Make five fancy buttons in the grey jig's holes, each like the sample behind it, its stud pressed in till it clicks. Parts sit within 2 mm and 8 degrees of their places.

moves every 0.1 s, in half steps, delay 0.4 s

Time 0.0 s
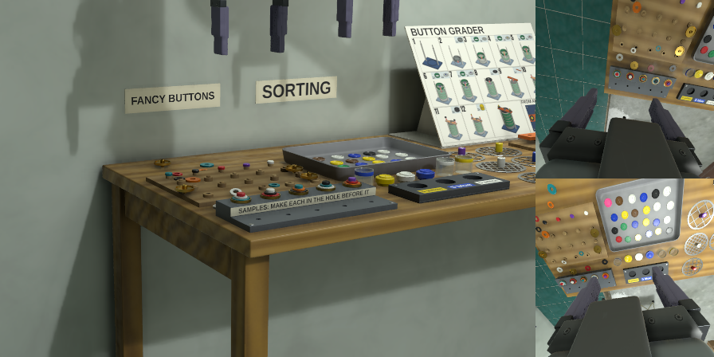C513 R543536667500600500585500553094e629493640 L490539606500600500585500553094e561494550

hold
R500504500 L500504500
R500518500e500518500 L500518500e500518500
R500534500e500536500 L500534500e500536500
R503546499e500544500 L502544501e500544500
R500550500e501542498 L500552500e502542501
R500550500e500542500 L500550500e502540501
R500542500e500540500 L500542500e502540501
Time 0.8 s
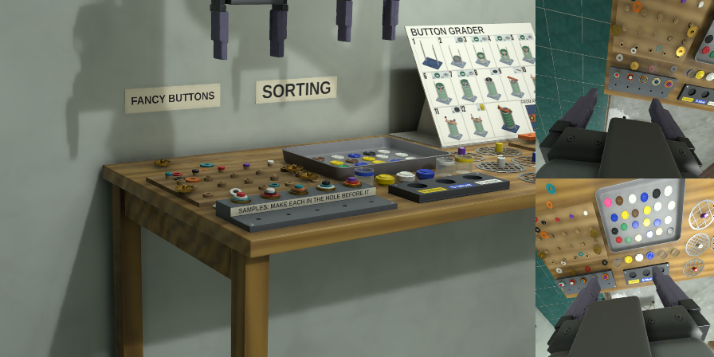C513 R543539667500600500585500553094e629494640 L490542606500600500585500553094e561495550

R500536500e500540500 L500536500e500540500
R500538500e500540500 L500538500e500540500
R500536500e499540502 L500536500e498540499
R500524500e497538501 L500526500e496538499
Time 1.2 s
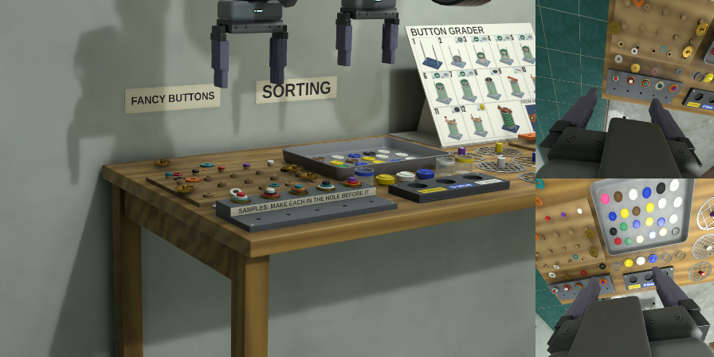C513 R543550667500600500585500553094e629504639 L490553606500600500585500553094e561505551

hold
hold
hold
R500504500
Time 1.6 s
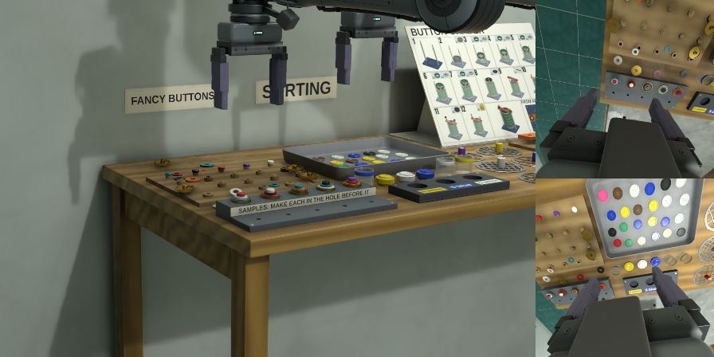C513 R543558667500600500585500553094e629513640 L490561606500600500585500553094e561514551

hold
hold
B501500505
B501500513
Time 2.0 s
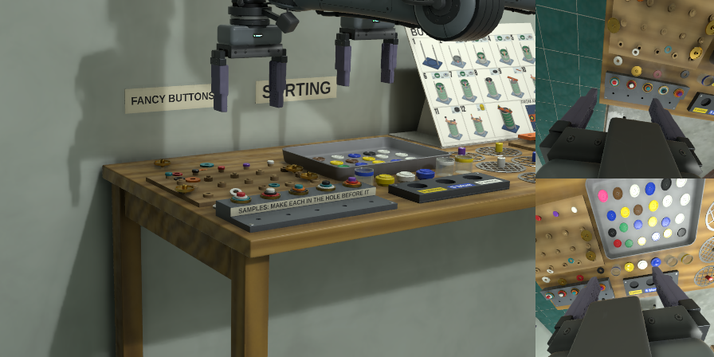C513 R543558667500600500585500553094e629515640 L490562606500600500585500553094e561516550

B502499521
B503499528
B504498536
B505498544
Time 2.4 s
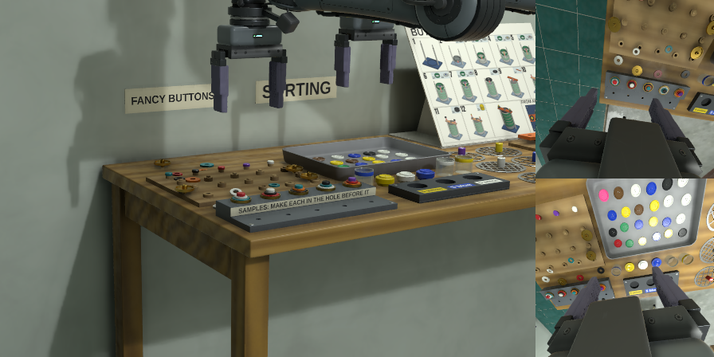C513 R542559666500600500584500554094e629515640 L490562605500600500584500554094e561516550

B505498551
B506498556
B507498561
B507498567
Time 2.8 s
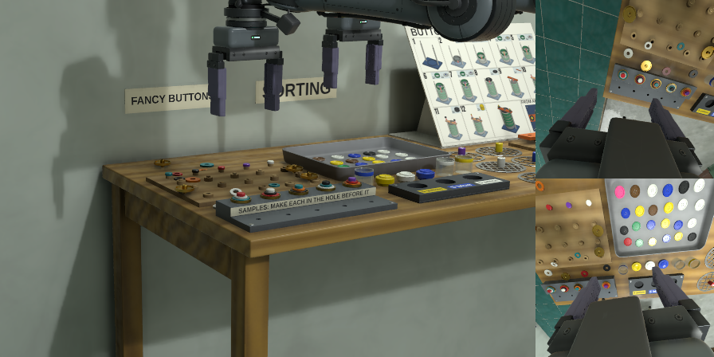C513 R535559662500600500579500562094e624515643 L489562595500600500579500562094e564516548

B507498571
B508498575
B509497578
B509497579
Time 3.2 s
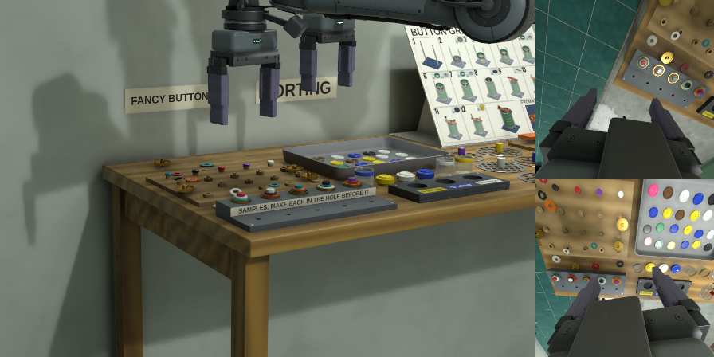C513 R523559651500600500566500575094e614515648 L489562577500600500566500575094e572516545

B508497580
L501500498 B508498580
B509498580
B509497578
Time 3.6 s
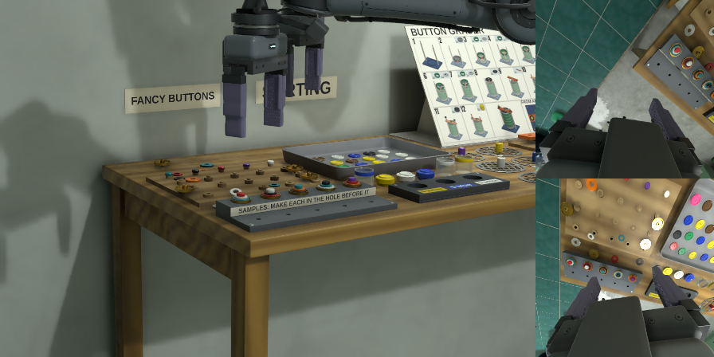C513 R509559633500600500547500588094e599515652 L494562554500600500547500588094e582516542

B508497576
B508498572
B507498569
B507498564
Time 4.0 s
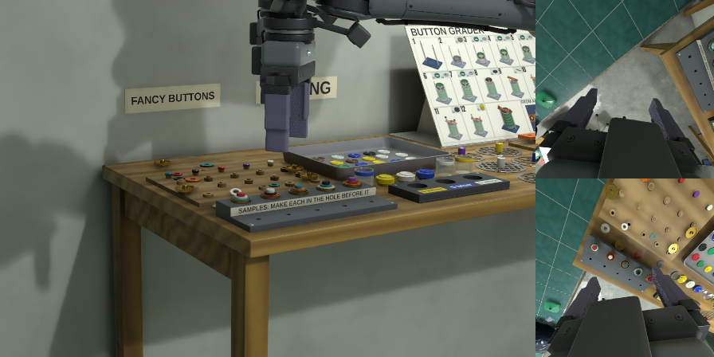C513 R501559612500600500524500597094e583515653 L506561531500600500524500597094e593516541

B506498559
B506498553
B505498546
B504499539
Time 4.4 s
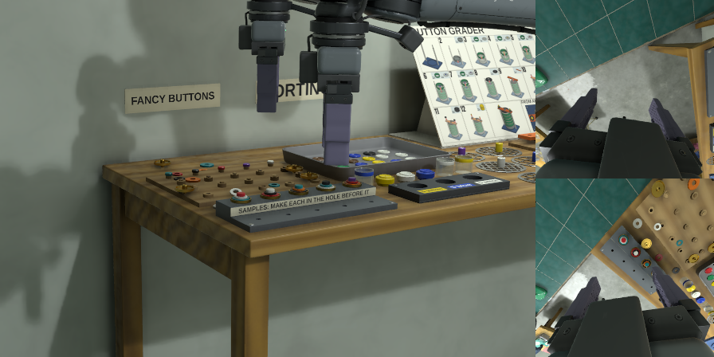C513 R497559592500600500502500600094e568515650 L520561514500600500502500600094e604516544

B503499532
B502499524
B502499516
B501500508
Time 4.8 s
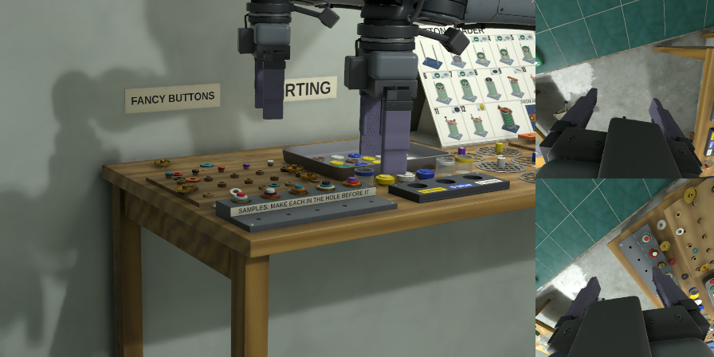C513 R498559578500600500486500599094e558515645 L532562504500600500486500599094e611516547

hold
hold
hold
hold
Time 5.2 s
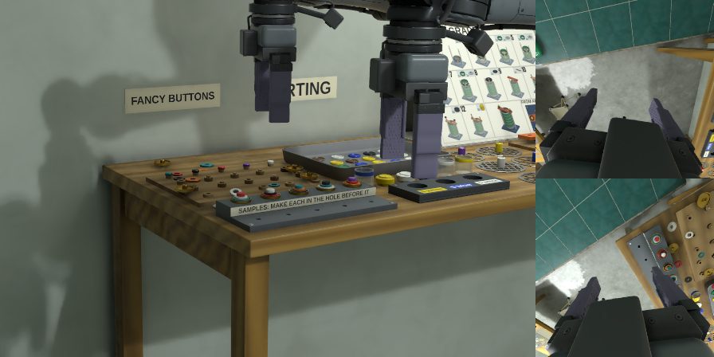C513 R499559571500600500479500598094e554515643 L538562501500600500479500598094e614516549

hold
hold
R501502504498504499500
R501508515497512497500
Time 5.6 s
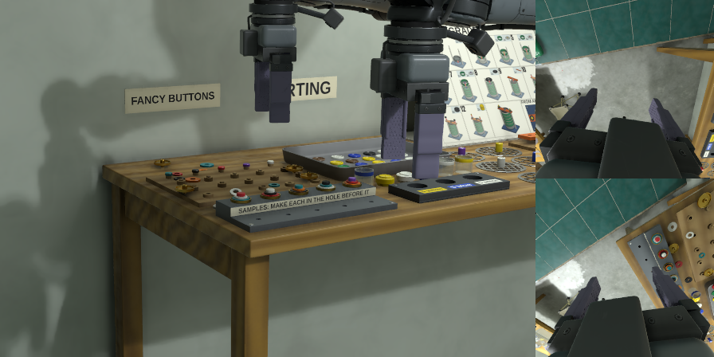C513 R499559571500600500479500598094e554515643 L538562500500600500479500598094e614516548

R505518529493522495500
R505526546491532495500e548510521
R508534567492542493500e561510526
R510540586493550491500e572510532
R513544607494558492500e580506537
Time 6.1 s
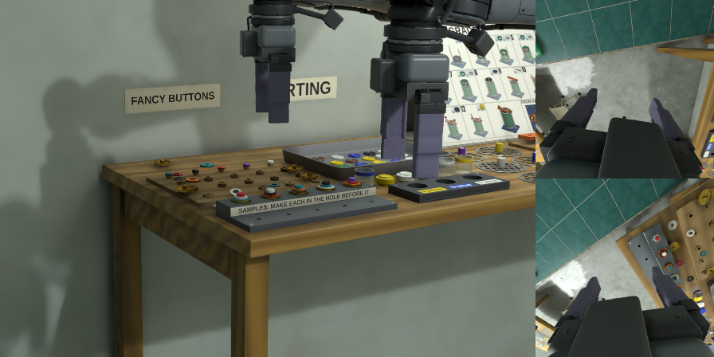C513 R499560573501600499483502599094e555516643 L538562500500600500479500598094e614516548

R519546626496562494500e587500541
R526546643501562496500e590492545
R534542654508560496500e588486544
R539532654511556500500e583482542
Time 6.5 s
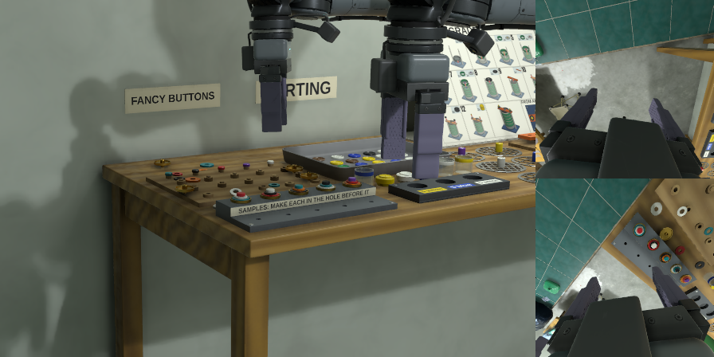C513 R501567587505599491515508599094e568518649 L538562500500600500479500598094e614516548

R542522646513550500500e575480539
R541514631513542500500
R535506606512532502500
R526502577510522501500
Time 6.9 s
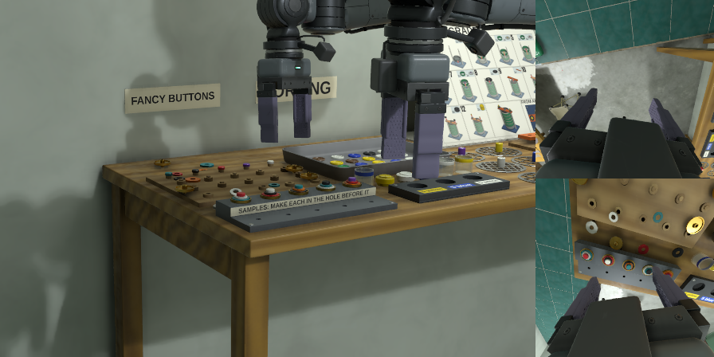C513 R507577618504599489559507581094e588517658 L538562500500600500479500598094e614516548

R514500545506512502500
R505500517502504501500
R501500503
hold
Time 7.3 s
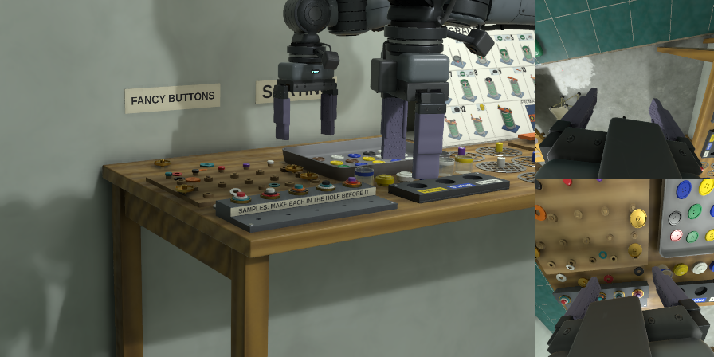C513 R516580647501600497582501558094e603512665 L538562500500600500479500598094e614516548

hold
R500504500
R501508498500500500460
R500516500500500500460
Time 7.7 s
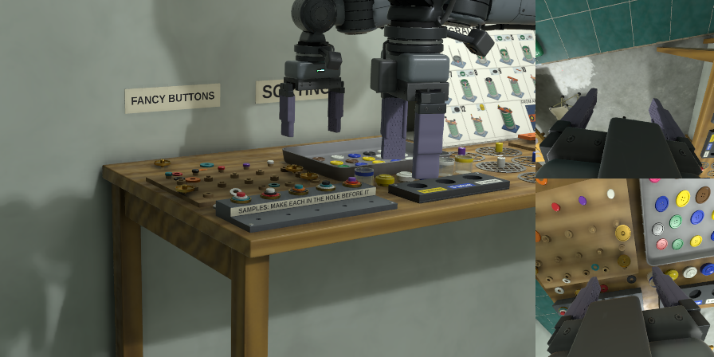C513 R518580653500600500585500553094e606510666 L538562500500600500479500598094e614516548

R500526500502500501460
R500538500
R500546500
R501540498500500500461e488504511
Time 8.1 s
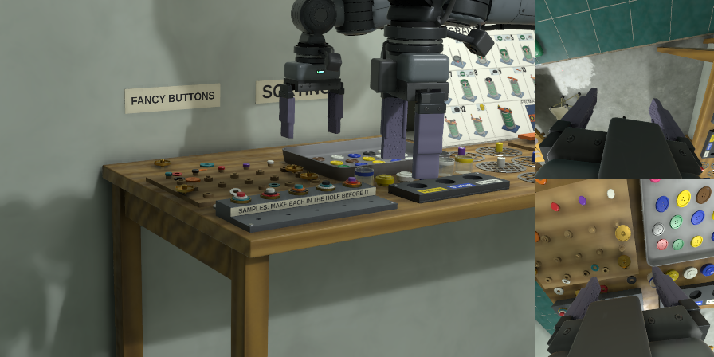C513 R518581653500600500585500553094e606510667 L538562500500600500479500598094e614516548

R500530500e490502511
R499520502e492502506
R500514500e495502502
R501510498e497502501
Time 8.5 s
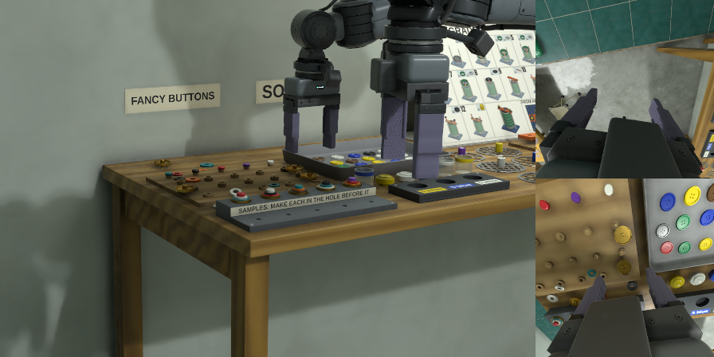C513 R518589653500600501585500553065e604511670 L538562500500600500479500598094e614516548

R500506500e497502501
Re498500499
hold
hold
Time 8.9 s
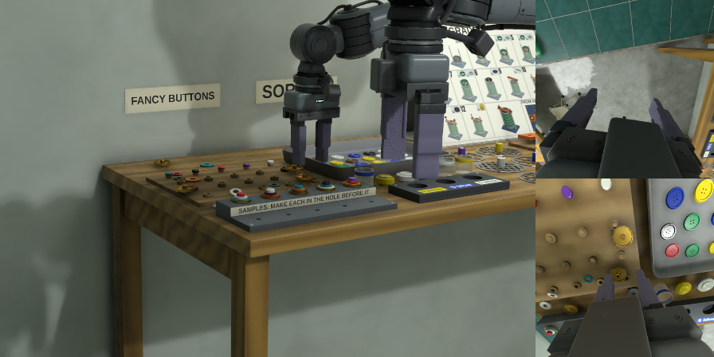C513 R518594653500600501585499553041e602512672 L538562500500600500479500598094e614516548

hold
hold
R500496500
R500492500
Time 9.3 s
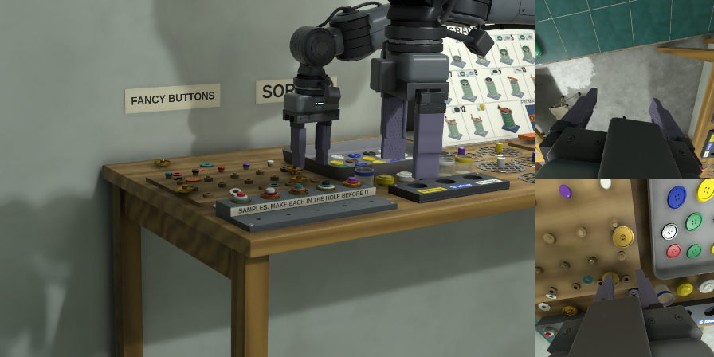C513 R518595653500600501585500553041e601512672 L538562500500600500479500598094e614516548

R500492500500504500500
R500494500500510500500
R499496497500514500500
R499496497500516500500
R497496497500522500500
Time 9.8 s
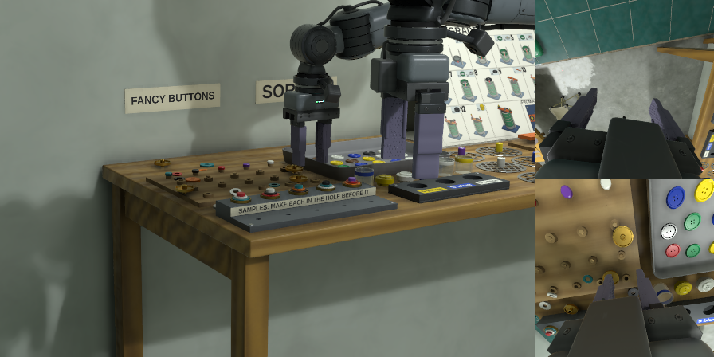C513 R518594653500600501585500553041e602512671 L538562500500600500479500598094e614516548

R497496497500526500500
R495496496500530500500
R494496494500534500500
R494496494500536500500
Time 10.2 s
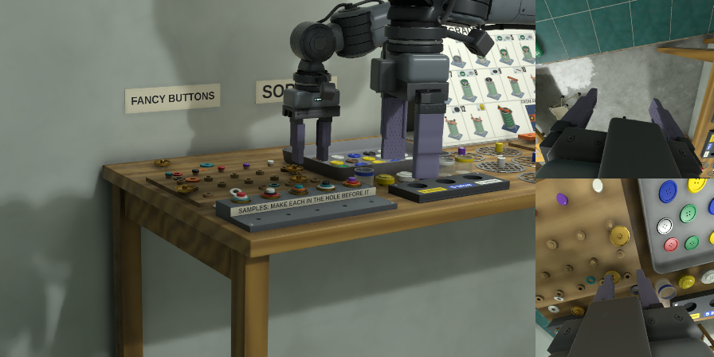C513 R517593653500600501591500542041e602512670 L538562500500600500479500598094e614516548

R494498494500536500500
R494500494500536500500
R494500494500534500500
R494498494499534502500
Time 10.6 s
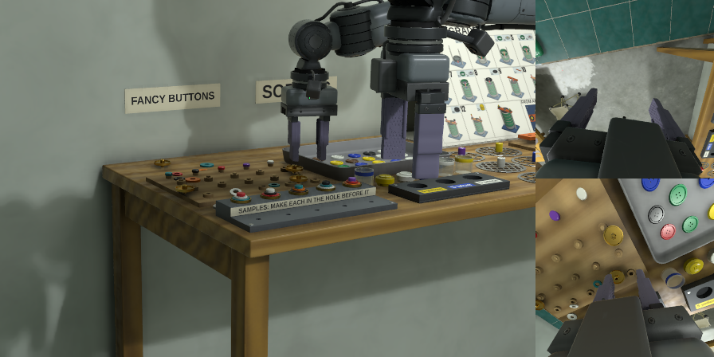C513 R516592652500600501598500519041e602512668 L538562500500600500479500598094e614516548

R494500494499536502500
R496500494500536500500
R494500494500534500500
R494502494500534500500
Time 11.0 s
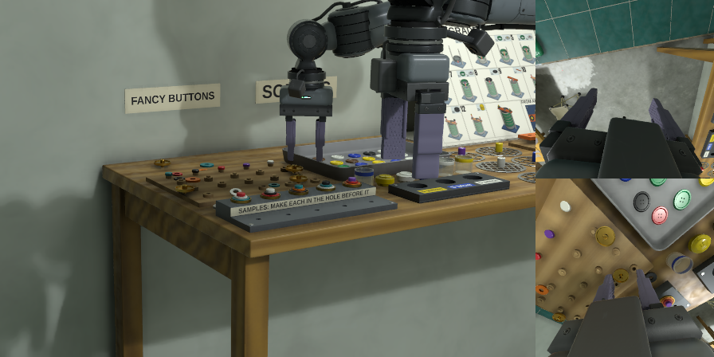C513 R515592650500600500600500492041e601513666 L538562500500600500479500598094e614516548

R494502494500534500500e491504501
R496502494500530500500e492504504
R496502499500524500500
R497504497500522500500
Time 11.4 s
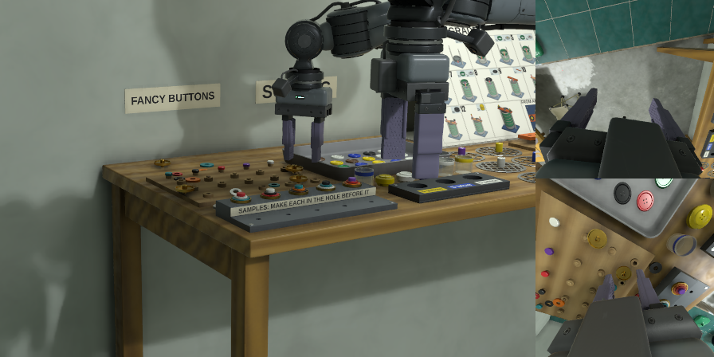C513 R514592649500600500594500465041e599513664 L538562500500600500479500598094e614516548

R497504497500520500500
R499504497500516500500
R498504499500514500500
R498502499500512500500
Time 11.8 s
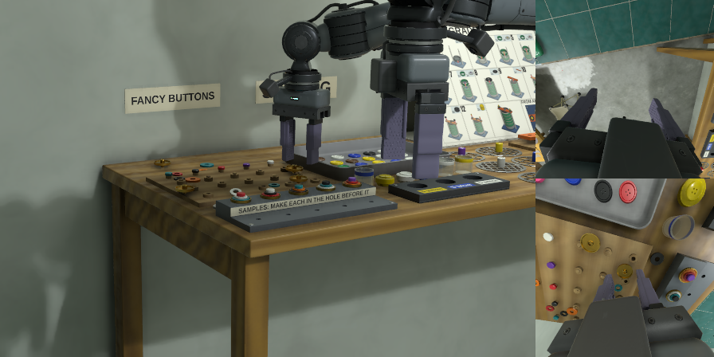C513 R513592648500600500584500445041e598514663 L538562500500600500479500598094e614517548

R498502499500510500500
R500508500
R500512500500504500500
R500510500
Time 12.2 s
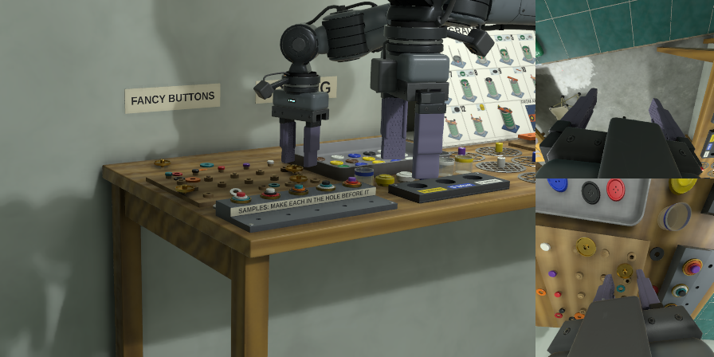C513 R512593647500600500576500435041e597514661 L538562500500600500479500598094e614516548

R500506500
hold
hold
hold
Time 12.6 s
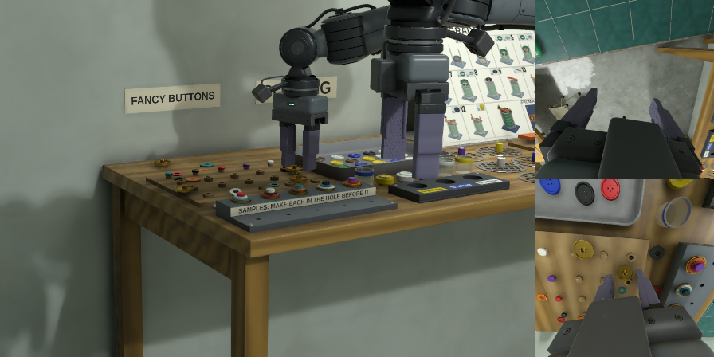C513 R512595647500600500573500431041e597514660 L538562500500600500479500598094e614517548

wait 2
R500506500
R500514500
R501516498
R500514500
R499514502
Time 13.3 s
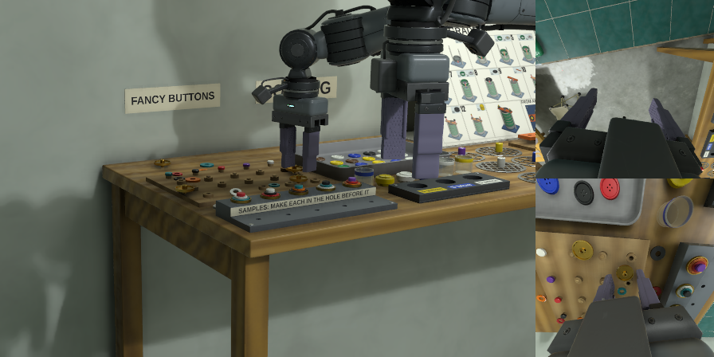C513 R512595647500600500573500432041e597514659 L538562500500600500479500598094e614516548

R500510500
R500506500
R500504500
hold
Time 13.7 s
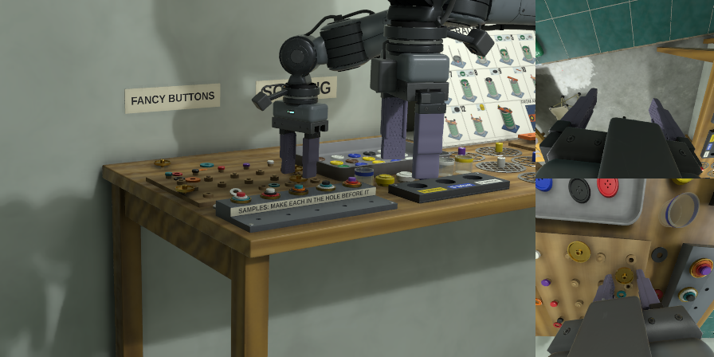C513 R512599647500600500573500432041e596515657 L538562500500600500479500598094e614516548

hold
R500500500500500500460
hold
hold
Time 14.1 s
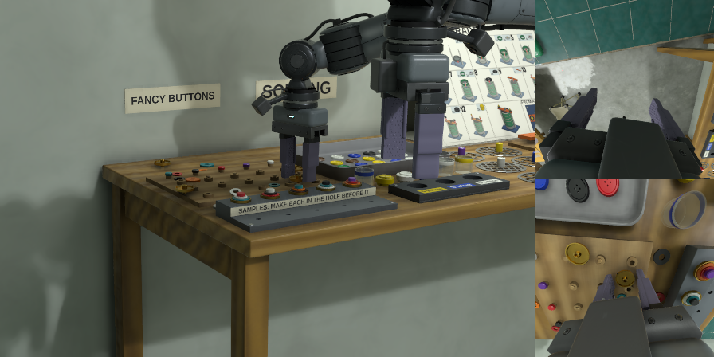C513 R512600647500600500573500432041e596515656 L538562500500600500479500598094e614516548

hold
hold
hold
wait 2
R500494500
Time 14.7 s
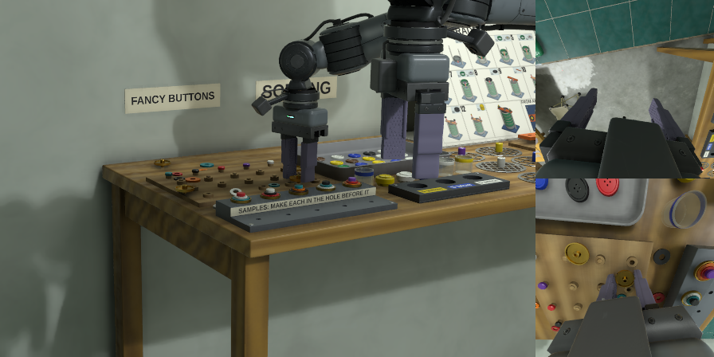C513 R512600647500600500573500432033e596515656 L538562500500600500479500598094e614516548

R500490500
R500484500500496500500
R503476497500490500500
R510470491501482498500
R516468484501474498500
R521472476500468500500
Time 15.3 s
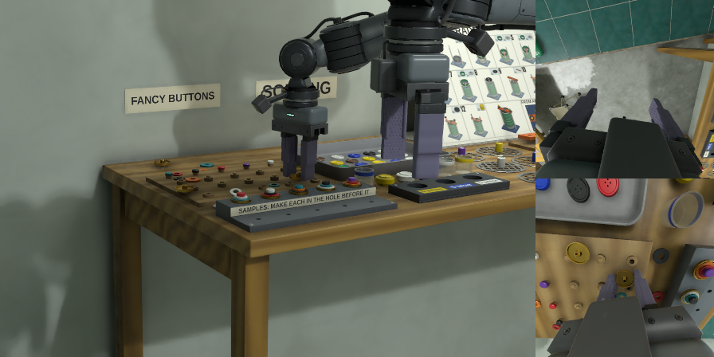C513 R512599647500600500573500432033e596515657 L538562500500600500479500598094e614516548

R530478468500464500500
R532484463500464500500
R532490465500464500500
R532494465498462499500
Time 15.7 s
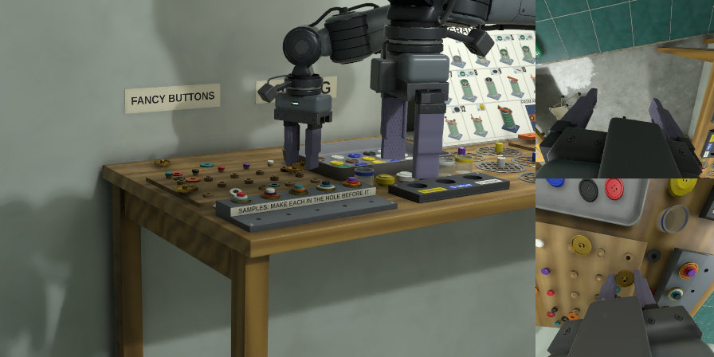C513 R514593645500600500581500442033e598514663 L538562500500600500479500598094e614517548

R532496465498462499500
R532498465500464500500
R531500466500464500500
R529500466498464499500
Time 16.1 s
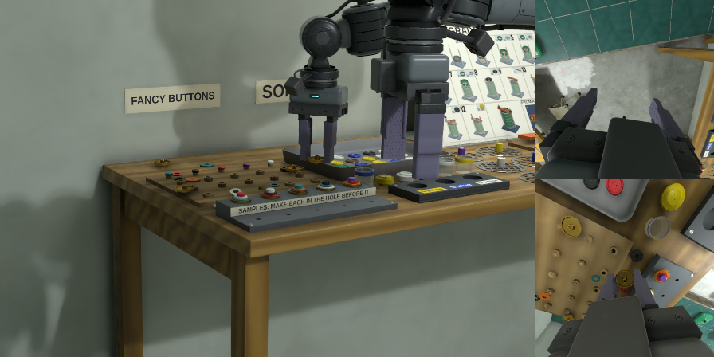C513 R521589638500600501594500467033e600513673 L538562500500600500479500598094e614517548

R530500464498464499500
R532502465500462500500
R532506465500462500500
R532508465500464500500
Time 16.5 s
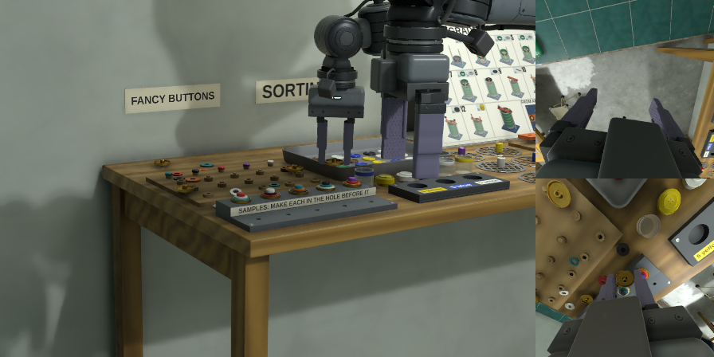C513 R528589630500600501600500495033e599512680 L538562500500600500479500598094e614517548

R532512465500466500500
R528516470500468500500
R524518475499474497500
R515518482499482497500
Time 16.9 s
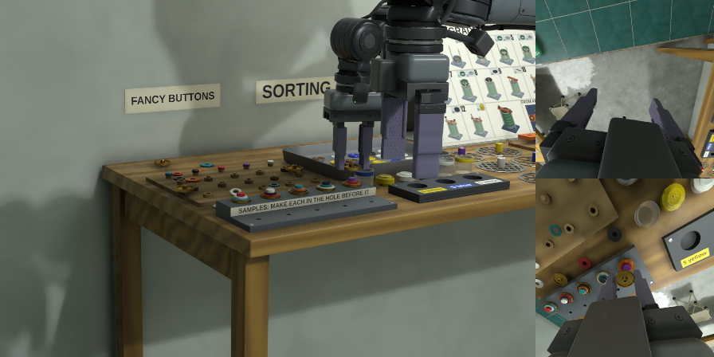C513 R535589622500600500597500524033e594512685 L538562500500600500479500598094e614517548

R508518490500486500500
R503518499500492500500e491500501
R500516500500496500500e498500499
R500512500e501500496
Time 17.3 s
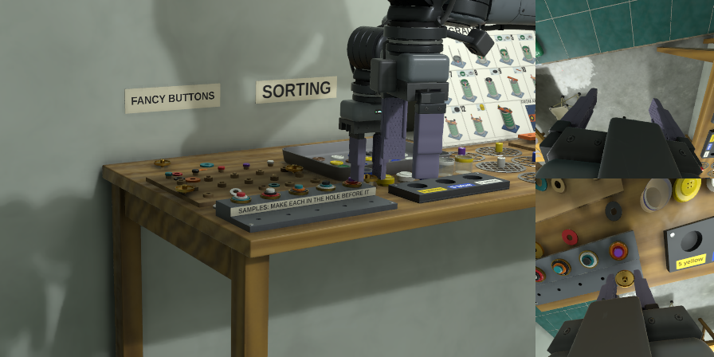C513 R541593615500600500589500547033e589513686 L538562500500600500479500598094e614516548

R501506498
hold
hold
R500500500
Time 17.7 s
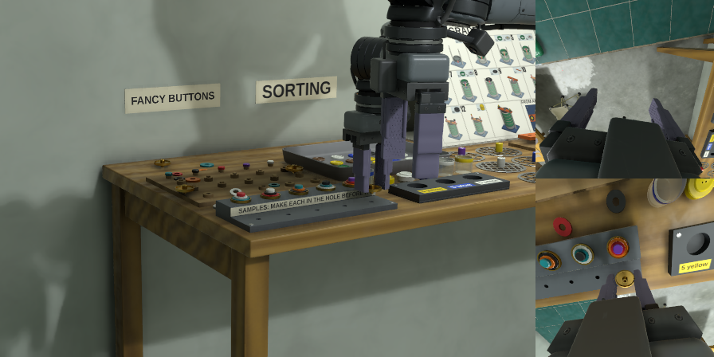C513 R542597614500600500585500553033e588513686 L538562501500600500479500598094e614516548

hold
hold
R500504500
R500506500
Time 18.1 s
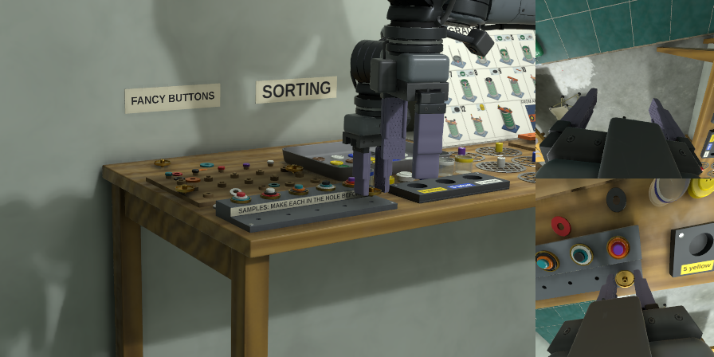C513 R542598614500600500585500553033e588513685 L538562500500600500479500598094e614516548

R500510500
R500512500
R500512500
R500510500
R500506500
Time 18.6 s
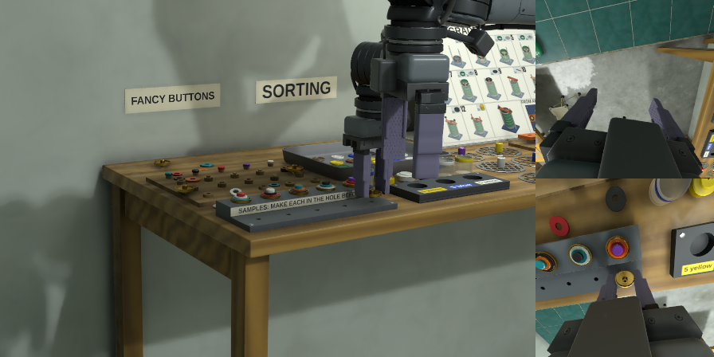C513 R542599614500600500585500553033e588513685 L538562500500600500479500598094e614516548

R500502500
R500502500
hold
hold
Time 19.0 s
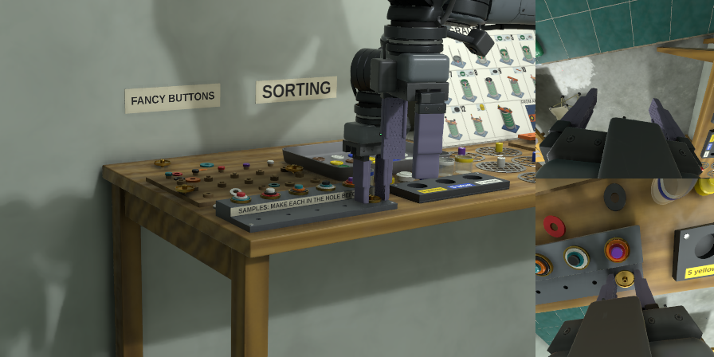C513 R542601614500600501585499553033e588514684 L538562500500600500479500598094e614516548

R500500500500500500510
R500500500500500500506
hold
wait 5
R501496498
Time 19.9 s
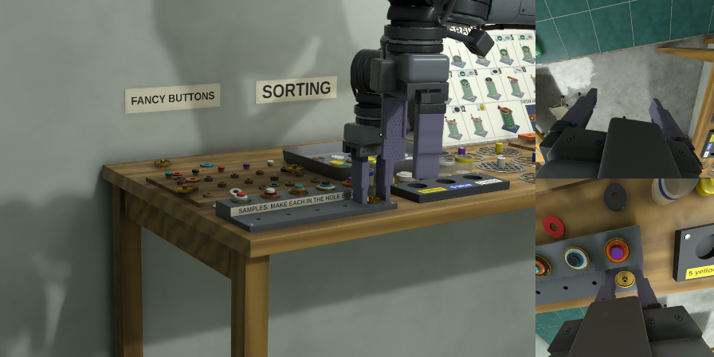C513 R542601614500600500585500553039e588514684 L538562500500600500479500598094e614516548

R500490500500500500503
R498478506
R492468516499498502500
R478462537
R466464560502498501503
R456474578502496501500
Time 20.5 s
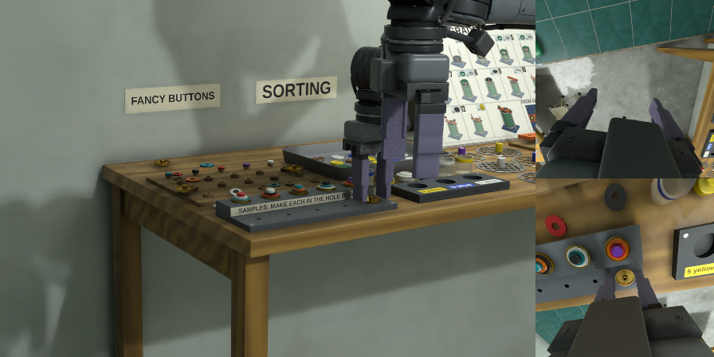C513 R542600614500600500585500553039e588513684 L538562500500600500479500598094e614516548

R447486589501496503500
R445494595501496503500
R443498594503496503500
R443500596503496503500
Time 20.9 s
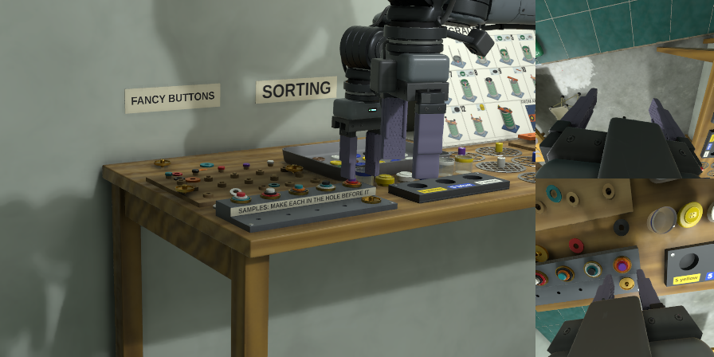C513 R536592624499600501584500555042e592511689 L538562500500600500479500598094e614516548

R444502597503496503500e508508460
R452504589503496503500e494512464
R454506581e484514469
R463508561501498503500e478512479
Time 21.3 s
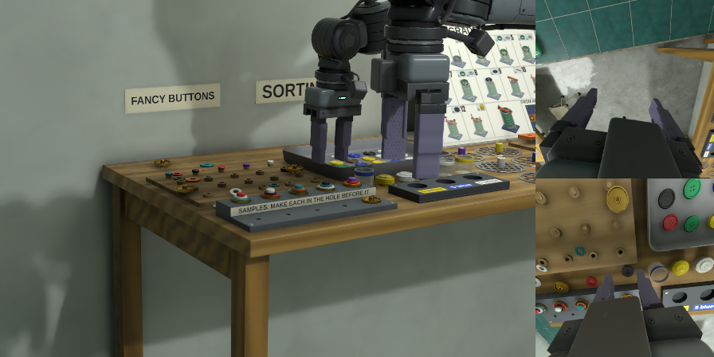C513 R524590645497600502582501557042e603509683 L539562500500600500479500598094e614516548

R475510542
R486514523
R495516509
R497512503
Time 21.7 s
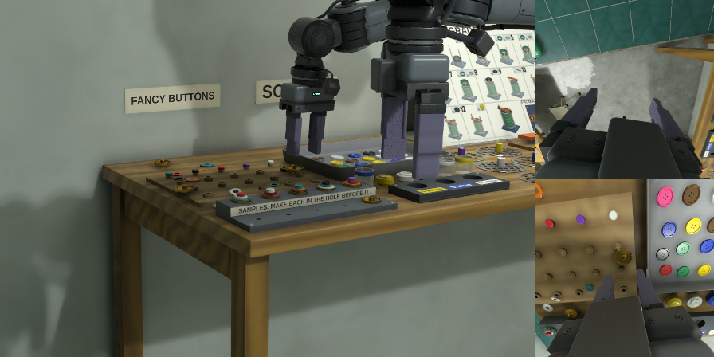C513 R514592664495600503580502559042e602511673 L538562500500600500479500598094e614516548

R497508501
hold
hold
hold
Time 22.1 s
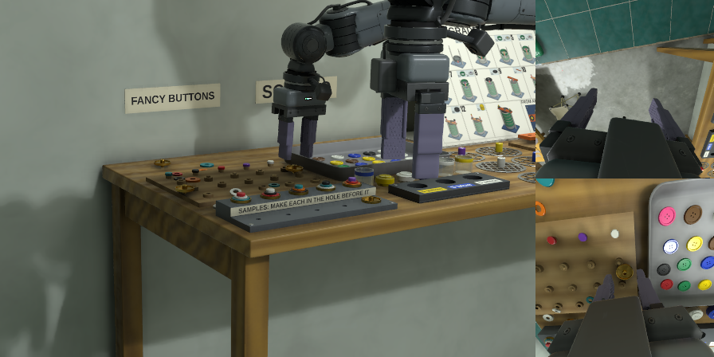C513 R511595668495600503580502560042e599513673 L538562500500600500479500598094e614516548

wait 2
R502506501
R502514501
R500516500
R498514499
R500512500
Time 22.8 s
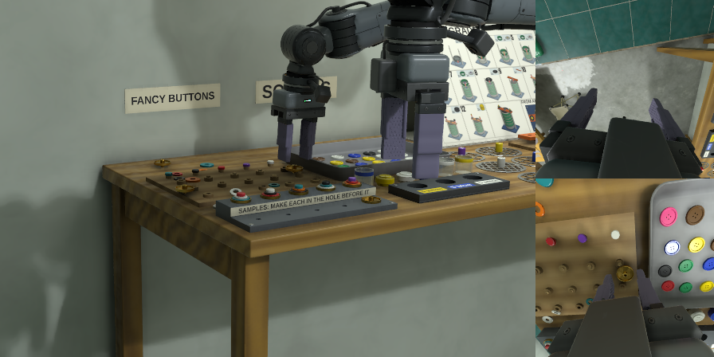C513 R511595668495600503580502560042e599513673 L538562500500600500479500598094e614516548

R500510500
R500508500
hold
hold
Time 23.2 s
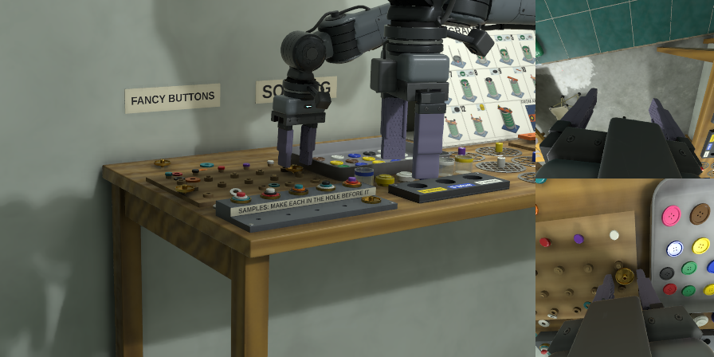C513 R511599668495600503580502560042e598513674 L538562500500600500479500598094e614516548

R498500499502500501460
R498500499502500501460
R499500502500500500460
hold
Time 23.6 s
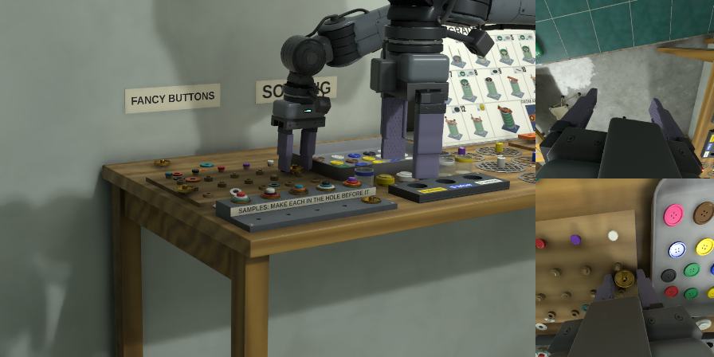C513 R511600668495600503580502560042e597513675 L538562500500600500479500598094e614516548

R500500500500500500467
hold
hold
hold
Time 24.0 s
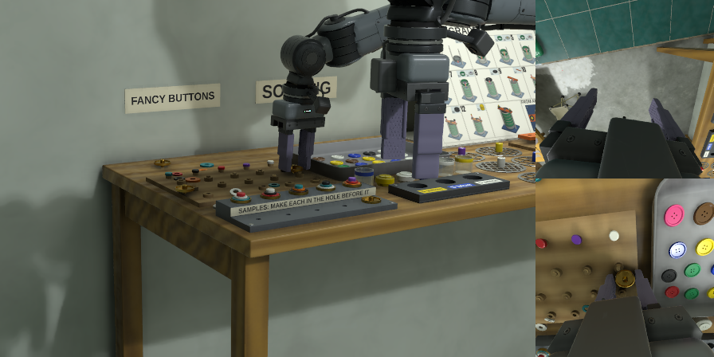C513 R511600668495600504580502560033e597513676 L538562500500600500479500598094e614516548

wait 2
R500496500
R501490498
R503480497
R505472491
R512464472498500499500
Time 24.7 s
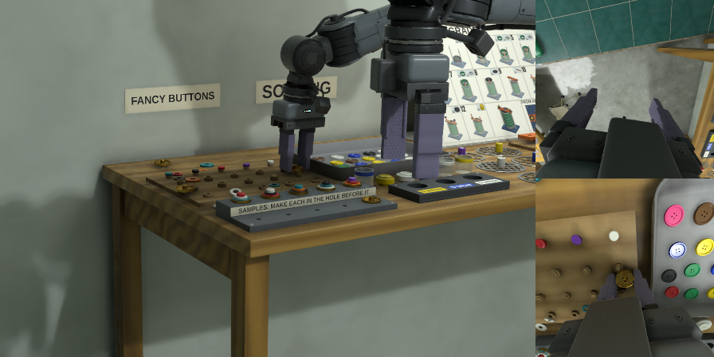C513 R511600668495600504580502560032e597513676 L538562500500600500479500598094e614516548

R518462449498502499500
R525470424499504497500
R528478410499504497500
R528488402499504497500
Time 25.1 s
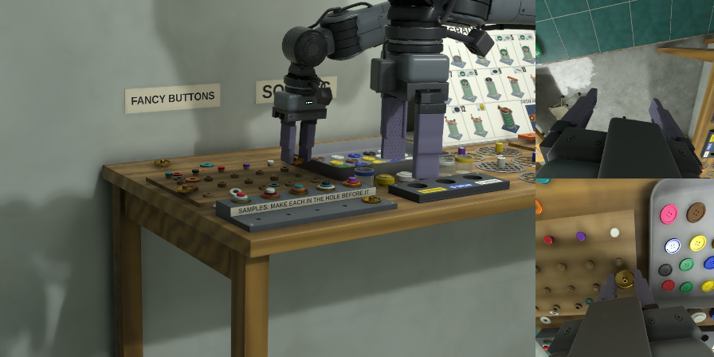C513 R512595667494600503580502560032e599512675 L538562500500600500479500598094e614516548

R531496401497504497500
R532500399
R532500399497502497500
R531504401497504497500
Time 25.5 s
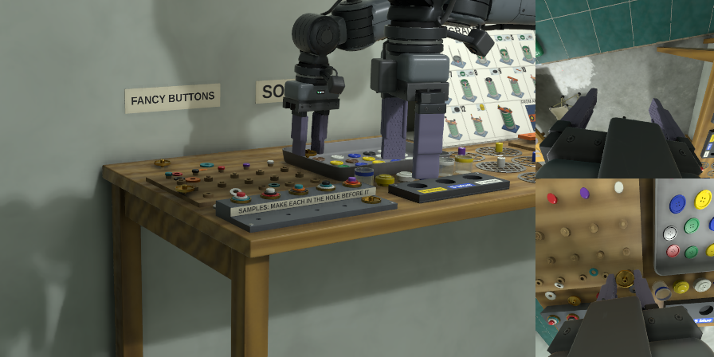C513 R517589649496600503582502558032e602511677 L538562500500600500479500598094e614516548

R531508401499504497500
R527516412499504497500
R522522427
R516526448
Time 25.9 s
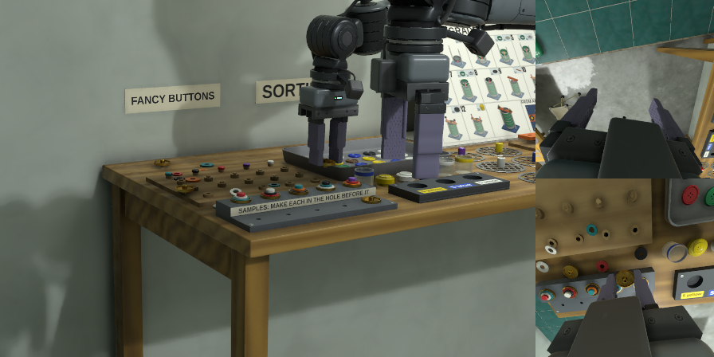C513 R524589627498600501583501555032e594512683 L538562500500600500479500598094e614516548

R509528474498500499500e486504485
R504524489
R499518496
R501512498
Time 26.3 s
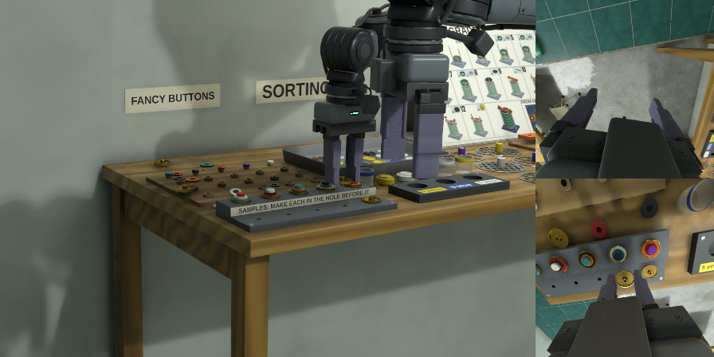C513 R530593609500600501584500554032e584516679 L538562500500600500479500598094e614516548

R499508502
hold
R500500500
hold
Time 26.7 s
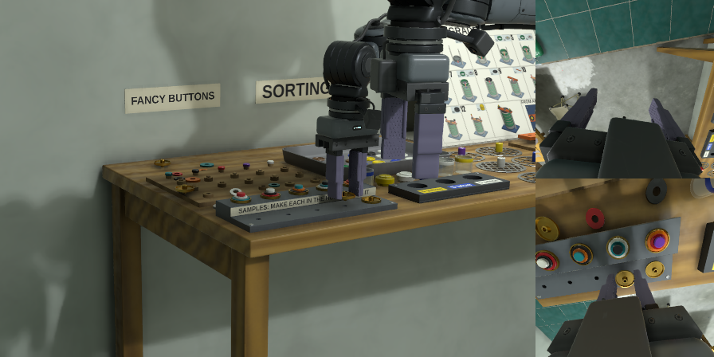C513 R530598606500600500585500553032e582517676 L538562500500600500479500598094e614516548

hold
R499502502500502500500
R499504502
R500508500
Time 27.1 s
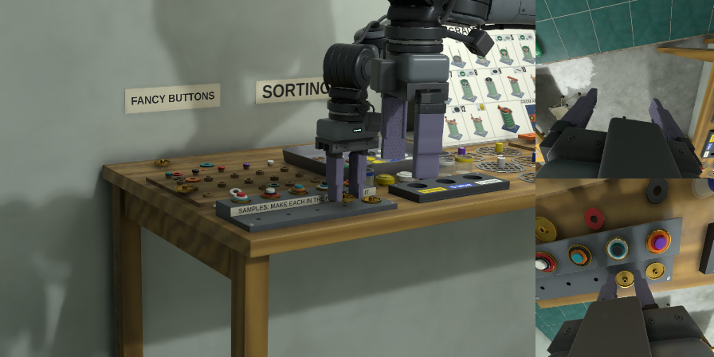C513 R530599606500600500585500553032e582517676 L538562500500600500479500598094e614516548

R500510500
R500508500
R500506500
R500504500
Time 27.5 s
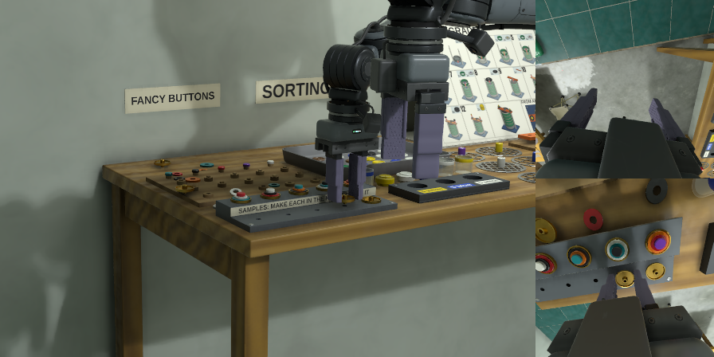C513 R530599607500600500585500553032e582517676 L538562500500600500479500598094e614516548

hold
R501502498
hold
R500500500
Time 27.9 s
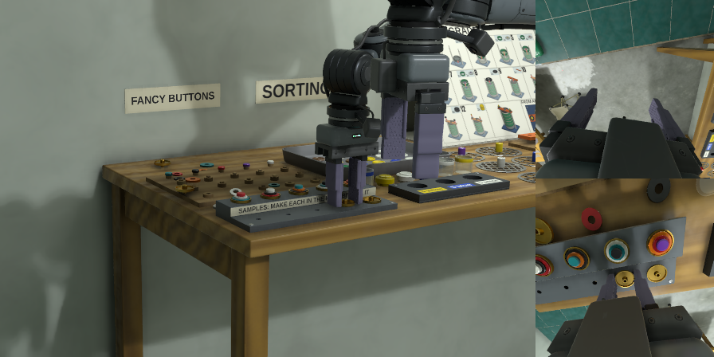C513 R530601607500600500585500553032e582517675 L538562500500600500479500598094e614516548

hold
R500500500500500500510
R500500500500500500506
hold
hold
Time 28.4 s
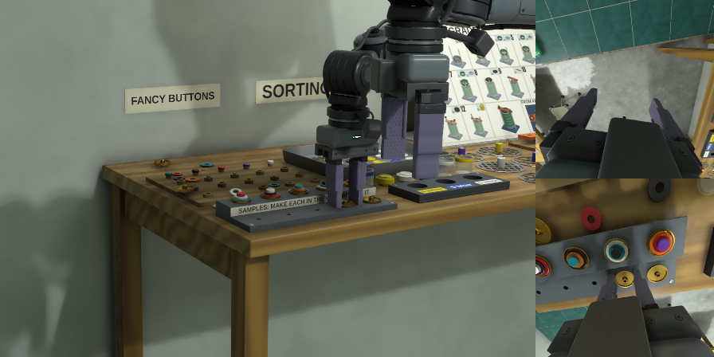C513 R530601607500600500585500553032e581517675 L538562500500600500479500598094e614516548

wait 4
R500494500
R498488499500500500503
R496478501
R488468504
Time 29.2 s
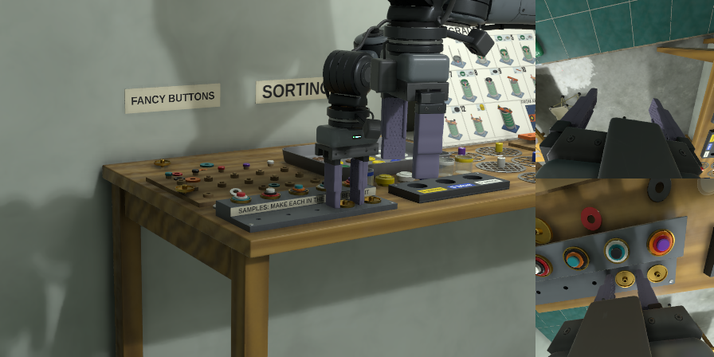C513 R530601607500600500585500553038e582517675 L538562500500600500479500598094e614516548

R465462509
R440462513
R416472515
R400486518
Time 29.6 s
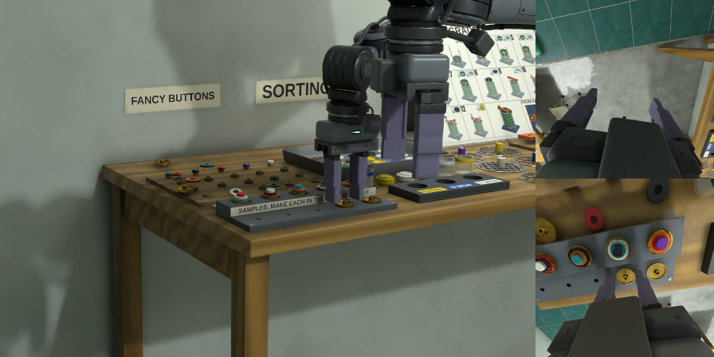C513 R530598607500600500585500553039e582517676 L538562500500600500479500598094e614516548

R402500520
R411508517
R434514513
R457518508
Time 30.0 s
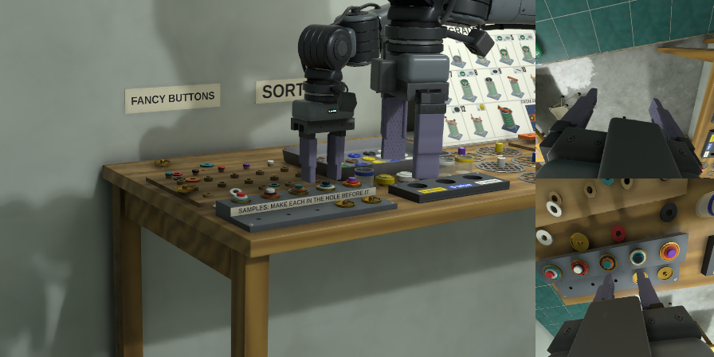C513 R517591609500600500585500553041e580517672 L538562500500600500479500598094e614516548

R479520505
R492518504
R499514502
R500508500
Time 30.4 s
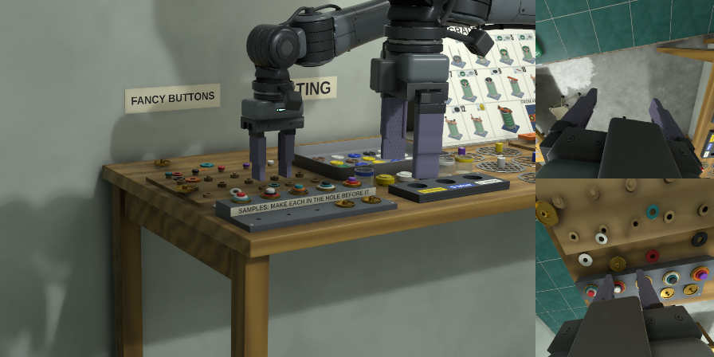C513 R498592613500600500585500553041e572519663 L538562500500600500479500598094e614516548

R501504498
hold
hold
hold
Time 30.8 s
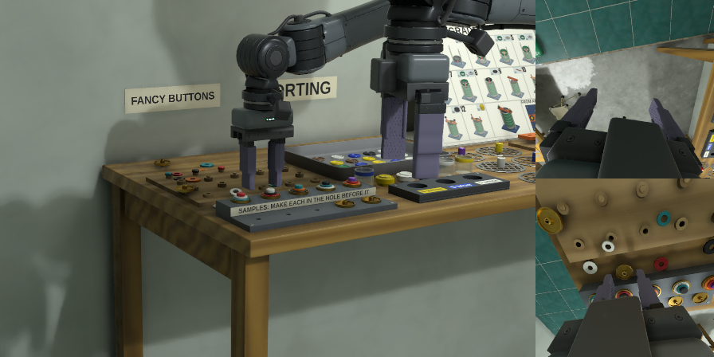C513 R495596614500600500585500553041e569519662 L538562500500600500479500598094e614516548

hold
R499508502
R499514502
R500518500
R499518497
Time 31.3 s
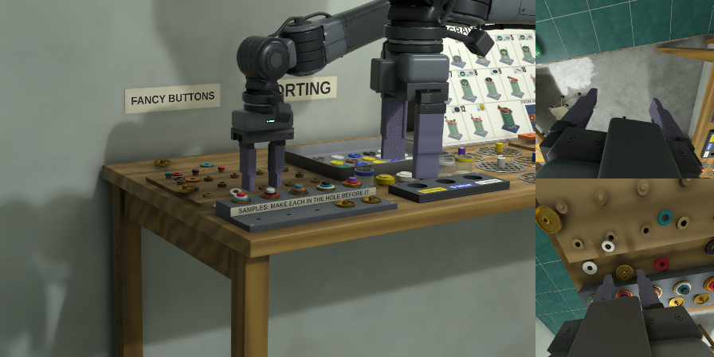C513 R495597614500600500585500553041e569519662 L538562500500600500479500598094e614516548

R501516498
R500510500
R500508500
hold
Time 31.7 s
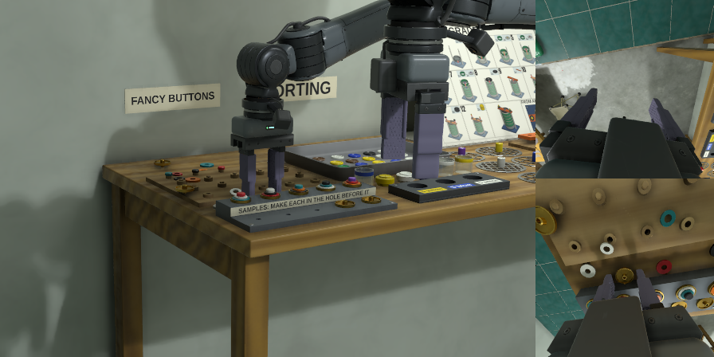C513 R495600614500600500585500553041e568519661 L538562500500600500479500598094e614516548

hold
R500500500500500500460
R500500500500500500460
R500500500500500500460
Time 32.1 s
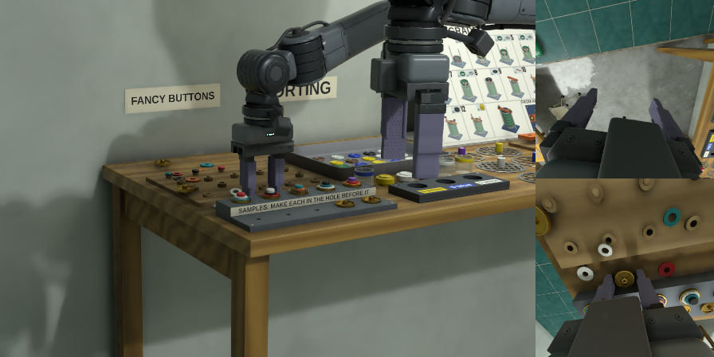C513 R495602614500600500585500553041e568519661 L538562500500600500479500598094e614516548

hold
R500500500500500500490
R500500500500500500490
R500500500500500500490
hold
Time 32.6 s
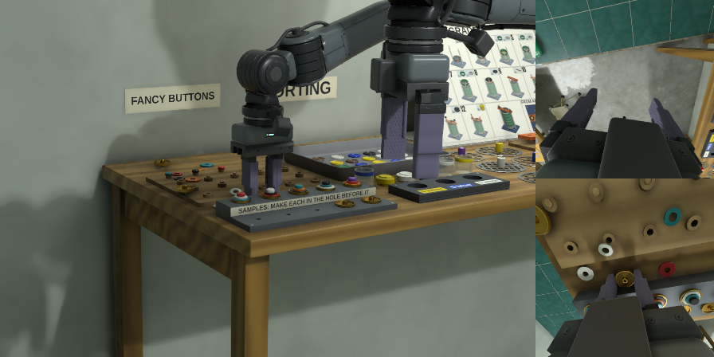C513 R495602614500600500585500553033e568519661 L538562500500600500479500598094e614516548

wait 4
R500496500
R500492500
R499482502
R500472500
R508460496
R517454489
R535458479
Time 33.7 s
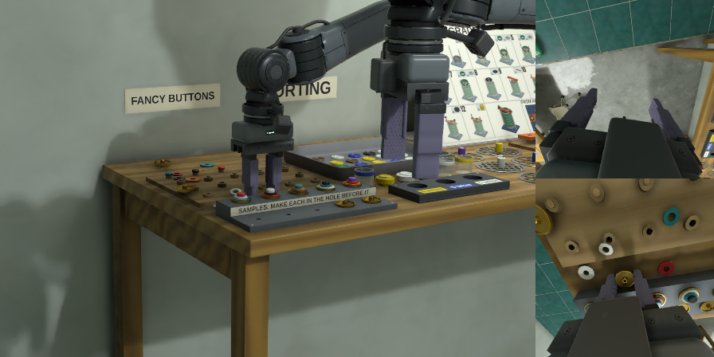C513 R495601614500600500585500553032e568519661 L538562500500600500479500598094e614516548

R552468467
R568486458
R574502454
R565518459
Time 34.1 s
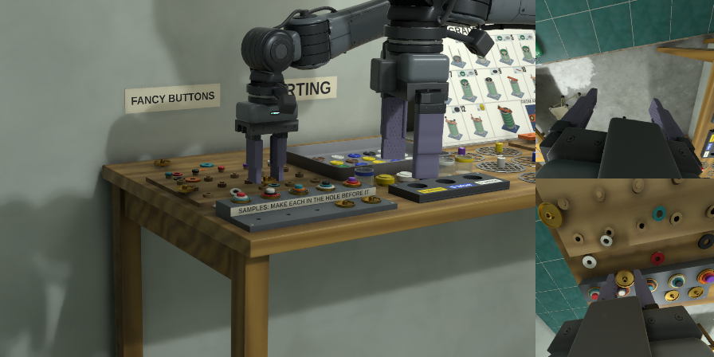C513 R498592612500600500585500553032e571519662 L538562500500600500479500598094e614516548

R549528469
R528530482
R512528491
R503524497e494502498
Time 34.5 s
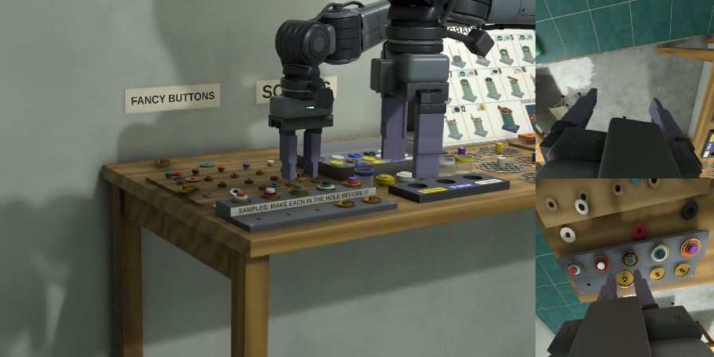C513 R513590603500600500585500553032e575518666 L538562500500600500479500598094e614516548

R500518500
R499510502
R500506500
hold
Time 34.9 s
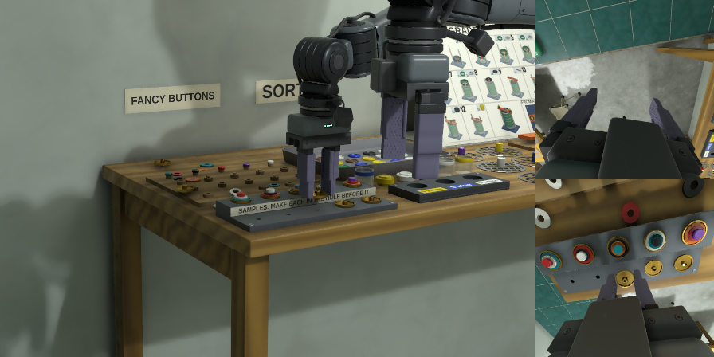C513 R518596599500600500585500553032e575518666 L538562500500600500479500598094e614516548

hold
hold
R501502498
R501504498
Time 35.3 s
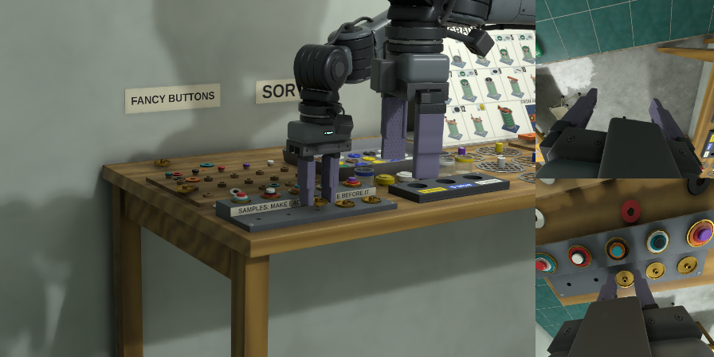C513 R518599599500600500585500553032e574519666 L538562500500600500479500598094e614516548

R500506500
R500508500
R500508500
R500508500
hold
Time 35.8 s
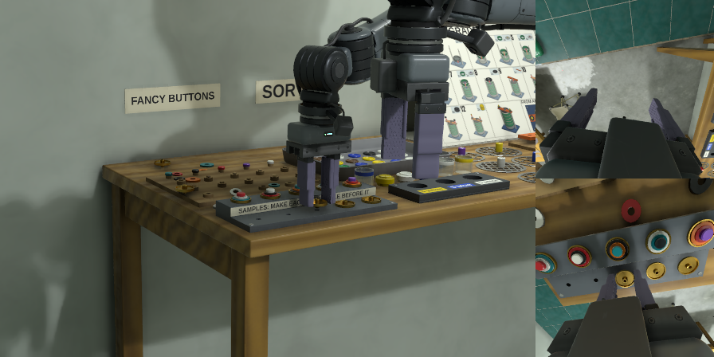C513 R518599599500600500585500553032e574519666 L538562500500600500479500598094e614516548

R500502500
hold
hold
hold
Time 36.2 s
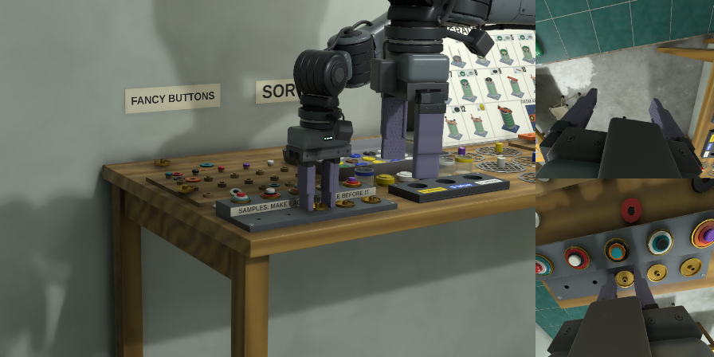C513 R518601599500600500585500553032e574519665 L538562500500600500479500598094e614516548

R500500500500500500510
R500500500500500500506
hold
hold
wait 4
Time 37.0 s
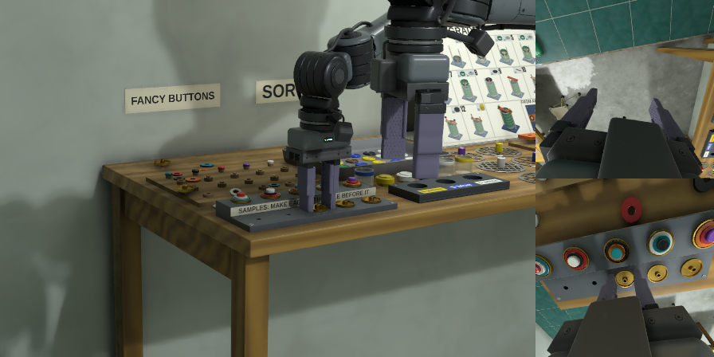C513 R518601599500600500585500553032e574519665 L538562500500600500479500598094e614516548

R500496500
R498488499500500500503
R495478502500504500500
R485468507500508500500
R462464516500514500500
R437466529500520500500
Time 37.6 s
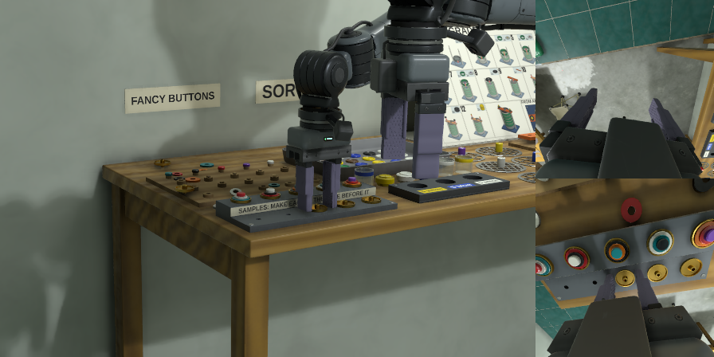C513 R518600599500600500585500553038e574519665 L538562500500600500479500598094e614516548

R417474536500524500500
R404484543502528501500
R400492543502532501500
R399496545500532500500
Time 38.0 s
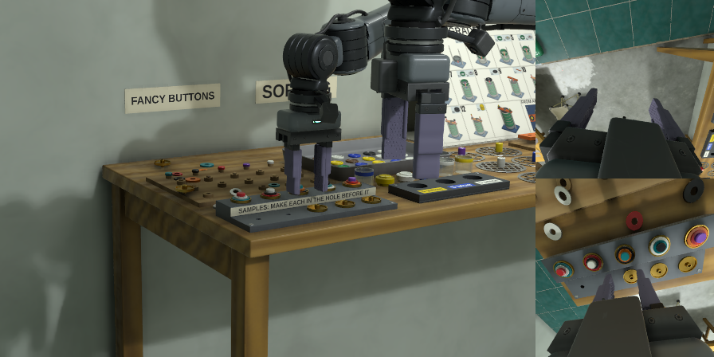C513 R512594602500600500589500545041e574519666 L539562500500600500479500598094e614516548

R401500546500530500500
R402502544500530500500
R407502541500528500500
R419504537502522501500
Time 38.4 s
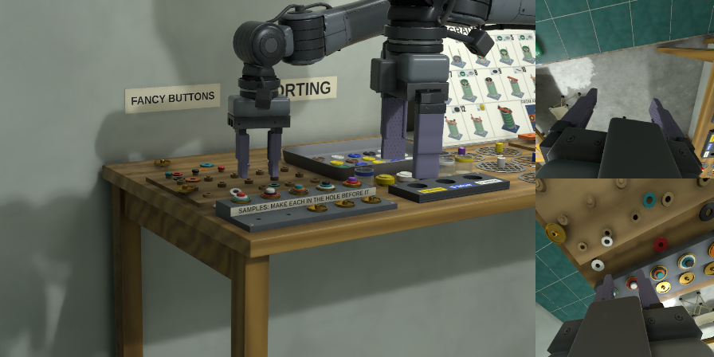C513 R491590611500600500597500524041e568519660 L538562500500600500479500598094e614516548

R439508529502516501500
R457512519499512502500
R477514511
R492516506502502501500
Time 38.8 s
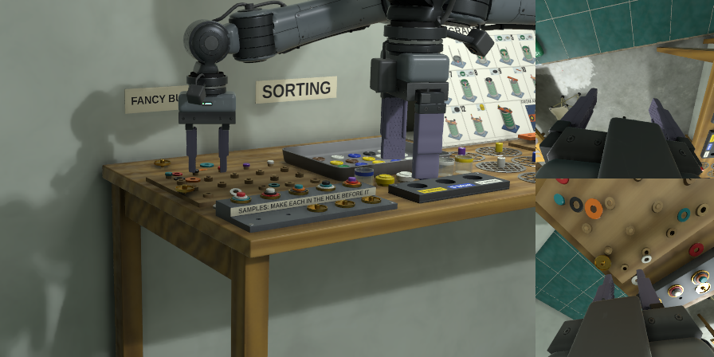C513 R470591621501600500600499503041e554517653 L538562500500600500479500598094e614516548

R497514501502502501500
R498508499
hold
hold
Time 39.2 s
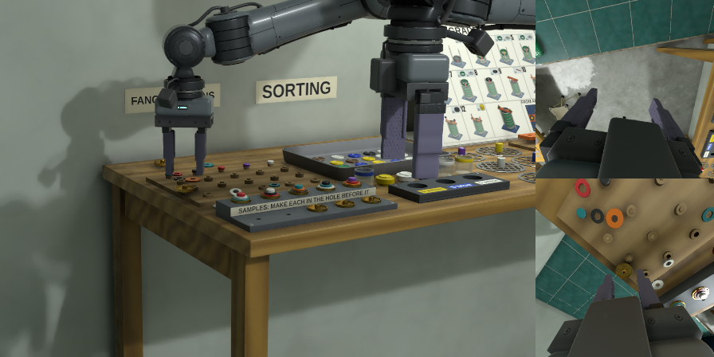C513 R462594625500600500600500495041e546515651 L538562500500600500479500598094e614516548

hold
hold
hold
R502508501
R502514501
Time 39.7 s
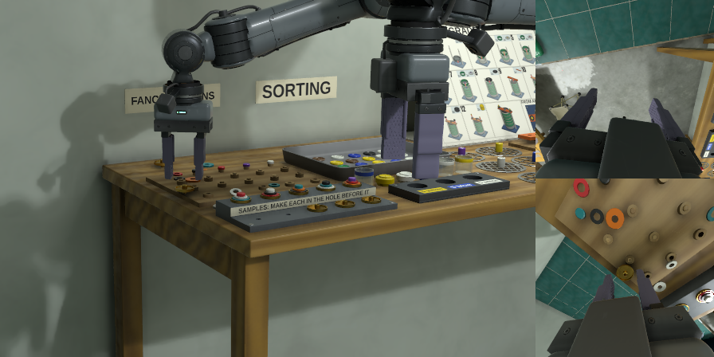C513 R462595625500600500600500495041e544515651 L538562500500600500479500598094e614516548

R500516500
R498516499
R500514500
R500510500
R500506500
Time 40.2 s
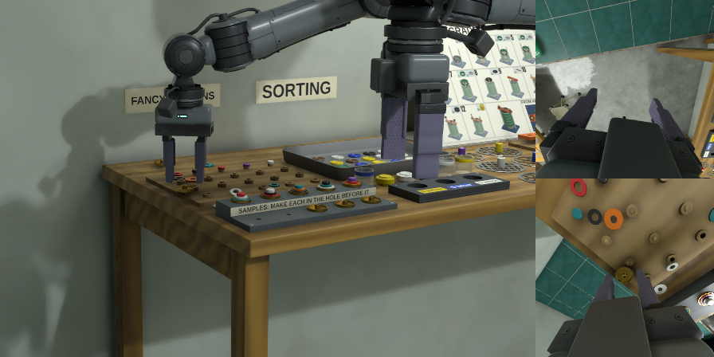C513 R462597625500600500600500495041e544515650 L538562500500600500479500598094e614516548

hold
R500502500
R500502500500500500460
R500500500500500500460
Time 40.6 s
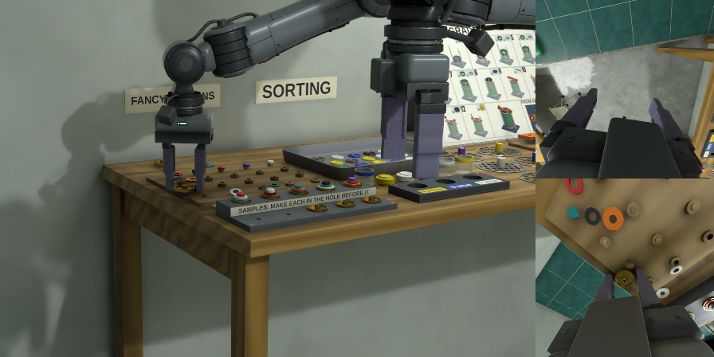C513 R462600625500600500600500495041e543514650 L538562500500600500479500598094e614516548

R501500498500500500460
R500500500
R500500500
R500500500500500500466
R500500500
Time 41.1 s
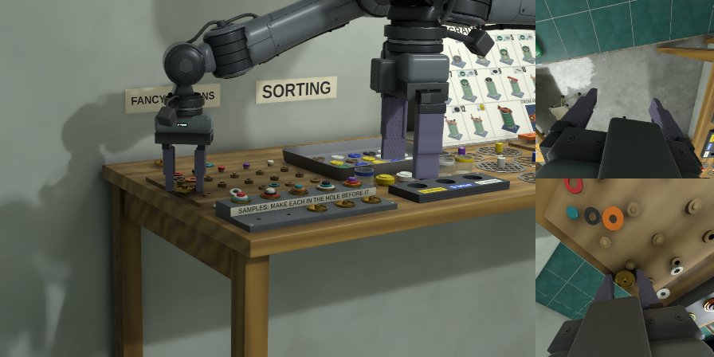C513 R462600625500600500600500495041e543514650 L538562500500600500479500598094e614516548

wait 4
R500494500
R500488500
R503478499500498500500
R508470494500494500500
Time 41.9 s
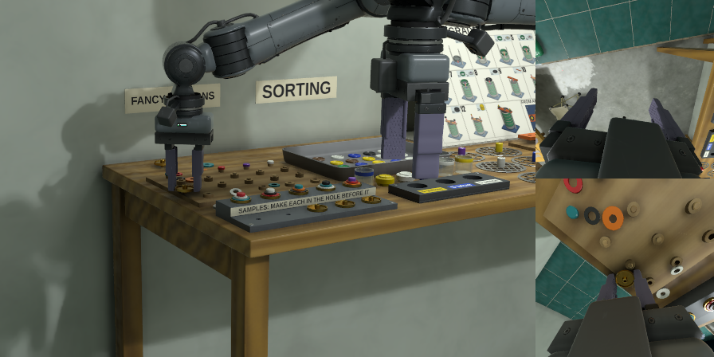C513 R462600625500600500600500495033e543514650 L538562500500600500479500598094e614516548

R526464480500486500500
R546462465500480500500
R568472452501476498500
R579482443501472498500
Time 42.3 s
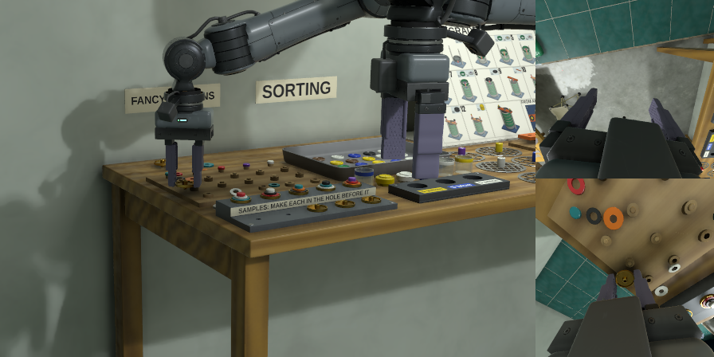C513 R462598625500600500600500495033e544515650 L538562500500600500479500598094e614516548

R586492437498468499500
R587498435498466499500
R586502437500468500500
R583508438500470500500
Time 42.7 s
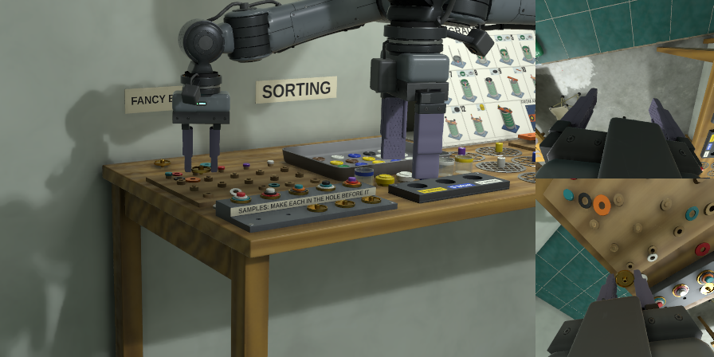C513 R472590618500600501600500509033e553517653 L538562500500600500479500598094e614516548

R575516444499472497500
R564522451499476497500e511500506
R546526467500482500500e502500505
R525528483500488500500e503500499
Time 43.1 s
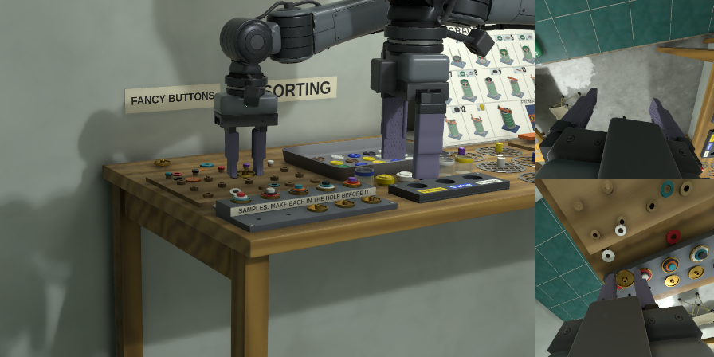C513 R491589603499600500594500534033e563519656 L538562500500600500479500598094e614516548

R512526491
R503520497500498500500
R500514500
R500508500
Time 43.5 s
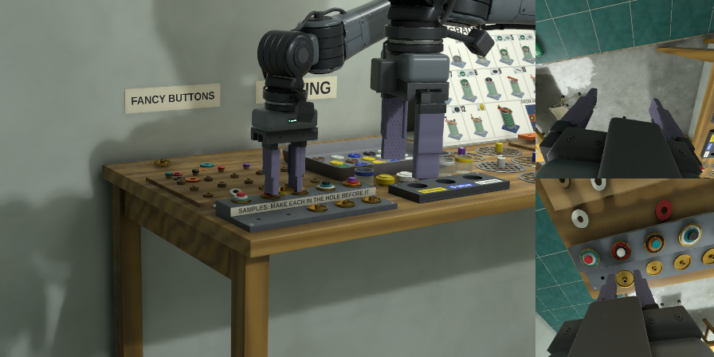C513 R505593593500600500586500551033e565519657 L538562500500600500479500598094e614516548

hold
hold
hold
R498502499
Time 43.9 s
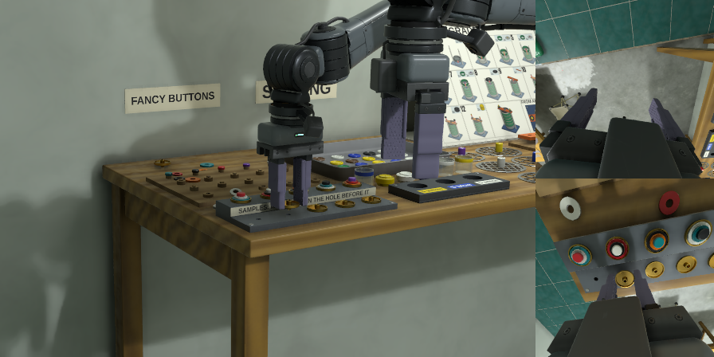C513 R507598592500600500585500553033e565519656 L538562500500600500479500598094e614516548

R498504499
R498506499
R500508500
R500508500
R500508500
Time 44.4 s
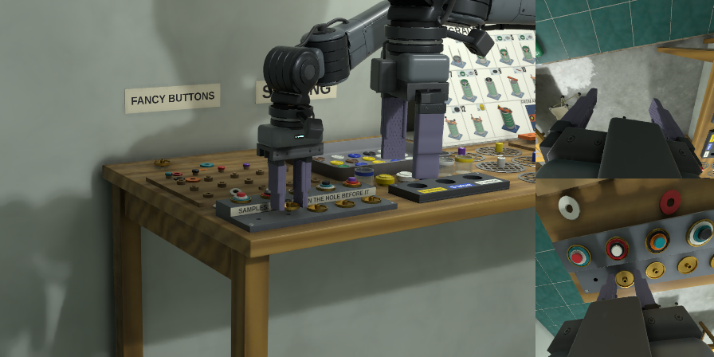C513 R507599592500600500585500553033e565519656 L538562500500600500479500598094e614516548

hold
R500502500
hold
hold
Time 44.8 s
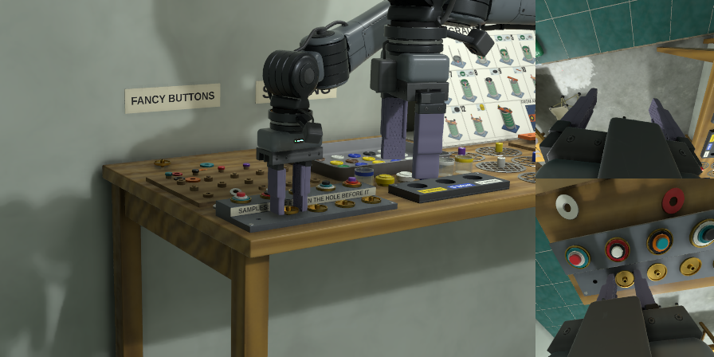C513 R506601592500600500585500553033e565519655 L538562500500600500479500598094e614516548

hold
R500500500500500500510
R500500500500500500506
hold
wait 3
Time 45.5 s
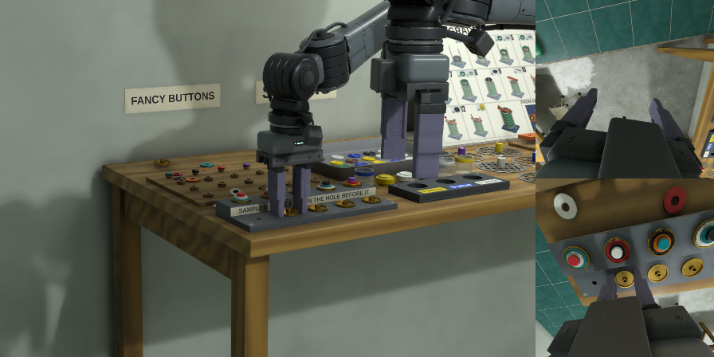C513 R506601592500600500585500553033e565519655 L538562500500600500479500598094e614516548

hold
hold
hold
hold
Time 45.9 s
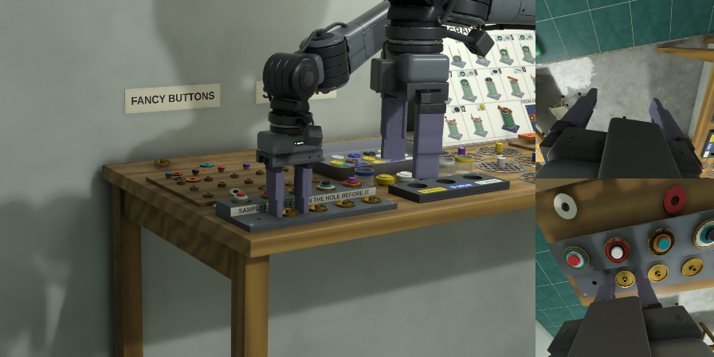C513 R506601592500600500585500553039e565519655 L538562500500600500479500598094e614516548

R500496500
R499490502500500500503
R496480505
R492472510
R482466527
R470464549
R456472569
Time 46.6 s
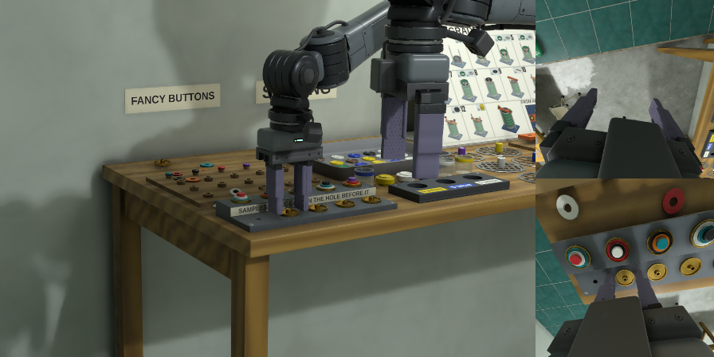C513 R506600592500600500585500553039e565519655 L538562500500600500479500598094e614516548

R446482581
R443490584
R445496584
R444500586
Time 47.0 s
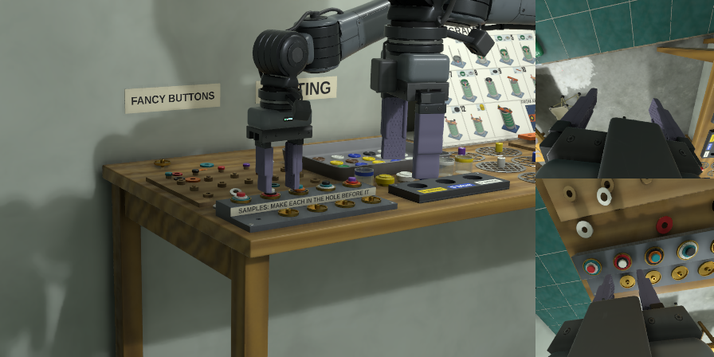C513 R501592600500600500585500553042e567519659 L538562500500600500479500598094e614516548

R442500586
R442500586
R442500586
R442500586
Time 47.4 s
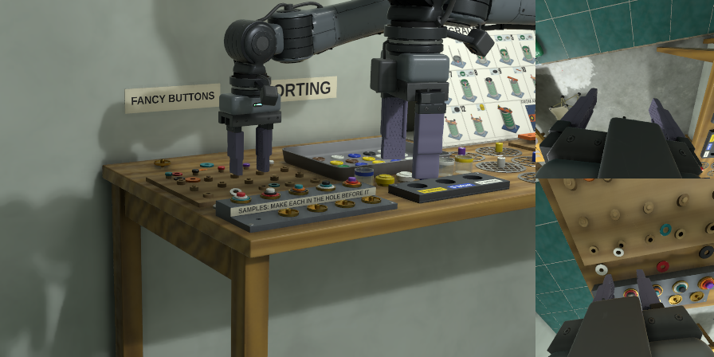C513 R489590619500600500585500553042e567519661 L538562500500600500479500598094e614516548

R442500586
R444500586
R444500586e449490518
R442500586e443488522
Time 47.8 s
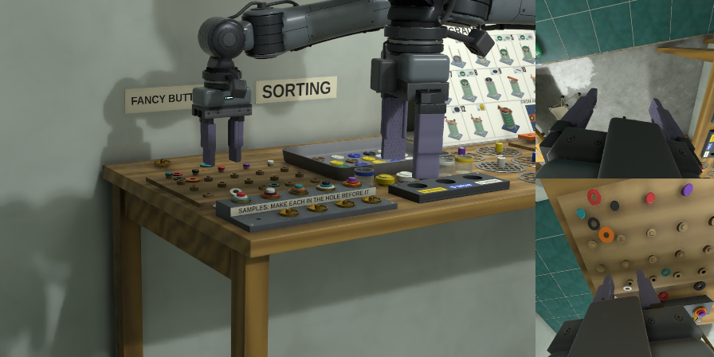C513 R476590638500600500585500553042e563519661 L538562500500600500479500598094e614516548

R442498586e442486526
R442500586
R445504584
R450508576
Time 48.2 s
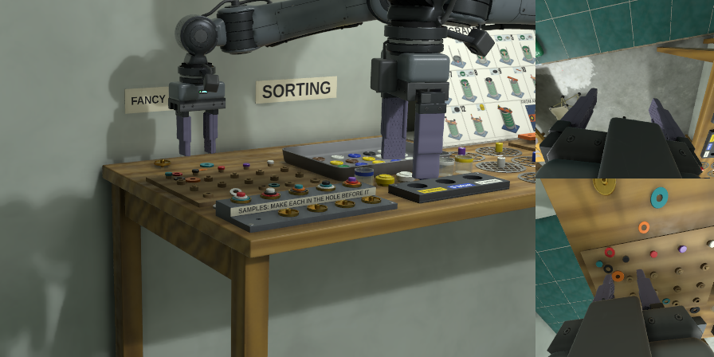C513 R463591657500600500585500553042e553517663 L538562500500600500479500598094e614516548

R458512564
R471516545
R481518529
R491520514
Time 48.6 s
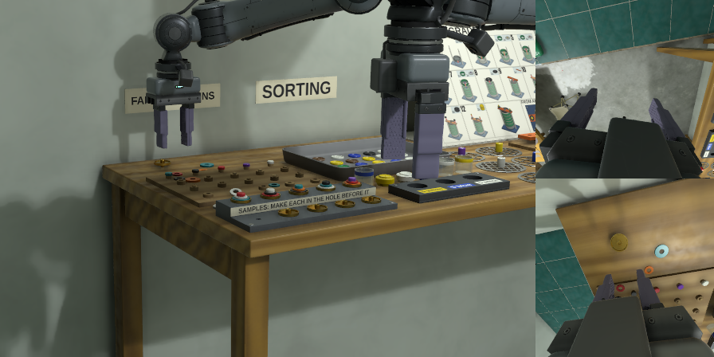C513 R451591676500600500585500553042e539513669 L538562500500600500479500598094e614516548

R497518503
R500512500
R500506500
hold
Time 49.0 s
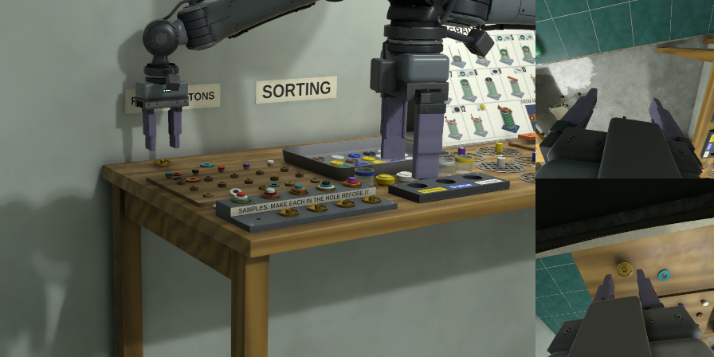C513 R445595685500600500585500553042e528508675 L538562500500600500479500598094e614516548

R500502500
hold
hold
hold
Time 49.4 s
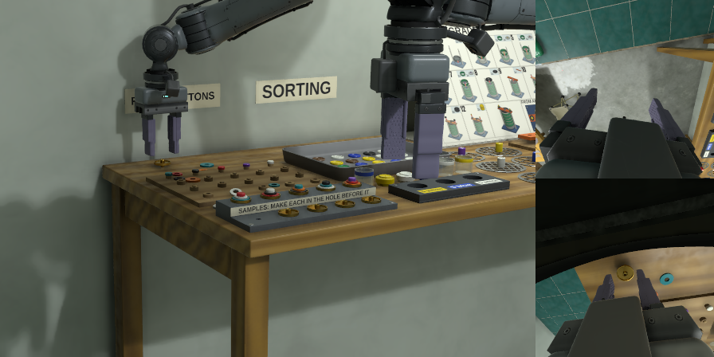C513 R445597685500600500585500553042e527507675 L538562500500600500479500598094e614516548

R500506500
R502512501
R500516500
R500516500
R500512500
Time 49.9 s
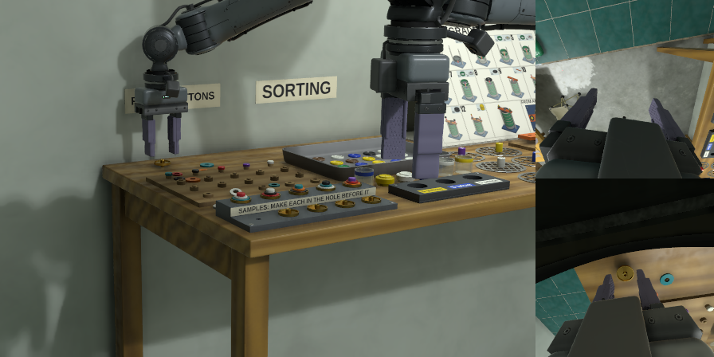C513 R445598685500600500585500553042e527506675 L538562500500600500479500598094e614516548

R500510500
R500508500
R498504499497500501500
hold
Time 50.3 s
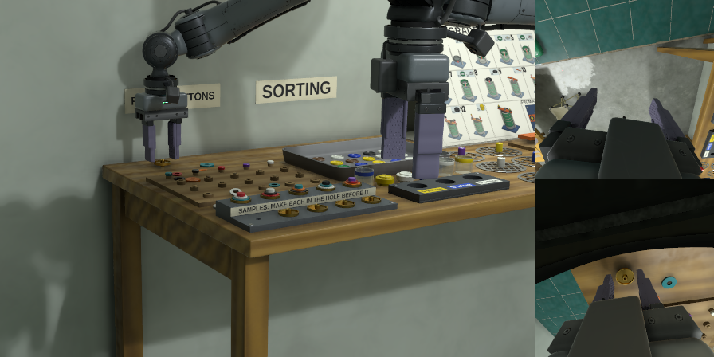C513 R445601686500600500585500553042e525505675 L538562500500600500479500598094e614516548

R502500501500500500500
hold
R501500498500500500460
R501500498500500500460
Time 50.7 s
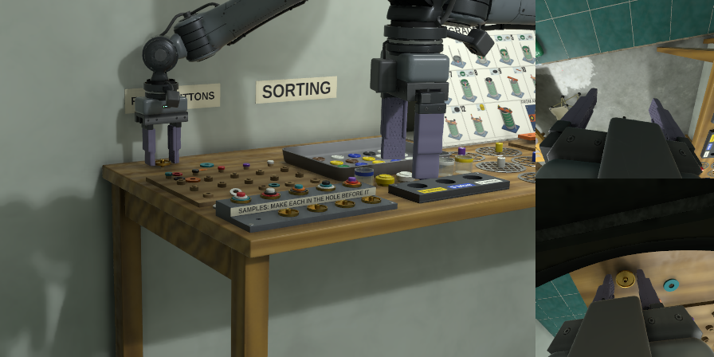C513 R445602686500600500585500553042e523505675 L538562500500600500479500598094e614516548

R500500500500500500460
hold
R500500500500500500465
hold
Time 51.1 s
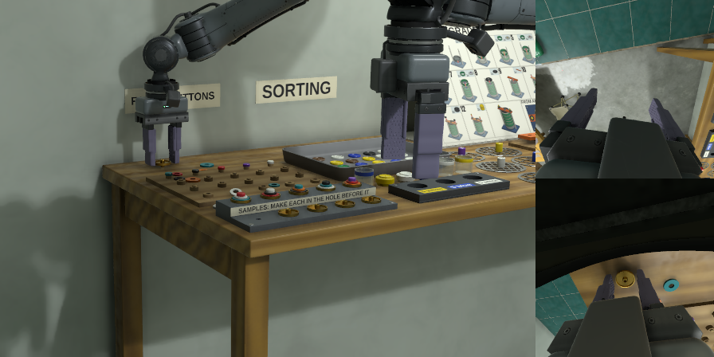C513 R445602685500600500585501553042e524505675 L538562500500600500479500598094e614516548

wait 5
R500496500
R500488500
R501478498
R502468494
R512460477
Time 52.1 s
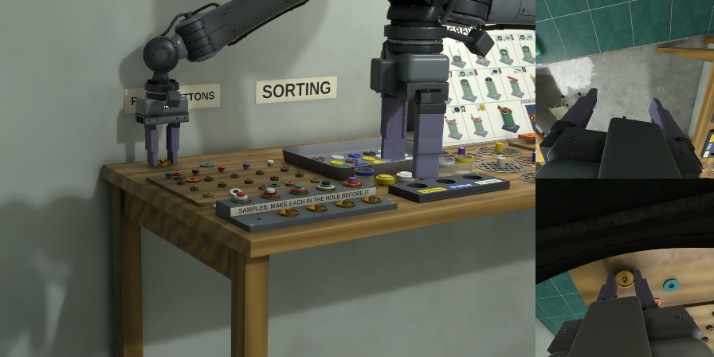C513 R445602685500600500585500553033e524505675 L538562500500600500479500598094e614516548

R522454457
R535462432
R543472415
R546486406
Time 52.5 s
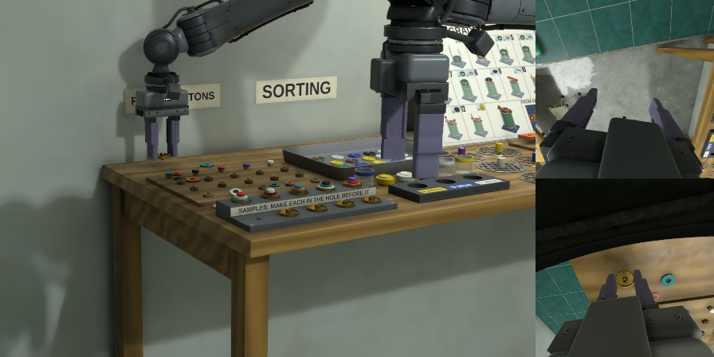C513 R445598685500600500585501553033e527507675 L538562500500600500479500598094e614516548

R547494402
R547498402
R547500404
R547502404
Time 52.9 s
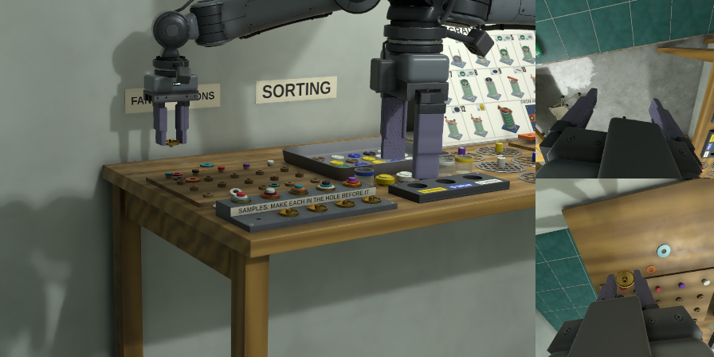C513 R452589671499600500585501553033e540514668 L538562500500600500479500598094e614516548

R546500406
R547500404
R547500404
R549500405
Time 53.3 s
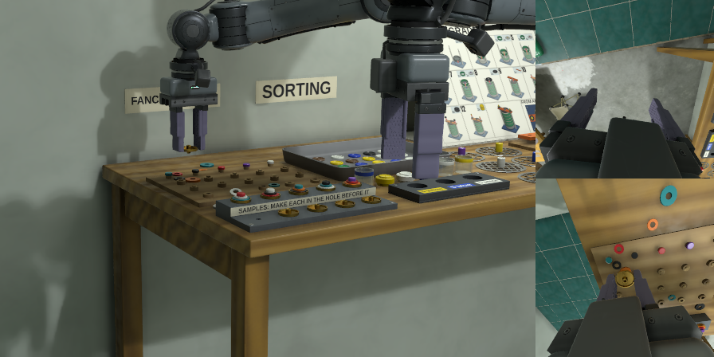C513 R463588649500600500585500553033e551517661 L538562500500600500479500598094e614516548

R546500406
R546500406
R547500404
R547504404
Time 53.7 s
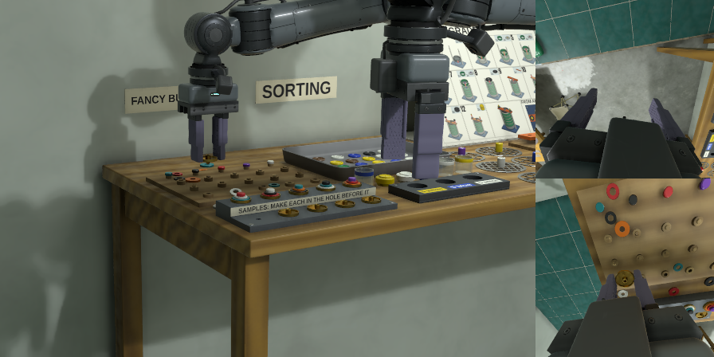C513 R473588628500600500585500553033e557518658 L538562500500600500479500598094e614516548

R545508408e488496479
R540516417
R535522430
R526526450
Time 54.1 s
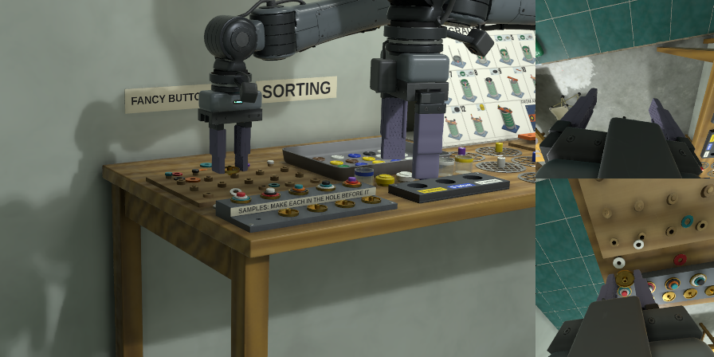C513 R483588607500600500585500553033e559518655 L538562500500600500479500598094e614516548

R514528473
R504524489
R501518496
R500512500
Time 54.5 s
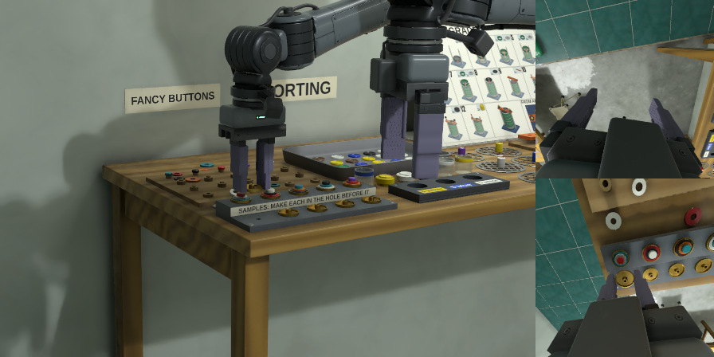C513 R493592588500600500585500553033e557517649 L538562500500600500479500598094e614516548

R499508502
hold
hold
hold
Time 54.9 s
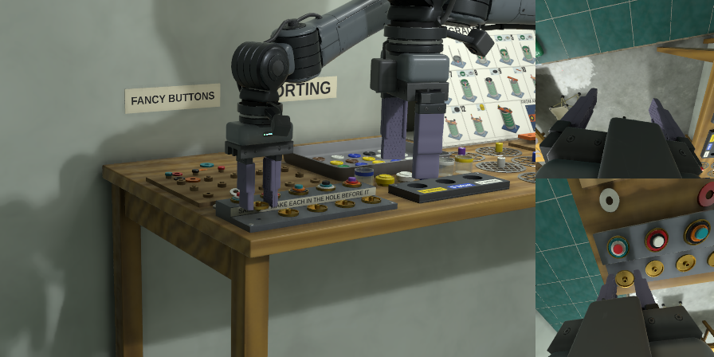C513 R495597584500600500585500553033e555516647 L538562500500600500479500598094e614516548

R500502500
R501506498
R501508498
R500510500
R500510500
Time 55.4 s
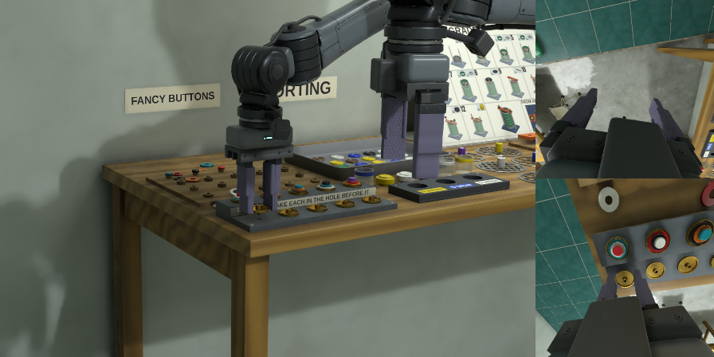C513 R494598584500600500585500553033e555516646 L538562500500600500479500598094e614516548

R500508500
R500504500
R500504500
hold
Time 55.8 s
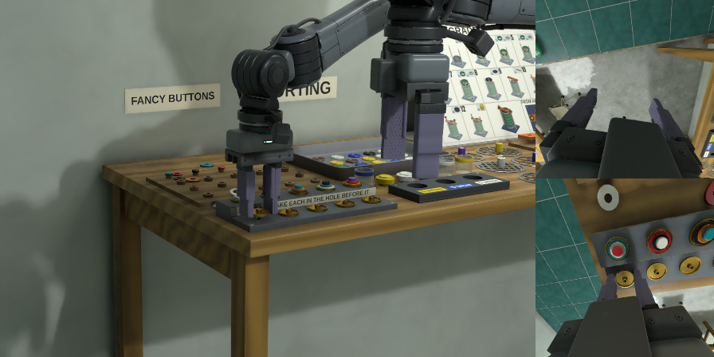C513 R494600584500600500585500553033e555516646 L538562500500600500479500598094e614516548

hold
hold
R500500500500500500510
R500500500500500500506
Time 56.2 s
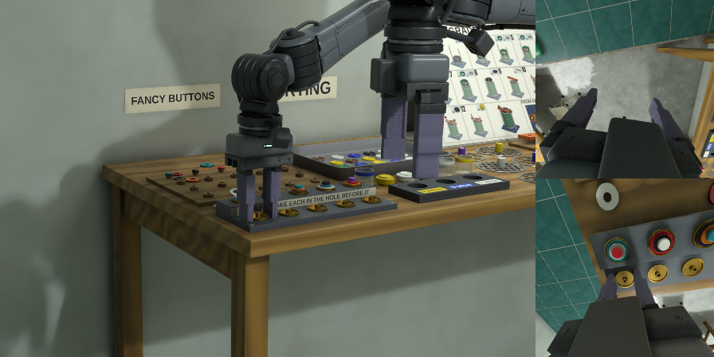C513 R494601584500600500585500553033e554516645 L538562500500600500479500598094e614516548

hold
hold
hold
hold
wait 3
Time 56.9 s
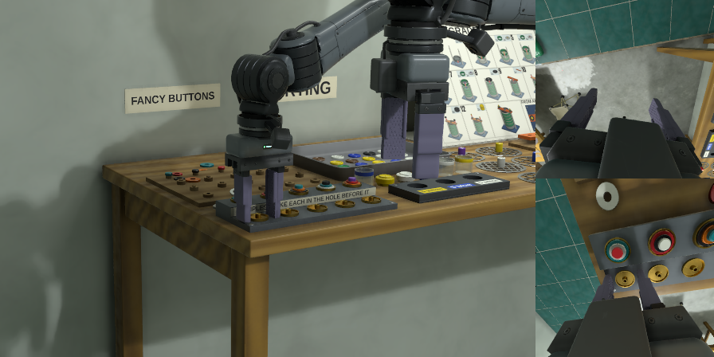C513 R494601584500600499585501553040e554516645 L538562500500600500479500598094e614516548

hold
R500496500
R500490500500500500497
R499480504500496500500
R496470511500490500500
R487466529501482498500
R478466545500474500500
R470474561500470500500
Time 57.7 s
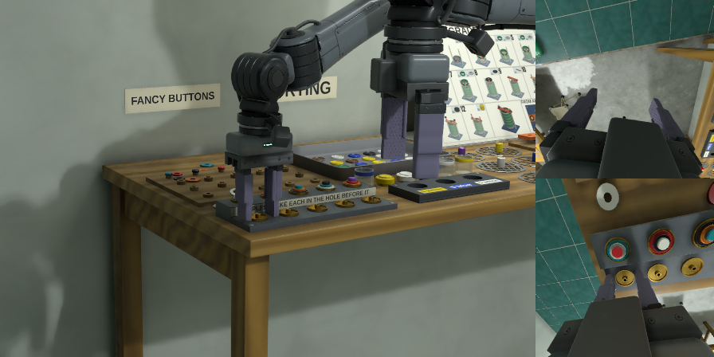C513 R494600584500600500585500553039e555516646 L538562500500600500479500598094e614516548

R467482569502466501500
R465490570500464500500
R465494570500464500500
R466498571500466500500
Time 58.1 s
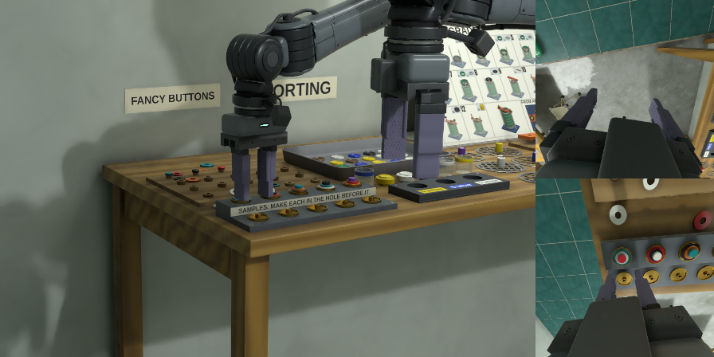C513 R492593590500600499577501564036e556517650 L538562500500600500479500598094e614516548

R469500570500466500500
R467500569500464500500
R467500569502464501500
R465500568502466501500
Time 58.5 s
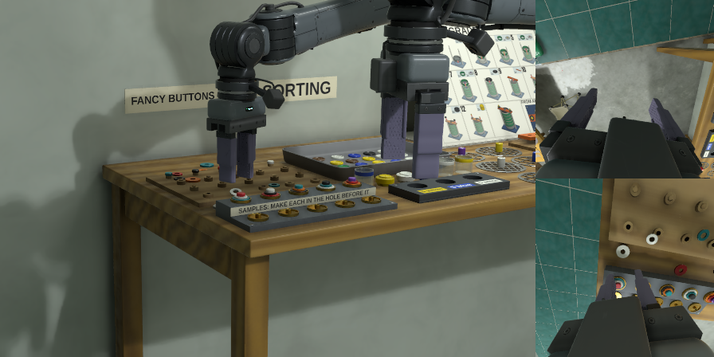C513 R484590606500600500557501582036e557518656 L538562500500600500479500598094e614516548

R467502569501466498500
R466504571501464498500e469494523
R464504572500466500500
R466506571500470500500
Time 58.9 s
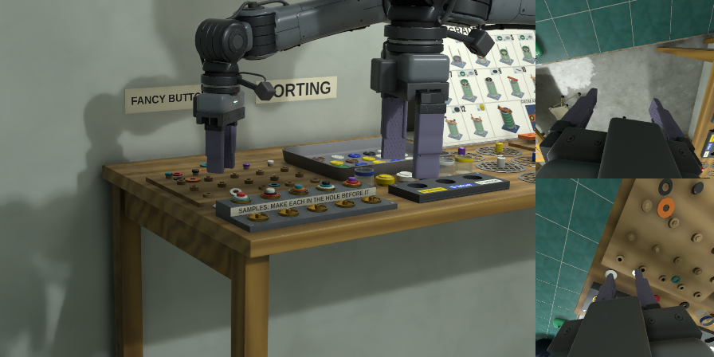C513 R477590621500600500533500595036e555518661 L538562500500600500479500598094e614516548

R470510560500472500500
R480516544500480500500
R486518529500486500500
R493518514500492500500
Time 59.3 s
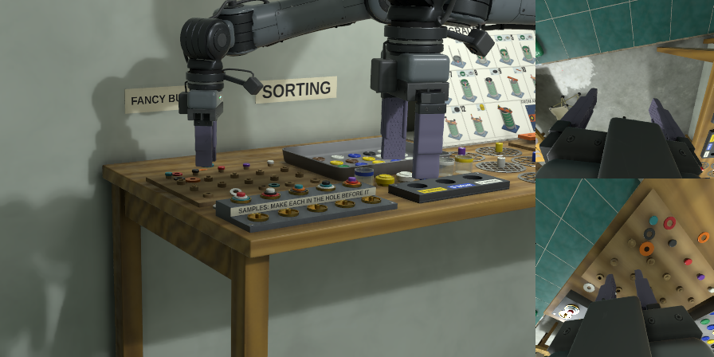C513 R469591637500600500506500600036e549517666 L538562500500600500479500598094e614516548

R496516505
R500512500
R503508499500500500500
hold
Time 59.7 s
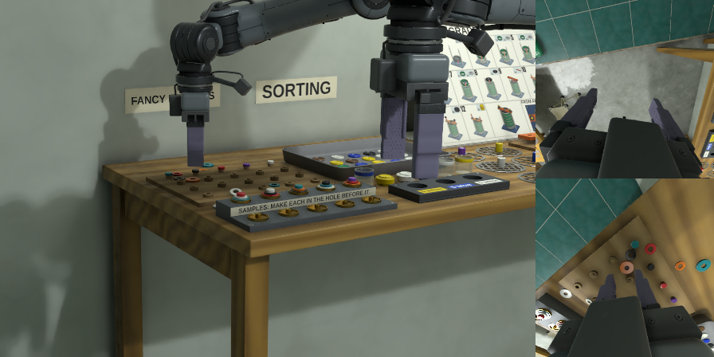C513 R465594648500600500489500599036e544515671 L538562500500600500479500598094e614516548

hold
hold
hold
hold
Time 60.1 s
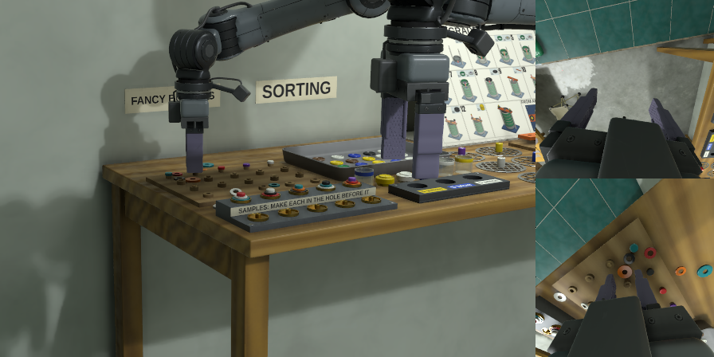C513 R464597648500600500488500599036e542514672 L538562500500600500479500598094e614516548

R500508500
R499514502
R499516502
R500516500
R500514500
R500510500
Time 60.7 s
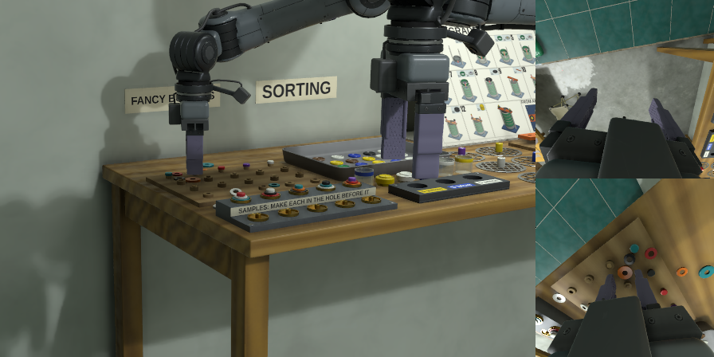C513 R464598648500600500488500599036e542514672 L538562500500600500479500598094e614516548

R498506499
hold
hold
R500500500500500500464
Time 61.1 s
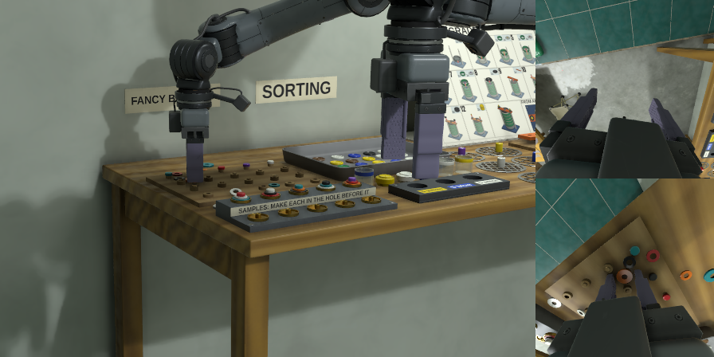C513 R464601648500600500488500599036e541513673 L538562500500600500479500598094e614516548

hold
hold
hold
hold
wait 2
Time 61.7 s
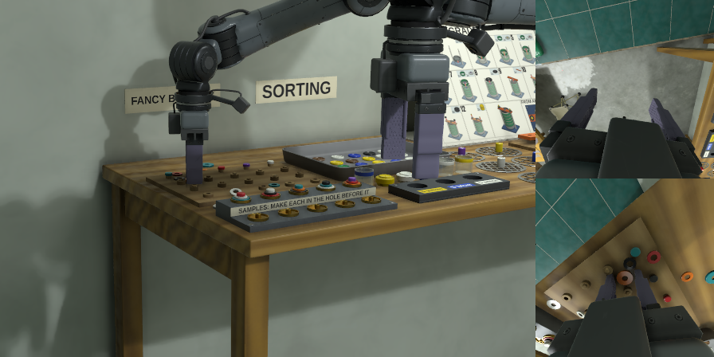C513 R464602648500600500488500599036e541513673 L538562500500600500479500598094e614516548

hold
R500496500
R502490501
R504480499500502500500
R508470494500508500500
R528462487500516500500
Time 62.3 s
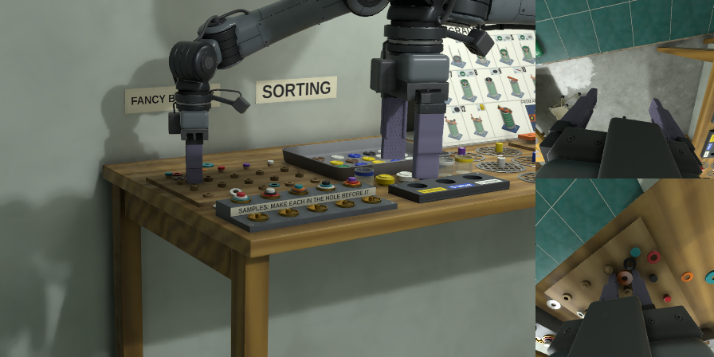C513 R464602648500600500488500599027e541513673 L538562500500600500479500598094e614516548

R553462476500522500500
R575472467500528500500
R588482461500534500500
R592490461501536498500
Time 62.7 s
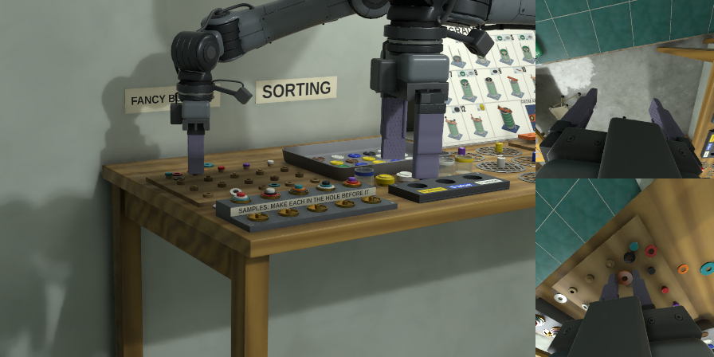C513 R466596648500600500493500600027e543514672 L538562500500600500479500598094e614516548

R591496460501536498500
R588500461500536500500
R585502462500536500500
R585502462500536500500
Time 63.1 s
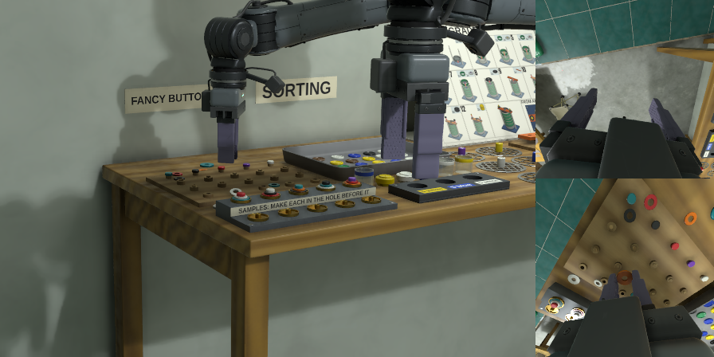C513 R482590640499600500516500599027e561518667 L538562500500600500479500598094e614516548

R585500462500536500500
R585500462500536500500
R586500460498536499500
R589502459498536499500
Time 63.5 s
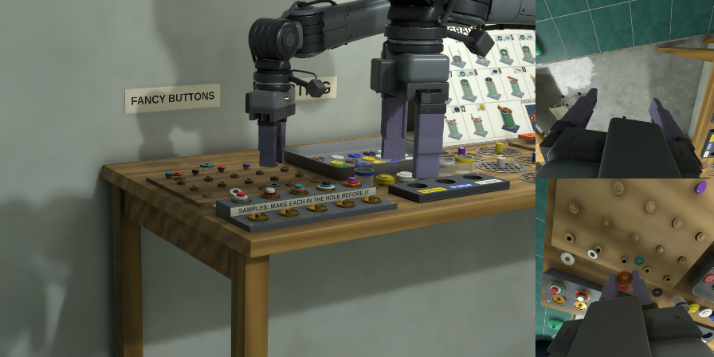C513 R502590631500600500543500590027e578518670 L539562500500600500479500598094e614516548

R591506460500536500500
R585512464500532500500
R575514467500528500500
R555518475500520500500e485498518
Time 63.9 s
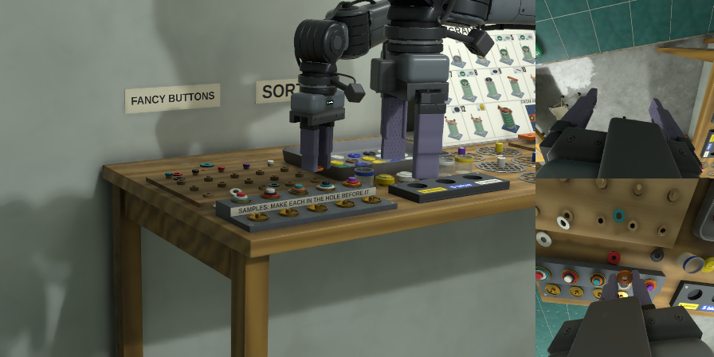C513 R521590623500600500566500575027e588515678 L538562500500600500479500598094e614516548

R533522484500514500500e489500507
R515522495e499502497
R506518496498502499500e502502494
R501512498e501500496
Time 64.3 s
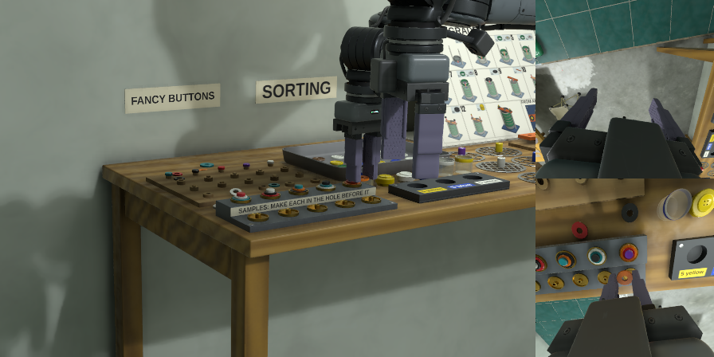C513 R539593615500600500582500557027e587513687 L538562500500600500479500598094e614516548

R500508500e499500497
R500504500500500500500
hold
hold
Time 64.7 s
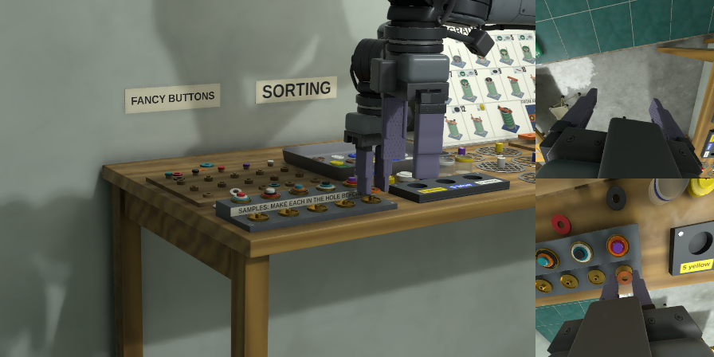C513 R542597613500600500585500553027e585513688 L538562500500600500479500598094e614516548

R499502502
R499506502
R500508500
R501508498
R498506499
R498504499
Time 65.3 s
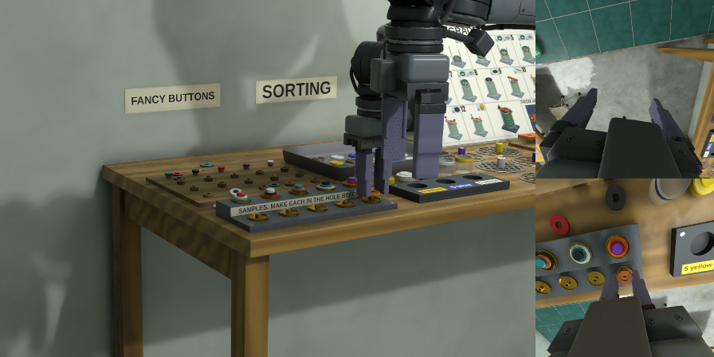C513 R542598613500600500585500553027e585513687 L538562500500600500479500598094e614516548

R500502500
hold
hold
R500500500500500500510
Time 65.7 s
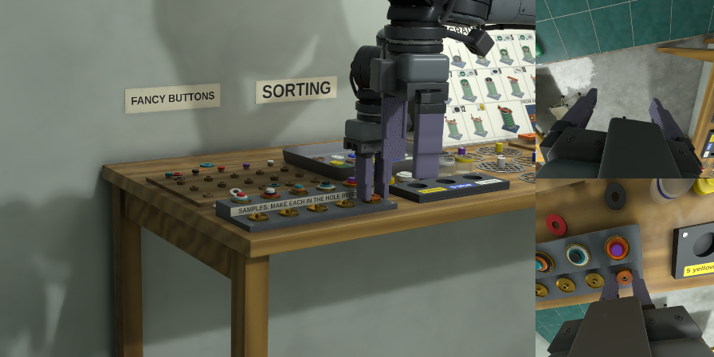C513 R542600613500600500585500553027e585513687 L538562500500600500479500598094e614516548

R500500500500500500507
hold
hold
hold
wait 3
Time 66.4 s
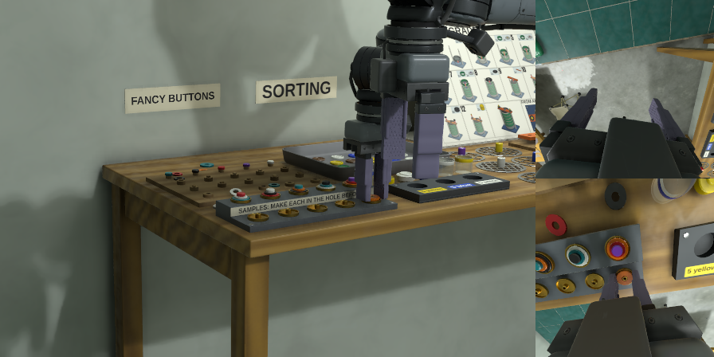C513 R542600613500600500585500553027e585513687 L538562500500600500479500598094e614516548

R500496500
R500490500500500500503
R496482501
R487474500
R466468499
R443468495
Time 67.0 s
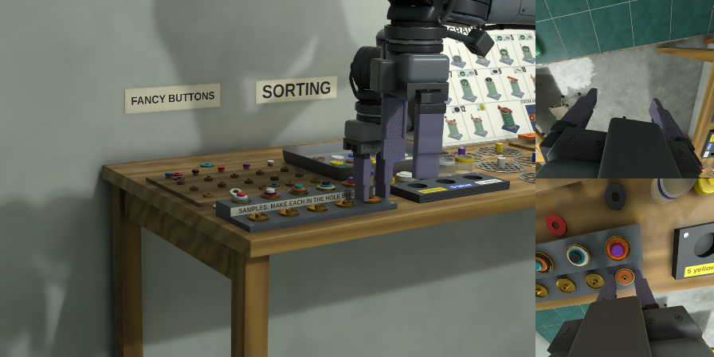C513 R542600613500600500585500553034e585513687 L538562500500600500479500598094e614516548

R420476493
R405484492
R399490492
R399496492
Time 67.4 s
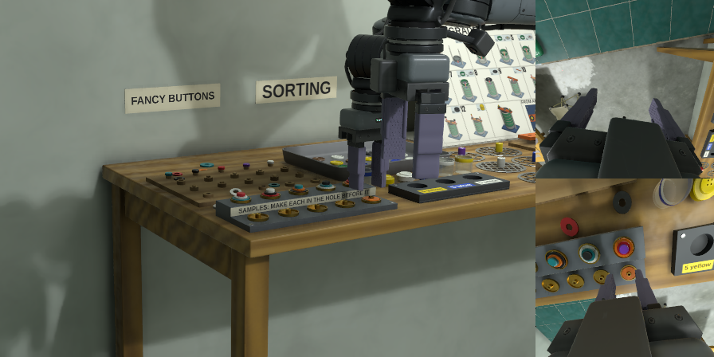C513 R539594613500600500585500553037e586513686 L539562500500600500479500598094e614516548

R398500494
R398500494
R398502494
R403506493
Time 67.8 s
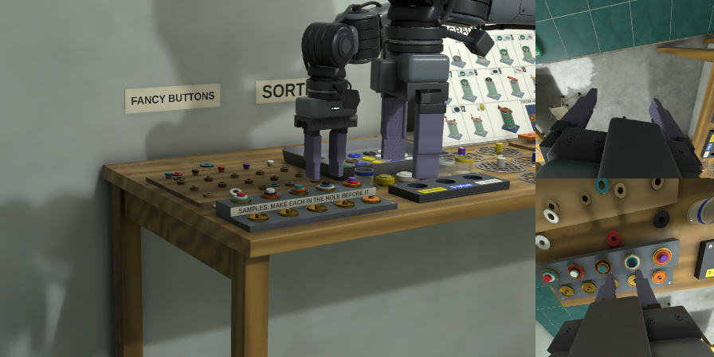C513 R519590612500600500585500553037e582517674 L538562500500600500479500598094e614516548

R413514495
R427518495
R453522496
R473522497
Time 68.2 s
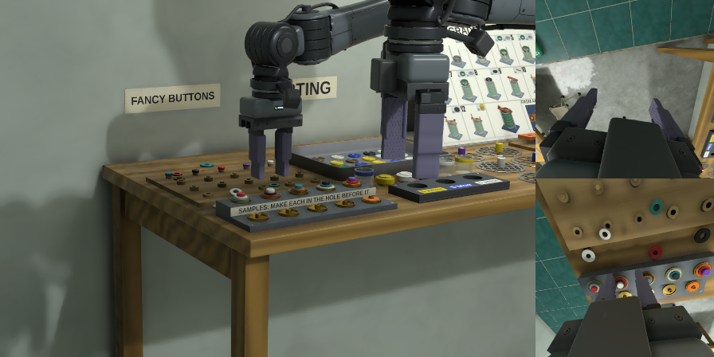C513 R496591610500600500585500553037e569519662 L538562500500600500479500598094e614516548

R489522500
R497518501e486498504
R500512500
R497506501
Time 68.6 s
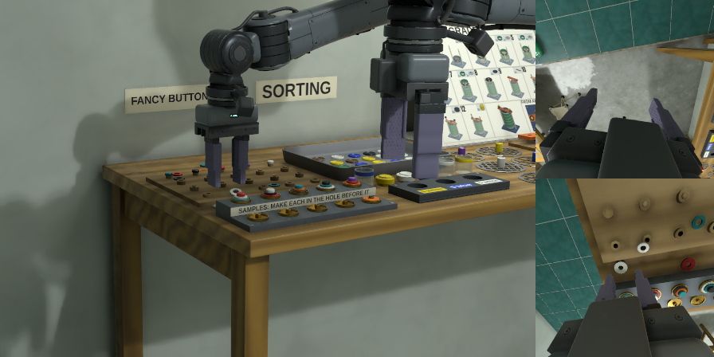C513 R480595609500600500585500553037e555518655 L538562500500600500479500598094e614516548

R500504500
hold
hold
hold
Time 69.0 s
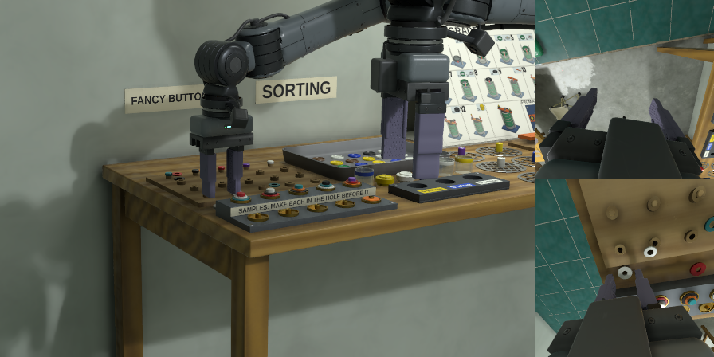C513 R479598609500600500585500553037e552517655 L538562500500600500479500598094e614516548

hold
R501506498
R502514501
R500516500
R500516500
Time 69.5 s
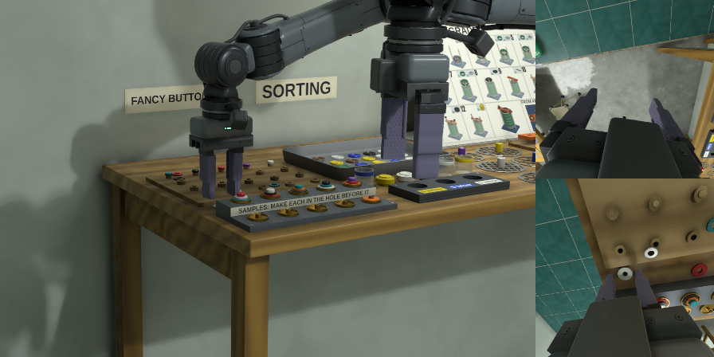C513 R478599609500600500585500553037e552517655 L538562500500600500479500598094e614516548

R500512500
R500510500
R500506500
R500504500
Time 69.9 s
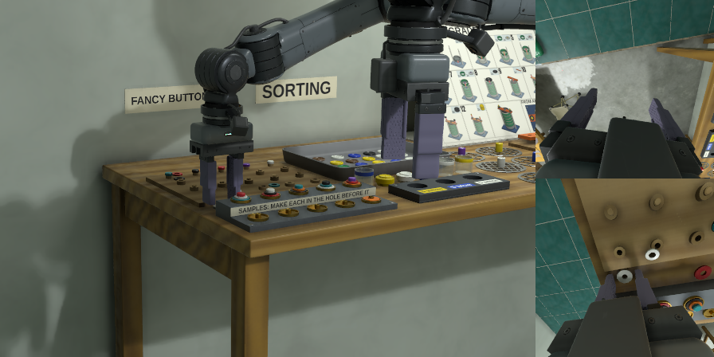C513 R479602609500600500585500553037e551517654 L538562500500600500479500598094e614516548

R500502500
R500500500501500498463
hold
hold
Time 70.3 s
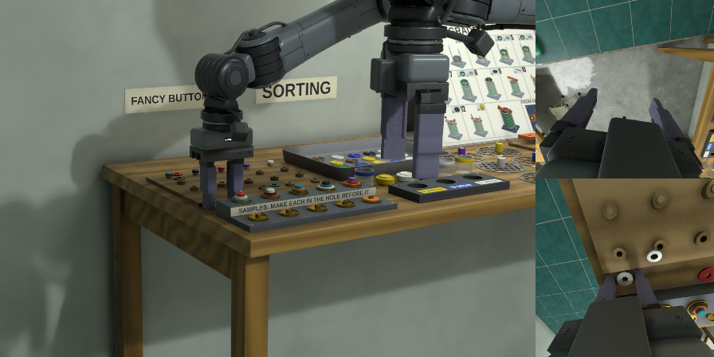C513 R479604609500600500585500553037e551517654 L538562500500600500479500598094e614516548

hold
hold
hold
hold
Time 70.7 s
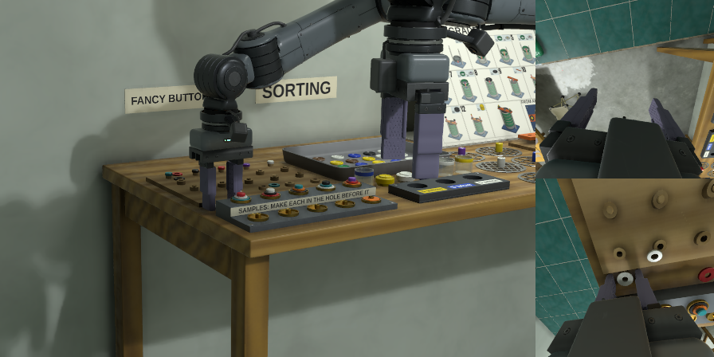C513 R479604609501600500585499553037e550516654 L538562500500600500479500598094e614516548

hold
hold
hold
hold
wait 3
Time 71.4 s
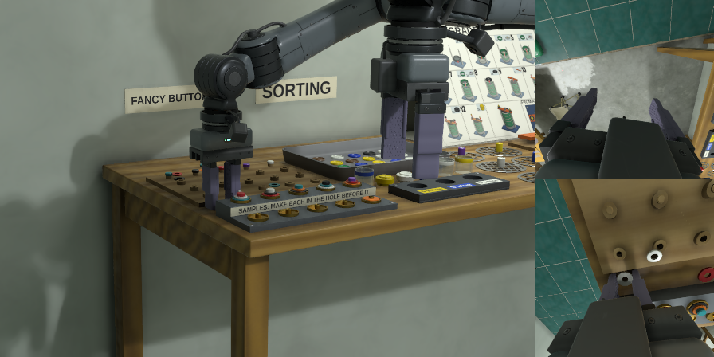C513 R479604609501600500585499553027e550516654 L538562500500600500479500598094e614516548

R500496500
R500490500
R502480501
R506470500
R523460500
R545454499
R572462496
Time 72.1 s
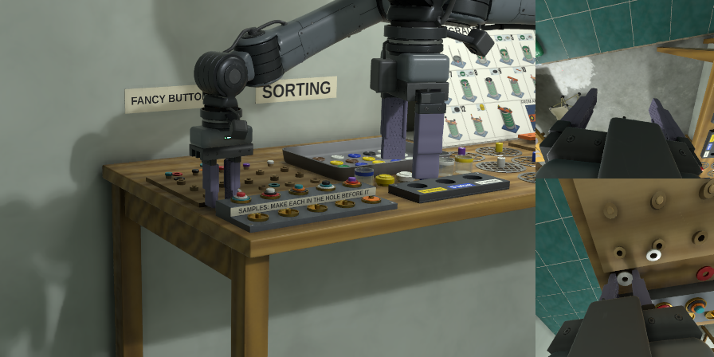C513 R479602609501600500585500553026e551517654 L538562500500600500479500598094e614516548

R591474494
R602484494
R604494494
R604502494
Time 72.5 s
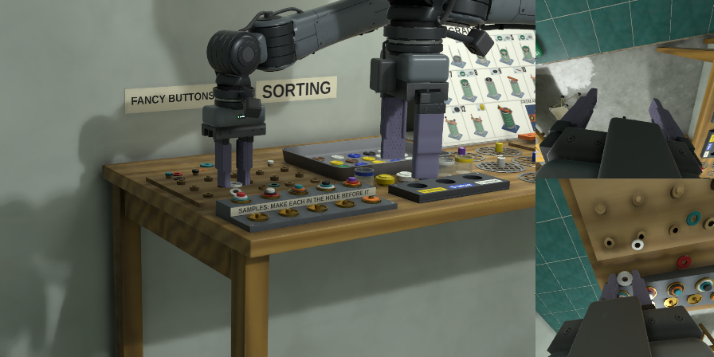C513 R486593609500600500585500553026e558518656 L538562500500600500479500598094e614516548

R601506496500502500500
R591510496
R578514496
R554518496
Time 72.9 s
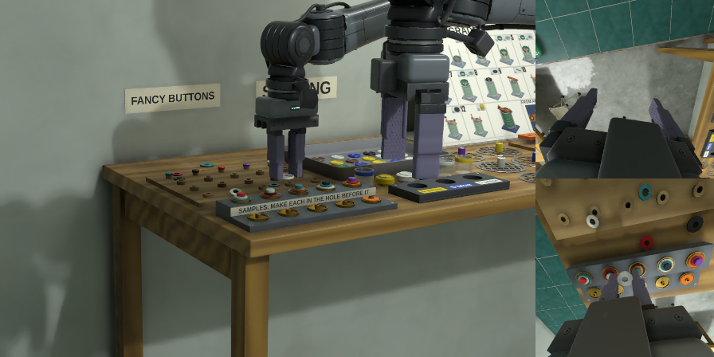C513 R508590607500600500585500553026e573519665 L538562500500600500479500598094e614516548

R533522497
R515522499
R504518499
R500512500
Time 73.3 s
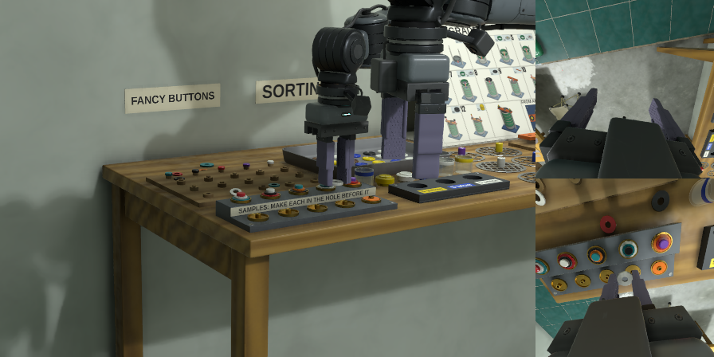C513 R527593606500600500585500552026e581517676 L538562500500600500479500598094e614516548

R500508500
hold
hold
hold
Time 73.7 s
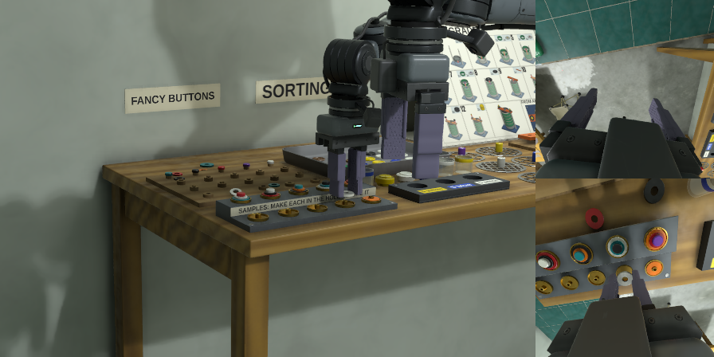C513 R530597606500600500585500552026e581517677 L538562500500600500479500598094e614516548

R499502502
R499506502e494500504
R500510500
R497510501
R499506497
R501504498
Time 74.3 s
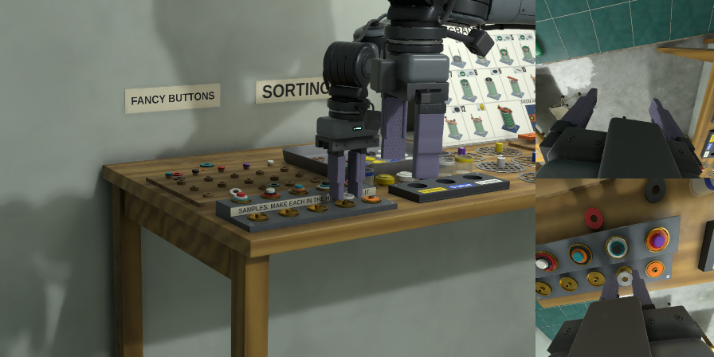C513 R530598606500600500585500552026e581517676 L538562500500600500479500598094e614516548

hold
hold
hold
R499500502500498500510
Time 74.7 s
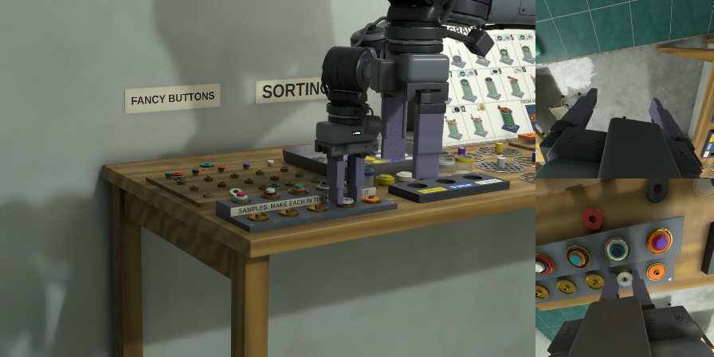C513 R530600606500600500585500552026e580517676 L538562500500600500479500598094e614516548

R499500502500498500507
hold
hold
hold
hold
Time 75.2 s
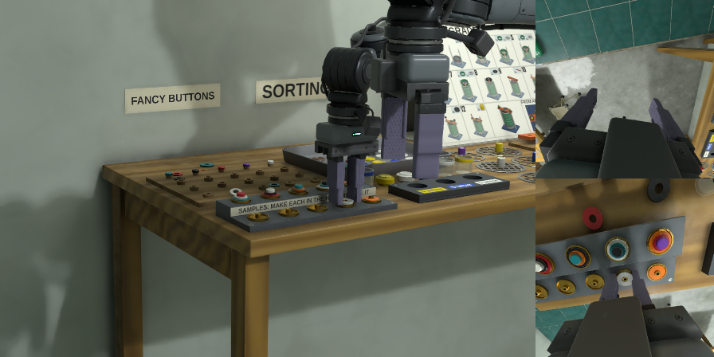C513 R530600606500600500585500553026e580517676 L538562500500600500479500598094e614516548

hold
hold
hold
hold
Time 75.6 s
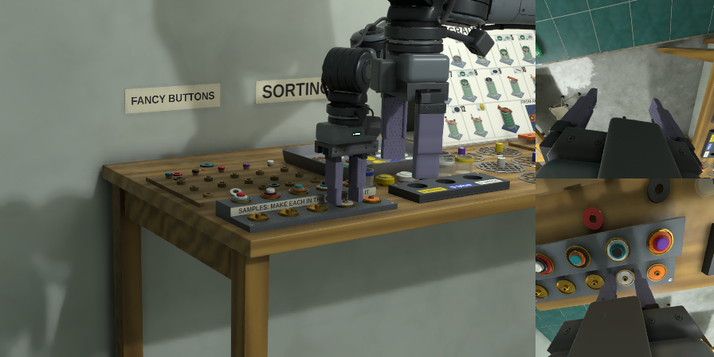C513 R530600606500600500585500553033e580517676 L538562500500600500479500598094e614516548

R500496500
R500490500500500500503
R501478504
R500468513
R497464537
R495466562500500500503
R497478586500500500503
R497494599
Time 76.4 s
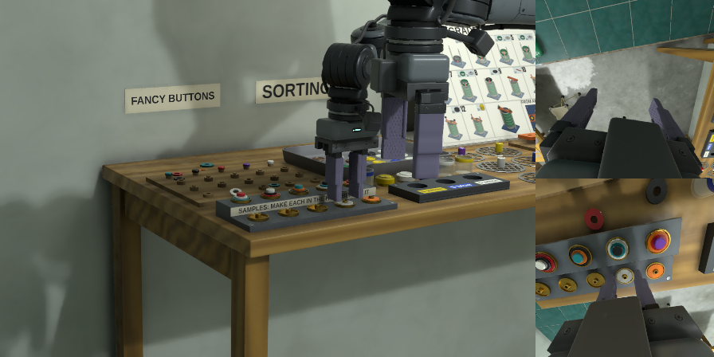C513 R530597607500600500585500553033e581517677 L538562500500600500479500598094e614516548

R496508596
R494516583
R496524558
R499528534e502498505
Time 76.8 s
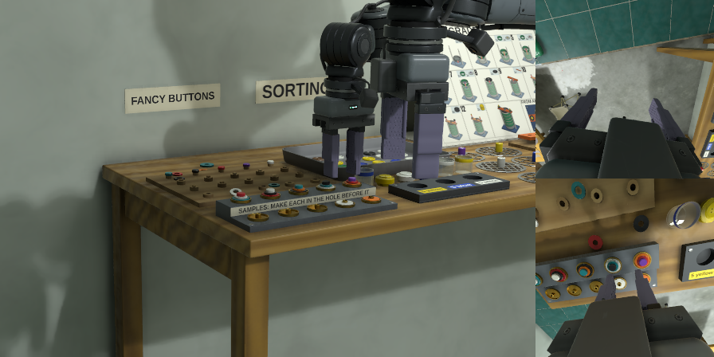C513 R529591620500600500585500553036e590513683 L538562500500600500479500598094e614516548

R499526515
R498520506
R500514500
R501508498
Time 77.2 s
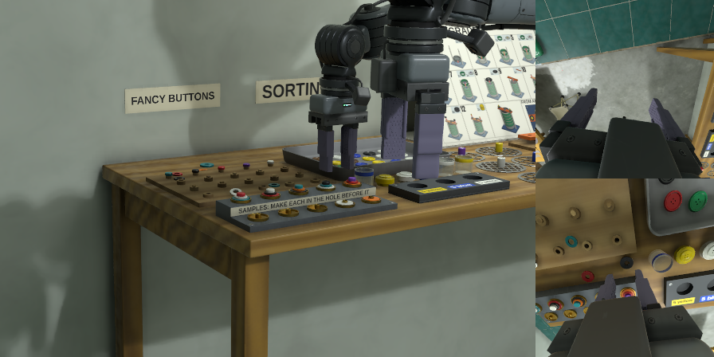C513 R529594638500600500585500553036e601509683 L538562500500600500479500598094e614516548

hold
R498500499
hold
hold
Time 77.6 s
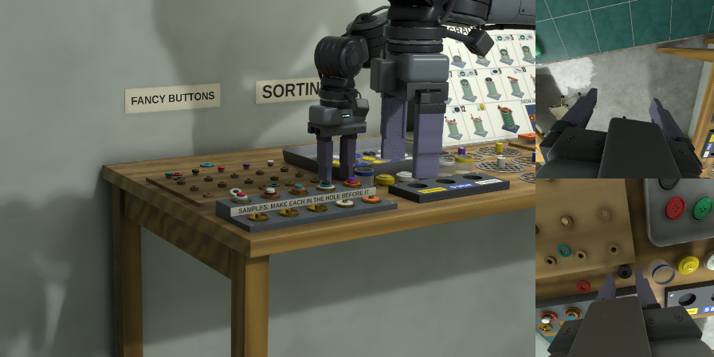C513 R529598640500600500585500553036e600510684 L538562500500600500479500598094e614516548

hold
R500508500
R500514500
R500516500
R499516502
R499514502
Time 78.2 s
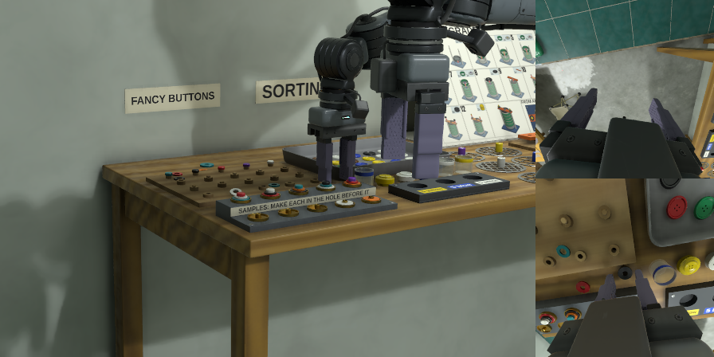C513 R528599640500600500585500553036e599510684 L538562500500600500479500598094e614516548

R500510500
R501506498
R500504500
hold
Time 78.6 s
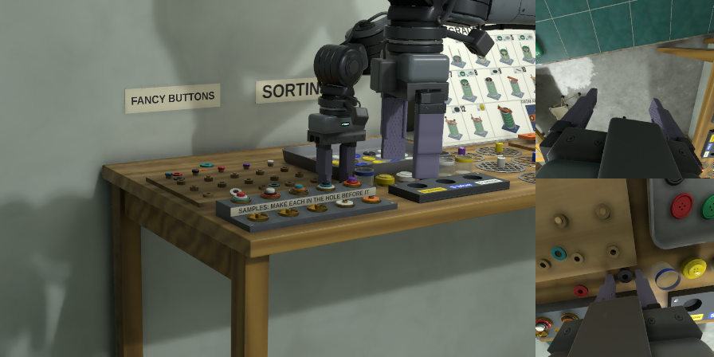C513 R528602640500600500585500553036e598511684 L538562500500600500479500598094e614516548

hold
R500500500500500500463
hold
hold
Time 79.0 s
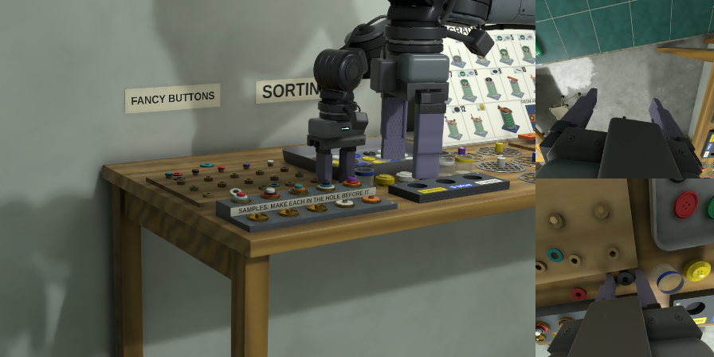C513 R528604640500600500585500553036e597511684 L538562500500600500479500598094e614516548

hold
hold
hold
hold
hold
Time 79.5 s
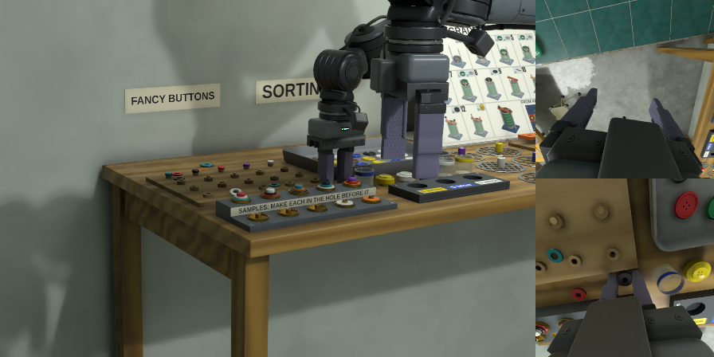C513 R528604640500600500585500553027e597511684 L538562500500600500479500598094e614516548

R500496500
R500490500
R499478497
R498466493
R495456477
R489452458
R482462432
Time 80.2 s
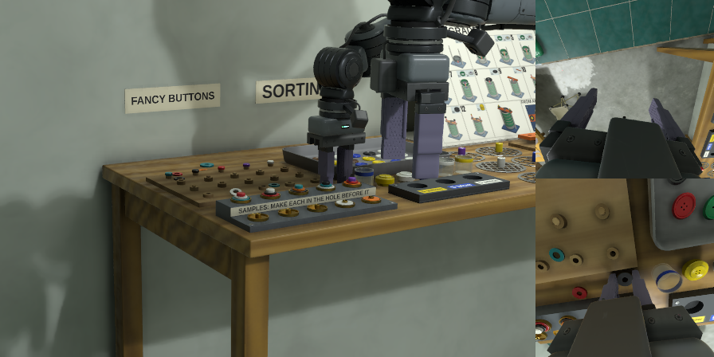C513 R528602640500600500585500553027e598511684 L538562500500600500479500598094e614516548

R477474409
R475488398
R475498398
R478506407
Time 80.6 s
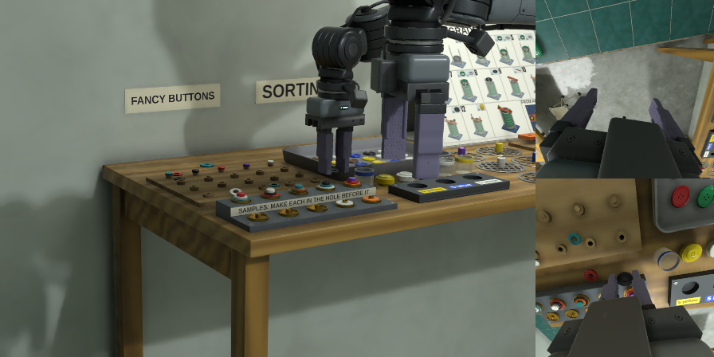C513 R527593633500600500585500553027e598511683 L538562500500600500479500598094e614516548

R480514419
R487520442
R492522463
R497522484
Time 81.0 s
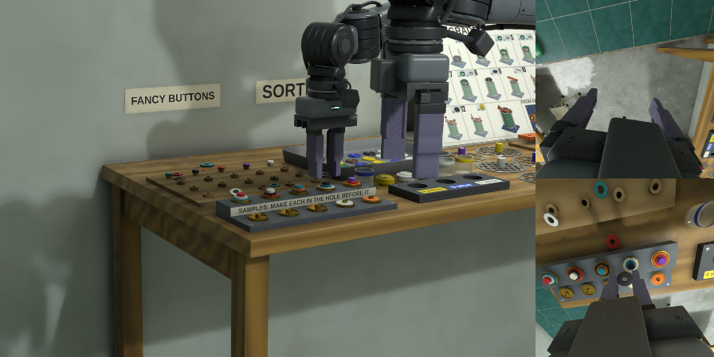C513 R521591611500600500585500553027e583516677 L538562500500600500479500598094e614516548

R499518496
R500514500
R499508502
hold
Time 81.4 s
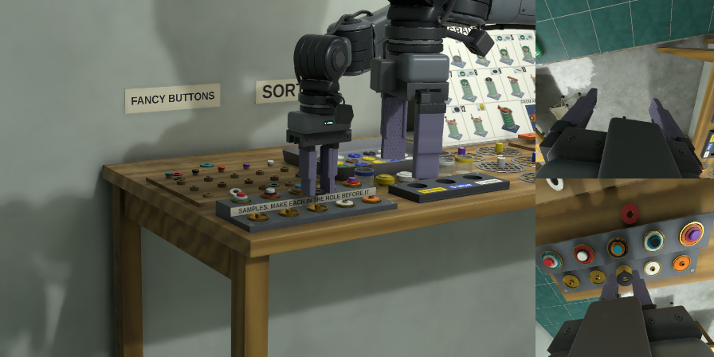C513 R518595599500600500585500553027e574519668 L538562500500600500479500598094e614516548

R500502500
hold
hold
R500502500
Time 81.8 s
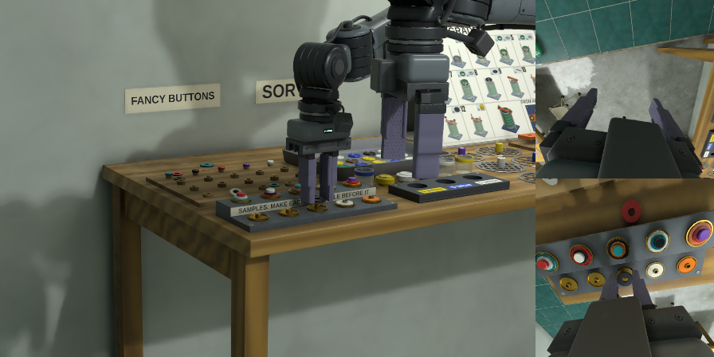C513 R518598599500600500585500553027e574519666 L538562500500600500479500598094e614516548

R500506500
R500508500
R500508500
R500506500
R500504500
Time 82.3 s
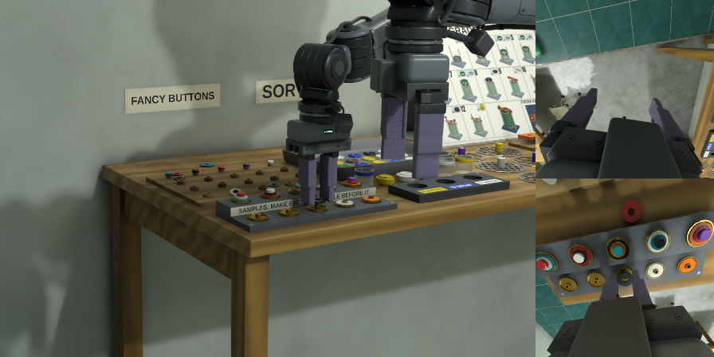C513 R518598599500600500585500553027e574519666 L538562500500600500479500598094e614516548

hold
hold
hold
R500500500500502500510
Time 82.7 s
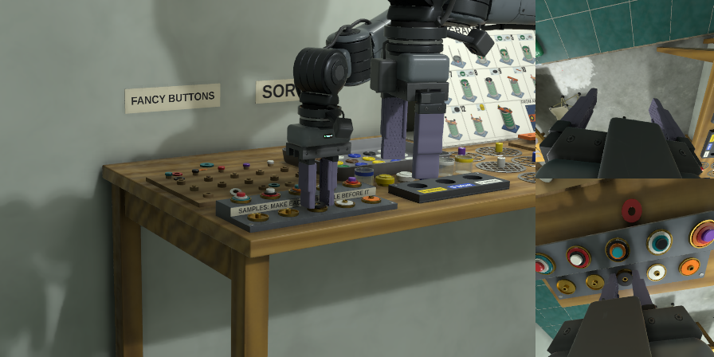C513 R518600599500600500585500553027e574519666 L538562500500600500479500598094e614516548

R500500500500502500506
hold
hold
hold
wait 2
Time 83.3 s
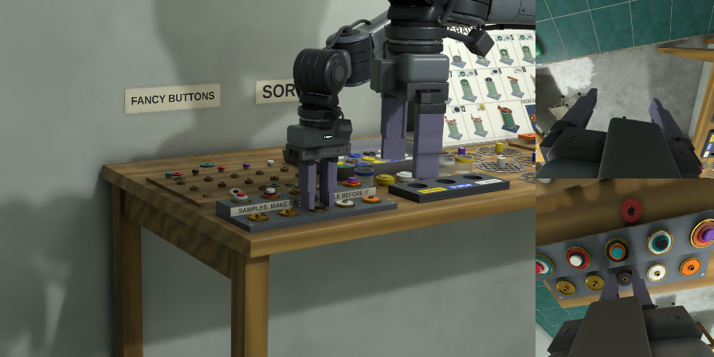C513 R518600599500600500585500552027e574519666 L538562500500600500479500598094e614516548

hold
R500496500
R499490502500500500503
R499482504
R499472508
R494466523
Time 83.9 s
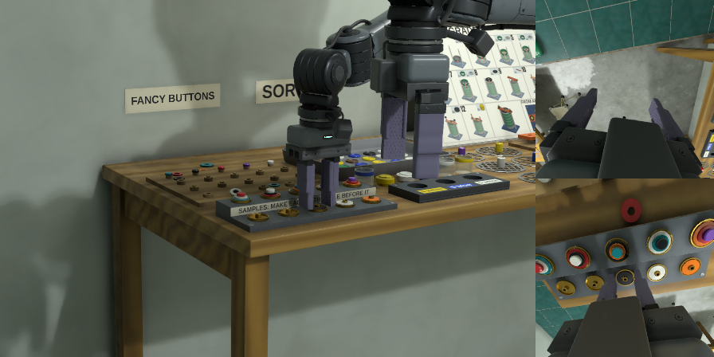C513 R518600599500600500585500552033e574519666 L538562500500600500479500598094e614516548

R487464542
R481476565
R478490581
R478506579
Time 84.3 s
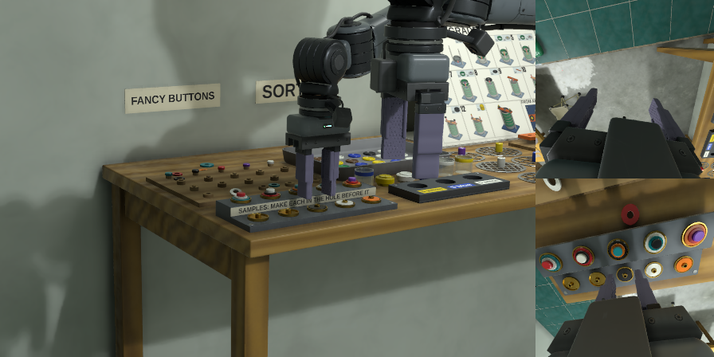C513 R518595601500600500585500552036e575519667 L538562500500600500479500598094e614516548

R479520565
R486528540e501498509
R495528520e492500510
R497522509e492500506
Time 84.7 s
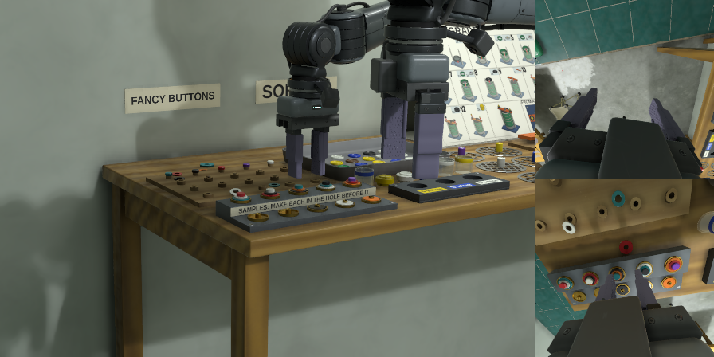C513 R514591616500600500585500552036e581517672 L538562500500600500479500598094e614516548

R499518502e496500501
R500512500e497500501
R500508500e497502501
hold
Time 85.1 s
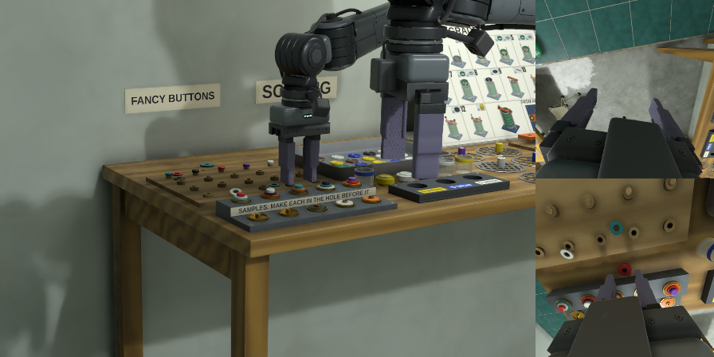C513 R511596624500600500585500552036e583517673 L538562500500600500479500598094e614516548

hold
hold
hold
hold
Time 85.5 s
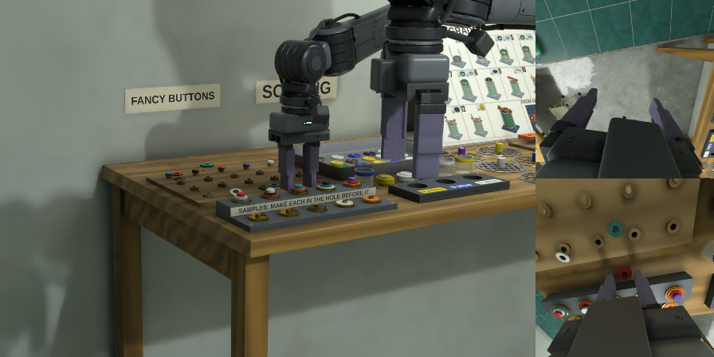C513 R511599624500600500585500552036e582517673 L538562500500600500479500598094e614516548

R500506500
R498512499
R498516499
R501516498
R500514500
R500510500
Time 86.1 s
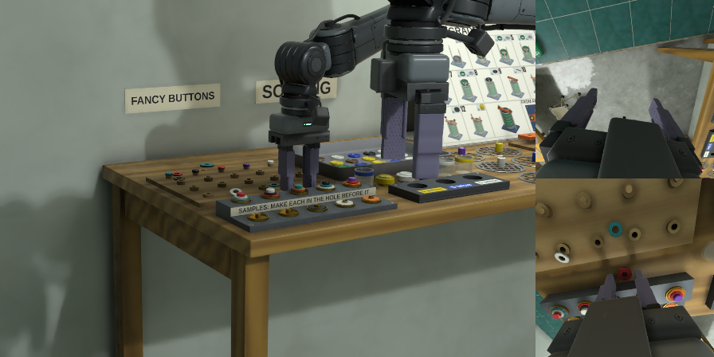C513 R511600624500600500585500552036e582517673 L538562500500600500479500598094e614516548

R500506500
R502504501
hold
hold
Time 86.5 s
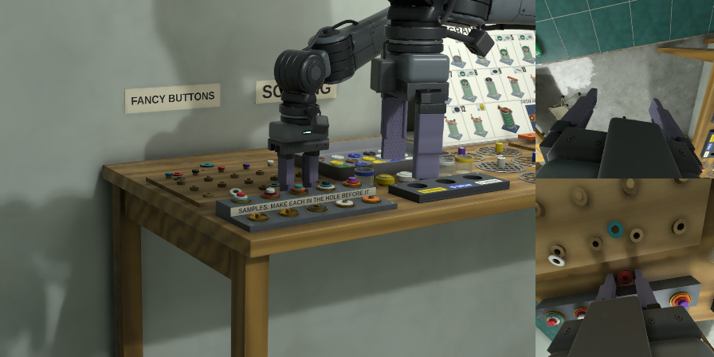C513 R511603624500600500585500552036e580517673 L538562500500600500479500598094e614516548

R500500500500500500464
hold
hold
hold
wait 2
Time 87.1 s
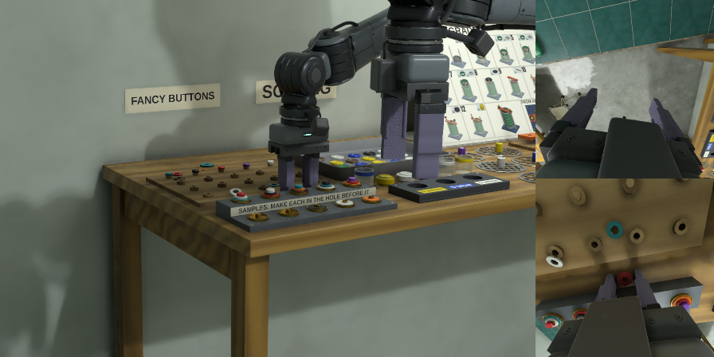C513 R511604624500600500585500552036e580517673 L538562500500600500479500598094e614516548

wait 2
R500496500
R500490500
R500480500
R500470500
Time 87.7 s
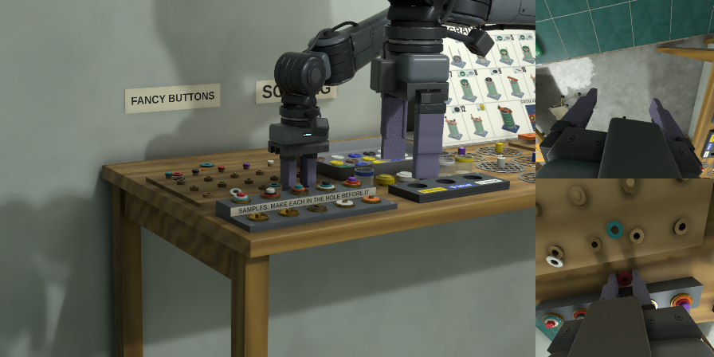C513 R511604624500600500585500552027e580517673 L538562500500600500479500598094e614516548

R499458496
R497454484
R494462462
R490472437
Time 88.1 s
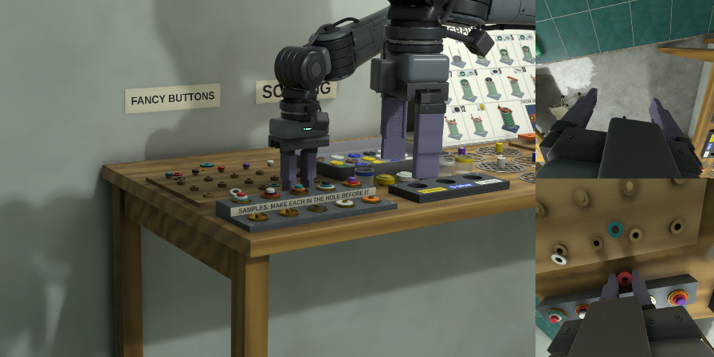C513 R511600624500600500585500552027e581517673 L538562500500600500479500598094e614516548

R488484415
R485494404
R486504408
R490514420
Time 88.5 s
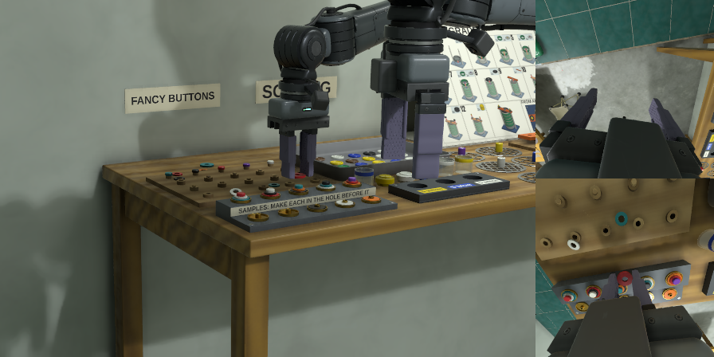C513 R510592618500600500585500552027e582517672 L538562501500600500479500598094e614516548

R494520445
R496522469
R498522487
R499520497
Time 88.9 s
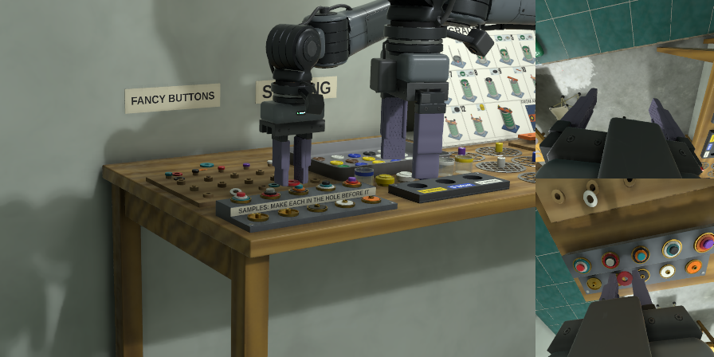C513 R507591598500600500585500552027e570519663 L538562500500600500479500598094e614516548

R500514500
R500508500
hold
hold
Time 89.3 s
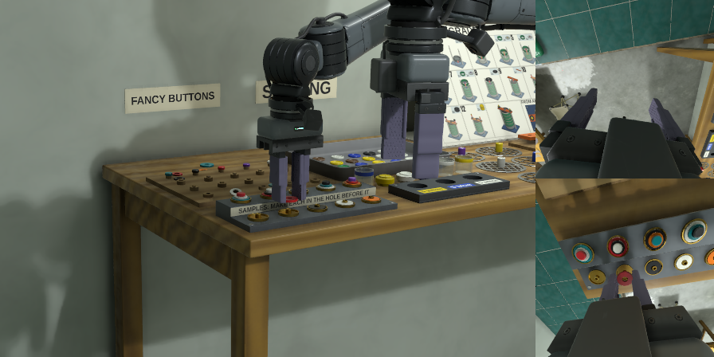C513 R506596591500600500585500552027e565519657 L538562500500600500479500598094e614516548

hold
R499504502
R499506502500498500500
R500508500
R500510500
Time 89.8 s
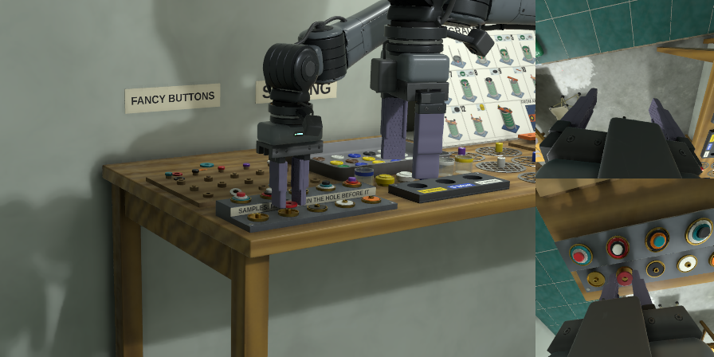C513 R506598591500600500585500552027e565519657 L538562500500600500479500598094e614516548

R500508500
R500504500
hold
hold
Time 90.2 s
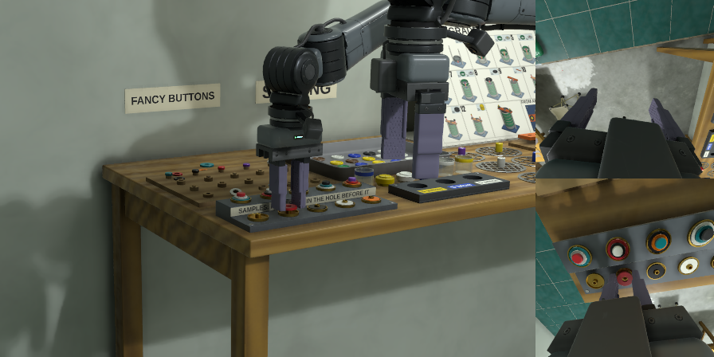C513 R506599592500600500585500553027e564519657 L538562500500600500479500598094e614516548

R500500500500500500510
R500500500500500500507
hold
hold
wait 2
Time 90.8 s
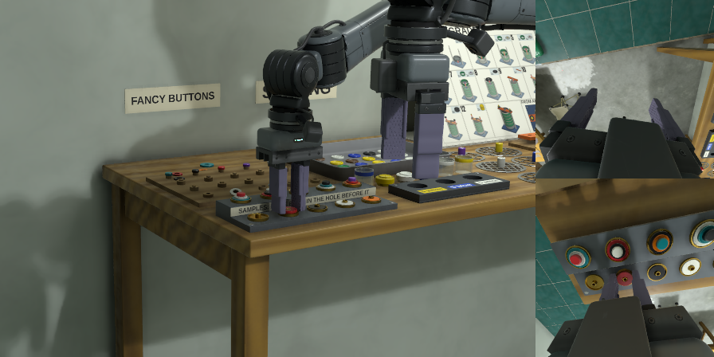C513 R506600592500600500585500553027e564519656 L538562500500600500479500598094e614516548

hold
hold
R500496500
R500490500
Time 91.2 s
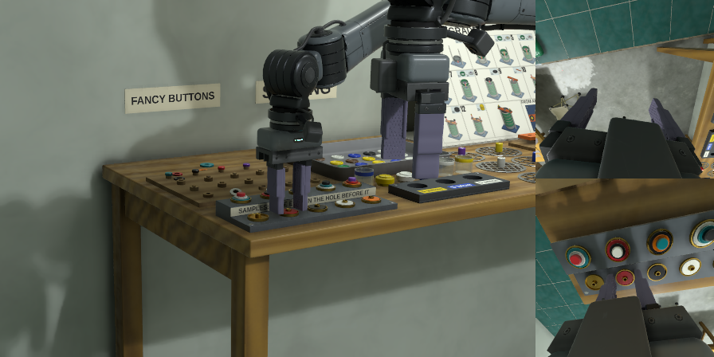C513 R506600592500600500585500553034e564519656 L538562500500600500479500598094e614516548

R498480506
R495470515
R484468539
R476470562
R467478582
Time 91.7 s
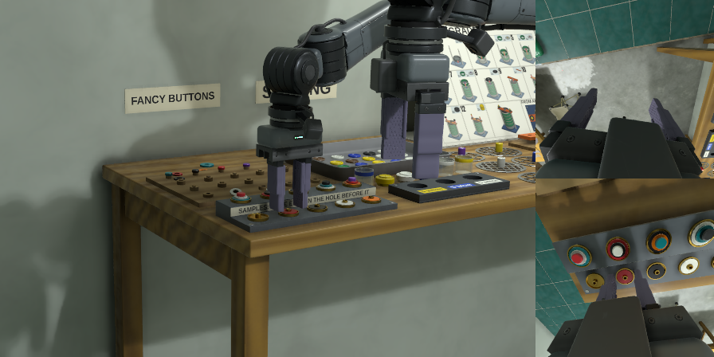C513 R506598592500600500585500553034e564519656 L538562500500600500479500598094e614516548

R463486593
R461494599
R459498598
R459498598
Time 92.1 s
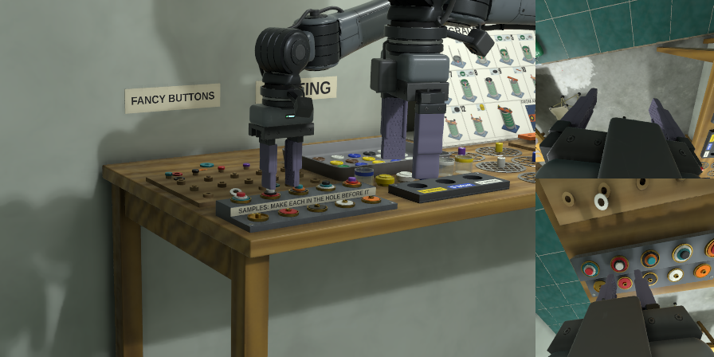C513 R502592602500600500585500553034e568519661 L538562500500600500479500598094e614516548

R460500596
R460500596
R459500598
R459500598
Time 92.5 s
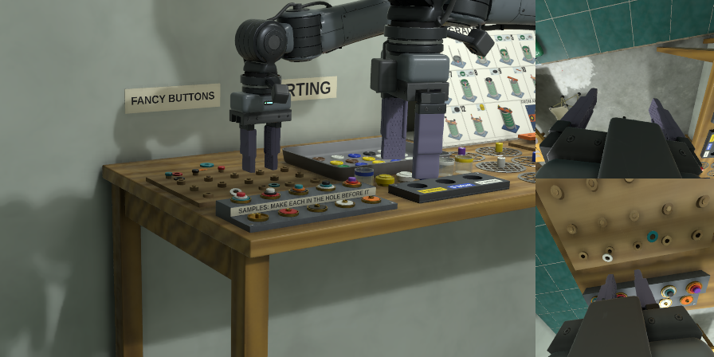C513 R493590624500600500585500553034e573519664 L538562500500600500479500598094e614516548

R459500598e471500511
R459500598
R458498600
R460502596
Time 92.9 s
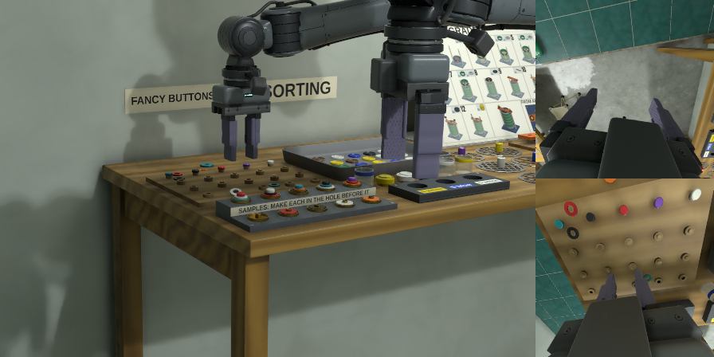C513 R485590646500600499585500553034e572519663 L538562500500600500479500598094e614516548

R462506595
R464510589
R469516576
R477522553
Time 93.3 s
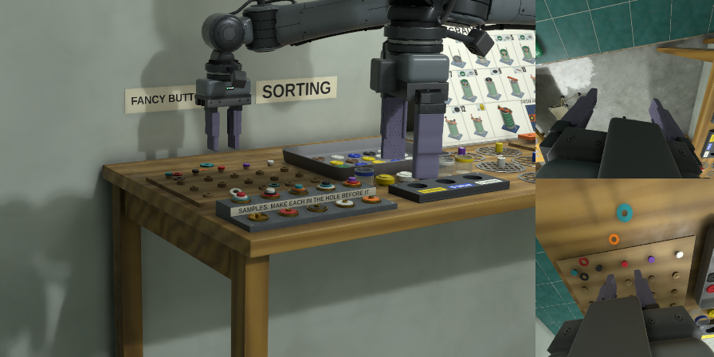C513 R476590668500600500585500553034e564519665 L538562500500600500479500598094e614516548

R486524533
R495522515
R499520504
R500514500
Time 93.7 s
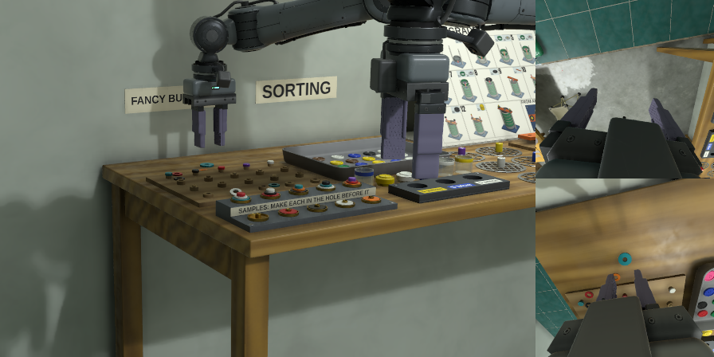C513 R468593686500600500585500553034e554517671 L538562500500600500479500598094e614516548

R500508500
hold
hold
R501500498
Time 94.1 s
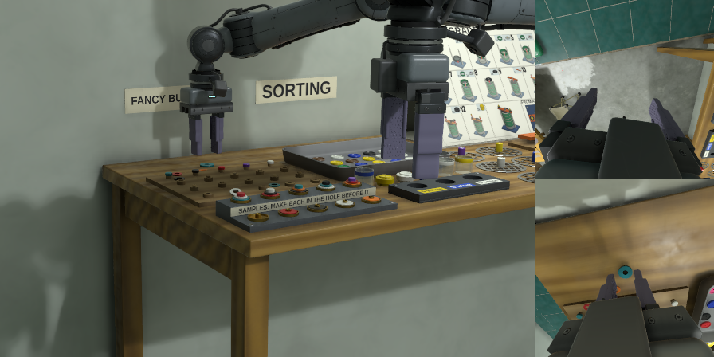C513 R467598689500600500585500553034e550516674 L538562500500600500479500598094e614516548

hold
hold
hold
R502508501
R503514499
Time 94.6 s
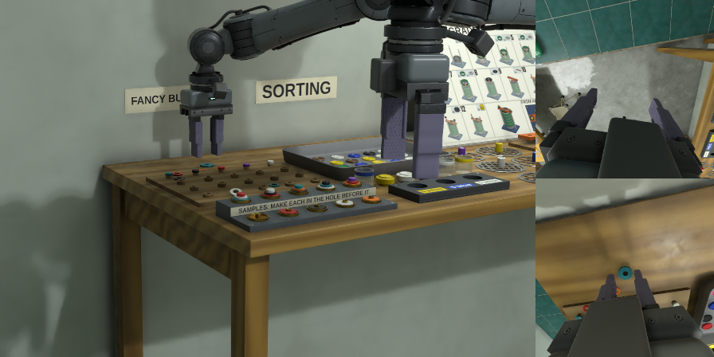C513 R467599689500600500585500553034e550516674 L538562500500600500479500598094e614516548

R500516500
R500516500
R499514502
R500510500
R500506500
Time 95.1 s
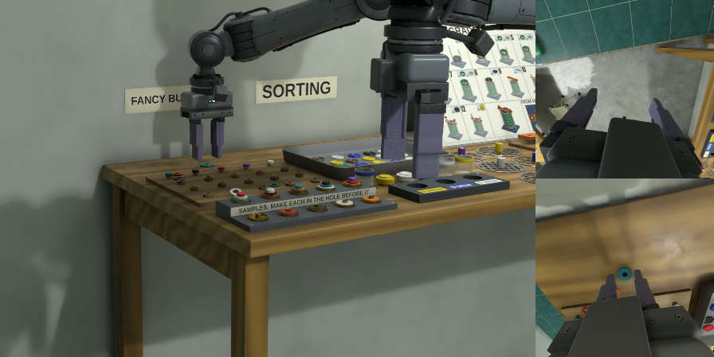C513 R467600689500600500585500553034e550516675 L538562500500600500479500598094e614516548

R498504499
R498502499
hold
R500500500502500501466
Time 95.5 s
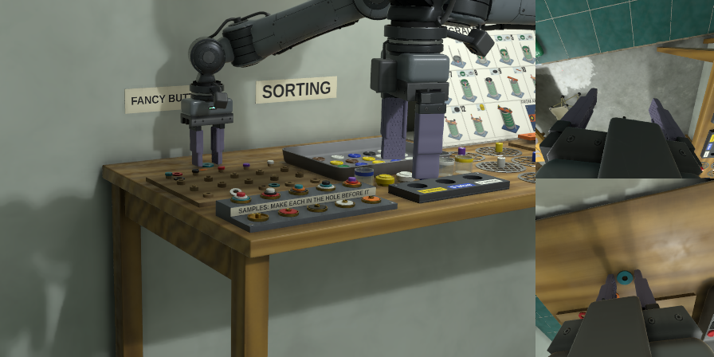C513 R467603689500600500585500553034e549515675 L538562500500600500479500598094e614516548

hold
hold
hold
hold
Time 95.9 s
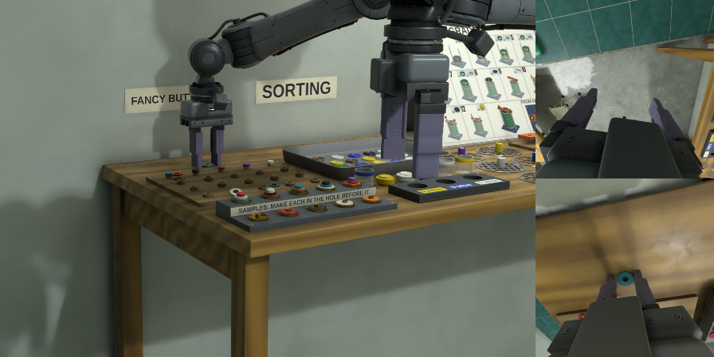C513 R467604689500600500585500553034e549515676 L538562500500600500479500598094e614516548

hold
hold
hold
R500496500
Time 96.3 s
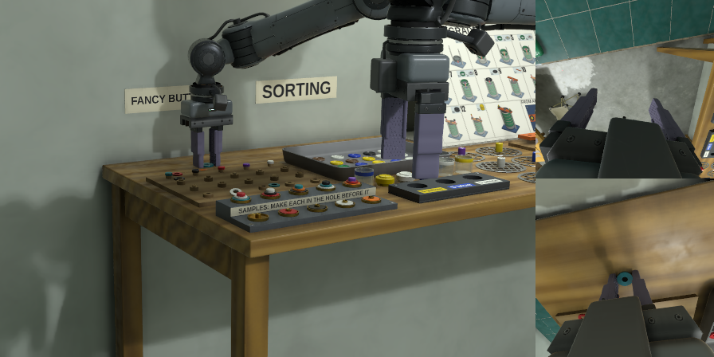C513 R467604689500600501585500553027e549515676 L538562500500600500479500598094e614516548

R500490500
R503480499
R504470495
R505460479
R511456457
R518462432
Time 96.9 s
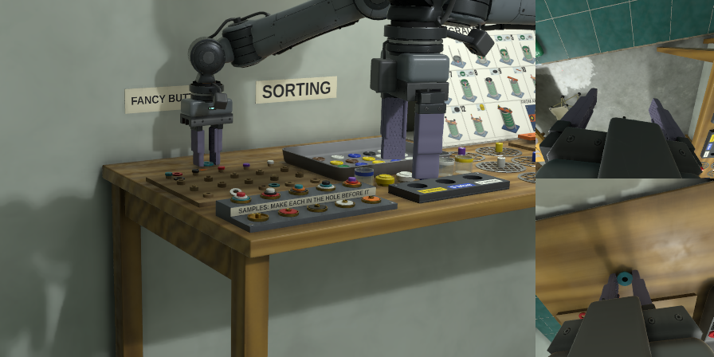C513 R467603689500600501585500553026e549516675 L538562500500600500479500598094e614516548

R524474413
R526484403
R527492401
R527498401
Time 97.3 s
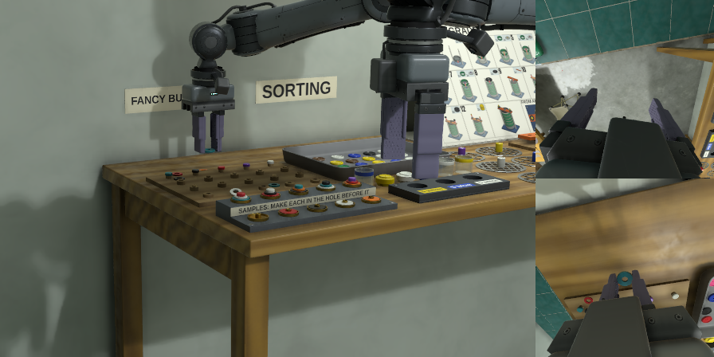C513 R468594684500600501585500553026e554517671 L538562500500600500479500598094e614516548

R525500401
R525502401
R525500401
R527500401
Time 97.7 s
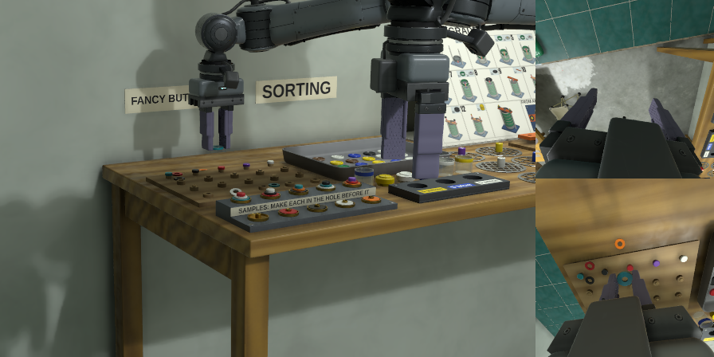C513 R474590663500600501585500553026e562519665 L538562500500600500479500598094e614516548

R527502401
R527502401
R527500401
R525500401
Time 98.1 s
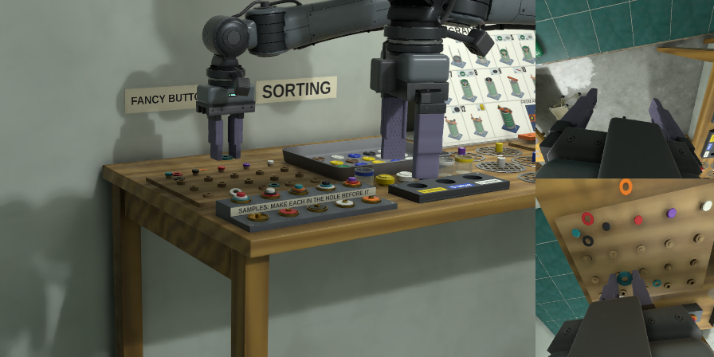C513 R479590641500600501585500553026e565519663 L538562500500600500479500598094e614516548

R525500401
R527502401e475496474
R526506403
R522510414
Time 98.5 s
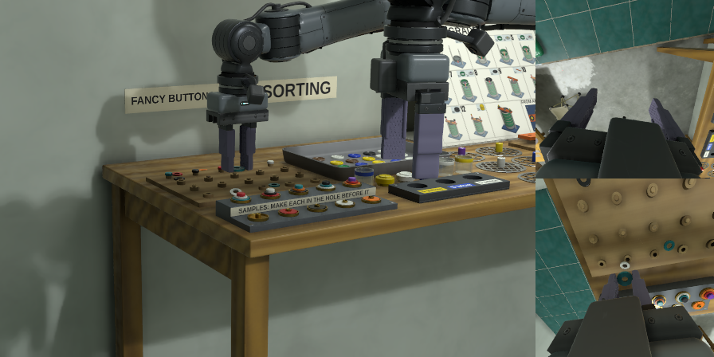C513 R485590619500600501585500553026e564519660 L538562500500600500479500598094e614516548

R520514426
R514518450
R507520469
R503520484
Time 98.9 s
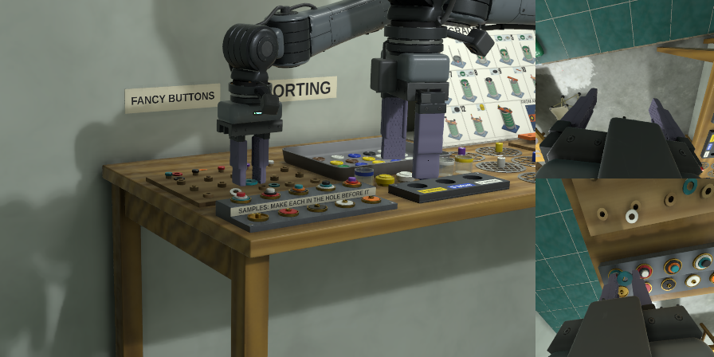C513 R491591597500600501585500553026e558518654 L538562500500600500479500598094e614516548

R501516496
R501512503
R499508502
R500504500
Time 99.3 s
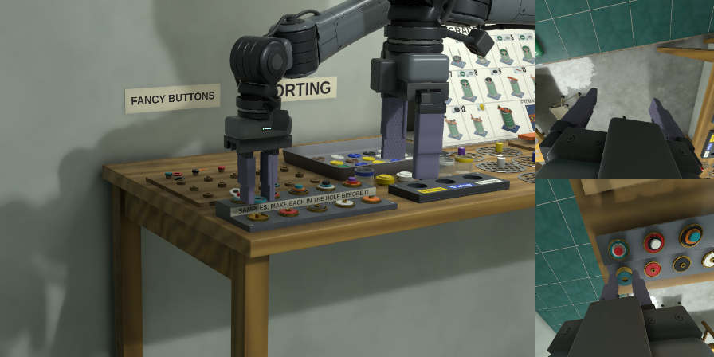C513 R494595585500600501585500553026e555517647 L538562500500600500479500598094e614516548

hold
hold
R500502500
R500506500498502499500
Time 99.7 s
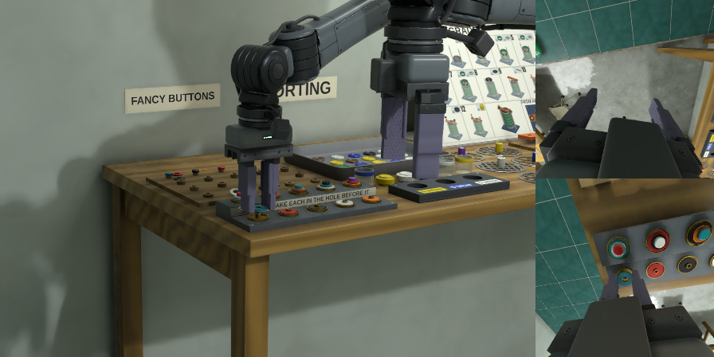C513 R494598584500600501585500553026e554516646 L538562500500600500479500598094e614516548

R501508498
R503510499
R500508500
hold
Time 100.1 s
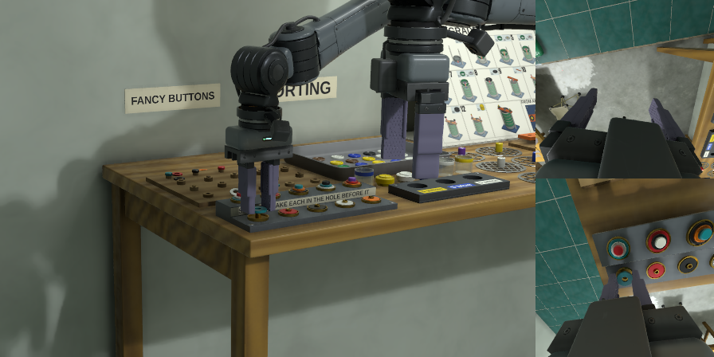C513 R494598584500600501585500553026e554516646 L538562500500600500479500598094e614516548

hold
R500500500
hold
hold
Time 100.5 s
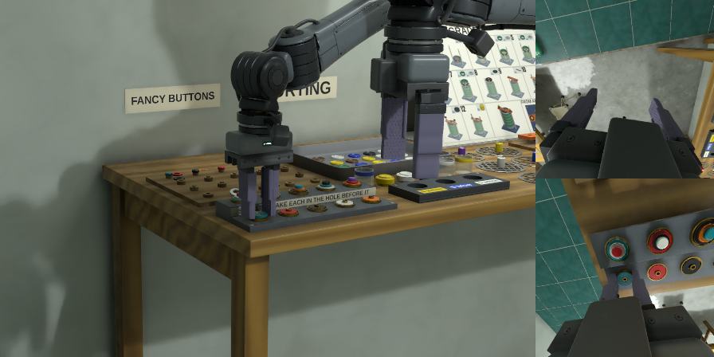C513 R494600584500600500585500552026e554516646 L538562500500600500479500598094e614516548

R500500500500500500510
R500500500500500500507
hold
hold
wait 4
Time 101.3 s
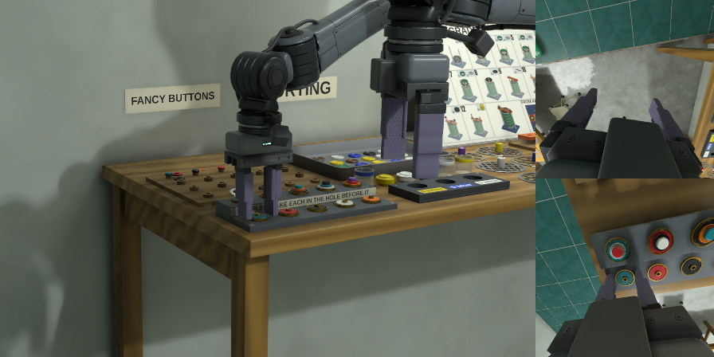C513 R494600584500600500585500552036e554516646 L538562500500600500479500598094e614516548

R500496500
R500490500500500500494
R498478506
R492470516500504500500
R480468539500508500500
R467470563500510500500
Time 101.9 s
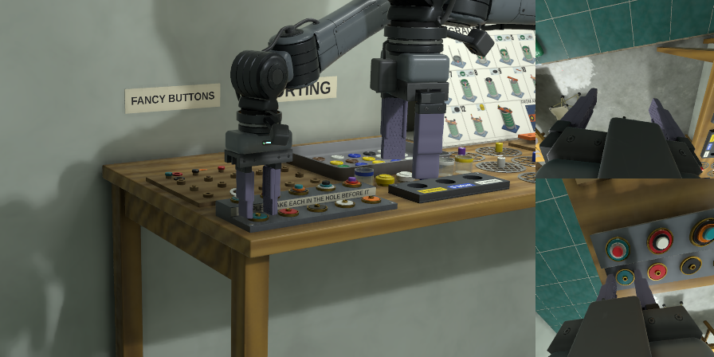C513 R494600584500600500585500552033e554516646 L538562500500600500479500598094e614516548

R458478583500512500500
R452486593502514501500
R449494596502516501500
R450498595500516500500
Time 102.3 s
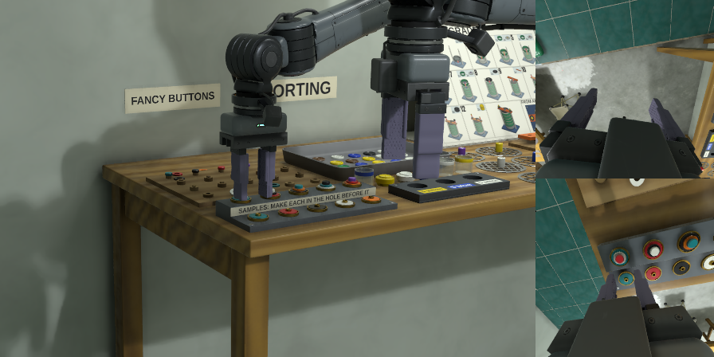C513 R491593590500600500587500549033e556517649 L538562500500600500479500598094e614516548

R450500595500516500500
R449500596502516501500
R449500596502516501500
R449500596500516500500
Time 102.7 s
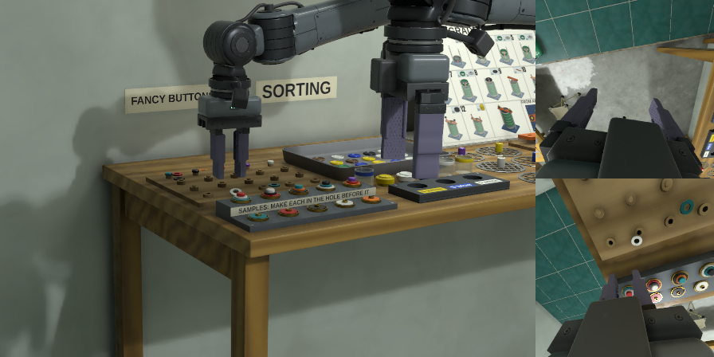C513 R481590611500600500592500539027e558518655 L538562500500600500479500598094e614516548

R450502595500516500500e468494518
R450504593500516500500
R453506590500514500500
R460510577502512501500
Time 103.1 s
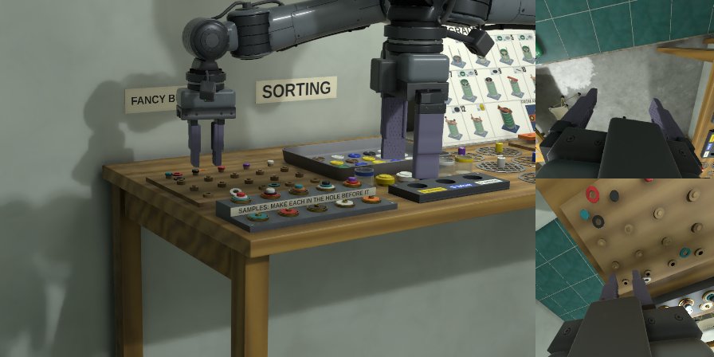C513 R469590632500600500596500527027e555518657 L538562500500600500479500598094e614516548

R469514557502508501500
R480516539499506502500
R491518520
R498518506
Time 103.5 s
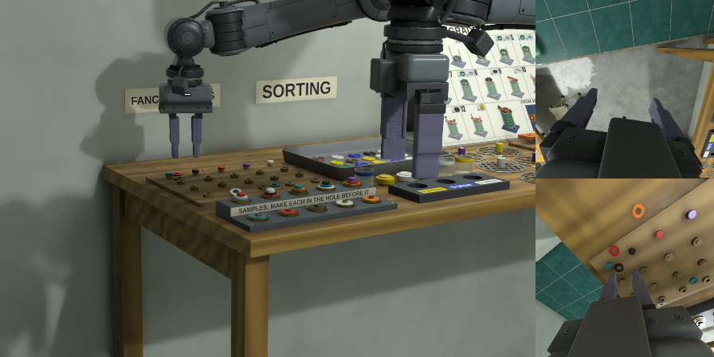C513 R459592653500600499599500516027e547516661 L538562500500600500479500598094e614516548

R500514500
R498508499
R500504500
hold
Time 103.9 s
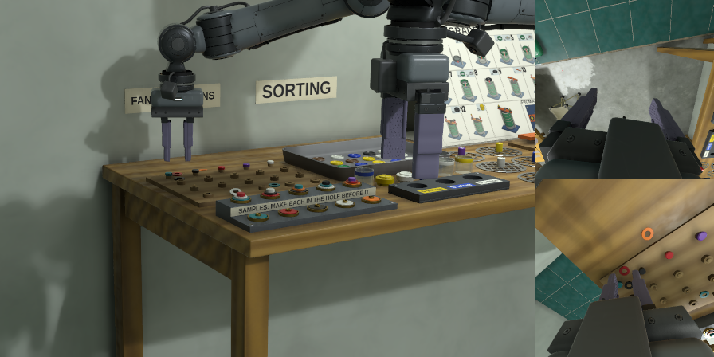C513 R455595660500600499599501512027e542515663 L538562500500600500479500598094e614516548

hold
R500500500
hold
hold
R500506500501500498500
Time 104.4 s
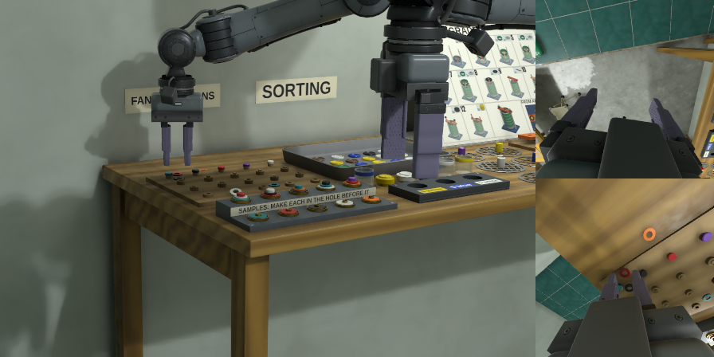C513 R455597660499600499599501512027e541514663 L538562500500600500479500598094e614516548

R500514500
R497516501
R497516501
R500512500
R500510500
R500508500
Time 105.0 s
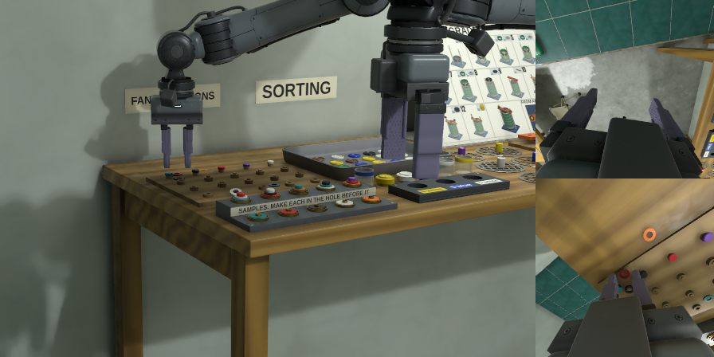C513 R455599660500600500599500512027e540514663 L538562500500600500479500598094e614516548

R500504500
hold
R502500501500500500472
R500500500
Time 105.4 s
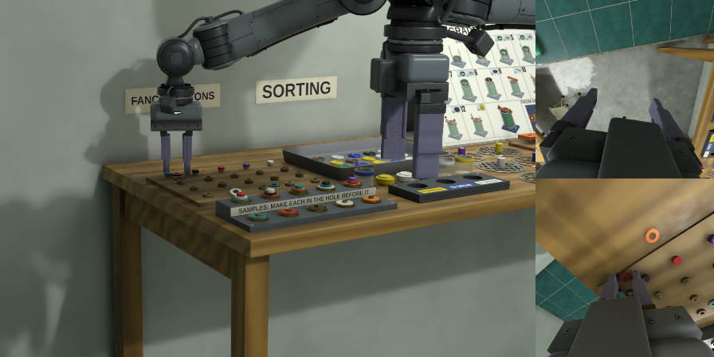C513 R455602660500600500599500512027e539513663 L538562500500600500479500598094e614516548

hold
hold
hold
hold
hold
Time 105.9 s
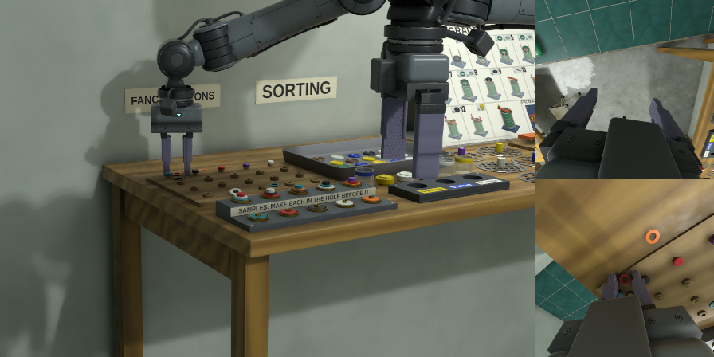C513 R455602660500600500599500512027e539513663 L538562500500600500479500598094e614516548

hold
R500496500
R500490500
R503480499
R508472496500498500500
R526464488500496500500
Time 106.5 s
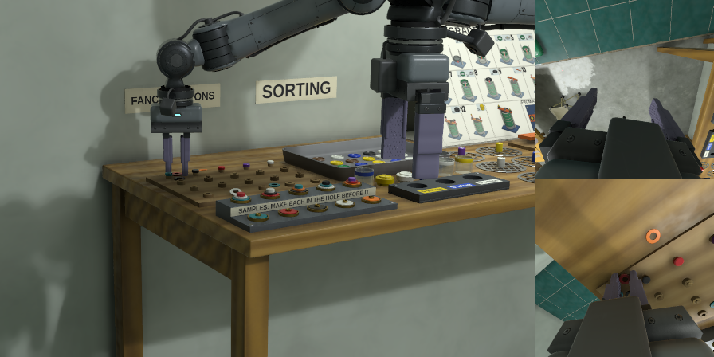C513 R455602660500600500599500512019e539513663 L538562500500600500479500598094e614516548

R545462476500494500500
R568472463500490500500
R584480455500488500500
R591490452501488498500
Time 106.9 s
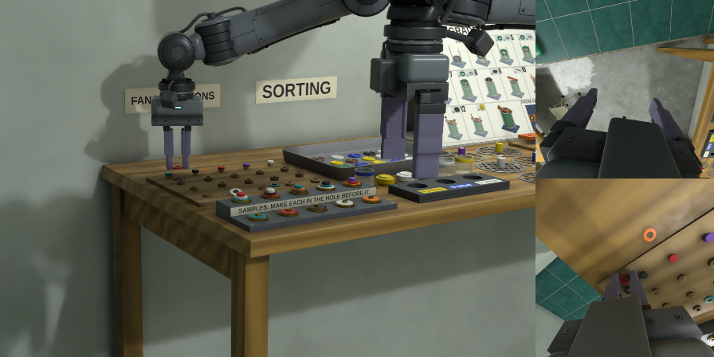C513 R456598660500600500599500513019e541514663 L538562500500600500479500598094e614516548

R592496450501488498500
R591500452500486500500
R593500452500486500500
R591500454498486499500
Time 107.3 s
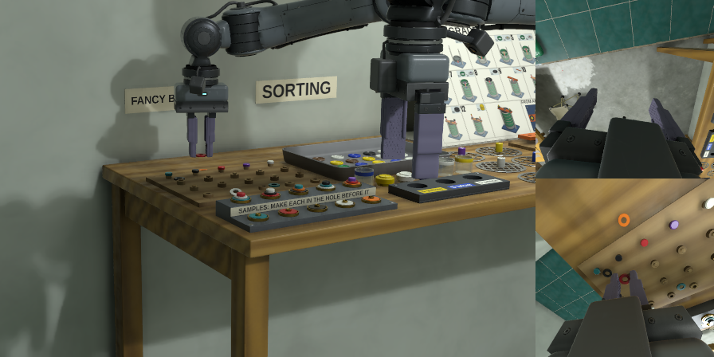C513 R469591652499600500598501519019e558518662 L538562500500600500479500598094e614516548

R589502451498486499500
R591502452501488498500
R591500452501488498500
R591500454500486500500
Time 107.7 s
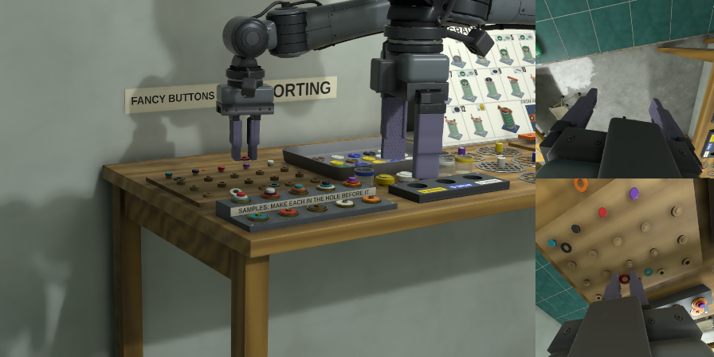C513 R490590641499600501596500529019e576519665 L538562500500600500479500598094e614516548

R591502452500486500500
R589504451498488499500
R587506452498488499500e493490549
R579510458500490500500
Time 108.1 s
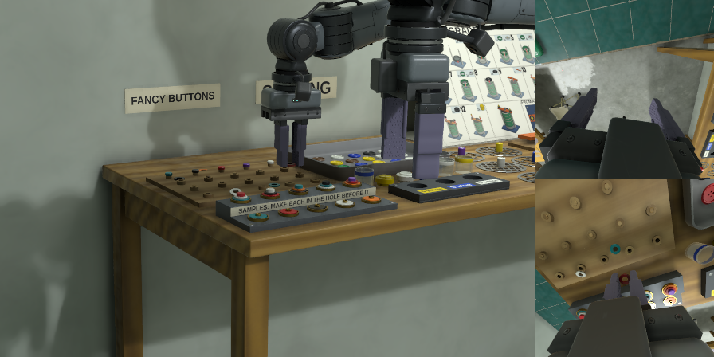C513 R510590631500600501592500539019e588516672 L538562500500600500479500598094e614516548

R564514468500492500500
R547520474499494497500
R529522483498496499500
R513520494500498500500
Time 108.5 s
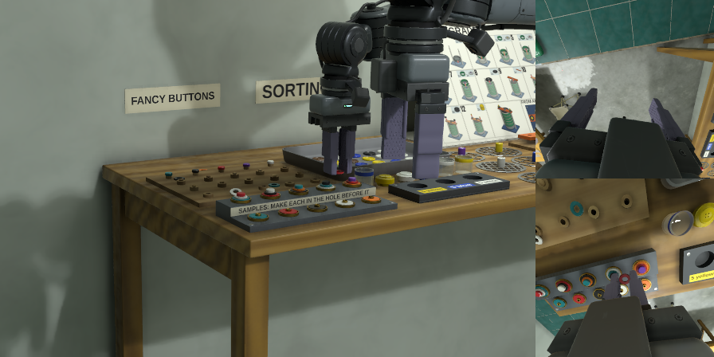C513 R530591620500600500588500548019e589513684 L539562500500600500479500598094e614516548

R503518499500498500500
R501512498
R500506500
R499504502
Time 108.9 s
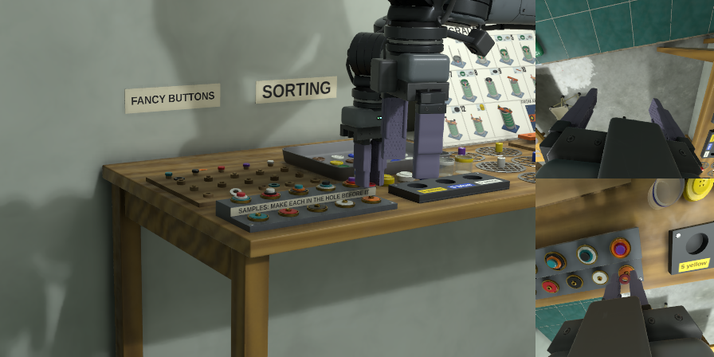C513 R541595614500600500586500552019e586513688 L539562500500600500479500598094e614516548

hold
hold
hold
R500502500
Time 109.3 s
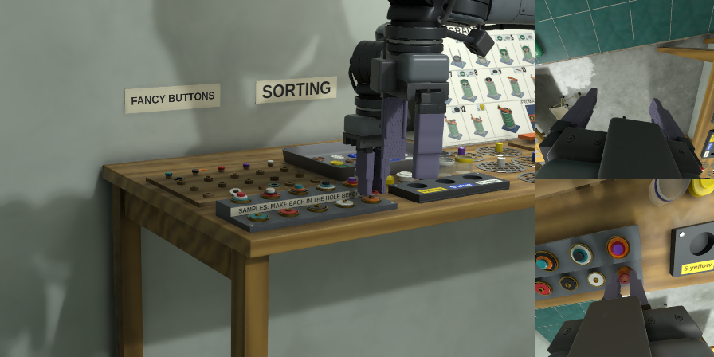C513 R542598614500600500585500553019e586513687 L538562500500600500479500598094e614516548

R500504500
R500506500
R500508500
R500506500
hold
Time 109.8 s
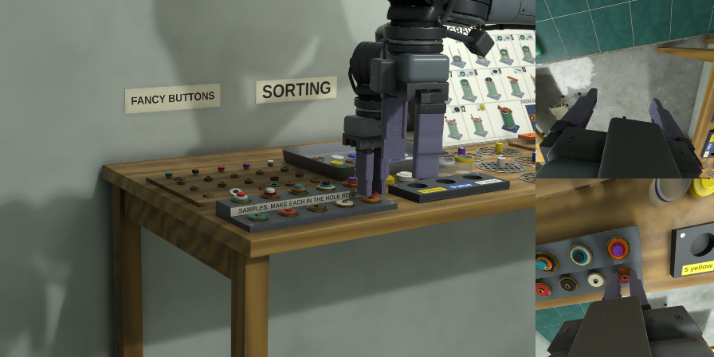C513 R542598614500600500585500553019e586513687 L538562500500600500479500598094e614516548

R500502500
hold
hold
R500500500500500500510
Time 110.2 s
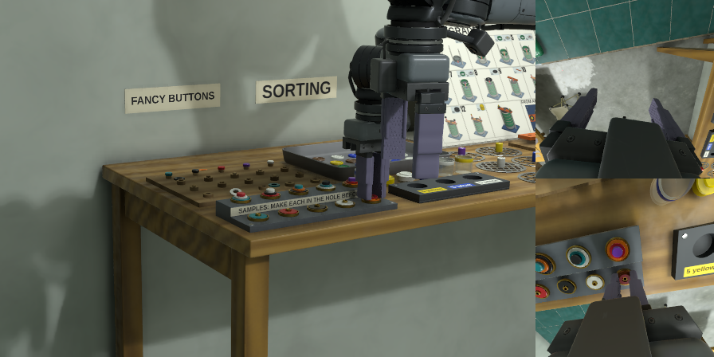C513 R542600614500600500585500553019e585513687 L538562500500600500479500598094e614516548

R500500500500500500506
hold
hold
hold
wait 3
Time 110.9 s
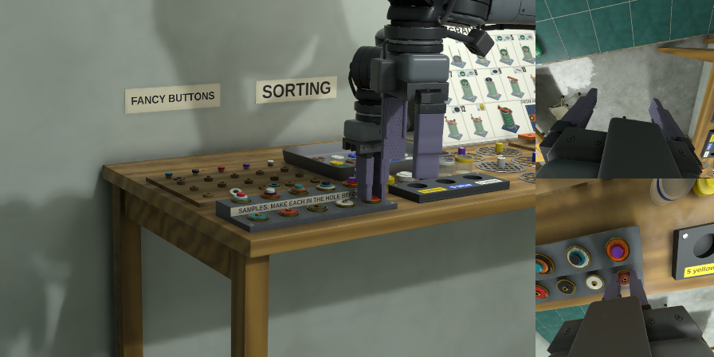C513 R542600614500600500585500553020e585513687 L538562500500600500479500598094e614516548

R500494500
R500490500500498500503
R497486501500494500500
R494480504500490500500
R486476510500482500500
R478474515500474500500
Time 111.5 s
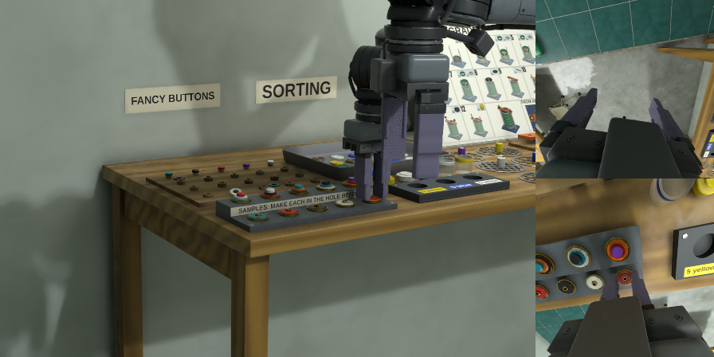C513 R542600614500600500585500553025e586513687 L538562500500600500479500598094e614516548

R467478522500470500500
R459482526500466500500
R456486527500464500500
R458492528500462500500
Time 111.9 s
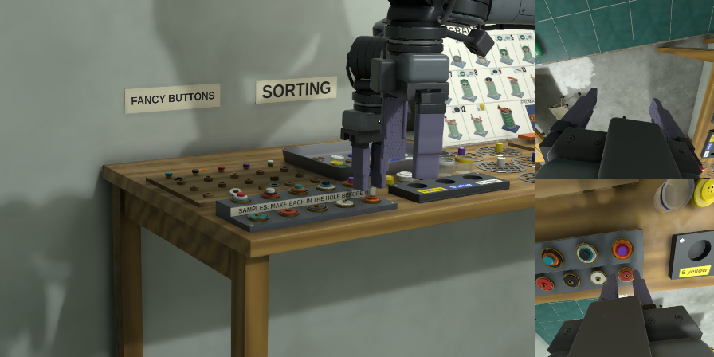C513 R540595615500600500580500560028e586513688 L538562500500600500479500598094e614516548

R461496526500464500500
R459498526502464501500
R459498526502464501500
R458498528500464500500
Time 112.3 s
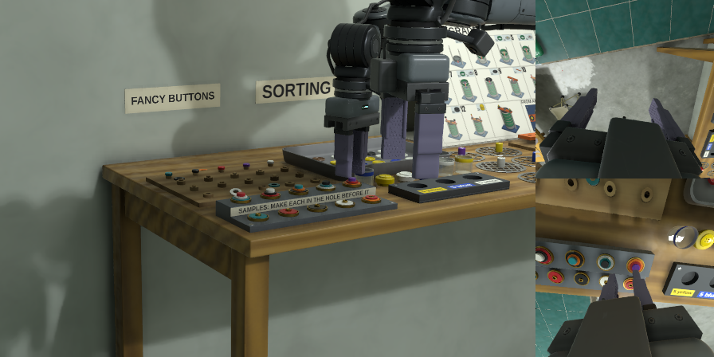C513 R532591620500600500562500578028e589513687 L538562500500600500479500598094e614516548

R461500526500464500500
R459502526500462500500
R456502527500462500500
R456502527500464500500e469508485
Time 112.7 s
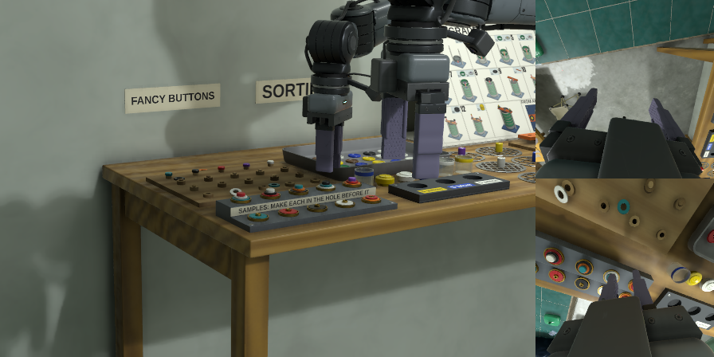C513 R523590626500600500538500593028e588514683 L538562500500600500479500598094e614516548

R458504528501464498500
R456506529502464501500
R462508525500470500500
R467510522500474500500
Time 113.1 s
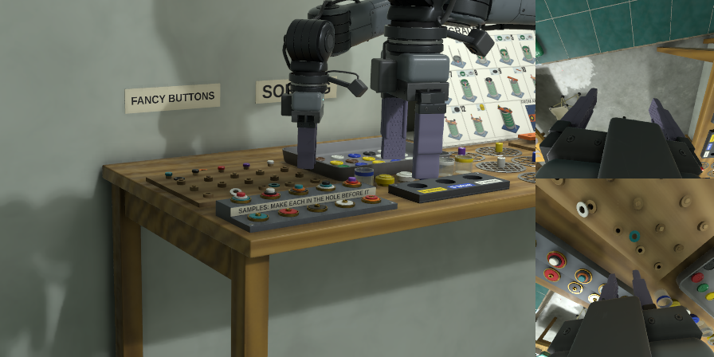C513 R514591632500600500509500600028e586516679 L538562500500600500479500598094e614516548

R476514515500480500500
R485514512500486500500
R494514504500492500500
R497516501
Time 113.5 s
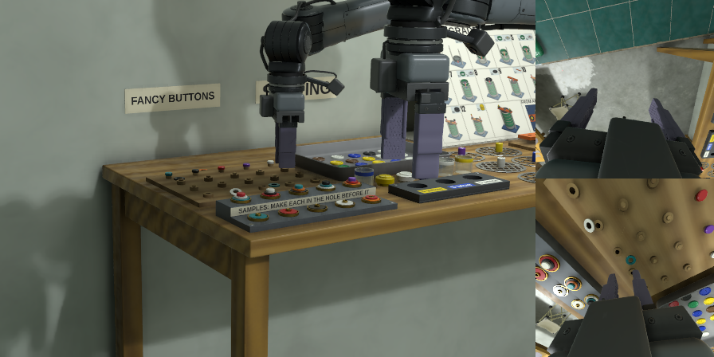C513 R505592639500600500483500599028e578517677 L538562500500600500479500598094e614516548

R500512500
R500506500
hold
R500502500
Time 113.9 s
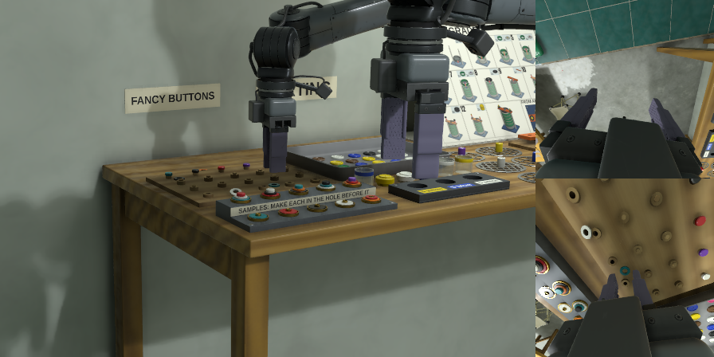C513 R501595641500600500472500596028e572517680 L538562500500600500479500598094e614516548

hold
hold
hold
R500506500
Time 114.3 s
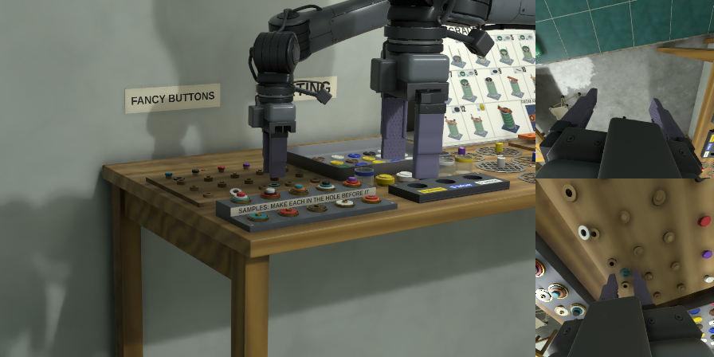C513 R501597641500600500471500596028e571517681 L538562500500600500479500598094e614516548

R502512501
R500516500
R500516500
R500514500
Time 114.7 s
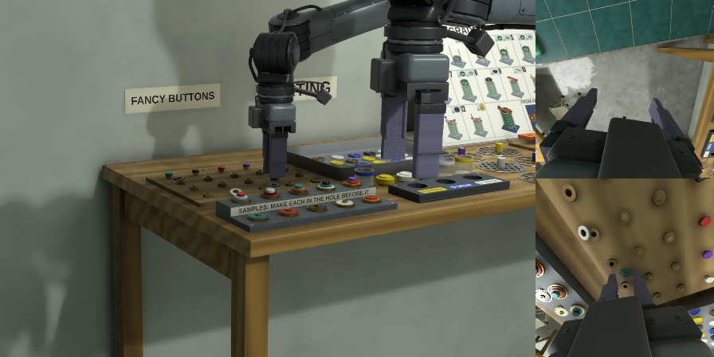C513 R501597641500600500472500596028e571516681 L538562500500600500479500598094e614516548

R502510501
R500506500
R498504499
hold
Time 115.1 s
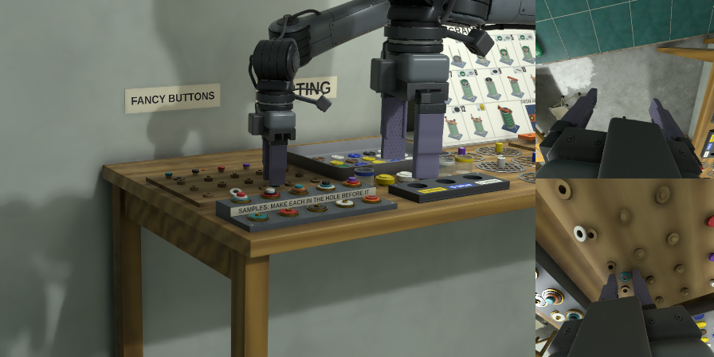C513 R501601641500600500472500596028e570516683 L538562500500600500479500598094e614516548

hold
R503500499500498500471
hold
R500500500500500500500
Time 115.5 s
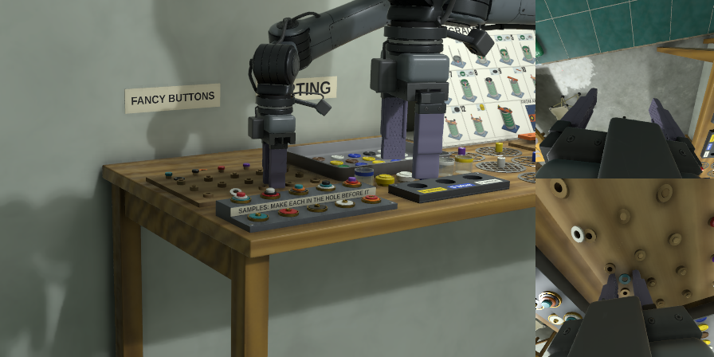C513 R501602641500600500472500596028e569516684 L538562500500600500479500598094e614516548

hold
hold
hold
hold
hold
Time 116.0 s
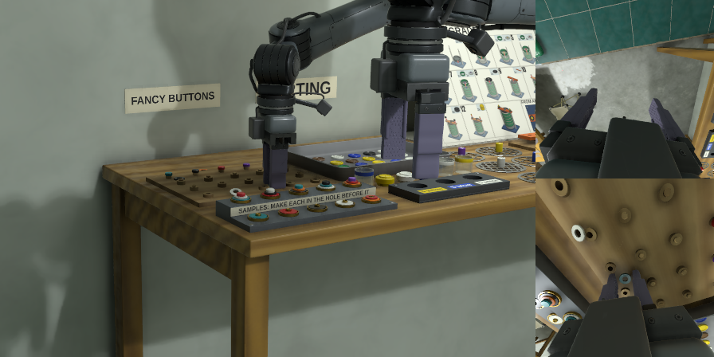C513 R501602641500600500471500596023e569516684 L538562500500600500479500598094e614516548

R500496500
R500490500
R501482498500504500500
R503476497500510500500
R507472492500518500500
R514468484500526500500
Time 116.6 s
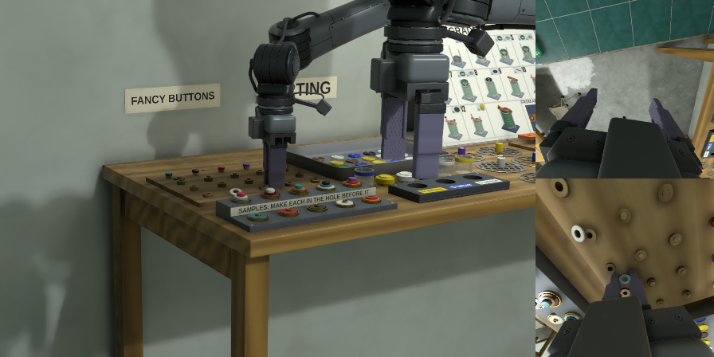C513 R501602641500600500471500596019e569516684 L538562500500600500479500598094e614516548

R524472475500532500500
R528478468500536500500
R529484466500536500500
R530488464500536500500
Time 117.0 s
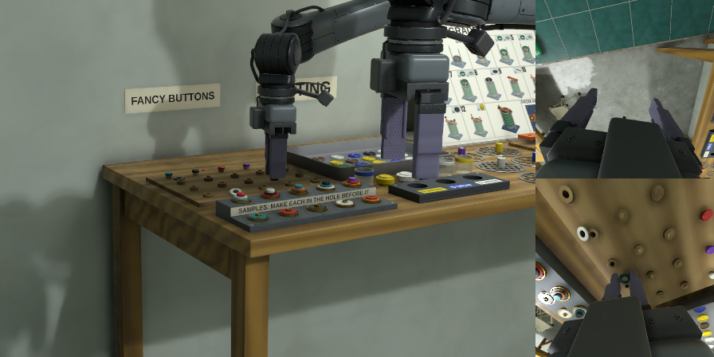C513 R502597640500600500479500598019e573517680 L538562500500600500479500598094e614516548

R530492464500536500500
R532496465500536500500
R530498464500536500500
R530500464500538500500
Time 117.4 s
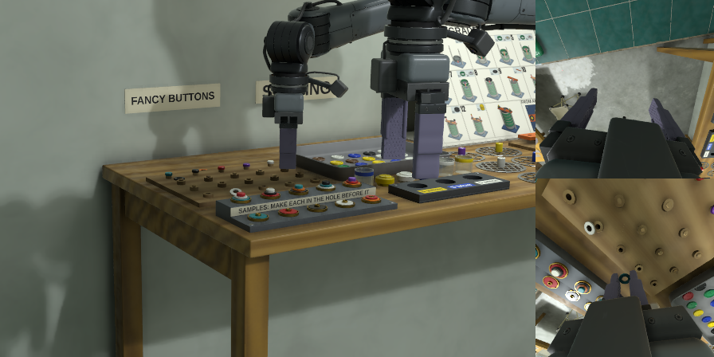C513 R508591633500600500505500600019e581517676 L538562500500600500479500598094e614516548

R529500466500538500500
R531502466500536500500
R532502465500536500500
R530504464500536500500
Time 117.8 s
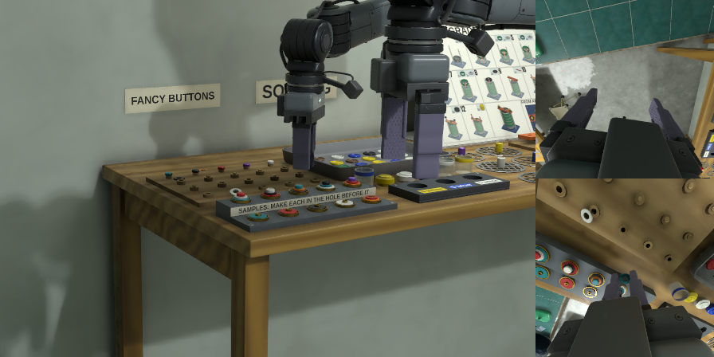C513 R514590625500600500533500594019e584516677 L538562500500600500479500598094e614516548

R530506464500536500500
R532508463500536500500
R529512466500532500500
R523516472500526500500
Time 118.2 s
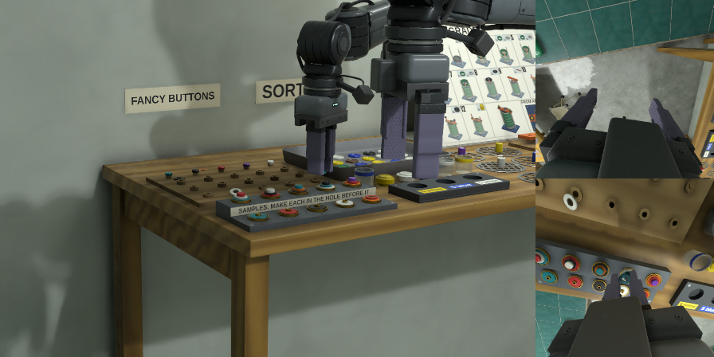C513 R521590617500600500558500581019e584516679 L538562500500600500479500598094e614516548

R515516482500520500500
R508514490499514502500
R504516495
R503516499498502499500
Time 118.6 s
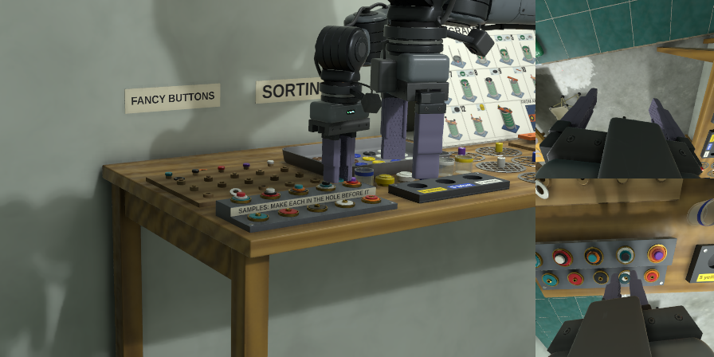C513 R528592609500600500578500562019e582516679 L538562500500600500479500598094e614516548

R501512498
R501506498e493500502
R499502502e490500505
Re497500501
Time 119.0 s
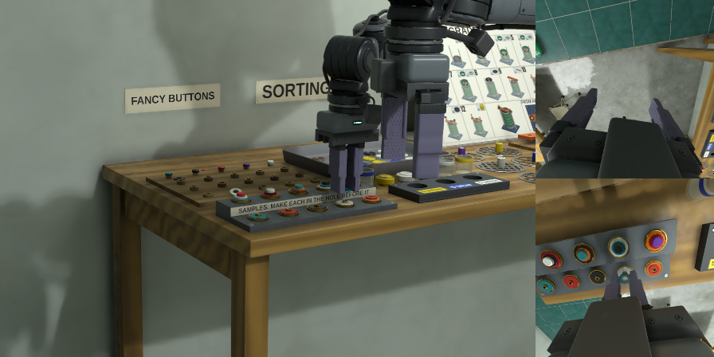C513 R530596607499600501585500553019e580516678 L538562500500600500479500598094e614516548

hold
R501500498
hold
R500504500
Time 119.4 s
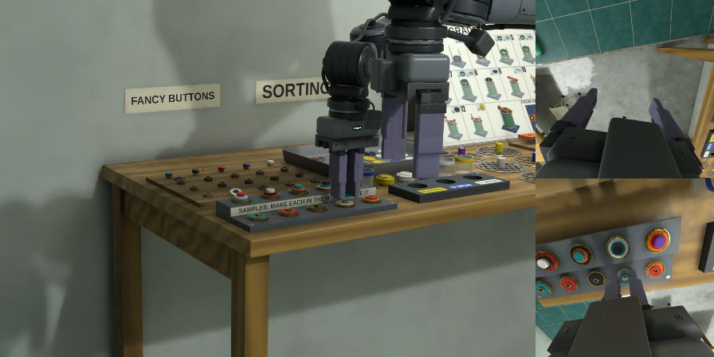C513 R530598607500600500585500553019e580516678 L538562500500600500479500598094e614516548

R501506498
R501508498
R500508500
R500506500
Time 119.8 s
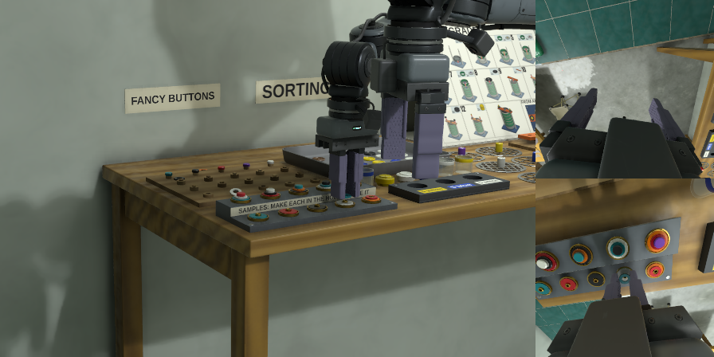C513 R530598607500600500585500553019e580516678 L538562500500600500479500598094e614516548

R500504500
hold
hold
hold
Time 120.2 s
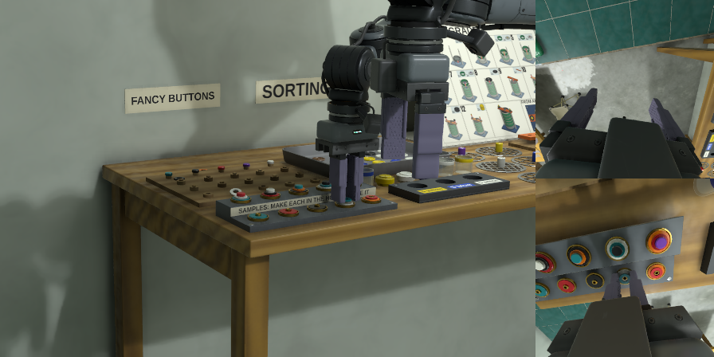C513 R530599606500600500585500553019e580517677 L538562500500600500479500598094e614516548

R500500500502502501510
R500500500502502501507
R500500500500500500500
hold
R500500500
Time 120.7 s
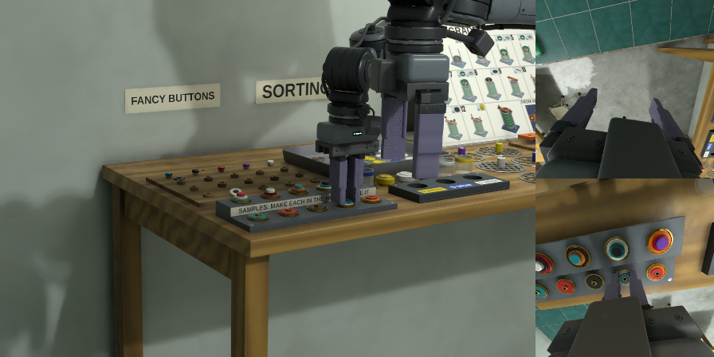C513 R530600606500600500585500553019e580517677 L538562500500600500479500598094e614516548

hold
hold
hold
hold
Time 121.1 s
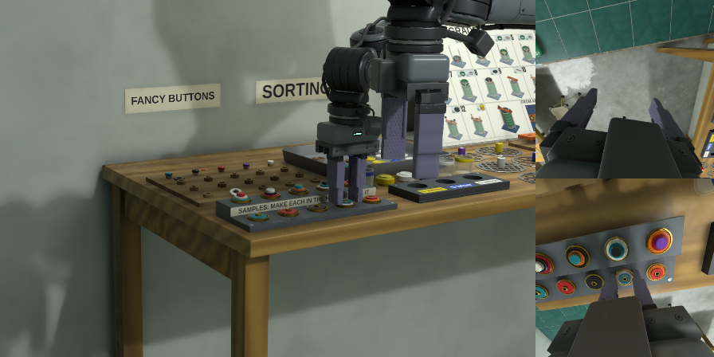C513 R530600606500600500585500552026e579517677 L538562500500600500479500598094e614516548

hold
R500496500
R499490502
R496478505
R487470512
R470468532
R454470552
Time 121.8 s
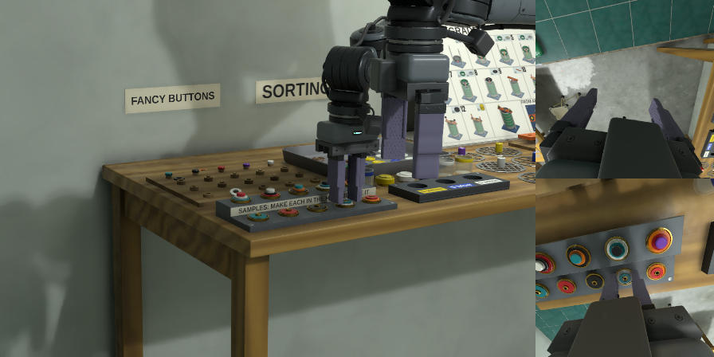C513 R530599606500600500585500553026e579517677 L538562500500600500479500598094e614516548

R441478566
R432488573
R428494578
R427498580
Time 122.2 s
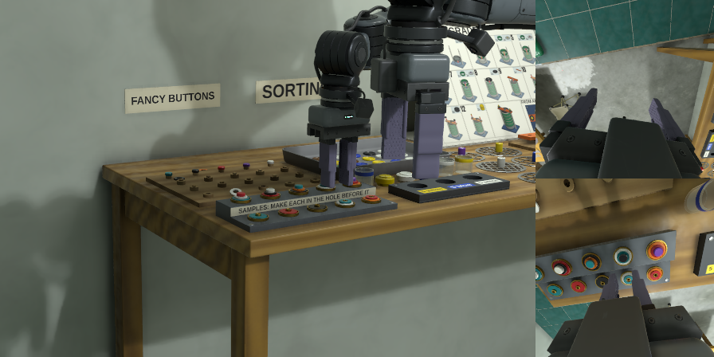C513 R525593612500600500585500553026e582516679 L538562500500600500479500598094e614516548

R427500580
R427500580
R427500580
R426500578
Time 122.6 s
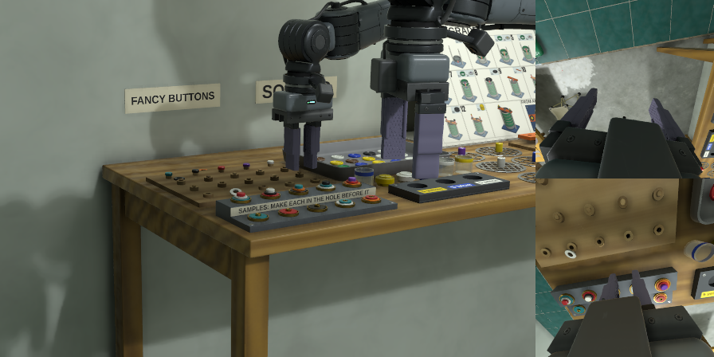C513 R510590628500600500585500553026e587516674 L538562500500600500479500598094e614516548

R426498578
R428498578
R429502581
R430506579
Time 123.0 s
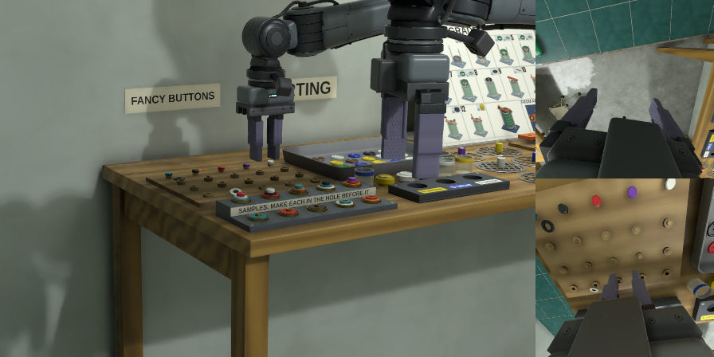C513 R494590646500600500585500553026e582518667 L538562500500600500479500598094e614516548

R432510571
R442516562
R461522545e449492529
R478524526
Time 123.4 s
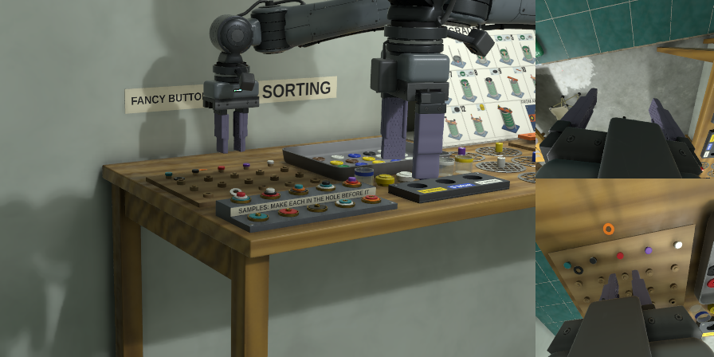C513 R478591664500600500585500553026e568519665 L538562500500600500479500598094e614516548

R489522513
R497520503
R498514499
R500508500
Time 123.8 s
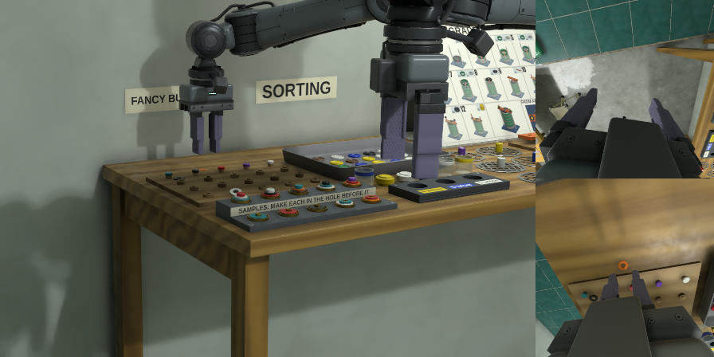C513 R467595676500600500585500553026e554517669 L538562500500600500479500598094e614516548

hold
hold
hold
hold
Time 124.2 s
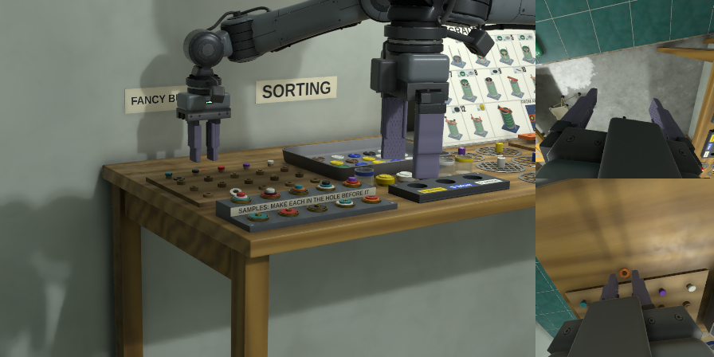C513 R466599677500600500585500552026e551517672 L538562500500600500479500598094e614516548

hold
R501508498
R501514498
R500516500
R500516500
R500514500
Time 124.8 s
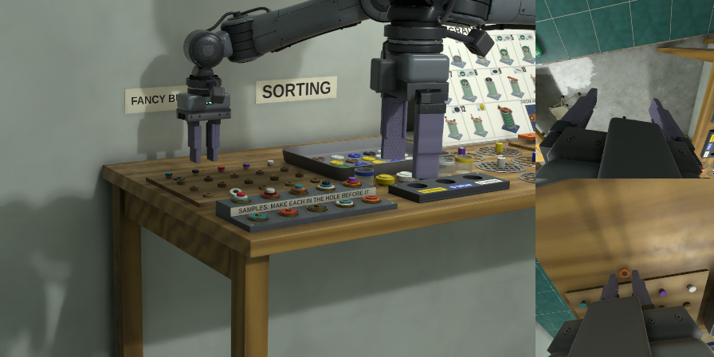C513 R466599677500600500585500552026e551517672 L538562500500600500479500598094e614516548

R500510500
R500506500
R500504500
hold
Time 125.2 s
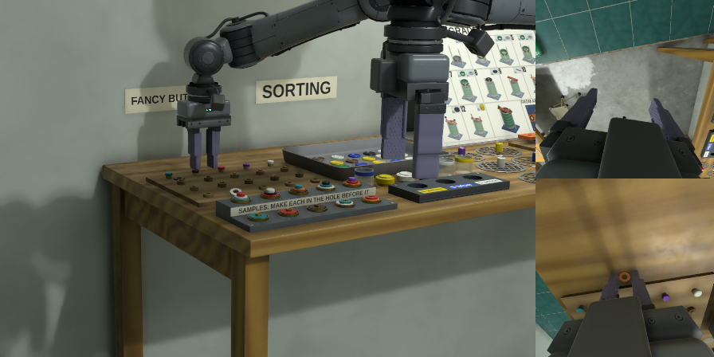C513 R466603677500600500585500552026e550516672 L538562500500600500479500598094e614516548

hold
R498500499500500500474
hold
R500500500
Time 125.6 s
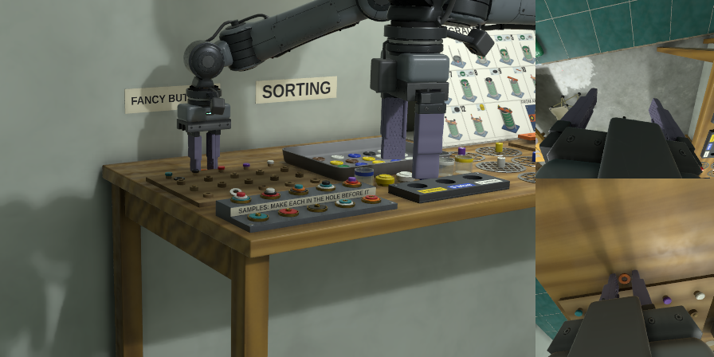C513 R466604677500600500585500552026e550516673 L538562500500600500479500598094e614516548

hold
hold
hold
R500494500
R500488500
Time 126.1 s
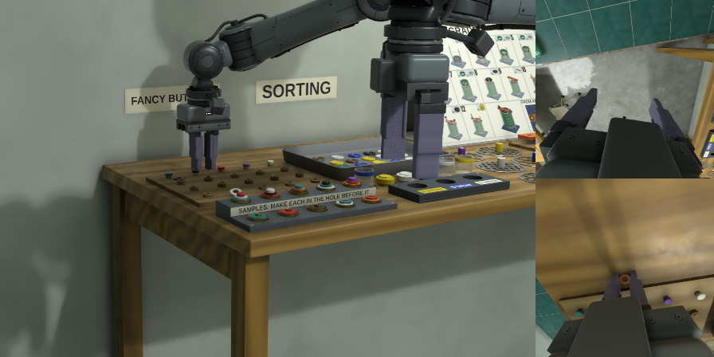C513 R466604677500600500585500552019e550516673 L538562500500600500479500598094e614516548

R503478499
R506468494
R517458476
R529454453
R545464433
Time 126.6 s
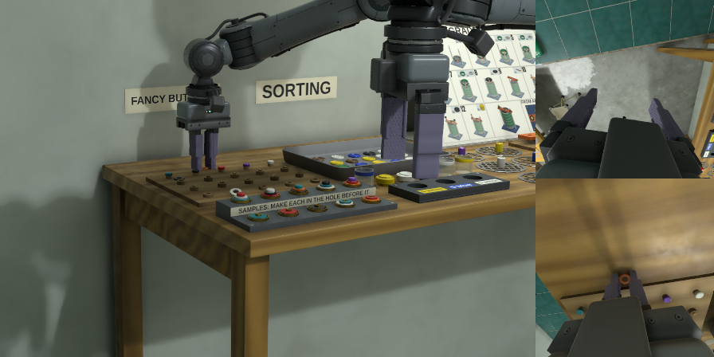C513 R466603677500600500585500552019e550516672 L538562500500600500479500598094e614516548

R557476418
R561488411
R562496409
R560500409
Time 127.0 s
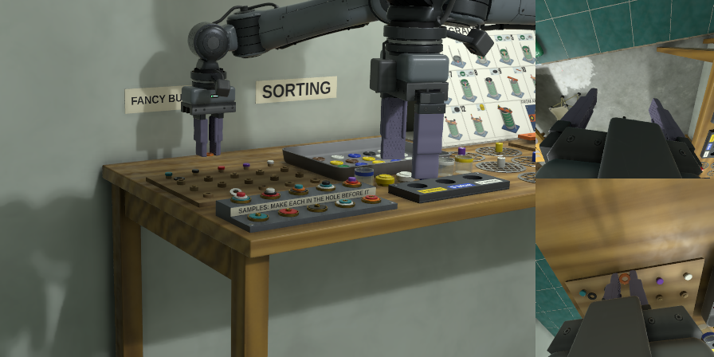C513 R470594671499600500585500552019e557518668 L538562500500600500479500598094e614516548

R559500411
R559500411
R562500409
R561502411
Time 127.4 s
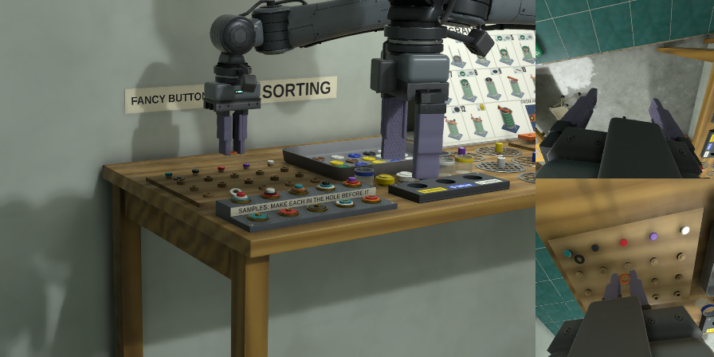C513 R483590652500600500585500552019e570519665 L538562500500600500479500598094e614516548

R559502411
R559502411
R559504411
R557508418
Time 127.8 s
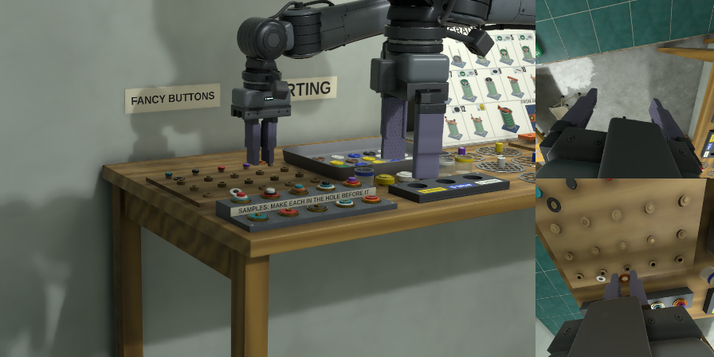C513 R496590632500600501585500552019e578518667 L538562500500600500479500598094e614516548

R549514428
R535518449e484502490
R521520465e486502491
R510520484e493500491
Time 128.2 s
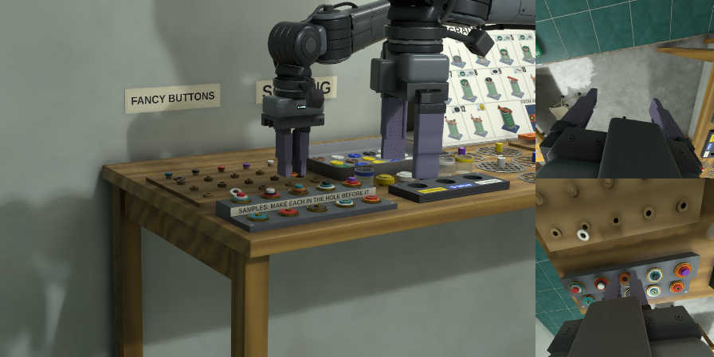C513 R510591612500600501585500552019e577518670 L538562500500600500479500598094e614516548

R505518493e498500495
R501514498e499500497
R499508502e499500497
R499504502
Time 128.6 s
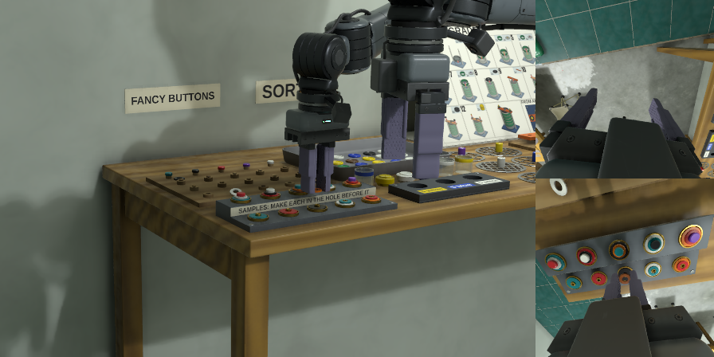C513 R518595600500600501585500552019e573519668 L538562500500600500479500598094e614516548

hold
R500500500
hold
hold
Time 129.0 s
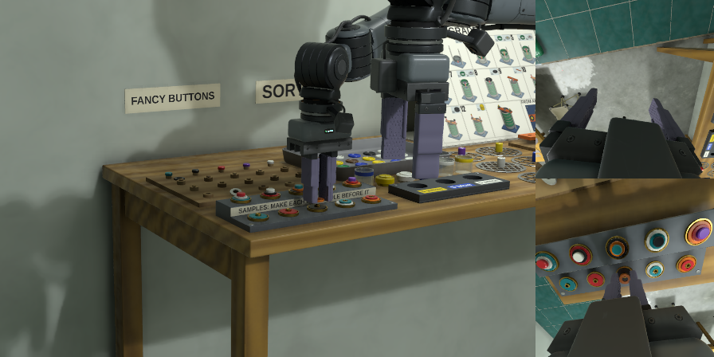C513 R518598599500600500585500552019e573519667 L538562500500600500479500598094e614516548

R498502499
R498506499
R500508500
R502508501
hold
R500502500
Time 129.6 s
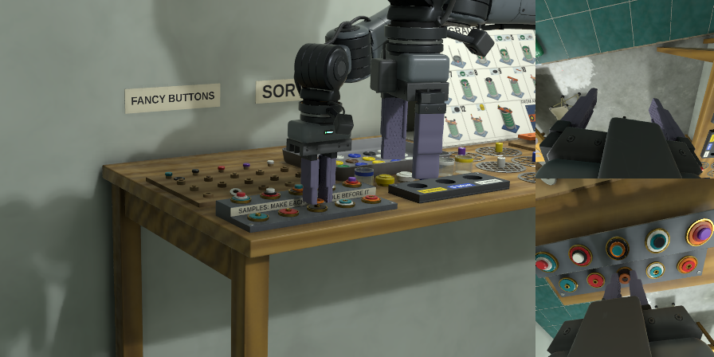C513 R518598599500600500585500552019e573518667 L538562500500600500479500598094e614516548

hold
hold
R500500500500500500510
R500500500500500500507
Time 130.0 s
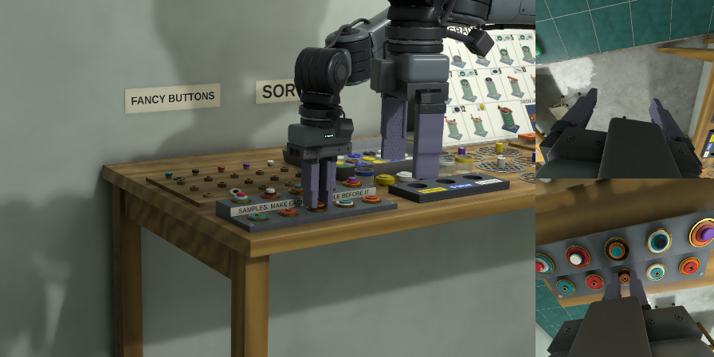C513 R518600599500600500585500552019e573519667 L538562500500600500479500598094e614516548

hold
hold
hold
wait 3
R500496500
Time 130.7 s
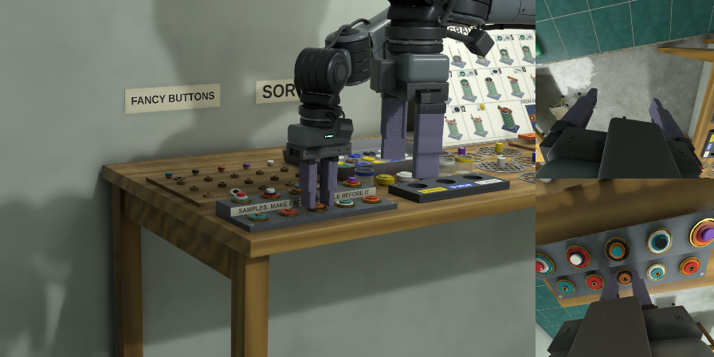C513 R518600599500600500585500552026e573519667 L538562500500600500479500598094e614516548

R499490502
R494482504500498500500
R488472511500494500500
R470468523500492500500
R452470540501490498500
R434478553501488498500
R425486562500486500500
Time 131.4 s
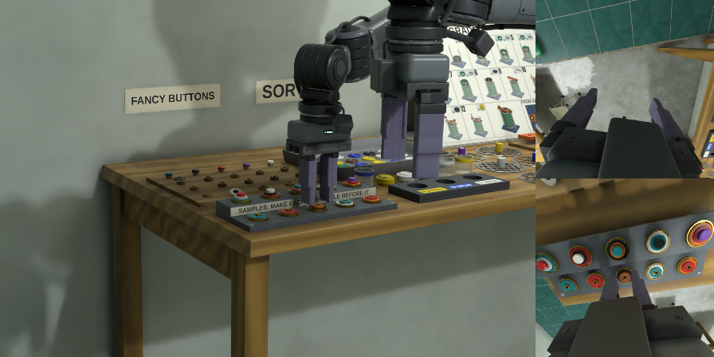C513 R518598600500600500585500553026e573518667 L538562500500600500479500598094e614516548

R420492565500484500500
R419498567500484500500
R417500566500484500500
R419500567500482500500
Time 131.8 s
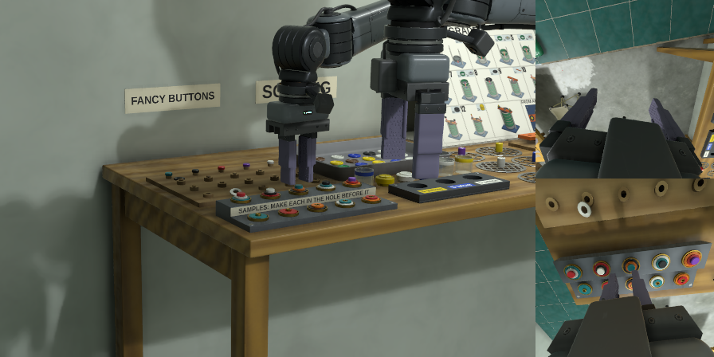C513 R508591608500600500580500559026e574518667 L538562500500600500479500598094e614516548

R419500567499482502500
R419500567499484502500
R419500567502484501500e431492509
R422502566502486501500e426488516
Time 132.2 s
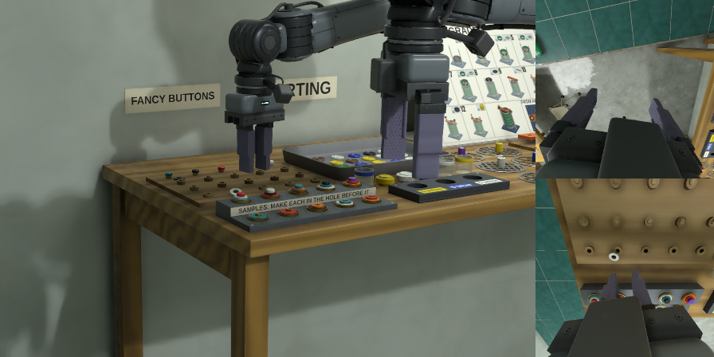C513 R490590623501600500572500569026e568519663 L538562500500600500479500598094e614516548

R428506559500488500500
R440512551500488500500
R458516536500492500500
R472516524500496500500
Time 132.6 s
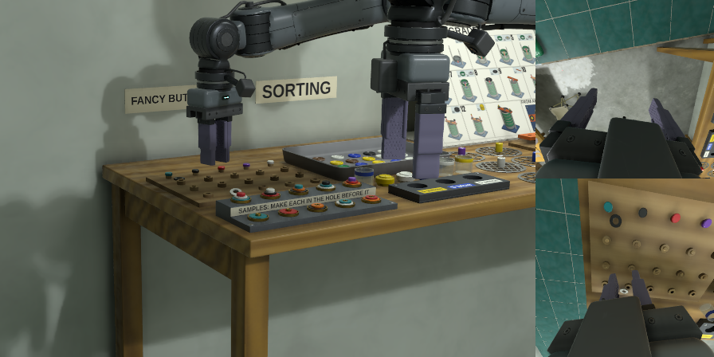C513 R472591638500600500563500578026e555518663 L539562500500600500479500598094e614516548

R487518512
R496518505
R500514500
hold
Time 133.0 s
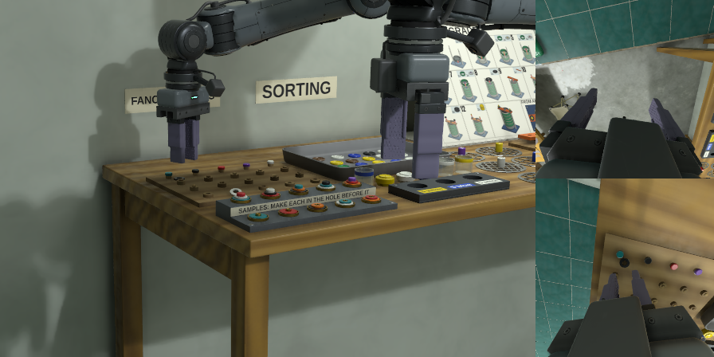C513 R459593649501600500556500583026e542514666 L538562500500600500479500598094e614516548

R500502500
R500502500500498500500
hold
hold
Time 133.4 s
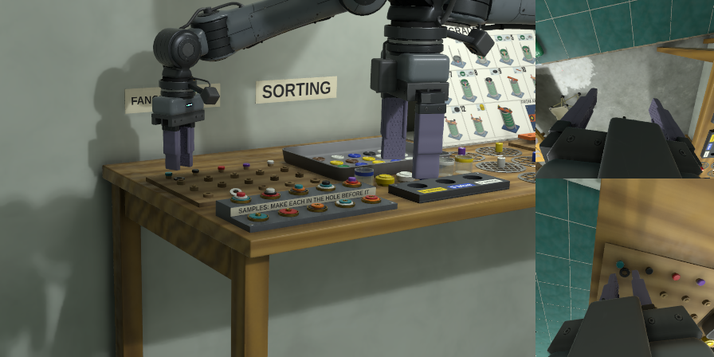C513 R457597651501600500555500583026e539513667 L538562500500600500479500598094e614516548

hold
R500506500
R500512500
R500516500
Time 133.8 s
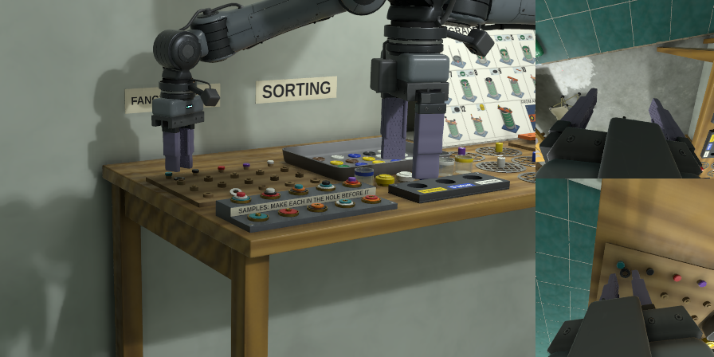C513 R457597651500600500554500584026e539513667 L538562500500600500479500598094e614516548

R500516500
R500514500
R500510500
R500506500
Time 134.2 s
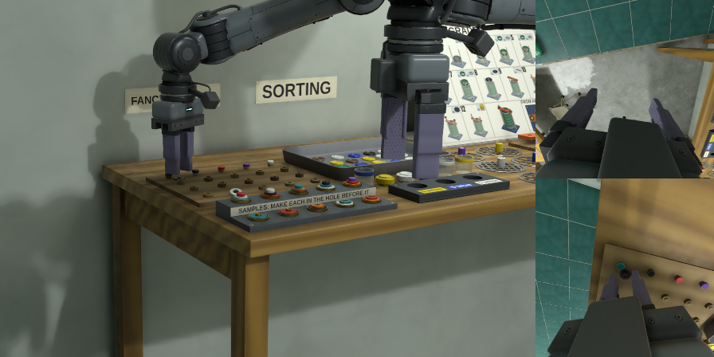C513 R457599651501600500554500584026e538513667 L538562500500600500479500598094e614516548

R500504500
hold
hold
R500500500502500501474
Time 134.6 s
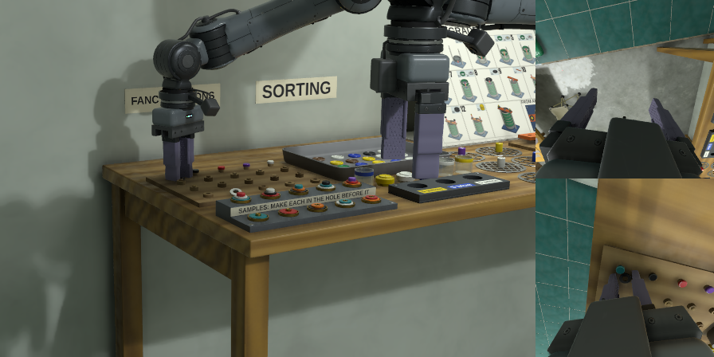C513 R457602651501600500554500584026e537512668 L538562500500600500479500598094e614516548

hold
hold
hold
hold
hold
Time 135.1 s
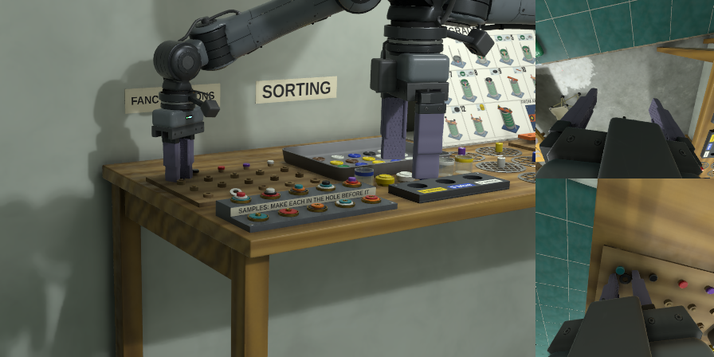C513 R457602651500600500554500584026e537512668 L538562500500600500479500598094e614516548

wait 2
R501496498
R501490498
R503480499500502500500
R504470495500504500500
R518464479500506500500
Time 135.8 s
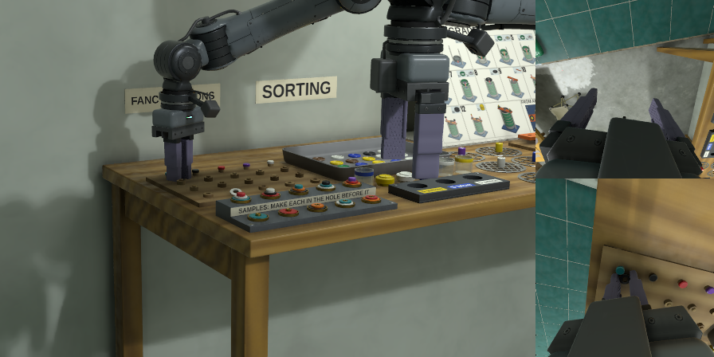C513 R457602651500600501554499584019e537512668 L538562500500600500479500598094e614516548

R534462459500508500500
R551470440500512500500
R561480428500516500500
R568490422500516500500
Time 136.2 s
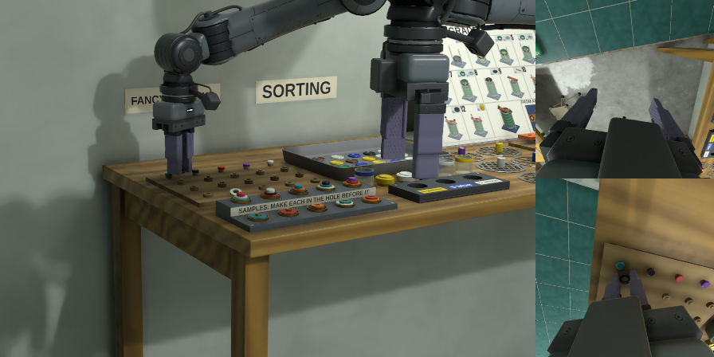C513 R457598650500600500556500583019e539513667 L538562500500600500479500598094e614516548

R568496422500516500500
R567498420498518499500
R567500420498518499500
R567502420500516500500
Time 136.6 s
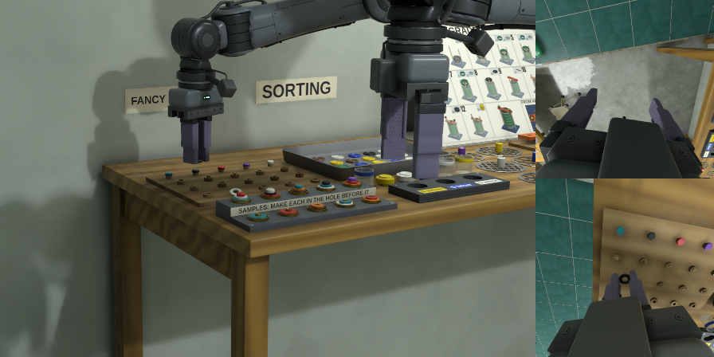C513 R468591638500600500563500578019e551517663 L538562500500600500479500598094e614516548

R568502422500516500500
R566502422500516500500
R566506422500516500500
R559510430500514500500
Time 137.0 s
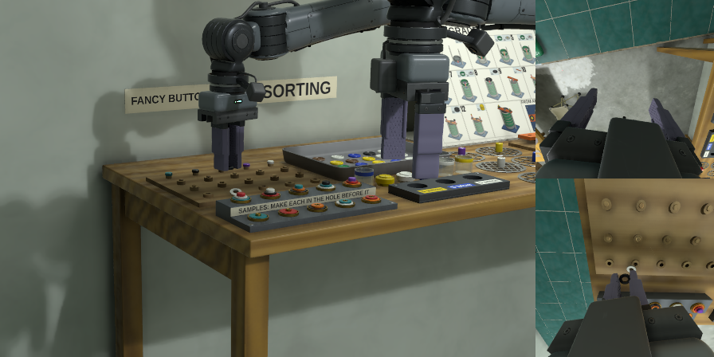C513 R483590620500600500573500569019e561518660 L538562500500600500479500598094e614516548

R550514441498512499500
R536518458498508499500
R522522474500504500500e492500493
R508520488500502500500e491500497
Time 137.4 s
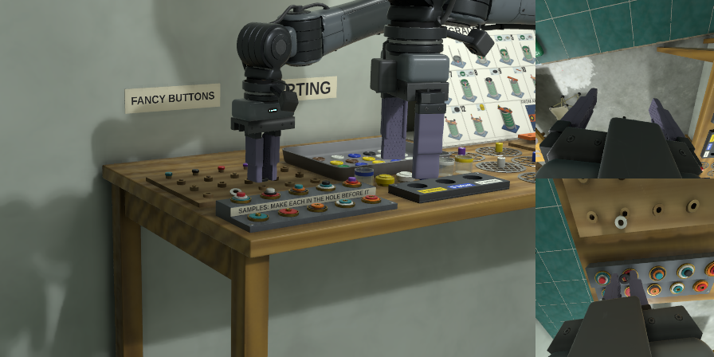C513 R497591602499600501581500559019e565519660 L538562500500600500479500598094e614516548

R501518498
R501512498
R500506500
hold
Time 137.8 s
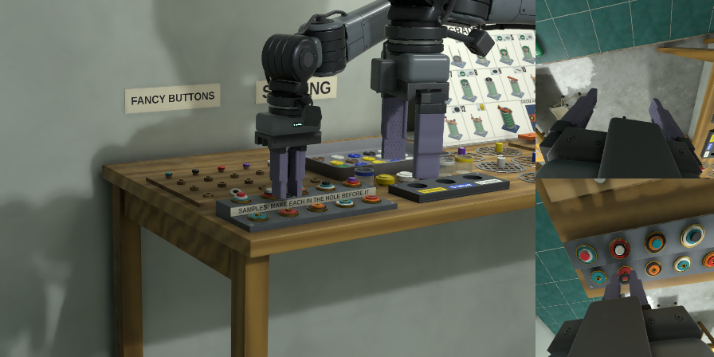C513 R506595592500600500584500554019e565519658 L539562500500600500479500598094e614516548

R499502502
hold
hold
R500502500
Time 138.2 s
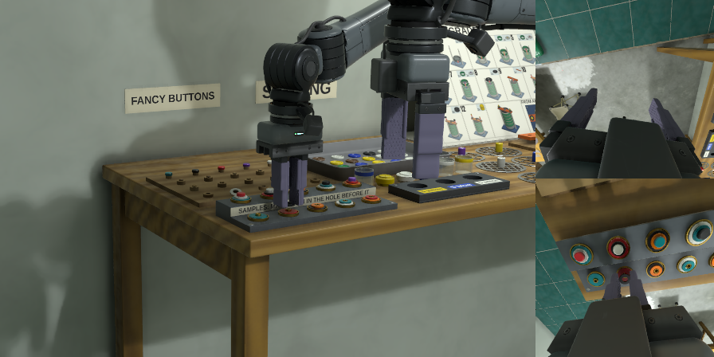C513 R506598592500600500585500553019e564519657 L538562500500600500479500598094e614516548

R500506500500502500500
R501508498
R501508498
R500506500
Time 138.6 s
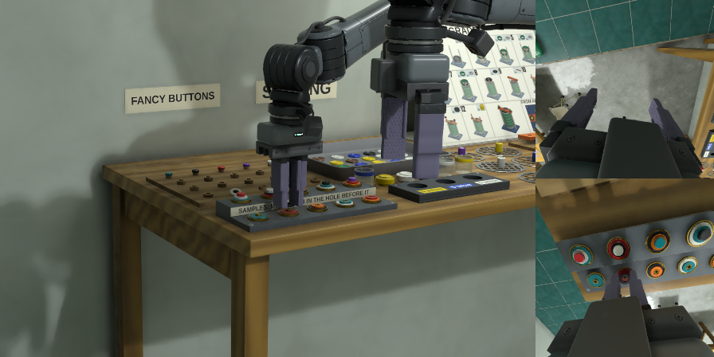C513 R506598592500600500585500553019e564519657 L538562500500600500479500598094e614516548

hold
hold
hold
R500500500500500500510
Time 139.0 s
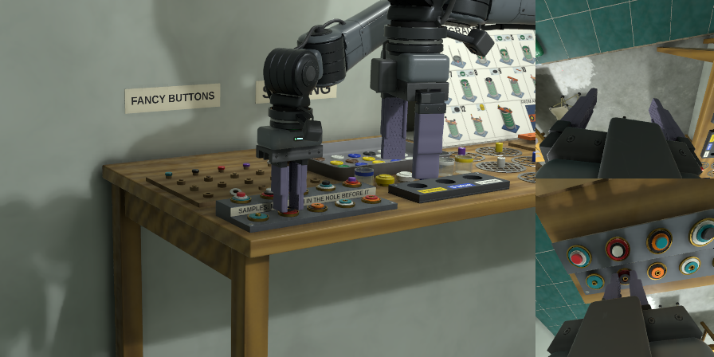C513 R506600592500600500585500552019e564519657 L538562500500600500479500598094e614516548

R500500500500500500507
hold
hold
hold
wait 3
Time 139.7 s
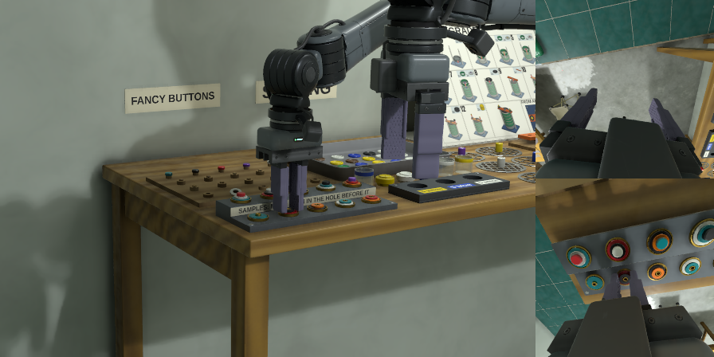C513 R506600592500600500585500552026e564519657 L538562500500600500479500598094e614516548

R500496500
R500492500
R499484504503504499500
R495474507506508500500
R487468519509514503500
R478468532511520504500
R467476546516524503500
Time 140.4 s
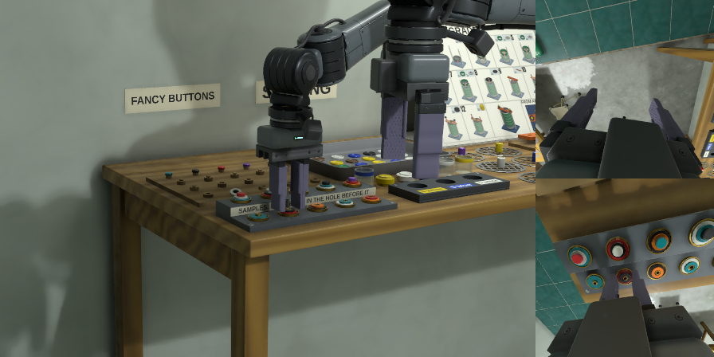C513 R506599592500600500585500552026e564519657 L538562500500600500479500598094e614516548

R460484554518526504500
R457490555519528507500
R458496557518528509500
R458500557518528510500
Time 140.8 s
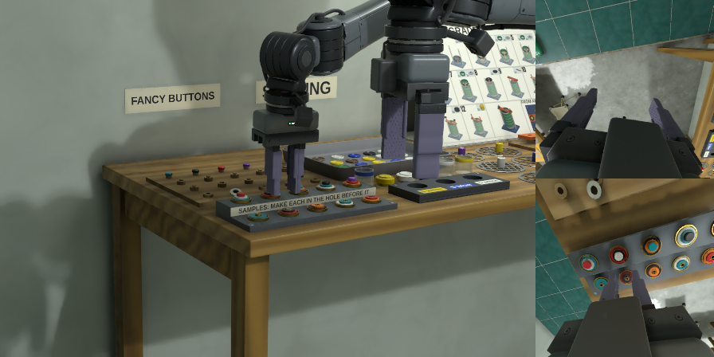C513 R504592596499600506590499543026e562519659 L538562500500600500479500598094e614516548

R460504558518528510500
R464506553516524510500
R469508544512518508500
R478512532511514506500
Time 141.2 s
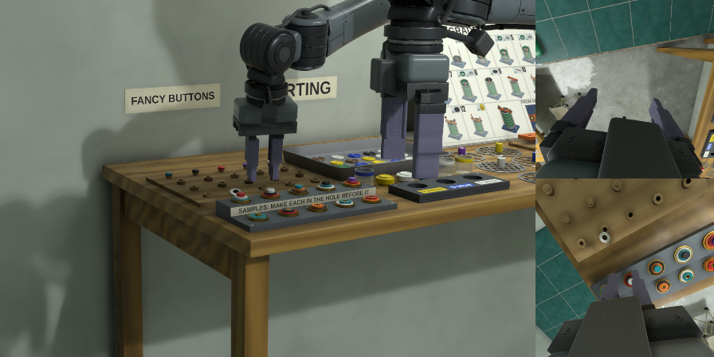C513 R495590608497598521597498523026e554518664 L538562500500600500479500598094e614516548

R488514523507510505500
R493514513503506503500
R499516508
R499512502
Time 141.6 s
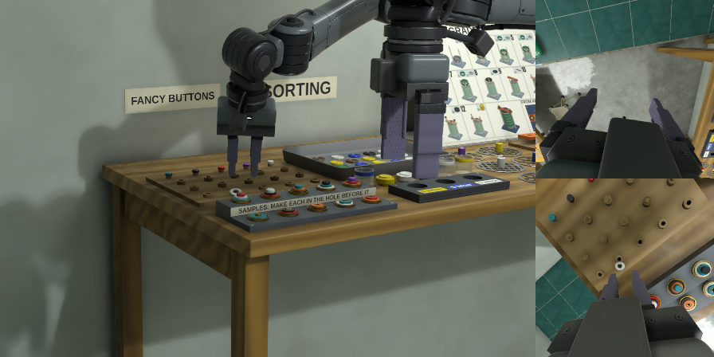C513 R486591620495594533600504505026e547516667 L538562500500600500479500598094e614516548

R499508502
hold
hold
hold
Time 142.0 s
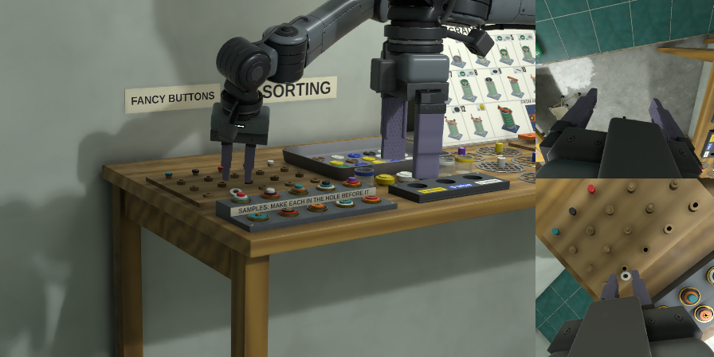C513 R485595624494593536600506499026e546516666 L538562500500600500479500598094e614516548

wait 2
R501506503
R501512504497500501500
R500514506
R500516506
R497512503
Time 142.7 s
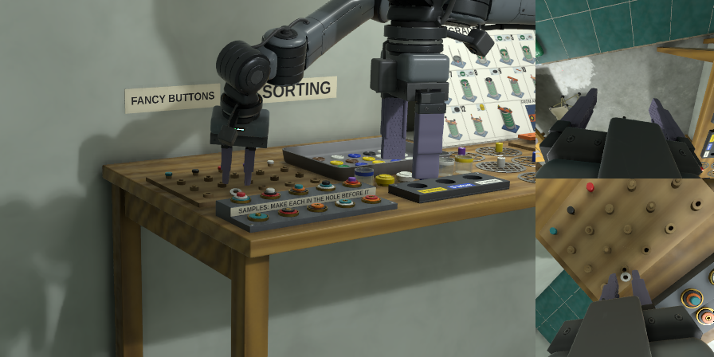C513 R484596624494593536600506500026e546516666 L538562500500600500479500598094e614516548

R497508503
R499506504
hold
R500502500
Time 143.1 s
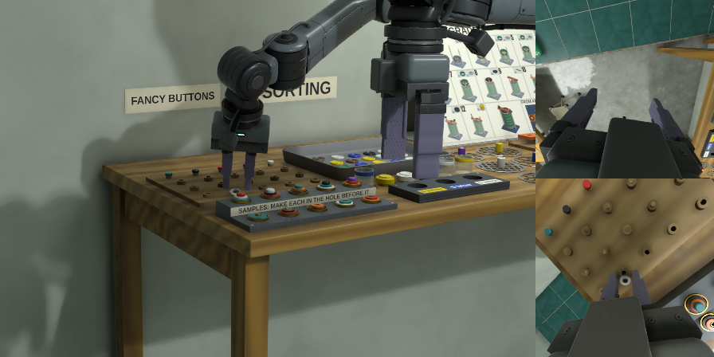C513 R485599625494593535600507499026e547516666 L538562500500600500479500598094e614516548

R500502500500500500474
R500500500
hold
hold
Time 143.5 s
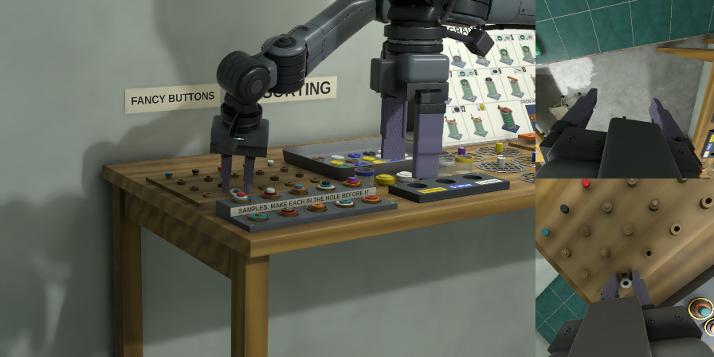C513 R484600626494593535600507499026e547516666 L538562500500600500479500598094e614516548

hold
hold
hold
hold
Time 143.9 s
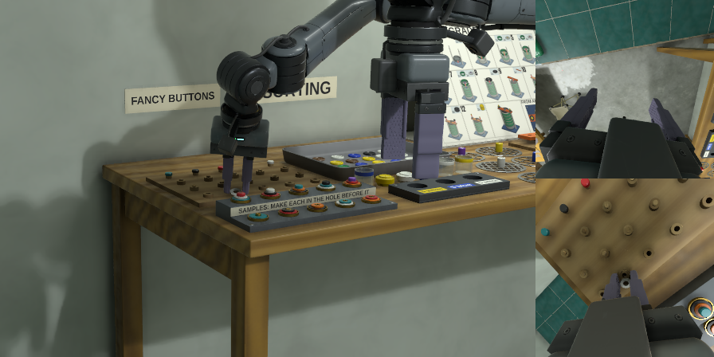C513 R484600626494593535600507499020e547516665 L538562500500600500479500598094e614516548

R501496498
R499490496
R501484492499496497500
R503476486497494497500
R506470472493488495500
R508468458490482492500
R514474443487478489500
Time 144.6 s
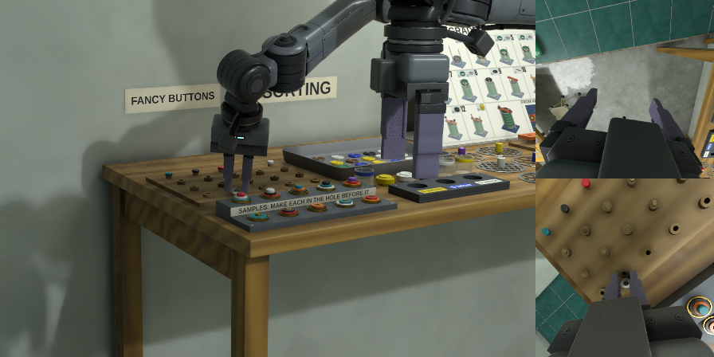C513 R484599625494593535600507499019e547516666 L538562500500600500479500598094e614516548

R516482431482474490500
R517490428482472490500
R516496429482472491500
R517500428481470493500
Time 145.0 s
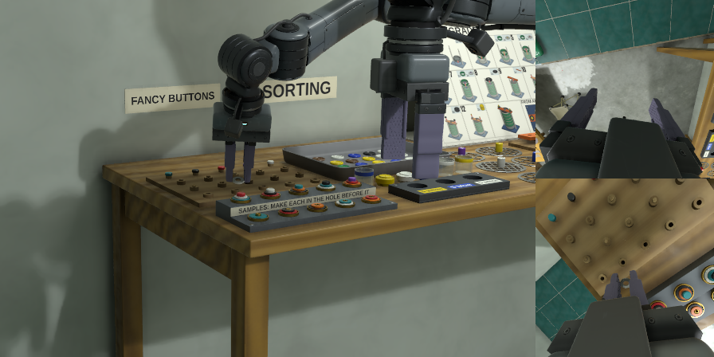C513 R485593619495595530600503509019e548516666 L538562500500600500479500598094e614516548

R519506428483472494500
R516512436485476495500
R511514445487478495500e503498473
R509518463490484499500
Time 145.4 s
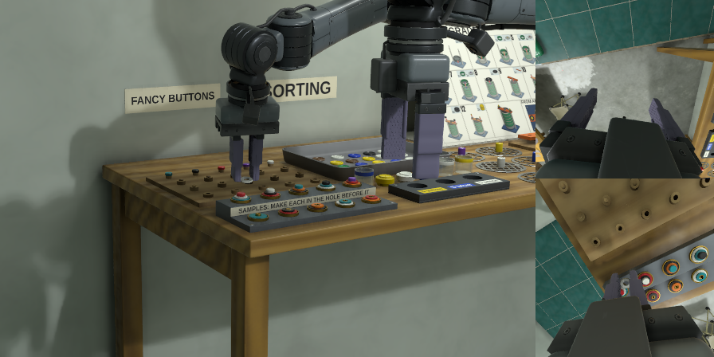C513 R489590604497599516596498529019e552517658 L538562500500600500479500598094e614516548

R504520478492490499500
R503522491494494498500
R501518496498496499500
R500512500
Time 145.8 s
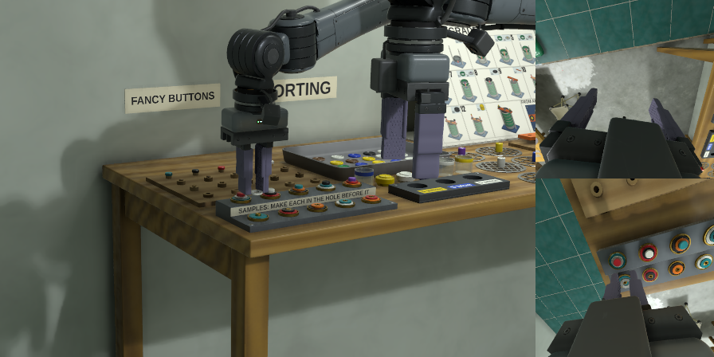C513 R493593589499600504588498548019e554517650 L539562500500600500479500598094e614516548

R500506500
hold
hold
hold
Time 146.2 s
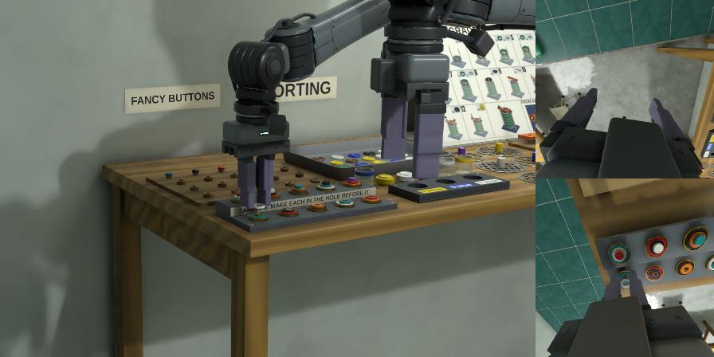C513 R493597586500600500585500553019e554517648 L538562500500600500479500598094e614516548

R500504500
R500506500
R500508500
R500508500
R500506500
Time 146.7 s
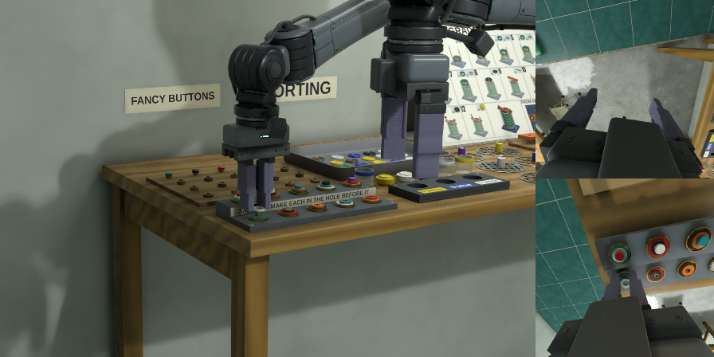C513 R493598586500600500585500553019e554517648 L538562500500600500479500598094e614516548

R500504500
hold
hold
hold
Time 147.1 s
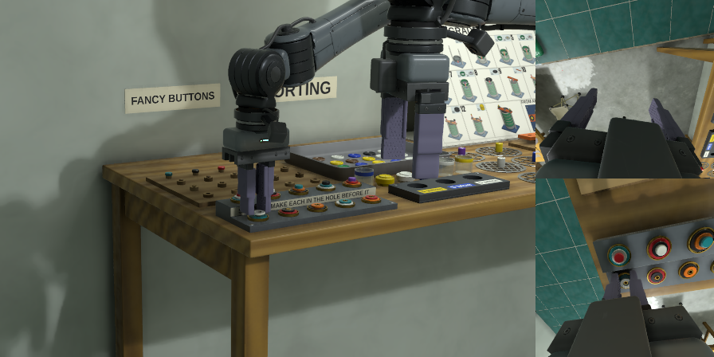C513 R493599586500600500585500553019e553517648 L538562500500600500479500598094e614516548

R500500500500500500510
R500500500500500500507
hold
hold
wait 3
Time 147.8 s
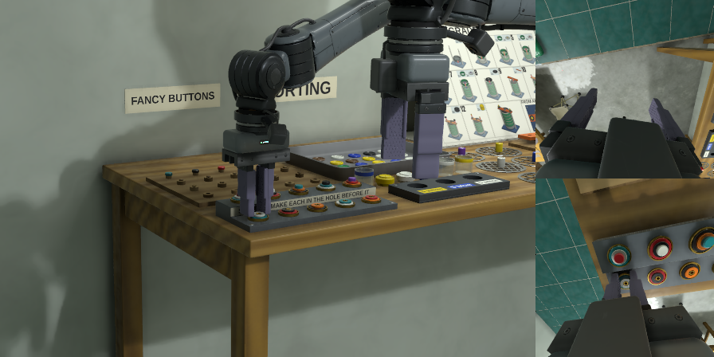C513 R493600586500600500585500553019e553516648 L538562500500600500479500598094e614516548

hold
R500496500
R500490500500500500495
R499480502
R499472508
R498470529
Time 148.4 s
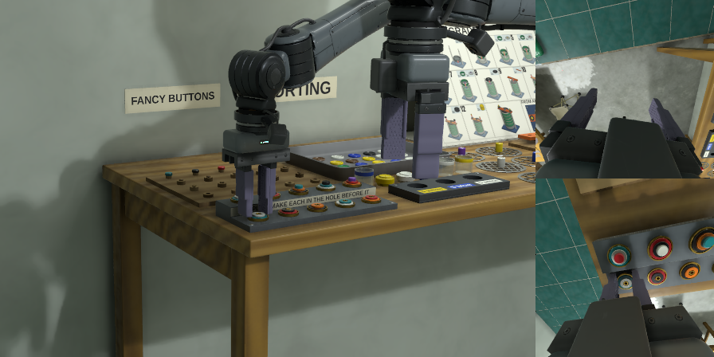C513 R493600586500600500585500553026e553516648 L538562500500600500479500598094e614516548

R497472552
R494480576
R494486594
R494492602
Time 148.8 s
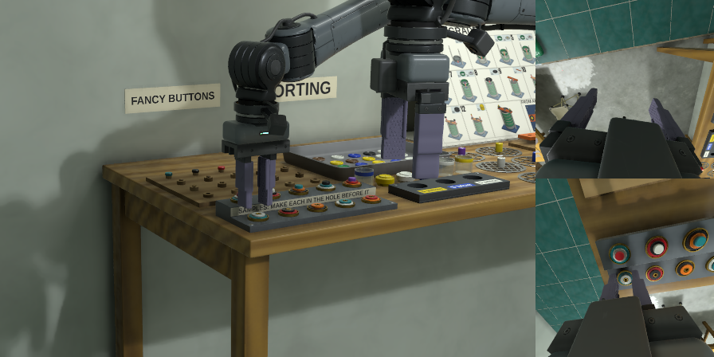C513 R493596587500600500585500553021e555517649 L538562500500600500479500598094e614516548

R493498604
R493500604
R494500602
R493500604
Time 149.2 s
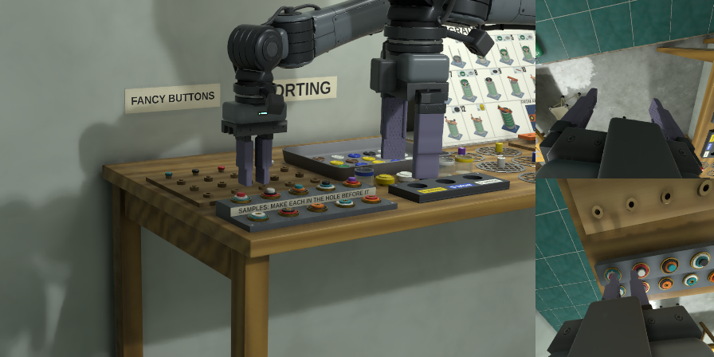C513 R492591603500600500585500553021e562519658 L538562500500600500479500598094e614516548

R491500603
R491500603
R494502602
R494502602e503498503
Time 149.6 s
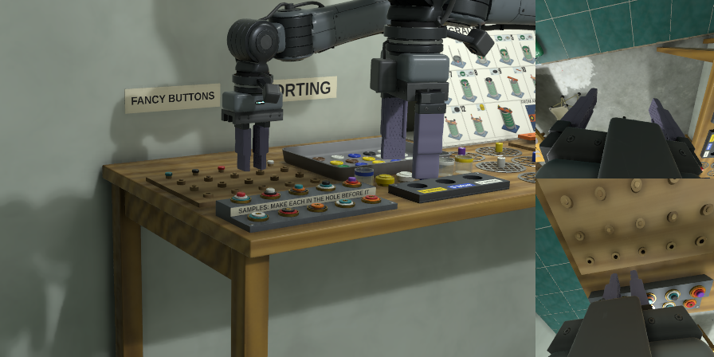C513 R491590626500600500585500553021e571519664 L538562500500600500479500598094e614516548

R494502602
R492504595
R493508578
R495510556
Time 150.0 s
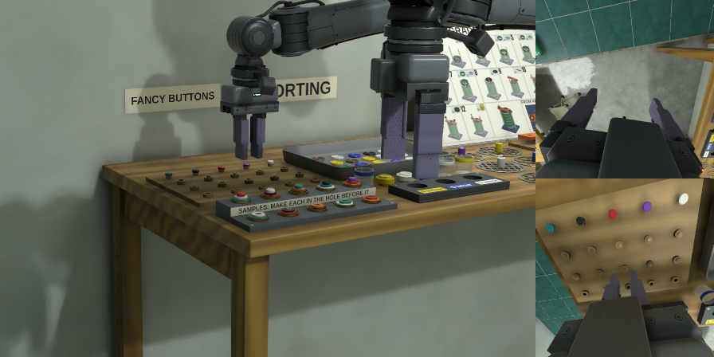C513 R489590649500600500585500553021e576519665 L538562500500600500479500598094e614516548

R497510539
R499512521
R499516508
R500512500
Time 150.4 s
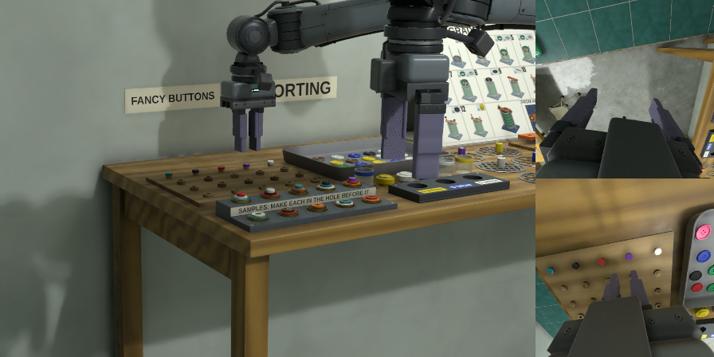C513 R488592669500600500585500553021e575519665 L538562500500600500479500598094e614516548

R500508500
hold
hold
hold
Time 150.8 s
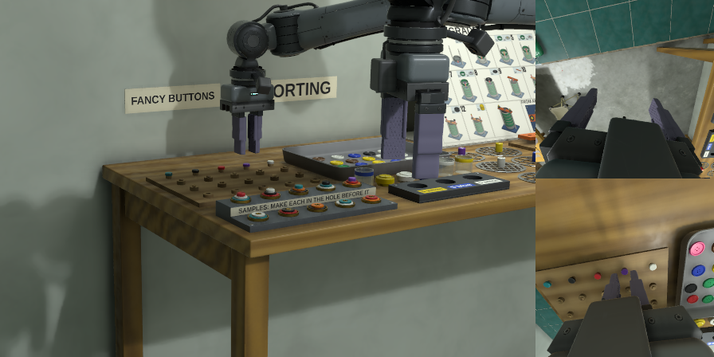C513 R488595675500600500585500553021e574519667 L538562500500600500479500598094e614516548

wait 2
R500506500
R500512500
R498516499
R498516499
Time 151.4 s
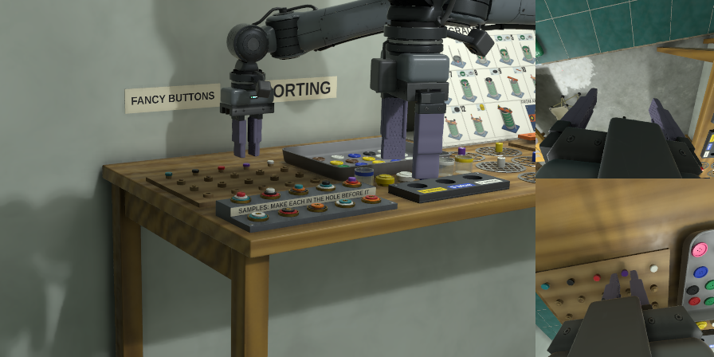C513 R488596675500600500585500553021e574519668 L538562500500600500479500598094e614516548

R500512500
R500508500
R500506500
R500504500
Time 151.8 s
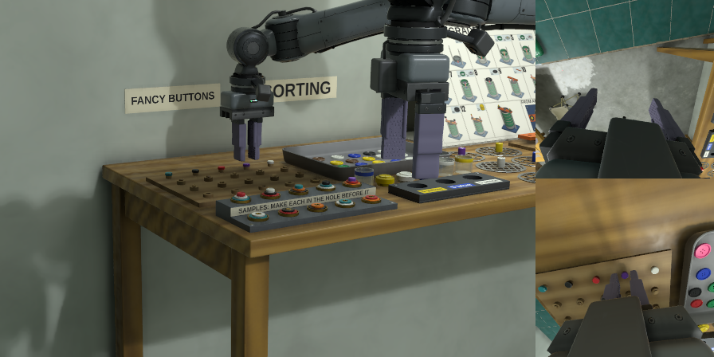C513 R487598675500600500585500553021e573519668 L538562500500600500479500598094e614516548

R500502500
hold
R500500500498500499479
hold
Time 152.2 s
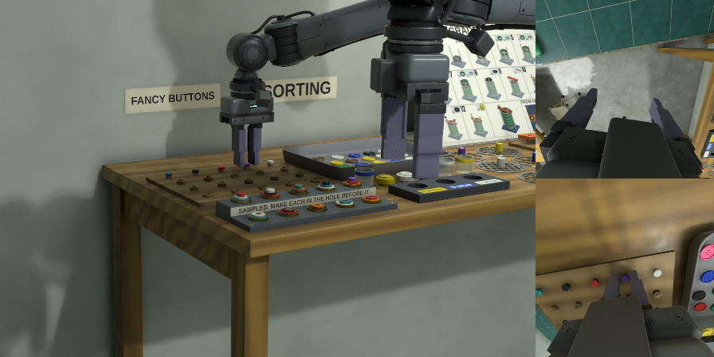C513 R487600675500600500585500553021e572518669 L538562500500600500479500598094e614516548

hold
hold
hold
hold
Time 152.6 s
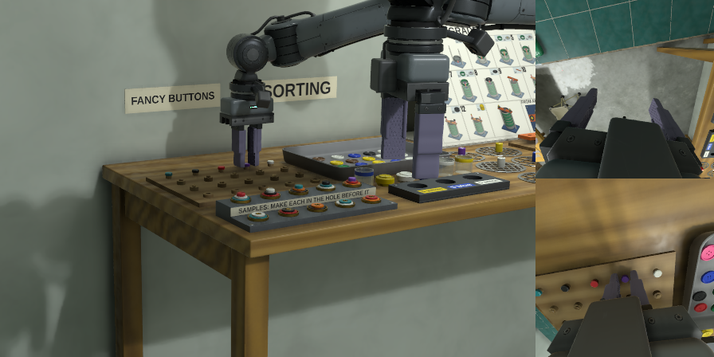C513 R487600675500600500585500553021e572518669 L538562500500600500479500598094e614516548

hold
hold
R500496500
R500488500
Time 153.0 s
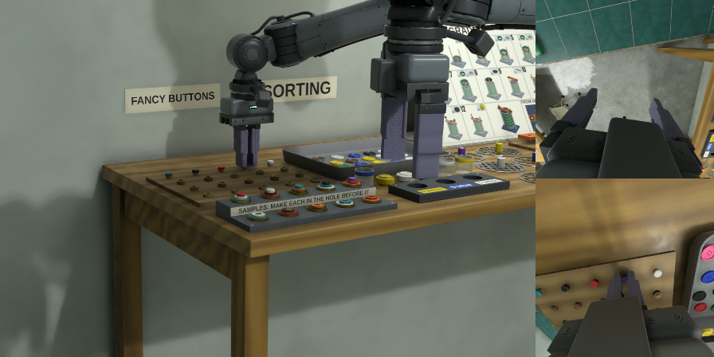C513 R487600675500600499585500553012e572519669 L538562500500600500479500598094e614516548

R503478499
R507468492
R524462475
R541464455
R557472435
R567482426
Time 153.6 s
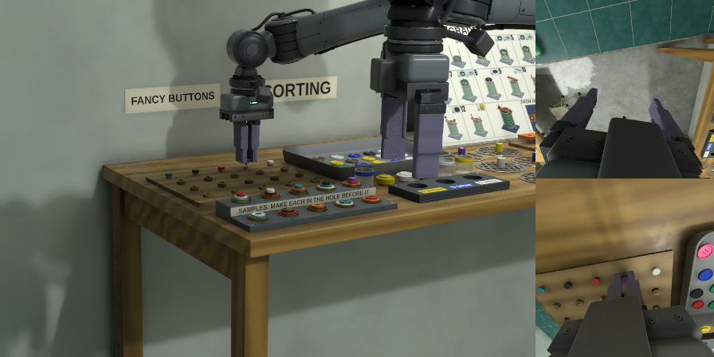C513 R487598675500600499585500553012e573519668 L538562500500600500479500598094e614516548

R570492421
R572498422500500500500
R571500419
R571500419
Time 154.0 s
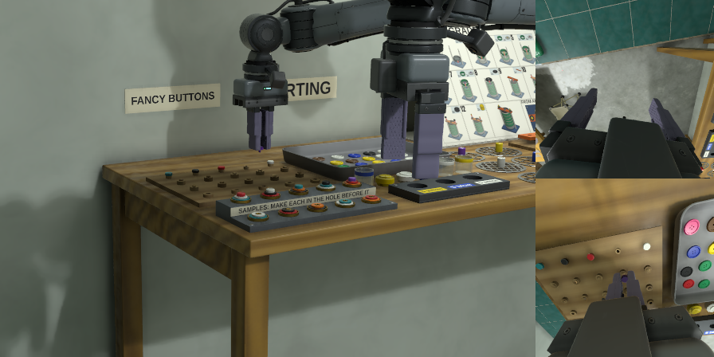C513 R496590665500600500585500553012e583518663 L538562500500600500479500598094e614516548

R571500419
R571500419
R571502419
R570504421
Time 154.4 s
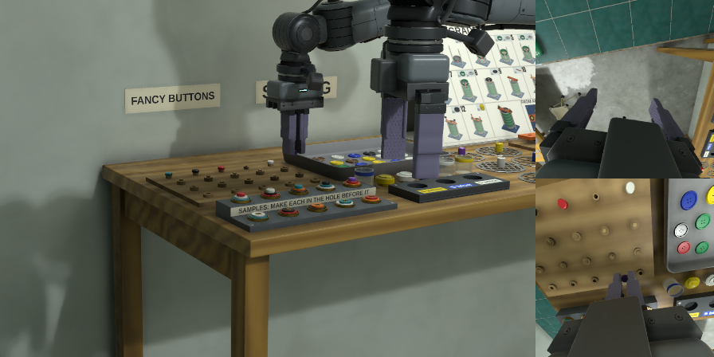C513 R512589648500600500585500553012e596514671 L538562500500600500479500598094e614516548

R567508426e454504535
R559514434
R542518453
R528522468
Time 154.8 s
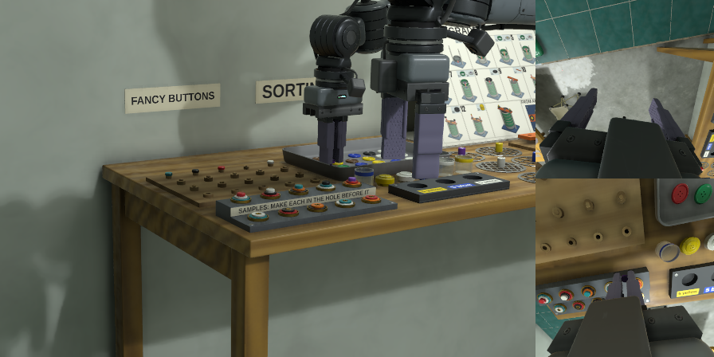C513 R528589630500600500585500553012e596511684 L538562500500600500479500598094e614516548

R514522484
R504518495
R501512498
R501508498
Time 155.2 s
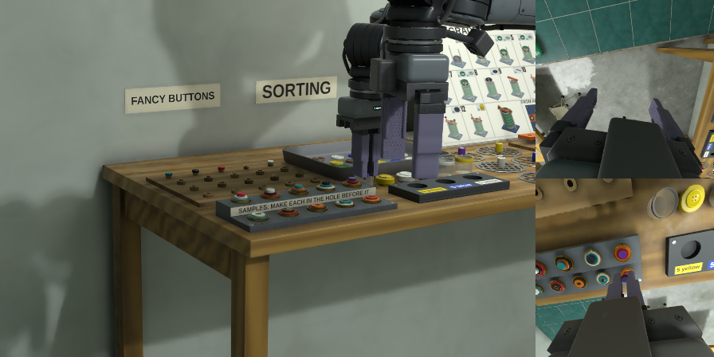C513 R540592616500600500585500553012e587512690 L538562500500600500479500598094e614516548

hold
hold
hold
hold
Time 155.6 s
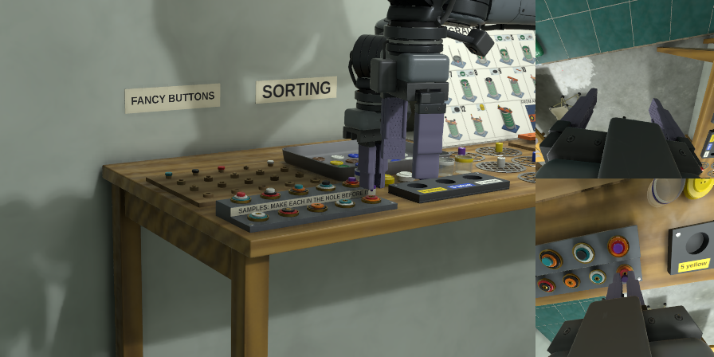C513 R542596614500600500585500553012e585513688 L538562500500600500479500598094e614516548

hold
R499502502
R499506502
R499508502
R500510500
R498510499
R498508499
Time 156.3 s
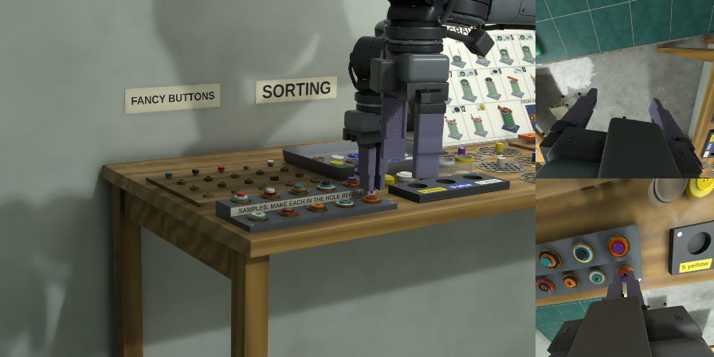C513 R542596614500600500585500553012e585513688 L538562500500600500479500598094e614516548

hold
R500504500
hold
hold
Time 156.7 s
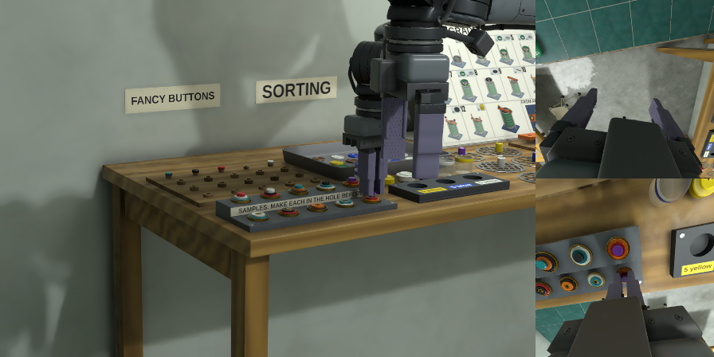C513 R542598614500600500585500553012e585513688 L538562500500600500479500598094e614516548

R500504500500500500510
R500504500500500500507
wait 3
R500498500
hold
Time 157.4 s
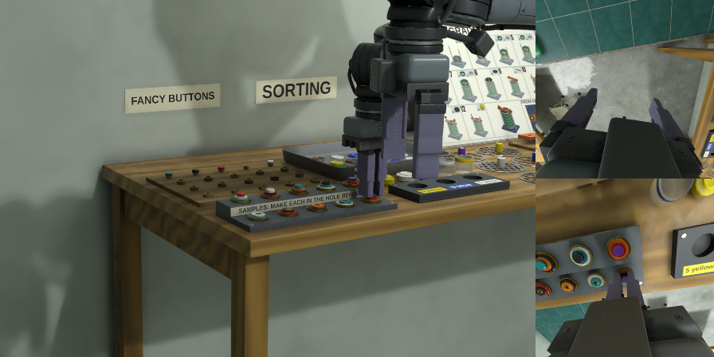C513 R542599614500600500585500553012e585513687 L538562500500600500479500598094e614516548

hold
hold
R500492500
R500484500500500500481
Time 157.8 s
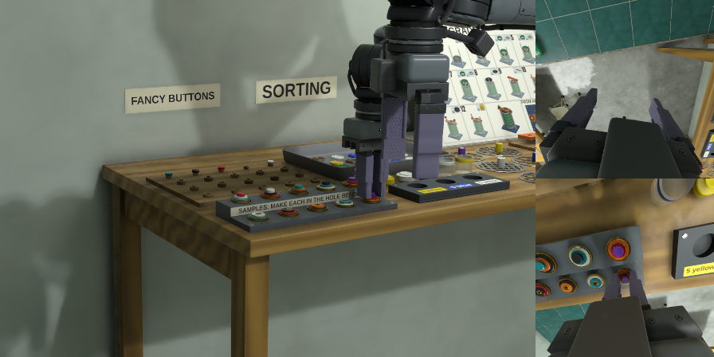C513 R542599614500600500585500553019e585513687 L538562500500600500479500598094e614516548

hold
hold
R500500500
hold
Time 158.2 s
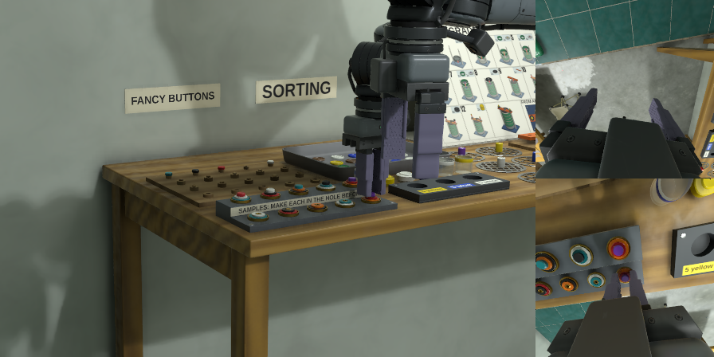C513 R542598614500600500585500553019e585513688 L538562500500600500479500598094e614516548

hold
hold
R500504500
R502510501
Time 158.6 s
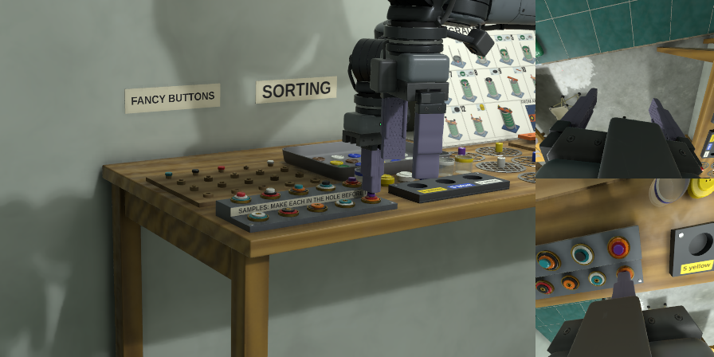C513 R542597614500600500585500553000e585513688 L538562500500600500479500598094e614516548

R502514501
R501518503
R501522503
R503526503
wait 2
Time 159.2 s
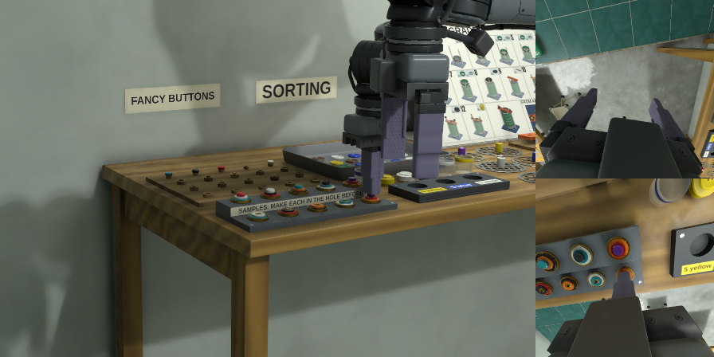C513 R542598614500600499585500553000e585513688 L538562501500600500479500598094e614516548

R501520503
R501514503
R501502503
R499486504502500501521
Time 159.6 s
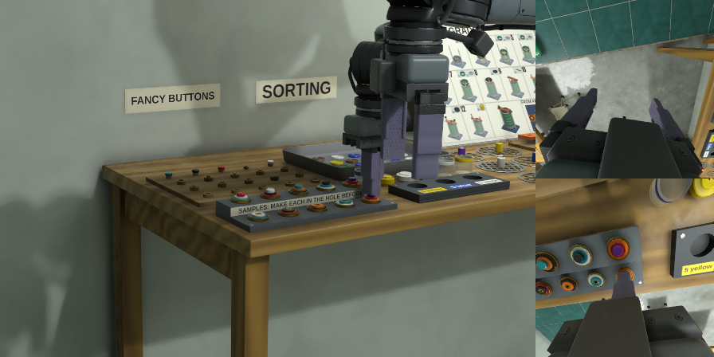C513 R542598614500600499585500553000e586513688 L538562501500600500479500598094e614516548

R483472511
R463468521
R439474534
R421482544
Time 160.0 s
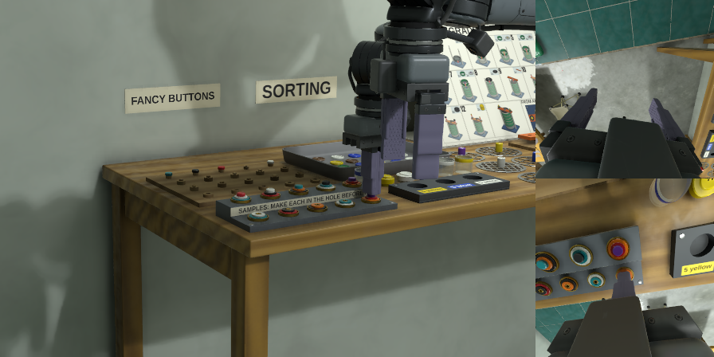C513 R542598614500600500585500553000e586513688 L538562500500600500479500598094e614517548

R412488551
R409494555
R409498555
R405500553500500500500
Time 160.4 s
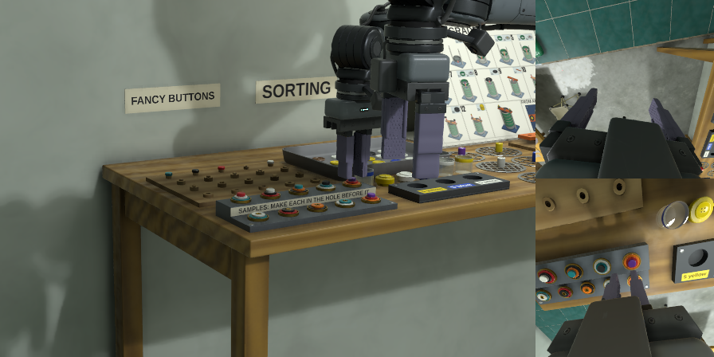C513 R532592620500600500585500553021e589513687 L538562500500600500479500598094e614516548

R404500555
R407500554
R407500554
R406500556
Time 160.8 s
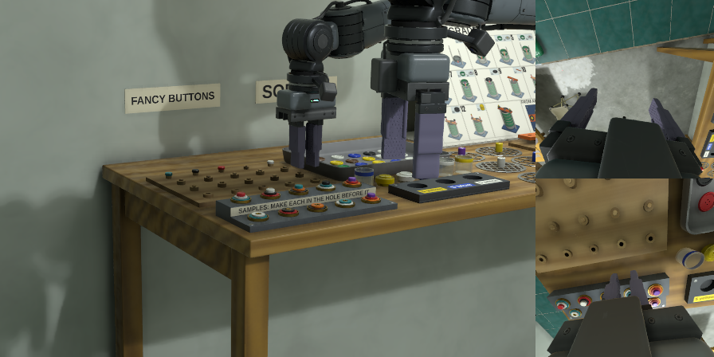C513 R512590632500600500585500553021e590515675 L538562500500600500479500598094e614516548

R407500554
R409502555e412500503
R414504550
R425504545
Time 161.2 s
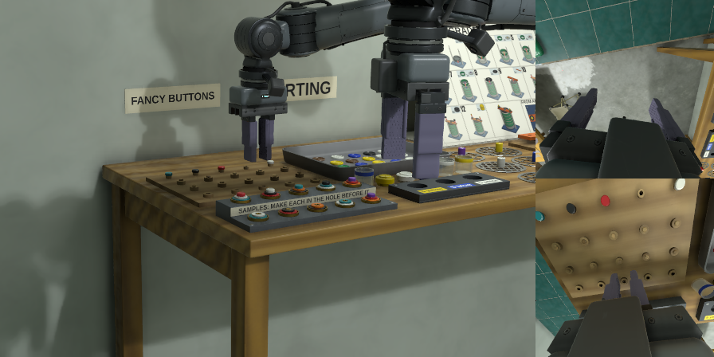C513 R491591644500600500585500553021e578518666 L538562500500600500479500598094e614516548

R444508531
R463512521
R481514512
R492516506
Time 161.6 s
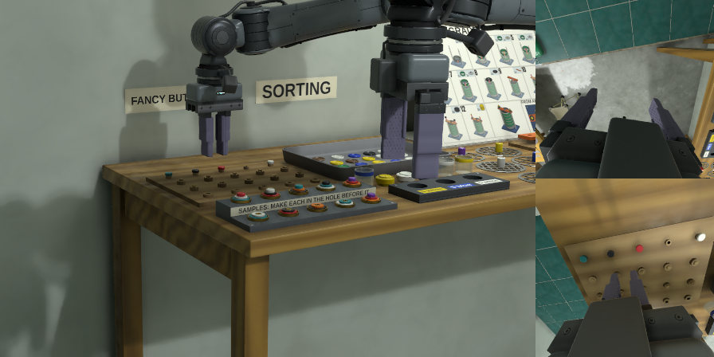C513 R471591656500600500585500553021e560519665 L538562501500600500479500598094e614516548

R497512501
R500508500
hold
hold
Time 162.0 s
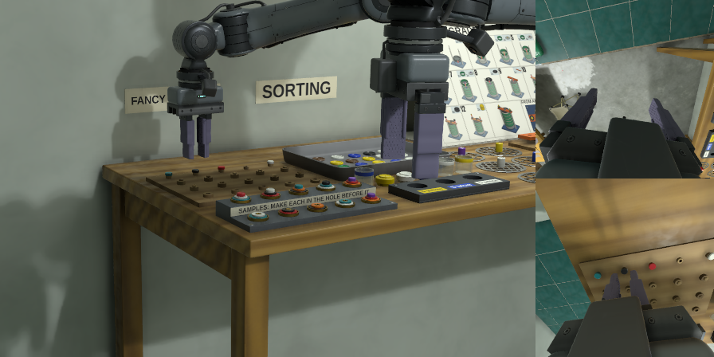C513 R464594660500600500585500553021e550517667 L538562500500600500479500598094e614516548

hold
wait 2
R500506500
R500514500
R500516500
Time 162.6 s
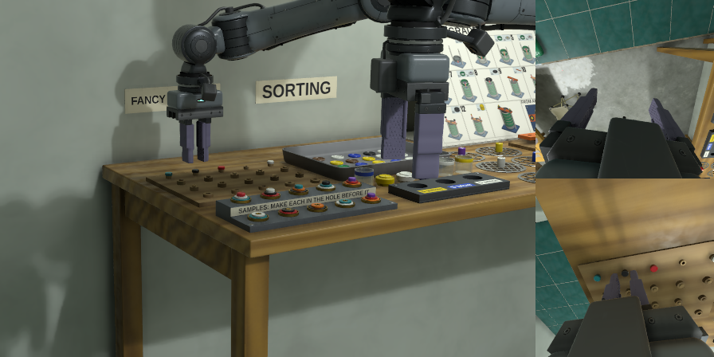C513 R464595660500600500585500553021e549517667 L538562500500600500479500598094e614516548

R500516500
R500514500
R502510501
R500506500
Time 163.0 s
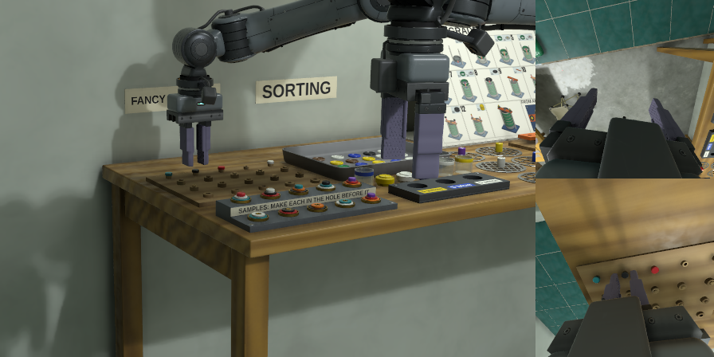C513 R464597660500600500585500553021e549516668 L538562500500600500479500598094e614516548

R500504500
R500502500
hold
R500500500500500500479
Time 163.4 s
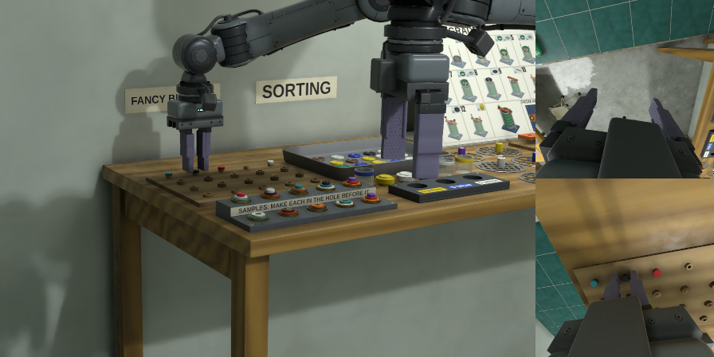C513 R464600660500600500585500553021e548516668 L538562500500600500479500598094e614516548

hold
hold
hold
hold
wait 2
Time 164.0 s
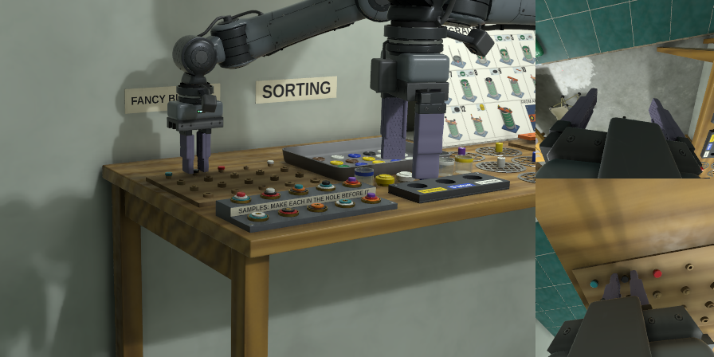C513 R464600660500600500585500553021e548516668 L538562500500600500479500598094e614516548

hold
R500496500
R500490500
R503482499
R506472496
R521464484
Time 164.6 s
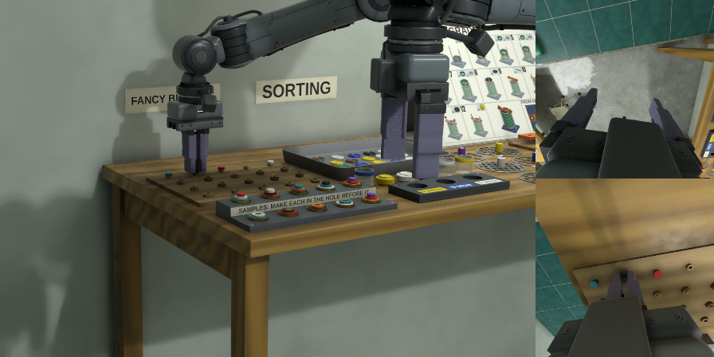C513 R464600660500600500585500553012e548516668 L538562500500600500479500598094e614516548

R539462469
R559470453
R571480442
R578490436
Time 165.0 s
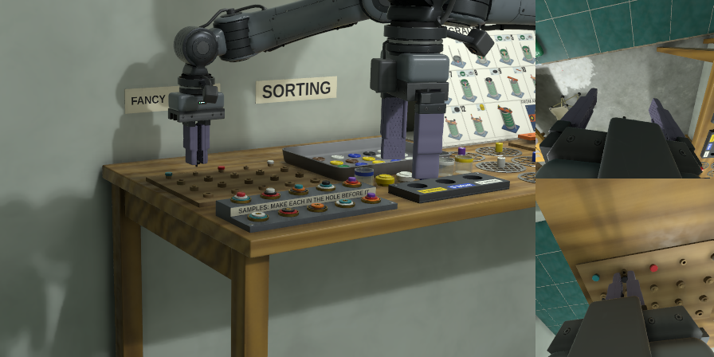C513 R465595660500600500585500553012e550517667 L538562500500600500479500598094e614516548

R580496435
R580498437
R580500437
R580502437
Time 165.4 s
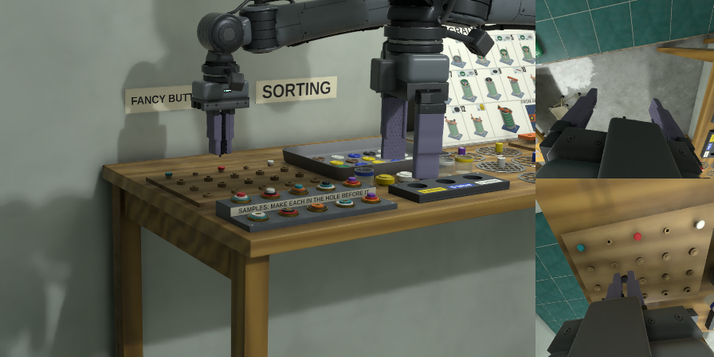C513 R478589649500600500585500553012e563519664 L538562500500600500479500598094e614516548

R580502437
R580500437
R580500437
R578504436
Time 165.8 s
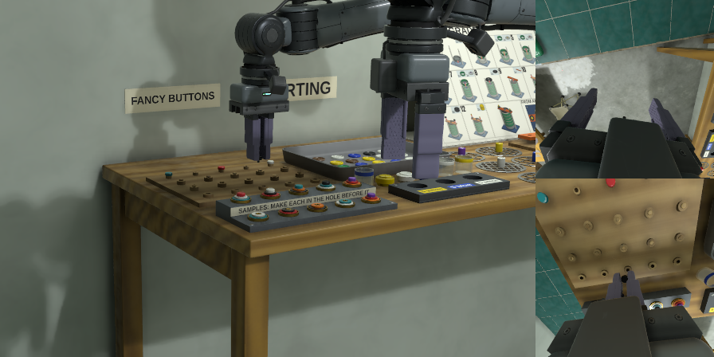C513 R496589634500600500585500553012e577519666 L538562500500600500479500598094e614516548

R577508438
R569510444
R557514454
R539518467
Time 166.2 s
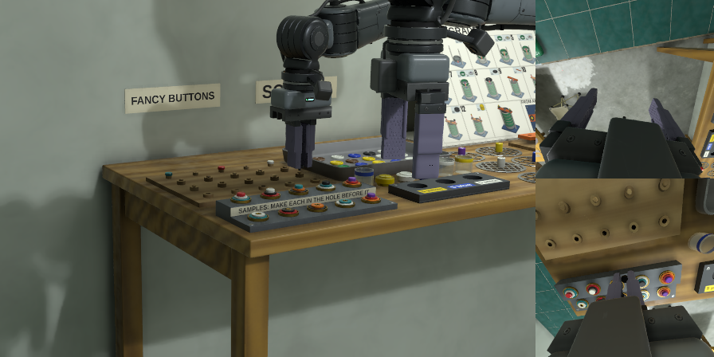C513 R514589620500600500585500553012e584517673 L538562500500600500479500598094e614516548

R524520481
R512520491
R503518497e492500499
R500512500
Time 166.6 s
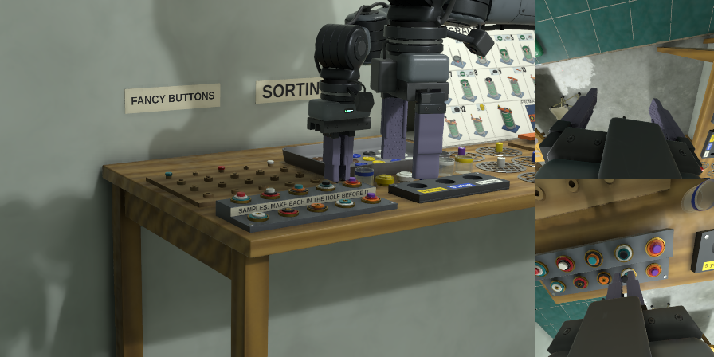C513 R528592608500600500585500553012e582516678 L538562500500600500479500598094e614516548

R497506501
R500504500
hold
hold
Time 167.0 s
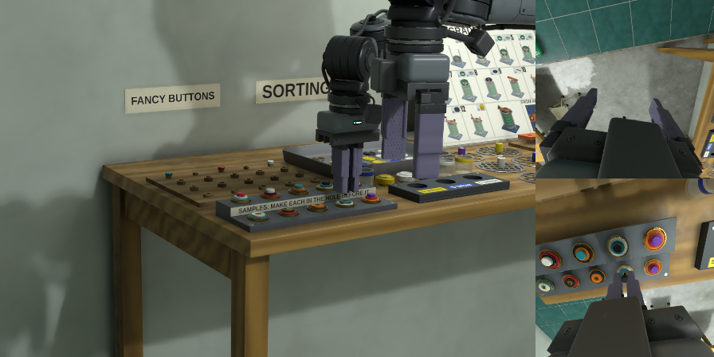C513 R530596606500600500585500553012e580517678 L538562500500600500479500598094e614516548

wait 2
R500502500
R500504500
R500506500
R500508500
R500508500
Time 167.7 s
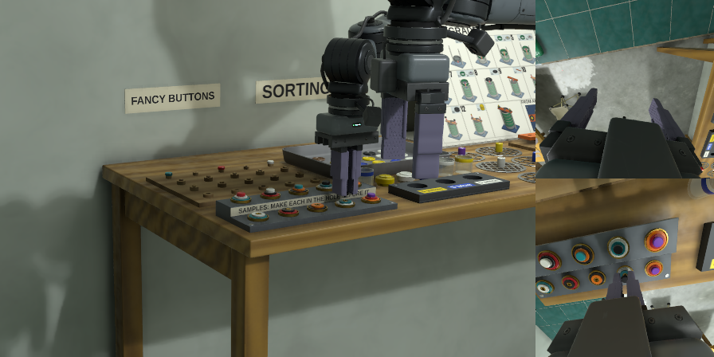C513 R530596607500600500585500553012e580517678 L538562500500600500479500598094e614516548

R500508500
hold
R501502498
hold
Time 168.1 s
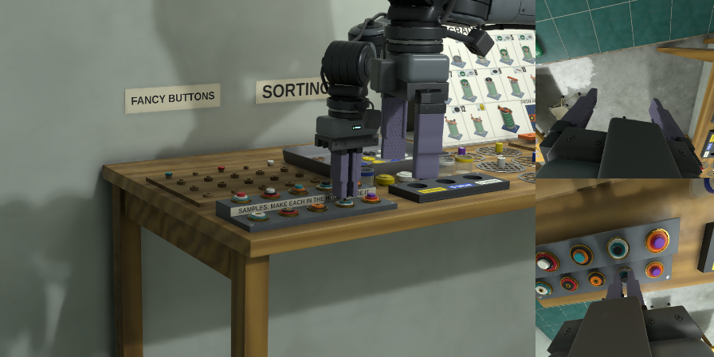C513 R530598607500600500585500553012e580517678 L538562500500600500479500598094e614516548

R500502500
hold
hold
R500502500500500500510
R500502500500500500507
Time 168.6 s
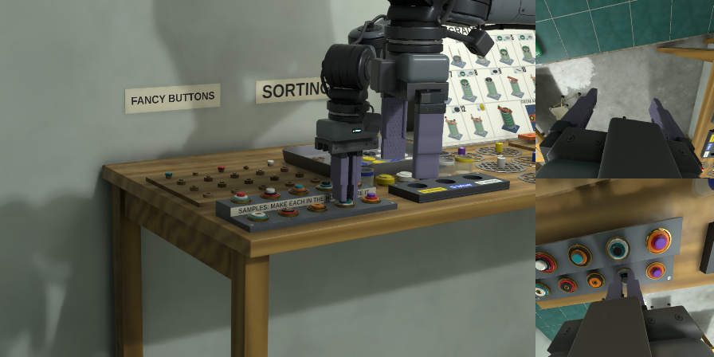C513 R530599606500600500585500553012e579517678 L538562500500600500479500598094e614516548

hold
hold
hold
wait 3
R500492500
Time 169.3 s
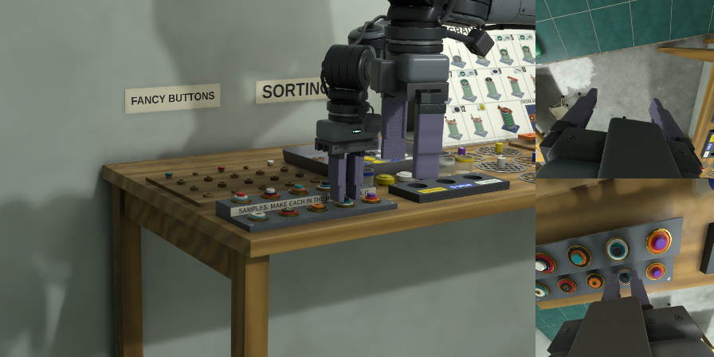C513 R530599607500600500585500553020e579517678 L538562500500600500479500598094e614516548

R500484500500500500481
hold
hold
hold
hold
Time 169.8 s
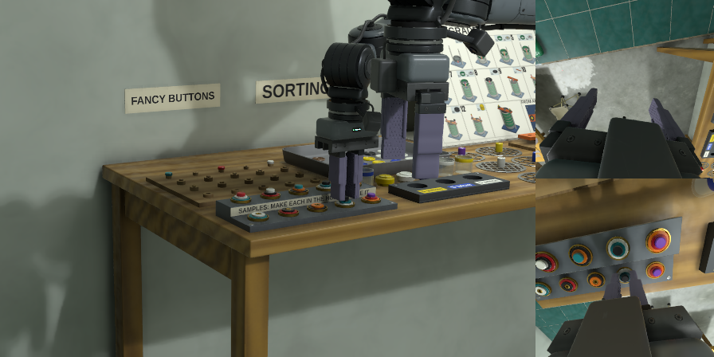C513 R530598606500600500585500553019e579517678 L538562500500600500479500598094e614516548

hold
hold
R500504500
R500510500
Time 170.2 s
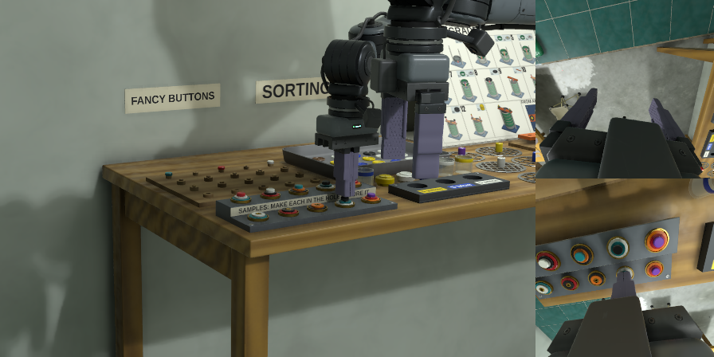C513 R530597606500600500585500553000e580517678 L538562500500600500479500598094e614516548

R500512500
R502516501
R502522501
R503526503
hold
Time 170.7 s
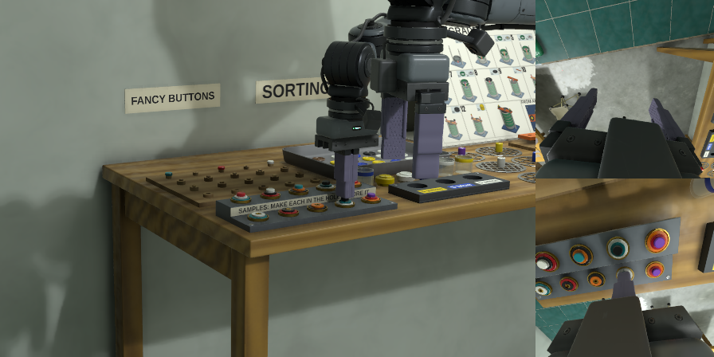C513 R530598606500600500585500553000e580517678 L538562500500600500479500598094e614516548

hold
R502520501
R502514501
R502500501
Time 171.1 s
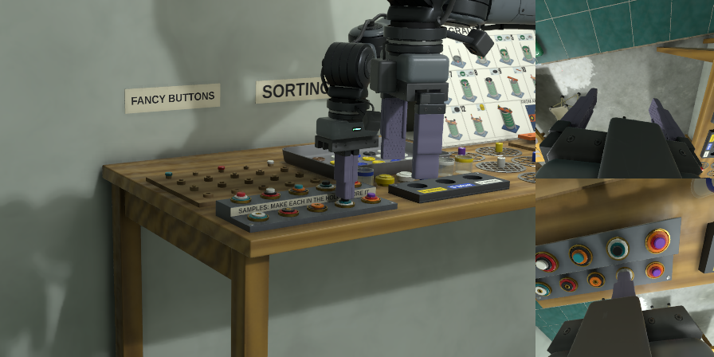C513 R530598607500600500585500553000e580517678 L538562501500600500479500598094e614516548

R499486504500500500521
R483472511
R465468521
R441474534
R420480546
R410488551
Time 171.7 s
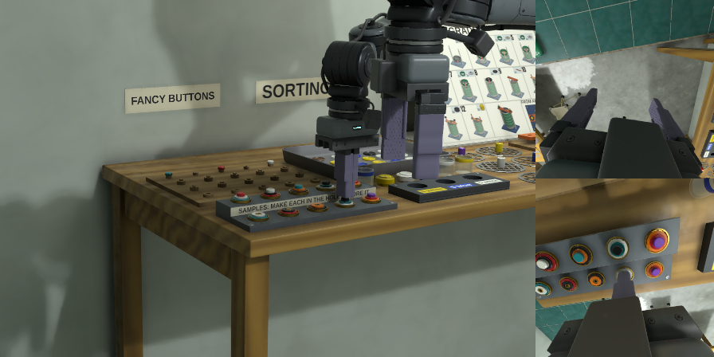C513 R530597607500600500585500553000e580517678 L538562500500600500479500598094e614516548

R407496554
R407500554
R407500554
R407498554
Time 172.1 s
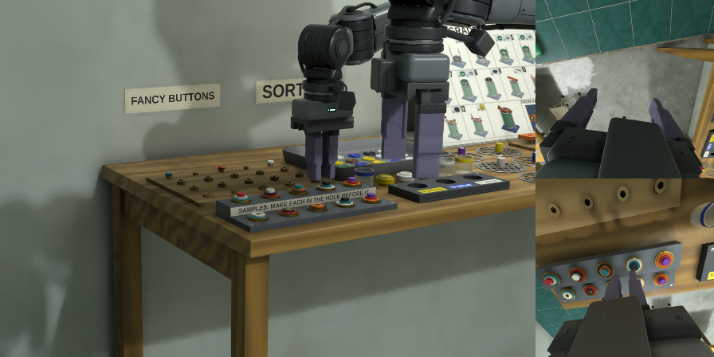C513 R518591614500600500585500553021e582517675 L538562500500600500479500598094e614516548

R407498554
R407500554
R407500554
R407500554
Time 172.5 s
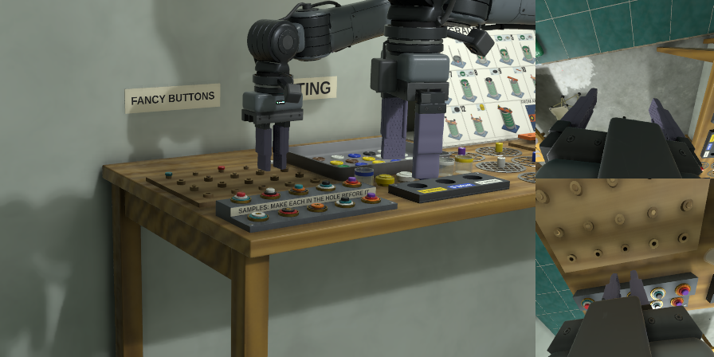C513 R497591626500600500585500553021e576518666 L538562500500600500479500598094e614516548

R409502555e414486508
R414504550
R425504545
R444508531
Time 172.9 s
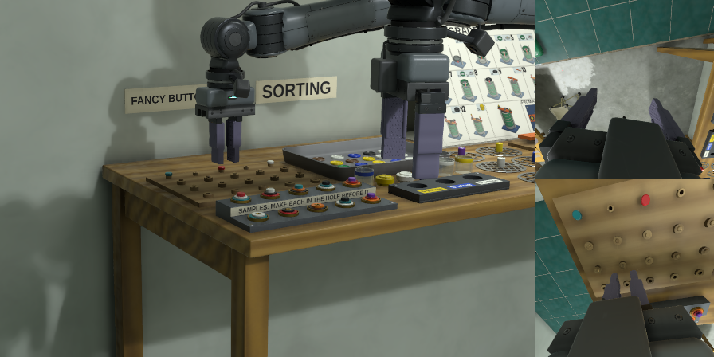C513 R476590638500600500585500553021e561519662 L538562500500600500479500598094e614516548

R462512523
R481514512
R492516506
R497514501
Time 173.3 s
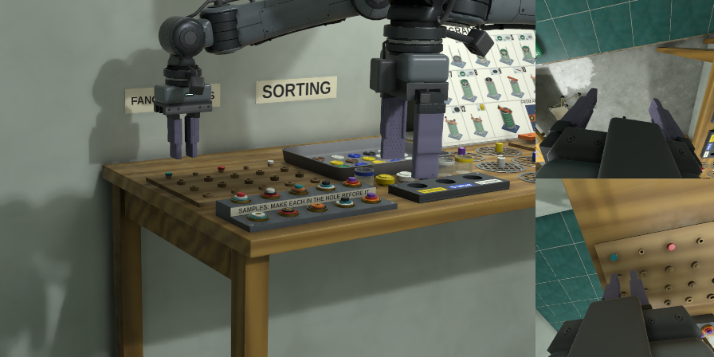C513 R457591650500600500585500553021e543515664 L538562500500600500479500598094e614516548

R500508500
hold
hold
hold
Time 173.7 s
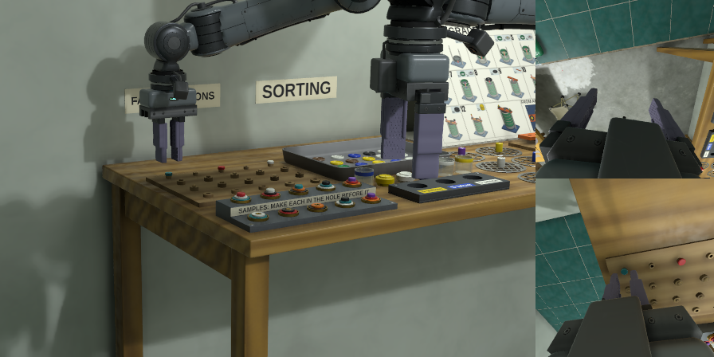C513 R452594653500600500585500553021e536512665 L538562500500600500479500598094e614516548

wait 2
R500508500
R500514500
R500516500
R500516500
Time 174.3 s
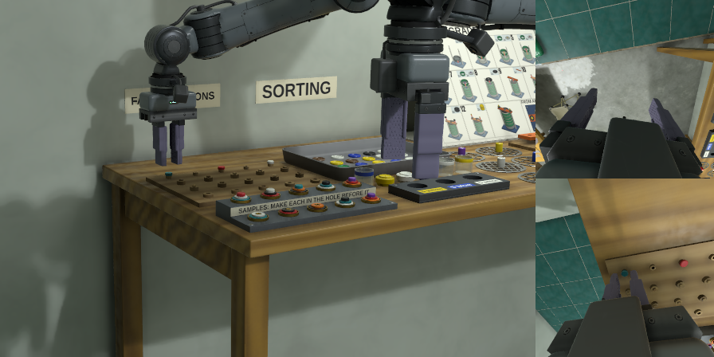C513 R452595653500600500585500553021e536512665 L538562500500600500479500598094e614516548

R498512499
R498510499
R500506500
R502504501
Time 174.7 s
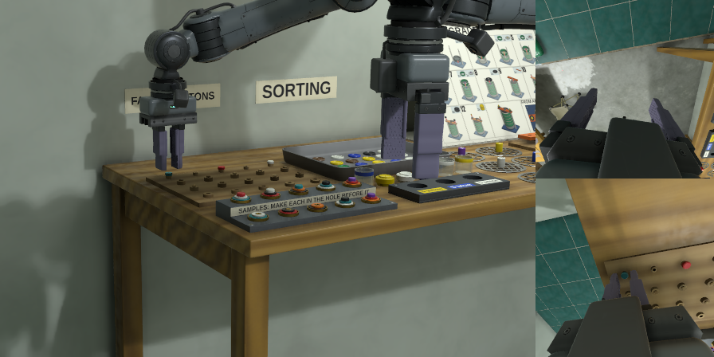C513 R452598653500600500585500553021e535512665 L538562500500600500479500598094e614516548

R500502500500500500479
hold
hold
hold
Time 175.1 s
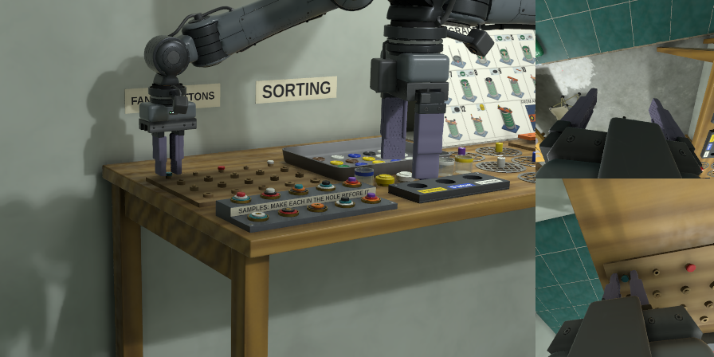C513 R452600653500600500585500553021e534511665 L538562500500600500479500598094e614516548

hold
hold
hold
hold
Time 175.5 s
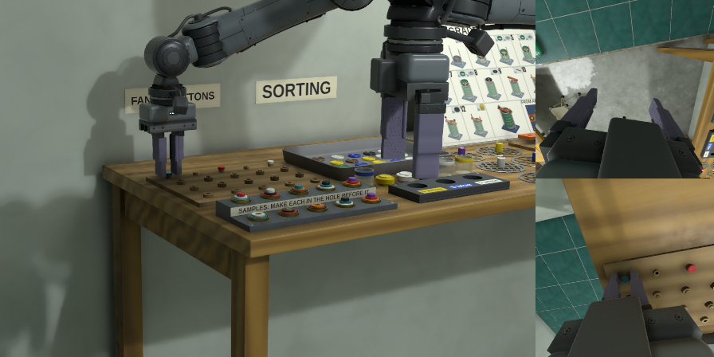C513 R452600653500600500585500553021e534511665 L538562500500600500479500598094e614516548

R501496498
R501490498
R503482499
R508472496
R521464484
R538462471
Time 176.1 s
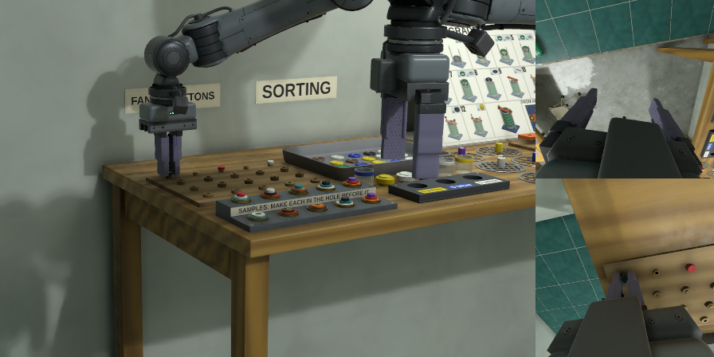C513 R452600653500600500585500553012e534511665 L538562500500600500479500598094e614516548

R557470454
R571480442
R580490437
R580496437
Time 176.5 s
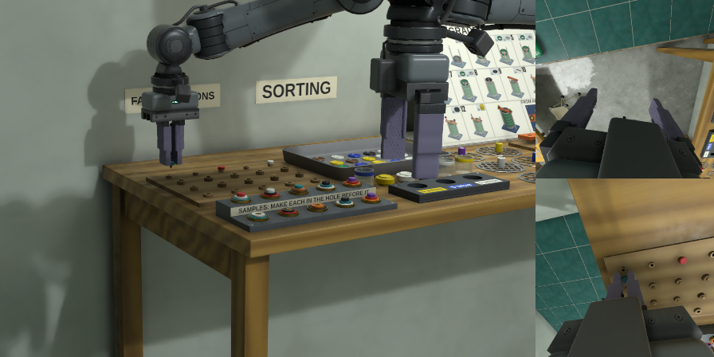C513 R454594651500600500585500553012e539513664 L538562500500600500479500598094e614516548

R580498437
R578500434
R580502435
R580502437
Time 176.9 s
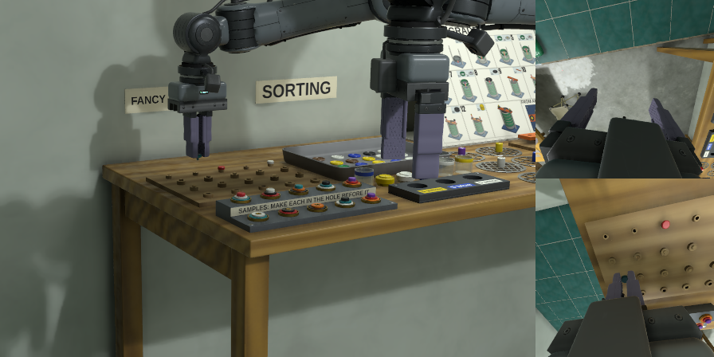C513 R469589639500600500585500553012e554518661 L538562500500600500479500598094e614516548

R579500439
R580500437
R580504437
R577508438
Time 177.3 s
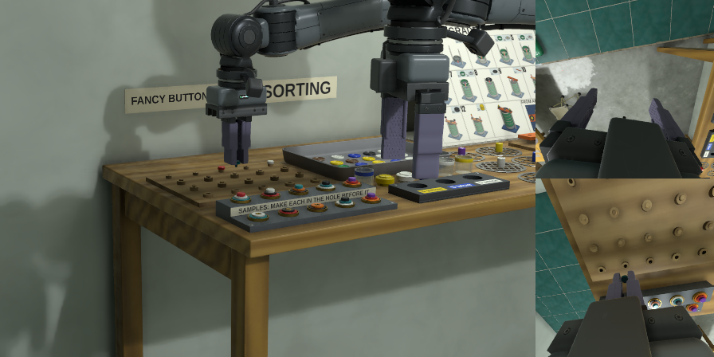C513 R486589625500600500585500553012e567519663 L538562500500600500479500598094e614516548

R568512446
R557514454
R539518469
R524522481e490502503
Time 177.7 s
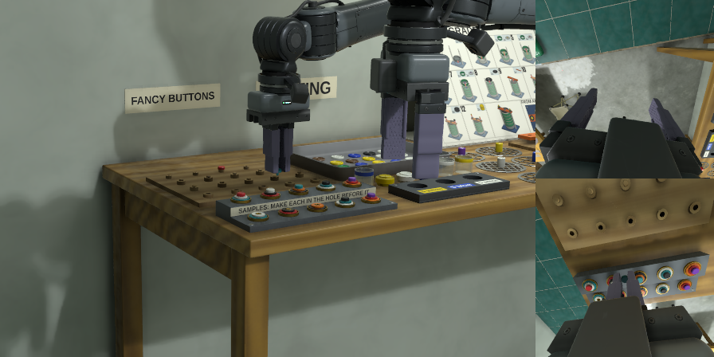C513 R504589611500600500585500553012e574519666 L538562500500600500479500598094e614516548

R510520491e491502501
R501516498
R501512498
R501506498
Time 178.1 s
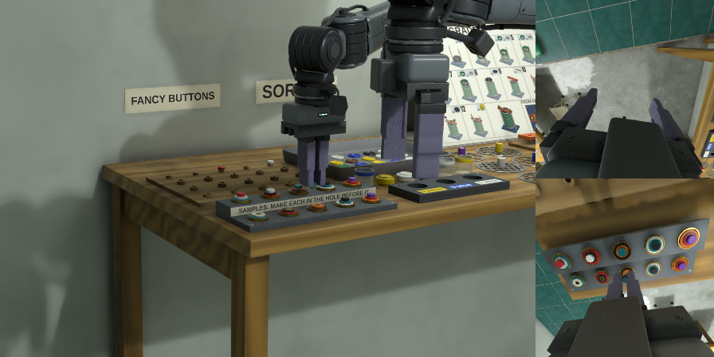C513 R517592601500600500585500553012e574518668 L538562500500600500479500598094e614516548

R500502500
hold
hold
hold
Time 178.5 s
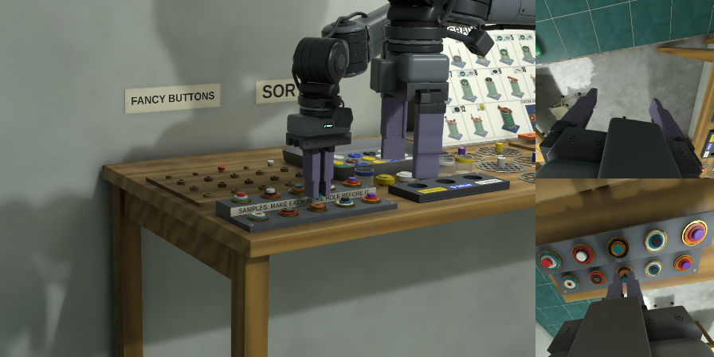C513 R518596599500600500585500553012e573519668 L538562500500600500479500598094e614516548

hold
R499502502
R499504502
R500508500
R500510500
R500508500
R500508500
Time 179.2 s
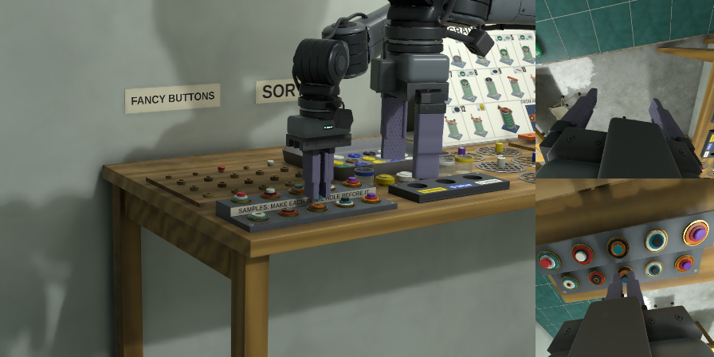C513 R518596599500600500585500553012e573519668 L538562500500600500479500598094e614516548

hold
R500502500
hold
hold
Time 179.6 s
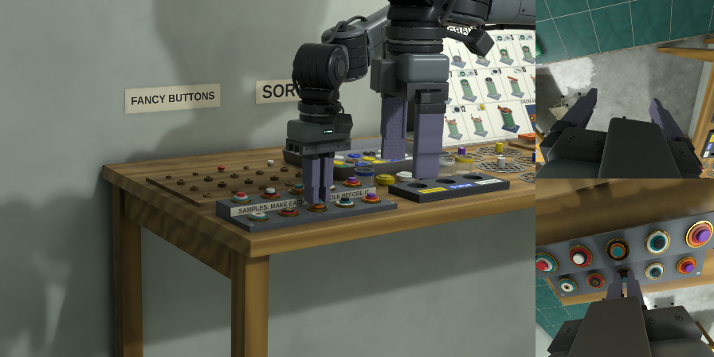C513 R518598600500600500585500553012e572519668 L538562500500600500479500598094e614516548

R500502500500500500510
R500502500500500500507
hold
hold
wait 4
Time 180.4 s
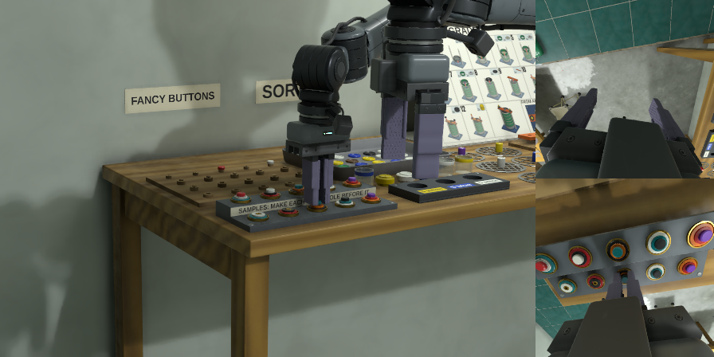C513 R518599599500600500585500553013e572519668 L538562500500600500479500598094e614516548

R502492501
R502486501500500500481
R500490500
hold
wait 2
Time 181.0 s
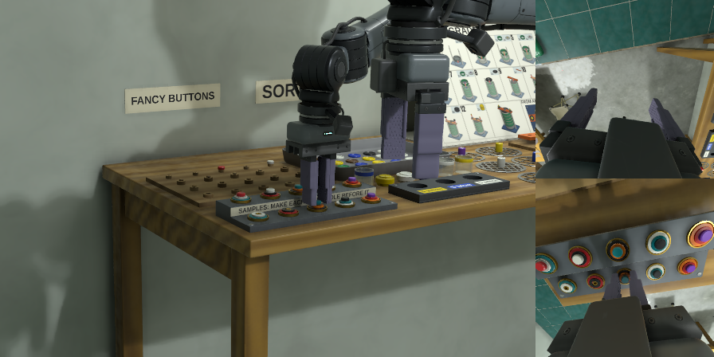C513 R518598599500600500585500553019e572519668 L538562500500600500479500598094e614516548

hold
hold
R500504500
R500510500
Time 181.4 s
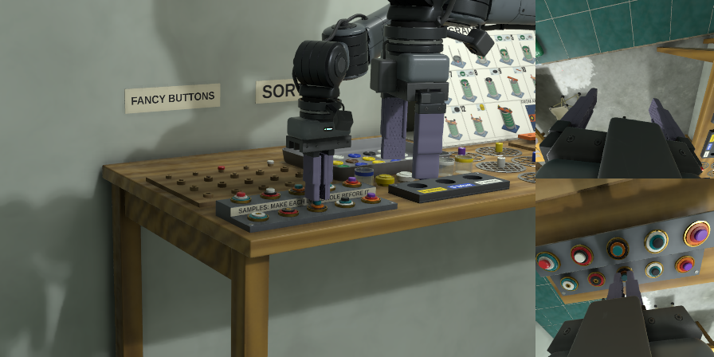C513 R518597599500600500585500553002e573519668 L538562500500600500479500598094e614516548

R502514501
R502518501
R504522501
R504526501
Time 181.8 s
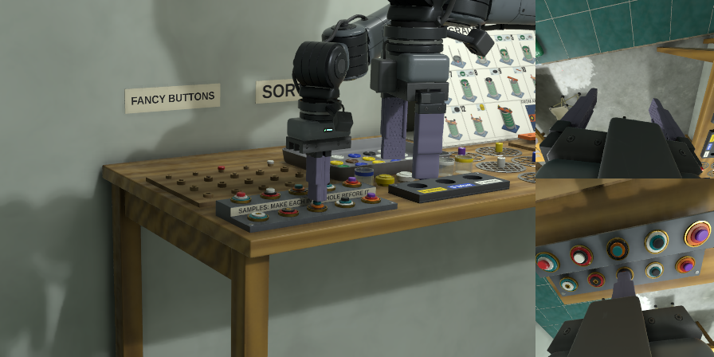C513 R518598599500600500585500553000e573519668 L538562500500600500479500598094e614516548

hold
hold
R504520501
R504514501
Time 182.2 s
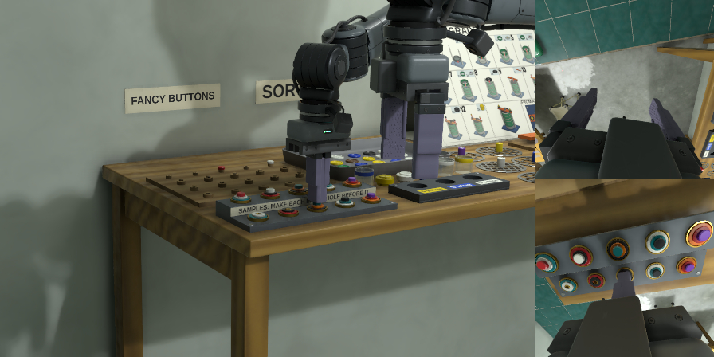C513 R518598599500600500585500553000e572519668 L538562501500600500479500598094e614516548

R504504501
R503490503500500500521
R498476516
R492466535
R485472560
R481482583
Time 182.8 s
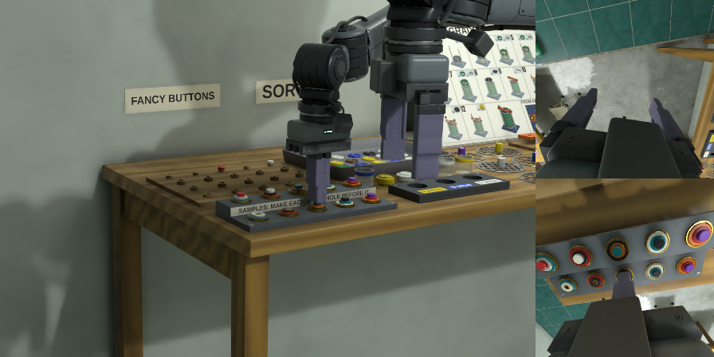C513 R518598599500600500585500553000e573519668 L538562500500600500479500598094e614517548

R479490594
R478494598
R475498599
R475500601
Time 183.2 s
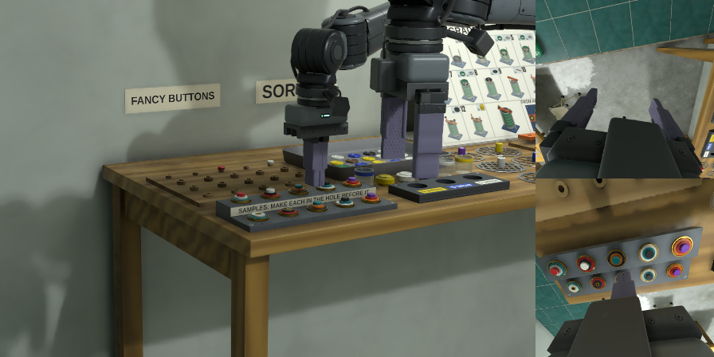C513 R517592607500600500585500553007e577518672 L538561500500600500479500598094e614516548

R475500601
R477500600
R477500600e504500482
R475500601
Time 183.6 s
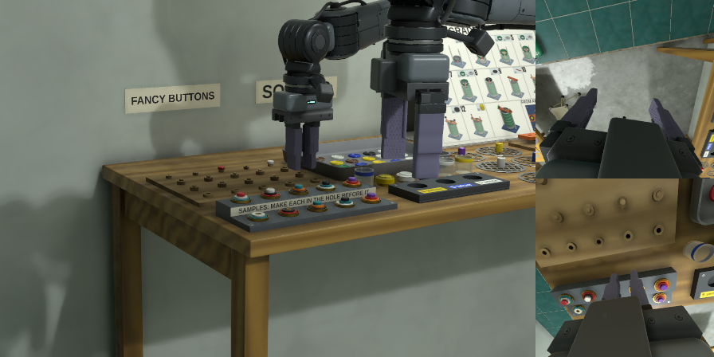C513 R512590629500600500585500553021e588516674 L538562500500600500479500598094e614516548

R472500603
R476504598
R479506588
R482506576
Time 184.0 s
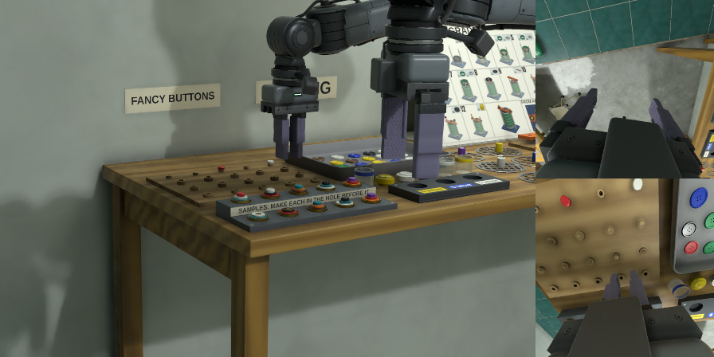C513 R507590651500600500585500553021e592515669 L539561500500600500479500598094e614516548

R486508557
R490510539
R495514520
R499516508
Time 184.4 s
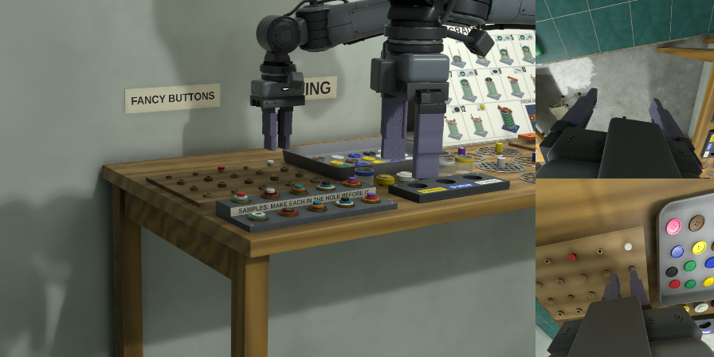C513 R502591673500600499585500553021e587517664 L538562500500600500479500598094e614516548

R501512503
R500508500
hold
hold
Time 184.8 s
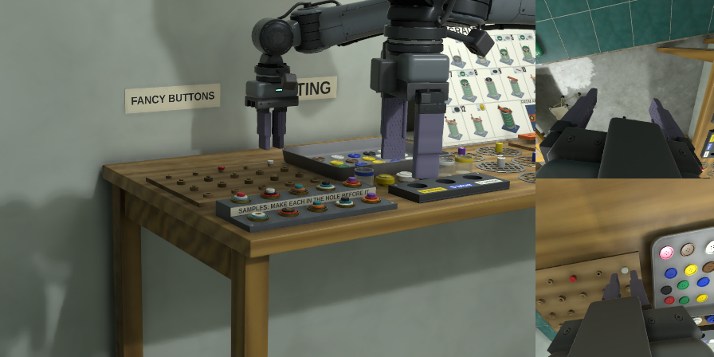C513 R499593682500600500585500553021e583518665 L538562500500600500479500598094e614516548

hold
hold
hold
R500506500
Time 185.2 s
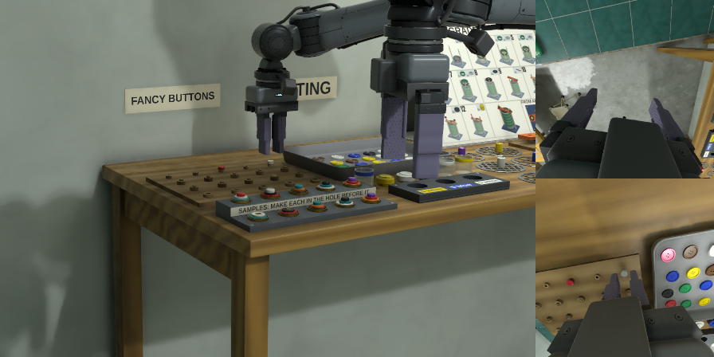C513 R499595682500600500585500553021e583518667 L538562500500600500479500598094e614516548

R501512498
R501516498
R500516500
R500514500
R500510500
R500506500
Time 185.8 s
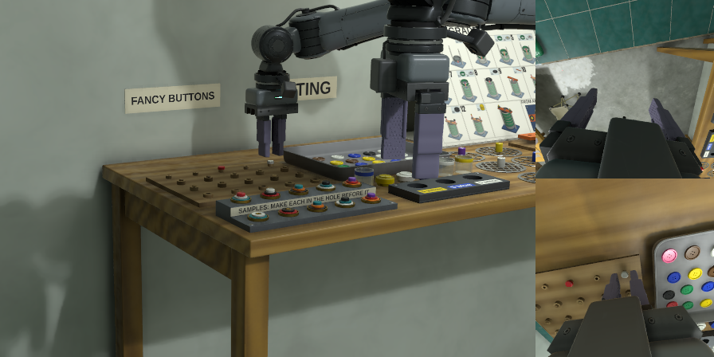C513 R499597682500600500585500553021e583518668 L538562500500600500479500598094e614516548

R500504500
hold
hold
R500500500500500500479
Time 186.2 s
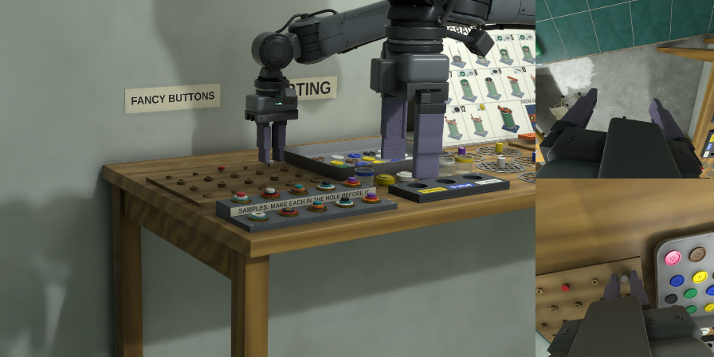C513 R500600682500600500585500553021e582517669 L538562500500600500479500598094e614516548

hold
hold
hold
hold
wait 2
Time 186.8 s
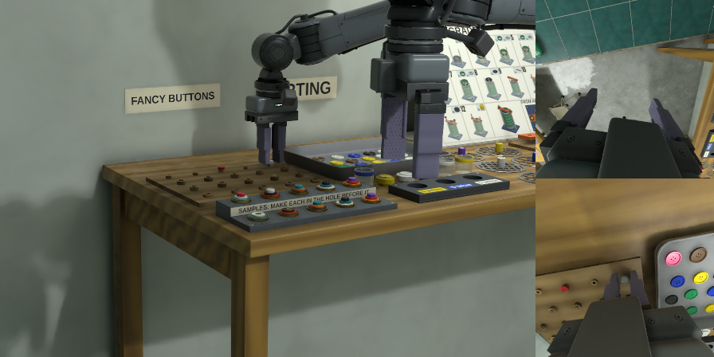C513 R500600682500600500585500553021e582517670 L538562500500600500479500598094e614516548

hold
R500496500
R500488500
R499478496
R501470490
R502464469
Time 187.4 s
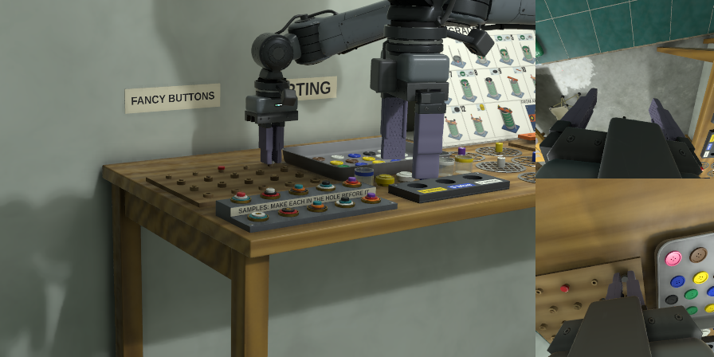C513 R499600682500600500585500553012e582517670 L538562500500600500479500598094e614516548

R505462444
R507470420
R509482403
R507492396
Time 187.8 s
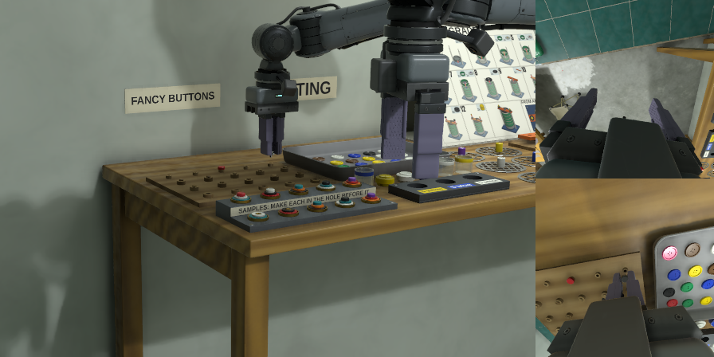C513 R500595681500600500585500553012e583517667 L538562500500600500479500598094e614516548

R507496396
R508498395
R508500393
R508500395
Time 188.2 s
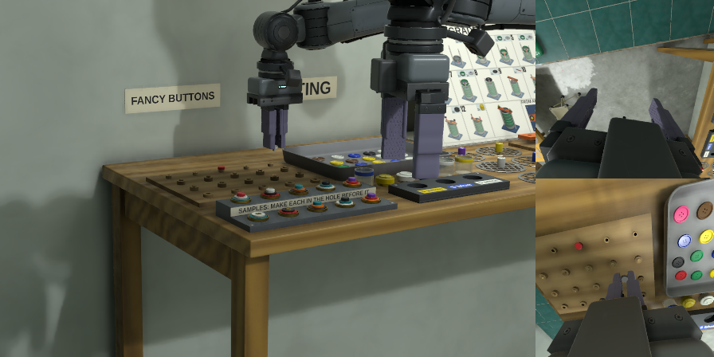C513 R501589662500600500585500553012e588517664 L538562500500600500479500598094e614516548

R508500395
R508500395
R508500395
R510502395
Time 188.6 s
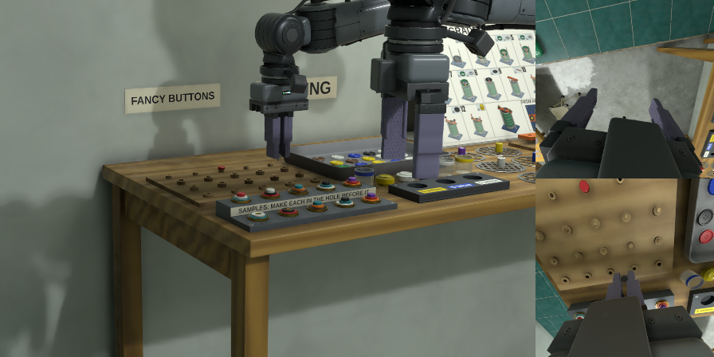C513 R503589638500600500585500553012e586517669 L538562500500600500479500598094e614516548

R509506397
R508510405
R506512417e456502468
R504518440e464500475
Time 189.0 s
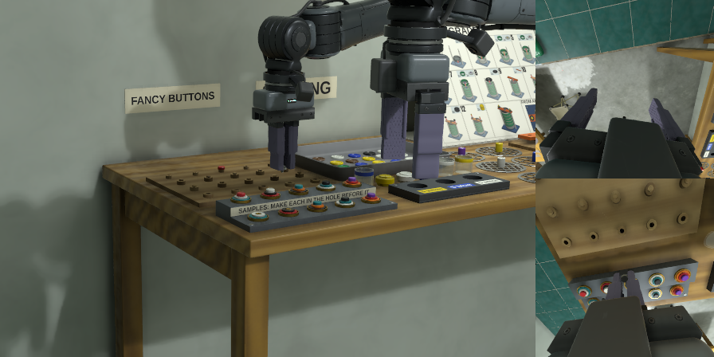C513 R504589615500600500585500553012e577518668 L538562500500600500479500598094e614516548

R502520465e479498480
R502520484e491498488
R500518494
R500514500
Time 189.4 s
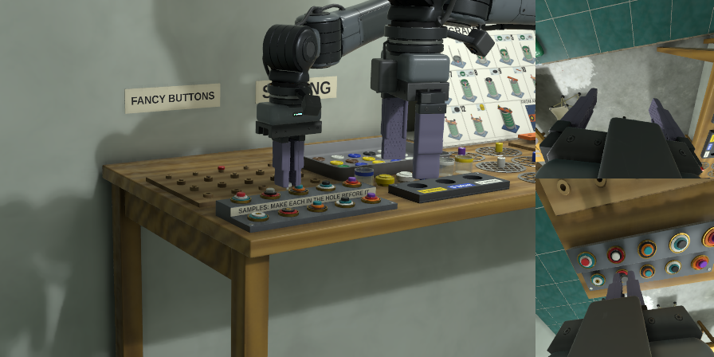C513 R506591595500600501585500553012e567519661 L538562500500600500479500598094e614516548

R500508500
hold
hold
R500500500
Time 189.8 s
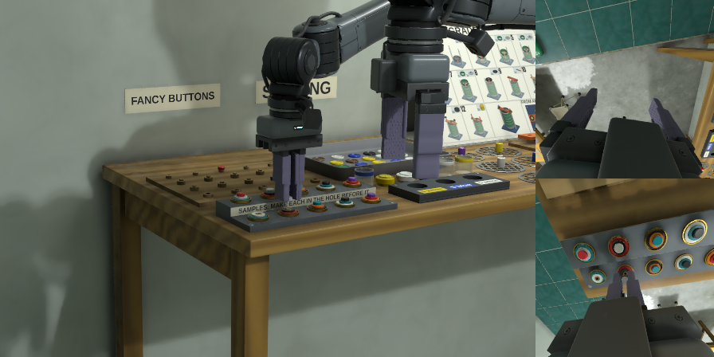C513 R506596591500600500585500553012e563519658 L538562500500600500479500598094e614516548

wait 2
R500502500
R502504501
R502506501
R502510501
R500510500
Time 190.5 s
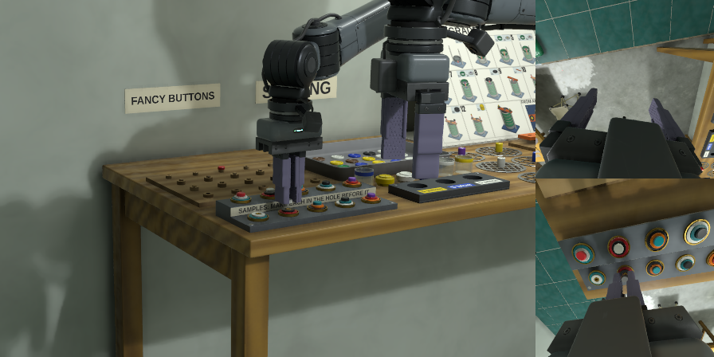C513 R506596591500600500585500553012e563519658 L538562500500600500479500598094e614516548

R500506500
R500504500
hold
R500502500
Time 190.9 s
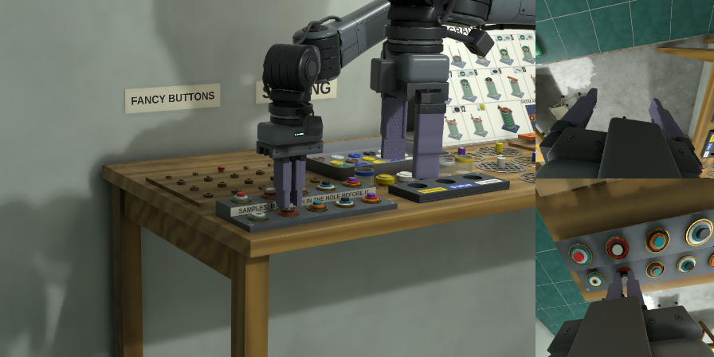C513 R506598592500600500585500553012e563519658 L538562500500600500479500598094e614516548

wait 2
R500502500499502502510
R500502500499502502507
R500502500500500500500
hold
R500500500
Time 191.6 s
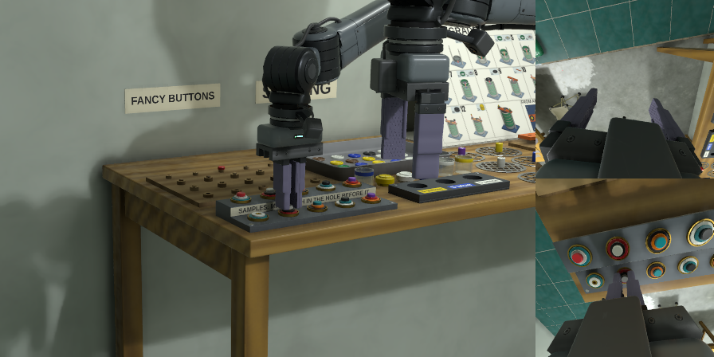C513 R506599592500600500585500553012e563519658 L538562500500600500479500598094e614516548

hold
hold
hold
hold
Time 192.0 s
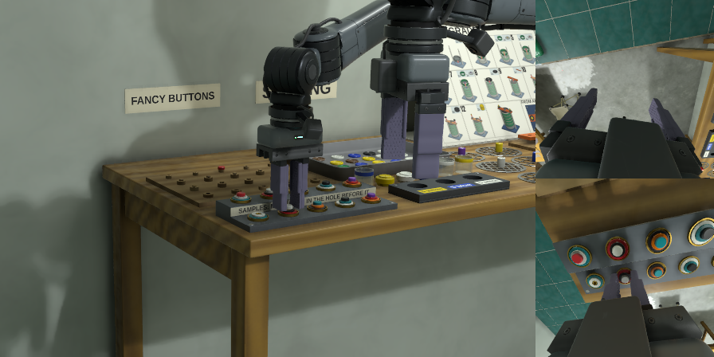C513 R506599592500600500585500552022e563519658 L538562500500600500479500598094e614516548

R500492500
R500484500500500500481
hold
hold
hold
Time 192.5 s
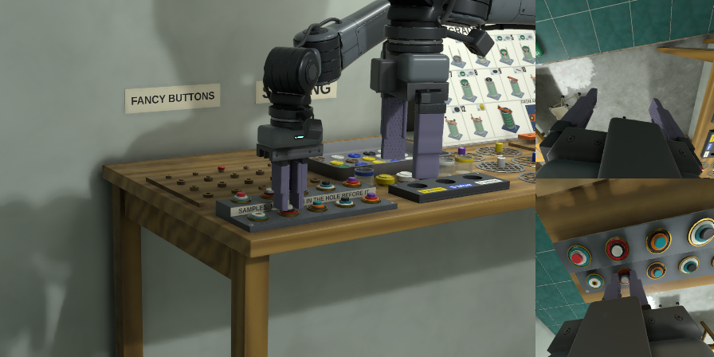C513 R506599592500600500585500552019e563519658 L538562500500600500479500598094e614516548

hold
R500504500
R500510500
R500512500
R502516501
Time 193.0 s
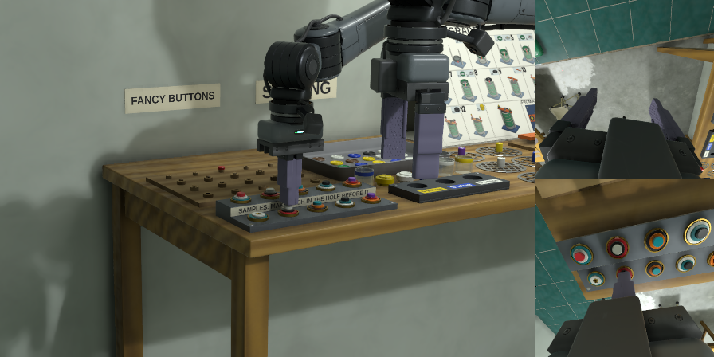C513 R506597592500600500585500552000e563519658 L538562500500600500479500598094e614516548

R502522501
R504526501
hold
hold
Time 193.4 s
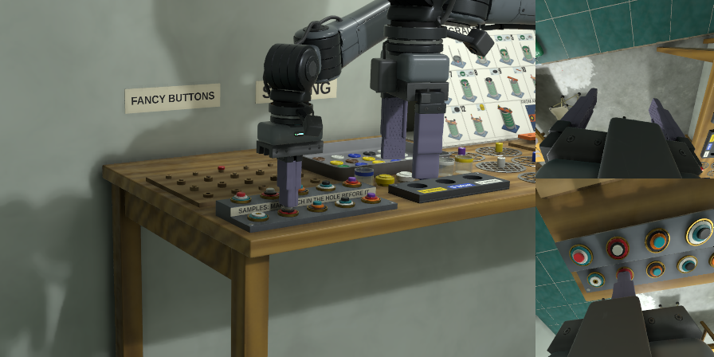C513 R506598592500600500585500552000e563519658 L538562500500600500479500598094e614516548

R502520501
R502514501
R502504501
R501490503500500500521
R497476516
R489468532
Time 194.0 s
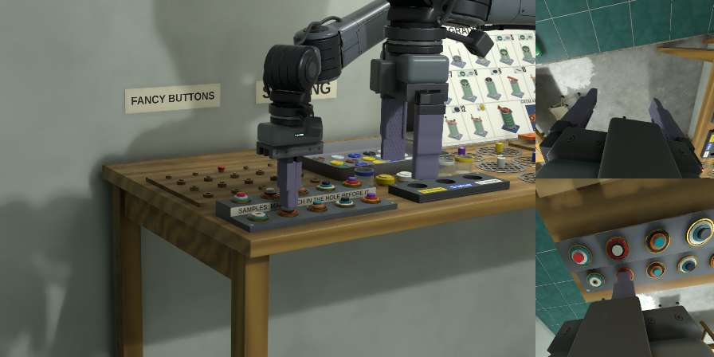C513 R506598592500600500585500552000e563519658 L538562501500600500479500598094e614516548

R477472553
R470480574
R463488587
R463494593
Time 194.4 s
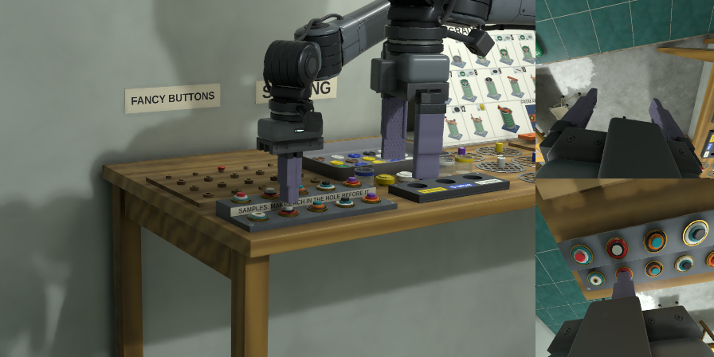C513 R506596593500600500585500552000e564519659 L538562500500600500479500598094e614516548

R463496593
R461498592
R461500592
R461500592
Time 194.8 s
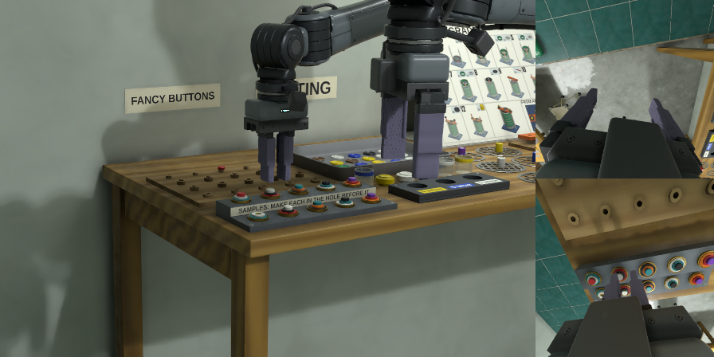C513 R500591608500600500585500552021e569519664 L538562500500600500479500598094e614516548

R460500594
R460502594
R461502592
R462502588e470500513
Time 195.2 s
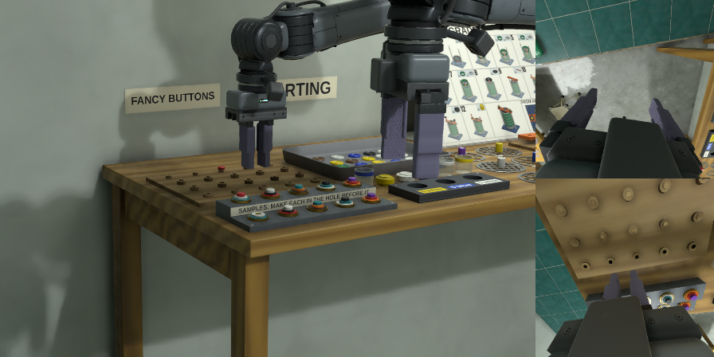C513 R491590629500600499585500552021e572519665 L538562500500600500479500598094e614516548

R467504582
R471506570
R479510548
R487512531
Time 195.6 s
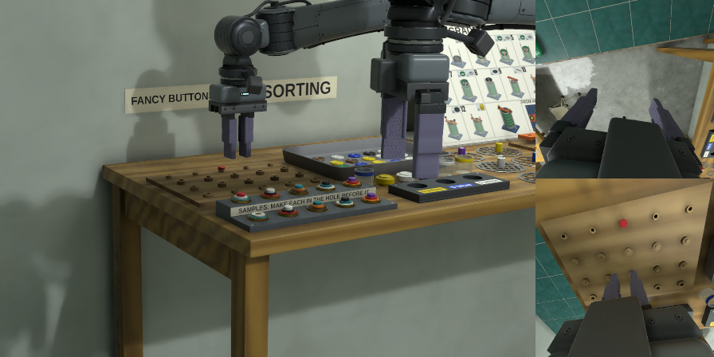C513 R483590650500600499585500552021e570519665 L538562500500600500479500598094e614516548

R491512518
R497514508
R500512500
R502508501
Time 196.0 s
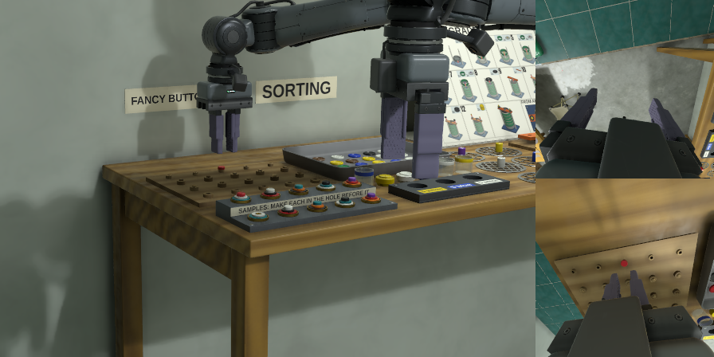C513 R477592665500600500585500552021e563519667 L538562500500600500479500598094e614516548

R500504500
hold
hold
hold
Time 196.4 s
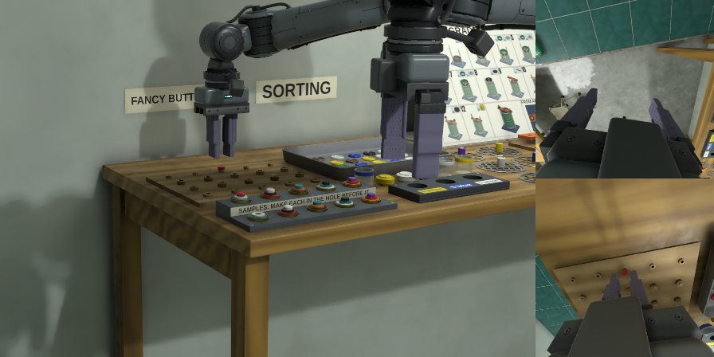C513 R476595668500600500585500552021e562518669 L538562500500600500479500598094e614516548

hold
R500506500
R500514500
R500516500
R500516500
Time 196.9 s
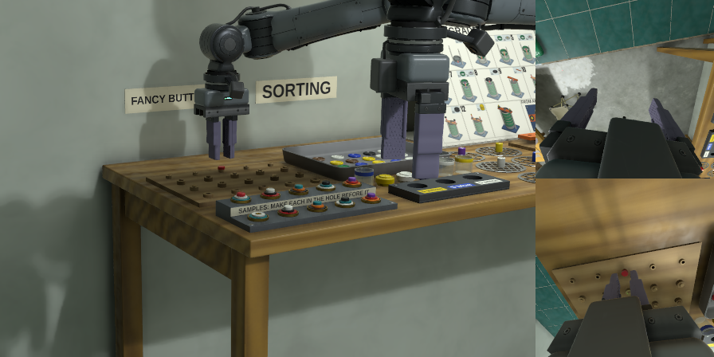C513 R476595668500600500585500552021e561518669 L538562500500600500479500598094e614516548

R498514499
R498510499
R500506500
R500504500
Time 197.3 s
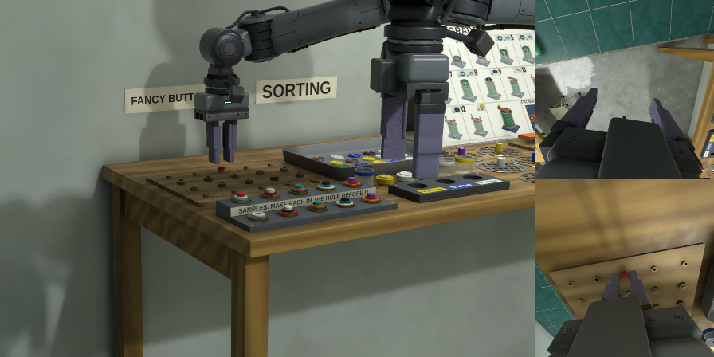C513 R476598668500600500585500552021e561518670 L538562500500600500479500598094e614516548

hold
hold
R500500500500500500479
hold
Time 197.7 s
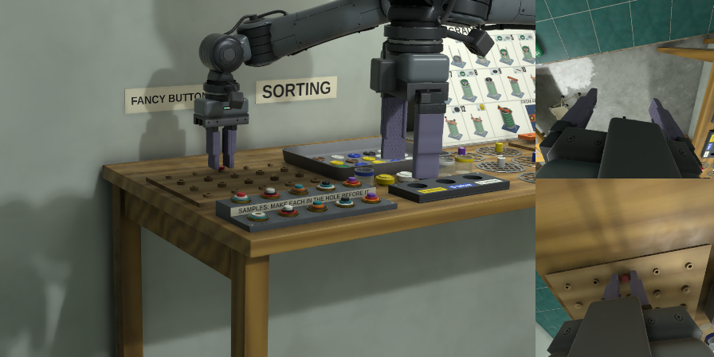C513 R475600667500600500585500552021e560518671 L538562500500600500479500598094e614516548

hold
hold
hold
hold
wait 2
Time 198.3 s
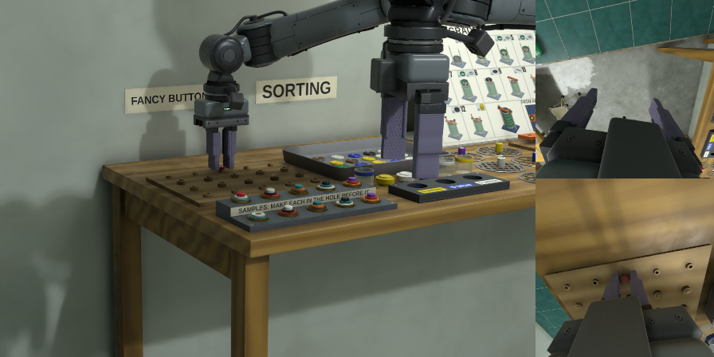C513 R475600668500600500585500552017e560518671 L538562500500600500479500598094e614516548

R500496500
R500490500
R501480498
R503472492
R507466475
R512462453
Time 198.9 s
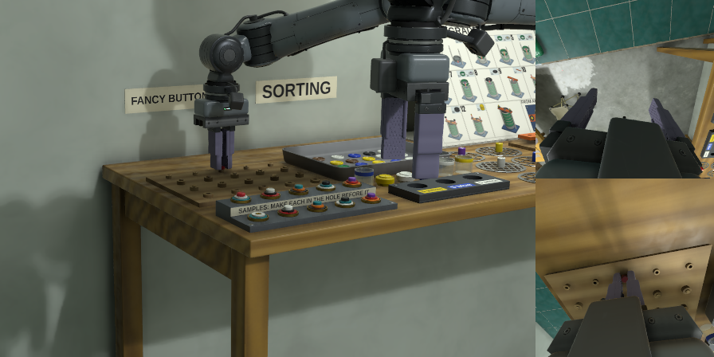C513 R475600668500600500585500552012e560518671 L538562500500600500479500598094e614516548

R517468428
R519478409
R521488404
R522496402
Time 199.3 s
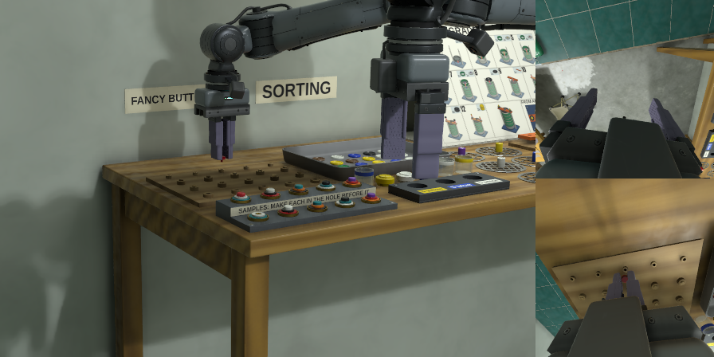C513 R476594665500600500585500552012e563518668 L538562501500600500479500598094e614516548

R523500400
R523500400
R522500402
R524500402
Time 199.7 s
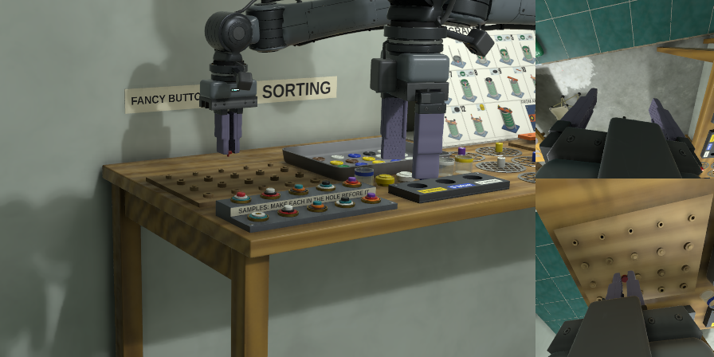C513 R480589646500600500585500552012e567519664 L538562500500600500479500598094e614516548

R525500401
R523500400
R522504402
R521506404
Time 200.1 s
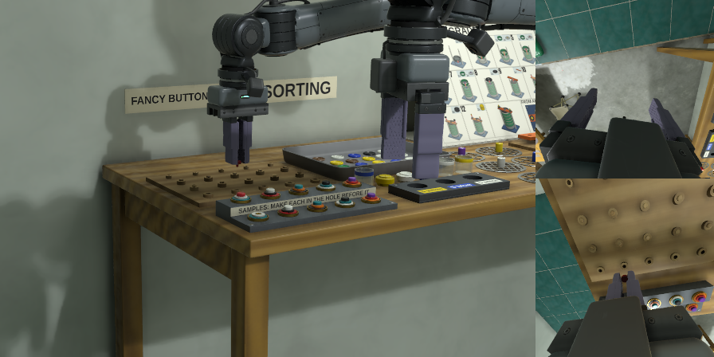C513 R485588624500600500585500552012e565519662 L538562500500600500479500598094e614516548

R520510414
R517514428e470492470
R511518451500498500500e476494479
R506520470
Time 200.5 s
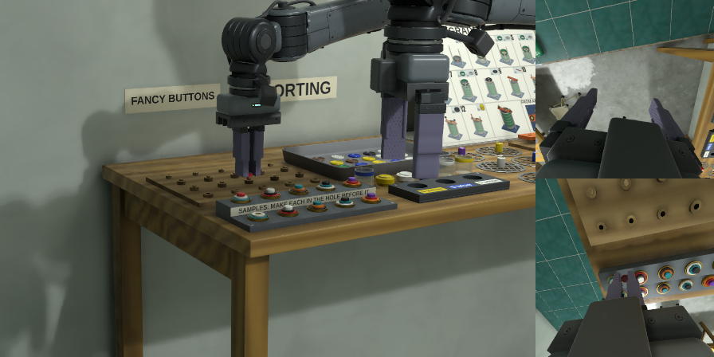C513 R490589602500600500585500552012e561518657 L538562500500600500479500598094e614516548

R505520485
R501516496
R497512501
R499508502
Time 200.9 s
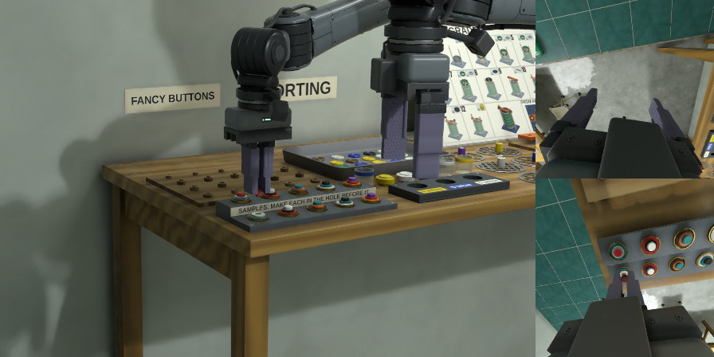C513 R494592586500600501585500553012e554517650 L538562500500600500479500598094e614516548

R500504500
hold
hold
hold
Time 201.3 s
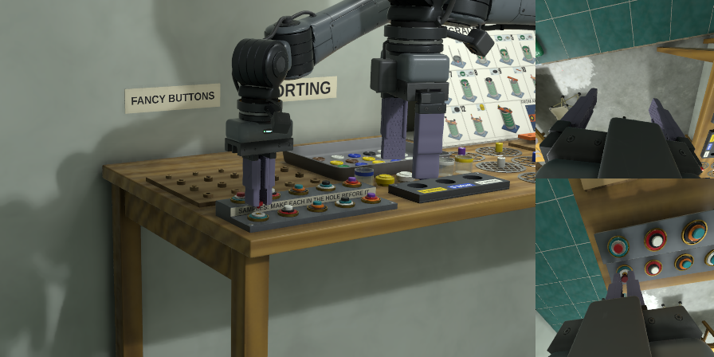C513 R494596584500600500585500553012e553517649 L538562500500600500479500598094e614516548

hold
R500502500
R500506500
R500510500
R500510500
R500508500
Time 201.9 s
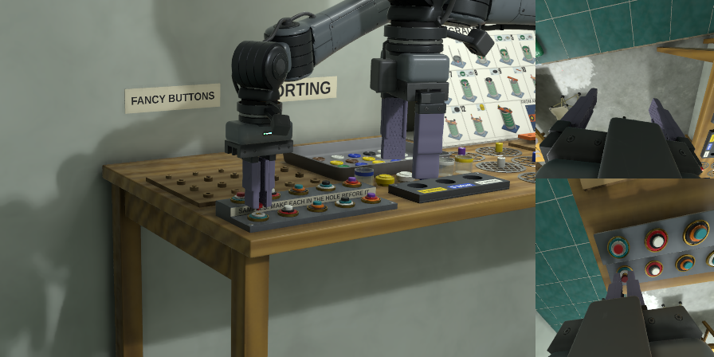C513 R494596584500600500585500553012e553517648 L538562500500600500479500598094e614516548

hold
R499502497
hold
hold
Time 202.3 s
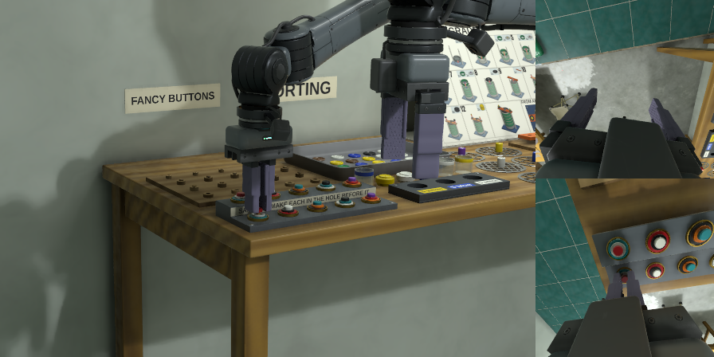C513 R494598584500600500585500553012e553516648 L538562500500600500479500598094e614516548

R500502500500500500510
R500502500500500500507
hold
hold
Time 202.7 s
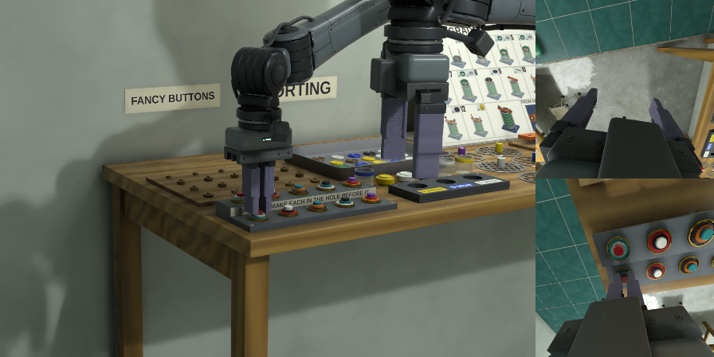C513 R494599584500600500585500553012e552516648 L538562500500600500479500598094e614516548

hold
hold
hold
hold
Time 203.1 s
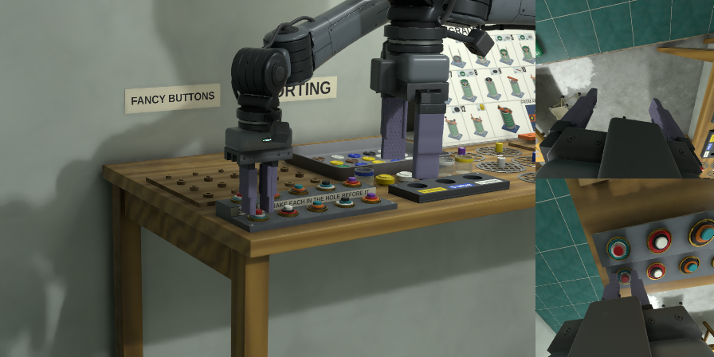C513 R494599584500600500585500553022e552516648 L538562500500600500479500598094e614516548

R500492500
R500486500500500500481
R500490500
hold
hold
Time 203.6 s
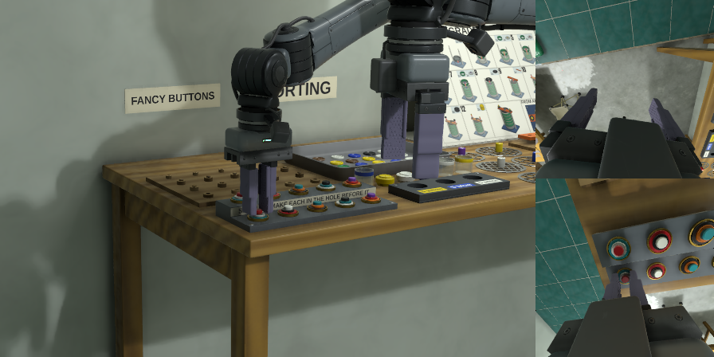C513 R494599584500600500585500553019e552516648 L538562500500600500479500598094e614516548

hold
R500504500
R502510501
R502514501
R502516501
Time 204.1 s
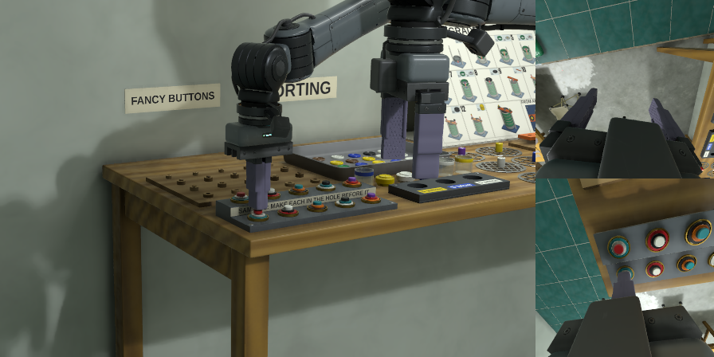C513 R494597584500600500585500553000e553516648 L538562500500600500479500598094e614516548

R501520503
R501522503
R503524503
hold
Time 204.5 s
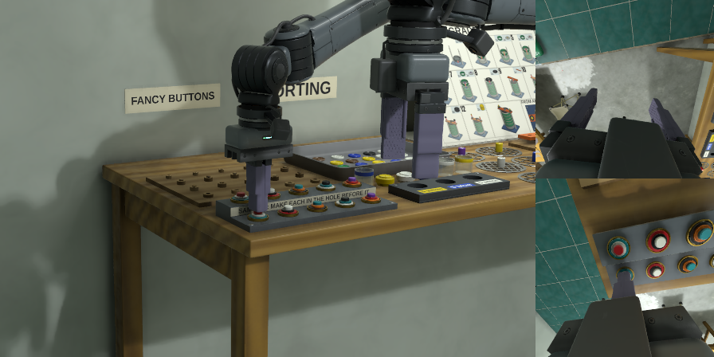C513 R494598584500600500585500553000e553516648 L538562500500600500479500598094e614516548

hold
R503516503
R503506503500500500540
R504486501500500500540
R502462501500500500540
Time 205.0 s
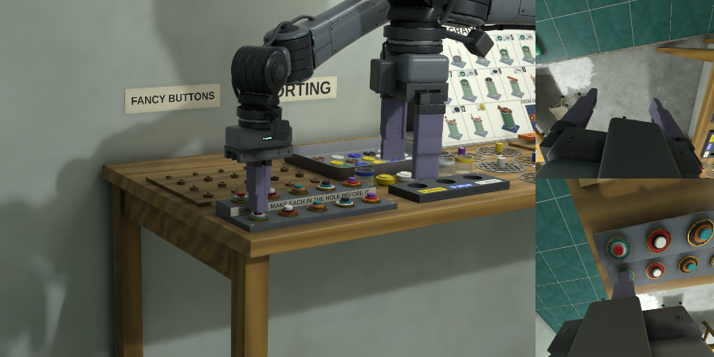C513 R494598584500600500585500553000e552516648 L538562501500600500479500598094e614516548

R501436496499500502540
R505422491500500500540
R509420486500500500540
R510422482500502500540
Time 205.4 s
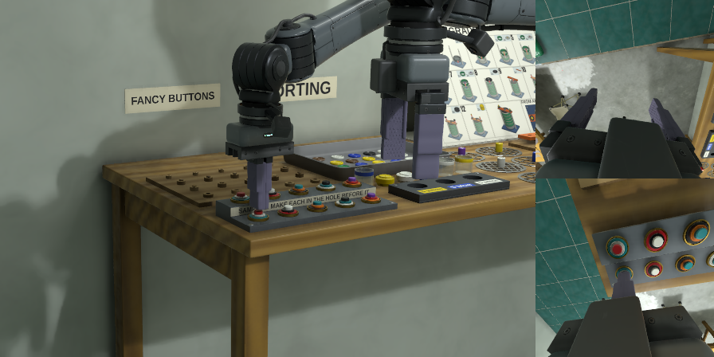C513 R495596584500600500585500553000e553517648 L538562500500600500479500598094e614517548

R510434484500502500540
R509448486501500498540
R508466490501498498529
R503480492
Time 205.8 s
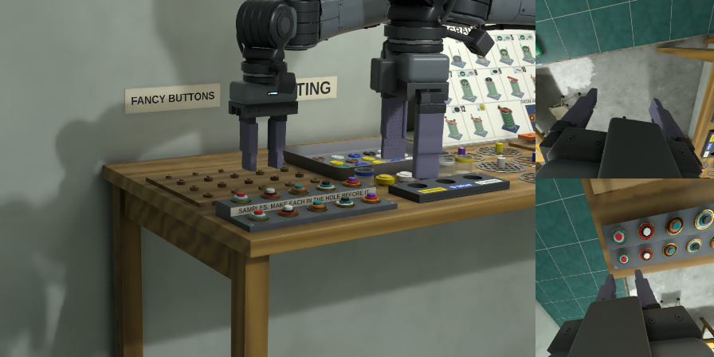C513 R496579582499600500585501553043e557517649 L538561500500600500479500598094e614516548

R501492496
hold
R500500500
hold
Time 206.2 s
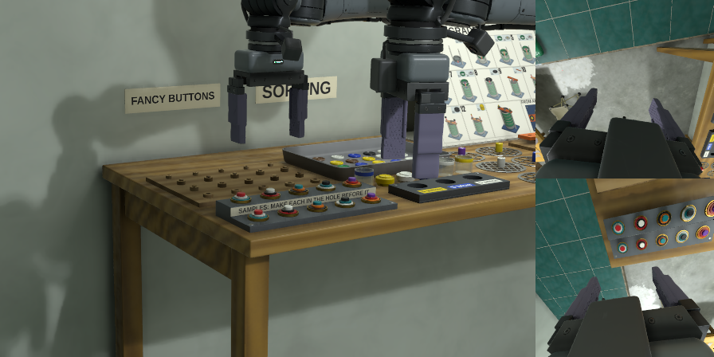C513 R498568579500600500585500553094e558517647 L538562500500600500479500598094e614516548

hold
hold
hold
hold
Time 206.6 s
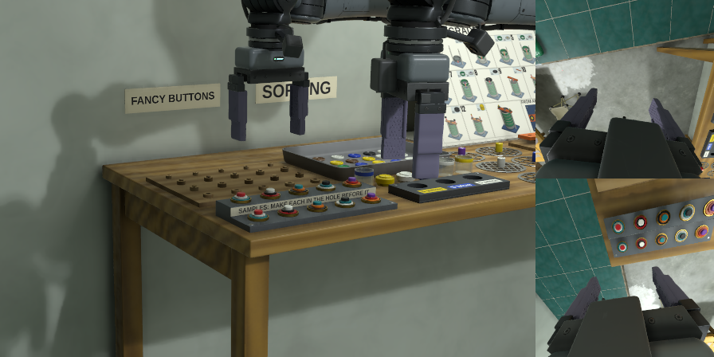C513 R498568579500600500585500553094e557517647 L538562500500600500479500598094e614516548

hold
hold
hold
hold
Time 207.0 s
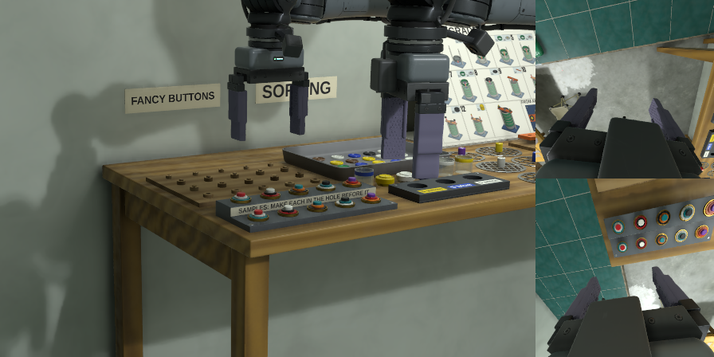C513 R498568579500600500585500553094e557517647 L538562500500600500479500598094e614516548

done
